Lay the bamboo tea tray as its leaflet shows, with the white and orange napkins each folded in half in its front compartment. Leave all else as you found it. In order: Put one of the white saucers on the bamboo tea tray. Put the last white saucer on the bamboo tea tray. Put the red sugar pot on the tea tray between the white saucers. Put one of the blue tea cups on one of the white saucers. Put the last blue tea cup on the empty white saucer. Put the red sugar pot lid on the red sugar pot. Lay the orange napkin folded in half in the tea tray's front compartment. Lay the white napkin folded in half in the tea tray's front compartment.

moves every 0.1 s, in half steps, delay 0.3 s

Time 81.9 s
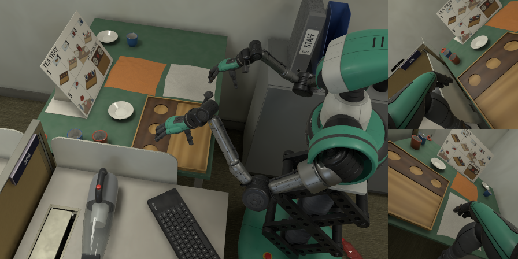C548 R552770562499600500404500527096t515488623i521606624m504606625r487607622l472604602e645770567 L502760471499600501596501472096t515512623i521394624m504394625r487393622l472396602e574765419

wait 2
Ri501500500r500489501l500498501
Ri502500500m501500500r500458494l502476507
Ri502500500m502500500r502437467l506446496
Rm502500500r503451448l507440468
Rl505463455
Rl501490466
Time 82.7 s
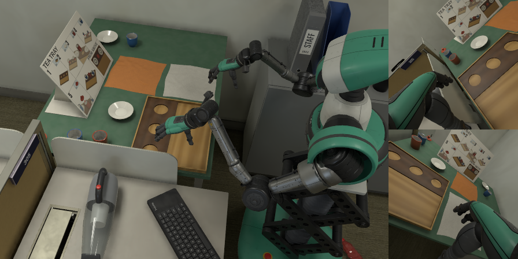C548 R552770562499600500404500527096t515488623i523605624m505606625r487575620l473588608e645770567 L502760471499600501596501472096t515512623i521394624m504394625r487393622l472396602e574765419

Rl500500486
Ri500498501r500501495l500501494 Lm500501500r500501500
Rt500506501i500491501m500494500 L501492493500500503500t500494501i500506501m500506500r500506500l500504502e497498489
Rt500511501i500486501m500488500 L501480484502502507500t500489501i500511501m500512500r500512500l500509504e492494468
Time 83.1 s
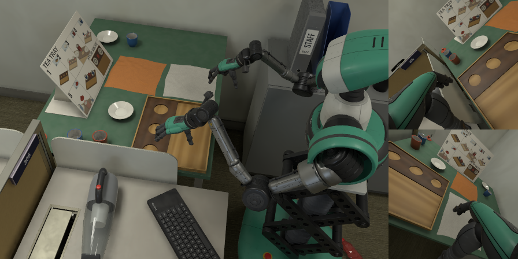C548 R552770562499600500404500527096t515488623i523606624m506606625r490540571l478538564e645770567 L502760471499600501596501472096t515512623i521394624m504394625r487393622l472396602e574765419

Rt500512501i501488500m500488500r500500499 L502462472504504513500t500488501i500512501m500512500r500512500e495494456
Rt500513500i501490500m500488500 L504444456507506518500t500494500i500505500m500501500r500506500l500504502
Rt500512500i500489500m500488500 L505432443510508524500t500486501i500506501m500503500r500505500l500505503
Rt500513500i500489500m500488500 L505426438512508525500t500498500i500501500m500503500r500503500
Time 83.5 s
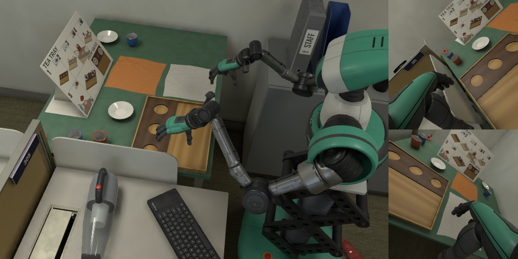C548 R552770562499600500404500527084t515496624i523593626m506597625r490541566l479539560e645770567 L502757469496600501596505471085t515503624i521404626m504403625r488403622l472402605e573764416

Rt500512500i500489500m500488500 L503422436510508527500t500499500i500503500m500505500r500503500
Rt500511500i500488500m500488500 L503424436510508527500t500497500i500500499m500501500
Rt500510500i500489500m500488500 L505424438510508527500t501478498i500509500m500505499
Rt500509500i500494500m500495500 L505424438510508527500t500501500i500501500m500502500
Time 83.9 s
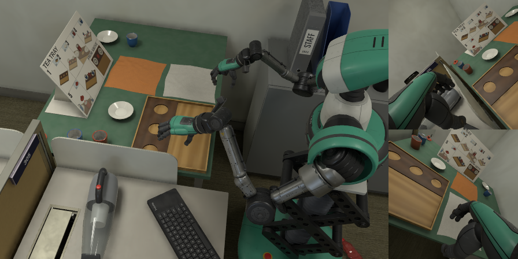C548 R552770562499600500404500527054t515512624i524580626m506582625r490540566l479539560e645769567 L502742457478597510592524467071t515494625i521409626m504408625r488409622l472408608e574764406

Rt500503500i500497500m500495500 L503426439510508527500i500499500
Rt500503500 L503430442510508524500
Rt500503499i500497499m500497499 L502444452507506518500
Rt501512497i499493498m500494498r500500497l501501498 L501460467506504514500
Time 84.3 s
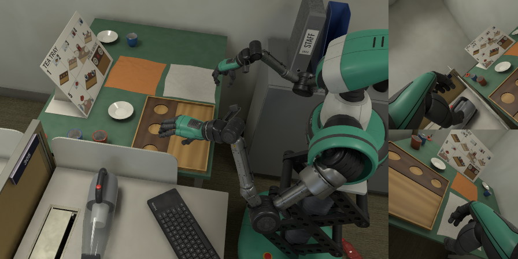C548 R552770562499600500404500527031t515524624i524568626m506570625r490540566l479539560e645769567 L502725444459589519582545465060t515487625i521413626m504411625r488410622l472409608e576764399

Rt500502500i500499500m500499500r500499500l501500500 L500478483503502508500
Rt500498501i500503501m500501501r500500501 L500492494
Rl500500501
hold
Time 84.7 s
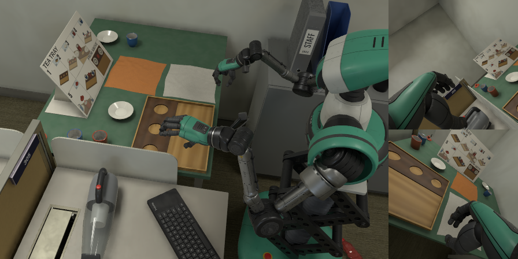C548 R552770562499600500404500527018t516531623i523563624m506565624r490540565l479539559e645769567 L502714435449582525574557464070t515495625i521411626m504410625r488410622l472409608e576763395

hold
B502498504
B506492513
B512485525
B518478538
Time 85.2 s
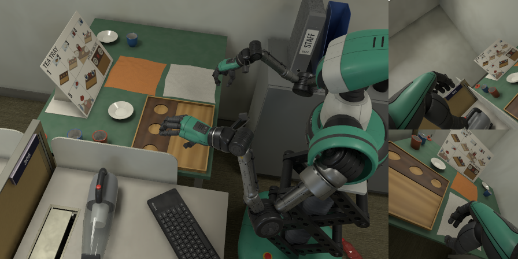C548 R552770562499600500404500527025t515527624i524567626m506567625r490540566l479539560e645769567 L502713434449582525574557464070t515495625i521411626m504410625r488410622l472409608e576763395

B524471549
B529466559
B533462567
B536459572
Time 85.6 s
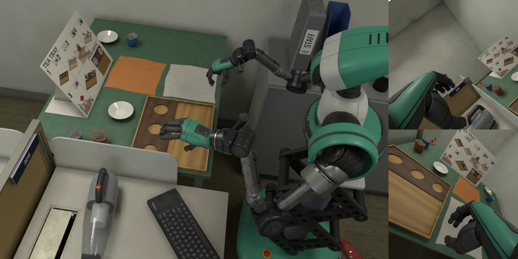C548 R542770561499600500402499520025t515527624i524567626m506567625r490540566l479539560e635769573 L502713430447582522576557470070t515495625i521411626m504410625r488410622l472409608e578763396

B538458575
B538458576
B537458575
B535460571
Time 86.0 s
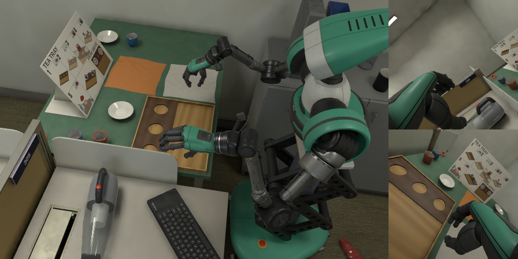C548 R516770557499600500400499501025t515527624i524567626m506567625r490540566l479539560e605769587 L502713421444582511581557485070t515495625i521411626m504410625r488410622l472409608e584763403

B532463565
B528467557
B523473548
B518479537
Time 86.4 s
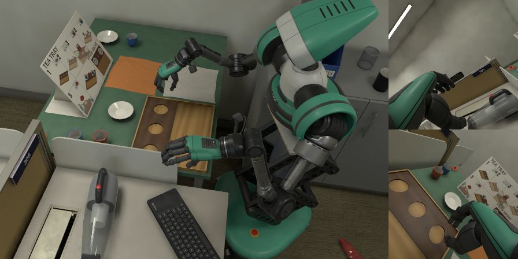C548 R487770546500600499402500478025t515527624i524567626m506567625r490540566l479539560e567769595 L504713411443582498582557503070t515495625i521411626m504410625r488410622l472409608e588763410

B511486524
B505494511
hold
hold
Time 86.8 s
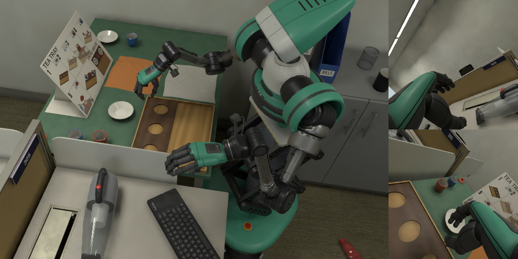C548 R470770535500600499407500464026t515527624i524567626m506567625r490540566l479539560e542769595 L506713404444582489581557515070t515495625i521411626m504410625r488410622l472409608e590763416

hold
R499500501 L499500501
hold
hold
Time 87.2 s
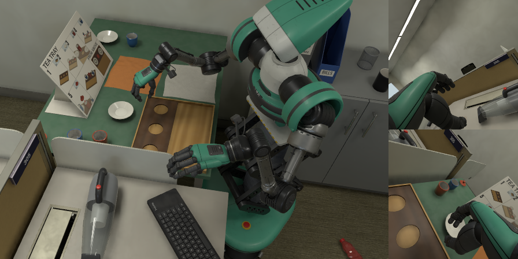C548 R469770533500600499407500462026t515527624i524567626m506567625r490540566l479539560e539769595 L508713402444582488580557517070t515495625i521411626m504410625r488410622l472409608e590763416

hold
hold
R500508500e499506504 L500508500e515502484
R500524500e496518507 L497522500e532508464
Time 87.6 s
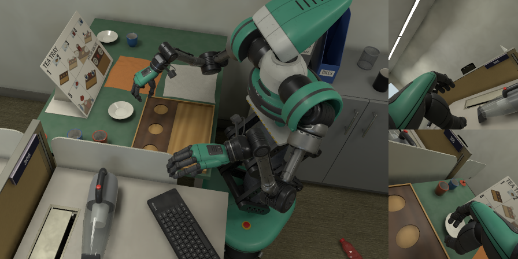C548 R468770533500600499407500462026t515527624i524567626m506567625r490540566l479539560e539769595 L507713403444582488580557517070t515495625i521411626m504410625r488410622l472409608e590763416

R500532500e494526509 L497532500e538510456
R500520500e492520509 L500522500e536502457
Re493506507 L503504500e532488467
Le520488483
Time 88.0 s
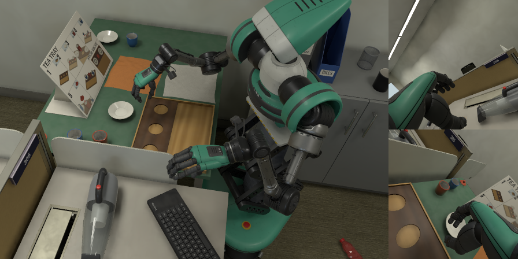C548 R468773533500600499407500462026t515527624i524567626m506567625r490540566l479539560e539771596 L507716402444582488580557517070t515495625i521411626m504410625r488410622l472409608e594764413

hold
hold
hold
hold
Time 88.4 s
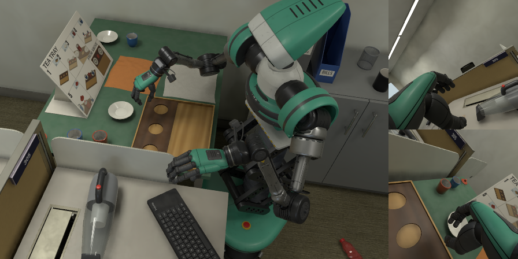C548 R468775533500600499407499462026t515527624i524567626m506567625r490540566l479539560e537774597 L507718402444582488580557517070t515495625i521411626m504410625r488410622l472409608e600763406

R487502510499506501500
R461510535499522504500
R426520570497540509500e505492518
R396530613497558514500e509486531
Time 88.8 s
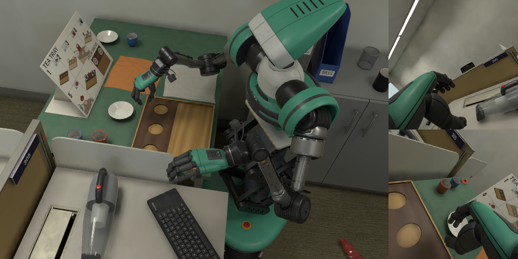C548 R468775533500600499407500462026t515527624i524567626m506567625r490540566l479539560e538773597 L507718402444582489580557517070t515495625i521411626m504410625r488410622l472409608e600763406

R378534660500570523500e513484535
R377530704503576531500e516484538
R389524738510578538500e518480539
R411514762518574542500e518478539
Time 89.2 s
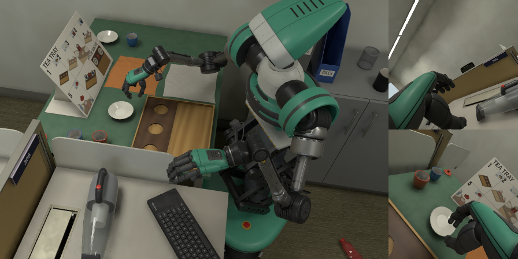C548 R453780548494600498401494489026t515527624i524567626m506567625r490540566l479539560e539772600 L507718402444582489580557517070t515495625i521411626m504410625r488410622l472409608e600763406

R439498767522564544500e518476539
R468488754525552541500e518476537
R491480725526540536500e515476531
R504478685523528528500e512478525
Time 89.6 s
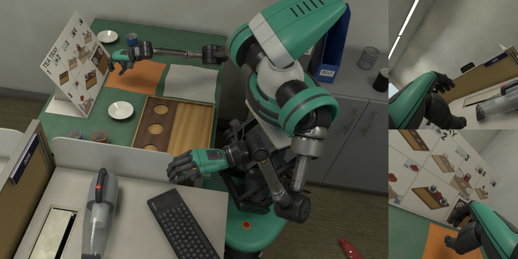C548 R428785597473595514414469541026t515527624i524567626m506567625r490540566l479539560e541768609 L507718402444582489580557517070t515495625i521411626m504410625r488410622l472409608e600763406

R512480640520520520500e507484518
R513484593516512512500e504490513
R508490549510506507500e503496506
Re499498501
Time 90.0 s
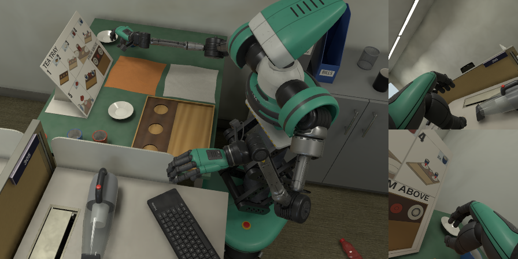C548 R424783646458582538441443557026t515527624i524567626m506567625r490540566l479539560e544762616 L507718402444582489580557517070t515495625i521411626m504410625r488410622l472409608e600763406

hold
hold
hold
R496516507500498500500
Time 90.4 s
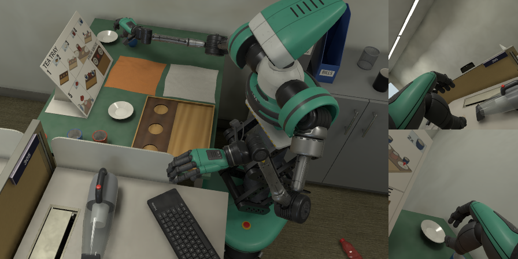C548 R425780659456577547447436556026t515527624i524567626m506567625r490540566l479539560e545761617 L507718402444582489580557517070t515495625i521411626m504410625r488410622l472409608e600763406

R489536514500494500500
R483556523500490500500
R479570530500490500500
R475568534499492501500
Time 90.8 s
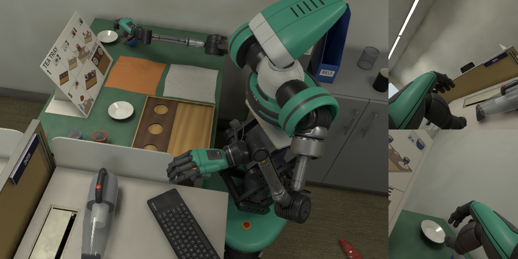C548 R425781660456577547447436555026t515527624i524567626m506567625r490540566l479539560e545761617 L507718402444582489580557517070t515495625i521411626m504410625r488410622l472409608e600763406

R474556533
R476540527
R478526523
R481518523
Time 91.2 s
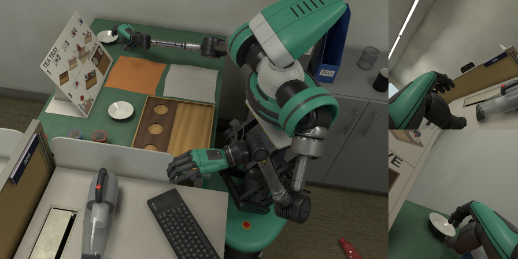C548 R420795665453577543444436552026t515527624i524567626m506567625r490540566l479539560e539762613 L507718402444582489580557517070t515495625i521411626m504410625r488410622l472409608e600763406

R485514519
R490508510
hold
Rt500498501
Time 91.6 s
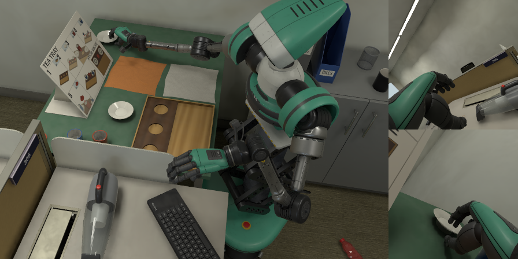C548 R414802670452577543443436551026t515527624i524567626m506567625r490540566l479539560e527757606 L507718402444582489580557517070t515495625i521411626m504410625r488410622l472409608e600763406

R501502501t500497501
hold
Rt499496500
Rt499501500i500496500m500497500
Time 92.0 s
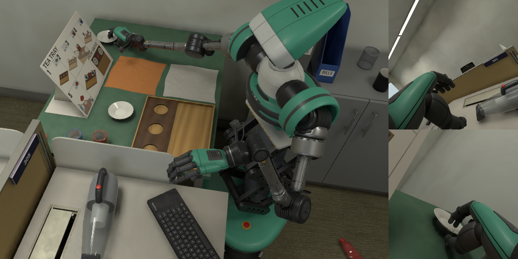C548 R413803671452577542443436551024t515528624i524567626m506567625r490540566l479539560e521753603 L508718402444582489580557517070t515495625i521411626m504410625r488410622l472409608e600763406

Rt500504500i500494500m500495500
Ri500494500m500495500
Rt500503501i500494500m500495500
Rt500503500i500494500m500495500
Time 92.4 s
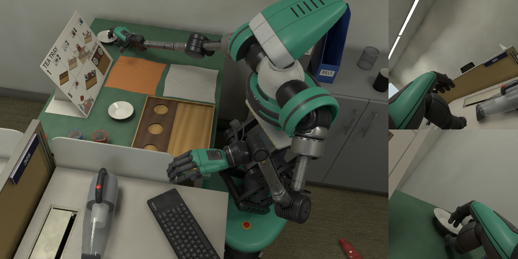C548 R413803671452577542443436551023t515528624i524567626m506566625r490540566l479539560e522753604 L507718402444582489580557517070t515495625i521411626m504410625r488410622l472409608e600763406

Rt500504500i500494500m500495500
Rt500505500i500493500m500494500
Rt500505500i500499499m500500499
Rt499505500m500501499
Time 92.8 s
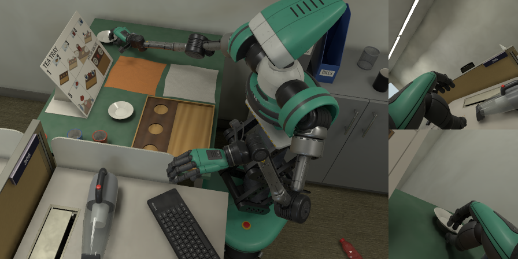C548 R413803671452577542443436551011t515533625i524559626m506560626r490540566l479539560e522753604 L507718402444582489580557517070t515495625i521411626m504410625r488410622l472409608e600763406

Rt500508497i498492497m500494497r500500499
Rt502522490i496483494m499485494r500500497l500500498
Rt505534480i495476490m499479489
Rt506539477i495477489m498479488r500500497l501500497
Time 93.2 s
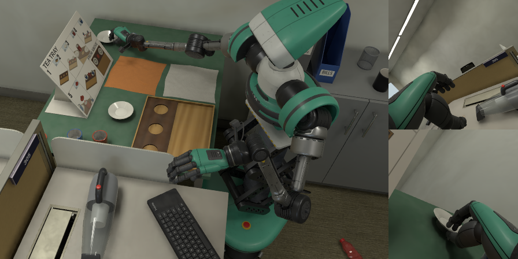C548 R413803671452577543443436551005t515538625i524557626m506558625r490540566l479539560e522753604 L507718402444582489580557517070t515495625i521411626m504410625r488410622l472409608e600763406

Rr500500497
R500500500r500500497l501500497
R499488499503500503500m498481489r500500497
R501472496506500506500r500500497l500500498
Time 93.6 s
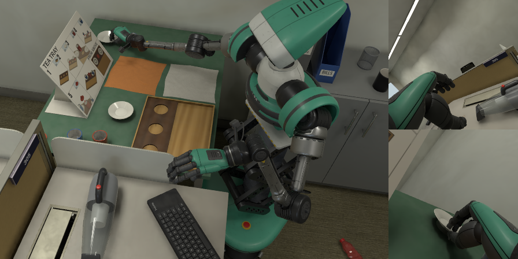C548 R413802671452576543443435551000t514539624i523553626m506555625r490540563l479539558e522754604 L507718402444582489580557517070t515495625i521411626m504410625r488410622l472409608e600763406

R506454491509496508500l500500498
R511442483507490510500t507537478r500501497l500500498
R524438467506480508500
R536440451501470504500t507535479i494477488m499480487l500501499
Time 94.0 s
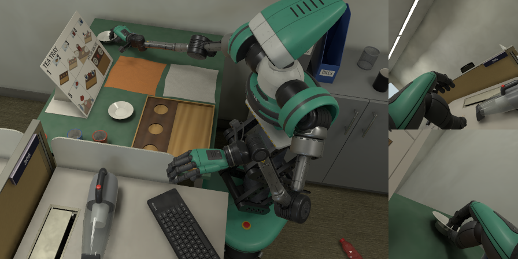C548 R413799671450574545445433550000t515540623i524553626m506554625r491540560l479539554e526756605 L507718402444582489580557517070t515495625i521411626m504410625r488410622l472409608e600763406

R540442441501464501500t507534480r499501499l500501499e600472578
R542446437500460500500
R541452434499460501500
R543458436499460501500r500502499l500501499
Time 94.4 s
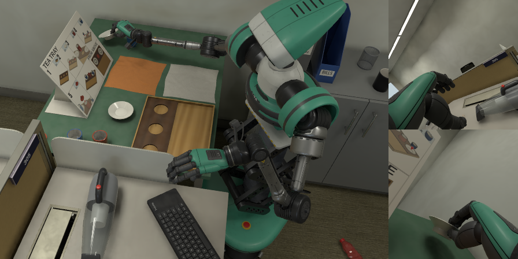C548 R418787666440569540443428540000t515542623i524554626m506555625r491541557l479540552e543761616 L507718402444582489580557517070t515495625i521411626m504410625r488410622l472409608e600763406

R543466439499460501500
R544472440499460501500
R546482444499462501500
R546490447499462501500
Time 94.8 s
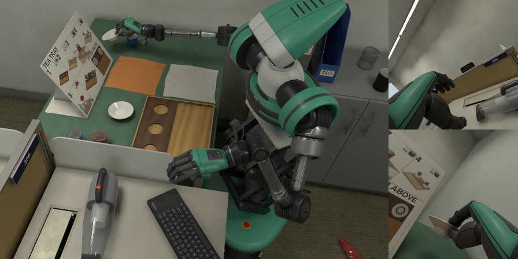C548 R428777652431569522435427522000t515542623i524553626m507555625r490542556l478541551e560752629 L507718402444582489580557517070t515495625i521411626m504410625r488410622l472409608e600763406

R544496448499460501500
R544500448499460501500
R543500447499462501500
R543500450499462501500
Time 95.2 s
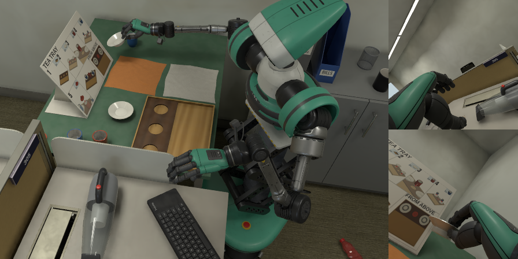C548 R437772639427568502432427504000t515542623i524553626m507555625r490543556l478541551e572746632 L507718402444582489580557517070t515495625i521411626m504410625r488410622l472409608e600763406

R543500450499462501500e514500500
R542502451499462501500e513502498
R540502450497462500500e506498500
R542500448497462500500
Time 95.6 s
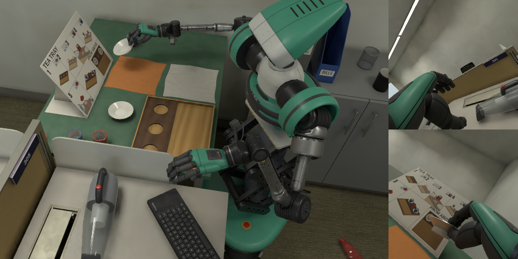C548 R447772627428567481434426485000t515542623i524553626m507555625r490543556l478541551e578744633 L507718402444582489580557517070t515495625i521411626m504410625r488410622l472409608e600763406

R542502448499462501500
R542504448500460500500
R542504448500460500500
R542506448499462501500i493476488m498479487
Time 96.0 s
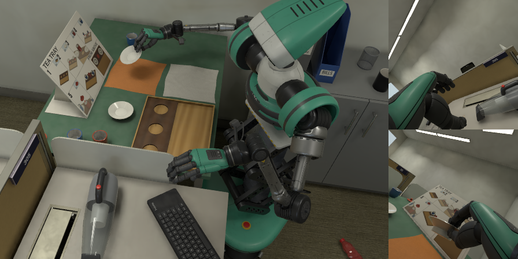C548 R456772615436566461442425468000t515542623i524553626m507555625r490543556l478541551e580743633 L507718402444582488580557517070t515495625i521411626m504410625r488410622l472409608e600763406

R543508447497462500500
R542506446499462499500
R540508444500462500500
R540510444499462501500
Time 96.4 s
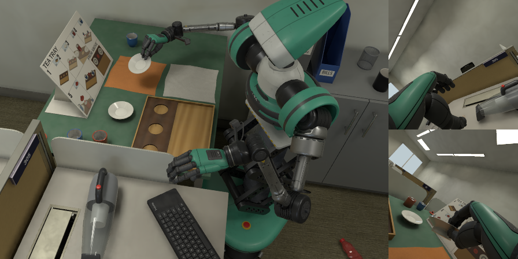C548 R466773603448566445454425453000t515542623i524553626m506555625r490543556l478541551e579743634 L507718402444582489580557517070t515495625i521411626m504410625r488410622l472409608e600763406

R540510444499462501500
R542512446499462501500
R540514447500462500500
R537512450500466500500
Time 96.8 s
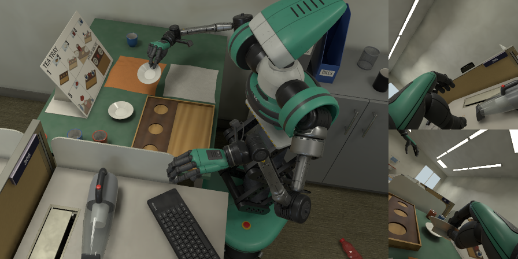C548 R475775590465565432469424443000t515541623i525553626m506555625r490543556l478541551e576742634 L507718402444582489580557517070t515495625i521411626m504410625r488410622l472409608e600763406

R528510460500474500500
R519508474500482500500t507534481i493476487m498479486
R510502487499490501500
hold
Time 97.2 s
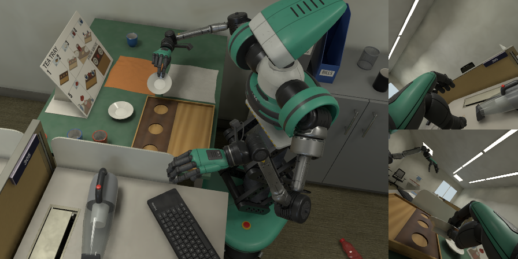C548 R484778578484565425486424437000t515541623i525553626m506555625r490543556l478541551e570741635 L507718402444582489580557517070t515495625i521411626m504410625r488410622l472409608e600763406

R501498499499500499500
hold
R500500500
R500510492
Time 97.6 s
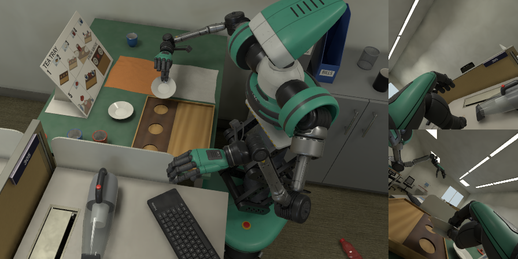C548 R487779574490564424493423436000t515541623i524553626m507555625r490543556l478541551e567740635 L507718402444582489580557517070t515495625i521411626m504410625r488410622l472409608e600763406

R500522480
R499536466
R498546456
R498544462
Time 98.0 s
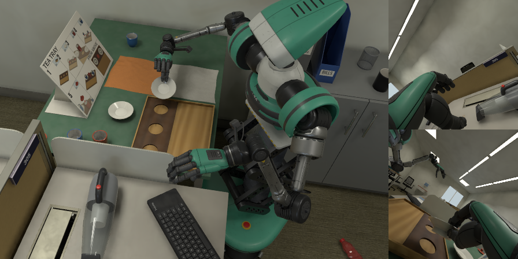C548 R487780573491564424492423436000t515541623i524553626m507555625r490543556l478541551e567740635 L507718402444582489580557517070t515495625i521411626m504410625r488410622l472409608e600763406

R498536476
R501528487
R500524492
R498518487
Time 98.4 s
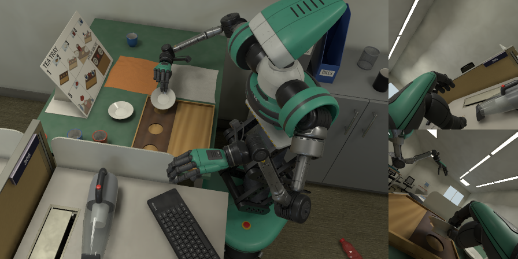C548 R487788565491564424492423436000t515541623i524553626m507555625r490543556l478541551e563742633 L507718402444582489580557517070t515495625i521411626m504410625r488410622l472409608e600763406

R497510483
R498508487503500500500
R501508493507500498500t508533481m498478486
R501510499510500498500
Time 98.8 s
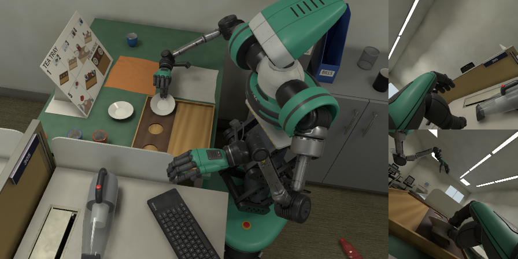C548 R487794562491564424492423437000t515541623i524553626m507555625r490543556l478541551e561745632 L507718402444582488580557517070t515495625i521411626m504410625r488410622l472409608e600763406

R501510501511500500500
R501512501511500500500t507535480m499480487
R503512503510500498500
R501512504510500498500m499483489
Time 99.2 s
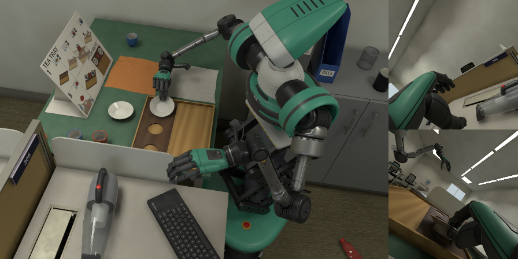C548 R487796561491567426492426433000t516540623i524553626m506553625r490543556l478541551e560744632 L507718402444582489580557517070t515495625i521411626m504410625r488410622l472409608e600763406

R500510503510500498500t505531485i495481491m499487492
R501508501t502513495i498493497m500495497
Rt499501499i500501500m499500500
R501506501503500500500t499500499i500501500m498501500
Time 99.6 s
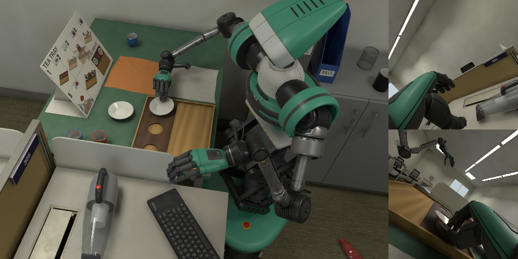C548 R487798562492572431491431428000t517538624i524553626m506551624r490543556l478541551e559742633 L507718402444582489580557517070t515495625i521411626m504410625r488410622l472409608e600763406

R500504500t499499500i500501500m499502500
Rt500499500i499502500m499502500
Rt500496500i500505499m500505500r500499501l500500501
Rt499494500i500509499m500507501r500498504l500499503
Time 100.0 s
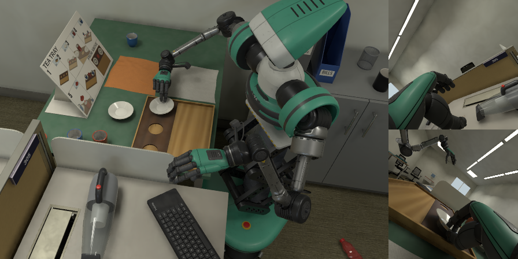C548 R487799562492574433491433427003t517536624i524555626m506553624r490543556l478541551e559741633 L507718402444582489580557517070t515495625i521411626m504410625r488410622l472409608e600763406

Ri500508499m501506501r500499503
Rt498493501i500503500r500499506l501498505
Rt498492501i500499500m500502500l500500503
Rt498492502m500501500l500500503
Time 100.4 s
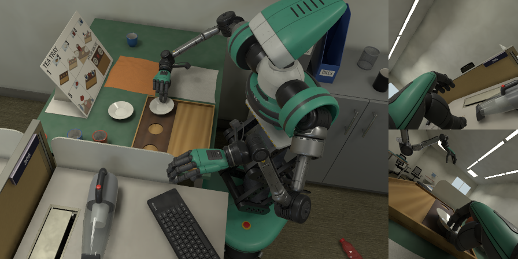C548 R487799562492574434491433426009t516535623i524560625m506558624r490542557l478541552e559741633 L507718402444582489580557517070t515495625i521411626m504410625r488410622l472409608e600763406

Rt498491502r500500502
Rt498490502i500499500r500500502l501500502
Rt498490502
Rt499495502i500499500m500498500r500499502l501499502
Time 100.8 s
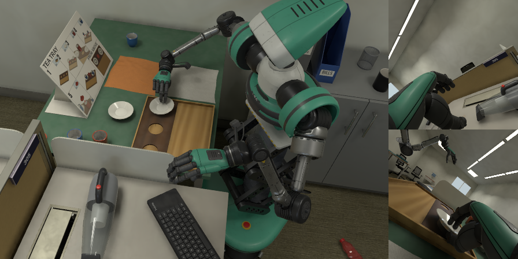C548 R487799562492574434491433426014t516534623i524563625m506562625r490541563l478540557e559740633 L508718402444582489580557517070t515495625i521411626m504410625r488410622l472409608e600763406

Rt499501501i500496500m500496500
Rt499503500i500496500m500495500
Rt499504500i500495500m500495500
Rt500503500i500495500m500495500
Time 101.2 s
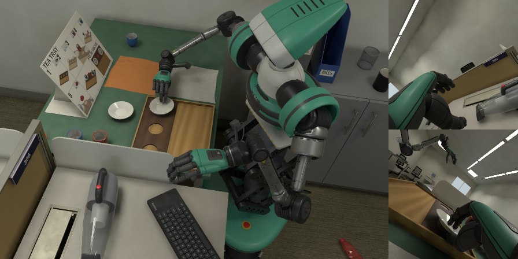C548 R487799562492575434491433426013t516533624i524562625m506561625r490540566l479539559e559740633 L508718402444582489580557517070t515495625i521411626m504410625r488410622l472409608e600763406

Rt500503500i499500500m500495500
Rt500501500i500499500m500499500
Rt501513495i498492497m500494496r500500499l500500499
Rt504528486i497484493m499487492r500500497l500500497
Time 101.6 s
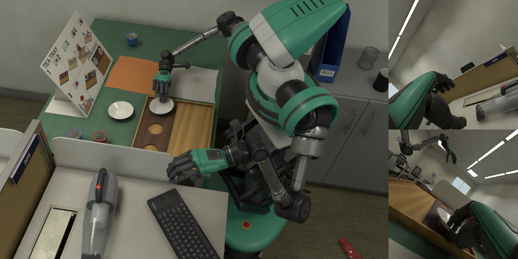C548 R487799562492574434491433426004t515537624i524557626m506555626r490540566l479539560e559741633 L507718402444582489580557517070t515495625i521411626m504410625r488410622l472409608e600763406

Rt506539477i496479489m498481488
Rt505537478i496480490m498482489r500500497l501500497
Rt505534481i497481492m498483490r500500497l501501497
Rr500500497
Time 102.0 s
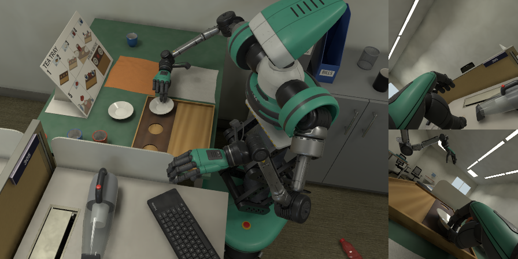C548 R487799562492574434491433426000t515540623i523556625m507554624r490540564l479539558e559741633 L507718402444582489580557517070t515495625i521411626m504410625r488410622l472409608e600763406

R496502501t505536479i494481491m498482489r500500497l500500498
R493504502t502531484i493484493m498485492l500500498
Rt500513495i496494497m499495497r500500501l501500500
Rt499500500i500501500m500501500l500500501
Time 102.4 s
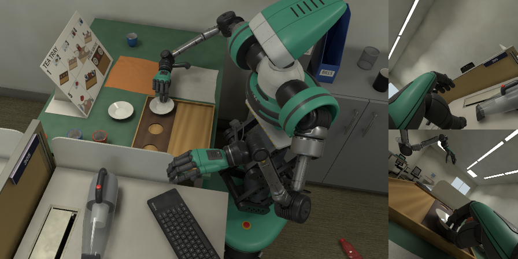C548 R486799562492574433491433427000t517539624i527555625m507554624r490540560l479540554e559741633 L507718402444582489580557517070t515495625i521411626m504410625r488410622l472409608e600763406

Rt500499500i502502500m500501500
Rt500498500m500502500
Rt499498500i500502500m500502500
R500500500t499495500i500505500m500505500r500500501l501500501
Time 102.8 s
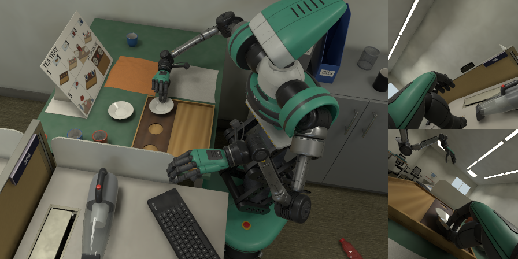C548 R486799562492574433491433426003t517538624i527556625m507555625r491540561l479540554e558741633 L507718402444582489580557517070t515495625i521411626m504410625r488410622l472409608e600763406

Rt499495500i499506500m500506500r500500502l500500502
Rt499494500i498504500l500499502
Rt498493501i498501500r500500502l500499502
Ri498500500r500500502l500500502
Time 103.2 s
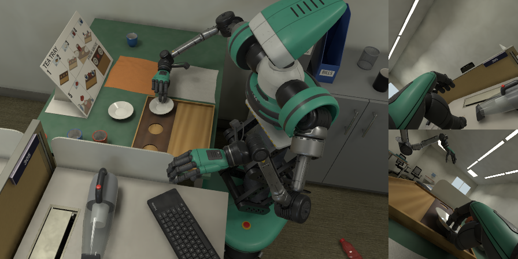C548 R486799562492574434491433426008t517536623i527560625m507559625r491540561l479539555e558741633 L507718402444582489580557517070t515495625i521411626m504410625r488410622l472409608e600763406

Rt498492502i499499500l500500502
Rt498492502r499500502
Rt497491502l500500501
Rm500500501
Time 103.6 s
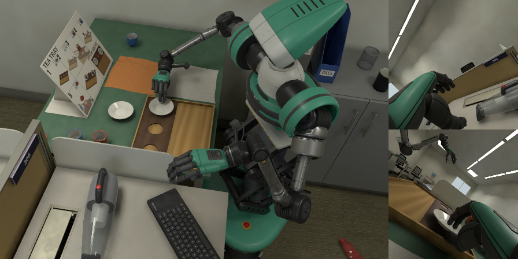C548 R486799562492574434491433426013t516535623i524563625m507562625r491540564l479539558e558741633 L508718402444582489580557517070t515495625i521411626m504410625r488410622l472409608e600763406

R499502504t497491502
R503500514t497490502
R507494524
R510484532
R509472537t499488501i500502500m500501499
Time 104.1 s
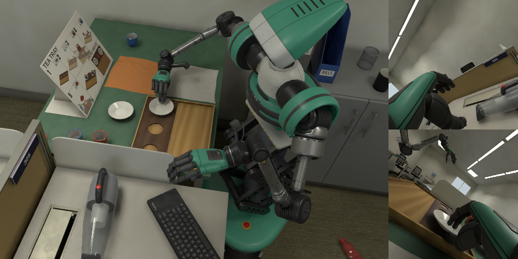C548 R486799562492574434491433426014t515533624i524562625m507563626r490540566l478539559e558740633 L508718402444582489580557517070t515495625i521411626m504410625r488410622l472409608e600763406

R498456534500506500500t500486500i500505500m500505499
R483446523500514500500t501494500m500505500
R468456508500524500500t502503499
R456474491501530499500t502506499
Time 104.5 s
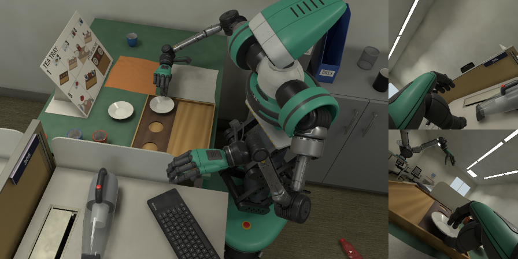C548 R487794569491575434490433426024t513524625i524563625m507563625r490540566l478539559e562739634 L507718402444582489580557517070t515495625i521411626m504410625r488410622l472409608e600763406

R449484484501532499500
R449486484503534500500t500503500
R449484484501536501500
R449484484501536501500t500501500
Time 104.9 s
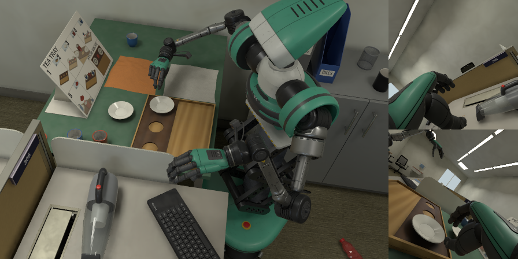C548 R479787570480575437476434429028t515524624i524567625m507567625r490540566l478539559e567738635 L507718402444582489580557517070t515495625i521411626m504410625r488410622l472409608e600763406

R452486484500534500500
R456488485501530499500
R466490489503524500500
R477492492501516501500
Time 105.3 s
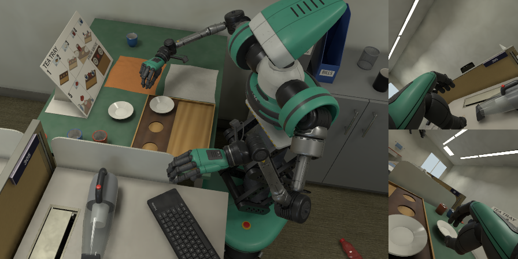C548 R469784567467576444460435435026t515526624i524567625m507567625r490540566l478539559e567739635 L507718402444582489580557517070t515495625i521411626m504410625r488410622l472409608e600763406

R489496495
R496498499
R500500500500502500500
hold
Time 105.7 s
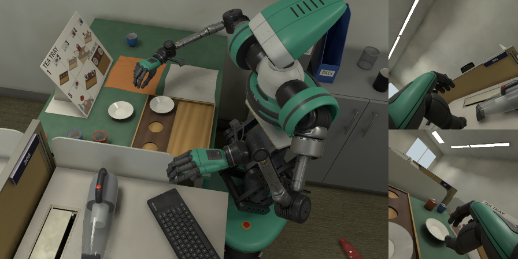C548 R460781565457577452449436443026t515527624i524567625m507567625r490540566l478539559e565738635 L507718402444582489580557517070t515495625i521411626m504410625r488410622l472409608e600763406

hold
R494514494
R484530488
R473546479
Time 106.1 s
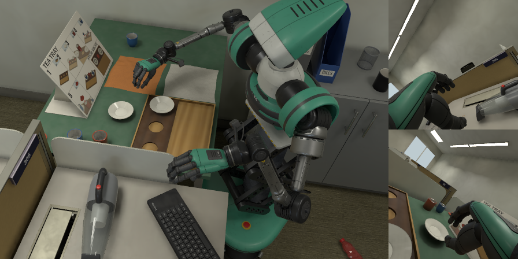C548 R460781565457577452448436443026t515527624i524567625m507567625r490540566l478539559e565738635 L507718402444582489580557517070t515495625i521411626m504410625r488410622l472409608e600763406

R467560474
R468560472
R473550474501502501500
R478536476
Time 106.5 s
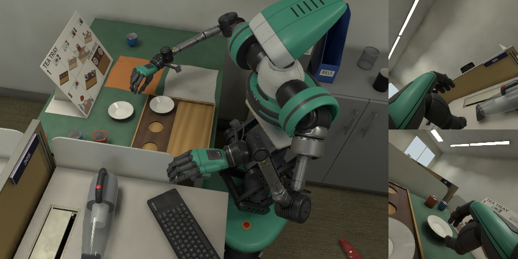C548 R456789561457577452449436443026t515527624i524567625m507567625r490540566l478539559e560741633 L507718402444582489580557517070t515495625i521411626m504410625r488410622l472409608e600763406

R480524480
R481516482
R483512483
R490508490
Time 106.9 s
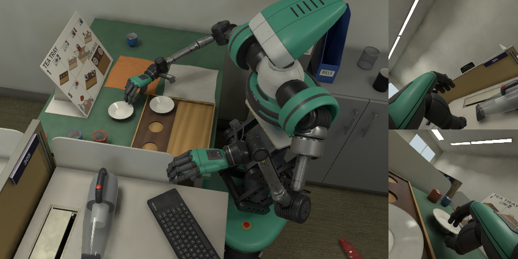C548 R450799554457577452449436443026t515527624i524567625m507567625r490540566l478539559e553750628 L507718402444582488580557517070t515495625i521411626m504410625r488410622l472409608e600763406

hold
hold
Rt500500501i500498500m500497500
Rt500503501i500495500m500495500
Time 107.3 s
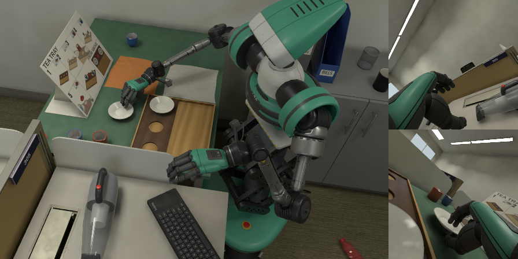C548 R448801552457577452449436443025t515528624i524567625m507567625r490540566l478539559e549752625 L507718402444582489580557517070t515495625i521411626m504410625r488410622l472409608e600763406

Rm500495500
Rt500504500i500495500m500495500
Rt500505500i500495500m500495500
Rt500505500i500495500m500495500
Rt500505500i500495500m500494500
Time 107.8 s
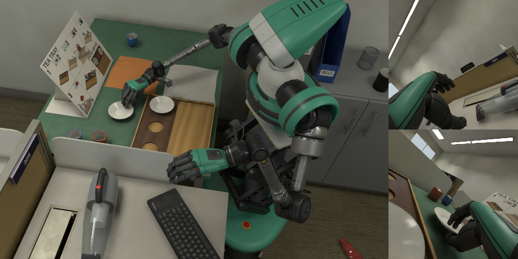C548 R448802552457577452449436443017t515531625i524562625m507562625r490540566l478539559e550752625 L507718402444582489580557517070t515495625i521411626m504410625r488410622l472409608e600763406

Rt500505500i500495500m499499500
Rt500505500i499494500
Ri499500500
Rt501515494i498492497m500490496r500501499
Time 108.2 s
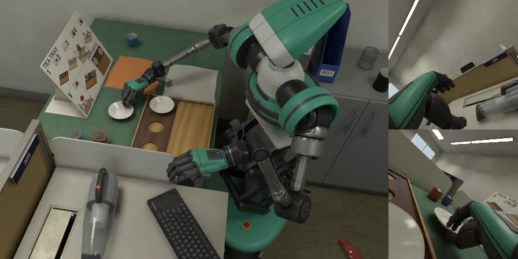C548 R448801551457577452449436443005t515537625i524557626m507557626r490540566l478539559e550753625 L507718402444582489580557517070t515495625i521411626m504410625r488410622l472409608e600763406

Rt504530485i496484492m499482491r500500497l501501498
R500500500t506539476i495477488m498477487
Ri495479489r500500497l501501497
R501500501r500500497
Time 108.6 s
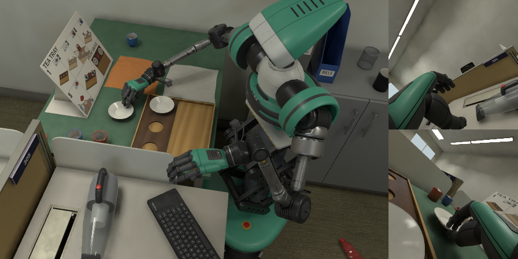C548 R448801551457576452449436443002t515540624i524556626m506557626r490540565l478539559e550753625 L507718402444582489580557517070t515495625i521411626m504410625r488410622l472409608e600763406

R501488501499500501500m498479488l500500498
R501472501493500504500i494480490r500500497l500500498
R507456496490500507500
R514444488492498509500t505536478r500501497l500501498
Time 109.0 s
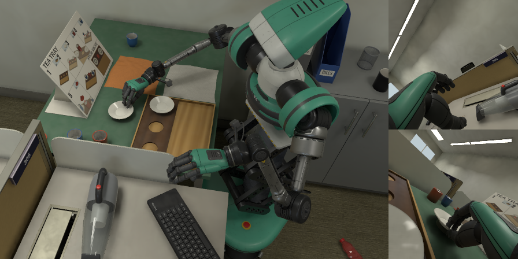C548 R448801551456576452449435444000t516541624i525554625m507556625r490540561l479540556e550753625 L507718402444582489580557517070t515495625i521411626m504410625r488410622l472409608e600763406

R531436474493498507500t505535479i494478489l500501498
R546434458496496504500t505533480m498478486r500501498l500501498
R561446443496496501500
R570462434496496501500
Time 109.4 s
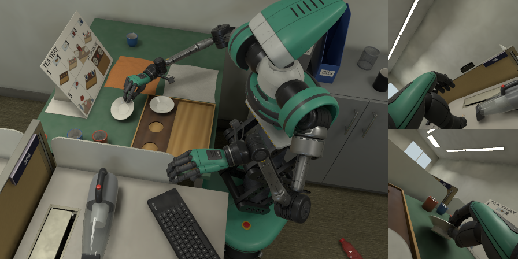C548 R450791550452570447453429448000t515544622i524555626m506556626r490540558l478541553e553753626 L507718402444582489580557517070t515495625i521411626m504410625r488410622l472409608e600763406

R575482434497494503500r500501499l500501499
R577494432497494503500
R578498431496496501500
R578498431496496501500t505532481i494477488r500502499
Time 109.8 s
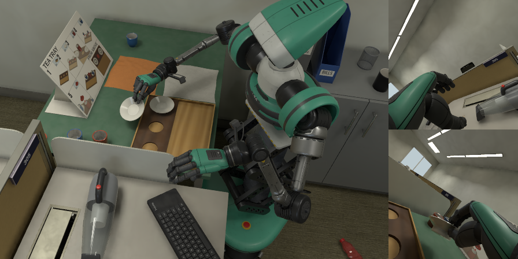C548 R463780538452568444456427448000t515544622i524555626m506556626r490541557l478541552e559749630 L507718402444582489580557517070t515495625i521411626m504410625r488410622l472409608e600763406

R575498434497494503500
R568494441497494503500
R552494455496496501500
R535496470
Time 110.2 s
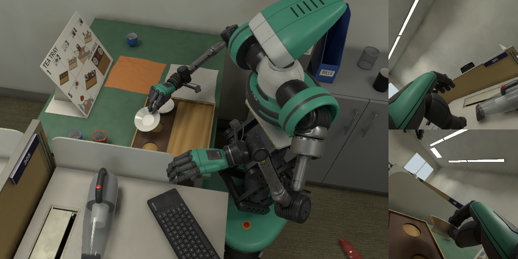C548 R480780523453566441459425449000t515544623i524555626m506556626r490543556l478542551e565754628 L507718402444582489580557517070t515495625i521411626m504410625r488410622l472409608e600763406

R517498486
R506498494500498500500
hold
hold
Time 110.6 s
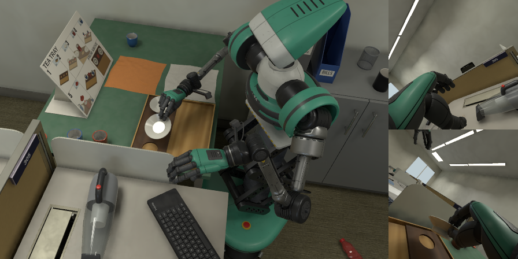C548 R490779514454564439461424449000t515544623i524555626m506556626r490543555l478542551e569759625 L507718402444582489580557517070t515495625i521411626m504410625r488410622l472409608e600763406

R491510492
R484520479
R474534466
R470542459t505532482m498477485
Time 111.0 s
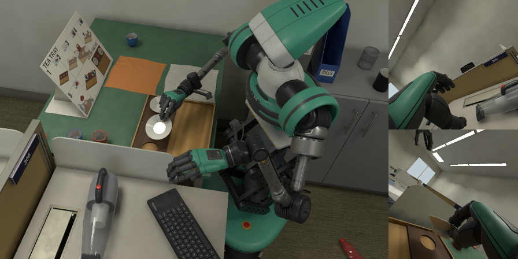C548 R490779513454565439461424449000t515544623i524555626m506556626r490543555l478542551e569759625 L507718402444582489580557517070t515495625i521411626m504410625r488410622l472409608e600763406

R474540464
R483532475
R490528487 L501498501
R493526493
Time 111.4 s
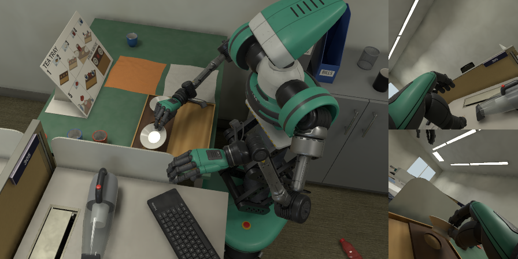C548 R485787505454565439461424448000t515544623i524555626m506556626r490543555l478542551e563766619 L507718402444582488580557517070t515495625i521411626m504410625r488410622l472409608e600763406

R493518490
R488510486
R490508487501502499500
R494510494506502497500
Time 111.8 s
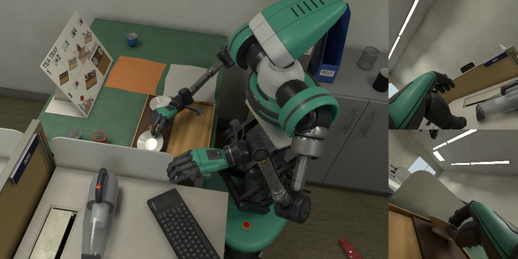C548 R482793502454565439461424448000t515543623i524555626m506556626r490543555l478542551e562771614 L507718402444582488580557517070t515495625i521411626m504410625r488410622l472409608e600763406

R500510500507500496500
R501512501508500494500
R500514503510500493500
R501512504510500493500e468474519
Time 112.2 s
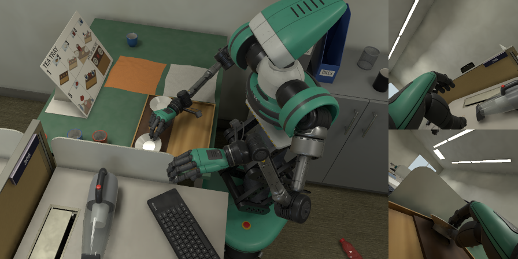C548 R481795500455566440460425447000t515543623i524555625m506556625r490543555l478542551e559772612 L508718403444582488580557517070t515495625i521411626m504410625r488410622l472409608e600763406

R501512504507500493500e471476516
R501512504507500493500t504527487i496483492m499484491e476480510
Rt501510496i499494498m500494497e486486506
Rt500501499i500501500m501501500
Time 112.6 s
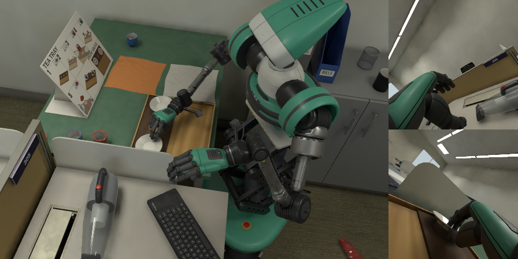C548 R482797501458572444457430443000t515541624i524554625m506555625r490543555l478542551e554768615 L507718403444582489580557517070t515495625i521411626m504410625r488410622l472409608e600763406

Rt500501499i499503500m501502500
Rt500501499i500503500m500502500
Rt500500499i500503500m500502500
Rt500496500i500506500m500506500r500499501l500499501
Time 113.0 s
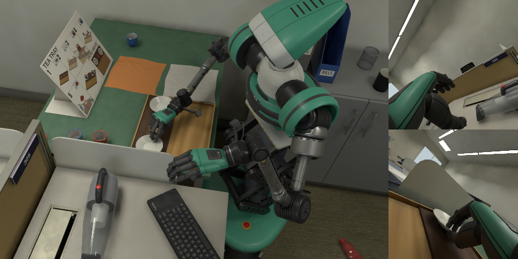C548 R482799501460574446455433441002t515538624i524555625m506556625r490543555l478542551e551766616 L507718402444582489580557517070t515495625i521411626m504410625r488410622l472409608e600763406

Rt500494500m500507500r500497503l501498505
R500500500t500493500m500504500r500499505l500499503
Rt500494500r500499504l501498505
Rt500495501r500499506l500500503
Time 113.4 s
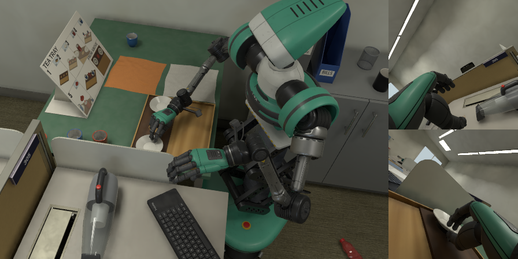C548 R482799501460574446455433441010t515535624i524560625m506560625r490543556l478542551e551765616 L507718402444582489580557517070t515495625i521411626m504410625r488410622l472409608e600763406

hold
Rt500495502r500499504l500500502
hold
Rl501499502
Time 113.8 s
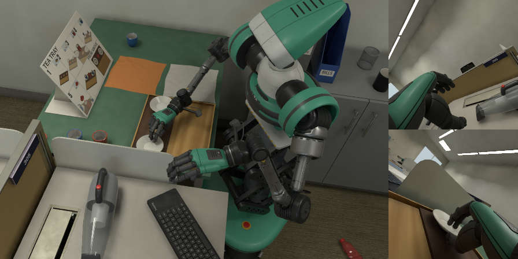C548 R482798501460574446455433441016t515532623i524562625m506563625r490540563l478540557e551765616 L507718402444582489580557517070t515495625i521411626m504410625r488410622l472409608e600763406

hold
R506500506
R513494515t500495501
R520482525
R524466529
R512454528499504496500t500495500i500507501m500506501
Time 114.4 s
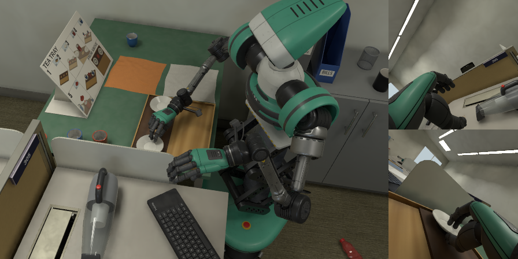C548 R482798502460574446455433441016t515532624i524562625m506563625r490540566l479539559e551765617 L507718402444582489580557517070t515495625i521411626m504410625r488410622l472409608e600763406

R486450523496510487500t500491499i500512500m500512500
R462458516491516480500t500487499i499516500m500516500
R445474511488522475500t500484500i499517500m500517500
R438482507487524473500t500483500i500518500m500517500
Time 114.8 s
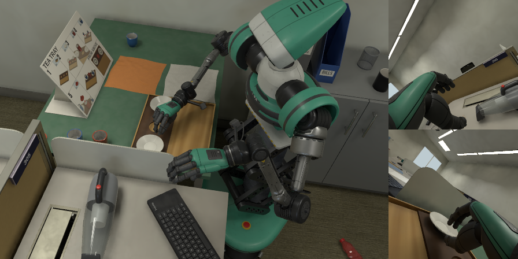C548 R486792508460574446454433442023t515526625i524564625m506564625r490540566l479539559e554759623 L507718403444582489580557517070t515495625i521411626m504410625r488410622l472409608e600763406

R439484505488524475500t500484500i500516500m500515500
R439484505490522473500
R439486505488522472500
R438486507487524473500
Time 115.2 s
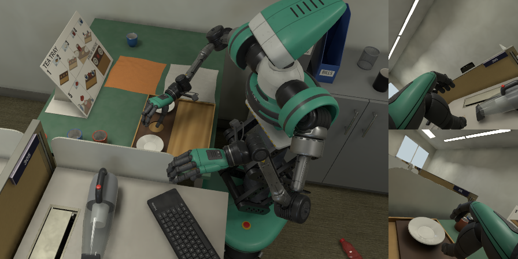C548 R476785511466577446435439455062t515509625i524585626m506586625r490540566l479539559e547754623 L507718402444582489580557517070t515495625i521411626m504410625r488410622l472409608e600763406

R441486507488524475500
R441484507488524475500e467502476
R439484505488524475500
R439486505488522475500
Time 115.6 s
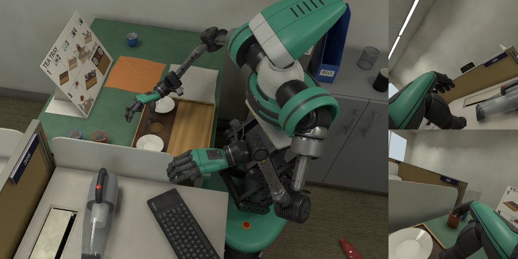C548 R463782511473578444417451473082t515498624i524595626m506595625r490540566l479539559e539754619 L507718402444582488580557517070t515495625i521411626m504410625r488410622l472409608e600763406

R441486507487522473500
R441486507487524473500
R439484505488524475500
R439484505488522475500
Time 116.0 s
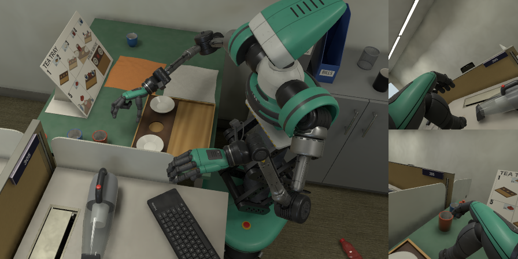C548 R450779512479578441406467491082t515498624i524595626m506595625r490540566l479539559e532755613 L507718402444582488580557517070t515495625i521411626m504410625r488410622l472409608e600763406

R441486507490522476500
R449488506491518480500
R465492505494514486500
R480494503497508492500
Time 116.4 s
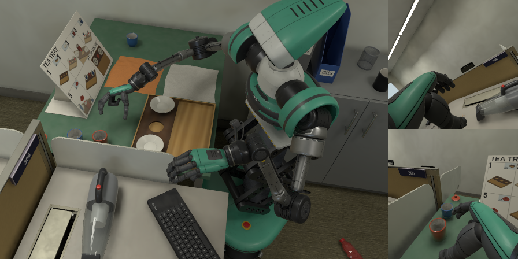C548 R437776513484576437401488509082t515498624i524595626m506595625r490540566l479539559e525757605 L507718402444582488580557517070t515495625i521411626m504410625r488410622l472409608e600763406

R492496500497504497500
R497498500
hold
hold
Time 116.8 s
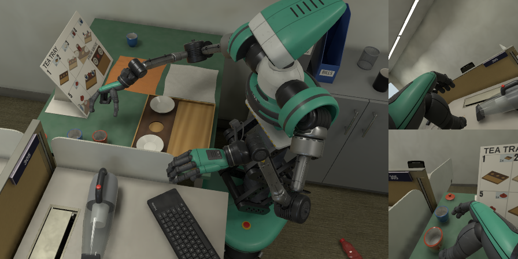C548 R429774513487575435402500520082t515498624i524595626m506595625r490540566l479539559e521757598 L507718402444582489580557517070t515495625i521411626m504410625r488410622l472409608e600763406

hold
R500510492
R498522479
R497540463
R495552453t500503500i500498500m500497500e492518462
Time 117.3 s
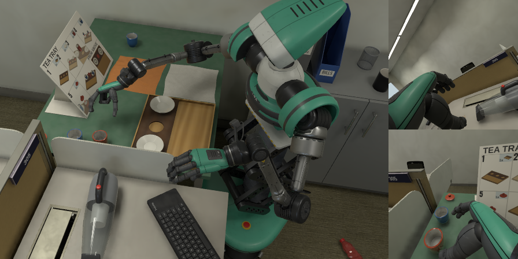C548 R428774513487574434402500520082t515498624i524595626m506595625r490540566l479539559e521757598 L507718402444582489580557517070t515495625i521411626m504410625r488410622l472409608e600763406

R495554451i500499500m500499500e494518460
R495548456t500509501i500496501m500495500r500501499l500500499
R497542466t500502500i500497500m500498500r500500501l500500501
R497534475t500507500i500497500m500496500r499500500l500500499
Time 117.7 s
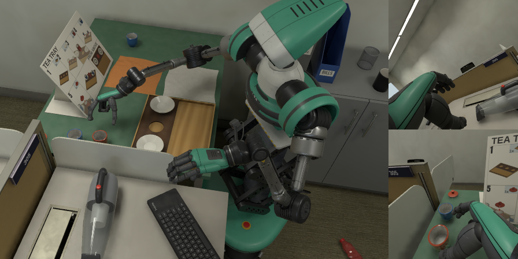C548 R428782506487574434402500520081t515499624i523595626m506594625r490540566l479539559e520760592 L507718402444582489580557517070t515495625i521411626m504410625r488410622l472409608e600763406

R497530480t500498499i500501499m501500500r500500501l500500501
R496524485i500500499m500501500
R497512492t500497500m500501500
R500502497i500499500
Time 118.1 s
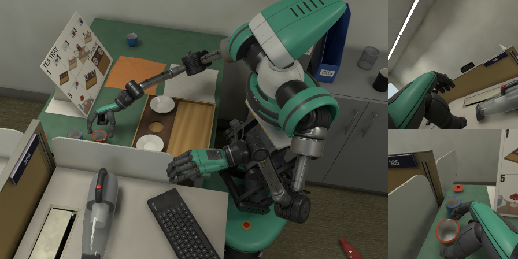C548 R427792498487574434402500520071t515505625i523591626m506590625r490540566l479539559e520764585 L507718402444582489580557517070t515495625i521411626m504410625r488410622l472409608e600763406

hold
hold
Rt500503500i500496500m500497500
Rt500508500i500490500m500492500
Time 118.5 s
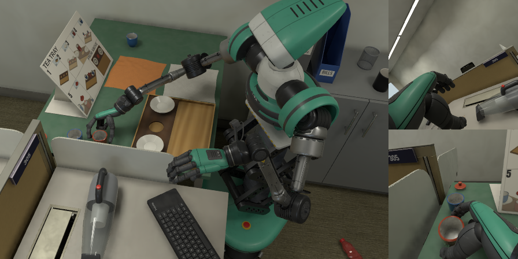C548 R426795496487574434402500520073t515503624i523591625m506591625r490540566l479539560e520765582 L507718402444582489580557517070t515495625i521411626m504410625r488410622l472409608e600763406

Rt500511500i500487500m500488500
Rt500511500i500494500m500490500
Rt500503500i500501500m500495500
Rt500504500i500498500m500499500r500500499l500500499
Rt500512499i500494500m500495499r500500497l500500497
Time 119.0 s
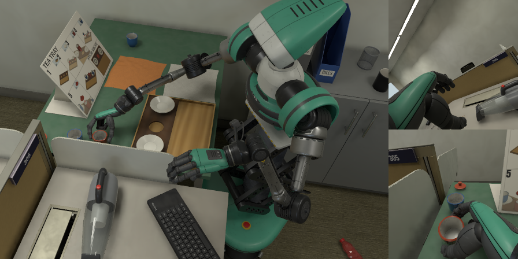C548 R426795496487574434402500520057t515510625i523582625m506583625r490540566l479539560e520765582 L507718402444582489580557517070t515495625i521411626m504410625r488410622l472409608e600763406

Rt501520497i499490499m500491498l501500497
Rt501520497r500500497
Rt501521497i499488499m500488498r500500497l501501498
R500496500l501500498
R500484500r500500497l500500498
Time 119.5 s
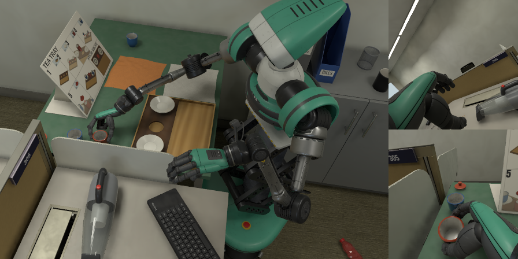C548 R426795496487574434402500520053t515513624i524580625m507581625r491540564l479539557e520765582 L507718402444582489580557517070t515495625i521411626m504410625r488410622l472409608e600763406

R501466501m499489497l500500498
R510454510501496499500r499500497l500500498
R523450522501490496500
R544464540500480492500t502521497r500501498l500501498
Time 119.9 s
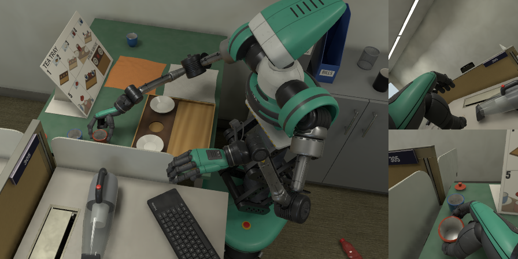C548 R426793496487574434402500520052t515512625i524579626m507580626r491540560l479540555e519765582 L507718402444582489580557517070t515495625i521411626m504410625r488410622l472409608e600763406

R563480558500472489500e520468589
R573486568501468487500
R576486571501466487500r499501499l500501499
R576488571500464486500
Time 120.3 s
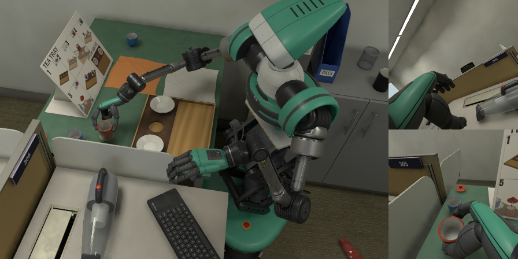C548 R433785502496575434401504510052t515512625i524579626m506580625r490540558l479540552e520761590 L507718402444582489580557517070t515495625i521411626m504410625r488410622l472409608e600763406

R576488571500464486500
R577488570501464484500r500502499
R576488568501464484500
R573488565500466486500
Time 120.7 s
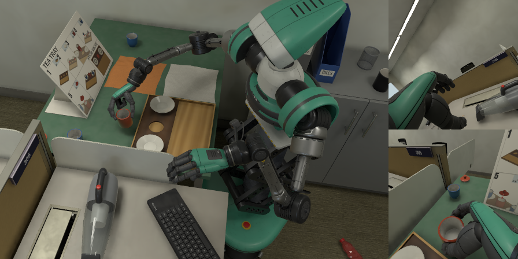C548 R450782518519575436402513486052t515512625i524579626m506580625r490541557l478542551e526752609 L507718402444582489580557517070t515495625i521411626m504410625r488410622l472409608e600763406

R566488561500468489500
R550490546498476490500
R534494531500484492500
R517498517
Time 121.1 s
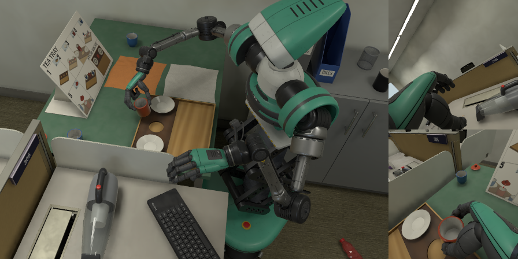C548 R466780533541573444410522463052t515512625i524579626m506580625r490543556l478542551e534741622 L507718403444582489580557517070t515495625i521411626m504410625r488410622l472409608e600763406

R506500506501496499500
hold
hold
R505504486
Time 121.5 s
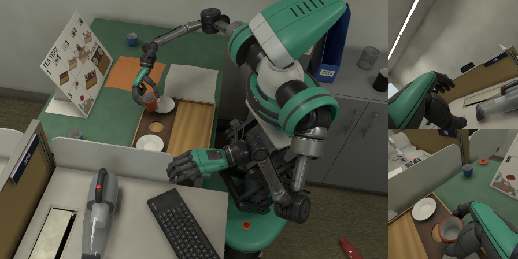C548 R473779539549571449415526455052t515512625i524579626m506580625r490543556l478542551e537734627 L507718402444582489580557517070t515495625i521411626m504410625r488410622l472409608e600763406

R514510469
R523518447
R527524432501500501500
R526534439
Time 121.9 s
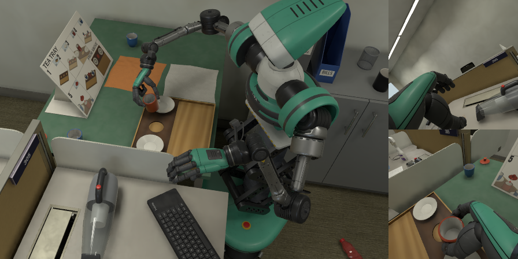C548 R473780537549571449415526454052t515512625i524579626m506580625r490543556l478542551e537735626 L507718403444582489580557517070t515495625i521411626m504410625r488410622l472409608e600763406

R516540457501500501500
R510538479
R501530493
R494518497
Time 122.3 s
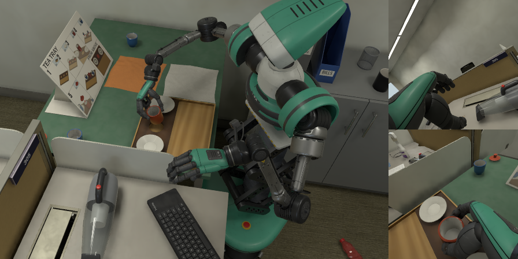C548 R479786524549571450415526454052t515512625i524579626m506580625r490543556l478542551e535743623 L507718402444582489580557517070t515495625i521411626m504410625r488410622l472409608e600763406

R489508495
R491502494499500504500t500521497m501490498
R499500499497500509500
R506502503493500513500
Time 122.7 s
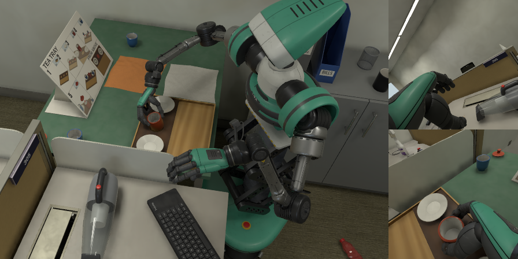C548 R479792522549572450415526454052t515512625i524579626m506580625r490543556l478542551e535747620 L507718403444582488580557517070t515495625i521411626m504410625r488410622l472409608e600763406

R510502504490500519500
R511504505489500520500
R511504505489500520500
R511502505492500517500
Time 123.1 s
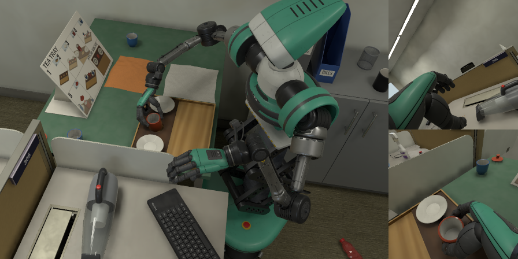C548 R478793522544573448413518453052t515512625i524578626m507580625r490543556l478542551e536747621 L507718402444582489580557517070t515495625i521411626m504410625r488410622l472409608e600763406

R510502504493500513500t502516498i499492499m499492499
Rt501505500i500497500m500497500
R503500500499500501500t500499500i500501500m500501500
R500500500t500499500i500501500
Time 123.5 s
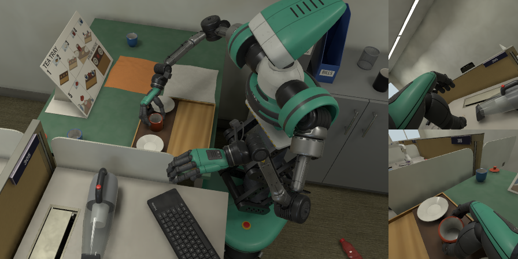C548 R480794523533575442412503453052t514512625i524579626m507580625r490543556l478542551e540743626 L507718402444582489580557517070t515495625i521411626m504410625r488410622l472409608e600763406

Rt500499500i500502500m500502500
Rt500498500i500502500m500502500
Rt500495500i500507500m500505500r500499501l500499501
Rt500492500i500511500m500509500r500499502l500499504
Rt501494500i500508500r500498506l500499503
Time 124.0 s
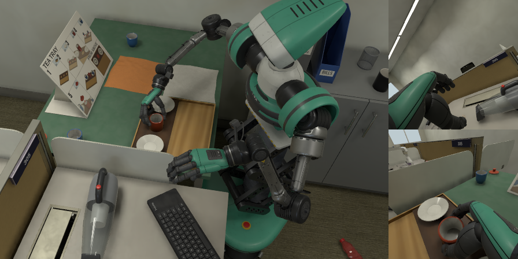C548 R480794523532575441412500453057t514509625i524581626m507582626r490543556l478542551e541742626 L507718402444582489580557517070t515495625i521411626m504410625r488410622l472409608e600763406

Rr500499504l501499505
Rl501499504
Rr500498503l501499504
Rr500498503
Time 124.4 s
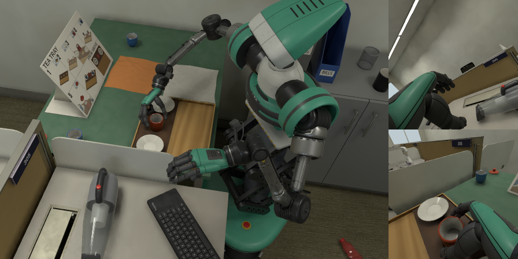C548 R480794523532575441412501453074t515502625i524591626m507591626r490541560l478540554e541742626 L507718402444582489580557517070t515495625i521411626m504410625r488410622l472409608e600763406

Rr500499503
Rl500500501
R500496500r500501501
R497486506r500501501
R495474511t500498500i500503500m499503500r500501501
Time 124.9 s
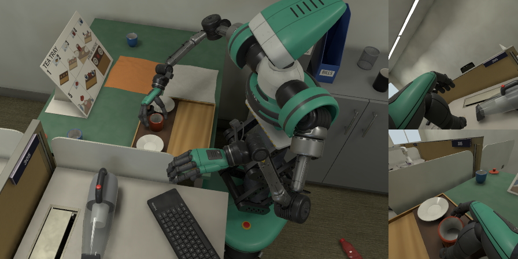C548 R480794523532575441412501453075t515502625i524591626m507592626r490539564l479539559e541742626 L507718402444582489580557517070t515495625i521411626m504410625r488410622l472409608e600763406

R486460517
R476450522t500498500
R455450526
R437456528
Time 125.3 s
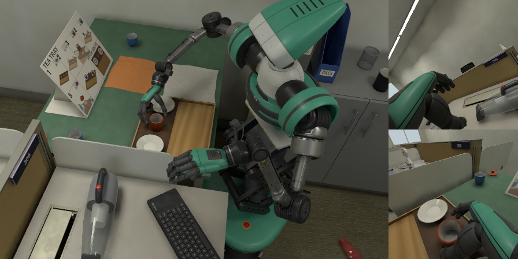C548 R479790525532575441412501453077t515501625i524593626m506593626r490540566l479539560e541739627 L507718402444582489580557517070t515495625i521411626m504410625r488410622l472409608e600763406

R428462528
R431468525
R448476519
R465484513
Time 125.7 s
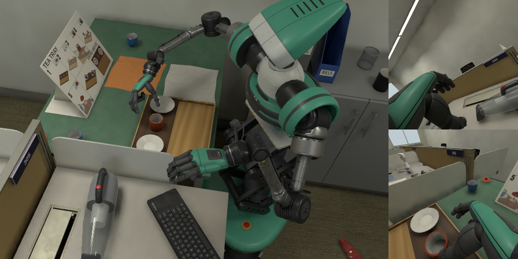C548 R469780530532574441412501453080t515499625i524594626m506594626r490540566l479539560e539738627 L507718402444582489580557517070t515495625i521411626m504410625r488410622l472409608e600763406

R483492506
hold
R500500500
hold
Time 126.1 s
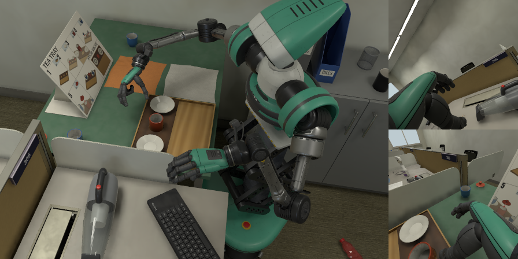C548 R458775534532574441412501452080t515499625i524594626m506594626r490540566l479539560e534743622 L507718402444582489580557517070t515495625i521411626m504410625r488410622l472409608e600763406

hold
R496500504499502501500
R486498517499506501500
R471496533499512501500
R458494552500518503500e507502504
R446494573500526503500e513508504
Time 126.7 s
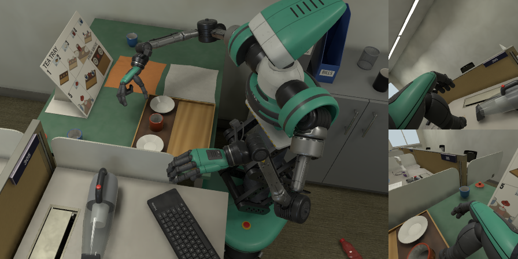C548 R458776534532574441412500453080t515499625i524594626m506594626r490540566l479539560e534744622 L507718402444582489580557517070t515495625i521411626m504410625r488410622l472409608e600763406

R438494596500532503500e517510505
R435494618499538504500e520510508
R437496640499542501500e524508510
R443498662499546501500e526508511
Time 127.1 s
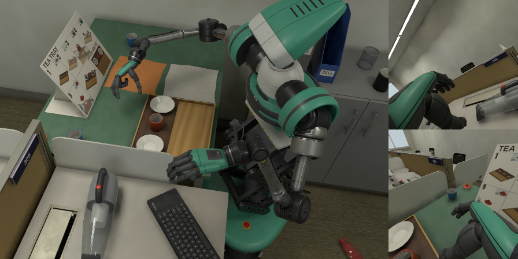C548 R449775545522574437406499465080t515499625i524594626m506594626r490540566l479539560e536744623 L507718402444582489580557517070t515495625i521411626m504410625r488410622l472409608e600763406

R455498682499550501500e531506514
R472502698500554500500e534506514
R488500708500554500500
R509502712501554499500
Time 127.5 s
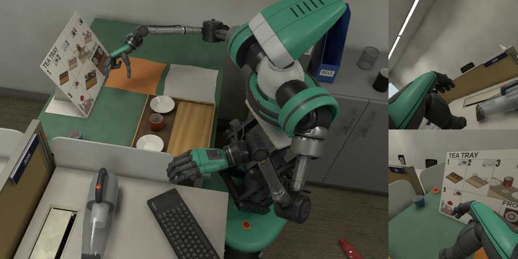C548 R434774574501574432400497496080t515499625i524594626m506594626r490540566l479539560e541746625 L507718402444582489580557517070t515495625i521411626m504410625r488410622l472409608e600763406

R527504710501554499500
R543502700501550499500e536494515
R554500683501546499500e534490516
R560498662501542499500e531492514
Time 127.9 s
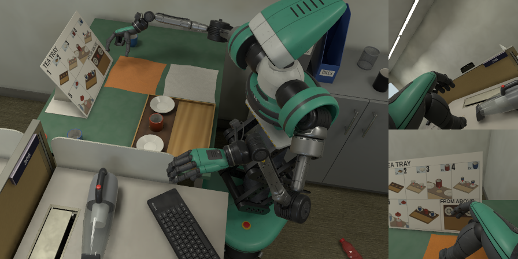C548 R430775619475573437406498535080t515499625i524594626m506594626r490540566l479539560e548747627 L507718402444582489580557517070t515495625i521411626m504410625r488410622l472409608e600763406

R561498641501536499500e527492510
R557496614501530499500e523492508
R548496586501524499500e517496505
R533498557500516500500e513496504
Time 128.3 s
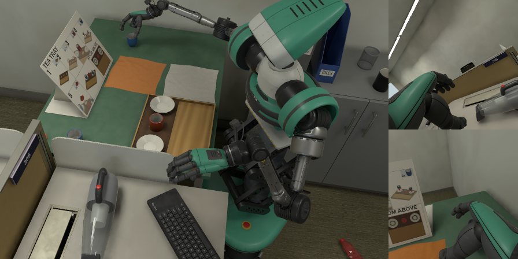C548 R440776660456574449424499565080t515499625i524594626m506594626r490540566l479539560e555746630 L507718403444582489580557517070t515495625i521411626m504410625r488410622l472409608e600763406

R519498529500508500500e506496503
hold
hold
hold
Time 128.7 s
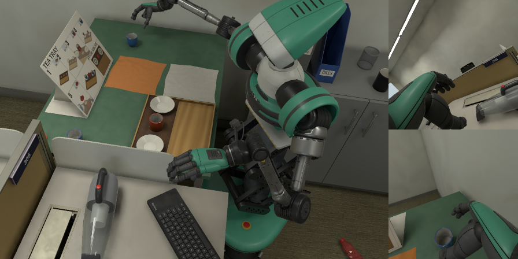C548 R451775680448574457437500577080t515499625i524594626m506594626r490540566l479539560e559745632 L507718403444582489580557517070t515495625i521411626m504410625r488410622l472409608e600763406

hold
R494510497
R487524493
R480542486500502500500
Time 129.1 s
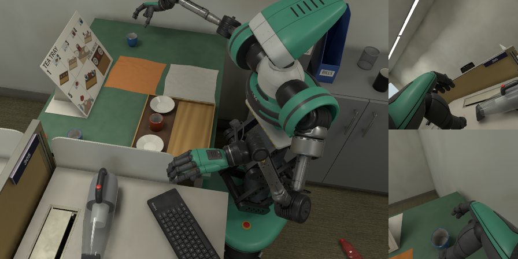C548 R451775681448574458438500578080t515499625i524594626m506594626r490540566l479539560e559744632 L507718402444582489580557517070t515495625i521411626m504410625r488410622l472409608e600763406

R474554483t500502500i499499500m500498500
R474556483t500504500i499497500m500496500
R477548486t500504500m500496500
R481540488t499500500i500501500m501500500
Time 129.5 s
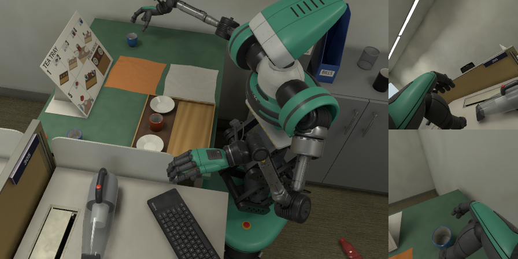C548 R448782679447574458438500578080t515499625i524594626m506594626r490540566l479539560e558746631 L507718402444582489580557517070t515495625i521411626m504410625r488410622l472409608e600763406

R484532488t500505501i500499500m500498500l500500499
R487528490t500501500i500500499m500499500l501500500
R489524492t500502500i500501500
Rt500509499i500497500m500495499r500500498l500500498
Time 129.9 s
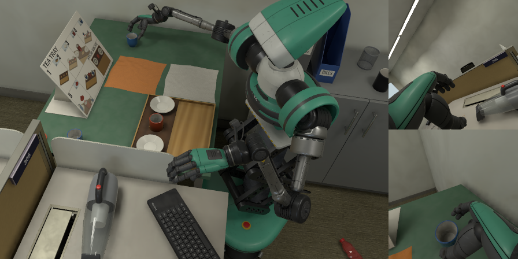C548 R443792675448574458438500578074t515502625i523592626m506591626r490540566l479539560e553748628 L507718403444582489580557517070t515495625i521411626m504410625r488410622l472409608e600763406

R499502499t500499500i500498500m500500499r500500501l499500500
Rt500504500i500495500m500498500r499500500l500500499
Rt500495500i500501500m500502501r500500501l500500501
R500500500i500501500
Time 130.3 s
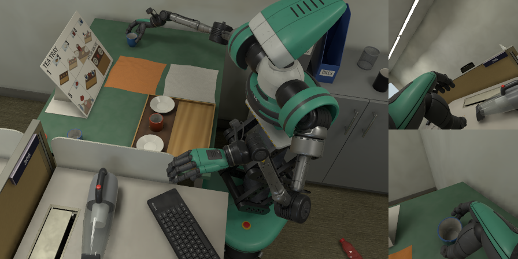C548 R441796674448574458438500578065t515509625i523590626m506587625r490540565l479539558e550750627 L507718402444582489580557517070t515495625i521411626m504410625r488410622l472409608e600763406

Rm500502500
Rt500505500i500495500m500494500
Rt500511500i500489500m500488500
Ri500489500m500488500
Rt500503500i500496500m500495500
Rt500502500i500500499m500499499
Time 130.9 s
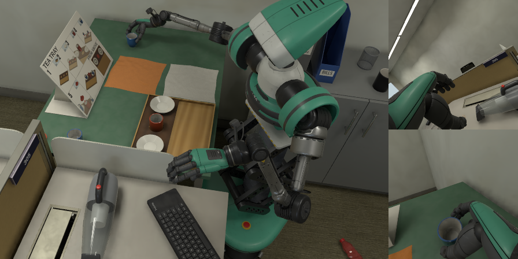C548 R441796674448574458438500578064t515508625i523586626m506586626r490540566l478539559e550750627 L507718402444582489580557517070t515495625i521411626m504410625r488410622l472409608e600763406

Rt501511499i500497500m500496499r500500498l501500498
Rt501518498i499493500m500492498r500500497
Rt501518498i499492500m500491498l501501497
Rt501519497i499489499m500488498r500500497
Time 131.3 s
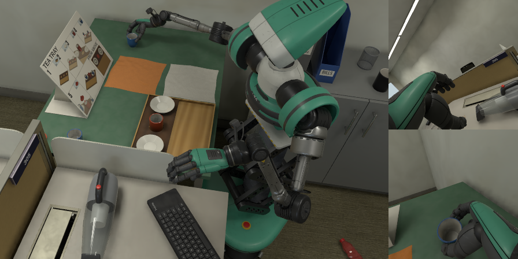C548 R441796674448574458438500578055t515511625i524582625m506580626r490540566l478539559e550750627 L507718402444582489580557517070t515495625i521411626m504410625r488410622l472409608e600763406

Rt501519497r500500497l501500498
R500490500r500500497l500500498
R501472499r500500497l500500498
R504458490500498500500
R508452474500492500500t501520497m500490497r500501497l500501498
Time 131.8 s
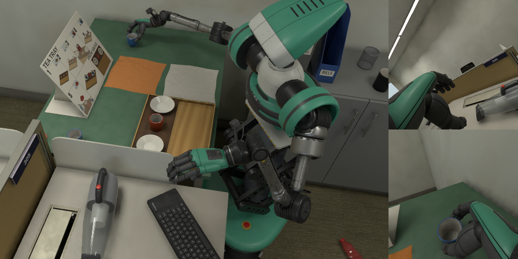C548 R441796674448574458438500578052t515513625i523580626m506579626r490540562l479540556e550750627 L507718403444582489580557517070t515495625i521411626m504410625r488410622l472409608e600763406

R515458450500482500500
R527470423500472500500e551510508
R535480406500466500500r499501499l500501499
R537484399499462499500
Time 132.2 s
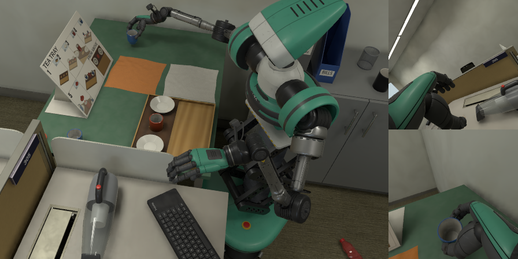C548 R442789671449574457436500577052t515513625i523580626m506579626r491540559l479540553e554748629 L507718403444582489580557517070t515495625i521411626m504410625r488410622l472409608e600763406

R535484398499460499500
R535484398499460499500r500501499l500500499
R537484399497460500500e528512497
R535486398497460500500e524506498
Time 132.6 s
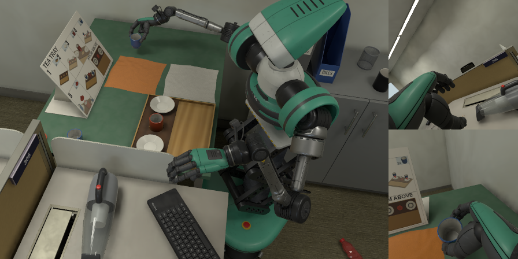C548 R449783653460575447420500561052t515513625i523580626m506579625r490542557l478542552e565752629 L507718403444582489580557517070t515495625i521411626m504410625r488410622l472409608e600763406

R535484398497460500500
R535484398497460500500
R535486398499458499500
R537486396499458499500
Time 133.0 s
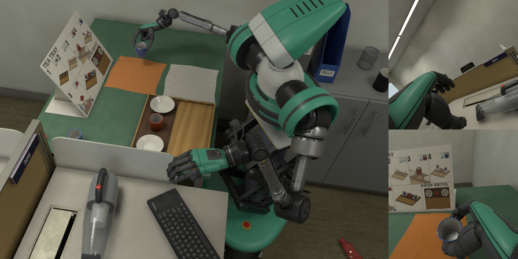C548 R457780631476575438407500536052t515513625i523580626m506579625r490542556l478542551e571754629 L507718403444582489580557517070t515495625i521411626m504410625r488410622l472409608e600763406

R535484395499460499500e503500500
R535484395497460500500e497496503
R535484398497462500500
R533484403499464499500
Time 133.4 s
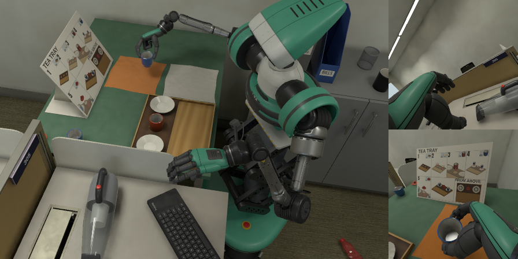C548 R466777609496574433400501507052t515513625i523580626m506579625r490542556l478542551e573756628 L507718402444582488580557517070t515495625i521411626m504410625r488410622l472409608e600763406

R527486418500470500500
R520490439499478501500
R512494464497486500500
R505496486
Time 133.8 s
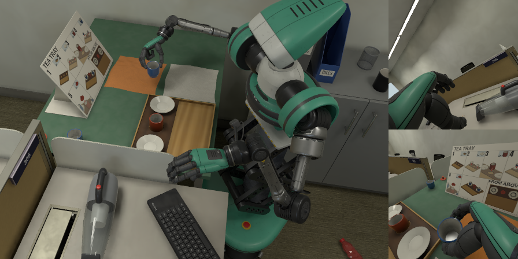C548 R474773587514574434402501480052t515513625i523580626m506579625r490542556l478542551e572755628 L507718403444582489580557517070t515495625i521411626m504410625r488410622l472409608e600763406

hold
hold
hold
R505506486
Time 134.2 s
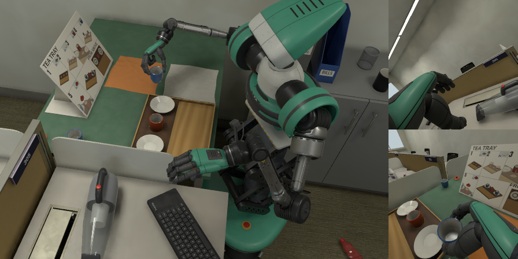C548 R477772578521574436405500469052t515513625i523580626m506579625r490542556l478542551e570755628 L507718402444582489580557517070t515495625i521411626m504410625r488410622l472409608e600763406

R511514469501500499500
R519524446e514500500
R524534429501500499500
R529538422503500497500
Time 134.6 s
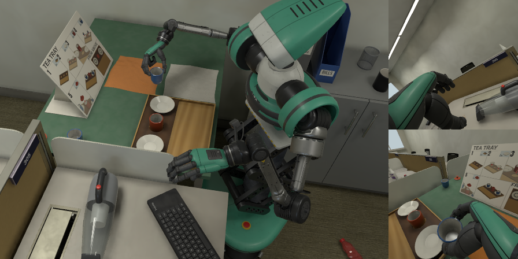C548 R478773576521573436405500469052t515513625i523580626m506579625r490542556l478542551e571756628 L507718403444582489580557517070t515495625i521411626m504410625r488410622l472409608e600763406

R527540426
R519542449
R511542472
R505534489
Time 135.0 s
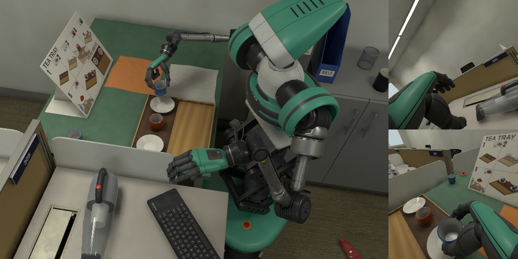C548 R483780561523574437405503468052t515513625i523580626m506579625r490542556l478542551e573756628 L507718402444582489580557517070t515495625i521411626m504410625r488410622l472409608e600763406

R501526499t500515498i500493499m500492499
Rt500505500i500498500m500497500
R500504500t500499500i500501500m500501500
Ri500501500m500501500
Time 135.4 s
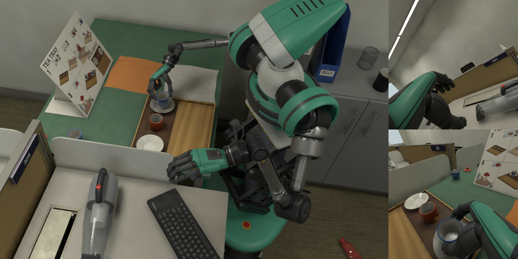C548 R485788555523574437405503469052t515513624i523580626m506579625r490542556l478542551e575758627 L507718403444582489580557517070t515495625i521411626m504410625r488410622l472409608e600763406

Rt500499500i500502500m500502500
Rt501498500i500502500m500502500
Rt501495500i500505500m500506500r500499501l500499501
Rt500492500i500508500m500508500r500497503
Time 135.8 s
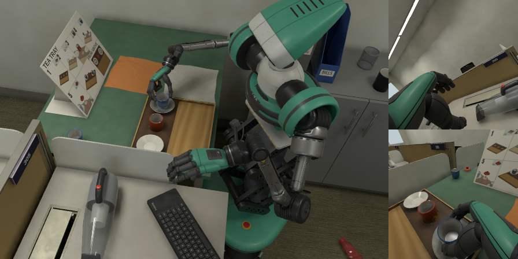C548 R485789555523574437405503469056t515511625i524582626m506581626r490542556l478542551e575758626 L507718402444582489580557517070t515495625i521411626m504410625r488410622l472409608e600763406

Rt500495500i500506500r500498506l501498505
Rl501499504
Rl501498504
Rr500500502l500500504
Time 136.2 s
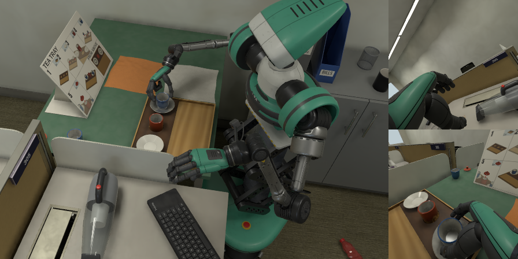C548 R485789555523574437405503469069t515504625i524589626m506588626r490540558l478541552e575758626 L507718402444582489580557517070t515495625i521411626m504410625r488410622l472409608e600763406

Rr500500502
Rr500500502l500500502
Rr500500502l501500501
R501496501r500500502
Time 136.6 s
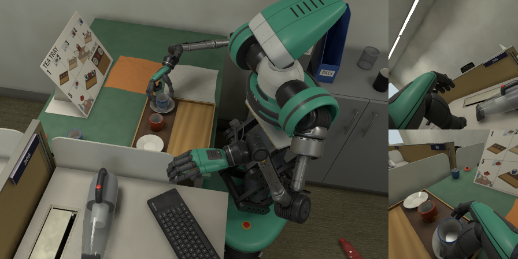C548 R485789555523574437405503469072t515503625i524590626m506590626r490540563l478539558e575758626 L507718402444582489580557517070t515495625i521411626m504410625r488410622l472409608e600763406

R499484507
R493472513t500497500i500504500m500504500
R482458516t500496500
R468452513501502499500
R441462498501504499500e437472514
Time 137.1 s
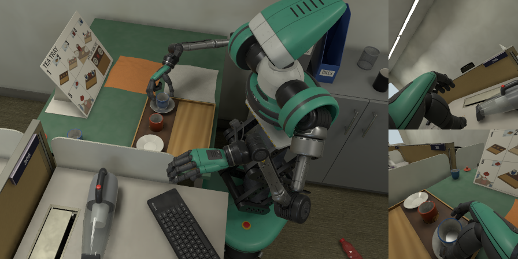C548 R485788556523574437405503469072t515503625i524590626m506590626r490540566l479539559e575758626 L507718402444582489580557517070t515495625i521411626m504410625r488410622l472409608e600763406

R416478483500506500500e414464511
R405488475499508501500
R403490470499510501500
R408490466501514501500
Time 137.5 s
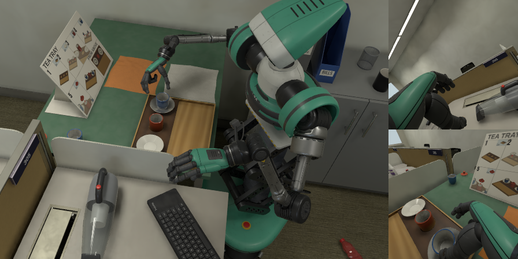C548 R478779558523574437405503470079t515500625i524594626m506594626r490540566l479539559e567754628 L508718403444582489580557517070t515495625i521411626m504410625r488410622l472409608e600763406

R413492463501518501500
R417494456500524503500e436500468
R419496446500530503500e443532453
R423496436500532503500
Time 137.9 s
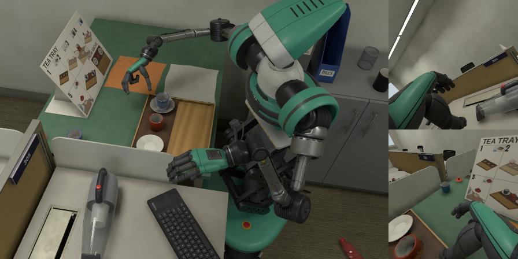C548 R457777551519574436403504476080t515499625i524594626m506594626r490540566l479539559e547745628 L507718402444582488580557517070t515495625i521411626m504410625r488410622l472409608e600763406

R427496432500534503500
R427496429499534504500
R427496429499534504500
R424494432500532503500
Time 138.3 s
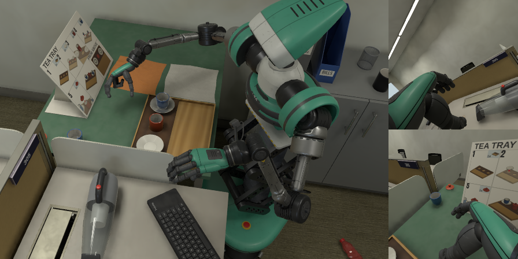C548 R440776539506575434400503494080t515499625i524594626m506594626r490540566l479539559e533749618 L507718403444582488580557517070t515495625i521411626m504410625r488410622l472409608e600763406

R423494433500530503500
R426494436501528504500
R431494442501526501500
R447494454501518501500
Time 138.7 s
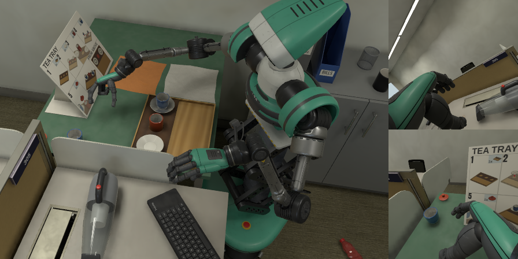C548 R423774525489574434402502518080t515499625i524594626m506594626r490540566l479539559e522756601 L507718402444582488580557517070t515495625i521411626m504410625r488410622l472409608e600763406

R464496468500512503500
R481498485
R494498494
hold
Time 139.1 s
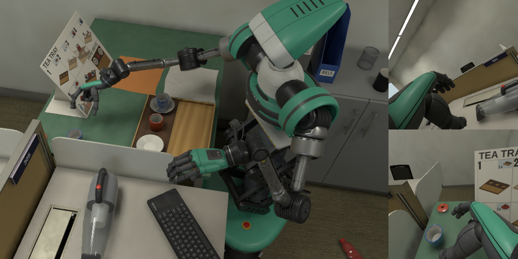C548 R408773513478575437406501534080t515499625i524594626m506594626r490540566l479539559e513756582 L507718402444582488580557517070t515495625i521411626m504410625r488410622l472409608e600763406

hold
R498510490
R495524482
R491540472
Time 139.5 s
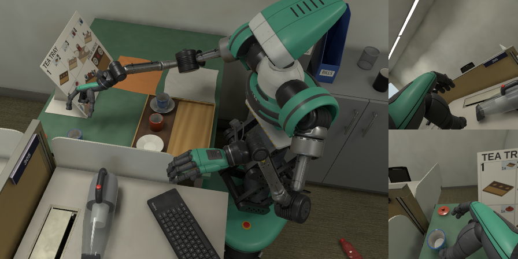C548 R406773511475574438407500537080t515499625i524594626m506594626r490540566l479539559e512756578 L507718402444582489580557517070t515495625i521411626m504410625r488410622l472409608e600763406

R488552463500502500500t500502500i500499500m500498500
R490556462t500504500i500497500m500496500
R491552466i500497500
R493542473t500501500i500501500m500500499
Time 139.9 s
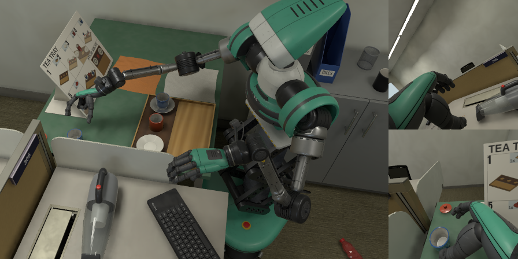C548 R405779506476574438407500537080t515499625i524594626m506594626r490540566l479539559e512756574 L507718402444582489580557517070t515495625i521411626m504410625r488410622l472409608e600763406

R493532479t500507500i500497500m500497499r500500499l500500499
R493526482t500501500i500501500m500499500r500500501l500500501
R494524486t500507500i500497500m500496500r500500499l500500499
R497514492t500498500i500499500m500501501r500500501l500500501
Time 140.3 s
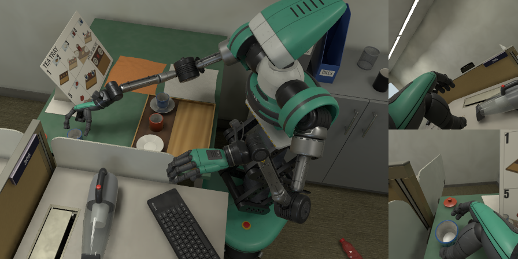C548 R403790499475575438407500537074t515503625i524592626m506591625r490540566l479539559e511757566 L507718402444582489580557517070t515495625i521411626m504410625r488410622l472409608e600763406

Rm500501500
Rm500502500
hold
hold
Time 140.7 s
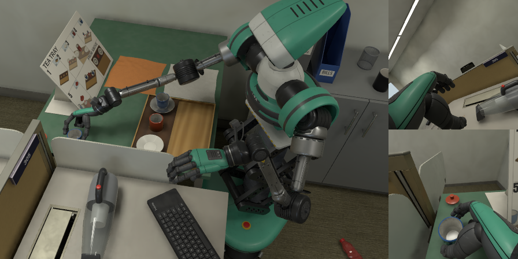C548 R402794496475575438407500537068t515507625i524590626m506589626r490540566l479539559e511756561 L507718402444582489580557517070t515495625i521411626m504410625r488410622l472409608e600763406

hold
Rt500505500i500496500m500494500
Rt500510500i500491500m500489500
Rt500511500i500490500m500488500
Rt500508500i500491500m500495500
Rt500499500i500500499m500499500
Rt500506499i499499499m500496499r500500499l500500499
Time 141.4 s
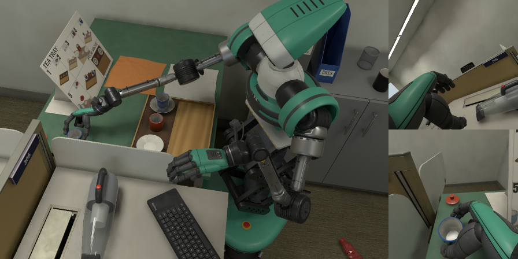C548 R402794496475575438407500537061t515509625i524585626m506584625r490540566l479539560e511756561 L507718402444582489580557517070t515495625i521411626m504410625r488410622l472409608e600763406

Rt500514498i499495499m500493498r500500497l500500497
Rt501520498i499492500m500491498l501500497
Rt501518498m500491498r500500497
Rt501519497i500490499m500488498r500500497l501501497
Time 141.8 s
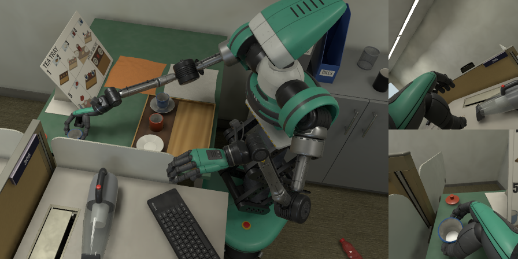C548 R402794496475575438407500537054t516512624i523581625m506581625r490540566l479539559e511756561 L507718402444582489580557517070t515495625i521411626m504410625r488410622l472409608e600763406

R500490500r500500497
R500476500r500500497l500500498
R506460503500498500500t501520497i499491499r500500497l500500498e495494523
R517450505500494500500
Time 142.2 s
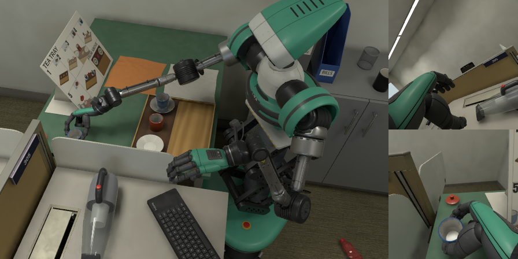C548 R402794496475575438407500537052t515513624i524580625m506580625r490540562l479540556e511756561 L507718402444582489580557517070t515495625i521411626m504410625r488410622l472409608e600763406

R536454512500484500500r500501498l500501498
R560466519500474500500
R578478523500466500500
R585480524499464499500r500501499l500501499
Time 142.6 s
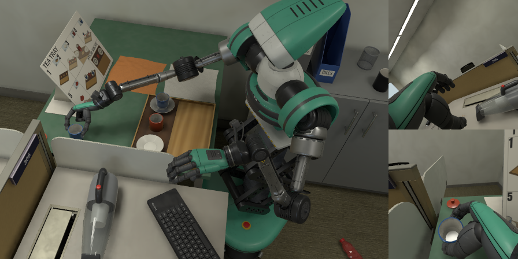C548 R404785497477574437406500534052t515513624i524580625m506580626r490540559l479540553e510756565 L507718402444582489580557517070t515495625i521411626m504410625r488410622l472409608e600763406

R587480526499462499500
R587480526499462499500
R585482524499462499500r499501499
R585482524500462500500
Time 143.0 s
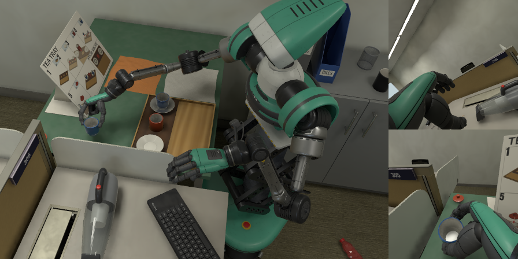C548 R421780502492574434401500512052t515513624i524580625m506580626r490541557l478541552e515760582 L507718403444582489580557517070t515495625i521411626m504410625r488410622l472409608e600763406

R585482524501462499500e526478565
R585480524500462497500e526474562
R582480524499462499500
R578482523499464499500
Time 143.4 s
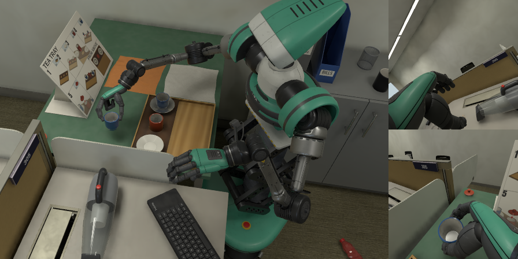C548 R440777508510575434401500485052t515513624i524580625m506580626r490542556l478542551e522759598 L507718402444582489580557517070t515495625i521411626m504410625r488410622l472409608e600763406

R567486520499470499500
R548490513499478499500
R528492508499486499500
hold
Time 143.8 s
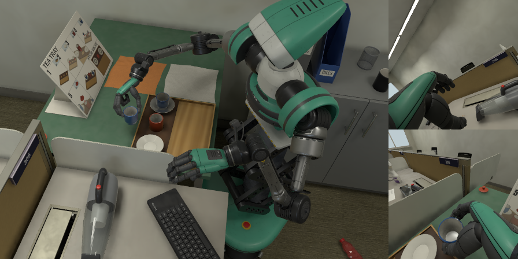C548 R457773514527574439408500460052t515513624i524580625m506580626r490542556l478542551e528754610 L507718402444582489580557517070t515495625i521411626m504410625r488410622l472409608e600763406

hold
hold
hold
R508506489501500499500
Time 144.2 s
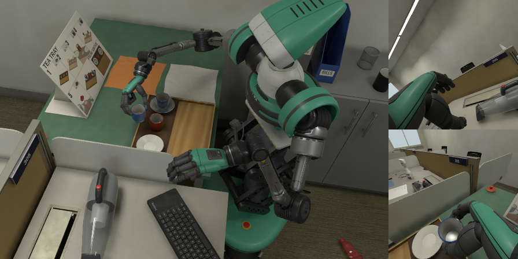C548 R463772515532574441412500453052t515513624i524580625m506580626r490542556l478542551e530752613 L507718402444582489580557517070t515495625i521411626m504410625r488410622l472409608e600763406

R519514471
R530524449501500499500
R541532431503500497500
R546536424503500497500
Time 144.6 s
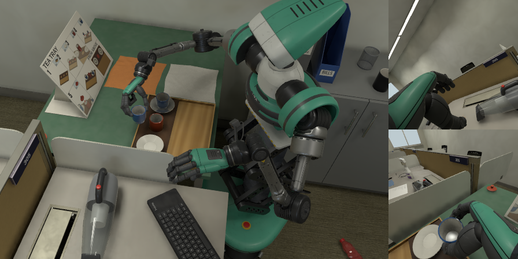C548 R464773513533574441412501453052t515513624i524580625m506580626r490542556l478542551e530752613 L507718403444582489580557517070t515495625i521411626m504410625r488410622l472409608e600763406

R543538427503500497500
R530540449
R519542471
R508536489
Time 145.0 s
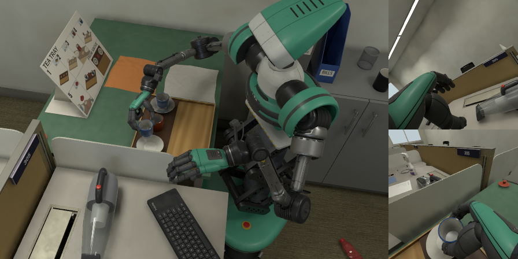C548 R473780499534575443412504452052t515513624i524580625m506580626r490542556l478542551e529758608 L507718402444582489580557517070t515495625i521411626m504410625r488410622l472409608e600763406

R503526497t501515498i499494499m500492498r500501499
R501514501t500505500i500498500m500497500r500501500
Rt500499500i500501500m500501500r500499500
Rt500499500i500501500m500501500r500499500
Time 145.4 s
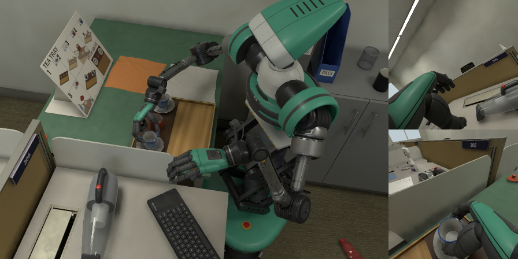C548 R476788493534575443412504452052t515513624i524580625m506580626r490542556l478542551e529763603 L507718402444582489580557517070t515495625i521411626m504410625r488410622l472409608e600763406

Rt500499500i500502500m500502500
Rt500498500i500502500m500502500
Rt500495500i500505500m500506500r500500501l500499501
Rt500492500i500508500m500508500r500499504l500498504
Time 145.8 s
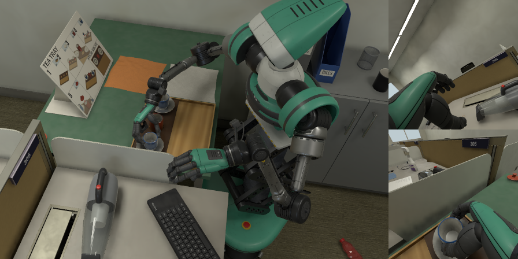C548 R477789493534575443412504452056t515511624i524581625m507581626r490542556l478542551e530763603 L507718402444582489580557517070t515495625i521411626m504410625r488410622l472409608e600763406

Rt500494500l500499503
Rt500497500r500499506l501498503
Rl501498503
Rr500500504
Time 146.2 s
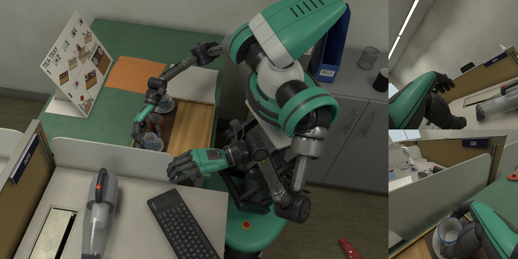C548 R476789493534575443412504452066t515506625i524586625m507587626r490541558l478540553e530763603 L507718402444582489580557517070t515495625i521411626m504410625r488410622l472409608e600763406

Rr500500502
Rr500500502l500500501
hold
R499496501l501501501
R494484506
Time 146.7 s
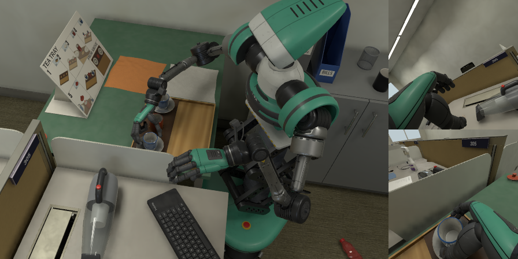C548 R476789493534575443412504452072t515503625i524590625m507590626r490540565l479538558e530763603 L507718402444582489580557517070t515495625i521411626m504410625r488410622l472409608e600763406

R493466513t500502500i500497500m500497500l500501501
R497446520t500508500i500491500m500492500
R502430524500498500500t500511500i500487500m500488500l500500501
R519416527501492499500t500511500i500488500m500488500
R536406526501488499500t500510500i499495500m500494500
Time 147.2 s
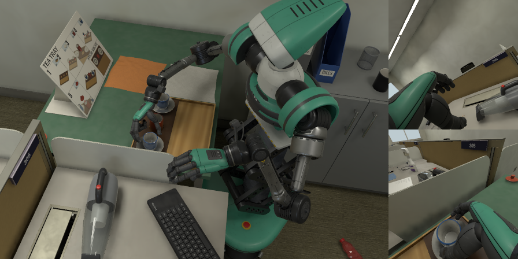C548 R476786495534575443412504452071t515503625i524589625m507590626r490540566l479539559e529762604 L507718402444582489580557517070t515495625i521411626m504410625r488410622l472409608e600763406

R546404525500486500500t500498500
R546402525500486500500t500503500i499497500m500496499
R546402525500486500500t500501500i500498500m500497500
R546402525499484499500t500505500i500498500e493458518
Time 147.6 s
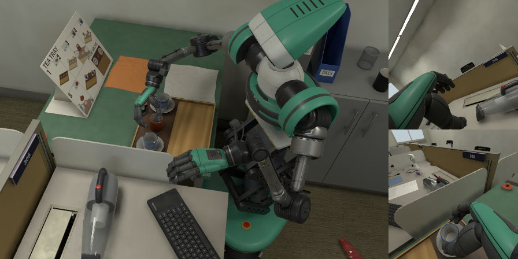C548 R479768500537575445414505449045t515516625i524576625m507576626r490540566l479539559e528755609 L507718402444582489580557517070t515495625i521411626m504410625r488410622l472409608e600763406

R546402525500484497500t500504500i500498500m500498500
R546402525501486499500t500511498i500494499m499495498r500501498l500501498
R546406525500486500500t500501500i501500500m500501500r500501500l501500500
R541412523499486499500m500502500r500500501l500500501
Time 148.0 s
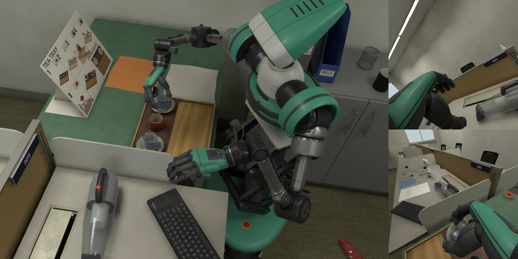C548 R489748506542575449420504440041t515518625i523574625m507573626r490540566l479539559e527746614 L507718402444582489580557517070t515495625i521411626m504410625r488410622l472409608e600763406

R531432517499490499500
R520454511499492499500i500501500m500501500
R510476507
hold
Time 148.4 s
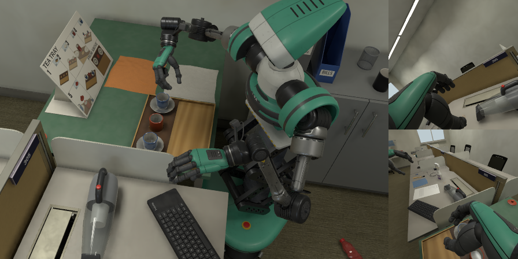C548 R499728512547575453426504433035t515522624i524572625m506572625r490541566l479539559e524739615 L507718402444582489580557517070t515495625i521411626m504410625r488410622l472409608e600763406

hold
hold
R500502500 L500500500
R499510499e497508497 L499510499e504506496
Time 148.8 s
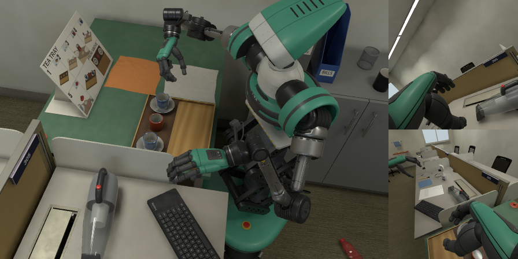C548 R502721514549575455429504430038t515520625i524573625m506573625r490540566l478539560e523738615 L507718402444582489580557517070t515495625i521411626m504410625r488410622l472409608e600763406

R499522499501500499500e493524496 L499524499e507516490
R499538499e490542496 L497538500e505530486
R497548497e490550499 L496548499501500499500e503540486
R497556497e494554503 L497558500e505548489
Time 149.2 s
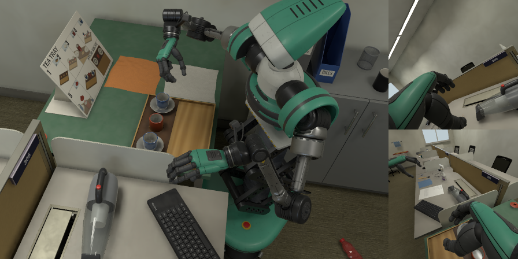C548 R501723514549575455429504430038t515520625i524573625m506573625r490540566l478539560e523738615 L507720402444582488580557517070t515495625i521411626m504410625r488410622l472409608e601763406

R500552500e494552503 L500554500e505548489
R501544501501500499500e490550499 L500544500e498544487
R500538500e489546497 L500538500e494540486
R500538500e487546499 L500538500e494540486
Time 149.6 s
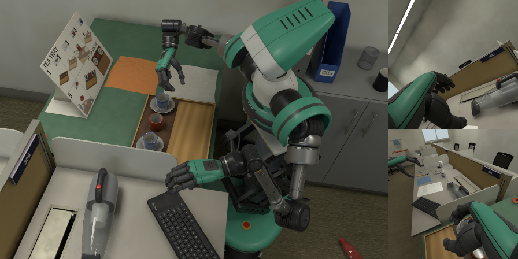C548 R501734513549574455429505430038t515520625i524573625m506573625r490540566l478539560e521748614 L506732402445583489581556518070t515495625i521411626m504410625r488410622l472409608e602772404

R500542500e489550500 L500542500e496542485
R500542500e487550499 L501542501499500499500e494542486
R500538500e487546499 L503538500e494540486
R503534500e487544499 L503534500e496538485
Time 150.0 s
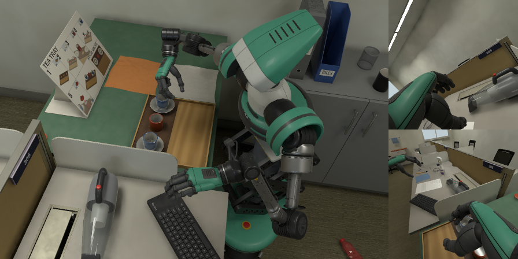C548 R501744513550574455429506430038t515520625i524573625m506573625r490540566l478539560e519759614 L506741402445583489581556518070t515495625i521411626m504410625r488410622l472409608e602782401

R504534501499500501500e487544499 L501534501e497536483
R504526501e484540499 L503524500500500503500e494530480
R504514501e483528497 L504510501e495518479
R504502501 L504498501e500502486
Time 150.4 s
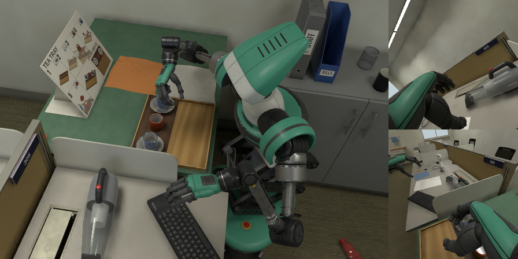C548 R501752513550574455428506430038t515520625i524573625m506573625r490540566l478539560e516769614 L507750402445583489581556517070t515495625i521411626m504410625r488410622l472409608e601790398

R504496501 L504494501
hold
R500504500500500500500
hold
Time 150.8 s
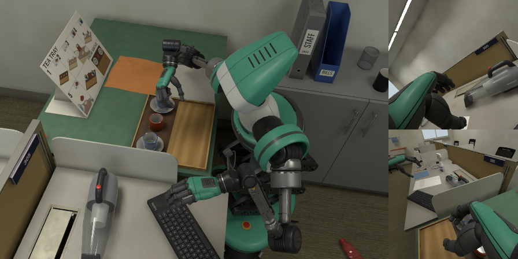C548 R501754513549574455428505430038t515520625i524573625m506573625r490540566l478539560e514775614 L507751402444582488580557517070t515495625i521411626m504410625r488410622l472409608e600794393

B501499503
R500500500 B505496516
B510493534
B513490547
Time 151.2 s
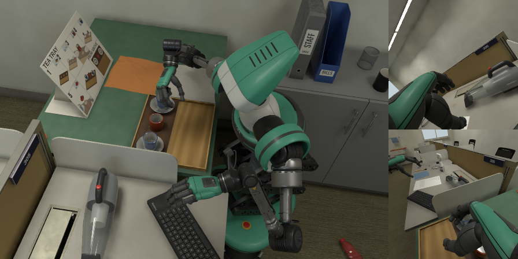C548 R502755514549574455428505430038t515520625i524573625m506573625r490540566l478539560e514775614 L507751402444582489580557517070t515495625i521411626m504410625r488410622l472409608e601794394

B514489551
B513490544
B508494529
hold
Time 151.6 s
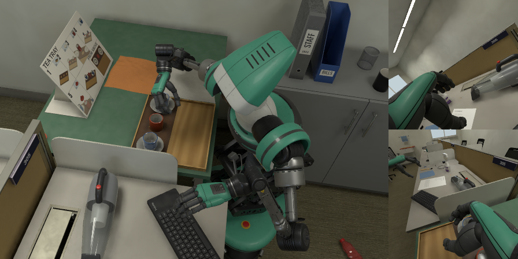C548 R498754506553574459435505424038t515520625i524573625m506573625r490540566l478539560e502775607 L514751395445582484578557524070t515495625i521411626m504410625r488410622l472409608e607794395

hold
hold
hold
hold
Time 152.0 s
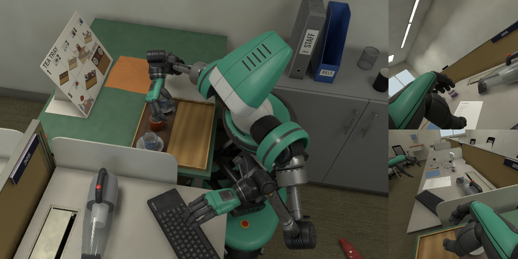C548 R495755497556574464442505419038t515520625i524573625m506573625r490540566l478539560e489775598 L521752389447582479576557531070t515495625i521411626m504410625r488410622l472409608e614794397

hold
hold
hold
R496498499500502500500
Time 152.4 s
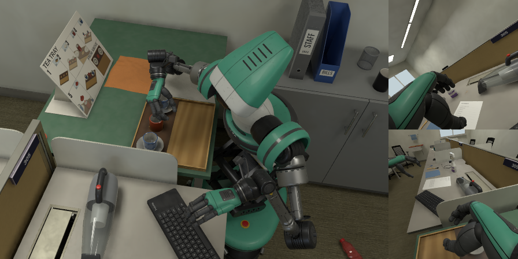C548 R495755497556574464442505419038t515520625i524573625m506573625r490540566l478539560e490775598 L521751389447582479576557531070t515495625i521411626m504410625r488410622l472409608e614794397

R482496493499506496500
R460494486496512493500
R436494480496518490500
R411494474496526487500
R391498469496532485500
R372508465497538483500
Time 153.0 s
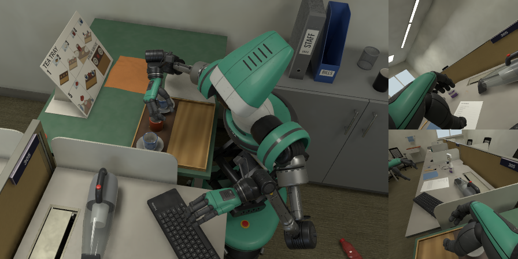C548 R491754495557572461438505421038t515520625i524573625m506573625r490540566l478539560e489775597 L521751389447582479576557531070t515495625i521411626m504410625r488410622l472409608e614794397

R355520463500542483500e475496465
R342534464503548483500e475486465
R334546473507552487500e475482462
R333558483513554490500e474478458
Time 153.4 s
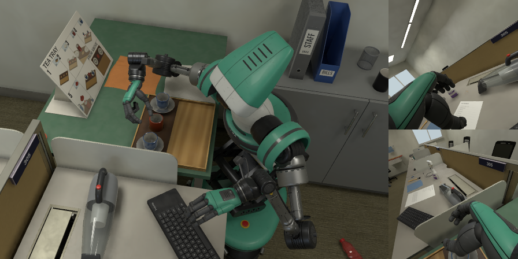C548 R468754488554565447424512437038t515520625i524573625m506573625r490540566l478539560e485775591 L521751389447582479576557531070t515495625i521411626m504410625r488410622l472409608e614794397

R333564494517556494500e474472458
R337564509520556500500e477468458
R345558528523556505500e480464461
R355546546524554510500e484462462
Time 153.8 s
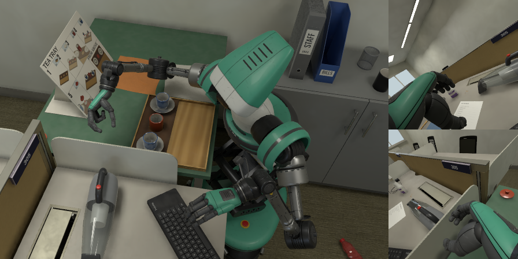C548 R433763481540563434409524468038t515520625i524573625m506573625r490540566l478539560e479771582 L521751389447582479576557531070t515495625i521411626m504410625r488410622l472409608e614794397

R368532561526552514500e487462465
R384514571524548518500e490460470
R401502576523542519500e493464476
R420492573520534517500e494466480
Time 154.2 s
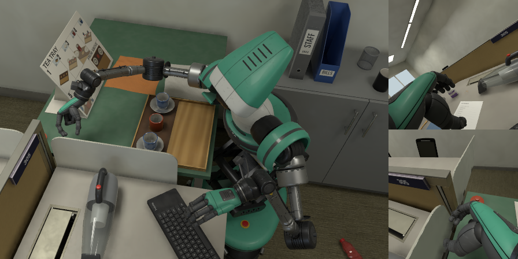C548 R399776485513575435403524509038t515520625i524573625m506573625r490540566l478539560e474764573 L521752389447582479576557531070t515495625i521411626m504410625r488410622l472409608e614794397

R437486565516528515500e496472485
R455484549513522513500
R476486530509514508500
R492494514
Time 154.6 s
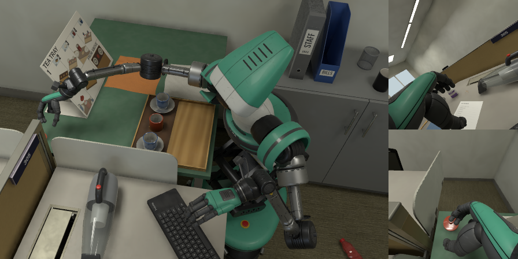C548 R376777501485584448409509540038t515520625i524573625m506573625r490540566l478539560e473756567 L521752389447582479576557531070t515495625i521411626m504410625r488410622l472409608e614794397

hold
hold
hold
hold
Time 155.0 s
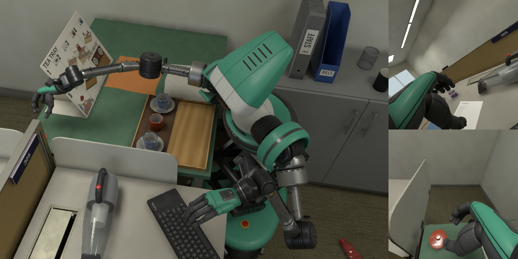C548 R369775508474586455414500550038t515520625i524573625m506573625r490540566l478539560e472754565 L521752389447582479576557531070t515495625i521411626m504410625r488410622l472409608e614794397

R497512494
R493528490
R487548482
R483560478t500503500i500498500m500498500
R483562475t500504499i500499500m500499500
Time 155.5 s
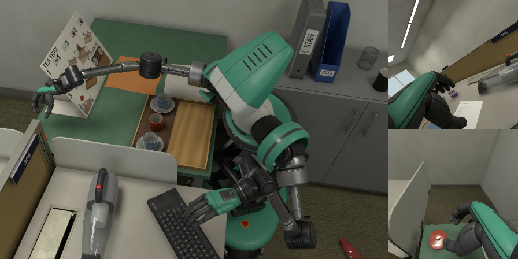C548 R368776508474586455414500550038t515520625i524573625m506573625r490540566l478539560e472754565 L521751389447582479576557531070t515495625i521411626m504410625r488410622l472409608e614794397

R486556478t500510498i499496499m500496499r500500498l501500498
R490546482t500501500i499500500m500500501r500500499l501500500
R491538486t500505500i500497500m500498500r500500499l500500499
R493532487t500497501i500500501r500500501l500500501
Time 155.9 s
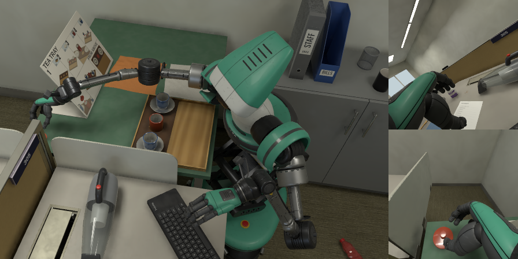C548 R366786504475586456414500550036t515522625i524572625m506572625r490540566l478539560e472758558 L521752389447582479576557531070t515495625i521411626m504410625r488410622l472409608e614794397

R493524490m500499500
R497514494
hold
hold
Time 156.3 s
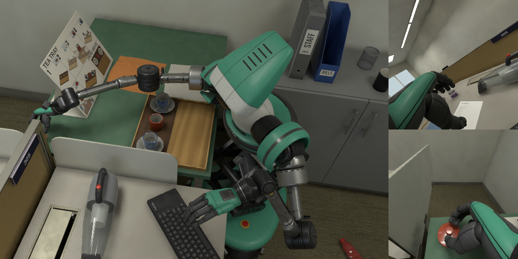C548 R363797500474586455414500550028t515527624i523570625m506570625r490540565l479539559e471761552 L521752389447582479576557531070t515495625i521411626m504410625r488410622l472409608e614794397

Rt500506500i500493500m500495500
Rt500511500i500488500m500489500
Rt500511500i500488500m500488500
R501502499500500500500t500504500m499494500
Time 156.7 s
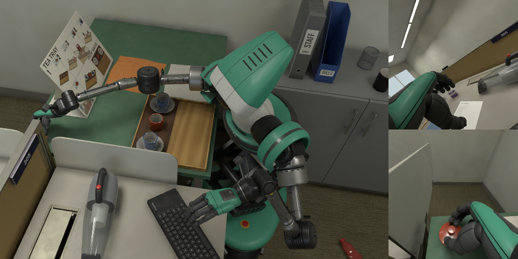C548 R363798499474586455414500550030t515525624i523570626m507570625r490540566l479539560e472762551 L521752389447582479576557531070t515495625i521411626m504410625r488410622l472409608e614794397

Rt500499499i500498499m499495499
Rt501508497i500495498m499497498r500500499l500500499
Rt501515495i499493497m500495497r500500497l500500497
Rt502520494i498491497m500493497l501500497
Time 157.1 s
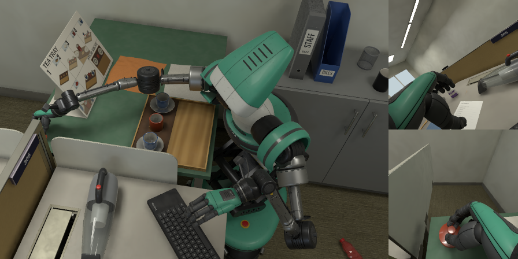C548 R363798499474586456414499550014t515531625i524559626m507561626r490540566l479539560e472762551 L521752389447582479576557531070t515495625i521411626m504410625r488410622l472409608e614794397

Rr500500497
Rm499493498r500500497l501501498
R499494501r500500497l500500498
R499480501r500500497l500500498
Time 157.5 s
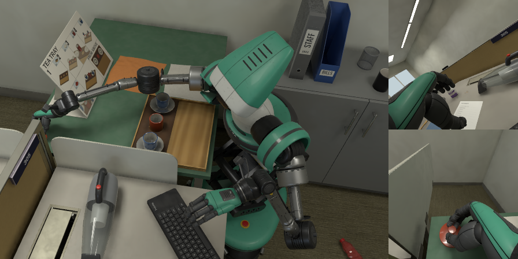C548 R363798499474586456414500550011t515533624i524558625m507560624r490540563l479539557e472762551 L521752389447582479576557531070t515495625i521411626m504410625r488410622l472409608e614794397

R504464499t502514495i499492497m500493497r500500497l500500498e500480508
R514448500t501510497i499493498m500495498l500501498e500476523
R533446504m500494498r500501498l500501498e502484547
R559450502500498500500r500501498l500501498e507488576
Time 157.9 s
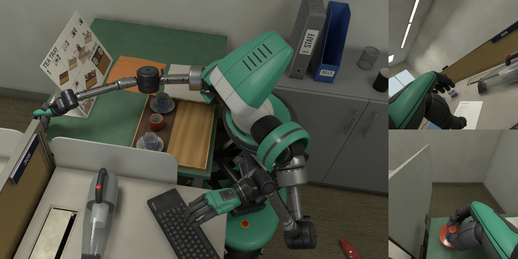C548 R363796499474586456414500550010t515535624i524558626m506561625r490540560l479539554e471761551 L521752389447582479576557531070t515495625i521411626m504410625r488410622l472409608e614794397

R581460503t501511496i498493497e511492586
R591462504t501513496i498492497m500493497r499501499l500501499e517492583
R595458503499496499500t501515495
R595462503t501516495i498491497m500492496r500501499
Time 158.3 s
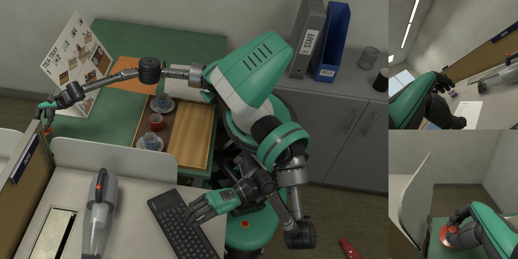C548 R372785499474586456413499550010t515534624i524558626m506561625r490541557l478541552e472757561 L521752389447582479576557531070t515495625i521411626m504410625r488410622l472409608e614794397

R592462503r500502499
R586466503501496499500t501515495
R572470503
R552478501
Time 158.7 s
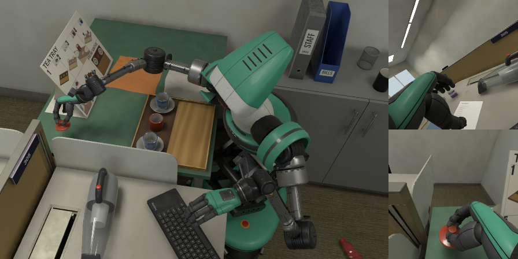C548 R389778500474585455413500549009t515535624i524558625m506560625r490542557l478542551e475756577 L521752389447582479576557531070t515495625i521411626m504410625r488410622l472409608e614794397

R531486500
Rt501512496i499492497m499494497
Rt501510497i499493497
hold
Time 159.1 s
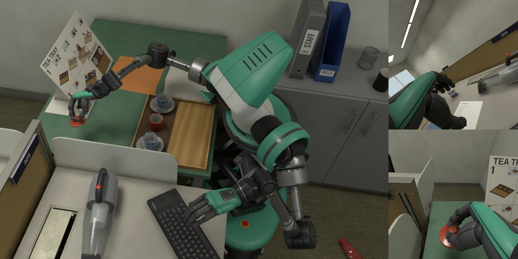C548 R406772501475586455412499548009t515535624i523558626m507560625r490543556l478542551e479755585 L521751389447582479576557531070t515495625i521411626m504410625r488410622l472409608e614794397

Rm500495498
R501490501 L501492501
R504474501499500501500e503498497 L503476503499500501500e513474501
R504456501e506494491 L506460503e523452508
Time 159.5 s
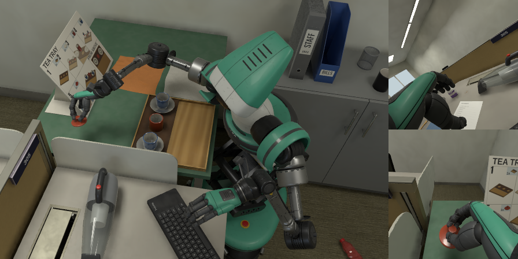C548 R406772501475586455412500547009t515535624i524557625m506560625r490543556l478542551e479755585 L521752389447582479576557531070t515495625i521411626m504410625r488410622l472409608e614794397

R503442503e507486484 L507446504e524438510
R503442503501500501500e508486480 L504442504e520434505
R500448500m500494498e508484480 L500448500500500500500e517438505
R497458500t501512497i498493498e508480483 L497456497e516446507
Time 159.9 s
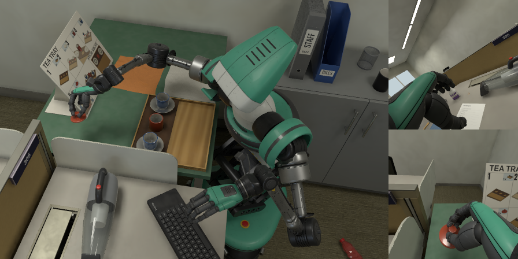C548 R407764501475585454412500547009t515535624i524557625m506560625r490543556l478542551e479754584 L521745389446582478576558531070t515495625i521411626m504410625r488410622l472409608e616788397

R499466499500500500500t501513496i498492497m500493497e511480486 L499466499e514454511
R499464499t501514495e511482483 L499464499e514452511
R499466499t501515495i498491497m500492497e512486479 L499464499e516452510
R499478499m500492496e514494477 L499476499501500499500e517458511
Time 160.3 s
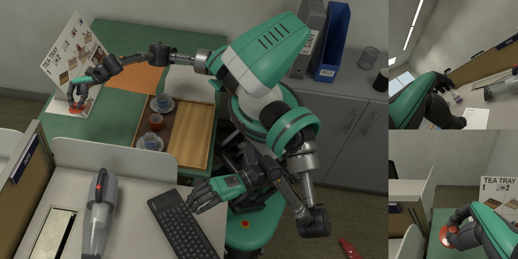C548 R407753501475585454412499547009t515535624i524558625m506560625r490543556l478542551e481750580 L522734389446582478576558531070t515495625i521411626m504410625r488410622l472409608e620775398

R499494499501500499500t501509498i499493498m500494498e512508476 L496492499e514472511
R499504499t501509497e507516482 L496502499
Rm500495498
Rt501511497
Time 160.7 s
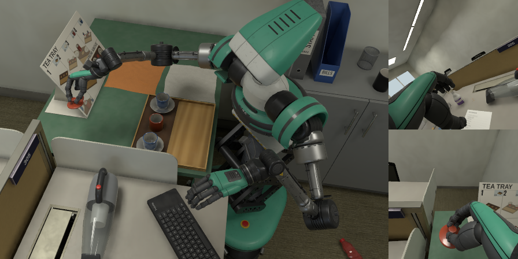C548 R406747501475585454412500547009t515535624i523557625m506560625r490543556l478542551e484747576 L521728389447582479576557531070t515495625i521411626m504410625r488410622l472409608e623764400

hold
hold
B500500497
B499500488
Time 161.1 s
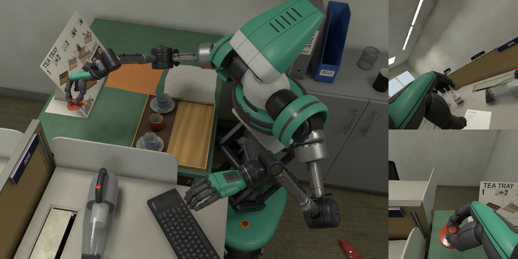C548 R406749501476586454412500547009t515534624i524557625m507560625r490543556l478542551e485749573 L520729389447582479576557531070t515495625i521411626m504410625r488410622l472409608e624764401

R499498501 B498501477
B497501466
B497501457
B497501448
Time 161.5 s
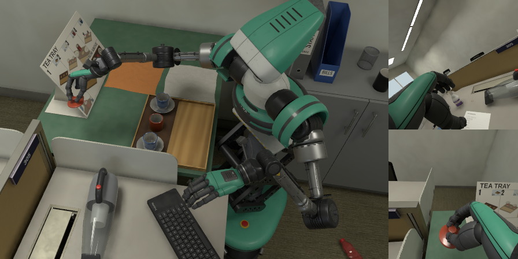C548 R406749505475586455413500549009t515534624i524557625m507560625r490543556l478542551e485749575 L518729390446582480577557529070t515495625i521411626m504410625r488410622l472409608e622763401

B496501440
B495501433
B495502428
B495502424
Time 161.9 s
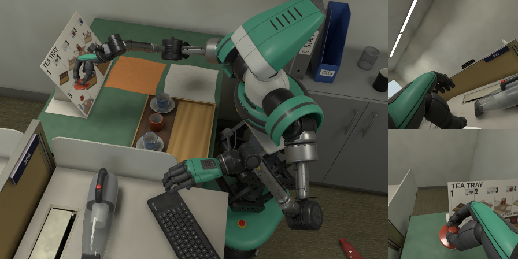C548 R407748532468586459421500561009t515534624i524557625m507560625r490543556l478542551e494749589 L502728403444582488580557518070t515495625i521411626m504410625r488410622l472409608e608763399

B495502421
B494502420
B494502421
B495501424
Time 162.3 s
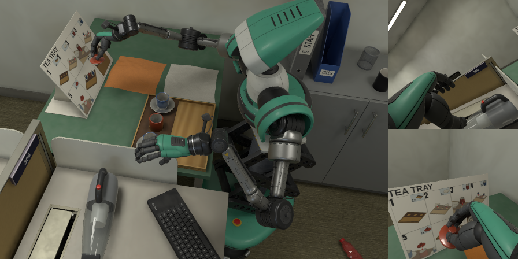C548 R417748575460586467436500577009t515534624i524557625m507560625r490543556l478542551e513749610 L481728428443582500582557500070t515495625i521411626m504410625r488410622l472409608e584763400

B496501428
B496502433
B496502440
B496501448
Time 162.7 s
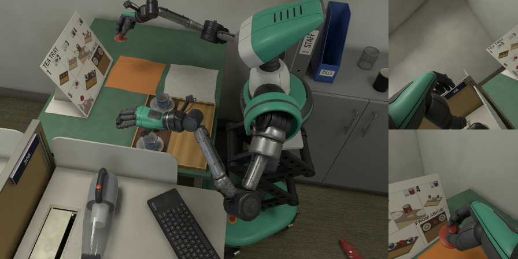C548 R437748616454585477455500590009t515534624i524557625m507560625r490543556l478542551e539749627 L465728458444582514580557481070t515495625i521411626m504410625r488410622l472409608e559763407

Rt502510497m500494497 B497500456
B497500466
B498501477
B499501488
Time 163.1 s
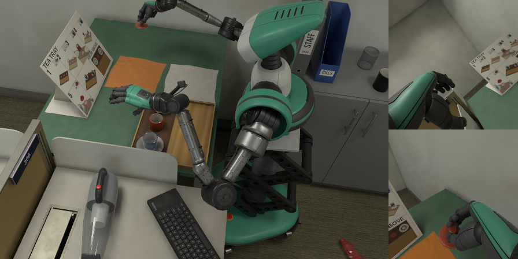C548 R457748642450586485472500596009t515534624i524557625m507560625r490543556l478542551e562749637 L458728482448582523575557468070t515495625i521411626m504410625r488410622l472409608e540763416

hold
hold
Rm499495498
hold
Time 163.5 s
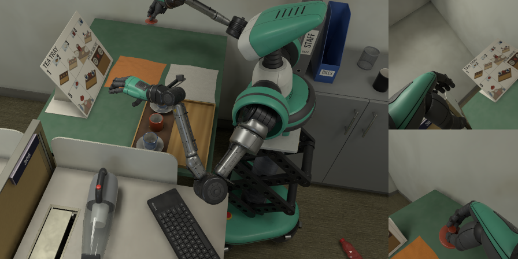C548 R466748651449585488477500597009t515534624i524557625m507560625r490543556l478542551e572749639 L456728491449582526573557463070t515495625i521411626m504410625r488410622l472409608e533763421

hold
hold
R500508486500496500500
R500518469500492500500
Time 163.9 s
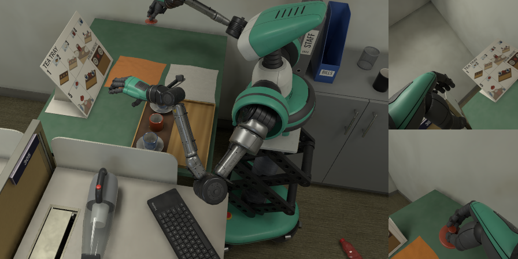C548 R465748651450586488477500597009t515534624i524557625m506560625r490543556l478542551e571749639 L456728491449582526573557463070t515495625i521411626m504410625r488410622l472409608e533763421

R502528446500486500500
R505532426500482500500
R510532412501478501500
R514528405501474501500t500510497i498493497
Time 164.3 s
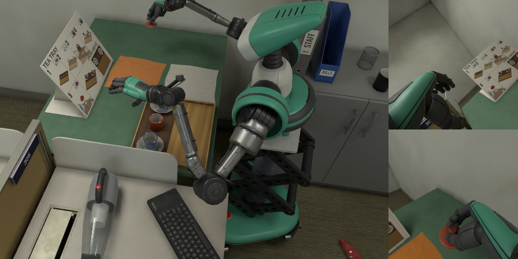C548 R465751646450586486473500596009t515534624i524557625m506560625r490543556l478542551e572750639 L456728491449582526573557463070t515495625i521411626m504410625r488410622l472409608e533763421

R520518402500472500500e517514503
R524508401500470500500t500512496i498492497m500494497
R530498401500468500500t501514496m500493497
R534490402500468500500t502515495i498491497
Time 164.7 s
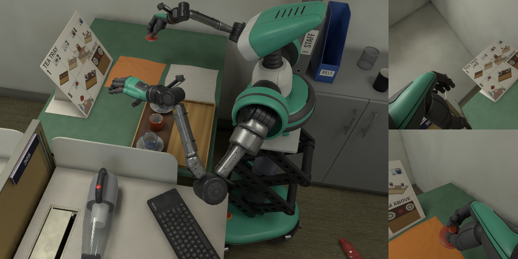C548 R468758627452585479457499590009t515534624i523557625m506560625r490543556l478542551e575756638 L456728491449582526573557463070t515495625i521411626m504410625r488410622l472409608e533763421

R535484406500470500500
R535480406500470500500
R534482405500470500500e489500495
R531488402500472500500e484502490
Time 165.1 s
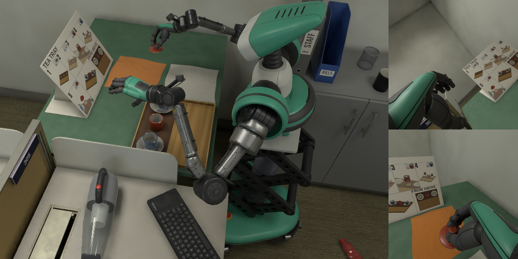C548 R475757605458585469438498578009t515535624i523557625m506560625r490543556l478542551e577758639 L456728491449582526573557463070t515495625i521411626m504410625r488410622l472409608e533763421

R528498402500474500500e479508485
R524508401500474500500e474514481
R518518401500476500500t501509497i499493497m500495497e471518475
R513524401500478500500e468520469
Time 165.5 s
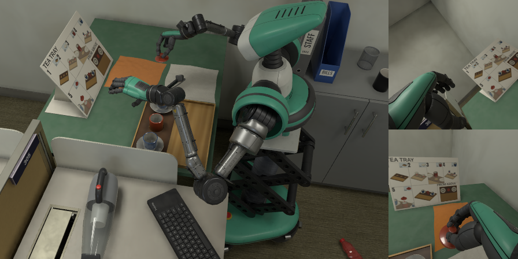C548 R483754584465585462423497564009t515535624i523557625m506560625r490543556l478542551e575759637 L456728491449582526573557463070t515495625i521411626m504410625r488410622l472409608e533763421

R508532402499480501500m500495498e468522467
R506538405499482501500t501511497i499494498e471524464
R502540412500484500500
R502540421500486500500
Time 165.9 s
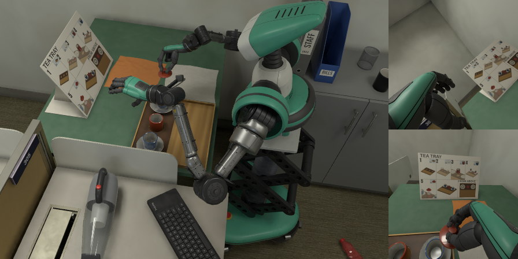C548 R487759562472585457413496549009t515534624i523556625m506560624r490543556l478542551e569762631 L456728491449582526573557463070t515495625i521411626m504410625r488410622l472409608e533763421

R502532438500488500500
R501520459500492500500t501510497
R501510482
hold
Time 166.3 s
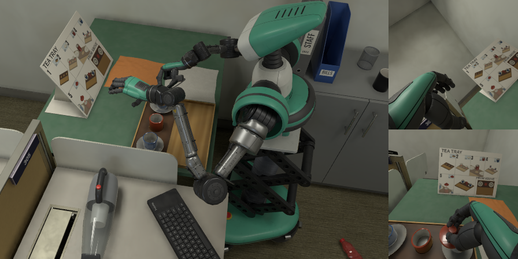C548 R488767543477585454408496539009t515534624i524557625m506560625r490543556l478542551e563767623 L456728491449582526573557463070t515495625i521411626m504410625r488410622l472409608e533763421

R500498500
hold
R499498499499500501500
R496504487496500504500
R490510473493500510500
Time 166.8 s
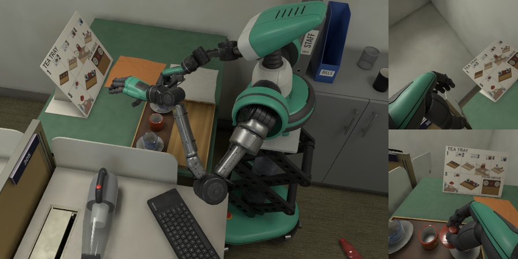C548 R488769540478586453407496537009t515534624i524557625m506560625r490543556l478542551e561769620 L456728491449582526573557463070t515495625i521411626m504410625r488410622l472409608e533763421

R481516454489502517500
R475522440485502521500e500528469
R476530438486502520500t501511497e502530469
R481534448489502517500t501512496i498492497m500494497e507530470
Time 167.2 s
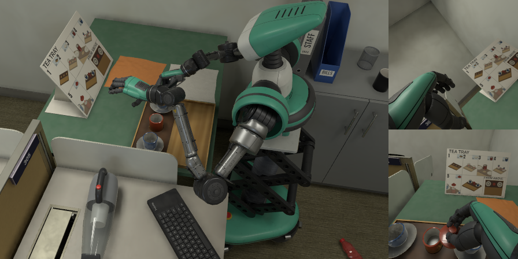C548 R486771535473582450407492537009t515534624i524557625m506560625r490543556l478542551e562771619 L456728491449582526573557463070t515495625i521411626m504410625r488410622l472409608e533763421

R488538469492500511500t501514496i498491497m500493497e512524481
R496536487t501515495
R501526501t501512496i498492497m500494497
R504514507t501510497i499494498m500495498
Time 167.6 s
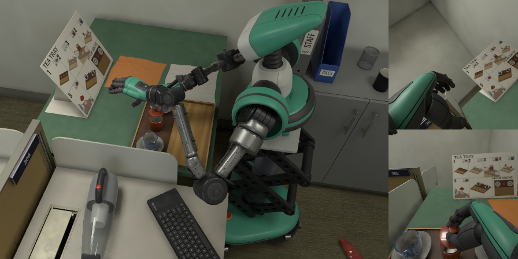C548 R481777523462573443409484539009t515534624i523557625m506560625r490543556l478542551e562777612 L456728491449582526573557463070t515495625i521411626m504410625r488410622l472409608e533763421

R504506507504502499500
R501502501510500496500
R499500496514500494500t502510497
R497500494514500494500
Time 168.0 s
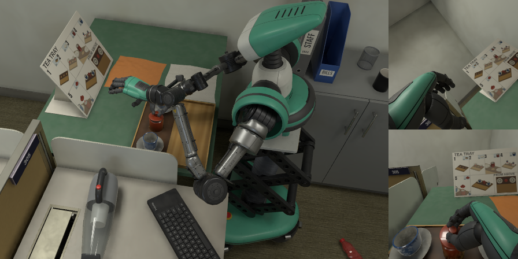C548 R481782523462572443410483539009t514534624i523556625m507560625r490543556l478542551e565779612 L456728491449582526573557463070t515495625i521411626m504410625r488410622l472409608e533763421

R497500494514500494500
R498502493514500494500
R499502496514500494500
R499500496511500497500t501508498i499495498m500496498
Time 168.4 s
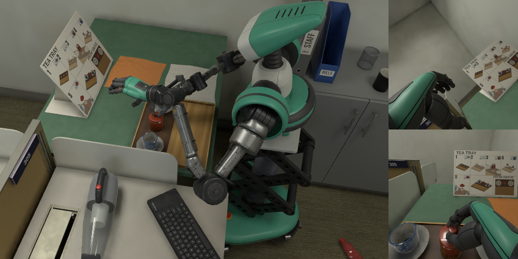C548 R481783523464579450409483538009t515534624i524557625m507560625r490543556l478542551e562778610 L456728491449582526573557463070t515495625i521411626m504410625r488410622l472409608e533763421

R500500497506500497500t500503499i500498499m500499499
Rt500499500i500501500m500501500
R500498500t500499500i500501500m500501500
Rt500498500i499502500m500502500
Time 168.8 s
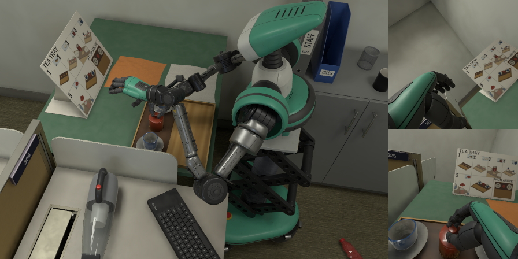C548 R481783522467584457409482536010t515534624i524557625m507560625r490543556l478542551e558776607 L456728491449582526573557463070t515495625i521411626m504410625r488410622l472409608e533763421

Rt500498500i500502500m500503500
Rt500495500i500508500m500506500r500499501l500499501
Rt501492500i500511500m500509500r500499502l500500503
Rm500506500r500498506l500499503
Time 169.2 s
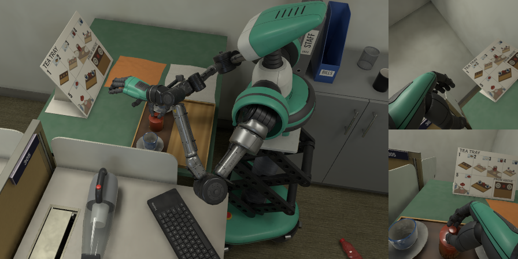C548 R481783522467584458408483536014t515531624i524559625m507562625r490543556l478542551e557776606 L456728491449582526573557463070t515495625i521411626m504410625r488410622l472409608e533763421

Rt500496500r500499504l501498506
Rr500497504
Rm499500500r500499505l500500503
Rl500500502
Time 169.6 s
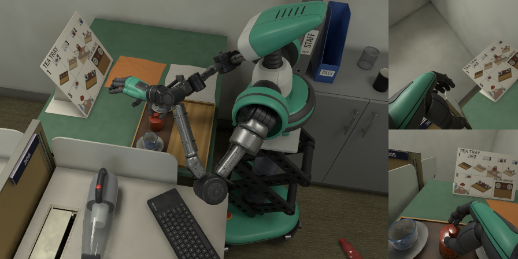C548 R481783522467584457408483536031t515524624i524569625m507571625r490541560l478541554e557776606 L456728491449582526573557463070t515495625i521411626m504410625r488410622l472409608e533763421

Rr500500502
Rr500501501
hold
hold
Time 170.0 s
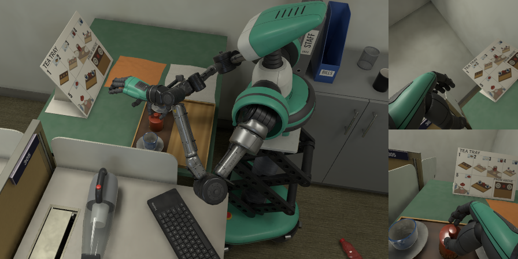C548 R481783522467584457408483536032t515523624i524570625m506571625r490540566l478539559e557776606 L456728491449582526573557463070t515495625i521411626m504410625r488410622l472409608e533763421

R500484506e493490507
R497468514
R479456530501498501500
R458450543500494500500
R437450553500494500500
R426454559500494500500e486460523
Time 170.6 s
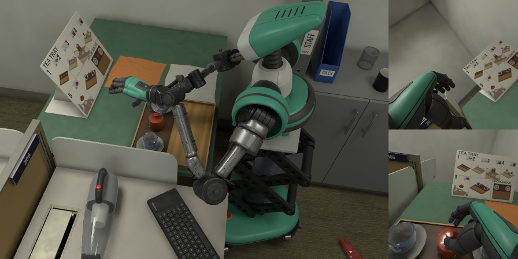C548 R480779524467584457408483536033t515523624i524570625m506571625r490540566l478539559e556774608 L456728491449582526573557463070t515495625i521411626m504410625r488410622l472409608e533764421

R423456559500492500500e485458521
R425456561499492501500e483462514
R427458558499494501500e482466507
R433460552500494500500e482466502
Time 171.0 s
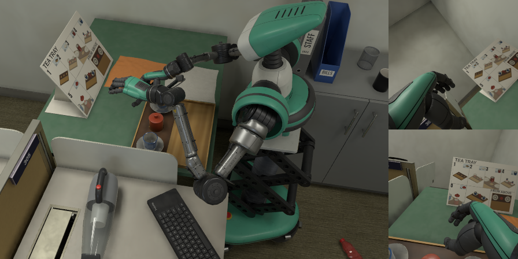C548 R466769535470585456407483532033t515523624i524570625m506571625r490540566l478539559e553767612 L456728491449582526573557463070t515495625i521411626m504410625r488410622l472409608e533763421

R450468538e484472499
R466480526500498503500
R483490514
hold
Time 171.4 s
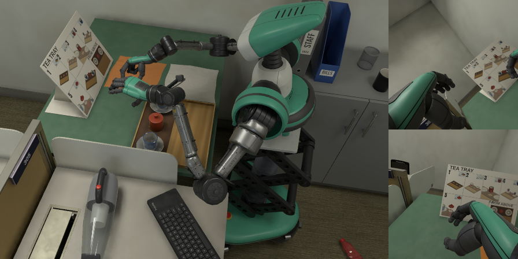C548 R451760547473585455405484526033t515523624i524570625m506571625r490540566l478539559e549759614 L456728491449582526573557463070t515495625i521411626m504410625r488410622l472409608e533763421

hold
hold
hold
hold
Rt500496501i500505501m500502501r500499501
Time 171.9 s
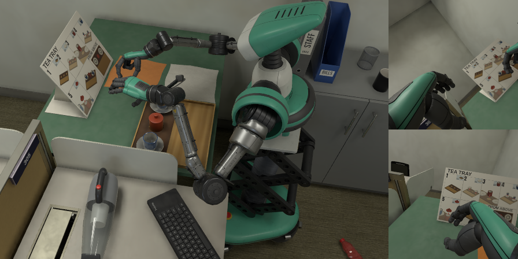C548 R448758549472584454405482526032t515523624i524570625m506571625r490540566l478539559e548757614 L456728491449582526573557463070t515495625i521411626m504410625r488410622l472409608e533764421

Rt500486502i499517502m500511502r500498512l501498506
Rt500474501i498528501m499523502r498508537l501501526
Rt500471498i498527498m498528500r497540553l497524546
Rt500479496i498517496m498524498r495564540l492560537
Rr499549517l493561514
Rr501525500l497534497
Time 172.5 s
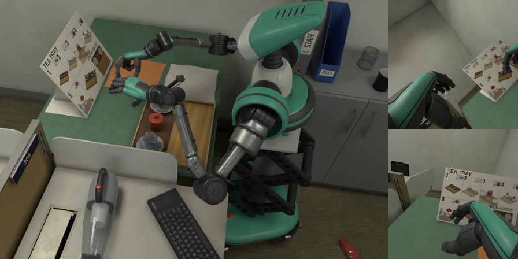C548 R448758549472584454405482526062t515508627i523589628m506583627r490538583l480536569e548757614 L456728491449582526573557463070t515495625i521411626m504410625r488410622l472409608e533763421

Rr501512498l500514494
hold
R500498500t500508502i500501500m500498500r500500499l500498501
R500484503501500499500t500514502i500495500m500492500r500491499l500492504 L500492503
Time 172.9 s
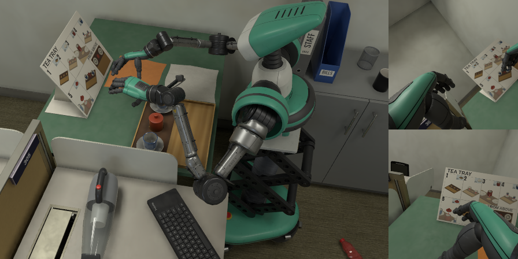C548 R448758549472584454405482526096t515488623i521601626m504606625r487599623l472599605e548757614 L456728491449582526573557463070t515495625i521411626m504410625r488410622l472409608e533763421

R500466506501498499500t500515501i500491500m500488500r500489499l500490505 L499482507499500499500
R502440510504496499500t500505500i500490499m500488500r500489500l500496502 L496468513499500496500
R500418514506496497500t500503500i500498499m500495500r500494500l500497501 L495458520497500494500
R500402517506496497500t500502500i500497500m500495500r500496500 L493450521496500493500
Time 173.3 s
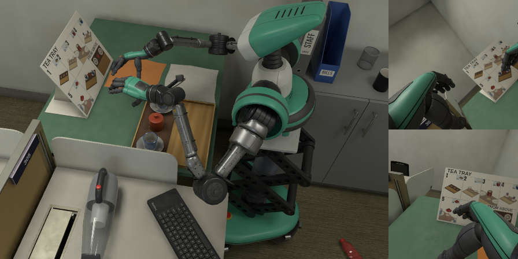C548 R448757549472585455405483526092t515495624i521600626m504603625r487601622l472598606e548756614 L456728491449582526573557463070t515495625i521411626m504410625r488410622l472409608e533763421

R500396520506496497500t500506500i500499500m500499500 L493446521496500493500
R499394521507496498500t500501500i500498500m500499500e482428493 L495444523497502494500
R499394521508496497500t500503500i500498500m500499500e484422490 L495446526497502494500
R502396530508494497500t500499500i500499500m500498500l500499500 L493450535497500492500
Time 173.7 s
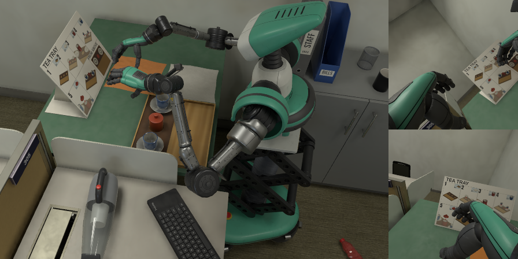C548 R448744552474586457404483523075t515502625i521592625m504593625r487591622l472592608e544747613 L455721494452584524575554462070t515495625i521411626m504410625r488410622l472409608e524754424

R505404541510494496500 L494458550494500489500
R509424559513492496500l500501500 L494472572493502487500
R514446578515490496500l500501500 L493488591491502486500
R517478589517490494500 L494508601491502486500
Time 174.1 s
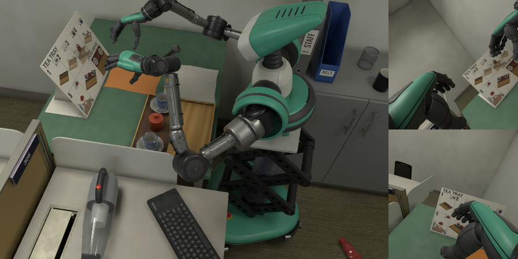C548 R448719558478590461403484518069t515506624i521589625m504590625r487590621l472591608e540731611 L453709500458588522578547460070t515495625i521411626m504410625r488410622l472409608e513745433

R518506590515490493500 L497524603491502486500
R518530585514492494500 L499536599493500487500
R518542582514492494500 L499544593493500487500
R518552579514492494500 L500552592493502487500
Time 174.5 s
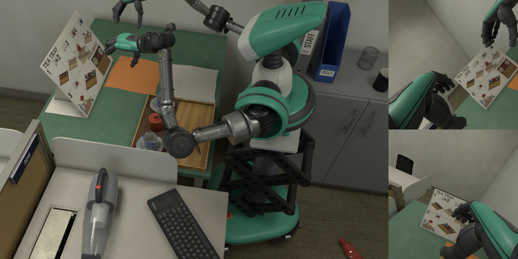C548 R451707573484594470401487510069t515505625i521589625m504590625r487590621l472591608e542721612 L452706518468593517582536456070t515495625i521411626m504410625r488410622l472409608e504736449

R520556578513492496500e530524543 L500556589496502487500
R518562573513494496500 L500562586494500489500
R517568572513494496500 L500566581496500490500
R517574566510494496500 L501572576496502490500
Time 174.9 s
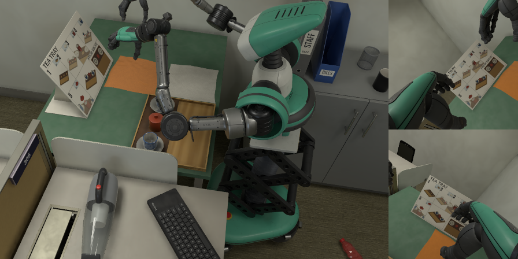C548 R454716592490597480400490503070t515505624i521589625m504590625r487590621l472591608e546725621 L452716539479597511585524453070t515495625i521411626m504410625r488410622l472409608e501735465

R515576562510494496500 L501576571496502490500
R514580558508494497500 L502580566496500493500
R512586554507496496500 L502586561497500494500
R513590549507496496500 L502588555497500494500
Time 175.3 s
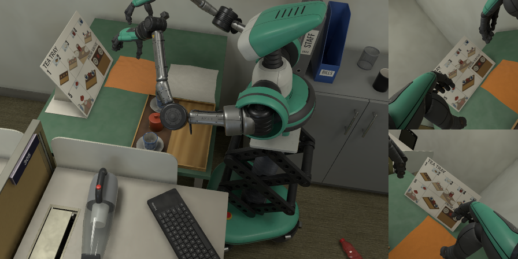C548 R458731608494599488400493497070t515505624i521589625m504590625r487590621l472591608e554733629 L452731557487599507587514452070t515495625i521411626m504410625r488410622l472409608e501737477

R512590545506496497500 L501590551497500494500
R511592544506496497500 L502592549497502494500
R511592544507496498500 L504592548497502494500e515524528
R511588541507498498500 L502590547497500494500e515520531
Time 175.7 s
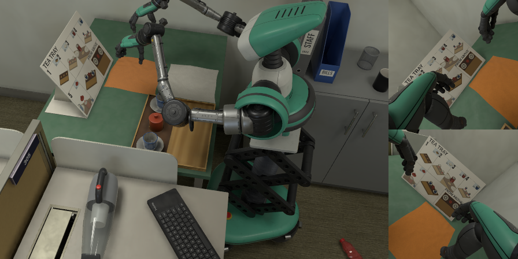C548 R460749620497600494400497493069t515505624i521589625m504590625r487590621l472591608e561741634 L453749571493600504587508451070t515495625i521411626m504410625r488410622l472409608e503743486

R510580538504498499500e524520510 L502582544499500496500e516518532
R508564530504498499500 L503564534500500497500
R506542520 L502540521500500497500
R504522510 L502522510
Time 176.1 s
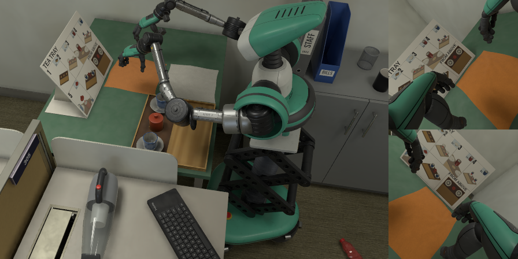C548 R462769630498600498400498490069t515505624i521589625m504590625r487590621l472591608e567749636 L453770581498600501587503451070t515495625i521411626m504410625r488410622l472409608e506748493

hold
hold
hold
hold
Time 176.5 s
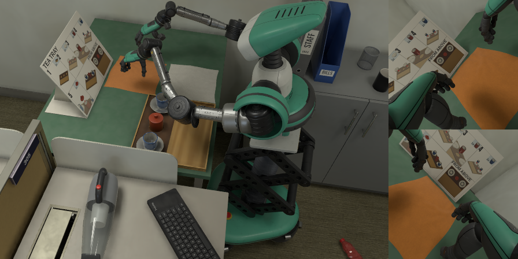C548 R463780635499600500401499489069t515505624i521589625m504590625r487590621l472591608e570751637 L453780586500600500587500451070t515495625i521411626m504410625r488410622l472409608e509751498

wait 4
R494510497 L494510503
R486524497 L487526507
R474542495 L479546513
R467556493 L473560516e506492520
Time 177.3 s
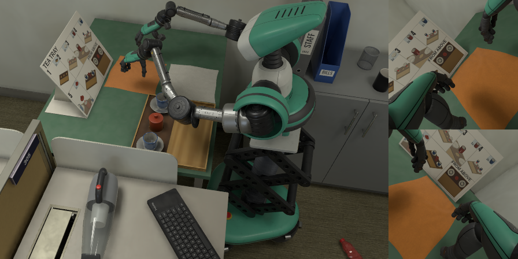C548 R463780635499600500401499489070t515505624i521589625m504590625r487590621l472591608e570751637 L453780586500600501587500450070t515495625i521411626m504410625r488410622l472409608e509751498

R466564495 L472566517e503482523
R469562495 L472562515e507480527
R479554496 L483554512e510488524
R491542497 L492542506e507496515
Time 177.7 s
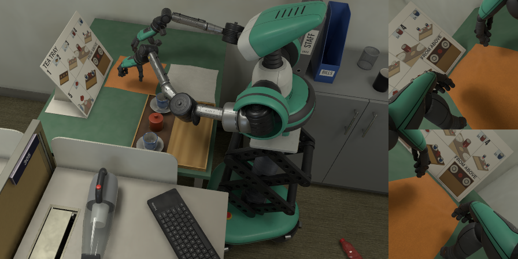C548 R457790634500600500401499489070t515505624i521589625m504590625r487590621l472591608e566754634 L448791589500600500587500450070t515495625i521411626m504410625r488410622l472409608e510751501

R499530499 L499530501e503500506
R500520500 L499520499e501500501
L499510499
hold
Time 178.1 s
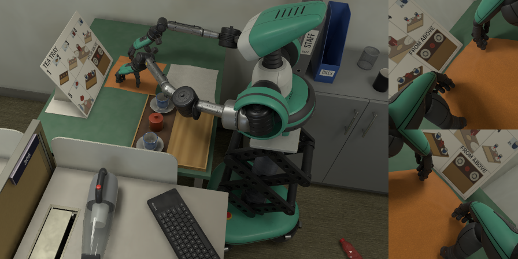C548 R454801633500600500401500489070t515505624i521589625m504590625r487590621l472591608e562757629 L445802591500600500587500451070t515495625i521411626m504410625r488410622l472409608e512748506

hold
hold
R500500500 L500504500
hold
hold
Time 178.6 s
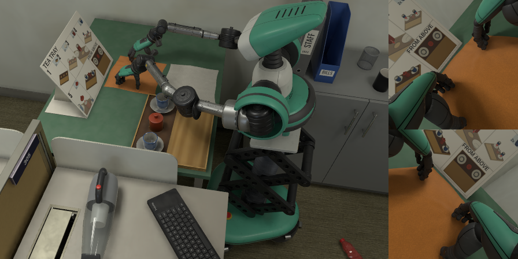C548 R453803633499600500401499489070t515505624i521589625m504590625r487590621l472591608e562757629 L445804591499600501587501451070t515495625i521411626m504411625r488410622l472409608e512748507

Rt500502500i500497500m500497500r500497500l500495501 Lt500499500i500502500m500503501r500503500l500504501
Rt500504500i500495500m500495500r500495500l500493501 Lt500497500i500504500m500505501r500505500l500506501
Rt500504500i500495500m500495500r500495500l500494500 Li500504500r500505500l500506500
Rt500504500i500495500m500495500r500495500l500496500 Li500504500m500505500r500505500l500504500
Rt500504500i500495500m500495500r500495500l500495500 Lt500497500i500505500m500505500r500505500l500504500
Rt500504500i500495500m500495500r500495500l500495500 Lr500505500l500505500
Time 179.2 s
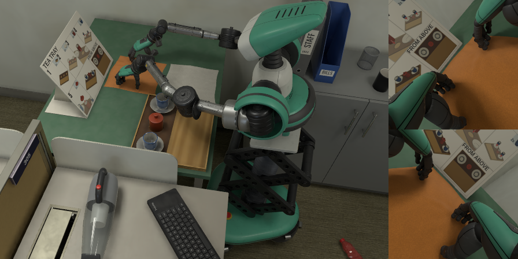C548 R454803633499600500401499489063t515507624i521585625m504586625r487586621l472585609e562758629 L445804591499600501587501451066t515494625i521414626m504412625r488413622l472414610e512748507

Rt500504500i500495500m500495500r500495500l500495500 Lt500497500i500505500m500501500r500505500
Rt500504500i500495500m500495500r500495500l500495500 Lt500497500i500505500r500505500l500504500
Rt500504500i500495500m500495500r500495500l500495500 Lt500497500i500505500r500505500l500505500
Rt500504500i500495500m500495500r500495500l500495500 Lt500496500i500505500m500501500r500505500l500505500
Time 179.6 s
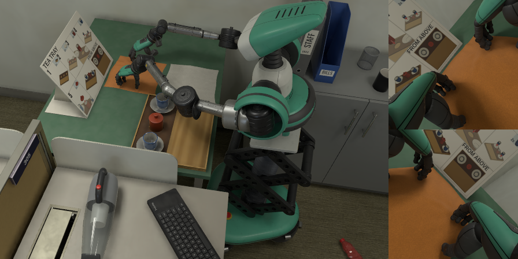C548 R453803633499600500401499489053t515512624i521579625m504580625r487580621l472579609e562758629 L445804591499600501587501450061t515491625i521419626m504412625r488420622l472420609e512748507

Rt500505500i501495500m500495500r500495500l500495500 Li500506500r500505500l500505500
Rt500505500i501495500m500495500r500495500l500495500 Lt500496500r500505500l500505500
Rt500505500i500495500m500495500r500495500l500495500 Lt500495500i500506500r500505500l500505500
Rt500505500i500495500m500495500r500495500l500495500 Li500502500r500505500l500505500
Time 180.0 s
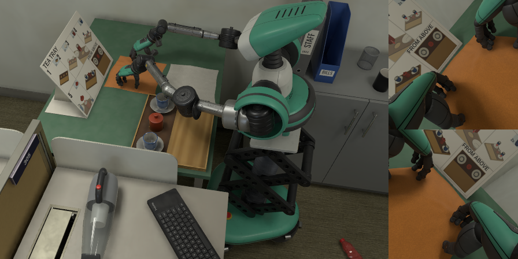C548 R453803633499600500401499489041t515517624i521573625m504573625r487574621l472573609e562758629 L445804591499600501587501451056t515488625i521422626m504412625r488426622l472426609e512748507

Rt500505500i500495500m500495500r500495500l500495500 Lt500495500r500505500l500505500
Rt500505500i500495500m500495500r500495500l501495500 Lt500495499i500502499r500505500l500505500
Rt500505500i500495500m500495500r500495500l501495500 Lt500494499r500505500l500505500
Rt500506500i500495500m500495500r500495500l500495500 Lt500494500i500501500r500505500l500505500
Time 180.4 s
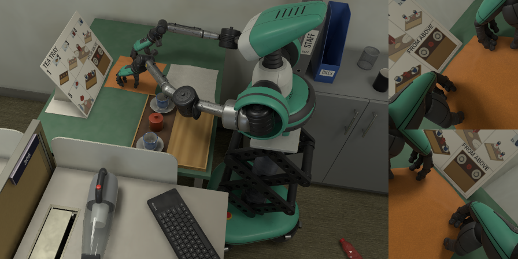C548 R454803633499600500401499489029t515523625i521566625m504567625r487567621l472566609e562758629 L445804591499600501587501451052t515484625i521422626m504413625r488432622l472432609e512748507

Rt500506500i500495500m500495500r500495500l500495500 Lm500499500r500505500l500505500
Rt500505500i500495500m500495500r500495500l500495500 Lt500496500r500505500l500505500
Rt500506500i500494500m500495500r500495500l500495500 Lt500495500r500505500l500506500
Rt500506500i500494500m500495500r500495500l500495500 L501504499t500495500r500505500l500506500
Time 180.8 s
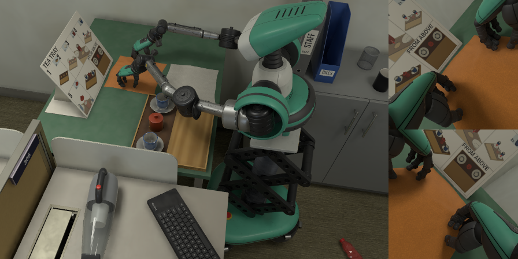C548 R454803633499600500401499489016t515529625i521560626m504561625r487561621l472560609e562758629 L445804591499600501587501451045t515478624i521423626m504412625r488439622l472438609e512748507

Rt500506500i500494500m500495500r500495500l500497500 Lt500495500r500505500l500506500
Rt500506500m500495500r500496500 Lt500495500r500505500l500506500
Rt500506500 Lt500494499r500505500
Rt500507498i499496498m500498499 Lt500493499r500506500
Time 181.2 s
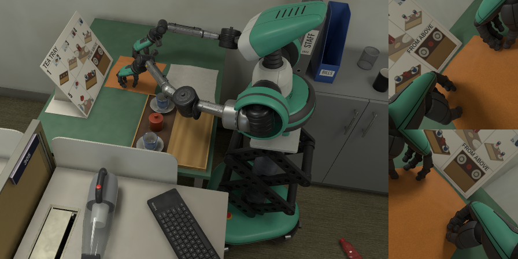C548 R454803633499600500401499489004t515535625i521554626m504555626r487555622l472554609e562758629 L445804591499600501587501451042t515474625i521422626m504412625r488444622l472445609e512748506

Rt501513495i499493497m500497498
Rt501514495i499492497m500497498 Lt500496500
Rt501510496i500494497m500498499 Lt500497500
Rt501503499i500496499m500499500 Lt500497500
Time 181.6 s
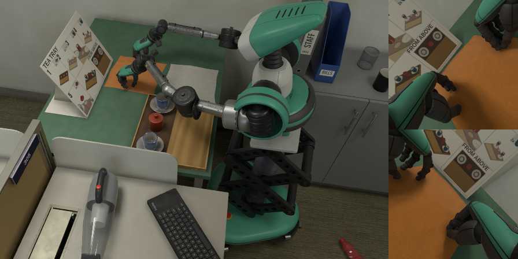C548 R454803633499600500401499489000t515541625i521551626m504550625r487551622l472553609e562758629 L445804591499600501587501451036t515468624i521422626m504412625r488452622l472451609e512748506

Rt501502499i500497499 Lt500497500
Rm500499500 Lt500497500
Rt500502499i499498499 Lt499497500
Lt499497500
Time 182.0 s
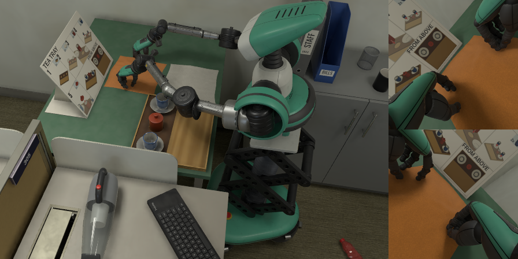C548 R454803633499600500401499489000t515542624i522552626m504550625r487551622l472553609e562758629 L445804591499600501587501451032t516464624i521422626m504412625r488453622l472451609e512748506

Lt500497500
Lt500497500
Ri501500500 Lt500496500
Lt500495500
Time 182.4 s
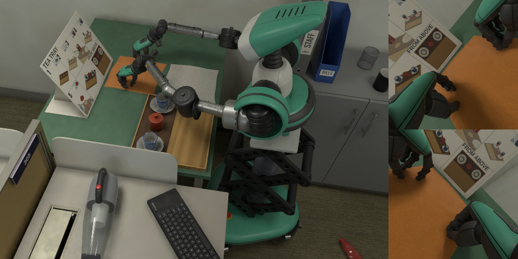C548 R454803633499600500401499489000t514540624i521549625m504549625r487551622l472553609e562758629 L445804591499600501587501451029t515461624i521422626m504412625r488453622l472451609e512748506

Lt500495500
Rt501503499i500501500
Lr499495501l499497501
Lt501489495i500507499m500504500r500470500l499477501
Lt503479490i500513498m500507500l501471500
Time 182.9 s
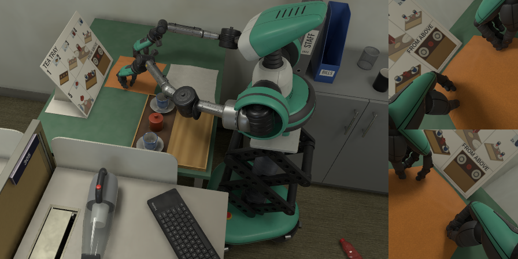C548 R454803633499600500401499489000t514540624i522549625m504549625r487551622l472553609e562758629 L445804591499600501587501451026t515458625i521422626m504412625r488453622l472451609e512748506

Lt503475486i500517496m500509499
Lt502484491
Lt501491495r500499500l500499499
Lt501492497m500505500r500501500
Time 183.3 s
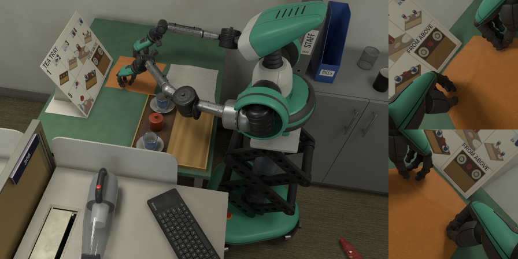C548 R453803633499600500401499489000t514540624i521549625m504549625r487551622l472553609e562758629 L445804591499600501587501451011t516446621i521426625m504414625r487430623l471431611e512748507

Lt499516508i500501501m500504501r500506500l500502500
Ll500505500
Lt499513506m500504501r500506500
Li500503501m500505500r500506500l500504500
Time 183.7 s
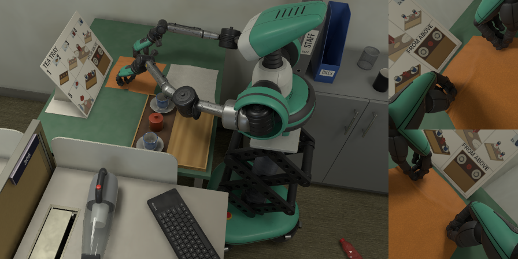C548 R453803633499600500401499489000t514540624i521549625m504549625r487551622l472553609e562758629 L445804591499600501587501450000t516438617i521432624m504419624r488425622l472423609e512748507

Lr500506500l500505500
Li500504500m500501500r500506500l500505500
Li500507500r500506500l500505500
Rt500503498 Lr500506500l500505500
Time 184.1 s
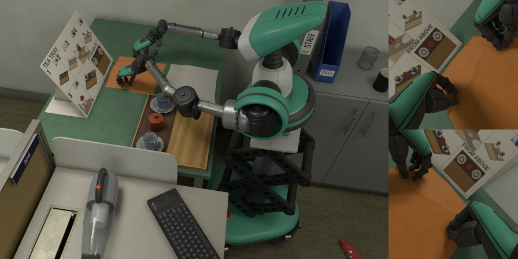C548 R453803633499600500401499489000t514540624i521549625m504549625r487551622l472553609e562758629 L445804591499600501587501450011t515453625i521433626m504420626r488433622l473428609e512748507

Lt501493497i499505498m500503499r500497500l500501500
Rt500504498 Lt502483493i499511496m500507499r500496500
Lt503475488i499515494m500509498
Lt503478489i499515495m500507499
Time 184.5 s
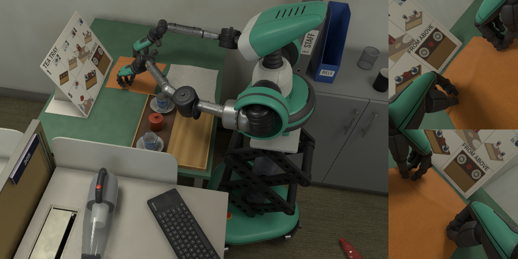C548 R453803633499600500401499489000t514540624i521549625m504549625r487551622l472553609e562758629 L445804591499600501587501451010t515453625i522435627m504421625r488440622l473434609e512748506

Rt501504499
hold
Li499516495l500501500
Lt502513505i500505500m500502502r500506499l500505500
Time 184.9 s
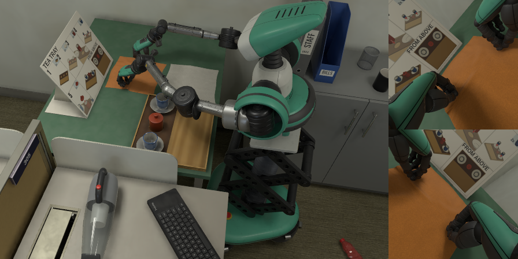C548 R453803633499600500401499489000t514539623i521548625m504549625r487551622l472553609e562758629 L445804591499600501587501451000t514441620i521436625m504430624r488436622l473433609e512748506

hold
Li500507500m500503501r500506500l500506500
L500500500500500500500t501504501i500503499m500506500r500505500l500506500
Li500502499m500506500r500505500l500506500
Lm500506500r500505500l500506500
Ri501502500 Lm500506500r500505500l500506500
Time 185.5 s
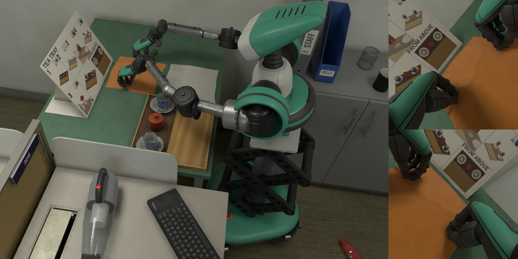C548 R453803633499600500401499489000t514539624i521548625m504549625r487551622l472553609e562758629 L445804591499600501587501451002t515452624i521438627m504433626r488441621l472439609e512748506

Lm500506500r500505500l500506500
Lm500506500r500505500
R500496500 L500496500m500506499
R500484500 L501484499m500507499e493488496
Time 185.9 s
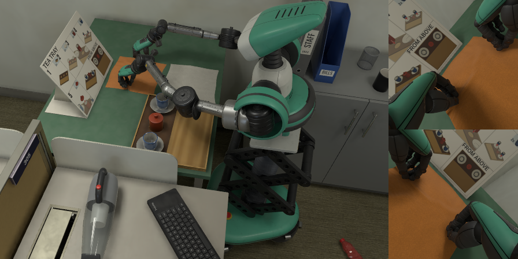C548 R453803633499600500401499489000t514539624i521548625m504549625r487551622l472553609e562758629 L445804591499600501587501451000t515453624i521439626m504440626r487448622l472447610e512748506

R500474500 L503472500m500506499e489478492
R501466499 L503462500m500506500e489472492
R501464499 L503460500t500495498i500503499m501502499r500497500l500497500e490472493
R500466500 L501464501t501483494i499509497m501504497r500498500l500498500e493476496
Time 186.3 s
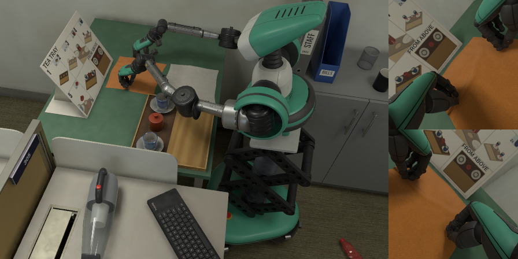C548 R453802633499600500401499489000t514539624i522548625m504549625r487551622l472553609e562757629 L445803591499600501587501451000t515453624i521439626m504447626r487453622l472451610e511747506

R500478500 L500474500t501490496i500507498r500497500l500497500e494482497
R500488500 Lt502484492i499510497m500506497e496490499
Lt502484491i499511496
Lt502484491i499512496m501506497
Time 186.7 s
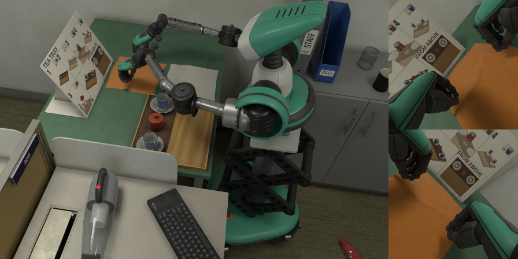C548 R453794633499600500401499489000t514539624i522548625m504549625r487551622l472553609e562755630 L445795591499600501587501451000t516452624i521441625m504449626r487451622l472449609e509741504

L501498499t501493496i500507498m501502499
Lt500502500i500502500m500499500
Lt499503500i500501500
R500502500t500502499i501505501m500502500r500501500l500502500 L500502500t499504501i500499500m500497501r500498500l500498500
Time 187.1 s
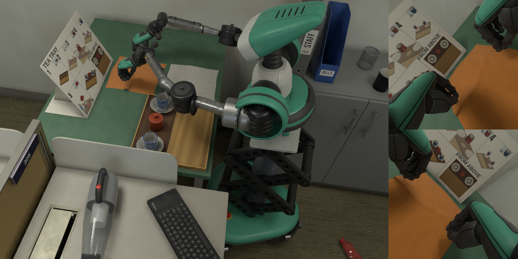C548 R453793633499600500401499489000t514539624i522548625m504549625r487551622l472553609e561754630 L445793591499600501587501451000t516450622i521441625m504451624r487449622l472447609e509740504

R501506501499504499500t500489501i501517503m500514502r500511502l498513503 L500506500501496499500t498517503i500489501m500485503r499486502l497487503
R501510504497506500500t500471502i503533503m500531502r499529502l498525502 L500510497501494499500t498535503i500479501m499473503r500475502l497476503
R501512504497508500500t500465500i501537501m500533500r500531500l500532499 L500514494501492499500t499539500i500473500m500467500r500466499l500470499
R501512504496508499500i499527499r501521499l502521498 L500516494503490497500i500480499r501476498l501480497
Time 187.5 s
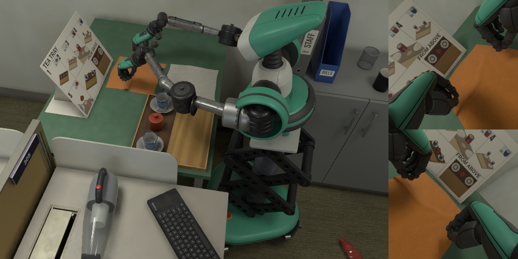C548 R453793633499600500401499489000t514539624i522549625m504549625r487552622l472553609e561754630 L445793591499600501587501451000t516453623i521441626m504451624r487449622l472447609e509740504

R501512504496508499500t500488499i498516497m500512499r501512498l502511498 L499514496503492497500m501486498r500486498l502490498
R500510503497506500500i498506498r500507499l501506498 L499510496501494499500m500494499l501492498
Rt501499500i499501498m500503500r500504499 Ll501493498
hold
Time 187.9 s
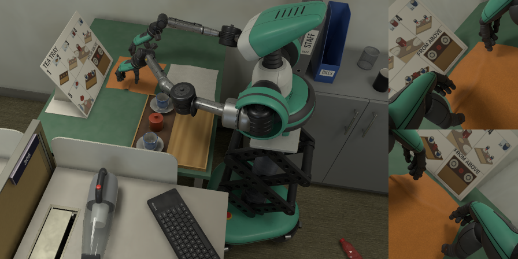C548 R454796634500600497400500495062t514507624i523585628m504584626r487583623l471586610e562755630 L445796590501600503590500456061t515491625i521414626m504417626r487415622l471418611e509741504

Rt501501500 Ll500498499
R503502500 L501502501
R501510501 L501512501
R500518500 L500520500t501500501
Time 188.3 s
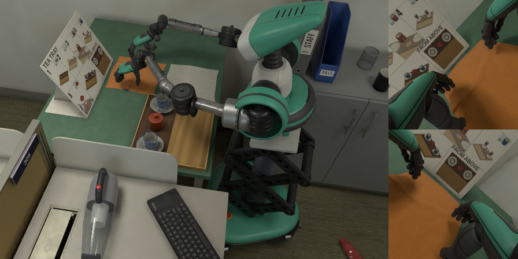C548 R454797634500600496400500497071t515503624i521589626m504589626r487590622l472591609e562756630 L445798590501600503591500458070t514496624i521410626m504411625r487410621l473410609e509742504

R500522500 L499524499
R500522500 L500522500
R500518500 L500516500
R501512499 L500510500
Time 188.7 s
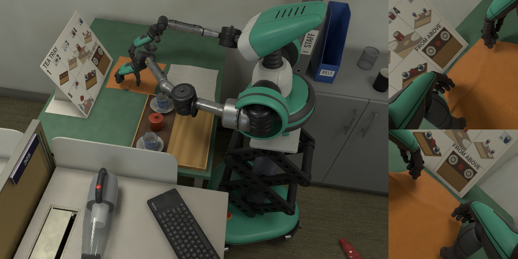C548 R454799634500600496400500497071t515504624i521590625m504589626r487590622l472591608e562757630 L445800590502600503591500458070t515496624i521410626m504411625r487410621l473412610e509743504

L500506500
R501504499
hold
hold
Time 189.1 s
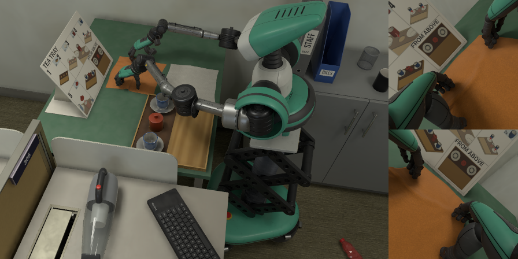C548 R454803634500600496400499497071t515504624i521590625m504589625r487590622l472591608e562758629 L445804590501600503591500458070t515496625i521410626m504411625r487410621l473412610e510745505

Rt500505500i500496500m501496500r500495500l500495501 L503502500500500500500t500497500i500503500m500504501r500505500l499501500
Ri500495500m501495500l500495501 Li500504500m500505501l499502500
Rt500505500i500495500r500495500l500496500 Lt500497500i500504500r500505500l499501499
Rt500505500i500495500m500495500r500495500l500501499 L501504501501500499500t500497500i500504500r500505500l499498499
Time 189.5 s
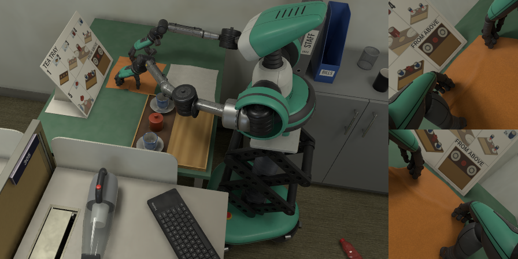C548 R454803634499600496400499497071t515504624i521589625m503590625r487589621l472591609e562758629 L445804590501600503591501458070t515496625i521411626m504411625r487410621l473412610e510745505

Rt500505500i500495500m500495500r500495500l500503498 Lt500497500i500504500r500505500l499497498
R500502497t500504500i500495500m500495500r500495500l499503498 Lt500497500i500504500m501505500r500505500l499496498
Rt500504500i500495500m500495500r500495500l499503498 Lt500497500i500505500r500505500l499492498
Rt500504500i500495500m500495500r500495500l499503498 Lt500496500i500505500r500505500
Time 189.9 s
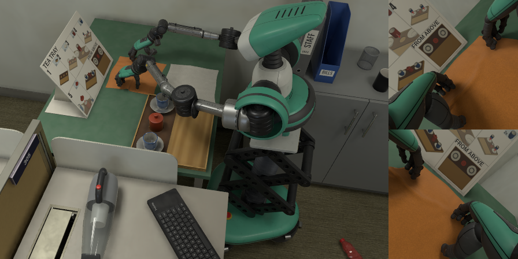C548 R453803634499600496400499497060t515511624i521583625m504588625r488582622l473582611e562758629 L445804590500600504591502458063t515492625i521416626m503412626r487418621l473418611e510745505

Rt500504500i500495500m500495500r500495500l499508498 Li500505500r500505500
Rt500504500i500495500r500495500 Lt500496500i500505500m500505500r500505500
R501502499t500504500i500495500m501495500r500495500 Lt500496500i500506500r500505500
R501502499500502500500t500504500i500495500r500495500 L504502501t500496500i500506500m500501500r500505500
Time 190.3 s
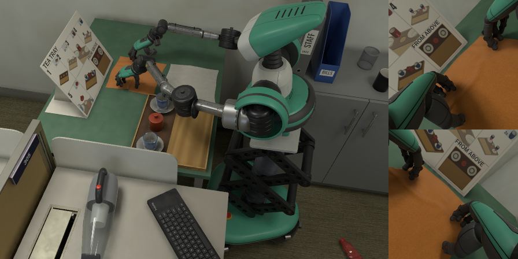C548 R453803634499600496400499497050t515516624i521576625m503586625r488576622l473582611e562758629 L445804590500600504591502458056t515488625i521422626m504413626r487424622l472411609e510745505

Rt500504500i500495500m500495500r500495500 Lt500496500i500506500r500505500
R501502499i500495500m500495500r500495500 Lt500496500i500506500r500505500
Rt500504500i500495500m500495500r500495500 Lt499496500i500506500m501500500r500505500
Rt500504500i500495500m500495500r500495500 L503504503t499496500i500506500r500505500
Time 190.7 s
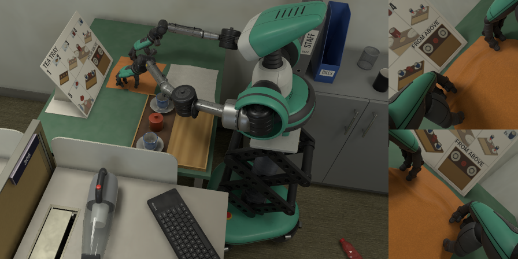C548 R453803634499600496400499498042t515520624i521571625m504583625r488570622l472590609e562758629 L445804590500600504591502458049t515485625i521428626m503413626r487429622l472410609e510745505

Rt500504500i500495500m500495500r500495500 Lt500495500i500506500r500505500
Rt500504500i500494500m500495500r500495500 Lt500494500i500506500r500505500
R500504500t500504500i500494500m500495500r500495500 Li500507500r500505500
Rt500505500i500494500m500495500r500495500 Lt501493499i500507499r500505500
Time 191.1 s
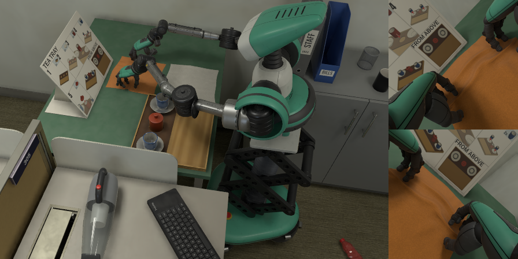C548 R453803633499600497400499498033t515523625i521563626m504579625r488563622l472590609e562758629 L445804591500600504591501458042t515481625i521437626m504412625r487436622l472410609e510745505

Rt500505500i500494500m500494500r500495500 Lt501492499i500507499r500505500
R499504499t500506500i500494500m500494500r500495500 L500504503i500507500r500505500
R499504499t500507499i500494499m500494499r500495500 Lt500496500r500505500
Rt500503499i500493499m500494500r500495500 Lt500497500i500507499r500505500
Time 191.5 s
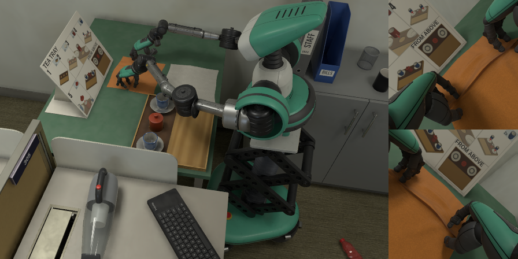C548 R454803633499600496400499498025t515526625i521556626m504575626r488557622l472590609e562758629 L445804591501600504591501458033t515476625i521444626m504412625r487443622l472410609e510745505

Rm500495500r500495500 Lt500497500i500505498r500506500
Rm500495500r500495500 Lt500496500r500505500
Rm500495500
R500502500m500495500 L500500500t500495500
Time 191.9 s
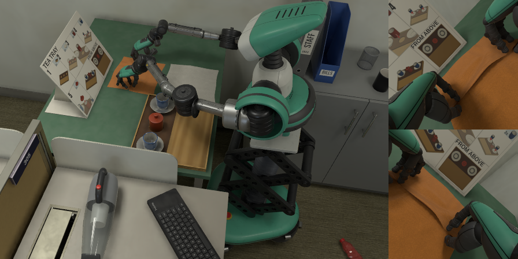C548 R454803633499600496400499498016t515527625i521549625m504567625r488551622l472590609e562758629 L445804591500600504591501458023t515470624i521451625m504413625r487449622l472410609e511745506

R500490500m500494500 L500490500t500495500
R500478500m500494500 L500478500t500494500
R500464500m500494500 L501464501t500493499
R501458499m500494500 L501458501t500493499
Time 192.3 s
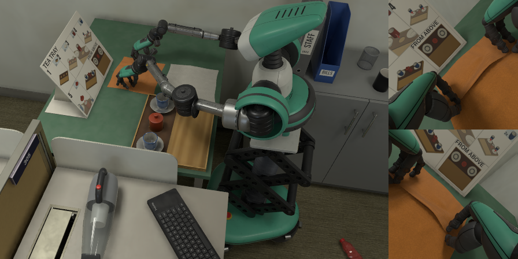C548 R453803633499600496400499498011t515529624i521547624m504563626r488547622l472590609e562758629 L445804591501600504591501458018t515468625i521457623m504413625r487453622l472410609e510745505

R501460499i500502501m500494500 L500460500t500493499
R500468500m500494500 L500470500t500493499
R499482499t500506499i499500500m500498499r500504500 L500484500t500492499i500495502r500496500
Rt501517495i499493497m501497497 Lt502487496i499500500m500504500r500487500
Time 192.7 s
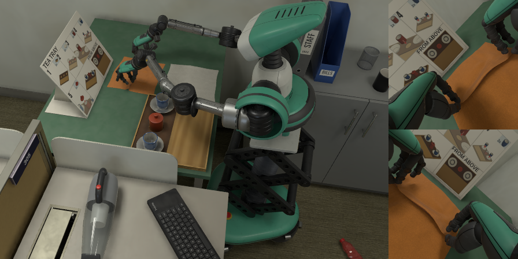C548 R453796633499600496400499498007t515529624i521547624m504555626r488547622l472590609e562756630 L445796591501600504591501458016t515465625i521455624m504413626r487453622l472410609e509743505

Rt500504500i500502500m500499500l500496500 Lt501494499i500497501m500502500r500497500l501502500
Rt500501501 Lm500505500l501504500
Rl500496500 Lm500505500l500505500
Rt500502501l500495500 Lm500505500l500505500
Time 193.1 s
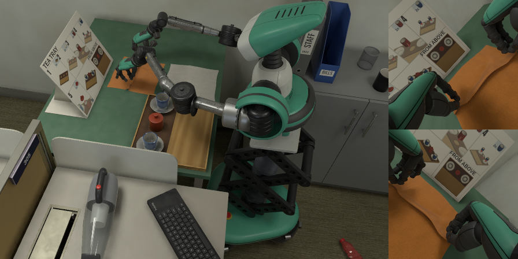C548 R453792633499600496400499498000t515537623i521547624m504550624r488550622l472590609e562755630 L445793591501600504591501458012t515459625i521450626m504415626r487446622l472410609e509741504

Rt500504501l500495500 Lm500505499l500505500
Rt500504500l500495500 Lm500505499l500505500
Rt500506500l500495500 Lt501499499m500505500l500505500
Rt501510496i499495498m500498498l500491500 Lm500504500l500505500
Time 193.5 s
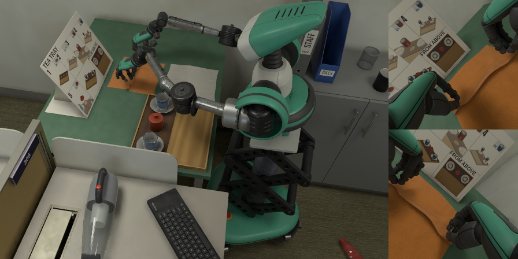C548 R453792633499600496400499498000t515537624i521551625m504550626r488551622l472583609e562755630 L445793591501600504591501458010t514459625i521449626m504420626r487449622l472417609e509741504

Rt502520492i499489496m501495497l500487500 Lm500504500l500505500
R501500501t503523489i499486495m501495497r500501500l500489500 Lt500507500i500493500m500514501r500492500l500512500
R501506501501498501500t502508496i500498499m500505501r499510501l500498501 L500506497499500501500t500512500i501486500m500508501r500486500l500508500
R503512503503498503500t500481502i501520502m499520503r499521502l500513502 L501512496499502504500t500517500i500482501m500498500r500482500l500499500
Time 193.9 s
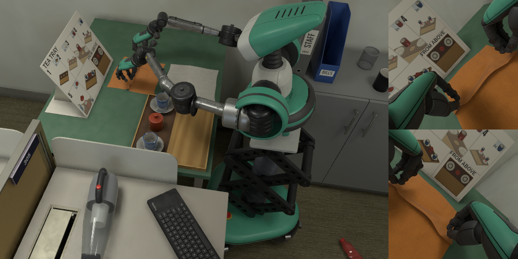C548 R453792633499600496400499498000t515542624i521551625m504549625r488551622l472574609e562755630 L445793591501600504591501458008t515460625i521449626m504426625r487449622l472423609e509741504

R503516503503498503500t500465502i499534501m500539502r500530500l499521500 L500516494499502504500t500518500i500481500m500488500r500483500l500489500
R501516504503498503500t500463501i499529500m500530500l500516499 L500514497497502503500t500518499i499481499m500484499r500483500l501487500
Ri498519498m500517498l502508498 L501508499t500518500i500481499m500483500r500481500l500483499
R501502501t500490499i499508498m500505498r500509499l501505499 Ll500488499
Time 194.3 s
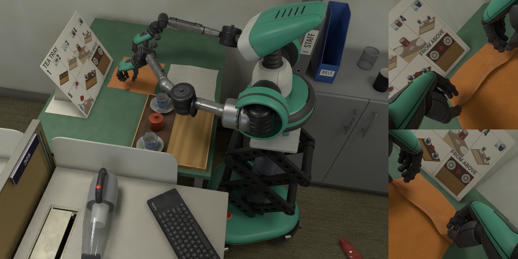C548 R454794633498600498400498497011t515536624i523562627m504562627r487566624l471576611e562756630 L445795591499600503590502457027t515474625i522433626m504431626r487433622l472429609e509742503

Li500494500m500494500
hold
Rm500501500 L500500500
R500502500 L500502500
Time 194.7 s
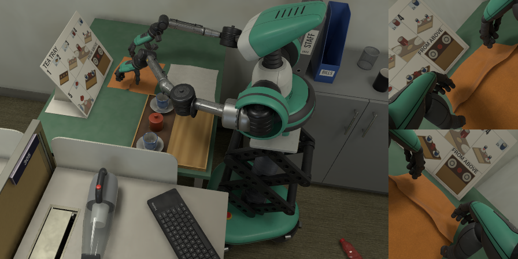C548 R453796634497600499400497496067t515506624i521587626m504587625r487586622l472590609e563757631 L445797590498600502590502457066t515494625i521412626m504413626r487412622l472410609e509742503

R500510500 L500510500
R501520499 L500520500e504502501
R501526499 L500526500
R500526500 L500526500
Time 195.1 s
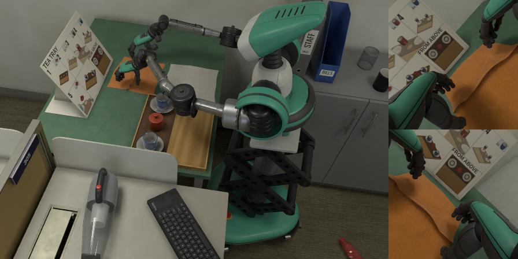C548 R453796634497600498400497496068t515505624i521588625m504588625r487589622l472589609e563757630 L445797590498600502590502457068t515495625i521412626m504412626r487412622l472410609e509743503

R500522500 L501522499
R500516500 L499514499
L499508499
hold
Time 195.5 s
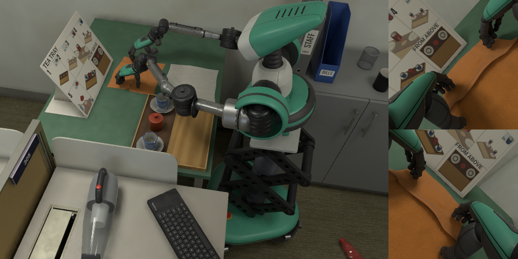C548 R453802634497600498400497496068t515505624i521588625m504588625r487589622l472589609e563758630 L445803590498600502590502457068t515495625i521412626m504412626r487412622l472410609e510744504

hold
hold
R500504500 L501502501501500501500
Rt500504500i500497500m500497500r500497500l500499500 Lt500499500i500502500m500503500r500503500l500505501
Rt500506500i500494500m500495500r500495500l500497500 Lt501497500i500504500m500505500r500505500l500507501
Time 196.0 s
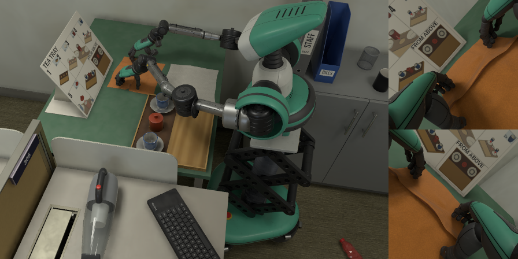C548 R453803634497600499400497496068t515505624i521588625m504588625r487589622l472589609e563759629 L445804590498600502590502457068t515495625i521412626m504412625r487412622l472410609e510745505

Rm500495500l500498500 Lt501497500i500504500m500505500l500506500
Rt500506500i500495500m500495500r500495500l499501499 Lt501497500i500504500m500505500r500505500l500504500
Ri500495500m500495500r500495500l499503498 Lt501496500i500505500m500505500r500505500l500504500
Rt500506500i500495500m500495500r500495500l499503498 Li500505500m500505500r500505500l500505500
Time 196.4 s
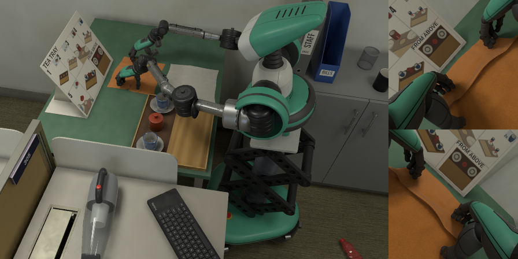C548 R454803634497600499400497496063t515506624i521584625m504585625r487585622l473584611e563759629 L445804590498600503590503457064t514494625i521415626m504415626r487415622l472416609e510745505

Ri500495500m500495500r500495500l499508498 Lt501496500i500505500m500505500r500505500l500505500
Rt501507500i500495500m500495500r500495500 Lt501495500i500505500m500505500r500505500l500505500
Rt501502500i500495500m500495500r500495500 Li500505500m500505500r500505500l500505500
Ri500495500m500495500r500495500 Lt501495500i500505500m500505500r500505500l500505500
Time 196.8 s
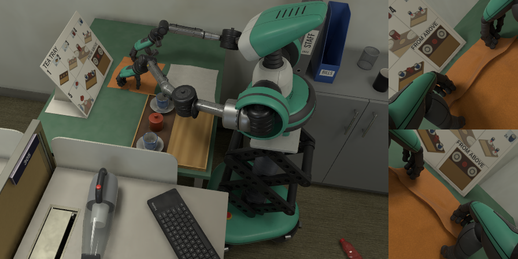C548 R454803634497600499400497496056t514507624i521578625m504579625r487579622l473583611e563759629 L445804590498600503590503457057t514493624i521420626m504421626r487421622l472421609e510745504

Ri500495500m500495500r500495500 Lt501494500i500506500m500506500r500505500l500505500
Ri500495500m500495500r500495500 Li500506500m500506500r500506500l501505500
Ri500495500m500495500r500495500 Lt501493500i500506500m500506500r500505500l501505500
Ri500495500m500495500r500495500 Lt501493500i500506500m500506500r500506500l500505500
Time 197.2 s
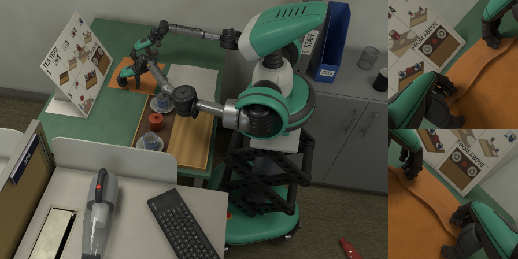C548 R454803634497600499400497496050t515507624i521571625m504572625r487573622l472590609e563759629 L445804590498600503590503457049t514492624i521427626m504428626r487428622l472428609e510745504

Ri500495500m500495500r500495500 Lt501493500i500506500m500506500r500506500l500505500
Ri500495500m500495500r500495500 Lt501493500i500506500m500506500r500506500l500505500
Ri500495500m500495500r500495500 Lt500493500i500506500m500506499r500506500l500505500
Ri500495500m500495500r500495500 Lt500493500i500506500m500507499r500506500l500505500
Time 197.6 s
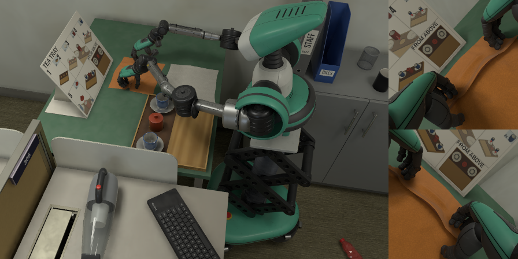C548 R454803634497600499400497496044t515507624i521565625m504566625r487566622l472590609e563759629 L445804590498600503590503457037t515487624i521435626m504434626r487435622l472434609e510745504

Ri500495500m500495500r500494500 Lt500492500i500506500m500506500r500506500l500505500
Ri500495500m500494500r500494500 Lt500492500i500507500m500505500r500506500l500505500
Ri500495500m500494500r500494500 Lt500490500i500507500m500505500r500506500l500505500
Ri500494500m500494500r500494500 Lt500489500i500507499m500506500r500506500l500506500
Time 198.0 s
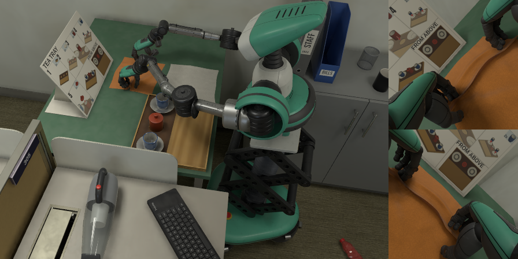C548 R454803634497600499400497496038t515507624i521559625m504560626r487560622l472590609e563759629 L445804591498600503590503457025t515482625i521442626m504442625r487442622l472441609e510745504

Ri500494499m500493499r500494500 Lt500488499i500506498m500505500r500506499l500506500
Ri500494499m500493499r500494500 Lt500487499m500506500
Ri500495499m500493499 Lt500488499
Rt500506500i500499500m500498499 Lt500489499
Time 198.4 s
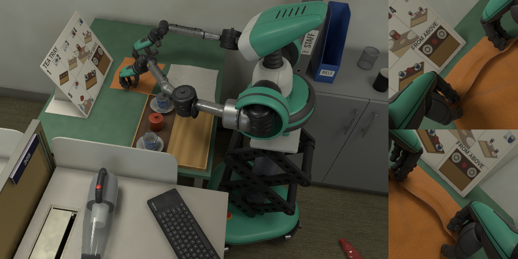C548 R453803634496600499400496496030t515509624i521552626m504555626r487552622l472590609e563759629 L445804590498600503590503457012t515476626i521450626m504448626r487450622l472448610e510745504

Rt501520498i499494497m501496497 Lt500490499m500502499
Rt502535494i498487494m501493496l501499500 Lt500490499i500501500
Rt503542488i498483491m501490495 Lt500494499i500499501m500502499
Rt502529490i498487493m501490497l500498501 Lt502480493i499507497m500505497
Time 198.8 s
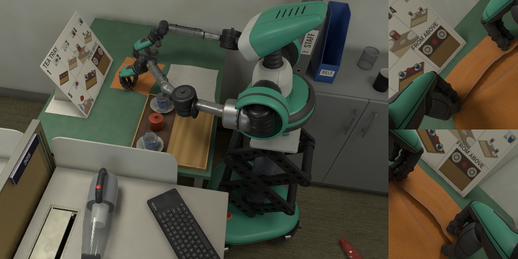C548 R453803634497600499400497496023t515510624i521548625m504550625r487547622l472590609e563759629 L445804591498600503590503457000t515467625i521452624m504452626r487453621l472451609e510745504

Rt503528489m501492497l500498501 Lt504467485i498515493m501509495
Rt504527489 Lt505460479i497520490m501511494
Rt504528488l501500500
Rt504529488l500501500
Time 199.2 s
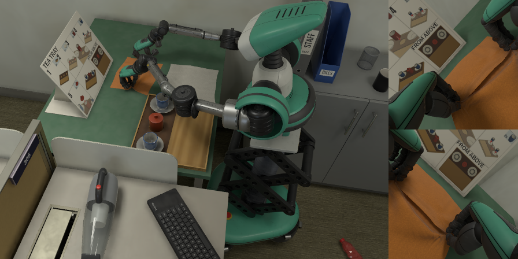C548 R453803634497600499400497496000t515531622i521543623m504542622r487547622l472589609e563759629 L445804591498600503590503457000t515463625i521450625m504453626r487453621l472451609e510745504

hold
Ri498484491
Rt504529487
hold
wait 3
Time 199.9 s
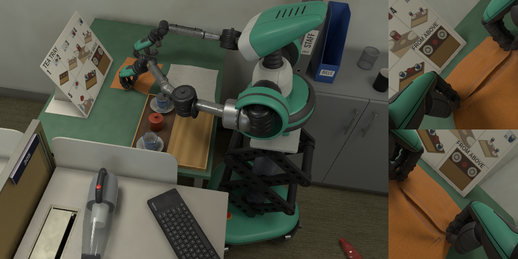C548 R454803634497600498400497496000t515533623i521544624m504542623r487547622l472588610e563759629 L445804591498600503590503457000t515461625i522450626m506452626r487453621l472451609e510745504

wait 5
R500492500 L500494500
R500480500 L500482500
R499466499 L501466501
R499456496 L501456501
R501456496 L501458501
R500464497 L501466501
R500480497e500486506 L501480501
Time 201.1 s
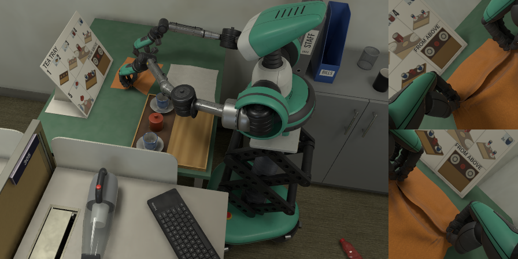C548 R453800634497600498400497496000t515534622i521545624m504543623r487547622l472588610e563758630 L445800591498600503590503457000t515461625i522450626m506452626r487453621l472451609e509744504

R499492499
L500498500
hold
hold
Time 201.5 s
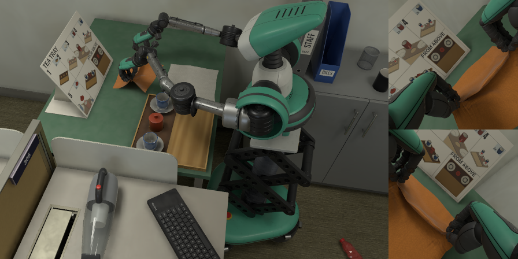C548 R453792633497600499400497496000t515535622i521545624m504543623r487547622l472588610e563755631 L445793591498600503590503457000t515461625i522450626m506452626r487453621l472451609e509741503

hold
hold
hold
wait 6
R501482499 L500482500
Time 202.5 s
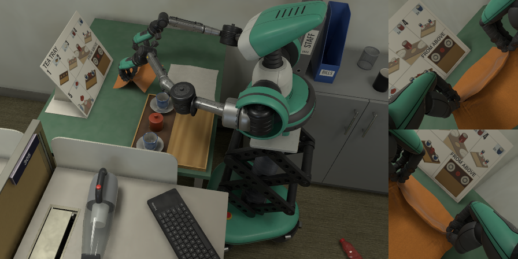C548 R453792633497600499400497496000t515535622i521545624m504543623r487547622l472588610e563755631 L445793591498600503590503457000t515461625i522450626m506452626r487453621l472451609e509740503

R500460500 L500462500
R500438500 L501440499
R500424500 L501426499499500499500e494454500
R501418499500500497500 L501418499e494442503
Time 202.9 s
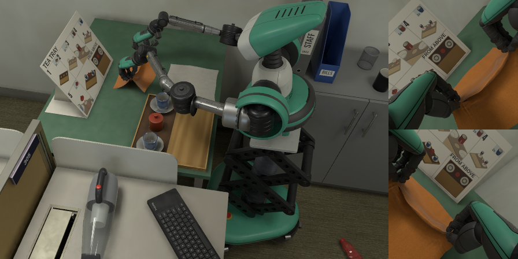C548 R453790633497600499400497496000t515535622i521545624m504543623r487547622l472588610e563754631 L445790591498600503590503457000t515461625i522450626m506452626r487453621l472451609e508740503

R503418497 L503418497499502499500e497450500
R510424481 L510424481e488464475
R521432462500502500500 L516432460499502499500e479472449
R534446439501504499500 L526446439500504500500e472480420
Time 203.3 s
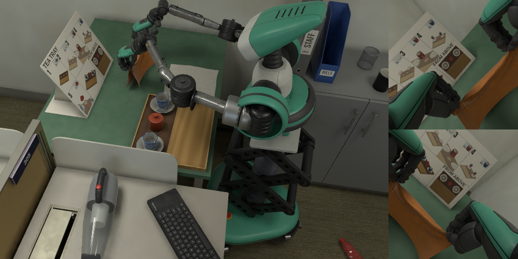C548 R453774633498600499400498496000t515535622i521545624m504543623r487547622l472588610e561749632 L445775591498600502590502457000t515461625i522450626m506452626r487453621l472451609e507731503

R541458426501506499500 L533458429500506500500e473490407
R534472436 L527472437499506499500e482502427
R522484457499504499500 L519482457
R511494480 L510492479
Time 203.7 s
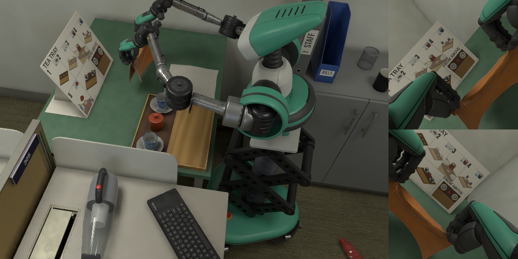C548 R459760623498600499400498498000t515535622i521545624m504543623r487547622l472588610e562745634 L450761582498600502589502455000t515461625i522450626m506452626r487453621l472451609e503725493

L503498494
hold
R500498500
hold
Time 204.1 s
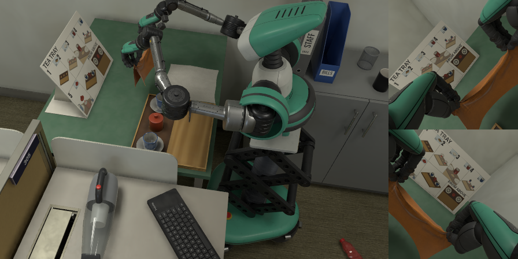C548 R463757616498600499400498501000t515535622i521545624m504543623r487547622l472588610e564745635 L453758574499600502588502453000t515461625i522450626m506452626r487453621l472451609e501725481

hold
R500494500 L501494501
R501480499e498494490 L503480500501500501500e506514506
R503462500501500501500e498482482 L503462500e513514510
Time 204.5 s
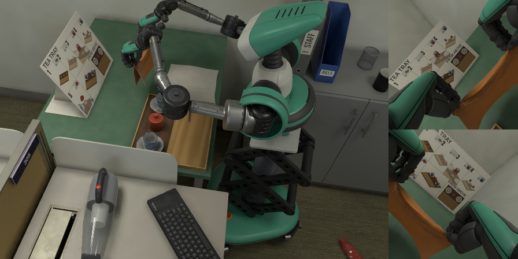C548 R463757616498600499400498501000t515535622i521545624m504543623r487547622l472588610e564745635 L453758574499600501588501453000t515461625i522450626m506452626r487453621l472451609e501725481

R504448499e500470477 L503448497e520500517
R504444499e495464476 L503444497e522490521
R501452499500500500500e497464477 L501450501e521484518
R499460501e500464480 L499462501e519480515
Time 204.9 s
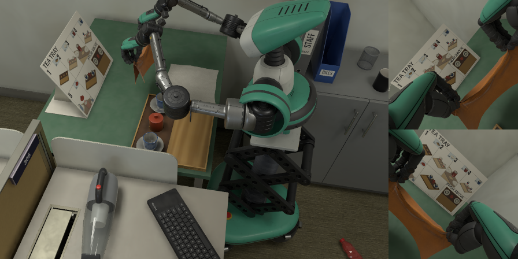C548 R463751616498600499400498501000t515535622i521545624m504543623r487547622l472588610e563743633 L453752574499600502588502453000t515461625i522450626m506452626r487453621l472451609e502726482

R499466501e501464482 L499466501e519480512
R497466500e501466482 L500466500e521482515
R500470500e500468480 L500468500e523484517
R500480500499500499500e503474480 L500482500e523490517
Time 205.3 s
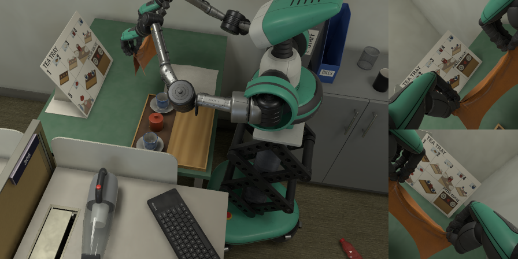C548 R464740616497600499400497501000t515535622i521545624m504543623r487547622l472588610e563735629 L453742574499600502588502453000t515461625i522450626m506452626r487453621l472451609e507722487

R500498500e500492486 L497498500e516506512
Re498504493
hold
hold
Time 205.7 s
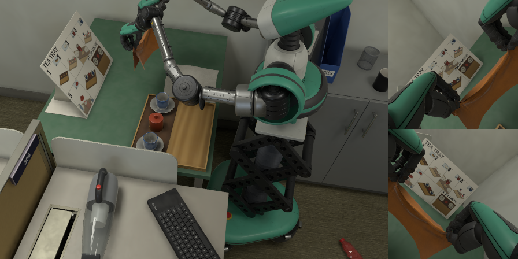C548 R464735615498600498400498501000t515535622i521545624m504543623r487547622l472588610e563728624 L454736574499600502588502453000t515461625i522450626m506452626r487453621l472451609e511719490

hold
hold
L503496500
B497502500
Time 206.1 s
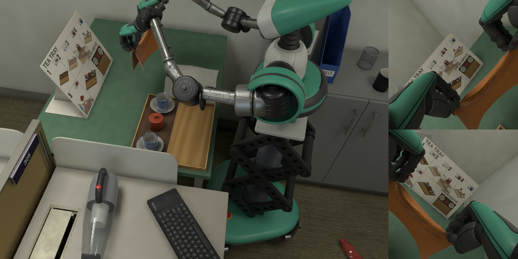C548 R463736616499600498400499501000t515535622i521545624m504543623r487547622l472588610e563729624 L453737574499600502588502453000t515461625i522450626m506452626r487453621l472451609e512720491

B491505500
L503496497501500499500 B482511499
R506492494 B473517499
L508492491 B465522499
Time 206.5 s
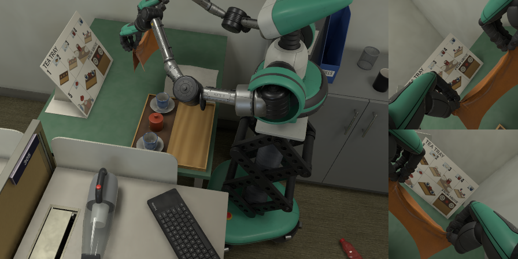C548 R464736615499600498400499501000t515535622i521545624m504543623r487547622l472588610e563729623 L453737574499600501588502453000t515461625i522450626m506452626r487453621l472451609e512720491

B459525499
B454528498
B450531498
B448532498
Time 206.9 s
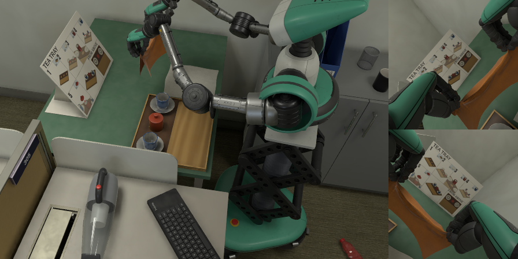C548 R474736604498600498400498501000t515535622i521545624m504543623r487547622l472588610e571729614 L464737563500600502588501453000t515461625i522450626m506452626r487453621l472451609e520720482

Rt504526488 B447533498
B448532498
B451531498
B455528498
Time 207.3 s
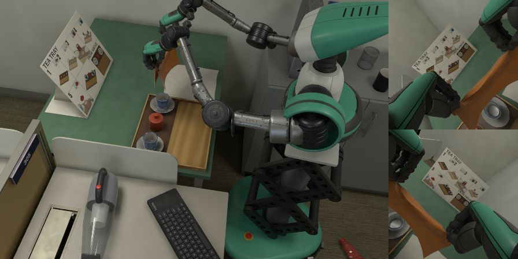C548 R491736586498600498400498502000t515535622i521546624m504543623r487547622l472588610e588729595 L481737545500600502588501452000t515461625i522450626m506452626r487453621l472451609e537720463

B460524498
B467520499
B475515499
B484510499
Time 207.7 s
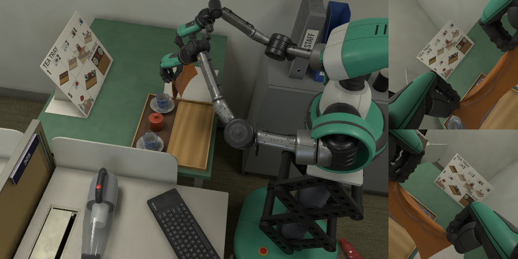C548 R507735569498600499400498502000t515535622i521546624m504543623r487547622l472588610e606729576 L496737528499600502587502452000t515461625i522450626m506452626r487453621l472451609e553720445

B493505500
hold
hold
hold
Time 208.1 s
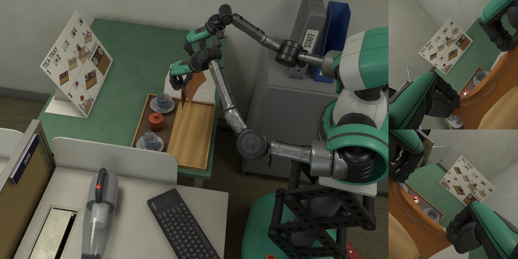C548 R516735560498600499400498503000t515535622i521546624m504543623r487547622l472588610e615729567 L505736518499600502587502451000t515461625i522450626m506452626r487453621l472451609e562720435

hold
hold
hold
hold
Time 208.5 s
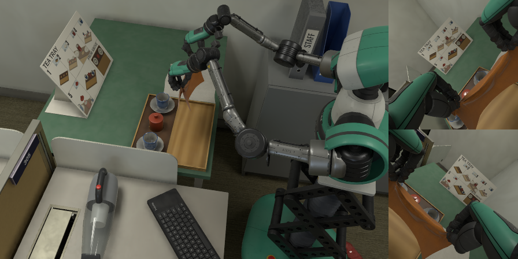C548 R515736560498600498400499502000t515535622i521546624m504543623r487547622l472588610e615729566 L504737519500600502587501451000t515461625i522450626m506452626r487453621l472451609e562720434

hold
hold
hold
R511506489500498500500 L513506487
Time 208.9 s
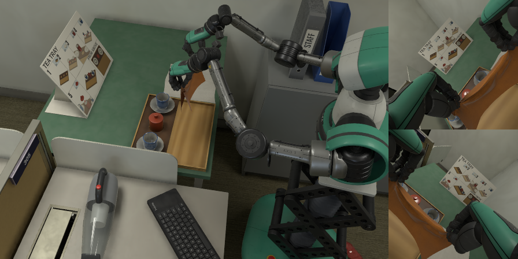C548 R516736560498600499400498502000t515535622i521546624m504543623r487547622l472588610e615729566 L505737518499600502587502451000t515461625i522450626m506452626r487453621l472451609e562720434

R522516474 L524516473500498500500
R535528456500496500500 L539528454500494500500
R547538440500494500500 L553536440500494500500
R554544430500492500500 L561544428500494500500
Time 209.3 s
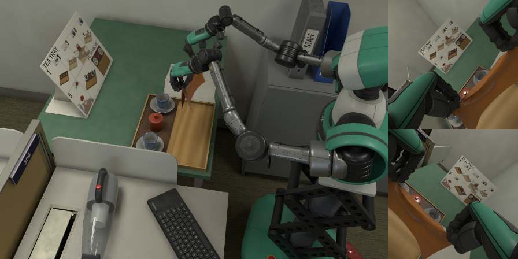C548 R517737558498600498400498502000t515535622i521546624m504543623r487547622l472588610e616729566 L506738517499600502587502451000t515461625i522450626m506452626r487453621l472451609e562721433

R557544427500492500500 L565546424500494500500
R555546426499494499500 L567546423499494499500
R555546426500494497500 L564546423499494499500e521540418
R553546429500494497500 L561546426499494499500e524532420
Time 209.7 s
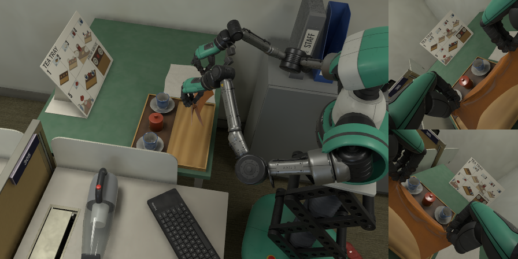C548 R527745545498600499400497497000t515535622i521546624m504543623r487547622l472588610e623738568 L518746504499600503589502455000t515461625i522450626m506452626r487453621l472451609e563733419

R547542434499494499500 L556544431499494499500e529528427
R536532449500494500500 L543534447499494499500e523518444
R524520467 L529522464
R510512484499498499500 L514512483
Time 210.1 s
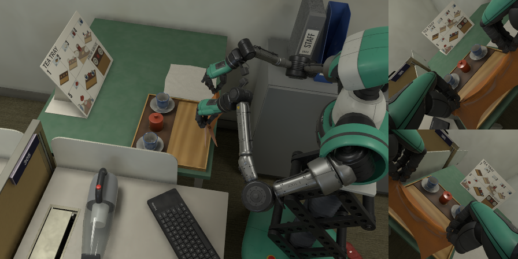C548 R539755530498600499400498493000t515535622i521546624m504543623r487547622l472588610e631747568 L532756488499600503591503459000t515461625i522450626m506452626r487453621l472451609e568742401

R503504494
R500500500 L500500500
hold
hold
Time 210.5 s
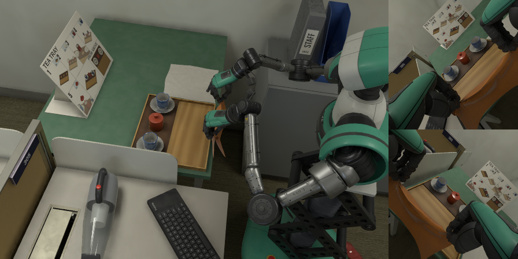C548 R543759524498600498400498491000t515535622i521546624m504543623r487547622l472588610e634750567 L537760482499600503592502461000t515461625i522450626m506452626r487453621l472451609e572745392

hold
hold
hold
hold
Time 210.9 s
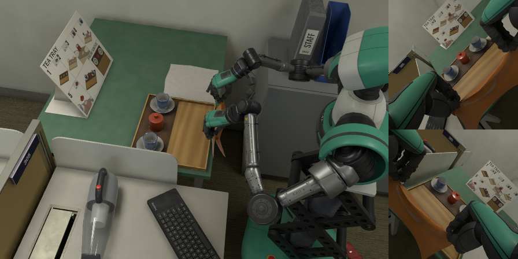C548 R544759524498600498400498491000t515535622i521546624m504543623r487547622l472588610e634750567 L537760482499600502592502461000t515461625i522450626m506452626r487453621l472451609e572745392

hold
hold
hold
hold
R506514500 L506514500
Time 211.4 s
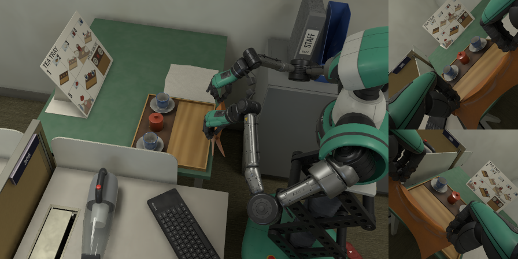C548 R543759524499600498400498491000t515535622i521546624m504543623r487547622l472588610e634750567 L537760482499600502592502461000t515461625i522450626m506452626r487453621l472451609e572745392

R514532500 L511532500
R520552500 L520552500
R524562498 L523562500
R523568500 L520568500
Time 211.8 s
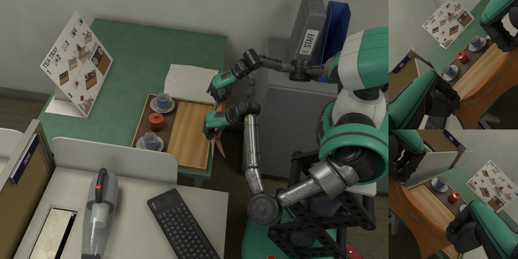C548 R544762524498600498400498491000t515535622i521546624m504543623r487547622l472588610e635750567 L538763482499600502592502461000t515461625i522450626m506452626r487453621l472451609e572745392

R513566501 L510564501
R485550504 L483550506
R456532511 L455532509
R441518512 L442518511
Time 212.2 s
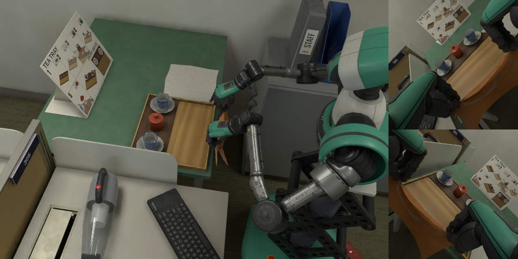C548 R549775524498600498400498491000t515535622i521546624m504543623r487547622l472588610e643754568 L542776482499600502592502461000t515461625i522450626m506452626r487453621l472451609e577750389

R437514511 L438514509
R438514509 L439514511
R442516511 L442516511e486490520
R445520511 L445520511
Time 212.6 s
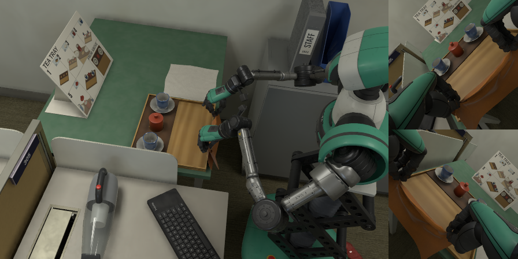C548 R539782526499600498400499491000t515535622i521546624m504543623r487547622l472588610e641756565 L533783483499600502592501461000t515461625i522450626m506452626r487453621l472451609e577752391

R446524509 L445522511
R446526509 L446526509
R446526509 L448524508
R452526509500502503500 L452524506
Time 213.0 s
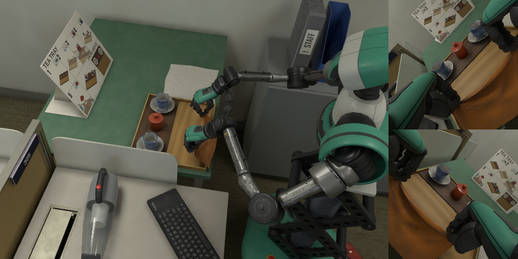C548 R527786528499600498400499490000t515535622i521546624m504543623r487547622l472588610e631755560 L520787486499600502592501461000t515461625i522450626m506452626r487453621l472451609e574750395

R459526508 L459526508
R463526506 L462528508
R463526506 L465528508
R466526506 L468524505
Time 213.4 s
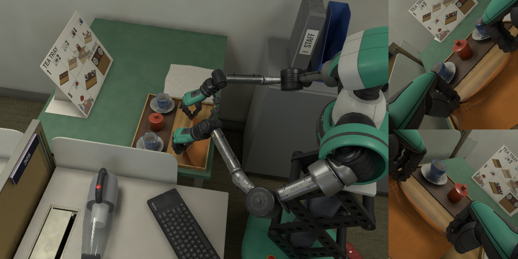C548 R516792529499600498400499491000t515535622i521546624m504543623r487547622l472588610e624754554 L509793487499600502592501461000t515461625i522450626m506452626r487453621l472451609e573750400

R473520505t504525489 L475522503500500500500t505464481
R486512503t503518493i499491495m501501498r500505500l500499500 L484512502t503474487i498512494m499504495r500495501l500496500
Rt501504499i500508501m500513501r499509500l501487501 Lt501495496i499494500m498490499r500488501l499489501
R500498500t500493502i500517502m500521502r499517500l501486500 Lt500510500i499486500m499484500r500484501l500482501
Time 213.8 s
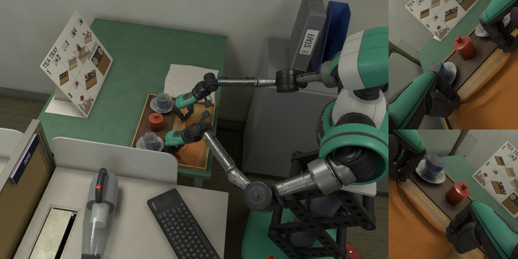C548 R508798530499600498400498491000t515535622i521546624m504543623r487547622l472588610e617752549 L501799488499600502592501461000t515461625i522450626m506452626r487453621l472451609e572749406

Rt500489503i500519501m500516501r500512500l501487499 Lt500514501i499484500m500485500r501490499l500487500
Ri500514500m500511501l500496499 Lt500515502m500489500r500491499l501494499
Rt500496501i500506500r500505500l499498500 L500500500t500506501i500495500m500496500r500495500l501497499
Rr500504500l500497499 Li501500500
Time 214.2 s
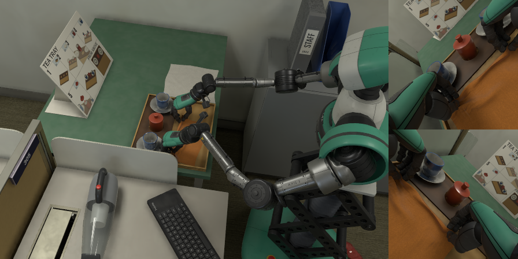C548 R507799531498600498400498491010t515534623i521557625m504560625r487559622l473574610e616751548 L500800488499600502592502461008t515463623i521441625m504440625r487440622l471436610e572749407

Li500501500
Ri500499500 Ll500499500
hold
hold
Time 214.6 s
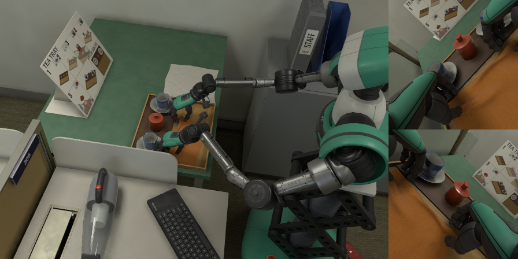C548 R507799531498600498400498491025t515527624i521567626m504567625r487566622l472569609e616751548 L500800488499600502592502461025t515473625i521433626m504433625r488433622l472432609e572749407

R501484499 L503484500
R503468500t500498500i500503500m500502500r500503500l500503500 L504468501t500502500i500498500m500498500r500497500l500498500
R504452504500498500500t500492500i500508500m500508500r500508500l500509500 L506450503t500507500i500492500m500492500r500492500l500492500
R506440508t500487500i500513500m500513500r500512500l501511500 L511440505500496500500t500513500i500487500m500487500r500488500l500487500e489482495
R507428518500494500500t500483500i500516500m500516500r500514500l500516500 L517426514500492500500t500516500i500484500m500484500r500487500l500484500e484478502
R509420528500490500500t500482500i500517500m500517500r500516500l500516499 L526416525500490500500t500518500i500483500m500483500r500485500l501487499
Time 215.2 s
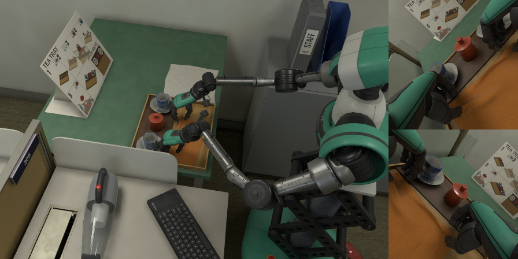C548 R507796531498600498400498491025t515527624i521567626m504567625r487567622l473569609e616750549 L501797489499600502592502461025t515473625i521433626m504433625r488433622l472431609e571749407

R511426544500484500500t500484500i500516500m500516500r500517500l500514497 L537422539500486500500t500517500i500484500m500484500r500483500l501489498
R514440558499478499500m500510500 L547436552500480500500
R519466572499474499500l500503499 L557466561500474500500l500495498
R521490579500472500500 L563492567499470501500l499497499
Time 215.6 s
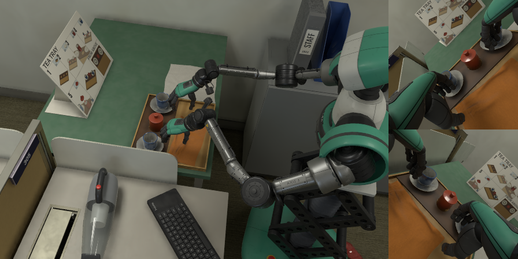C548 R508781534498600498401498487062t515509625i521585626m504585625r487584622l472588609e616747554 L504781492499600502594502466061t515491625i521415626m504415625r488417622l472413609e568745407

R518514573500472500500l499503499 L560516564497472500500l499497499
R515524565500476500500 L552528556500478500500
R511526547500484500500 L537532539500484500500
R506520528500490500500 L523524522500490500500
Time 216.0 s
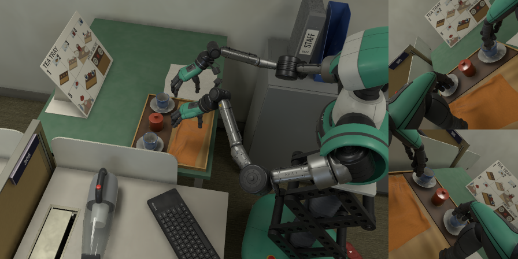C548 R511773547499600498404498471082t515499625i521595626m504595625r487596622l473594607e618742560 L514773502498600502598502481082t515502625i521405626m504405625r487405622l473407608e569744420

R503510511 L511512511
R503502503 L503504503500498500500
L500500500
hold
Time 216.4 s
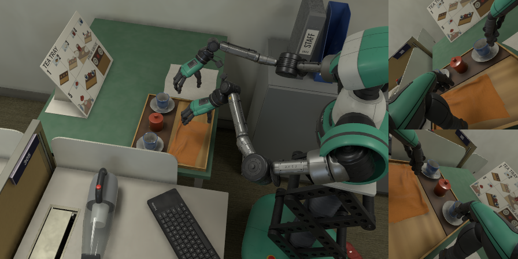C548 R514778559499600497410498457082t515498625i521595626m504595625r487596622l472596607e618740562 L524779513498600501600502496083t515502625i521405626m504405625r487404622l472404606e572747430

hold
B504499495
B510498485
B517496474
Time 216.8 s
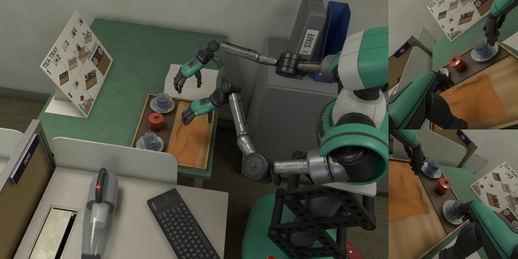C548 R514779560499600497410498456082t515498625i521595626m504595625r487596622l472596607e618740562 L524780514498600501600502498083t515502625i521405626m504405625r487404622l472403606e573747431

B523494465
B529493458
B532492453
B534492450
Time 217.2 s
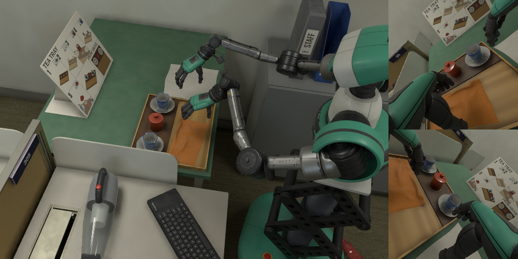C548 R516778570499600498408498461082t515498625i521595626m504595625r487596622l472596607e619740565 L523779524498600502600502492083t515502625i521405626m504405625r487404622l472403606e568747436

B534491449
B533492451
B530492455
B525494461
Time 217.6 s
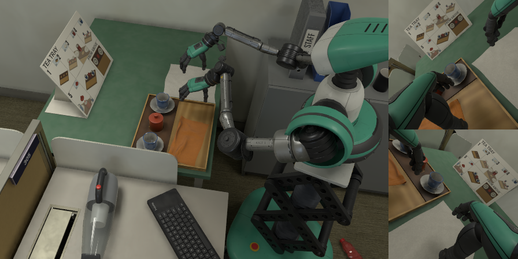C548 R520779598499600498403498474082t515498625i521595626m504595625r487596622l472596607e622740577 L521780550498600502598502478083t515502625i521405626m504405625r487404622l472403606e554747456

B520495470
B514497479
B507498490
hold
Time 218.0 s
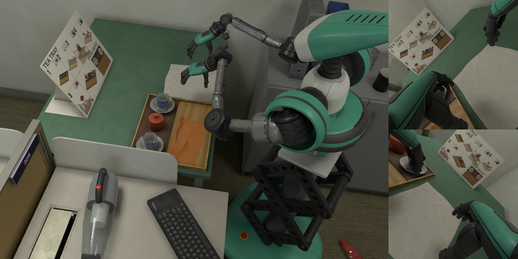C548 R528779621498600498401498487082t515498625i521595626m504595625r487596622l472596607e627740588 L523780575499600502594502466083t515502625i521405626m504405625r487404622l472403606e543747478

hold
hold
hold
hold
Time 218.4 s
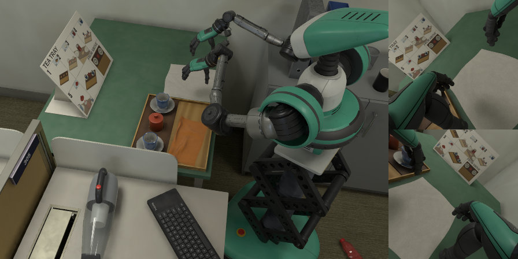C548 R530779626498600498401498490082t515498625i521595626m504595625r487596622l472596607e628740592 L524780579498600502593502463083t515502625i521405626m504405625r487404622l472403606e540747484

R500504500 L500502500e507512501
R500514500e493524493 L500514500e534548505
R501528499e489546489 L501528499e557580510
R500532500e490554490 L501532499e564586515
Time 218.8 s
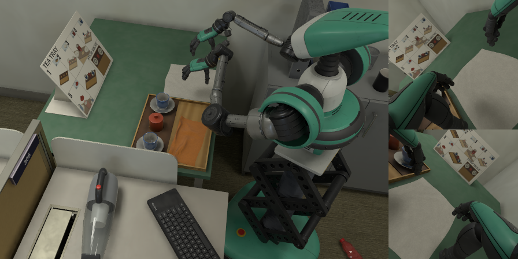C548 R530779626498600498401498490082t515498625i521595626m504595625r487596622l472596607e628740591 L524780579498600502593502463083t515502625i521405626m504405625r487404622l472403606e540747484

R499516501e490540493 L500518500500500500500e565566516
Re493518493 Le553536515
R501492499
hold
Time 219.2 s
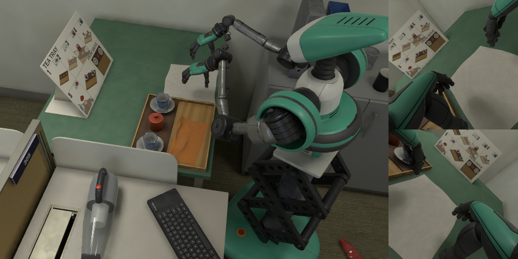C548 R531785626498600498401498490082t515498625i521595626m504595625r487596622l472596607e627748590 L524785579499600502593502463083t515502625i521404626m504405625r487404622l472403606e550760486

L499500499
hold
R494508500 L496506501
R486520500 L490518504e487496496
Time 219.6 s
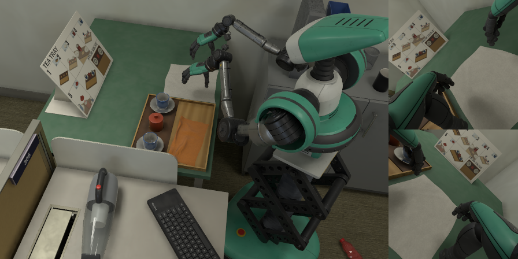C548 R531784625498600498401498490082t515498625i521595626m504595625r487596622l472596607e626751589 L524785579498600502593502463083t515502625i521405626m504405625r487404622l472403606e557765488

R473536499 L480536506e472490492
R459556499 L466554509e463484489
R459566499 L463562509e466484492
R470562499501500501500 L475558506e479490493
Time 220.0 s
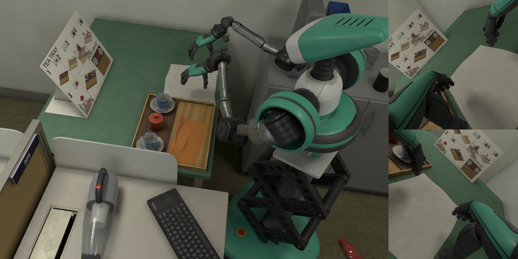C548 R528787626498600498401498490082t515498625i521595626m504595625r487596622l472596607e624750588 L523788580498600502593502463083t515502625i521404626m504405625r487404622l472403606e556764488

R486550500 L489548503e493500496
R496534501 L497532503
R500520500 L500520500
L500508500
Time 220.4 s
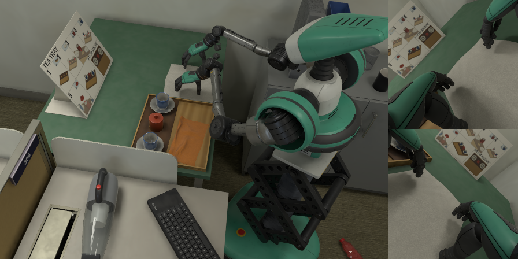C548 R521800625498600498401498489082t515498625i521595626m504595625r487596622l472596607e615747585 L516801581499600502593502463083t515502625i521404626m504405625r488404622l472403606e549762486

hold
hold
L500502500
L500504500
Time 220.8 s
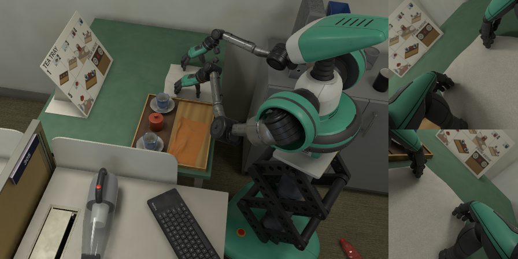C548 R521803625498600498401498489082t515498624i521595626m504595625r487596622l472596607e613746584 L516804581499600502593502463083t515502625i521404626m504405625r488404622l472403606e550762486

Rt501501500 Lt500499499
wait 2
Lt500495501i500502500m500502500r500504500l500504502
Lt500490501i500505500m500504500r500506500l500505502
Lt500492501i500503500
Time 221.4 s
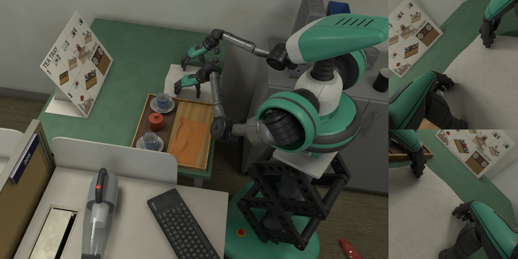C548 R521803625498600499401498489082t515498624i521595626m504595625r487596622l472596607e613746584 L516805581499600502593502463083t515502624i521404626m504405625r488404622l472403606e550762486

R500506500 Lt500494501r500503500l501503501
Rt501504500i500499500m500497500r500498500l500498501 L499504501t500492501i500502500m500503500r500503500
Rt500509500i500493500m500492500r500492500l500493503 Lt501480500i500508500m500506500l500502501
R501506499t500513500i500489500m500488500r500489500l500489502 Lt502466497i500515500m500509499
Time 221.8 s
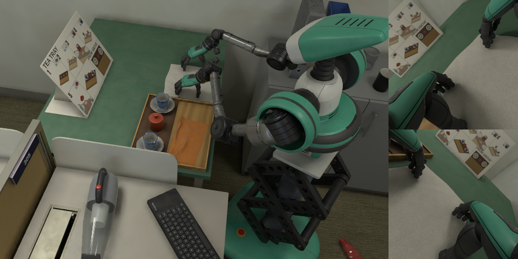C548 R521803625498600499401498489082t515498624i521595626m504595625r487596622l472596607e613746584 L516804581499600502593502463076t515499624i521408626m504407625r488410622l472408608e550762486

Rt500514501i500490500m500488500r500489500l500489501 Lt503460494i500517499m500510499r500502500l500502500
Rt500514501i500490500m500488500r500488500l500489500 Lt503464491i500518498m500513499r500506500l500506500
Rt500501501i500489500m500488500r500488500l500488500 Lt502475490i500521495m500518498r500511500l500511500
Ri500489500m500488500r500488500l500487500 Lt501485494i500520495m500517498r500515500l500514499
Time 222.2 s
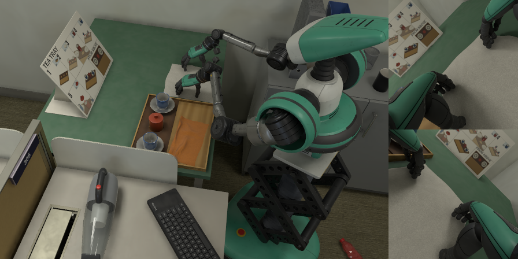C548 R521803625498600499401498489072t515501624i521588626m504589625r487588622l472589609e613746584 L517804581499600502593501463058t514488625i521417626m504414625r488412622l472410609e550762486

Rt500499500i500487500m500488500r500487500l500488500 Lt501491497i500514496m500513498r500516500l500514499
Rt501498500i500486500m500487500r500487500 Lt498522509i500492503m500497502r500501500l500499500
Rt501501500i500496500m500496500r500496500l500498500 Lt498518509i500496503m500498503r500501500l500499500
Rt501519500i499493498m500495498r500498500l500499500 Lm500500503r500505499l500505500
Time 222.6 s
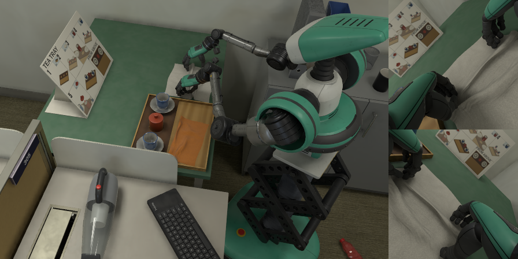C548 R521803625498600499401498489057t514503625i521575626m504575626r487573622l472573609e613746584 L516805581499600502593502463000t517449615i521440622m504433623r488424622l472423609e550762486

Rt502535496i499488495m500492496l500498500 Li500500501r500506499l500511500
Rt503542492i499484493m500490496r500498500 Li500503500m500504500r500506500l500505500
Rt503540490i499483494m500488497r500495500l501495500 Lt500493498i500503499m500503499r500507500l500506500
Rt502523491i500486496m500487498r500489500l501490500 Lt502480492i499509497m500506497r500507500l500505500
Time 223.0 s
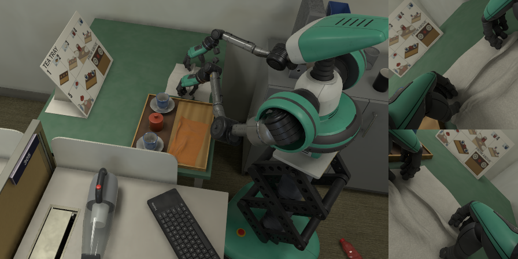C548 R520803625498600499401497489048t515503625i521564625m504568626r487564622l472566609e613746584 L516805581498600502593502463013t516464623i521437625m504436625r488431622l472428609e550762486

R500500500i500486497m500489499r500488500l500489500 L497500500t504469486i499514495m500508497
Rt502518492i499484495m501490498r501489499l500490500 Lt503477489
Rt501520491i495482494m501489497l500493500 Lt503485492i500511496r500501500l500502500
Rt502522491i495481493m501489497 Lt503486493i500513495m500503499r500502500l500502500
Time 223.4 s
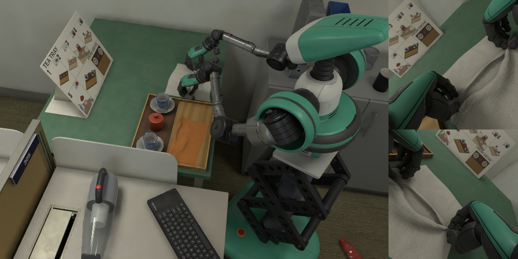C548 R521804625498600499401498489001t517537621i521550622m504554622r487558622l472560609e613746584 L516805581499600502593502463003t516458622i521441624m504439624r488440622l472437609e550762486

Rt503524490i497479491m500489497 Lm500504499l500502500
Rt503522492i497483492m500490497 Lt499518506i500498501m500495502r500497500l500497500
Rt502518494i498487494m500493498
Rt501512497i498491496m500495498 Lm500495502
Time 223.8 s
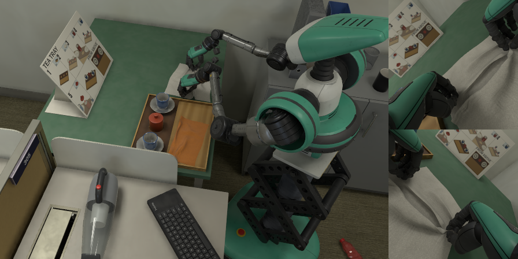C548 R520803625498600498401497489000t516536621i522548625m505548623r488548621l472549610e613746584 L516804581499600502593502463000t516449618i521442624m504445623r488442621l472440609e550762486

Rt501507498i499493497m500496498 Li500499501
R504506501t501504500i501495498m500497499
Rt501502500m500498499 Lt500502500
Rt500501500i500497499
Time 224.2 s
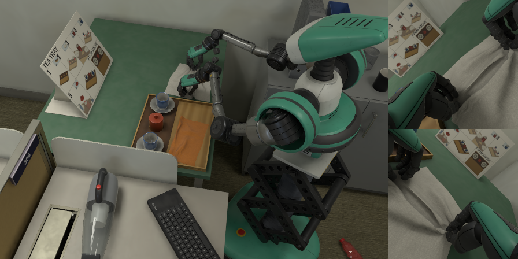C548 R520803625497600498401497489000t515535622i520547624m505546625r488547621l472549609e613746584 L516804581499600502593502463007t515463623i521441625m504441624r488440621l472438609e550762486

Rt500501500m500499499 Lt500502501
Rt501500500i500499500m500499500 Lt500501500
Ri500499500
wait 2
Rt501510498i499495498m500497499
Rt502522493i498489495m500494497
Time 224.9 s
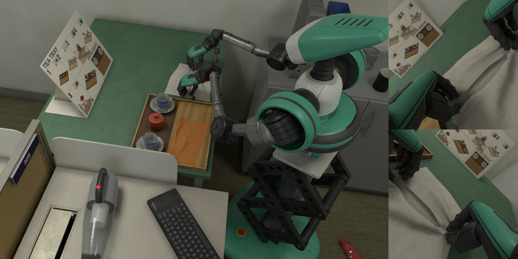C548 R520803625497600499401497489000t515532623i521546624m504546625r488547621l472549609e613746584 L516804581499600502593502463012t515467624i521440625m504440625r488439621l472437609e550762486

Rt504533485i498483490m501491494
Ri497483491
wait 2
R503498500500500497500t504531485i497481490 L500492500
R503490500 L500480500t500501500i500498500m500498500r500498500l501498500
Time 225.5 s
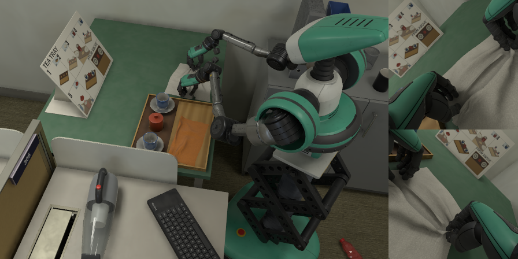C548 R520803625498600498401497489000t515535623i521547624m503546625r488547621l472549609e613746584 L516804581499600502593502463012t515467624i521440625m504440625r488439621l472437609e550762486

R501478501 L500470500t500507500i500492500m500492500r500492500l501492500
R501468499 L501464499t500512500i500487500m500487500r500489500l500487500
R501464496 L501460499t500516500i500484500m500484500r500488500l500484500
R500466494 L500462500t500515500i500485500m500486500r500487500l500486500
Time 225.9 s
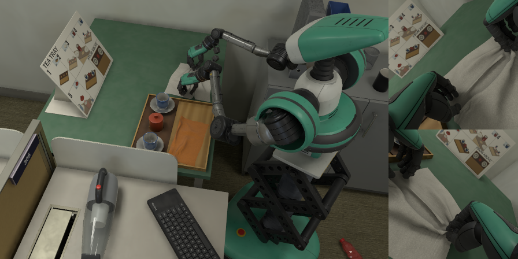C548 R521802625499600499401499489000t515536623i521547624m504545624r488547621l472549609e614746584 L516802581499600502593502463014t515468624i521439625m504438625r488438621l472436610e550762486

R499476496 L500474500m500491500r500489500
hold
hold
hold
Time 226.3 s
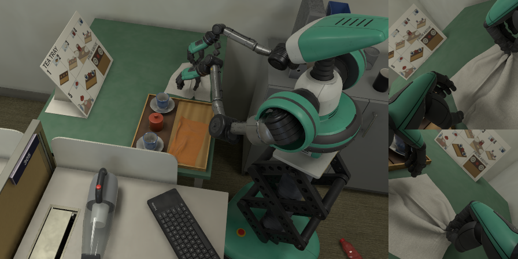C548 R521795625499600499401499489000t515536623i521547625m504545624r488547621l472549609e615747585 L516794581498600502593502463050t515485624i521420626m504420625r487422622l472417610e548760486

L503514500
L507532501
L510542501497500500500e499502496
L508544500e490496496
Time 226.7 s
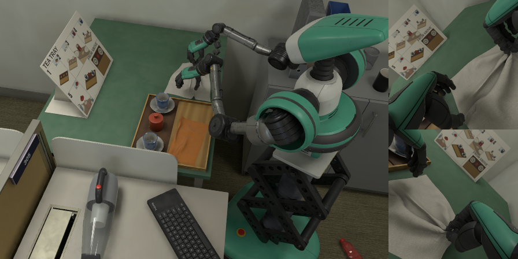C548 R521794625499600498401499489000t515536623i521547625m504545624r488547621l472549609e615747585 L516794581499600502593502463055t515488624i521418625m504418625r487417622l473416610e548760487

L504536499e494498494
L501524499
L500512500
hold
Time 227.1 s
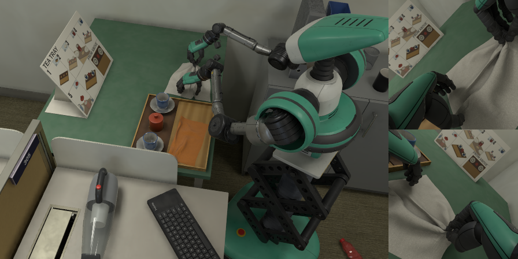C548 R521794625499600498401499489000t515536623i521547625m504545624r488547621l472549609e615747585 L518803582499600501593502463055t515488624i521418625m504418625r487417622l473416610e548760486

hold
hold
L500502500500500497500t501501501
L500502500499500496500
hold
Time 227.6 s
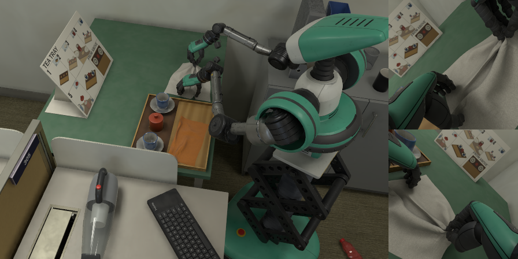C548 R521794624499600498401499489000t515536623i521547625m504545624r488547621l472549609e615747585 L518804582499600501593501463056t514488624i521418625m504418625r487417622l473416610e548760486

Lm501499501
Lt500499500
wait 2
L503504500500500500500
L506504497501500501500t500498499i500503500m500502500r500503500l500501500
L507504498t500496500i500505500m500505500r500505500l500503500
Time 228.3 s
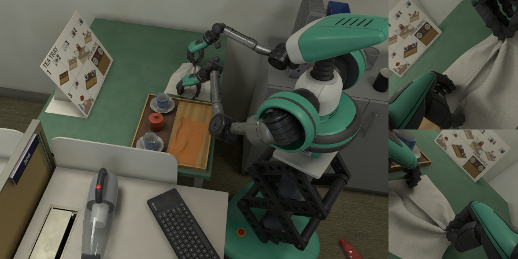C548 R521794624499600498401499489000t515536623i521547625m504545624r488547621l472549609e615747585 L518804581500600500593500463056t515489625i521418625m504418625r487417622l473416610e548760486

L507504498t500495500i500505500r500505500
L508504497i500505500r500505500l500503499
L507504496t501496500i500505500m500505500r500505500l500503499
L506504497t501496500i500505500m500505500r500505500l500504500
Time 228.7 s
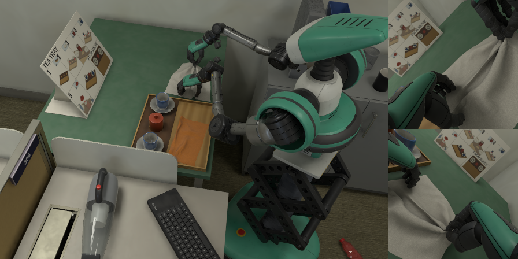C548 R521794624499600498401499489000t515536623i521547625m504545624r488547621l472549609e615747585 L518804581499600501593501463054t515487624i521419625m504417626r487419622l473417610e548761486

L507504498t501496500i500505500m500505500r500505500l500506500
L507504498t501496500i500505500m500506500r500505500l500506500
L508504497t501495500i500505500m500506500r500505500l500505500
L508504497t501495500i500505500r500505500l500505500
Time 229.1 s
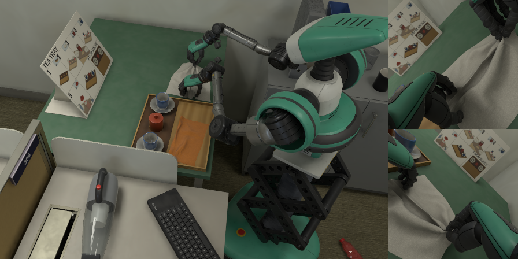C548 R521794624499600498401499489000t515536623i521547625m504545624r488547621l472549609e615747585 L519804581499600501593501463043t514482624i521426625m504423626r488426622l473421609e549761485

L508504497t501495500i500505500m500501499r500505500l500505500
L508504497t500495500i500506500r500505500l500505500
L508504497t500495500i500506500r500505500l500505500
L507504498t500496500i500507499r500505500l500505500
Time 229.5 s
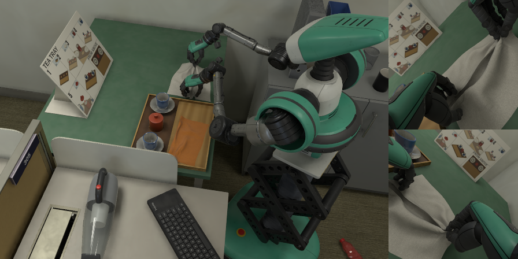C548 R521794624499600498401499489000t515536623i521547625m504545624r488547621l472549609e615747585 L520804581499600501593502463033t515477624i521433626m504426626r488433622l472429609e549762485

L508504497t500495500i500503499r500505500l500505500
L510504496t500495500r500505500l500505500
L508504497t501496500r500505500l500505500
L507504498t501496500r500505500l500505500
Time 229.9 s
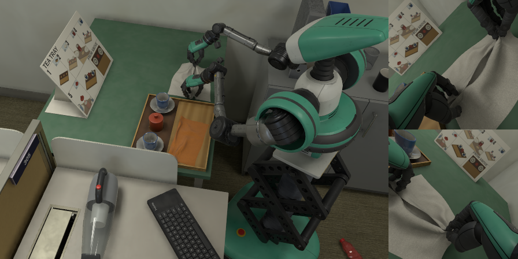C548 R521794624499600498401499489000t515536623i521547625m504545624r488547621l472549609e615747585 L522804581499600501593502463025t515471624i521436626m504426625r488439622l472436609e549762485

L507504498t501496500r500505500l500505500
L508504497t501496500r500505500l500505500
Lt501496500r500506500l501505500
L506504497t500496500l501505500
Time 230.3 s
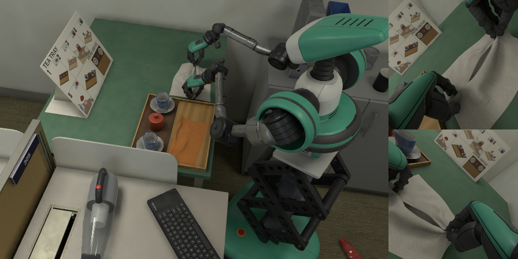C548 R521794624499600498401499489000t515536623i521547625m504545624r488547621l472549609e615747585 L523804580499600501593501463019t514465624i521437626m504426625r487445622l472442609e550763484

Lt500496500l500504500
L504504499t500496500l500503500
Lt500495500
Lt500495500
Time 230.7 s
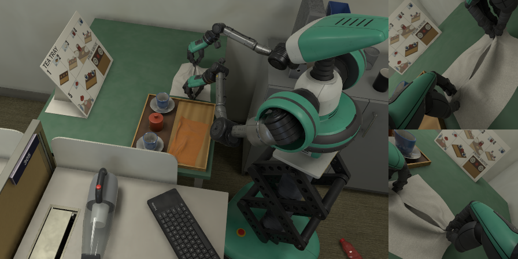C548 R521794624499600498401499489000t515536623i521547625m504545624r488547621l472549609e615747585 L524804580499600501593502463015t515461624i521435626m504426625r487452622l472448609e550763484

hold
Lt500495498i499506499m500501500r500489500l499493500
Lt502483492i499513496m500505499r500484500l500484500
Lt504473484i499520493m500509498r500487500
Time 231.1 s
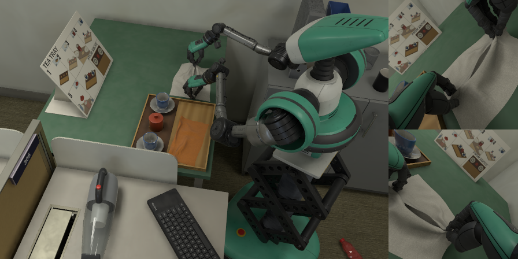C548 R521794624499600498401499489000t515536623i521547625m504545624r488547621l472549609e615747585 L524804580499600501593502463010t515455625i521434626m504426625r487453622l472451609e550763484

Lt504472483i499521492m500509498
hold
hold
Ll500501500
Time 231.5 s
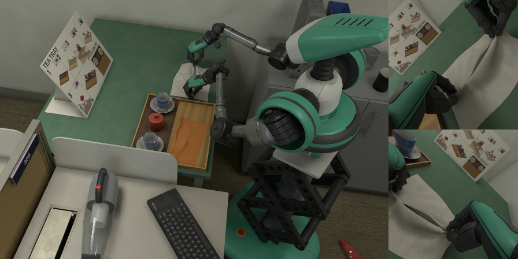C548 R521794624499600498401499489000t515536623i521547625m504545624r488547621l472549609e615747585 L524804580499600501593502463000t515448622i521436626m504431624r487439622l472438609e550763484

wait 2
R500498500 L500496500
L500486500
R500496500 L496474501
R500494500 L493470502
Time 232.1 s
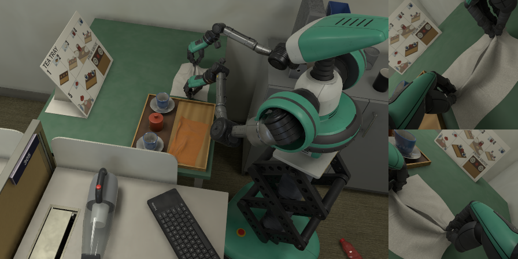C548 R521794624499600498401499489000t515536623i521547625m504545624r488547621l472549609e615747585 L524804580499600501593501463000t514446621i521435626m503433624r487438622l472436609e550763484

R500492500 L489468500501500501500r500501500
R500492500 L487466502t506477486
R500494500 L486468503501500501500
R500494500 L489474503
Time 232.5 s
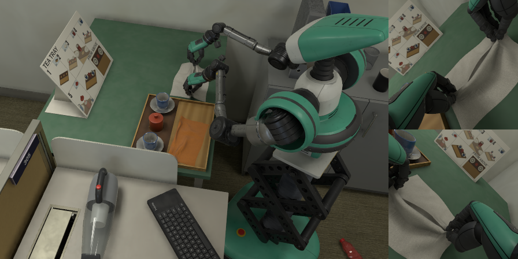C548 R521794624499600498401499489000t515536623i521547625m504545624r488547621l472549609e615746585 L523800580499600501593501463000t513445620i521436626m503433624r487438622l472436609e549762485

L494486500
hold
L500498500
hold
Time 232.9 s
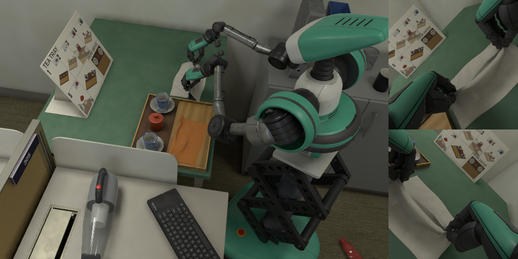C548 R521792624499600498401499489000t515536623i521547625m504545624r488547621l472549609e616746585 L520794581498600502593502463000t513444620i522436626m503433624r487438622l472436609e547760485

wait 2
R503482500 L501482499
R503462500 L503462500
R503440500 L504440501
R504424499 L506426503e486474517
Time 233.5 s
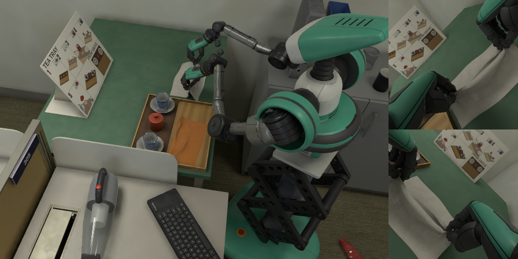C548 R521792625499600498401499489000t515536623i521547625m504545624r488547621l472549609e616746585 L520793581498600502593502463000t513444620i522436626m503433624r487439622l472436609e547760486

R504418499 L507420504e485468521
R506418503501498499500 L510418507e482460521
R513418510500496500500 L519418512500498500500e475444526
R519420512499494499500 L527420515500496500500e472430529
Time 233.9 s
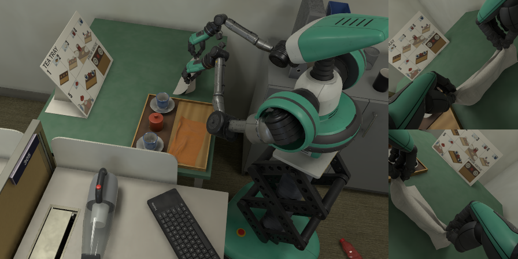C548 R521780625499600499401498489000t515536623i521547625m504545624r488547621l472549609e617744588 L521781581498600502593502463000t513444620i522436626m503433624r487439622l472436609e545757488

R519436512 L526436514499494499500e481438526
R514454511500496500500 L520456511e489454520
R507478507 L511478505500498500500e496476510
Le497492503
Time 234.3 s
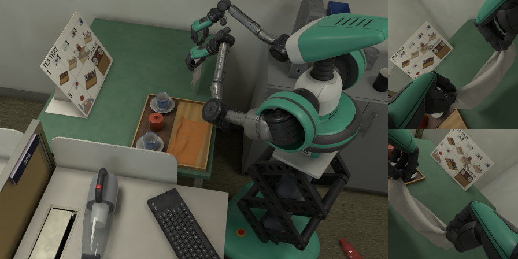C548 R524763626499600499401499487000t515536623i521547625m504545624r488547621l472549609e617738591 L524764584498600502593503465000t513444620i522436626m503433624r487439622l472436609e540745493

hold
hold
hold
hold
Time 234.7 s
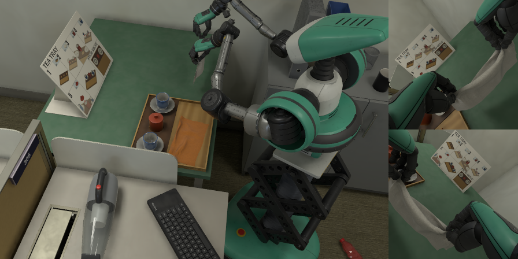C548 R526757628499600499401499485000t515536623i521547625m504545624r488547621l472549609e616735592 L527758585498600502594502467000t513444620i522436626m503433624r487439622l472436609e539739496

R501494499 L501494501e513506504
R501480499e497484492 L500480500e537514508
R501468499e493470485 L501468499e557514510
R501470499e491466483 L503470497e562508510
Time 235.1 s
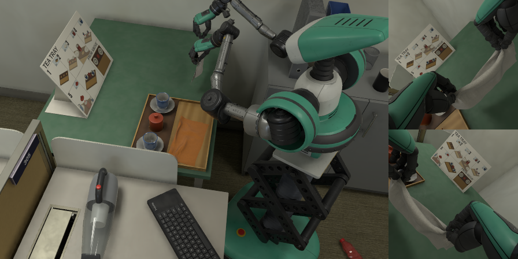C548 R526757628499600499401499485000t515536623i521547625m504545624r488547621l472549609e616735592 L527758585498600502594502467000t513444620i522436626m503433624r487439622l472436609e539739496

Re491478486 L501486499500500500500e560514510
L500502500e543518508
Le518512504
R497502503
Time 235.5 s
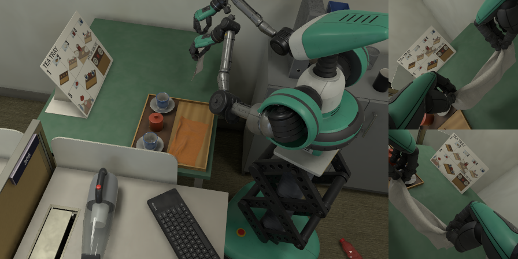C548 R526751628499600499401499485000t515536623i521547625m504545624r488547621l472549609e615730590 L527752585498600502594502466000t513444620i522436626m503433624r487439622l472436609e549741498

hold
R501496499
hold
B499500501
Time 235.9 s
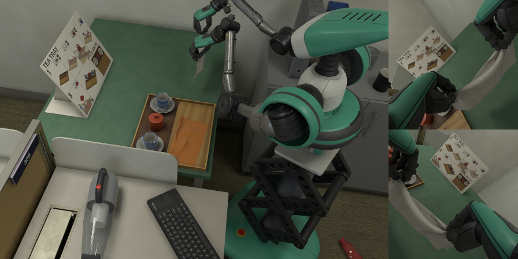C548 R526752628499600499401499485000t515536623i521547625m504545624r488547621l472549609e614729589 L527753585499600502594502466000t513444620i522436626m503433624r487439622l472436609e554743499

B491501506
B477502516
B461503528
B450503536
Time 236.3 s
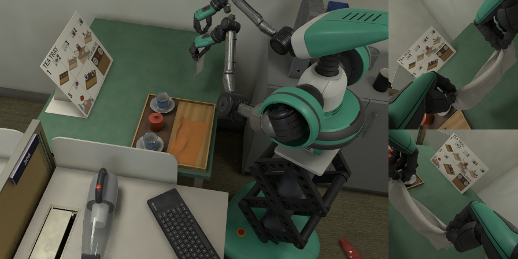C548 R526751628499600499401499485000t515536623i521547625m504545624r488547621l472549609e614729589 L527752585498600502594502466000t513444620i522436626m503433624r487439622l472436609e554743499

B445504539
B447504538
B454503533
B467502524
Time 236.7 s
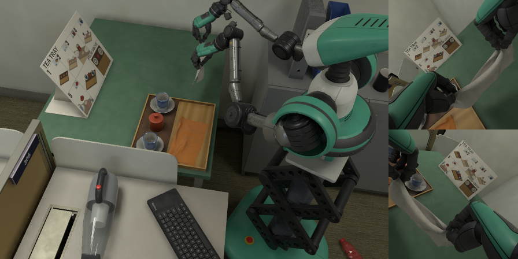C548 R526752610500600498403499478000t515536623i521547624m504545624r488547621l472549609e618729578 L530753568499600501596502474000t513444620i522436626m503433624r487439622l472436609e564743484

B483501513
hold
hold
L493504504
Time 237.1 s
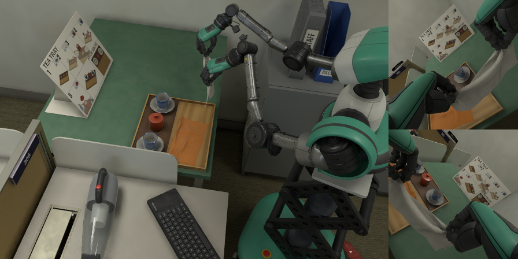C548 R530751587499600499405499469000t515536623i521547624m504545624r488547621l472549609e624729563 L538752545498600502598503483000t513444620i522436626m503433624r487439622l472436609e580743464

hold
hold
hold
hold
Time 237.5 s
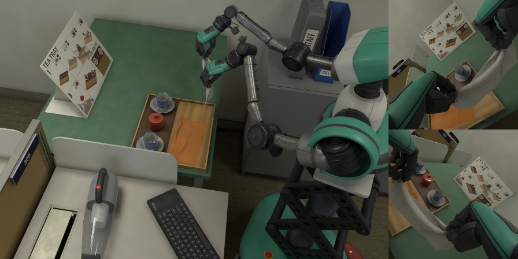C548 R529752585500600499405499468000t515536623i521547624m504545624r488547621l472549609e624729562 L538753543498600501599502484000t513444620i522436626m503433624r487439622l472436609e581743463

hold
hold
hold
hold
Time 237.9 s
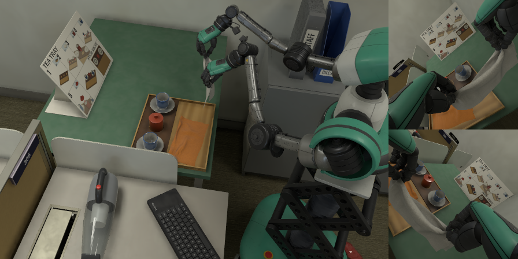C548 R530751584499600499405499468000t515536623i521547624m504545624r488547621l472549609e624729562 L539752543498600502599502484000t513444620i522436626m503433624r487439622l472436609e581743463

hold
R507502487500502500500 L504502487500502500500e490506485
R514504472500504500500 L507504470500504500500e477514466
R523508450500508500500 L512508450500508500500e465522444
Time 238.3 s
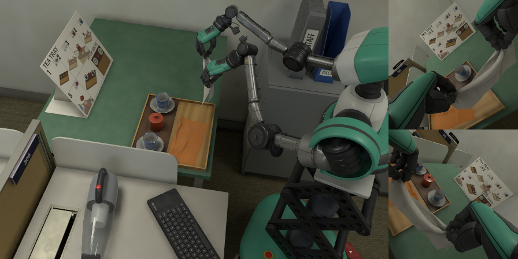C548 R530751584500600499405499468000t515536623i521547624m504545624r488547621l472549609e624729562 L539752543498600502599502484000t513444620i522436626m503433624r487439622l472436609e581743463

R532512433500510500500 L516512432500512500500e459524424
R538514420500512500500 L520514419500514500500e453520407
R541514415500514500500 L521514412500514500500e450508396
R541516412499514499500 L521518409499514499500e460508395
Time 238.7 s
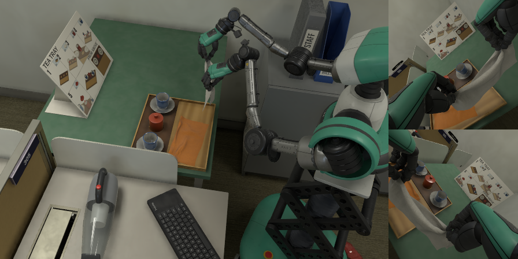C548 R532752579499600499404499471000t515536623i521547624m504545624r488547621l472549609e628736562 L540753537498600502598503481000t513444620i522436626m503433624r487439622l472436609e576746456

R541514412499514499500 L520516411497514497500e480516403
R538516417499514499500 L520516416497514497500e496522412
R533512426499512499500 L519514426499512499500
R526510444499508499500 L513510443500510500500
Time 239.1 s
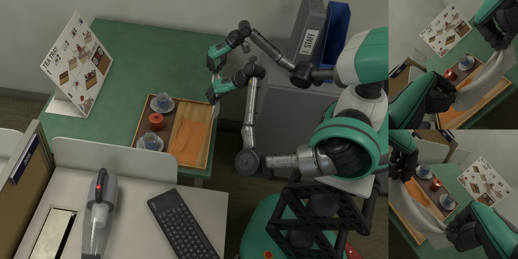C548 R541756561498600499402498481000t515536623i521547625m504545624r488547621l472549609e637751558 L544757519497600503596503471000t513444620i522436626m503433624r487439622l472436609e567749435

R516506463500504500500 L508506463499506499500
R508504483500502500500 L503502483
L501502496499502499500
R501500501499500499500
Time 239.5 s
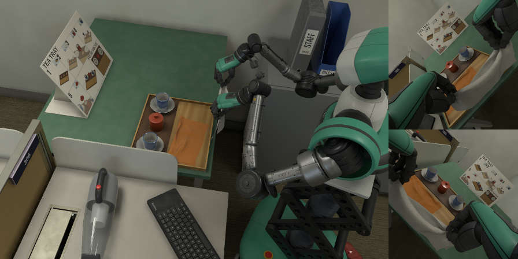C548 R549758546498600499401498490000t515536623i521547625m504545624r488547621l472549609e643759554 L549760503498600502593503462000t513444620i522436626m503433624r487439622l472436609e568753418

hold
hold
hold
hold
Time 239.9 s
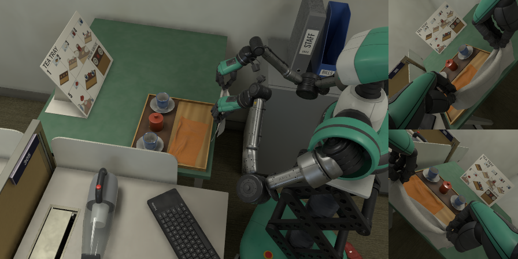C548 R550759544499600498400498491000t515536623i521547625m504545624r488547621l472549609e644760553 L549761501499600502592502461000t513444620i522436626m503433624r487439622l472436609e568754415

hold
hold
hold
R499516499 L499512501
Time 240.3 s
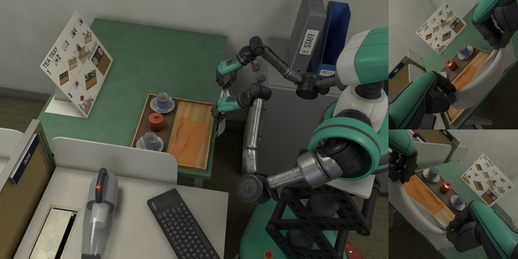C548 R550759544499600498400499491000t515536623i521547625m504545624r488547621l472549609e643760553 L549761501499600502592502461000t513444620i522436626m503433624r487439622l472436609e568754415

R497534500 L496526501
R497554503 L492542503
R496566504 L487552504
R490572504 L482554505501498501500
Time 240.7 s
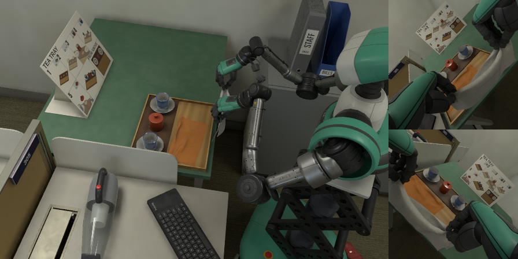C548 R550759544499600498400498491000t515536623i521547625m504545624r488547621l472549609e644760553 L549761501499600502592502461000t513444620i522436626m503433624r487439622l472436609e568754415

R482566505 L473550507
R466548506 L458536509
R452530509 L446524509501500499500
R446520509 L441514509
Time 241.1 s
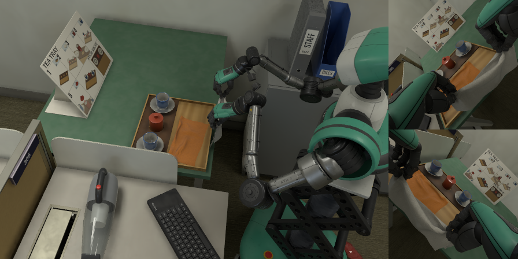C548 R548774544499600498400499491000t515536623i521547625m504545624r488547621l472549609e648763551 L546772502499600502592502461000t513444620i522436626m503433624r487439622l472436609e571756412

R448516508 L441510509e486486506
R449514509 L445508508
R451514508e465478499 L452512506
R462518505e476478507 L466524506
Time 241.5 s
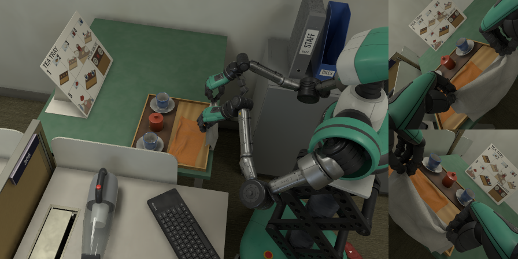C548 R539782546499600498400499491000t515536623i521547625m504545624r488547621l472549609e643762549 L535778504499600502592501462000t513444620i522436626m503433624r487439622l472436609e570756412

R473522505500500503500e486484509 L482536505
R477524506e489486509 L486540503
R476526505e485482507 L480538503
R473524505e480482500 L475536503
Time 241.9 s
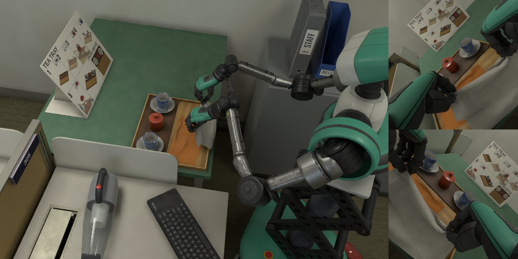C548 R529786547499600498400499490000t515536623i521547625m504545624r488547621l472549609e635757549 L525782505499600502592501462000t513444620i522436626m503433624r487439622l472436609e568754414

R472524506 L470536505
R470526505 L470536505
R468524505 L473530505
R470522505 L476526505
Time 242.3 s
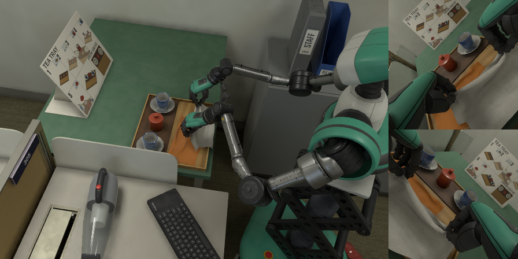C548 R523791548498600498400498490000t515536623i521547625m504545624r488547621l472549609e632753550 L521790506499600502592502462000t513444620i522436626m503433624r487439622l472436609e569755414

R476518505 L479522505
R486510503 L487512502
R496504501
hold
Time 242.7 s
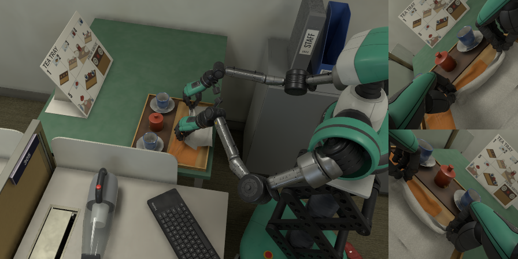C548 R517797549499600498401499490000t515536623i521547625m504545624r488547621l472549609e625749546 L514797507499600502592502462000t513444620i522436626m503433624r487439622l472436609e570755417

hold
hold
hold
R503492500 L490492502
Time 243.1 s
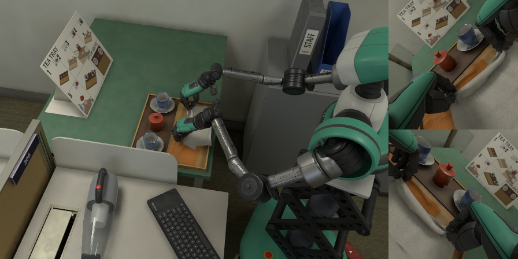C548 R515798550498600498401498490000t515536623i521547625m504545624r488547621l472549609e623748545 L513799507499600502592502462000t513444620i522436626m503433624r487439622l472436609e570755417

R506486500 L482482505
R511476500 L489474506
R520468500 L503470506
R527460498 L518468501
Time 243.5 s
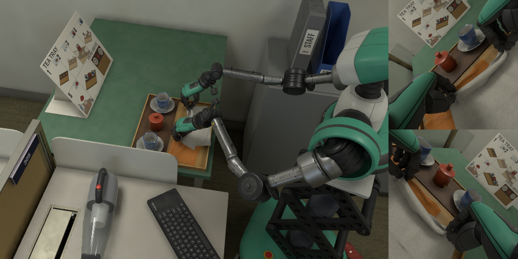C548 R515797550498600499401498490000t515536623i521547625m504545624r488547621l472549609e624748545 L511798507499600502592502462000t513444620i522436626m503433624r487439622l472436609e569755418

R531458497 L531468500
R534458497 L540474499
R535462498 L542478499
R538468498 L544482501
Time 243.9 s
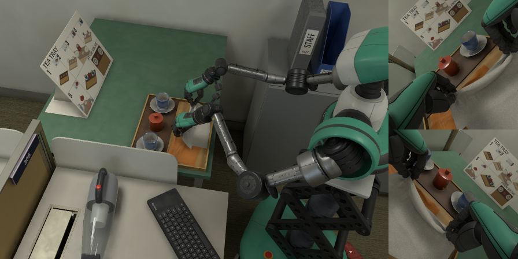C548 R519790549498600499400498490000t515536623i521547625m504545624r488547621l472549609e628751548 L513792508499600502592502462000t513444620i522436626m503433624r487439622l472436609e568754418

R540474497 L545486499
R538482498 L545492499e503504491
R535488498 L541496498
R532494495 L535498498
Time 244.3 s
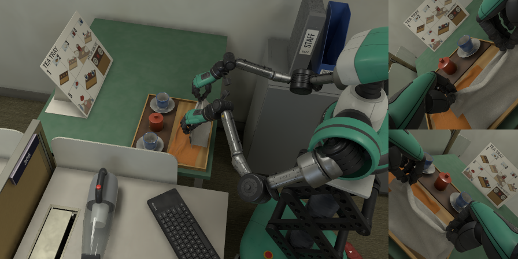C548 R527783549498600499400498491000t515536623i521547625m504545624r488547621l472549609e634754552 L522787508499600503592502462000t513444620i522436626m503433624r487439622l472436609e569755417

R527496495 L530500501
R516500498 L518502501
R506500500
hold
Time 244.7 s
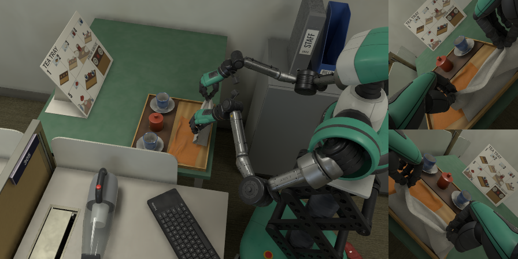C548 R534780549498600498400498491000t515536623i521547625m504545624r488547621l472549609e641757555 L530786508499600502592502462000t513444620i522436626m503433624r487439622l472436609e570756415

hold
hold
hold
hold
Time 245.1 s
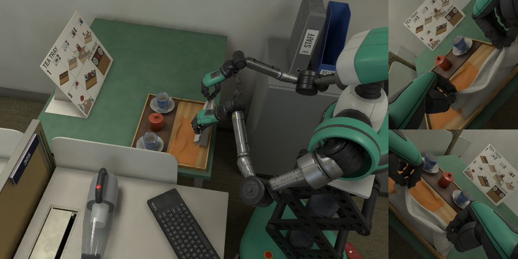C548 R536781549498600498400498491000t515536623i521547625m504545624r488547621l472549609e642757555 L532787508499600502592502462000t513444620i522436626m503433624r487439622l472436609e571757415

hold
R501496501 L504492496
R501492504 L510484493
R504490504 L515482490
R506492503 L518484490
R506496500 L518490493
R506500500 L517498494
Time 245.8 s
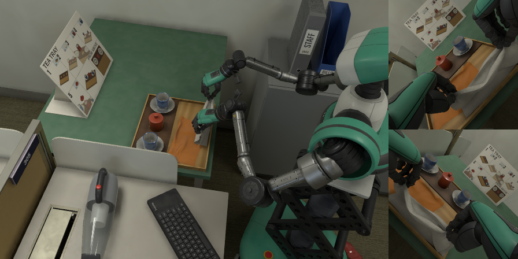C548 R536780549498600498400498490000t515536623i521547625m504545624r488547621l472549609e642757556 L533785508499600502592502462000t513444620i522436626m503433624r487439622l472436609e571757414

L511500497
L504500499
hold
hold
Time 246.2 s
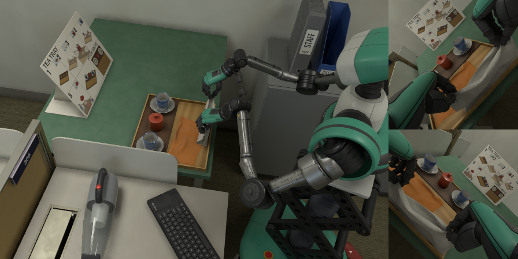C548 R537779549498600498400498490000t515536623i521547625m504545624r488547621l472549609e643757556 L537783506499600502592502462000t513444620i522436626m503433624r487439622l472436609e572757413

hold
hold
hold
R494510500 L493512502
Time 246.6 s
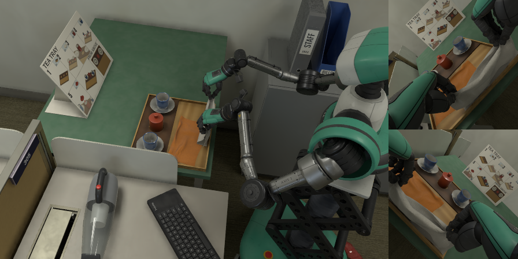C548 R538779549498600498400498490000t515536623i521547625m504545624r488547621l472549609e643757556 L537783506499600502592502462000t513444620i522436626m503433624r487439622l472436609e572758413

R487520502 L486524503
R479528502 L480530503
R473532502 L479528505
R472536503 L477528503
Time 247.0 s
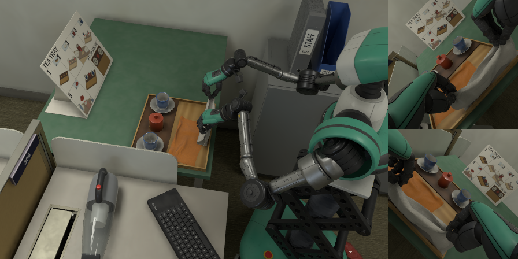C548 R537780549498600498400498491000t515536623i521547625m504545624r488547621l472549609e643757556 L537784506499600502592502462000t513444620i522436626m503433624r487439622l472436609e572758413

R470536505 L475526503
R469532503 L475524503
R469530503 L473522505
R469530503 L473522505
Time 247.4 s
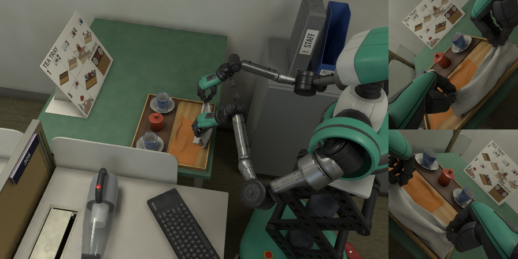C548 R532787550498600498400498490000t515536623i521547625m504545624r488547621l472549609e639757553 L532791507499600502592502462000t513444620i522436626m503433624r487439622l472436609e572758413

R470528502 L473522505
R472526503 L475520503
R476522502 L479516502
R486512500 L489508500
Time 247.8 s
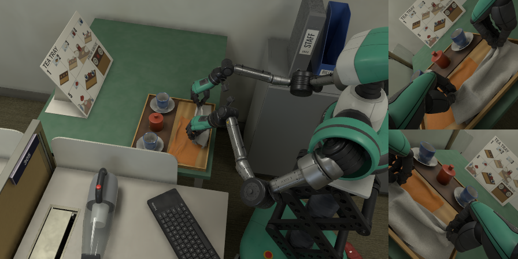C548 R525794550499600498400498490000t515536623i521547625m504545624r488547621l472549609e634755550 L526796507499600502592502462000t513444620i522436626m503433624r487439622l472436609e572758415

hold
L500498500
hold
Rt504529486 L500500500
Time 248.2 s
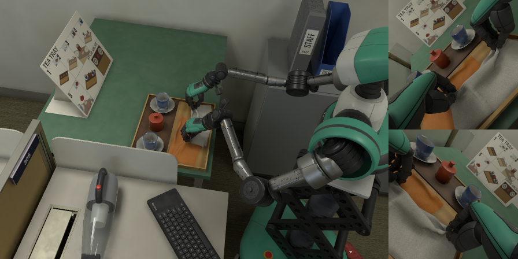C548 R520799551499600498401498490000t515536623i521547625m504545624r488547621l472549609e629752548 L522800508499600502592502462000t513444620i522436626m503433624r487439622l472436609e572758416

Rt503526489i497485492m501494496r499501500l500502500 Lt506483490i498519493m501505499
R500500500t502514495i499497497m501504499r499507501l500505500 Lt504500499i499512497m501505500
Rt500500501i500510501m501513501r500511501l500512500 Lt503518504i499505499m501506501
Rt500495502i500516502m501513501r500512500 Lt503523505i500502500
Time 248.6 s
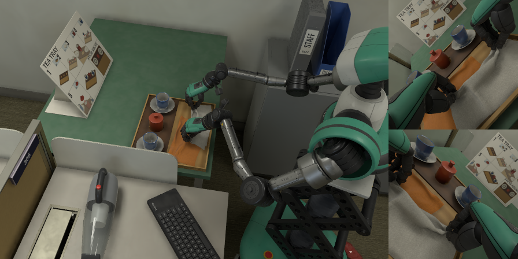C548 R520798551498600498401498490000t515536623i522547625m503545624r488547621l472549609e629752548 L522800508499600502592502462000t513444620i522436626m503433624r487439622l472436609e572758416

Rt500492502i499512500m501513501 Lt503523504i499499500m501504500
Rt500495501i499506499m500506500l500505500 Lt501512501i500498500m500501500
Ri499500499m500502500r500502500 Lt500503500
Rt500499500m499500500r500502500l500503500 Li500499500m500499500r500499500l500499500
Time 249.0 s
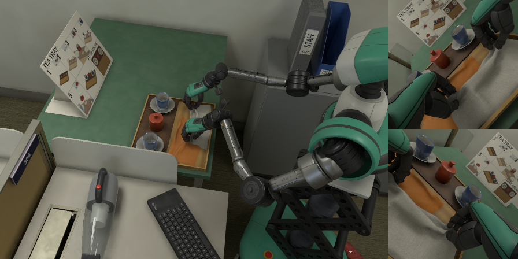C548 R520799551498600498400498490009t515535624i522560626m504558625r487559622l472560609e629752548 L522800508499600502592502462008t515462624i521440625m504438625r487439622l472436609e572758416

R500498500t500494500i500506500m500506500r500507500l500508500 L499498501t500505500i500494500m500493500r500493500l500493500
R497498500t500488500i500512500m500512500r500511500l500511500 L496498501t500511500i500488500m500488500r500490500l500489500
R494498500t500487500i500513500m500513500r500511500l500512500 L494498500t500513500i500487500m500487500r500489500l500488500
R494498500r500509500l500509500 L494496500r500491500l500491500
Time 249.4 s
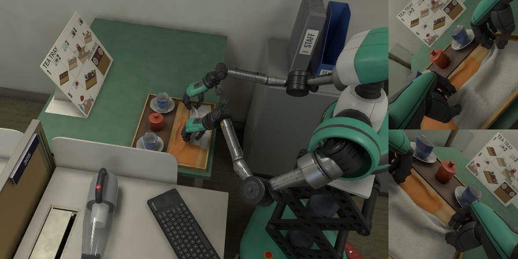C548 R520799551498600498400498490016t515532624i521562625m504562625r487563622l472564609e629752548 L522800508499600502592502462016t515469624i521438625m504438625r487438622l472436609e572758416

R494496500 L493496502
R494496500
R494498500 L494498500
R494498500 L494498500
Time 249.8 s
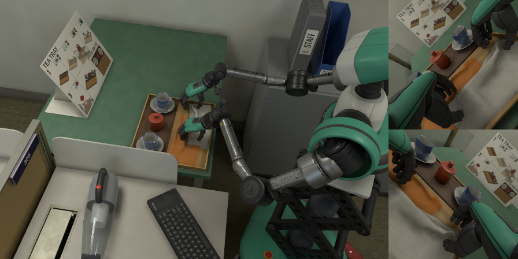C548 R519798551498600498400498490042t515518624i521576625m504576625r487576622l472578610e628752547 L521799508499600502592502462043t515482624i521424625m504424625r487425622l472422609e572758416

R494498500 L493496502
R494498500
L496498501e493492502
R496496499 L494498500
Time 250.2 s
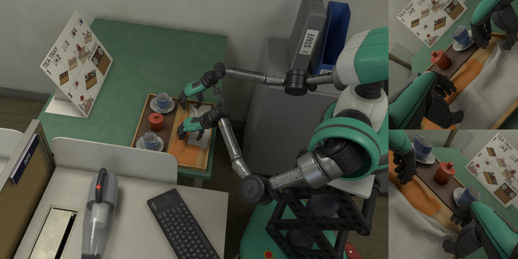C548 R517798551498600498401498490044t515518624i521576625m504576625r487577622l472579610e626750547 L519799508499600502592502462044t515483624i521424625m504424625r487423622l472421609e571757417

L494498500
hold
R500500500
hold
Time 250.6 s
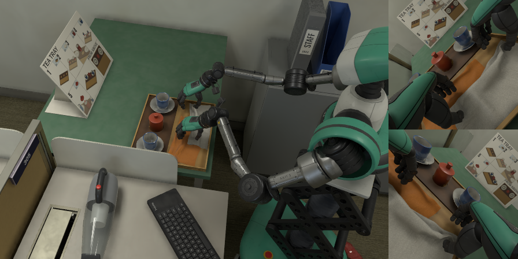C548 R516797551498600498401498490044t515518624i521576625m504576625r487577622l472579610e625749546 L518798509499600502592502462044t515483624i521424625m504424625r487423622l472421609e570756417

Rt500501500r500499500 Lt500498500r500501500
R503496497500498500500t500506500i500496500m500495500r500495500l500496500 L501496501t500494500i500505500m500505500r500505500l500504500
R506490494500494500500 L503494503500502500500
R508486491500490500500i500496500m500495500r500495500l501496500 L506492506500504500500t500496500i500505500m500505500r500505500l500504500
R510484490500488500500t500503500i500496500m500496500r500496500l501496500 L506494506500506500500t500496499i500502500m500501500l500503500
R510486490500488500500l500496500 L504494507500506500500t501485497i500507499m500503500
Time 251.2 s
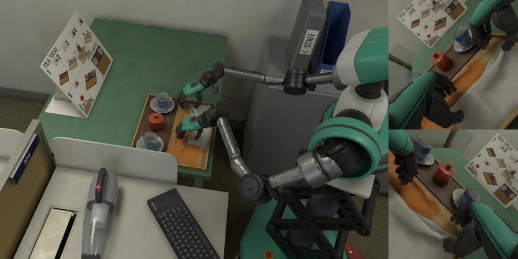C548 R516797550498600498401498490041t515519624i521575625m504575625r487575622l472578610e625749546 L518798509499600502592502462041t515481624i521425625m504425625r487425622l472422609e570756417

R508492491500488500500t500503499i500499500m500499500r500496500l500494500 L503496506500504500500t500497500i500502500m500501500
R508496491499488499500t501514497i500494499m500496499r500496500l500495500 L504500504500504500500t500491498i500506499m500504499
R508498489499488499500t500503500i500499500m500499500r501500500l500500499 L503502503500504500500t499508501i500497500m500499500
R508498489500488500500t501510498i500494499m500497499r500502500l500502500 L503500503500504500500
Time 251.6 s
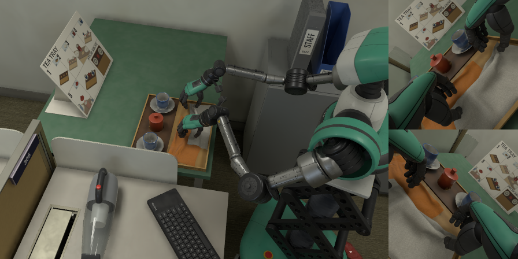C548 R518794548498600498402498482030t515524624i521570625m504569625r487570622l473572610e627750547 L519797510499600502591502458027t516472623i521431625m504429625r487430622l472427609e570756418

R508500489500488500500t499493502i500502501m500501501r500502500 L503498503500504500500i500496501m500498501
R508500489500488500500l500501500 L503500503500504500500t500503501
R508500489500490500500 L503500503500504500500
R508504491500490500500 L503502503500504500500
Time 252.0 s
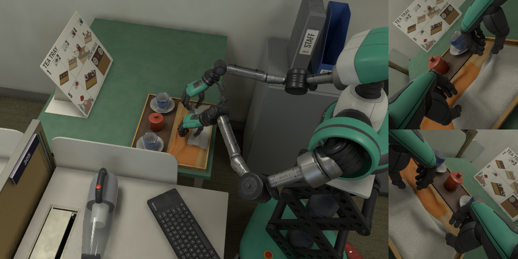C548 R520794546499600498404498473019t516532623i521566625m504567625r488568622l472570609e627750548 L519797511499600502590502456027t515473624i521432625m504430625r487430622l472427609e570756418

R507510493500492500500 L503504503
R504516496 L501508501500502500500
R501518499 L500512500
R500514500
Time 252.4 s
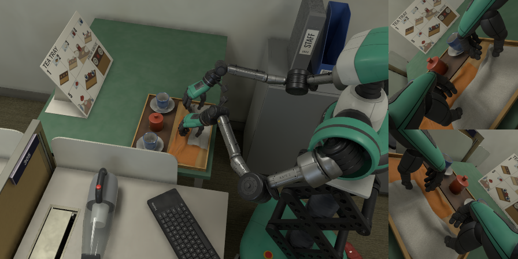C548 R522794544499600498406498465027t515526625i521568625m504568625r487569622l472571609e628751548 L520797512499600502588502453031t515476624i521430626m504430626r487430622l472427609e570756418

L500502500
hold
hold
hold
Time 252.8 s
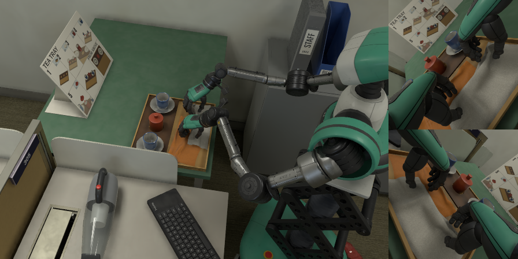C548 R522798544499600498407498463027t515526625i521568625m504568625r487569622l472571609e628752547 L520799512499600502588502452031t515476624i521430626m504430626r487430622l472427609e570756418

Rt500502500i500499500m500499500r500499500l500499500 Lt500499500i500501500m500501500r500501500
Rt500506500i500495500m500495500r500495500l500495500 L503500500t500494500i500505500m500505500r500506500l501505500
Rt500506500m500494500r500495500 L504500499i500505500m500505500
Rt500506500i500494500m500494500r500495500l500495500 Lt500495500i500506500m500506500r500506500l500505500
Rt500505500i500494500m500494500r500495500l500495500 L503498497t500496500i500506500m500506500r500506500l500505500
Rt500505500i500494500m500494500r500495500l500495500 L504498496t500496500i500506500m500506500r500506500l500505500
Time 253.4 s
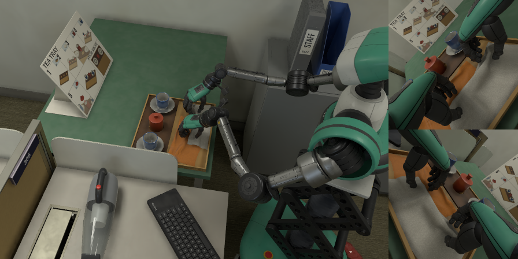C548 R522798544499600498407498464023t515528625i521567626m504566626r487567622l472569609e628752547 L520799512499600502588502452028t515474625i521432626m504431626r487432622l472428609e570756418

Rt500505500i500494500m500494500r500495500l500495500 Lt500495500i500506500m500506500r500506500l500506500
Rt500505500i500494500m500494500r500495500l500495500 L504500499t500495500i500506500m500506500r500506500l500506500
Rt500506500i500494500m500494500r500495500l500495500 L504500499t500495500i500506500m500506500r500506500l500506500
Rt500506499i500493499m500493499r500494500l501495500 L504500499t500495500i500506500m500506500r500506500l500506500
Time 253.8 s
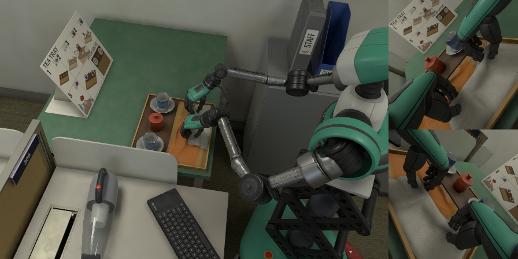C548 R522798544499600498407498464009t515535625i521559626m504558626r487560622l472562609e628752547 L521799511499600502588502452014t515468625i521440626m504439626r487440622l472435609e570756417

Rt500508499i500493498m500493499r500494500l501495500 L503498497t500495500i500507499m500506500r500506499l500506500
Rt500506499m500497499r500494500l500494500 L503498497t500495499i500507498m500506499r500506499l500506500
Rt501517493i499490496m501495497r500495500l500494500 Lt500493499m500505499l500506500
Rt503531486i498482493m502491495 Li500503499m500502499
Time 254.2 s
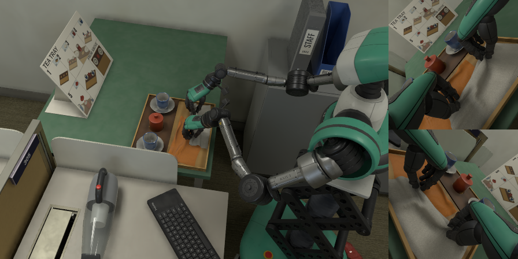C548 R522798544499600498407498464000t515539625i521554626m504551626r487554622l472556609e628752547 L522799511499600502588502452001t515462625i521446626m504447626r487448622l472443610e571757417

Rt504540478i497477489m502488493 Lt501484494i499510496m500504497
Lt503471486i498518492m501508495
Ri496477489 Lt504463480i496524489m501509495
Lt505466481
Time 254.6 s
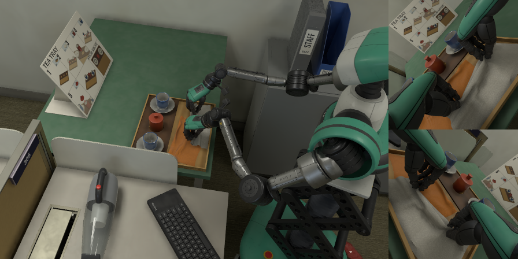C548 R522798544499600498407498464000t516540625i522553626m504550626r487547622l472549609e628752547 L522799511499600502588502452000t516461625i522448626m504451626r487453621l472450610e571757416

hold
Lt505470483
Lm501508496
R503494500 L500494500t504474485i496519491m500506497r500498501l500498500
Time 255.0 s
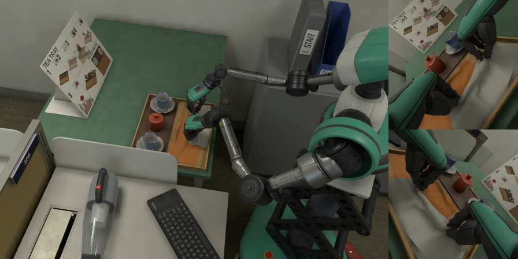C548 R522798544499600498407498464000t517541625i522553626m507551626r487547622l472548609e628752547 L522799511499600502588502452000t515453623i522448626m504453624r487453621l472451610e571757416

R507484498 L500484500t502492495i498504497m499495500r499488502l499493501
R514476497 L501476501t499518501i498486500m498479501r499479501l497478501
R517472497 L504474501t500529502i499477499m500471503r500472501l500477500
R520472497 L507476501i500483500m500479501r501482499l501484499
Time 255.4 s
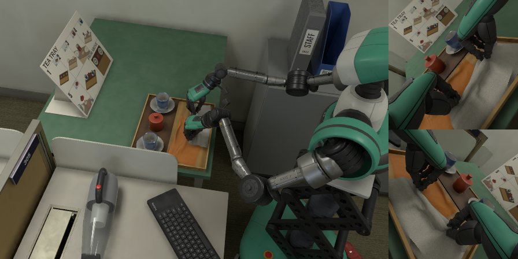C548 R523798544499600498407498464000t517541625i522553626m507551626r487547622l472548609e629752548 L522799511499600502588502452000t516453623i523449626m506453625r487453621l472450610e571757416

R521472495 L510478501i500488500m500490500l501492499
R521474495 L513480501m500498499l501495499
R520476497 L514482503t500502500
R516480498 L511488503
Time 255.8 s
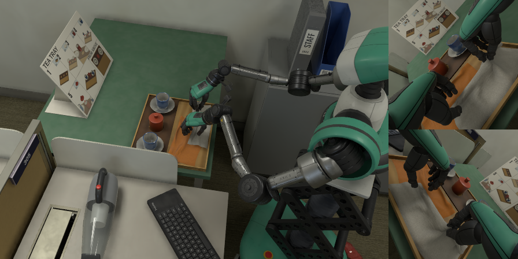C548 R526792543499600498407498464000t517541625i522553626m507551626r487547622l472548609e632753550 L523794511499600502588502452034t515476624i522429626m504427626r487425623l471427610e570756416

hold
hold
hold
hold
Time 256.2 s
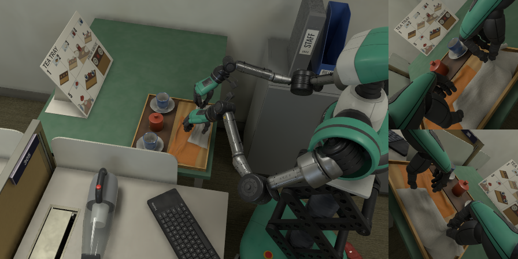C548 R530787543499600498407498464000t517541625i522553626m507551626r487547622l472548609e635755552 L525790512499600502588502452042t515482624i521425626m504425625r487424622l472422609e570755417

R501498499
hold
hold
hold
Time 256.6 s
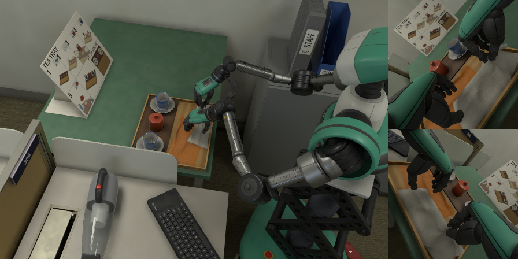C548 R530787543499600498407498464000t517541625i522553626m507551626r487547622l472548609e635755552 L525790512499600502588502452042t515482624i521425626m504425625r487424622l472422609e570755417

L500502503500504500500t500501500i500499500m500499500r500499500l501499500
L500504506500508500500
R499500501 L500504508500510500500
L500506511500512500500
L500508511500512500500
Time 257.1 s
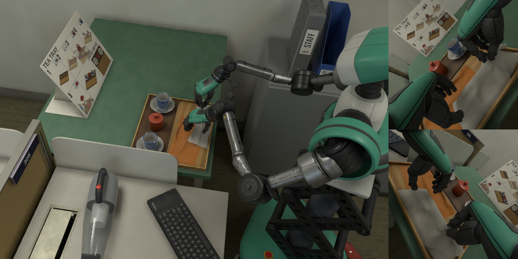C548 R530787542499600498407498464000t517541625i522553626m507551626r487547622l472548609e635755552 L525791512499600502587502450043t515482624i521424626m504424625r487424622l472422609e570755417

L499510510500512500500
L499516507500508500500
L500524506500504500500
L500526503
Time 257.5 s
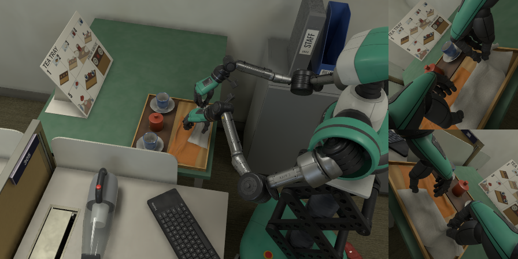C548 R530787543499600498407498464000t517541625i522553626m507551626r487547622l472548609e635755552 L525792514499600502582502443044t515482624i521424626m504424626r487423622l473421609e569755417

L501524501
L503516500
hold
L500498500
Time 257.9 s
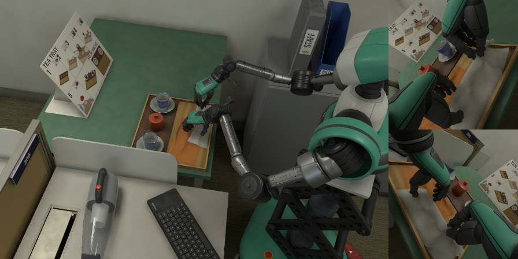C548 R530787543499600498407498464000t517541625i522553626m507551626r487547622l472548609e635755552 L525797515499600502580502441044t515482624i521424626m504424626r487423622l473421609e570756418

Lt500497500i500504500m500503500r500503500l500503500
Lt500495500i500506500m500505500r500505500l500505500
Li500507500m500505500r500505500l500505500
Lt500496500i500507500m500505500r500505500l500505500
Lt500496500i500507500m500505500r500505500l500505500
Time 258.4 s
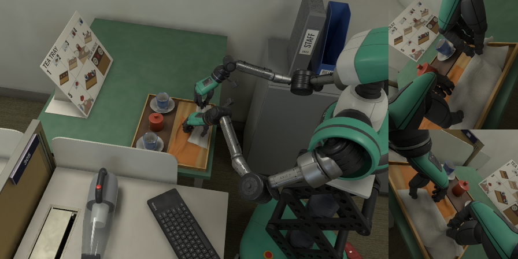C548 R530787543499600498407498464000t517541625i522553626m507551626r487547622l472548609e635755552 L525799515499600502580502441042t515482624i521425626m504425625r487424622l473422609e571756418

Li500507500m500505500r500505500l500505500
Lt500496500i500507500m500506500r500505500l500505500
Lt500496500i500507500m500506500r500505500l500505500
Lt500496500i500507500m500506500r500505500l500505500
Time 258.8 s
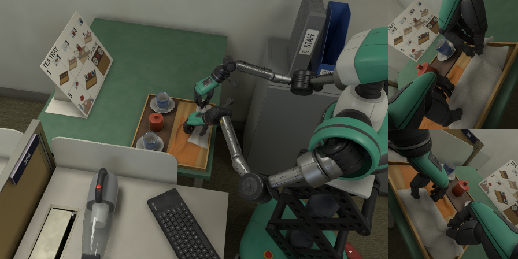C548 R530787543499600498407498464000t517541625i522553626m507551626r487547622l472548609e635755552 L525799515499600502580502441029t515476624i521434626m504432626r487431622l473429609e570756418

Lt500496500i499507499m500506500r500505500l500505500
Lt500495500i499507499m500506500r500506500l500505500
Lt500495500i500506499m500506499r500506500l500505500
Lt500495500i500505500m500506500r500506500l500505500
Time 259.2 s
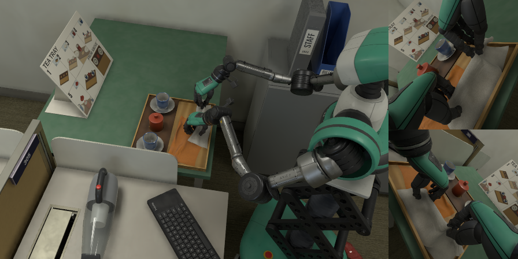C548 R530787543499600498407498464000t517541625i522553626m507551626r487547622l472548609e635755552 L525798515499600502580502441016t515472624i522442626m504439626r487437622l473435609e570756418

Lt500495500i500504499m500505500r500506500l500505500
Lt500495500i500503499m500505500r500506500l500505500
Lt500494500m500506500r500506500l500505500
Lt500493500r500505500l500505500
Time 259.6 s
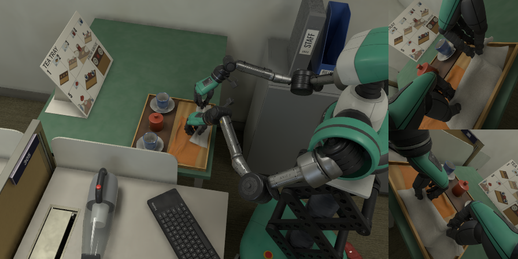C548 R530787543499600498407498464000t517541625i522553626m507551626r487547622l472548609e635755552 L525798515499600502580502441003t515466624i521450625m504446625r487444622l472442609e570756418

Lt500492499l500505500
Lt500490497i499504499m500503498
Lt502476491i498512496m501507496
Lt504465482i498519491m501510494
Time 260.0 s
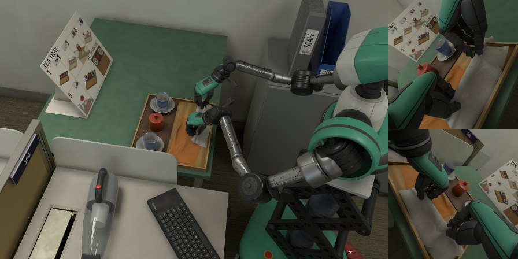C548 R530787543499600498407498464000t517541625i522553626m507551626r487547622l472548609e635755552 L525798515499600502580502441000t515463626i521450625m504452626r487452622l472448609e570756418

Lt505461479i498522489m501511493
hold
hold
hold
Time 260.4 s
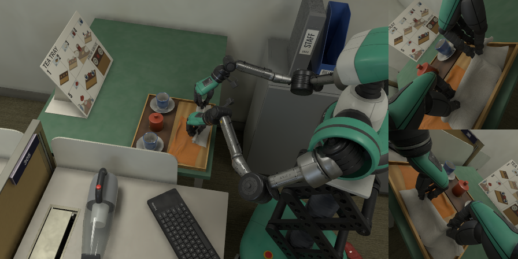C548 R530787543499600498407498464000t517541625i522553626m507551626r487547622l472548609e635755552 L525798515499600502580502441000t515461625i520448626m505452626r487453622l472451609e570756418

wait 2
R486506503500500503500 L492496500
R473514505500500506500 L482490502
R465520508502502507500 L475490503
R461524509502504507500 L472492503
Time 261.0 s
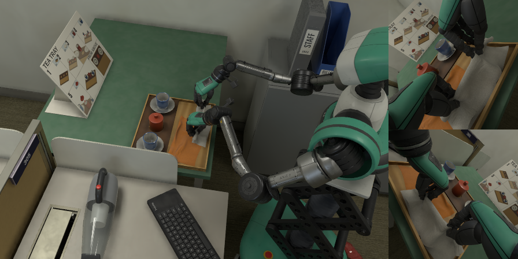C548 R530787543499600498407498464000t517541625i522553626m507551626r487547622l472548609e635755552 L525798515499600502580502441000t515459625i521448626m503453626r487453622l472451609e570756418

R461524509502504510500 L466496503e486486509
R461524509502502510500 L460500503
R462524510502502510500 L459506502
R462520510502502510500 L462508505
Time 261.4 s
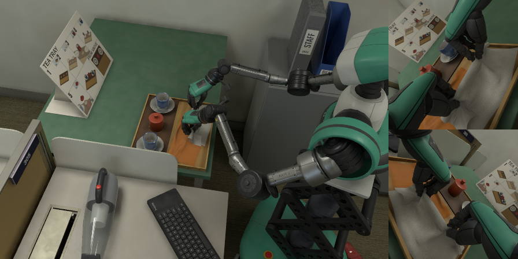C548 R521792544494600499406494465000t517541625i522553626m507551626r487547622l472548609e631753549 L519797516499600502580502441000t515459625i521448626m503453625r487453622l472451609e569755420

R468520510502502507500 L466510503
R473514507502502507500 L472508503
R485508504 L483504500
R496502501501500501500
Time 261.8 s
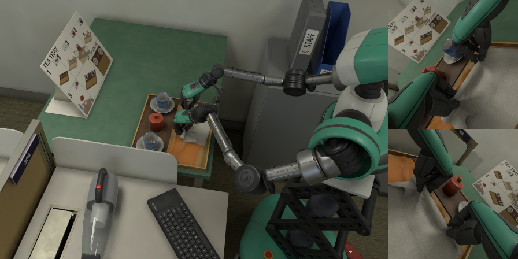C548 R513797546487599499407488466000t517541625i522553626m507550626r487547622l472548609e625750546 L511798517499600502580502441000t515459625i521448626m503453625r487453622l472451609e567752423

R501500501
L501500499
hold
hold
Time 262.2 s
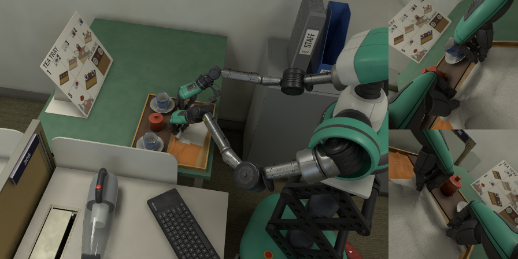C548 R510798547485599500407486466000t517541625i522553626m507550626r487547622l472548609e622747544 L508799517499600502581502441000t515459625i521448626m503453625r487453622l472451609e566751425

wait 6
R507490498499498496500 L508492497
R517482497498498493500 L518486498
R521480495500496492500 L525484497
R524486495498496490500 L530488498
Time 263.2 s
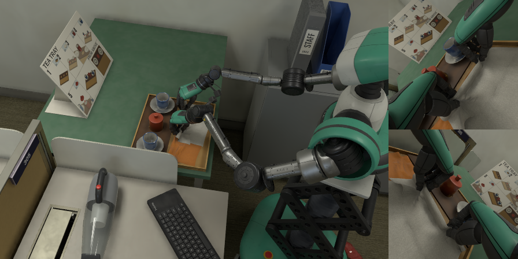C548 R510798547485599500407486466000t517541625i522553626m507550626r487547622l472548609e622747544 L508799517499600502581502441000t515459625i521447626m503453625r487453622l472451609e566751425

R524494495498496490500 L531494497
R523502497498498490500 L528502497
R513510498 L518510498
R504516499 L510514501
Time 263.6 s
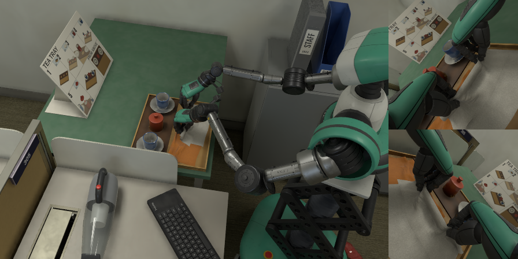C548 R514795546491600499407491464000t517541625i522553626m507550626r487547622l472548609e624748546 L513797517499600502581502441000t515459625i521448626m503453625r487453622l472451609e567752423

R501512499 L504510501
hold
hold
hold
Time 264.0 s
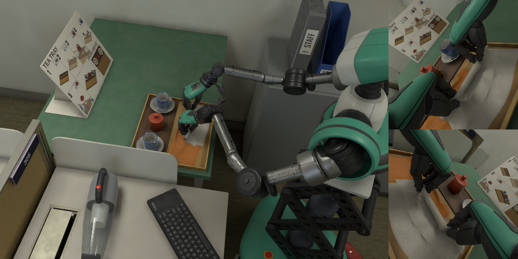C548 R518797546495600499407495464000t517541625i522553626m507551626r487547622l472548609e625749546 L517798516499600502581502441000t515459625i521448626m503453625r487453622l472451609e568754421

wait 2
R500500500t503533483i497480491m498490494r500502500l500502500 Lt504468483i498520491m501508495r500498500l500498500
Rt501517492i498491496m497498497r500507500l499505500 Lt502484493i499509496m501499498r500494500l500495500
Rt499499499i499503499m498505499r500511500l499509500 Lt500501499i500494500m501491500r500489500l500490500
Rt499493500i500508500m498508500r500508500l500509500 Lt500507500i500493499m501489501r500493500l500489500
Rt499491500i500506499m499509500r500507500 Lt500509501m501489501r500493500l501494500
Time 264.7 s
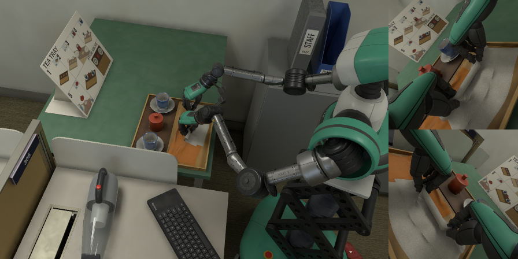C548 R518798546495600498407495464000t516541625i522553626m507550626r487547622l472549609e625749546 L517799516499600502581502441000t515459624i521448626m503453625r487453622l472451609e568754421

Rt499493500l501505500 Lm501494500l500496500
Rt500498500i500500499m500502500 Lt500502501i500499500m500499500l500498500
Rt500499500i500501500r500502500l500503500
Rt500494500i500506500m500506500r500507500l500508500 Lt500505500i500495500m500495500r500494500l500494500
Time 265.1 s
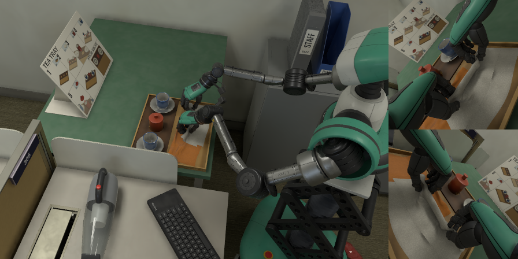C548 R518798546495600498407495464008t515536624i521559626m504558625r487558622l472559609e625749546 L517799516499600502581502441007t515464624i521441625m504442626r487443622l472440609e568754421

R499500499t500488500i500512500m500511500r500510500l500510500 L497498500t500511500i500489500m500489500r500490500l500491500
R496500499500498503500t500486500i500514500m500514500r500511500l500512500 L496498501t500515500i500486500m500485500r500485500l500489500
R496498499r500510500l500510500 L494498503l500489500
R496498499500500503500l500506500 L494500503
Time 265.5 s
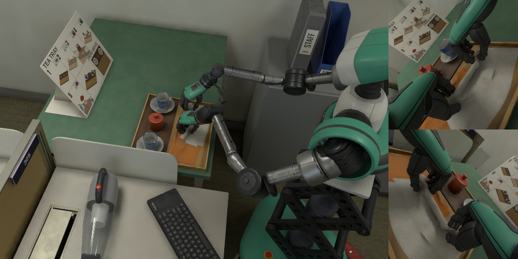C548 R518798546495600498407495464015t515532624i521562625m504562625r487562622l472564609e625749546 L517799516499600502581502441013t515467625i521439625m504439626r487439622l472437609e568754421

R496498499
R497498500501500501500 L497498503
R497498500501500504500 L496498501
R496498499 L496498501
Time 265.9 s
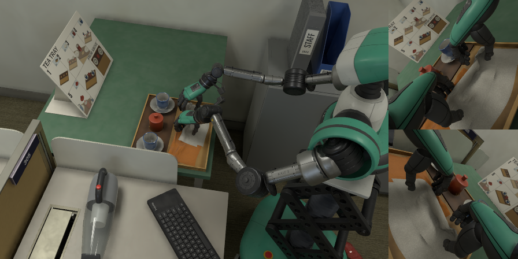C548 R517798545494600498407494463042t515519624i521575625m504575625r487575622l472577609e624749546 L516799517499600502580502441041t515481625i521425625m504425626r487424622l472423609e568754422

R496500499 L496500501
R496498499500500503500 L494498503
R496500499
R497500500 L496498501
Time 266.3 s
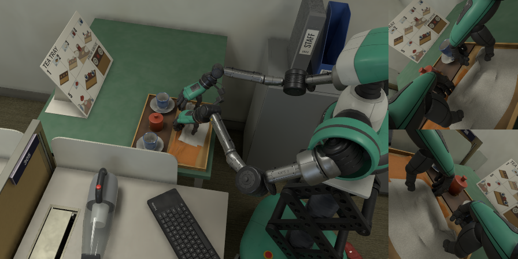C548 R516798545492600499407492463043t515518624i521576625m504576625r487576622l472578609e625749546 L515799517499600502581502441042t515482625i521425625m504424626r487424622l472422609e568753423

R496498499501500501500 L496498501
R496498499500500503500 L494498503
R496498499500500503500
L497500503
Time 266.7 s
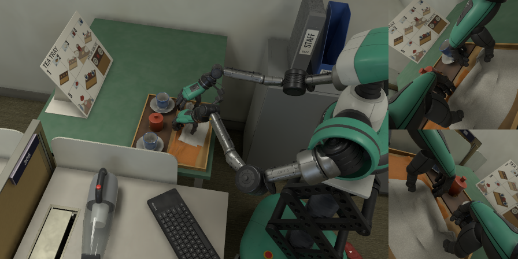C548 R515798545491600499408491463043t515518624i521576625m504576625r487576622l472578609e624749545 L514798518499600502581502441042t515482625i521425625m504424626r487424622l472422609e568753423

hold
L500498500
hold
hold
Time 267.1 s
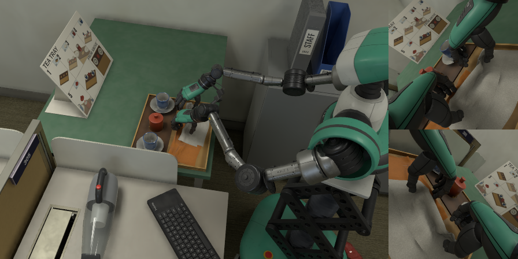C548 R514797545489599499408490463043t515518624i521576625m504576625r487576622l472578609e624749545 L513798518499600502581502441042t515482625i521425625m504424626r487424622l472422609e567753424

R500500500
R499498499t500504500i500497500m500497500r500496500l500497500 Lt500499500i500501500m500501500r500501500l500501500
R494494497500502503500t500505500i500496500m500496500r500495500l500495500 L503496500
R491488497500506506500i500496500m500496500 L503494500
R492482500500506506500t500505500m500499500 L504494501
R496474507501506504500t501516497i499493499m500497499 L504494504
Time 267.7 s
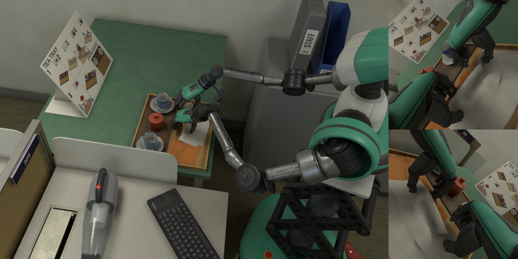C548 R514797545489599499408489463039t515520624i521574625m504574625r487574622l472576609e624749545 L513798518499600502581502441041t515481625i521425625m504425626r487424622l472423609e567753424

R505458521500504503500t500504499i500498500m500499500r500497500l500497500 L504494510
R516446532500504500500t501504499i500497500m500498500r500495500l500495500 L504496515
R525442541499506499500t500496500i500501500m500500501r500498500l500498500 L505498524
R532444542499510496500t500492501i500504500m500503500r500504500l500504500 L506498534
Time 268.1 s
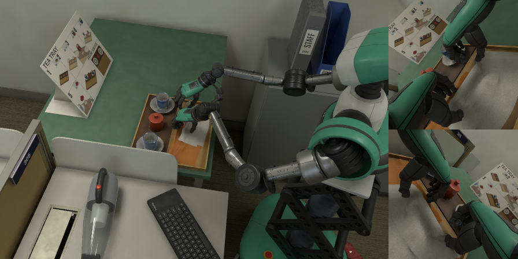C548 R512792546485599500407486467023t515531623i521568625m504570625r487571622l472573609e624749545 L514797519499600502581502441040t515481625i521426625m504425626r487425622l472423609e567753424

R540448547498512493500t499489501i500507500m500504500r500507500l500508500 L508498544
R545454549497512492500t500491501m500504500 L506500548t500495500i500503500m500504500r500504500l500503500
R539462543497510492500e522490532 L505502544t500494500i500505500m500506500r500506500l500505500
R530470532497506494500 L498500537t500494500i500505500r500506500
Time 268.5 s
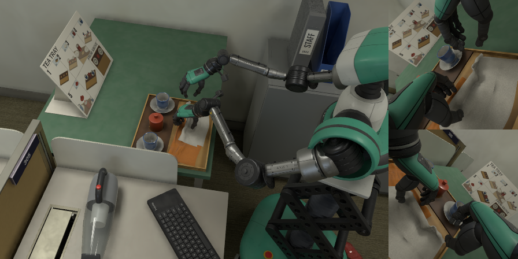C548 R518780554487599500405487473030t515526623i521570625m504572625r487571622l472572609e628749551 L515797525499600502581502441040t515481625i521426625m504425626r487425622l472423609e568752429

R517482517500504497500 L485502521t500497499i500501500m500501500l501504500
L475502512t500490497i500505499m500503499
L470504508t500499500i500502500m500502500
L473500505l500501500
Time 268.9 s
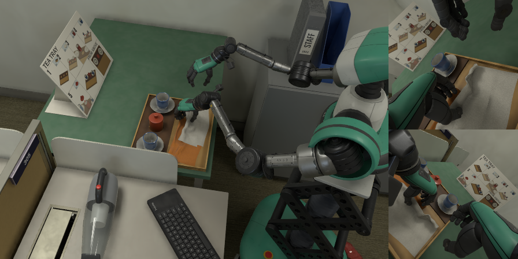C548 R525773563491600499402491480040t515519624i521574625m504574625r487574622l472577609e633748558 L515797534499600502580501441029t515475625i521431625m504431626r487431622l472428609e569749439

L480486500
L491470494t500505500i500496500m500497500r500497500l500497500
L504456484t500508500i500493500m500493500r500493500l500493500e485494475
R500500497499500499500 L515450473501498499500
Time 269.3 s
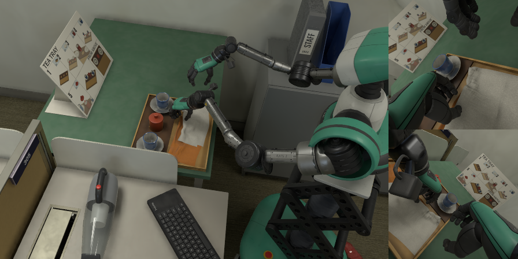C548 R526773563492600500402492480040t515519624i521575625m504575625r487574622l472577609e634748558 L509797535499600502581501441025t515472624i521433625m504433625r487432622l473430609e568746444

R498502493 L525448457501492499500
R497502489500500497500 L533454446500488500500
R497502486500500497500 L536458440499486501500
R498502487500500497500 L536462440499486499500
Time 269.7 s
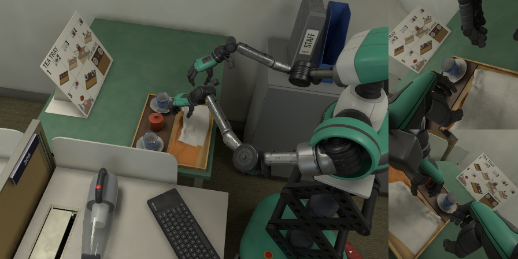C548 R526773563492600499402492480040t515519624i521575625m504575625r487574622l472577609e633748558 L510788531499600503581502442039t515480625i521426625m504426626r487425622l473424609e566745439

R498504490500500497500 L529468450499490499500
R498502493 L521478464499492499500
L511490483
L504498496
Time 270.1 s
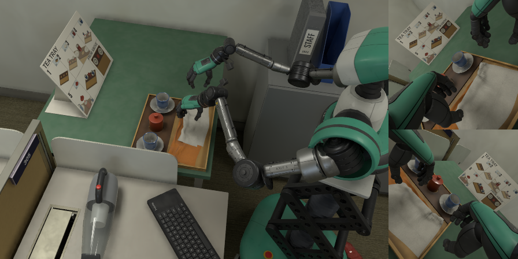C548 R525774560494600499402494480040t515519624i521575625m504575625r487574622l472577609e632747557 L518779519499600503587503450040t515481625i521426625m504426626r487425622l473423609e565749426

hold
hold
L494510509500496500500t500495500i500503500m500504500r500504500l500502500
L488524516500492500500t500490500i500509500m500509500r500510500l500508500
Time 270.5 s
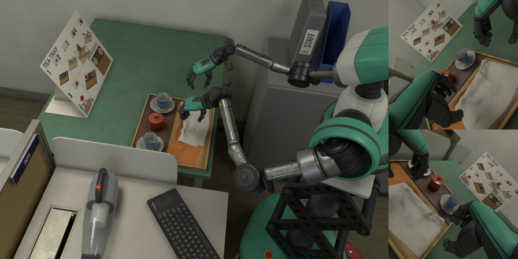C548 R525774560495600499402495480040t515519624i521575625m504575625r487574622l472577609e632747557 L520777516499600502588502452040t515481625i521426625m504426626r487425622l473423609e565750423

L482538524500486500500t500488500i500512500m500512500r500512500l500511500
L478548531500482500500t500491498i500504499m500503499r500506500l500507500
L476550533500482500500t500499500i500502500m500502500r500502500l500501500
L478546529501484501500t500499500i500502500m500502500r500502500l500503500
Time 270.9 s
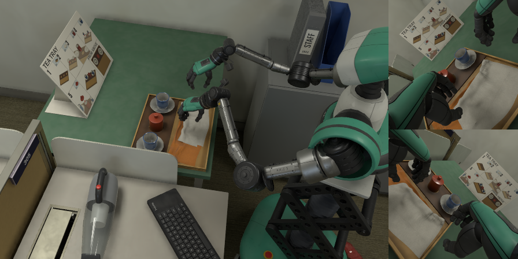C548 R525774560495600499402495480040t515519624i521575625m504575625r487574622l472577609e632747557 L518781518499600502590502456027t515474625i521432626m504432626r487432622l472429609e566750425

L483540520t501486496i499510498m500506499
L490536510501496501500t500499500i500502500m500502500e503498514
L494530503t500495498i500503499m500502499
L496524501t499506502i500497501m500499500
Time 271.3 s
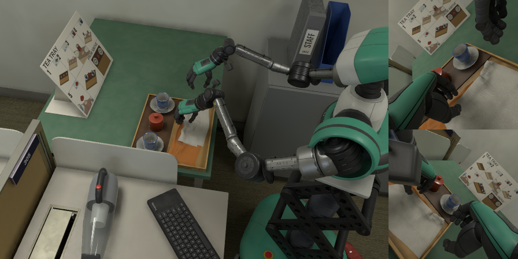C548 R525774560495600499402495480040t515519624i521575625m504575625r487574622l472577609e632747557 L513791524499600502594501467016t515468624i521437625m504437625r487437622l472434610e568750434

L500522500
L501520501t500502501i500499501m500500501r500505500l500505500
L501512501t501494498i500504499m500502500r500506500l500506500
Lt501491497i500505498m500503499
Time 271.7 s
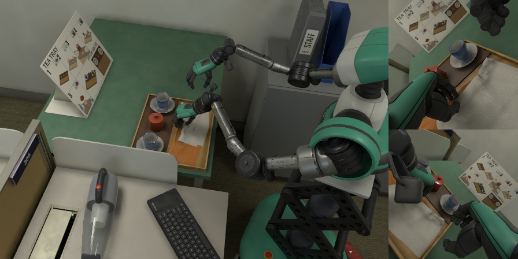C548 R525774560495600499402495480040t515519624i521575625m504575625r487574622l472577609e632747557 L512798525499600502595502468010t515465623i521440625m504439625r487438622l472436609e569750437

Lt500503501i500499500m500499500r500496499l500496500
Li500496501
hold
hold
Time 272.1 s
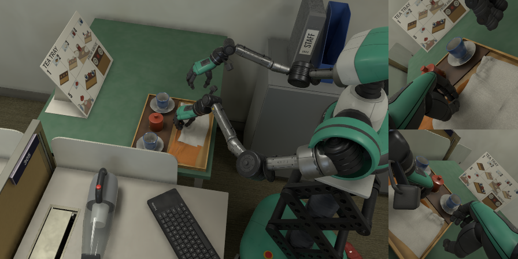C548 R525774560495600499402495480040t515519624i521575625m504575625r487574622l472577609e632747557 L512800525499600502595502468003t516460622i521443624m504441624r487443622l472442609e570751437

L501484499
Rt500497500i500503500m500503500r500504500l500503500 L504470496t500503500i500497500m500498500r500497500l500497500
R503498500t500491500i500509500m500509500r500509500l500508500 L508458491t500509500i500492500m500492500r500492500l500492500
R506496500t500486500i500514500m500514500r500514500l501511500 L514452488499502501500t500514500i500487500m500487500r500488500l500489500
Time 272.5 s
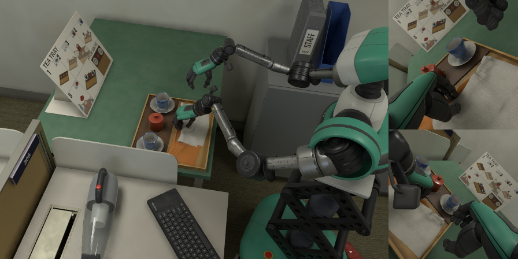C548 R525774560495600499402495480040t515519624i521575625m504575625r487574622l472577609e632747557 L512800525499600502595502468013t515467624i521439625m504438625r487438621l472436610e570751437

R511492497 L524448481499506501500t500517500i500484500m500484500r500484500l500487500
R518486495499502499500i500506500 L535446473499510501500t500517500i500483500m500483500r500483500l500483500
R524484495499504499500l500503499 L543444467500510503500t500515500i500485500m500485500r500485500l501487499
R524484495r500501500 L545444465500510503500i500491500e489500453
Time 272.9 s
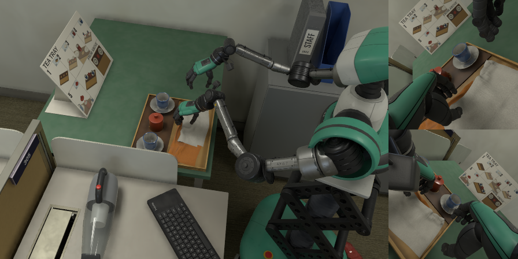C548 R526774560495600499402495480062t515509624i521586625m504586625r487586622l472588610e632748557 L514790523498600502594503467035t515478624i521428625m504428625r487428621l472427610e568751434

R523486497500502500500 L543446464499510501500l501496499
R520486497500502500500 L541448467500510500500
R517486497500502500500 L532460475500508500500
R513492498 L522474483499506501500
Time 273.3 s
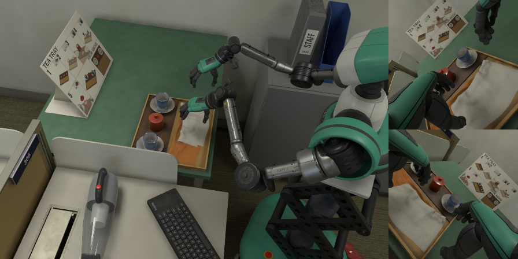C548 R531771559495600499402495482070t515505624i521589625m504589625r487589622l473591609e636749559 L523778516496600503592505460069t515495625i521411625m504411625r487411621l473414610e567751425

R506496500 L511486491
L503494497
hold
L500500500
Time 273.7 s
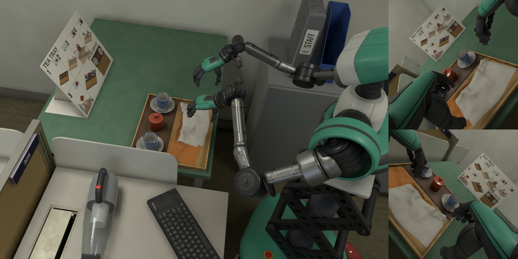C548 R534768559495600499402495483070t515505624i521589625m504589625r487590622l473591608e639751560 L529771512495600503589506455070t515496624i521411625m504411625r487410621l473410609e566751419

hold
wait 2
R489512497500502500500t500507500i500493500m500494500r500495500l500494501
R477526495500504497500t500513500i500488500m500489500r500489500l500489501
R470536493t500513500i500487500m500488500r500489500l500490500
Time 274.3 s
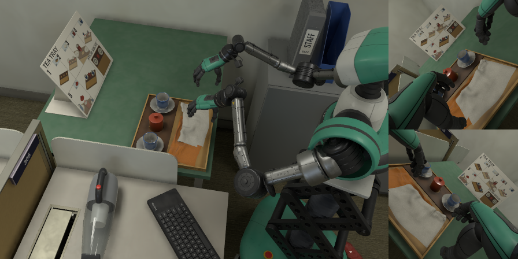C548 R534768558495600499402495483070t515505624i521589625m504589625r487590622l473591608e639751560 L529770512495600503589506455070t515496624i521411625m504411625r487410621l473410609e566751419

R465542493500504497500t500504500i500498500m500499500
R462544493500504497500t501514498i500493499m500497499r500495500l500497499
R463542492499504499500t500501500i500497500m500496500l500499500
R463542492499504499500t500506500i500495500m500496500l500498500
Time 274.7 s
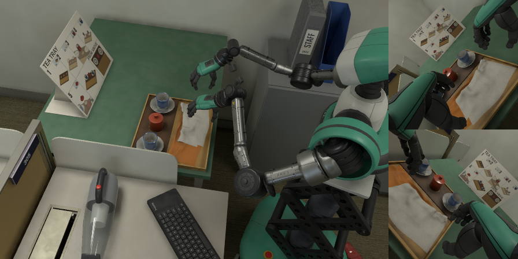C548 R529774557497600499401497485046t515517624i521577625m504578625r487579622l473579610e635750558 L529770512495600503589506455070t515496624i521411625m504411625r487410621l473410609e566751419

R465542493501504499500t501517496i500489498m500493499
R467542493501504499500t500501500i500499500m500499500
R473540496500504500500t499492502i500504501
R479540496
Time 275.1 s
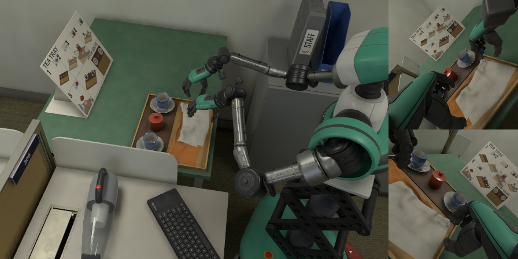C548 R520784556499600498401499488036t516523624i521573625m504575625r487575622l473577609e629748553 L529770512495600503589506455070t515496624i521411625m504411625r487410621l473410609e566751419

R484536496500502500500t500494501
R491532497
R497528500
R503524500
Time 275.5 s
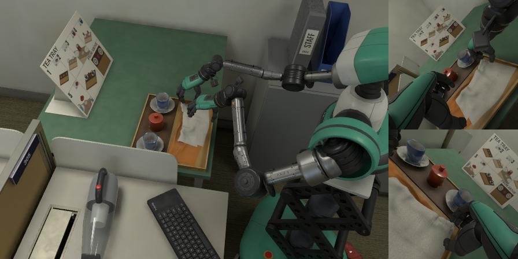C548 R515793554500600498401500490039t515520625i521574625m504574625r487575622l473577609e623745548 L529770512495600503589506455070t515496624i521411625m504411625r487410621l473410609e566751419

R507518498
R514510500
R521504498
R525500497
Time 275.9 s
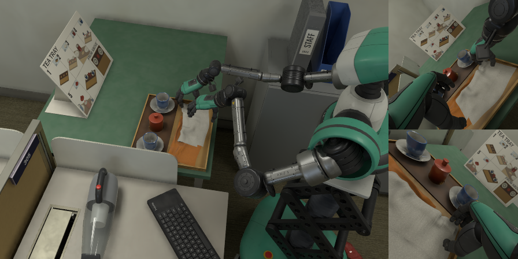C548 R514799554500600498400500490040t515519625i521574625m504574625r487575622l473577609e621745546 L529770512495600503589506455070t515496624i521411625m504411625r487410621l473410609e566751419

R525500497
R525500497
R525498497
R525498497
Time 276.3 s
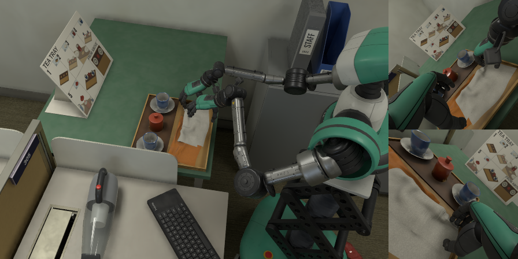C548 R519800554500600498400500490040t515519625i521574625m504574625r487575622l473577609e626749547 L529770512495600503589506455070t515496624i521411625m504411625r487410621l473410609e566751419

R523500497
R514500497
hold
hold
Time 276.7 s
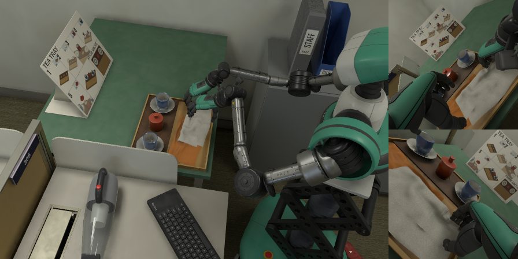C548 R524800553500600498400499491040t515519625i521574625m504574625r487575622l473577609e632754549 L529770512495600503589506455070t515496624i521411625m504411625r487410621l473410609e566751419

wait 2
R500498500
Rt500504500i500497500m500498500r500496500l500498500
R497498500t500506500i500495500m500496500r500494500l500495500
R497500500t500506500i500495500m500496500r500494500
R497500500t500505500i500494500m500496500r500494500l500495500
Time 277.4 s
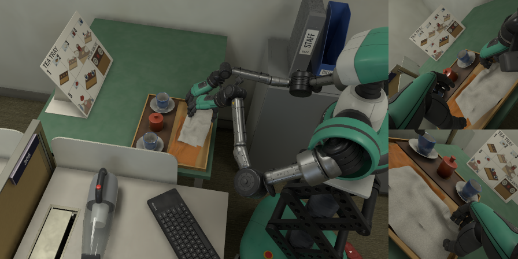C548 R525800553500600498400500491040t515519625i521574625m504574625r487575622l473577609e633755550 L529770512495600503589506455070t515496624i521411625m504411625r487410621l473410609e566751419

R497500500t500505500i500494500m500496500r500494500l500495500
R496498499t500505500i500494500m500496501r500494500l500495500
Rt500505500i500494500m500496501r500494500l500495500
R497500500t499505500i500494500m500495500r500494500l500495500
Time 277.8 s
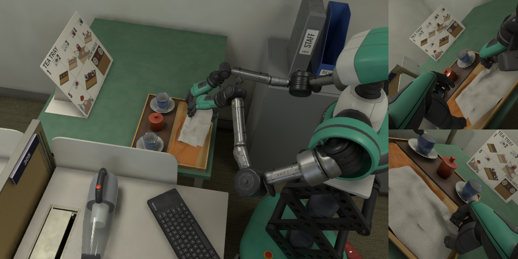C548 R525800553500600498400500491028t515526625i521568626m504570625r487568622l473571609e633755550 L529770512495600503589506455070t515496624i521411625m504411625r487410621l473410609e566751419

R497500500t499505500i500494500m500494500r500494500l500495500
R497500500t500505500i500494500m500494500r500494499l500495500 L499498501
R497500500t500505500i500494500m500494500r500494499l500495500
R496498499t500506500i500493500m500494500r500494500l500495500
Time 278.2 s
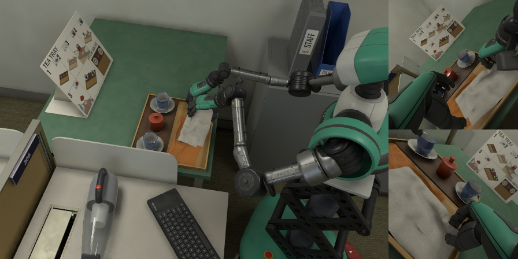C548 R524800553500600498400500491015t515532625i521560626m504564626r487560622l472565609e632754549 L529770512495600503589506455070t515496624i521411625m504411625r487410621l473410609e566751419

Rt500506500i500493499m500494500r500495500l500495500
R499500499t500506499i500493498m500494499r500495500l500495500
Rt500507499m500494499r500496500l500495500
Rt500504499m500493499l500494500
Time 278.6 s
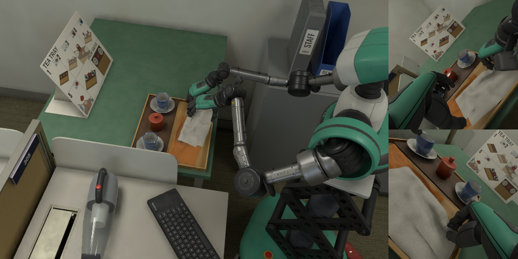C548 R523800553500600498400500491002t515538625i521553626m504557626r487553622l472558609e631754549 L529770512495600503589506455070t515496624i521411625m504411625r487410621l473410609e565751419

Ri499498499m500496499
Rt502518494i498491497m500495497 L500500500
Rt504532486i498484493m501493495
Rt506540478i497478489m501490493
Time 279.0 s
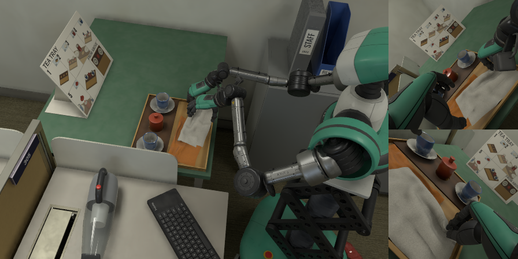C548 R523800553500600498400500491000t514539626i522551626m504552626r487548622l472552609e631753549 L529770512495600503589506455070t515496624i521411625m504411625r487410621l473410609e565751419

Ri499478489m501489494
Rt507539479
R501496499
R506488500i497480490
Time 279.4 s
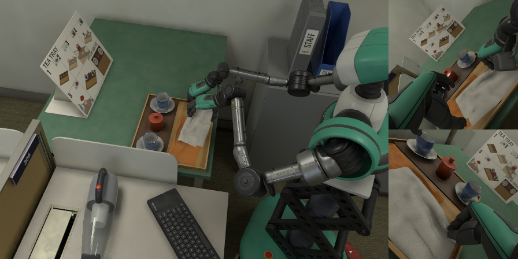C548 R523800553500600498400500491000t513540625i519551626m504551625r487547622l472549609e631753549 L529770512495600503589506455070t515496624i521411625m504411625r487410621l473410609e566751419

R511478500501500501500m502489494
R517472497
R521470495500500503500
R524472495
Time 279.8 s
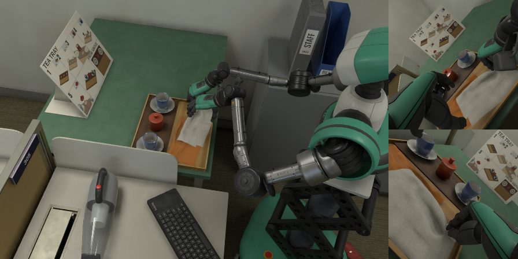C548 R523799553500600498400500491000t513543624i522549625m503552626r487547622l472549609e631754549 L529770512495600503589506455070t515496624i521411625m504411625r487410621l473410609e566751419

R528476497
R528480497
R524482498
R514490497
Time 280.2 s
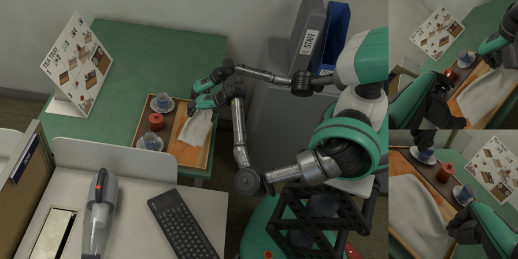C548 R528793552498600498400498491000t512544624i522550625m502552626r487547622l472549609e636756552 L529770512495600503589506455070t515496624i521411625m504411625r487410621l473410609e566751419

hold
hold
hold
hold
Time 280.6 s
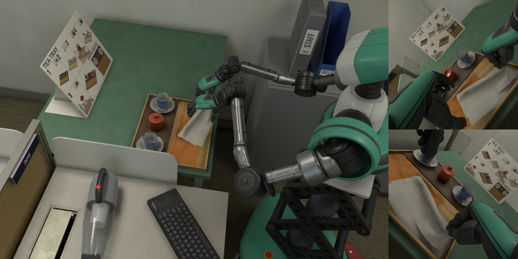C548 R532789552498600498400498491000t512544624i522550625m502552626r487547622l472549609e641758553 L529770512495600503589506455070t515496624i521411625m504411625r487410621l473410609e566751419

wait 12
R493508502500500497500
R487518504498500493500 L501500499
R482522505498500493500 L501500499
R479524505498500493500
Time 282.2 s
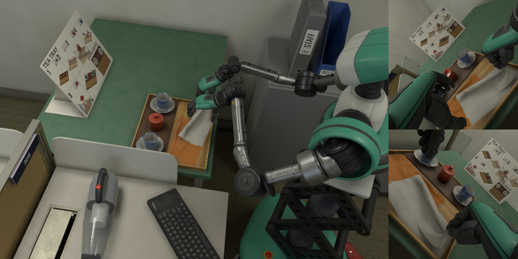C548 R532789552498600498400498491000t512544624i522550626m502552626r487547622l472549609e640758553 L529770512495600503589506455070t515496624i521411625m504411625r487410621l473410609e566751419

R477522506498500493500
R477520506500500494500
R477520506500500494500
R482518505500500494500
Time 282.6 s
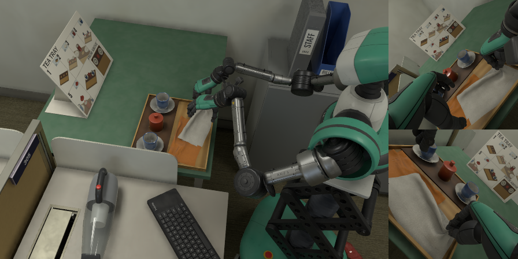C548 R529794552504600497401503490000t512545624i522550626m502552626r487547622l472549609e635755552 L529770512495600503589506455070t515496624i521411625m504411625r487410621l473410609e566751419

R489510503
hold
hold
hold
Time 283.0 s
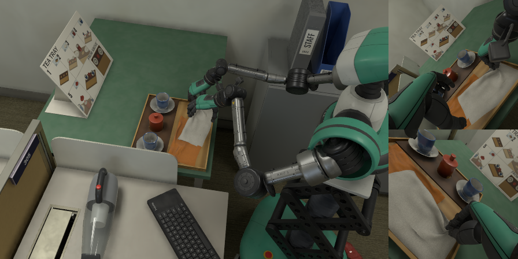C548 R525798553508600497401508490000t512545624i522550626m502552626r487547622l472549609e628750549 L529770512495600503589506455070t515496624i521411625m504411625r487410621l473410609e566751419

R504498499
R508498497500500503500
R511500497
R511500500t507534481 L499498501
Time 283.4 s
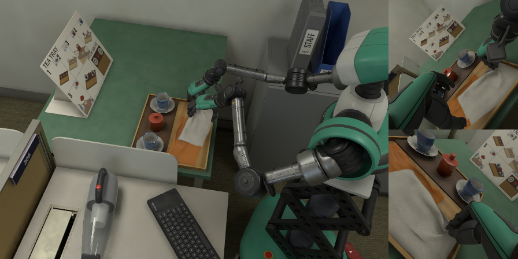C548 R524799554509600497401508490000t512545624i522550626m502552626r487547622l472549609e627750549 L529770512495600503589506455070t515496624i521411625m504411625r487410621l473410609e566751419

R507498498501500501500t506524488i498486494m503493496r500503500l500503500
Rt504505497i499499498m502501498r500508500l500507500 L500500500
Rt502492500i497509500m501506499r500508500l501508500
Rt502489501i496513501m501506500r500508500l500509500
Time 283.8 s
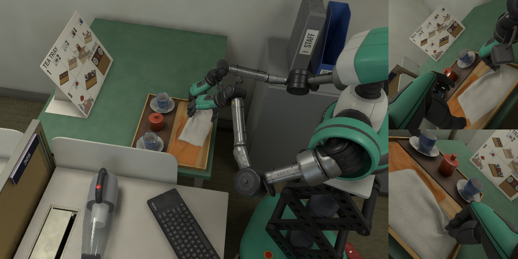C548 R526799553508600497401507490000t512545624i522550626m502552626r487547622l472549609e630752550 L529770512495600503589506455070t515496624i521411625m504411625r487410621l473410609e566751419

Rt503488502i497509500m501505501r500506500l500507500
Rt501494501i499503500m500502501l500504500
Rt500499500i500499500
Rt499498500i500501500m500502500r500504500l500503500
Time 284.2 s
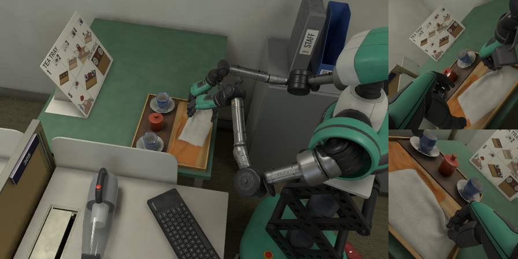C548 R526799553507600497401507490004t515539624i522557626m504558625r487556622l473558609e631753550 L529770512495600503589506455070t515496624i521411625m504411625r487410621l473410609e566751419

R497500500t499493500i500507500m500508500r500509500l500508500
R497500500499500501500t500487500i500513500m500513500r500513500l500513500
R497498500t500488500i500511500m500512500r500511500l500511500
R499498501501500501500i500507500l500507500
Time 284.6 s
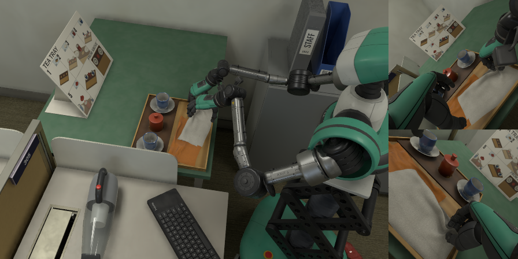C548 R526799553507600497401507490012t515533624i521561626m504560626r487560622l472562609e631753550 L529770512495600503589506455070t515496624i521411625m504411625r487410621l473410609e566751419

R497498500501500501500
R497500500500500503500
hold
R497500500
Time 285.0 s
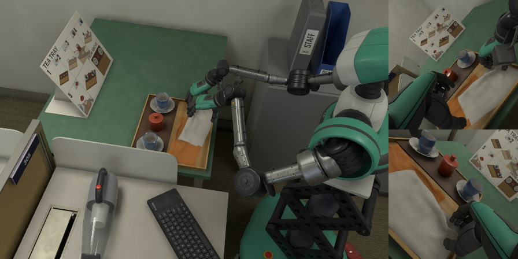C548 R525799553506600497401506490038t515520624i521573626m504574626r487574622l472576609e630752550 L529770512495600503589506455070t515496624i521411625m504411625r487410621l473410609e566751419

R497498500501500501500
R497498500
R497498500500500503500
hold
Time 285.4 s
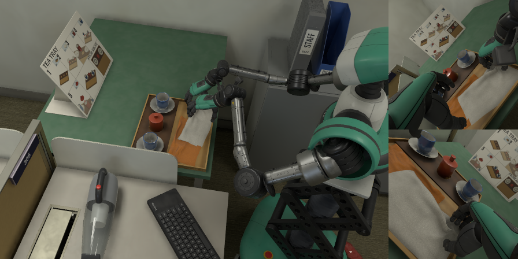C548 R525799553505600497401505490040t515519624i521574626m504575626r487574622l472577609e630752549 L529770512495600503589506455070t515496624i521411625m504411625r487410621l473410609e566751419

R497500500
R497500500501500501500
R497498500500500503500
R497498500
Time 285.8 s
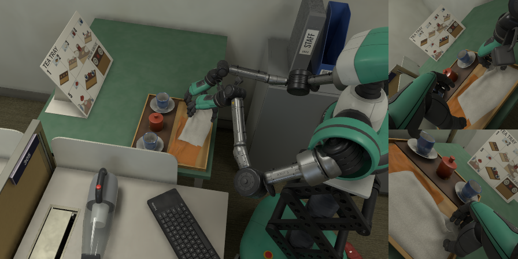C548 R524798553503600498401503490040t515519624i521574626m504575626r487574622l472577609e630752549 L529770512495600503589506455070t515496624i521411625m504411625r487410621l473410609e566751419

hold
hold
hold
R493498493501500504500t500502500i500499500m500499500r500496500l500496500
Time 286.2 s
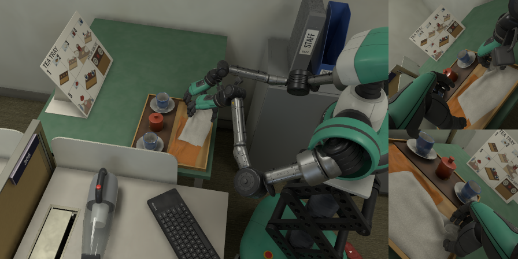C548 R523799553502600498400502490040t515519624i521574626m504575626r487574622l472577609e630752549 L529770512495600503589506455070t515496624i521411625m504411625r487410621l473410609e566751419

R486496489502500507500t501511498i500494499m500496499
R480496489502500507500t500503500i500497500m500497500r500498500l500499500
R477498495502500507500t501507499i500496499m500497499r500496500l500496500
R475500498502500507500t501517496i500490498m500495499r500495500l500495500
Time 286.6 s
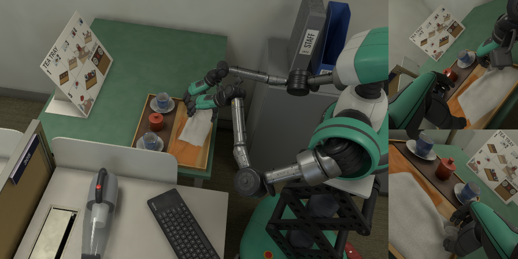C548 R522798553501600498400501490040t515519624i521574626m504574626r487573622l472576609e630752549 L529770512495600503589506455070t515496624i521411625m504411625r487410621l473410609e566751419

R475498500502500507500t500503500i500498500m500498500r500497500l500497500
R477494503502500507500t499493502i500503501m500500501r500502500l500502500
R483488503500500506500
R496468501m500501500
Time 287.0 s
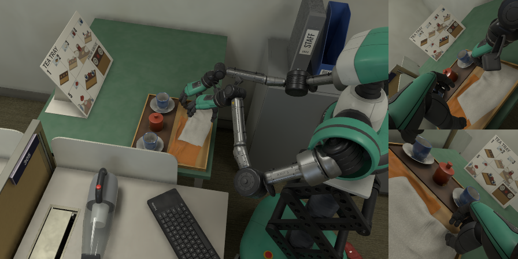C548 R517798551495600499401495490017t516535622i521565624m504569625r487567622l472569609e627751547 L529770512495600503589506455070t515496624i521411625m504411625r487410621l473410609e566751419

R511452503t500497500i500502500m500502500r500502500l500502500
R526446508t500493500i500507500m500507500r500507500l500507500
R534442511500498500500t500488500i500512500m500512500r500512500l500512500
R545440513500494497500t500484500i500515500m500515500r501514500l500516499
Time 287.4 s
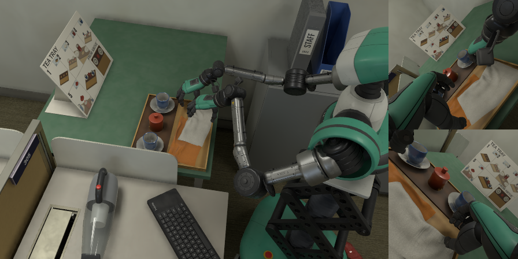C548 R514793552492600499401492490030t515524625i521570625m504570625r487570622l472572609e625750546 L529770512495600503589506455070t515496624i521411625m504411625r487410621l473410609e566751419

R553440515500494497500t500486500i500513500m500513500r500513500l501510499e536500538
R555440518500494497500
R554442516499492496500i500503500r500504500
R544454512499494496500
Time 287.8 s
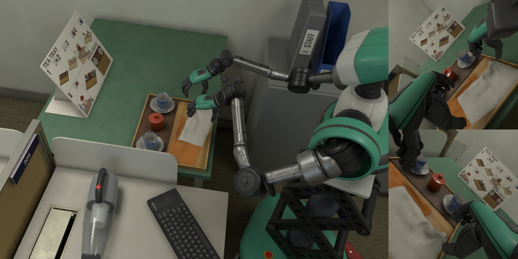C548 R522781554492600499401492488059t515510625i521584626m504584626r488584622l472588609e631751552 L529770512495600503589506455070t515496624i521411625m504411625r487410621l473410609e566751419

R531466508500496497500
R517482505500498497500
hold
hold
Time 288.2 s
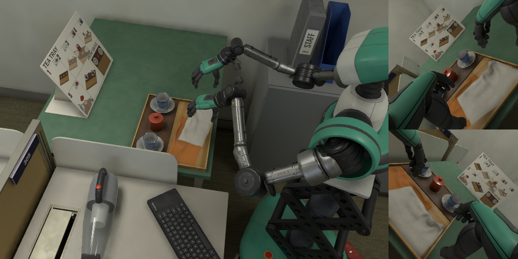C548 R533770558494600499401494484070t515504625i521589626m504589626r487590622l473589609e638751559 L529770512495600503589506455070t515496624i521411625m504411625r487410621l473410609e566751419

hold
hold
hold
hold
R493510496500504500500t500504500i500495500m500494500r500495500l500493500
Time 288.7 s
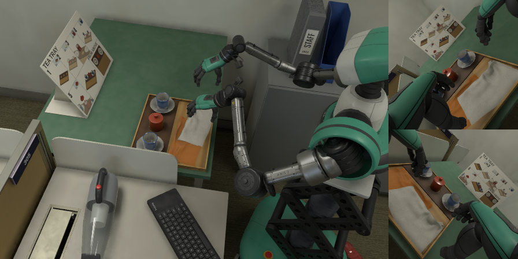C548 R534768558495600499402495483070t515504625i521589626m504589626r488590622l473589609e639751560 L529770512495600503589506455070t515496624i521411625m504411625r487410621l473410609e566751419

R487524493499506499500t500509500i500489500m500489500r500489500l500487500
R481538490500510497500t500510500i500489500m500488500r500489500l500488500
R476544490500512497500t500509500i500489500m500488500r500488500l500495500
R474546486499512499500t500509500i500495500m500494500r500495500l500496500 L501498499
R474546486499512499500t500509500i500494500m500495500r500494500
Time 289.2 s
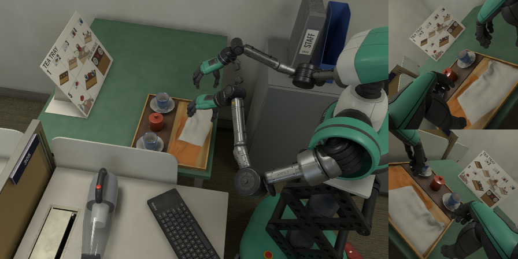C548 R532772557496600498401496487057t515510625i521581626m504581626r488582622l473579609e638751559 L529770512495600503589506455070t515496624i521411625m504411625r487410621l473410609e566751419

R476546488501512499500t501503499i500496499m500497499 L503500500
R477544492501512499500t501514496i500489498m500494498
R482540493t500503500i500498500m500499500 L501500499
R487534496500504500500t501512498i500495500m500498500
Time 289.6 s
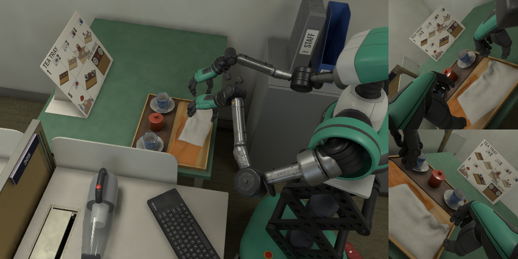C548 R527782555498600498400498496037t515521625i521573626m504572626r488573622l473574609e635752555 L529770512495600503589506455070t515496624i521411625m504411625r487410621l473410609e566751419

R490530499t500495502i500504501m500502501
R493526499
R496516499t499493501
Ri500502500
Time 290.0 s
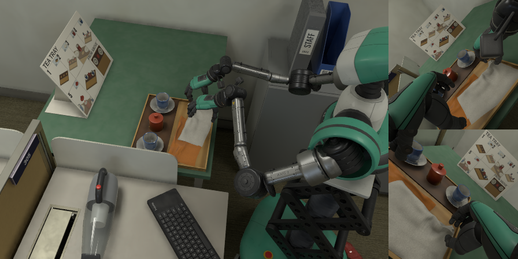C548 R523791553498600498400498501022t516530623i521566625m504569625r488571622l473573609e632753551 L529770512495600503589506455070t515496624i521411625m504411625r487410621l473410609e566751419

hold
hold
hold
R503508500
R504518499 L499498501
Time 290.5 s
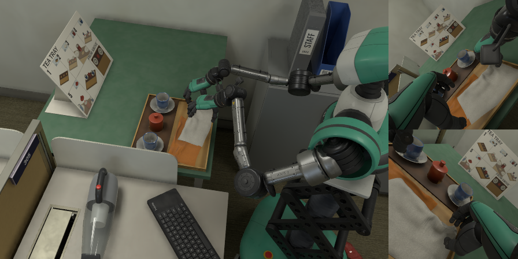C548 R522794553498600499400498501033t515523624i521571625m504571625r488571622l473573609e631753550 L529770512495600503589506455070t515496624i521411625m504411625r487410621l473410609e566751419

R504524499
R504522499 L499500501
R506518500
R507514498
R507510498
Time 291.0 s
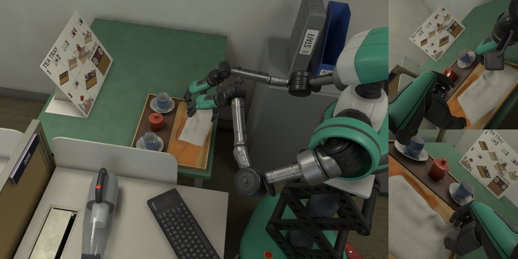C548 R523797553498600499400498501033t515523624i521571625m504571625r488571622l473573609e632754549 L529770512495600503589506455070t515496624i521411625m504411625r487410621l473410609e566751419

R507510498
L500498500
hold
R500500500
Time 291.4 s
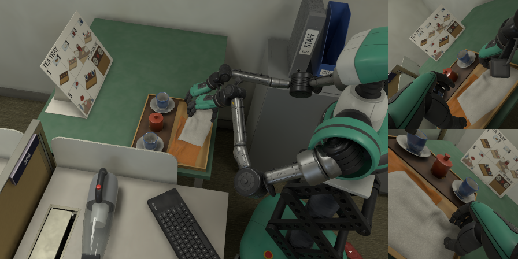C548 R524800553498600499400498501033t515523624i521571625m504571625r488571622l473573609e634755549 L529770512495600503589506455070t515496624i521411625m504411625r487410621l473410609e566751419

hold
hold
R500502500
R500504500
Rm500501500
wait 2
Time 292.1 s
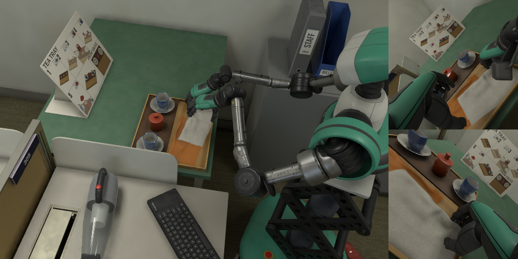C548 R524801553498600499400498501033t515523624i521571625m504570625r488571622l473573609e634756549 L529770512495600503589506455070t515496624i521411625m504411625r487410621l473410609e566751419

hold
R500504500500500503500
hold
Rt500498500i500502500m500503501r500502500l500502500
R503504500t500497500 L500500500
R506504500t500495500i500503500m500505500r500503500l500503500
Rt500494500m500505500r500503500l500503500
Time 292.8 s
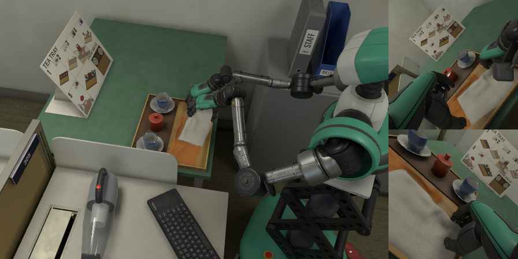C548 R524801553497600499400497501033t515523624i521571625m504571625r488571622l473573609e634756549 L529770512495600503589506455070t515496624i521411625m504411625r487410621l473410609e566751419

R506504500t501494501i500502500m500505500
R506504500t501493501i500503500m500505501r500503500l500503500
R507504501t501493501i500503500m500505501r500503500l500503500
R508506500t500492500i500503500m500506500r500504500l500503500
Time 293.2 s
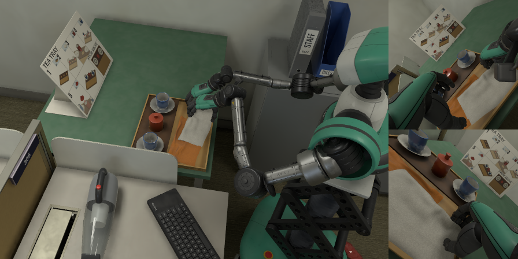C548 R525801553497600499400497501040t515520624i521574625m504575625r488575622l473577609e635757549 L529770512495600503589506455070t515496624i521411625m504411625r487410621l473410609e566751419

R507506498t500492500i500502500l500502500
R507506498t500491500i500503500m500505500r500503500l500503500
R507506501t500491500i500504500m500504500r500503500l500503500
R507504501t500491500i500504500m500504500r500504500l500504500
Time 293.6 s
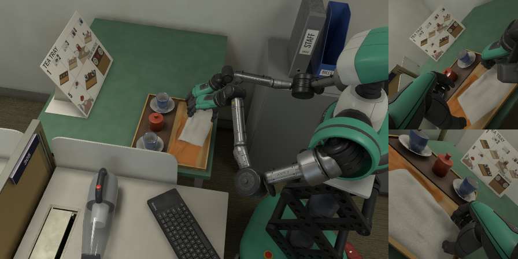C548 R526801553497600499400497501049t515515624i521578625m504581625r487579622l473580609e636757549 L529770512495600503589506455070t515496624i521411625m504411625r487410621l473410609e566751419

R507504501m500499500
R506504500
Rt500506500i500496500m500499500r500496500l500496500
Rt501519498i500491499m500497499r500495500l500495500
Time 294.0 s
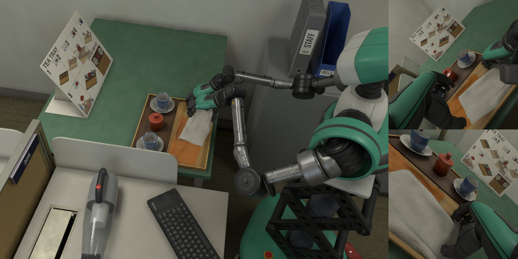C548 R527801553497600499400497501062t515507624i521582625m504586625r487583622l472585609e637758550 L529770512495600503589506455070t515496624i521411625m504411625r487410621l473410609e566751419

Rt501530496i500486498m500495499
Rt501525496i500488498m500493499r500495500l500496500
Rt500510499i500493500m500493500r500493500l500493500
Rt500499501i500496500m500493500r500491500l500491500
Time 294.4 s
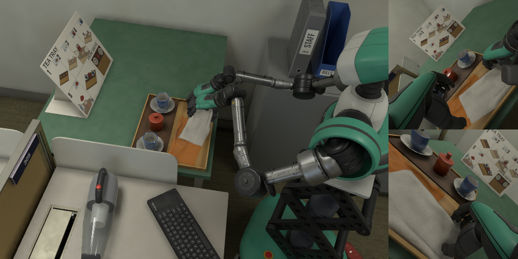C548 R528801553497600499400497501047t516517624i521576625m504582625r487579622l472581609e638758550 L529770512495600503589506455070t515496624i521411625m504411625r487410621l473410609e566751419

Rt499495502i500498501r500492500l500492500
Rm500496501r500494500l500494500
Rt500497501r500496500l500496500
R500502500t500497501r500496500l500496500
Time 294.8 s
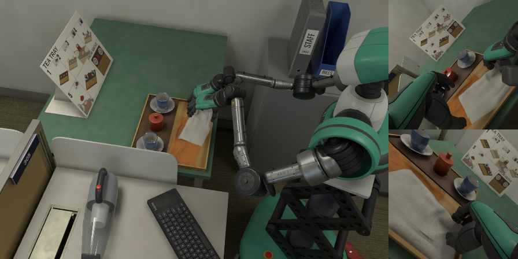C548 R527802553497600499400497501023t516532622i521566624m504574624r487571622l472573609e638758550 L529770512495600503589506455070t515496624i521411625m504411625r487410621l473410609e566751419

Rt500497501m500498500
Rr500498500l500498500
Rt500497501
Rr500499500l500499500
hold
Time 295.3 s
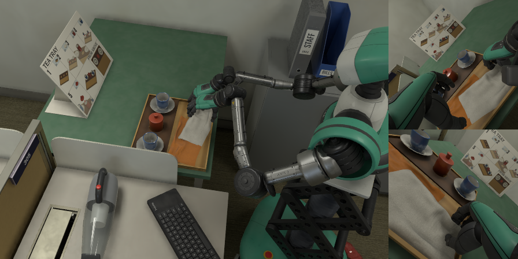C548 R527801553497600499400497501023t516529623i521565625m504570625r487564622l472566609e638758550 L529770512495600503589506455070t515496624i521411625m504411625r487410621l473410609e566751419

R500502500t499495501i500503501m500502501r500504500l500504500
R500500500t499492501i500507501m500504501r500509500l500509500
R503496500t499491500i500508500m500505500r500511500l500511500
R503492500t500492500i500506500
R500484500
R499476499t500499500
R499470499
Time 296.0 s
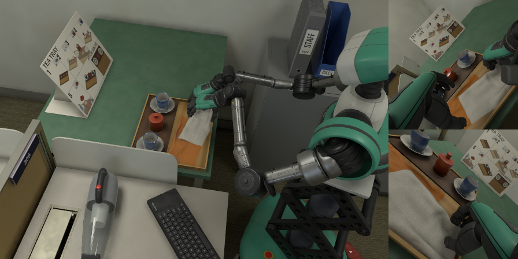C548 R528801553497600499400497501034t515523624i521571625m504573626r487571622l472573609e638758550 L529770512495600503589506455070t515496624i521411625m504411625r487410621l473410609e566751419

R500468500
R500468500
R500476500
R500488500
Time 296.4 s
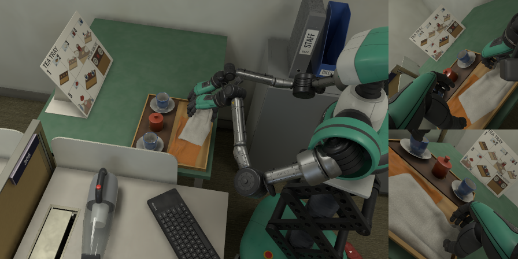C548 R528797553497600498400497501040t515519624i521574625m504575625r487575622l472577609e638757551 L529770512495600503589506455070t515496624i521411625m504411625r487410621l473410609e566751419

hold
hold
hold
hold
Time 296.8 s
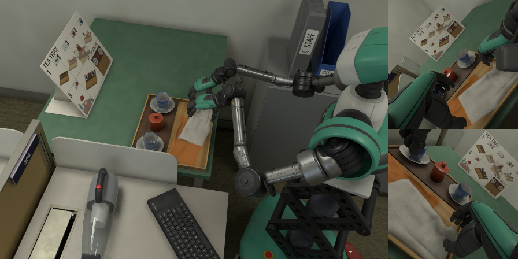C548 R527792553497600499400497501040t515519624i521574625m504575625r487575622l472577609e637757551 L529770512495600503589506455070t515496624i521411625m504411625r487410621l473410609e566751419

hold
R500500500
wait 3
Rt509505501i500508500m500502501
Rt535522496i502527498m500520503r499509501l500503500
Rt551542482i504548487m500543499r498529500l497510499
Rt542558464i505553477m500559487r497548491l492528491
Rt508562456i503536478m500554476r497551480l490537481
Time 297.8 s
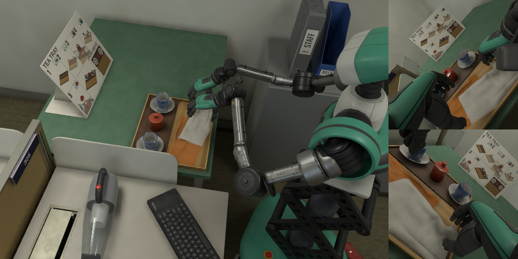C548 R527792553497600498400497501041t521522625i521580626m504577626r487575622l472577609e637756551 L529770512495600503589506455070t515496624i521411625m504411625r487410621l473410609e566751419

Rt488545466i502517487m501528484l492530482
Rt490519485i501508492m501511491l497514489
Rt494504498i498497503m500500499r499507494l499506494
Rt498489508i492470522m499473515r500488508l499500500
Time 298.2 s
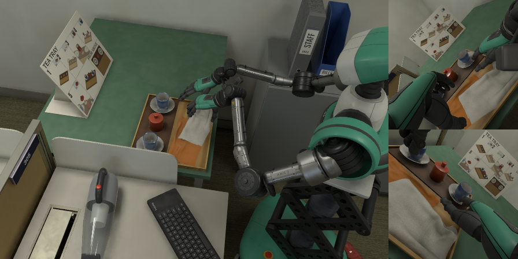C548 R527792553497600498400497501036t569590584i526637603m504644611r484631610l463611596e637756551 L529770512495600503589506455070t515496624i521411625m504411625r487410621l473410609e566751419

Rt490476513i491436529m499420510r502441516l503468515
Rt480462509i494424518m502403472r506408488l512429504
Rt468456497i498443504m503433452r506424454l516426473
Rt475468494m502477460r505464453l509457458
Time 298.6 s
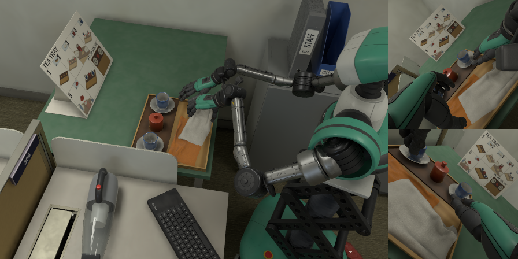C548 R527792553497600498400497501016t557595582i521623616m504629619r483630610l461619590e637756551 L529770512495600503589506455070t515496624i521411625m504411625r487410621l473410609e566751419

Ri500491498l506489469
Rt494496497r500499493
R499500501t497497498r500500495l501500496
R494506509i500497499
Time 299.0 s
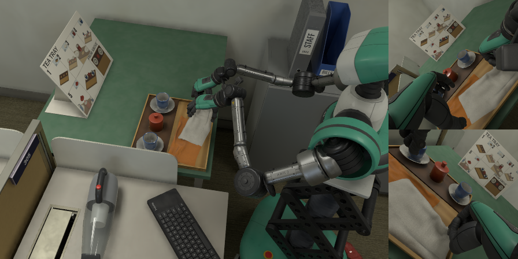C548 R527792553497600498400497501000t526549583i517555626m506544577r490540572l476539567e637757551 L529770512495600503589506455070t515496624i521411625m504411625r487410621l473410609e566751419

R486514517t499498499i500496499
R481520523
R479522524
R485524519
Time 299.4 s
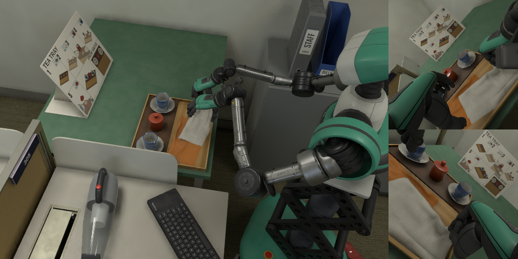C548 R527793554497600498400497501000t522545581i517550625m506543575r490540566l477539560e637756551 L529770512495600503589506455070t515496624i521411625m504411625r487410621l473410609e566751419

R493520510
R500520503
R501518501
R500512500
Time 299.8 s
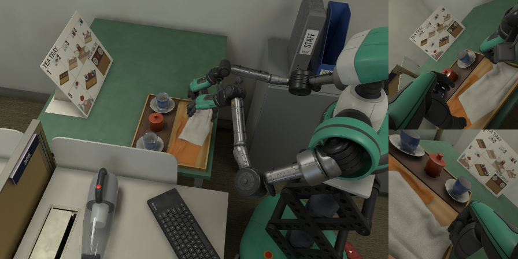C548 R523798558497600498400497501000t521544581i517549625m506543575r490540566l478539560e633753550 L529770512495600503589506455070t515496624i521411625m504411625r487410621l473410609e566751419

hold
R500500500
hold
hold
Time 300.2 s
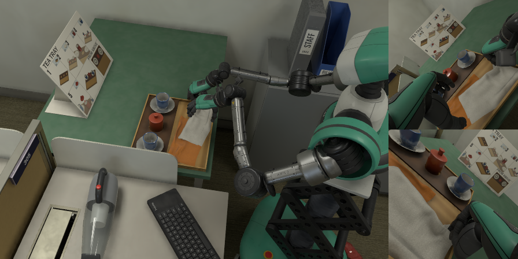C548 R523801558497600498400497501000t521544581i517548625m506543575r490540566l478539560e632754550 L529770512495600503589506455070t515496624i521411625m504411625r487410621l473410609e566751419

R497502500
R494504500
R494504500
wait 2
R494502500
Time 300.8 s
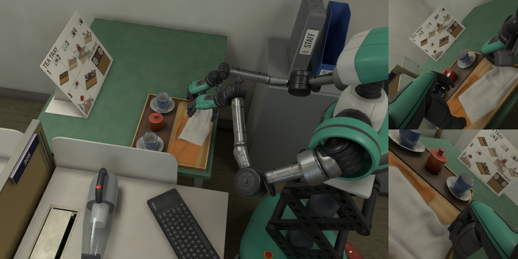C548 R522802558497600499400497501000t521544581i517547624m506543575r490540566l478539560e632753549 L529770512495600503589506455070t515496624i521411625m504411625r487410621l473410609e566751419

R489502500
R484502499i499503501
R484502499
R484502502i499504501
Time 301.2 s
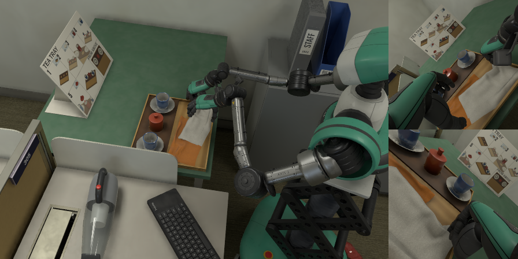C548 R521802559497600499400497501000t521544581i517546624m506543575r490540566l478539560e631753549 L529770512495600503589506455070t515496624i521411625m504411625r487410621l473410609e566751419

R484502502
R486502500
R486502500
R484502499i499505502
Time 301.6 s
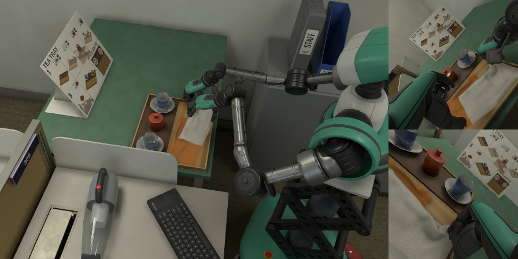C548 R518802559497600499400497501000t521544581i517546624m506543575r490540566l478539560e627750548 L529770512495600503589506455070t515496624i521411625m504411625r487410621l473410609e566751419

R486502500
R490502502i499506502
hold
hold
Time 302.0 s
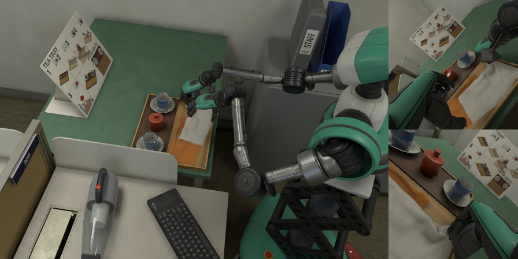C548 R514802558497600499400497500000t521544581i517547624m506543575r490540566l478539560e623747546 L529770512495600503589506455070t515496624i521411625m504411625r487410621l473410609e566751419

hold
R503498500
R506494500
R508494497
R513496496i500498499
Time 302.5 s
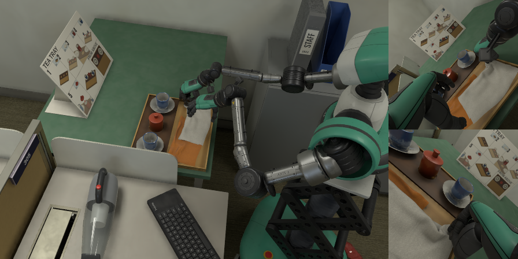C548 R514801559497600499400497500000t521544581i517549625m506543575r490540566l478539560e622745545 L529770512495600503589506455070t515496624i521411625m504411625r487410621l473410609e566751419

R515498496i501497499
R517498494i500497499
R517498494i500498500
R514500497i500499500
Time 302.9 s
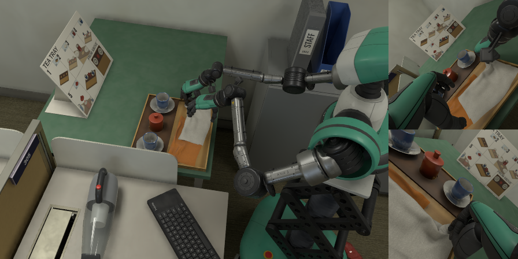C548 R515801558497600499400497500000t521544581i517551625m506543575r490540566l478539560e624748546 L529770512495600503589506455070t515496624i521411625m504411625r487410621l473410609e566751419

R508500497
hold
hold
hold
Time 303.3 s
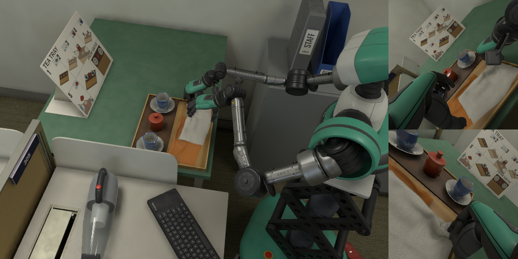C548 R519801557497600499400497501000t521544581i517548624m506543575r490540566l478539560e628751548 L529770512495600503589506455070t515496624i521411625m504411625r487410621l473410609e566751419

R499504501
R499508501
R493506502
R487502504
R485502504
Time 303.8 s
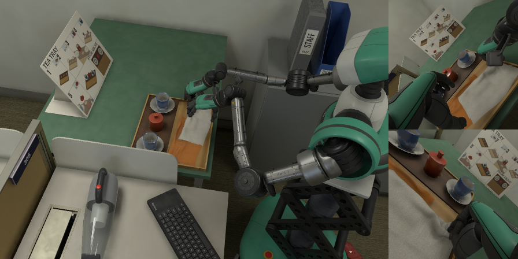C548 R519801557497600499400497501000t521544581i517548625m506543575r490540566l478539560e628751548 L529770512495600503589506455070t515496624i521411625m504411625r487410621l473410609e566751419

R483502506
R483502506i500502501
R485502504i499503501
hold
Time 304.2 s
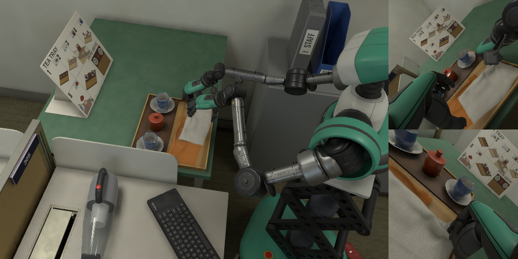C548 R517802558497600499400497500000t521544581i517546624m506543575r490540566l478539560e626749547 L529770512495600503589506455070t515496624i521411625m504411625r487410621l473410609e566751419

R497502500i499504501
hold
hold
R499486501
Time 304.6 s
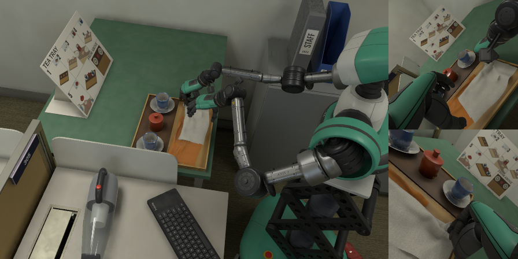C548 R514802559497600499400497500000t521544581i517546624m506543575r490540566l478539560e622746545 L529770512495600503589506455070t515496624i521411625m504411625r487410621l473410609e566751419

R500470500i499505502
R516464498i499503501
R537472497i500501500
R558484495i500498499
R569496492
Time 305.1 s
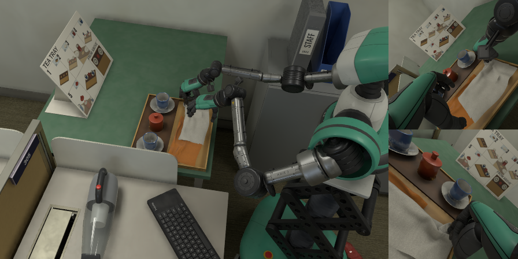C548 R513799559497600499400497500000t521544581i517548624m506543575r490540566l478539560e622746546 L529770512495600503589506455070t515496624i521411625m504411625r487410621l473410609e566751419

R555512492i500499500
R532524495i500498500e536520512
R516526498i500499500e517510505
R507524498i500501500e508506500
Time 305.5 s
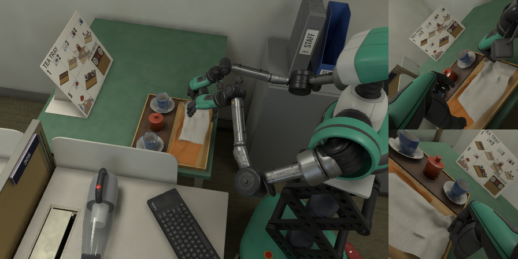C548 R524795558496600499400496501000t521544581i517548624m506543575r490540566l478539560e634755551 L529770512495600503589506455070t515496624i521411625m504411625r487410621l473410609e566751419

R504516499
R507510498i500501500
R511504497
R513500496i500502501
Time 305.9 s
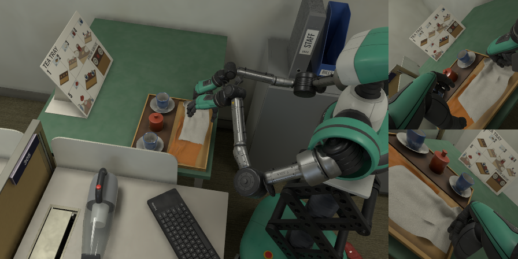C548 R529800557497600499400497501000t521544581i517547624m506543575r490540566l478539560e639758552 L529770512495600503589506455070t515496624i521411625m504411625r487410621l473410609e566751419

R513500498
R511498497
R508500497
hold
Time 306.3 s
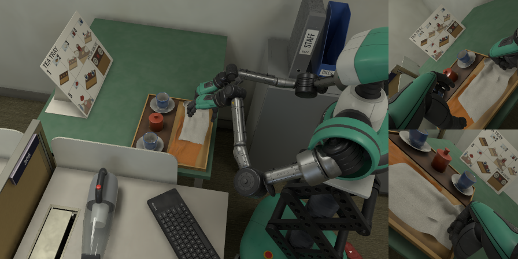C548 R531802557497600498400497501000t521544581i518546624m506543575r490540566l478539560e641759552 L529770512495600503589506455070t515496624i521411625m504411625r487410621l473410609e566751419

hold
Ri499500500
R499500501
R492498503
R485496504
R483498503
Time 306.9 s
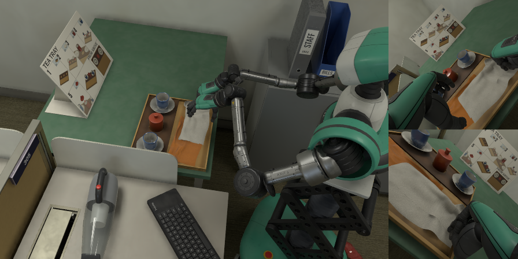C548 R533802556497600498400497501000t521544581i517548625m506543575r490540566l478539560e643760553 L529770512495600503589506455070t515496624i521411625m504411625r487410621l473410609e566751419

R487502502
R494504500
R501504499
R508504497
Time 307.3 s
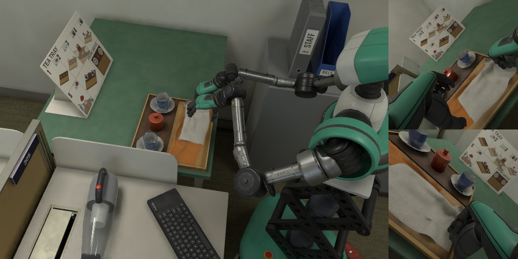C548 R530801557497600498400497501000t521544581i517548625m506543575r490540566l478539560e640758552 L529770512495600503589506455070t515496624i521411625m504411625r487410621l473410609e566751419

R513504496i500501500
R513504496
R511502497
R507502498
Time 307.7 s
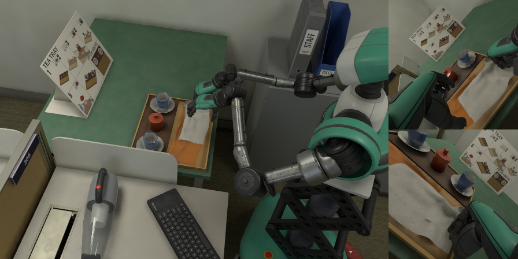C548 R530802557497600498400497501000t521544581i517548625m506543575r490540566l478539560e640758552 L529770512495600503589506455070t515496624i521411625m504411625r487410621l473410609e566751419

hold
hold
R501486499i499503501
R503470500
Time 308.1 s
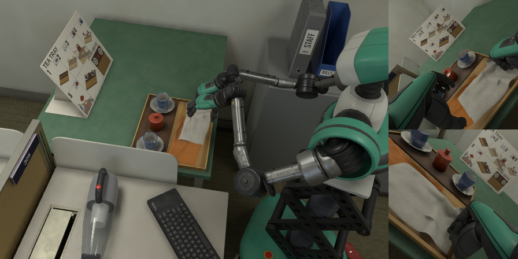C548 R532802556497600499400497501000t521544581i518546624m506543575r490540566l478539560e642759552 L529770512495600503589506455070t515496624i521411625m504411625r487410621l473410609e566751419

R500454503
R501448501500496500500i500501500
R504432504501490501500
R509416508501486501500
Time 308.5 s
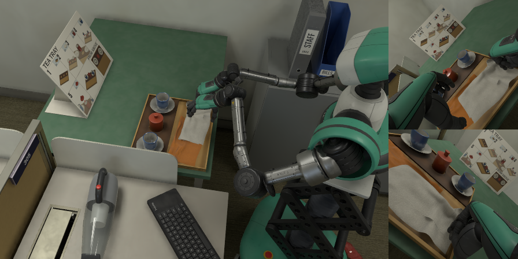C548 R532799556497600499400497501000t521544581i517547624m506543575r490540566l478539560e642759553 L529770512495600503589506455070t515496624i521411625m504411625r487410621l473410609e566751419

R511408508501484501500
R511408508499482501500i500502501
R510426507499484501500
R506450506500490500500
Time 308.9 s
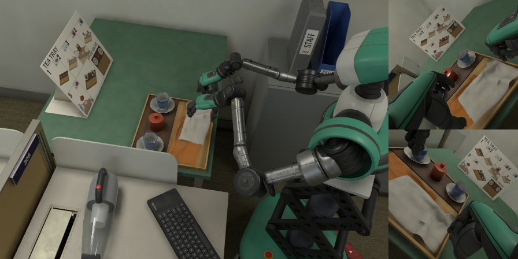C548 R533785557496600499400496495000t521544581i518546624m506543575r490540566l478539560e642756557 L529770512495600503589506455070t515496624i521411625m504411625r487410621l473410609e566751419

R503474503500496500500
hold
hold
hold
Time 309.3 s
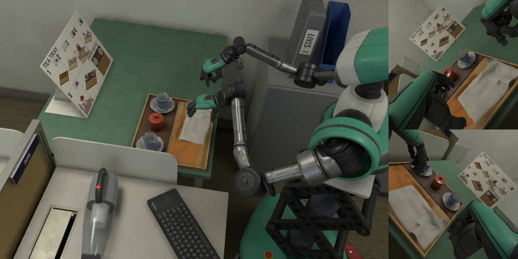C548 R535769559495600499401495484000t521544581i518547624m506543575r490540566l478539560e640751561 L529770512495600503589506455070t515496624i521411625m504411625r487410621l473410609e566751419

Rt499500502i499503501
Rt499498517i498517504m500501511r500499505l500500501
Rt497481538i500538504m499513533r499502526l501497514
Rt495458540i501547500m498544547r497528550l499510538
Rt495449523i504534497m499557536r497556548l494543545
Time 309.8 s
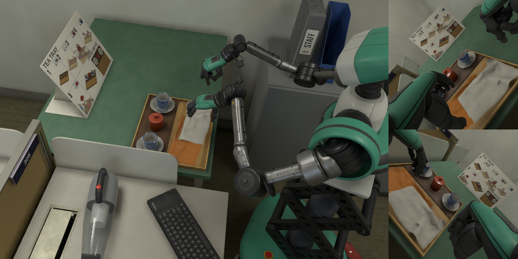C548 R535768559495600499401495484000t521544582i517550625m506543575r490540566l478539560e640751561 L529770512495600503589506455070t515496624i521411625m504411625r487410621l473410609e566751419

Rt498467506i504517497m499548515r499555527l493563526
Rt499483498i503512497m500521502r500535505l496552503
Rt500492498m500508499r500515498l500522495
Rr500510498l501507497
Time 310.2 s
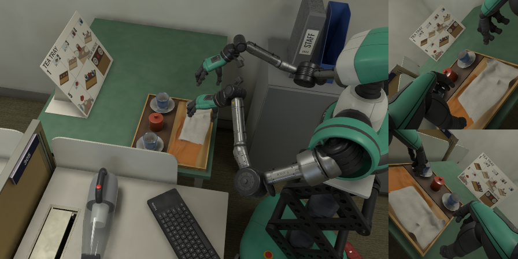C548 R535768559495600498401495484079t516499625i519595627m504592626r487579622l474564607e640751561 L529770512495600503589506455070t515496624i521411625m504411625r487410621l473410609e566751419

Rl500504498
hold
Rl500502499 L501496493t500505500i500494500m500495500r500495500l499494498
L504490479t500511500i500489500m500489500r500490500l500492497
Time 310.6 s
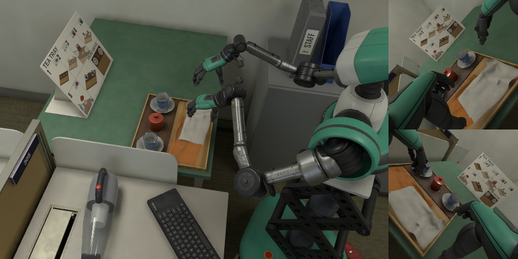C548 R535768559495600499401495484096t515488623i521605624m504606626r487605622l472602604e640751561 L529770512495600503589506455070t515496624i521411625m504411625r487410621l473410609e566751419

L505480460t500515499i500488500m500485500r501488500l499489495
L509470442m500489500l499490495
L510466432i500495499r500494500
L512466431i500497499r500495500l500497498
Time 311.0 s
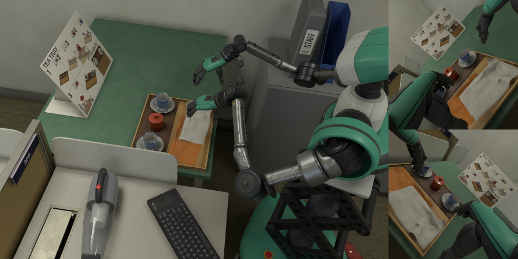C548 R535768559495600498401495484096t515487623i521605624m504606625r488607622l472604602e640751561 L530769509495600503589506455087t515504625i521402625m504402625r487403621l473404606e566751417

L509468439t500501500e498484448
L506476453
L504484473
L503494489
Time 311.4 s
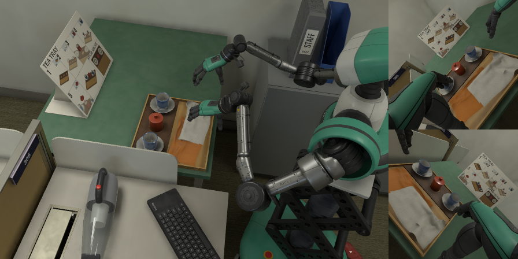C548 R535768559495600498401495484096t515487623i521605624m504606625r488607622l472604602e640751561 L532762495495600503589506456096t515512623i521395624m504394625r488394621l472396602e566750406

Ll500501501
hold
Ll500499500
Ll500499500
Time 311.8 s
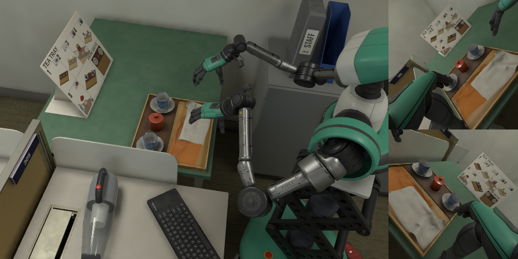C548 R535768559495600498401495484096t515487623i521605624m504606625r488607622l472604602e640751561 L533759490495600503589506456096t515512623i521394624m504394625r488393621l472396602e566748400

hold
hold
hold
hold
hold
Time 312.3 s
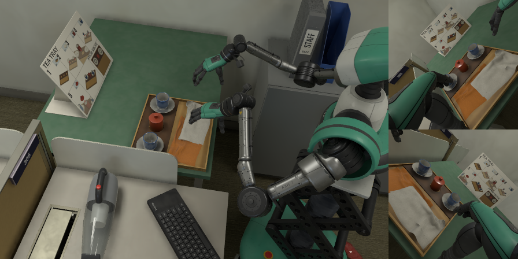C548 R535768559495600499401495484096t515487623i521605624m504606625r488607622l472604602e640751561 L533759490495600503589506456096t515512623i521394624m504394625r488393621l472396602e566748400

hold
hold
hold
hold
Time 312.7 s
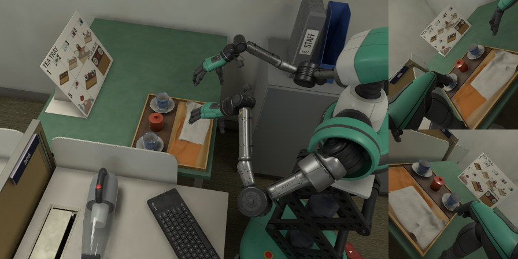C548 R535768559495600499401495484096t515487623i521605624m504606625r488607622l472604602e640751561 L533759490495600503589506456096t515512623i521394624m504394625r488393621l472395602e566748400

hold
hold
hold
hold
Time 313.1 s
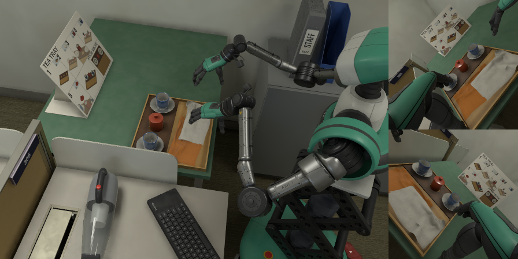C548 R535768559495600499401495484096t515487623i521605624m504606625r488607622l472604602e640751561 L533759490495600503589506456096t515512623i521394624m504394625r488393621l472395602e566748400

done
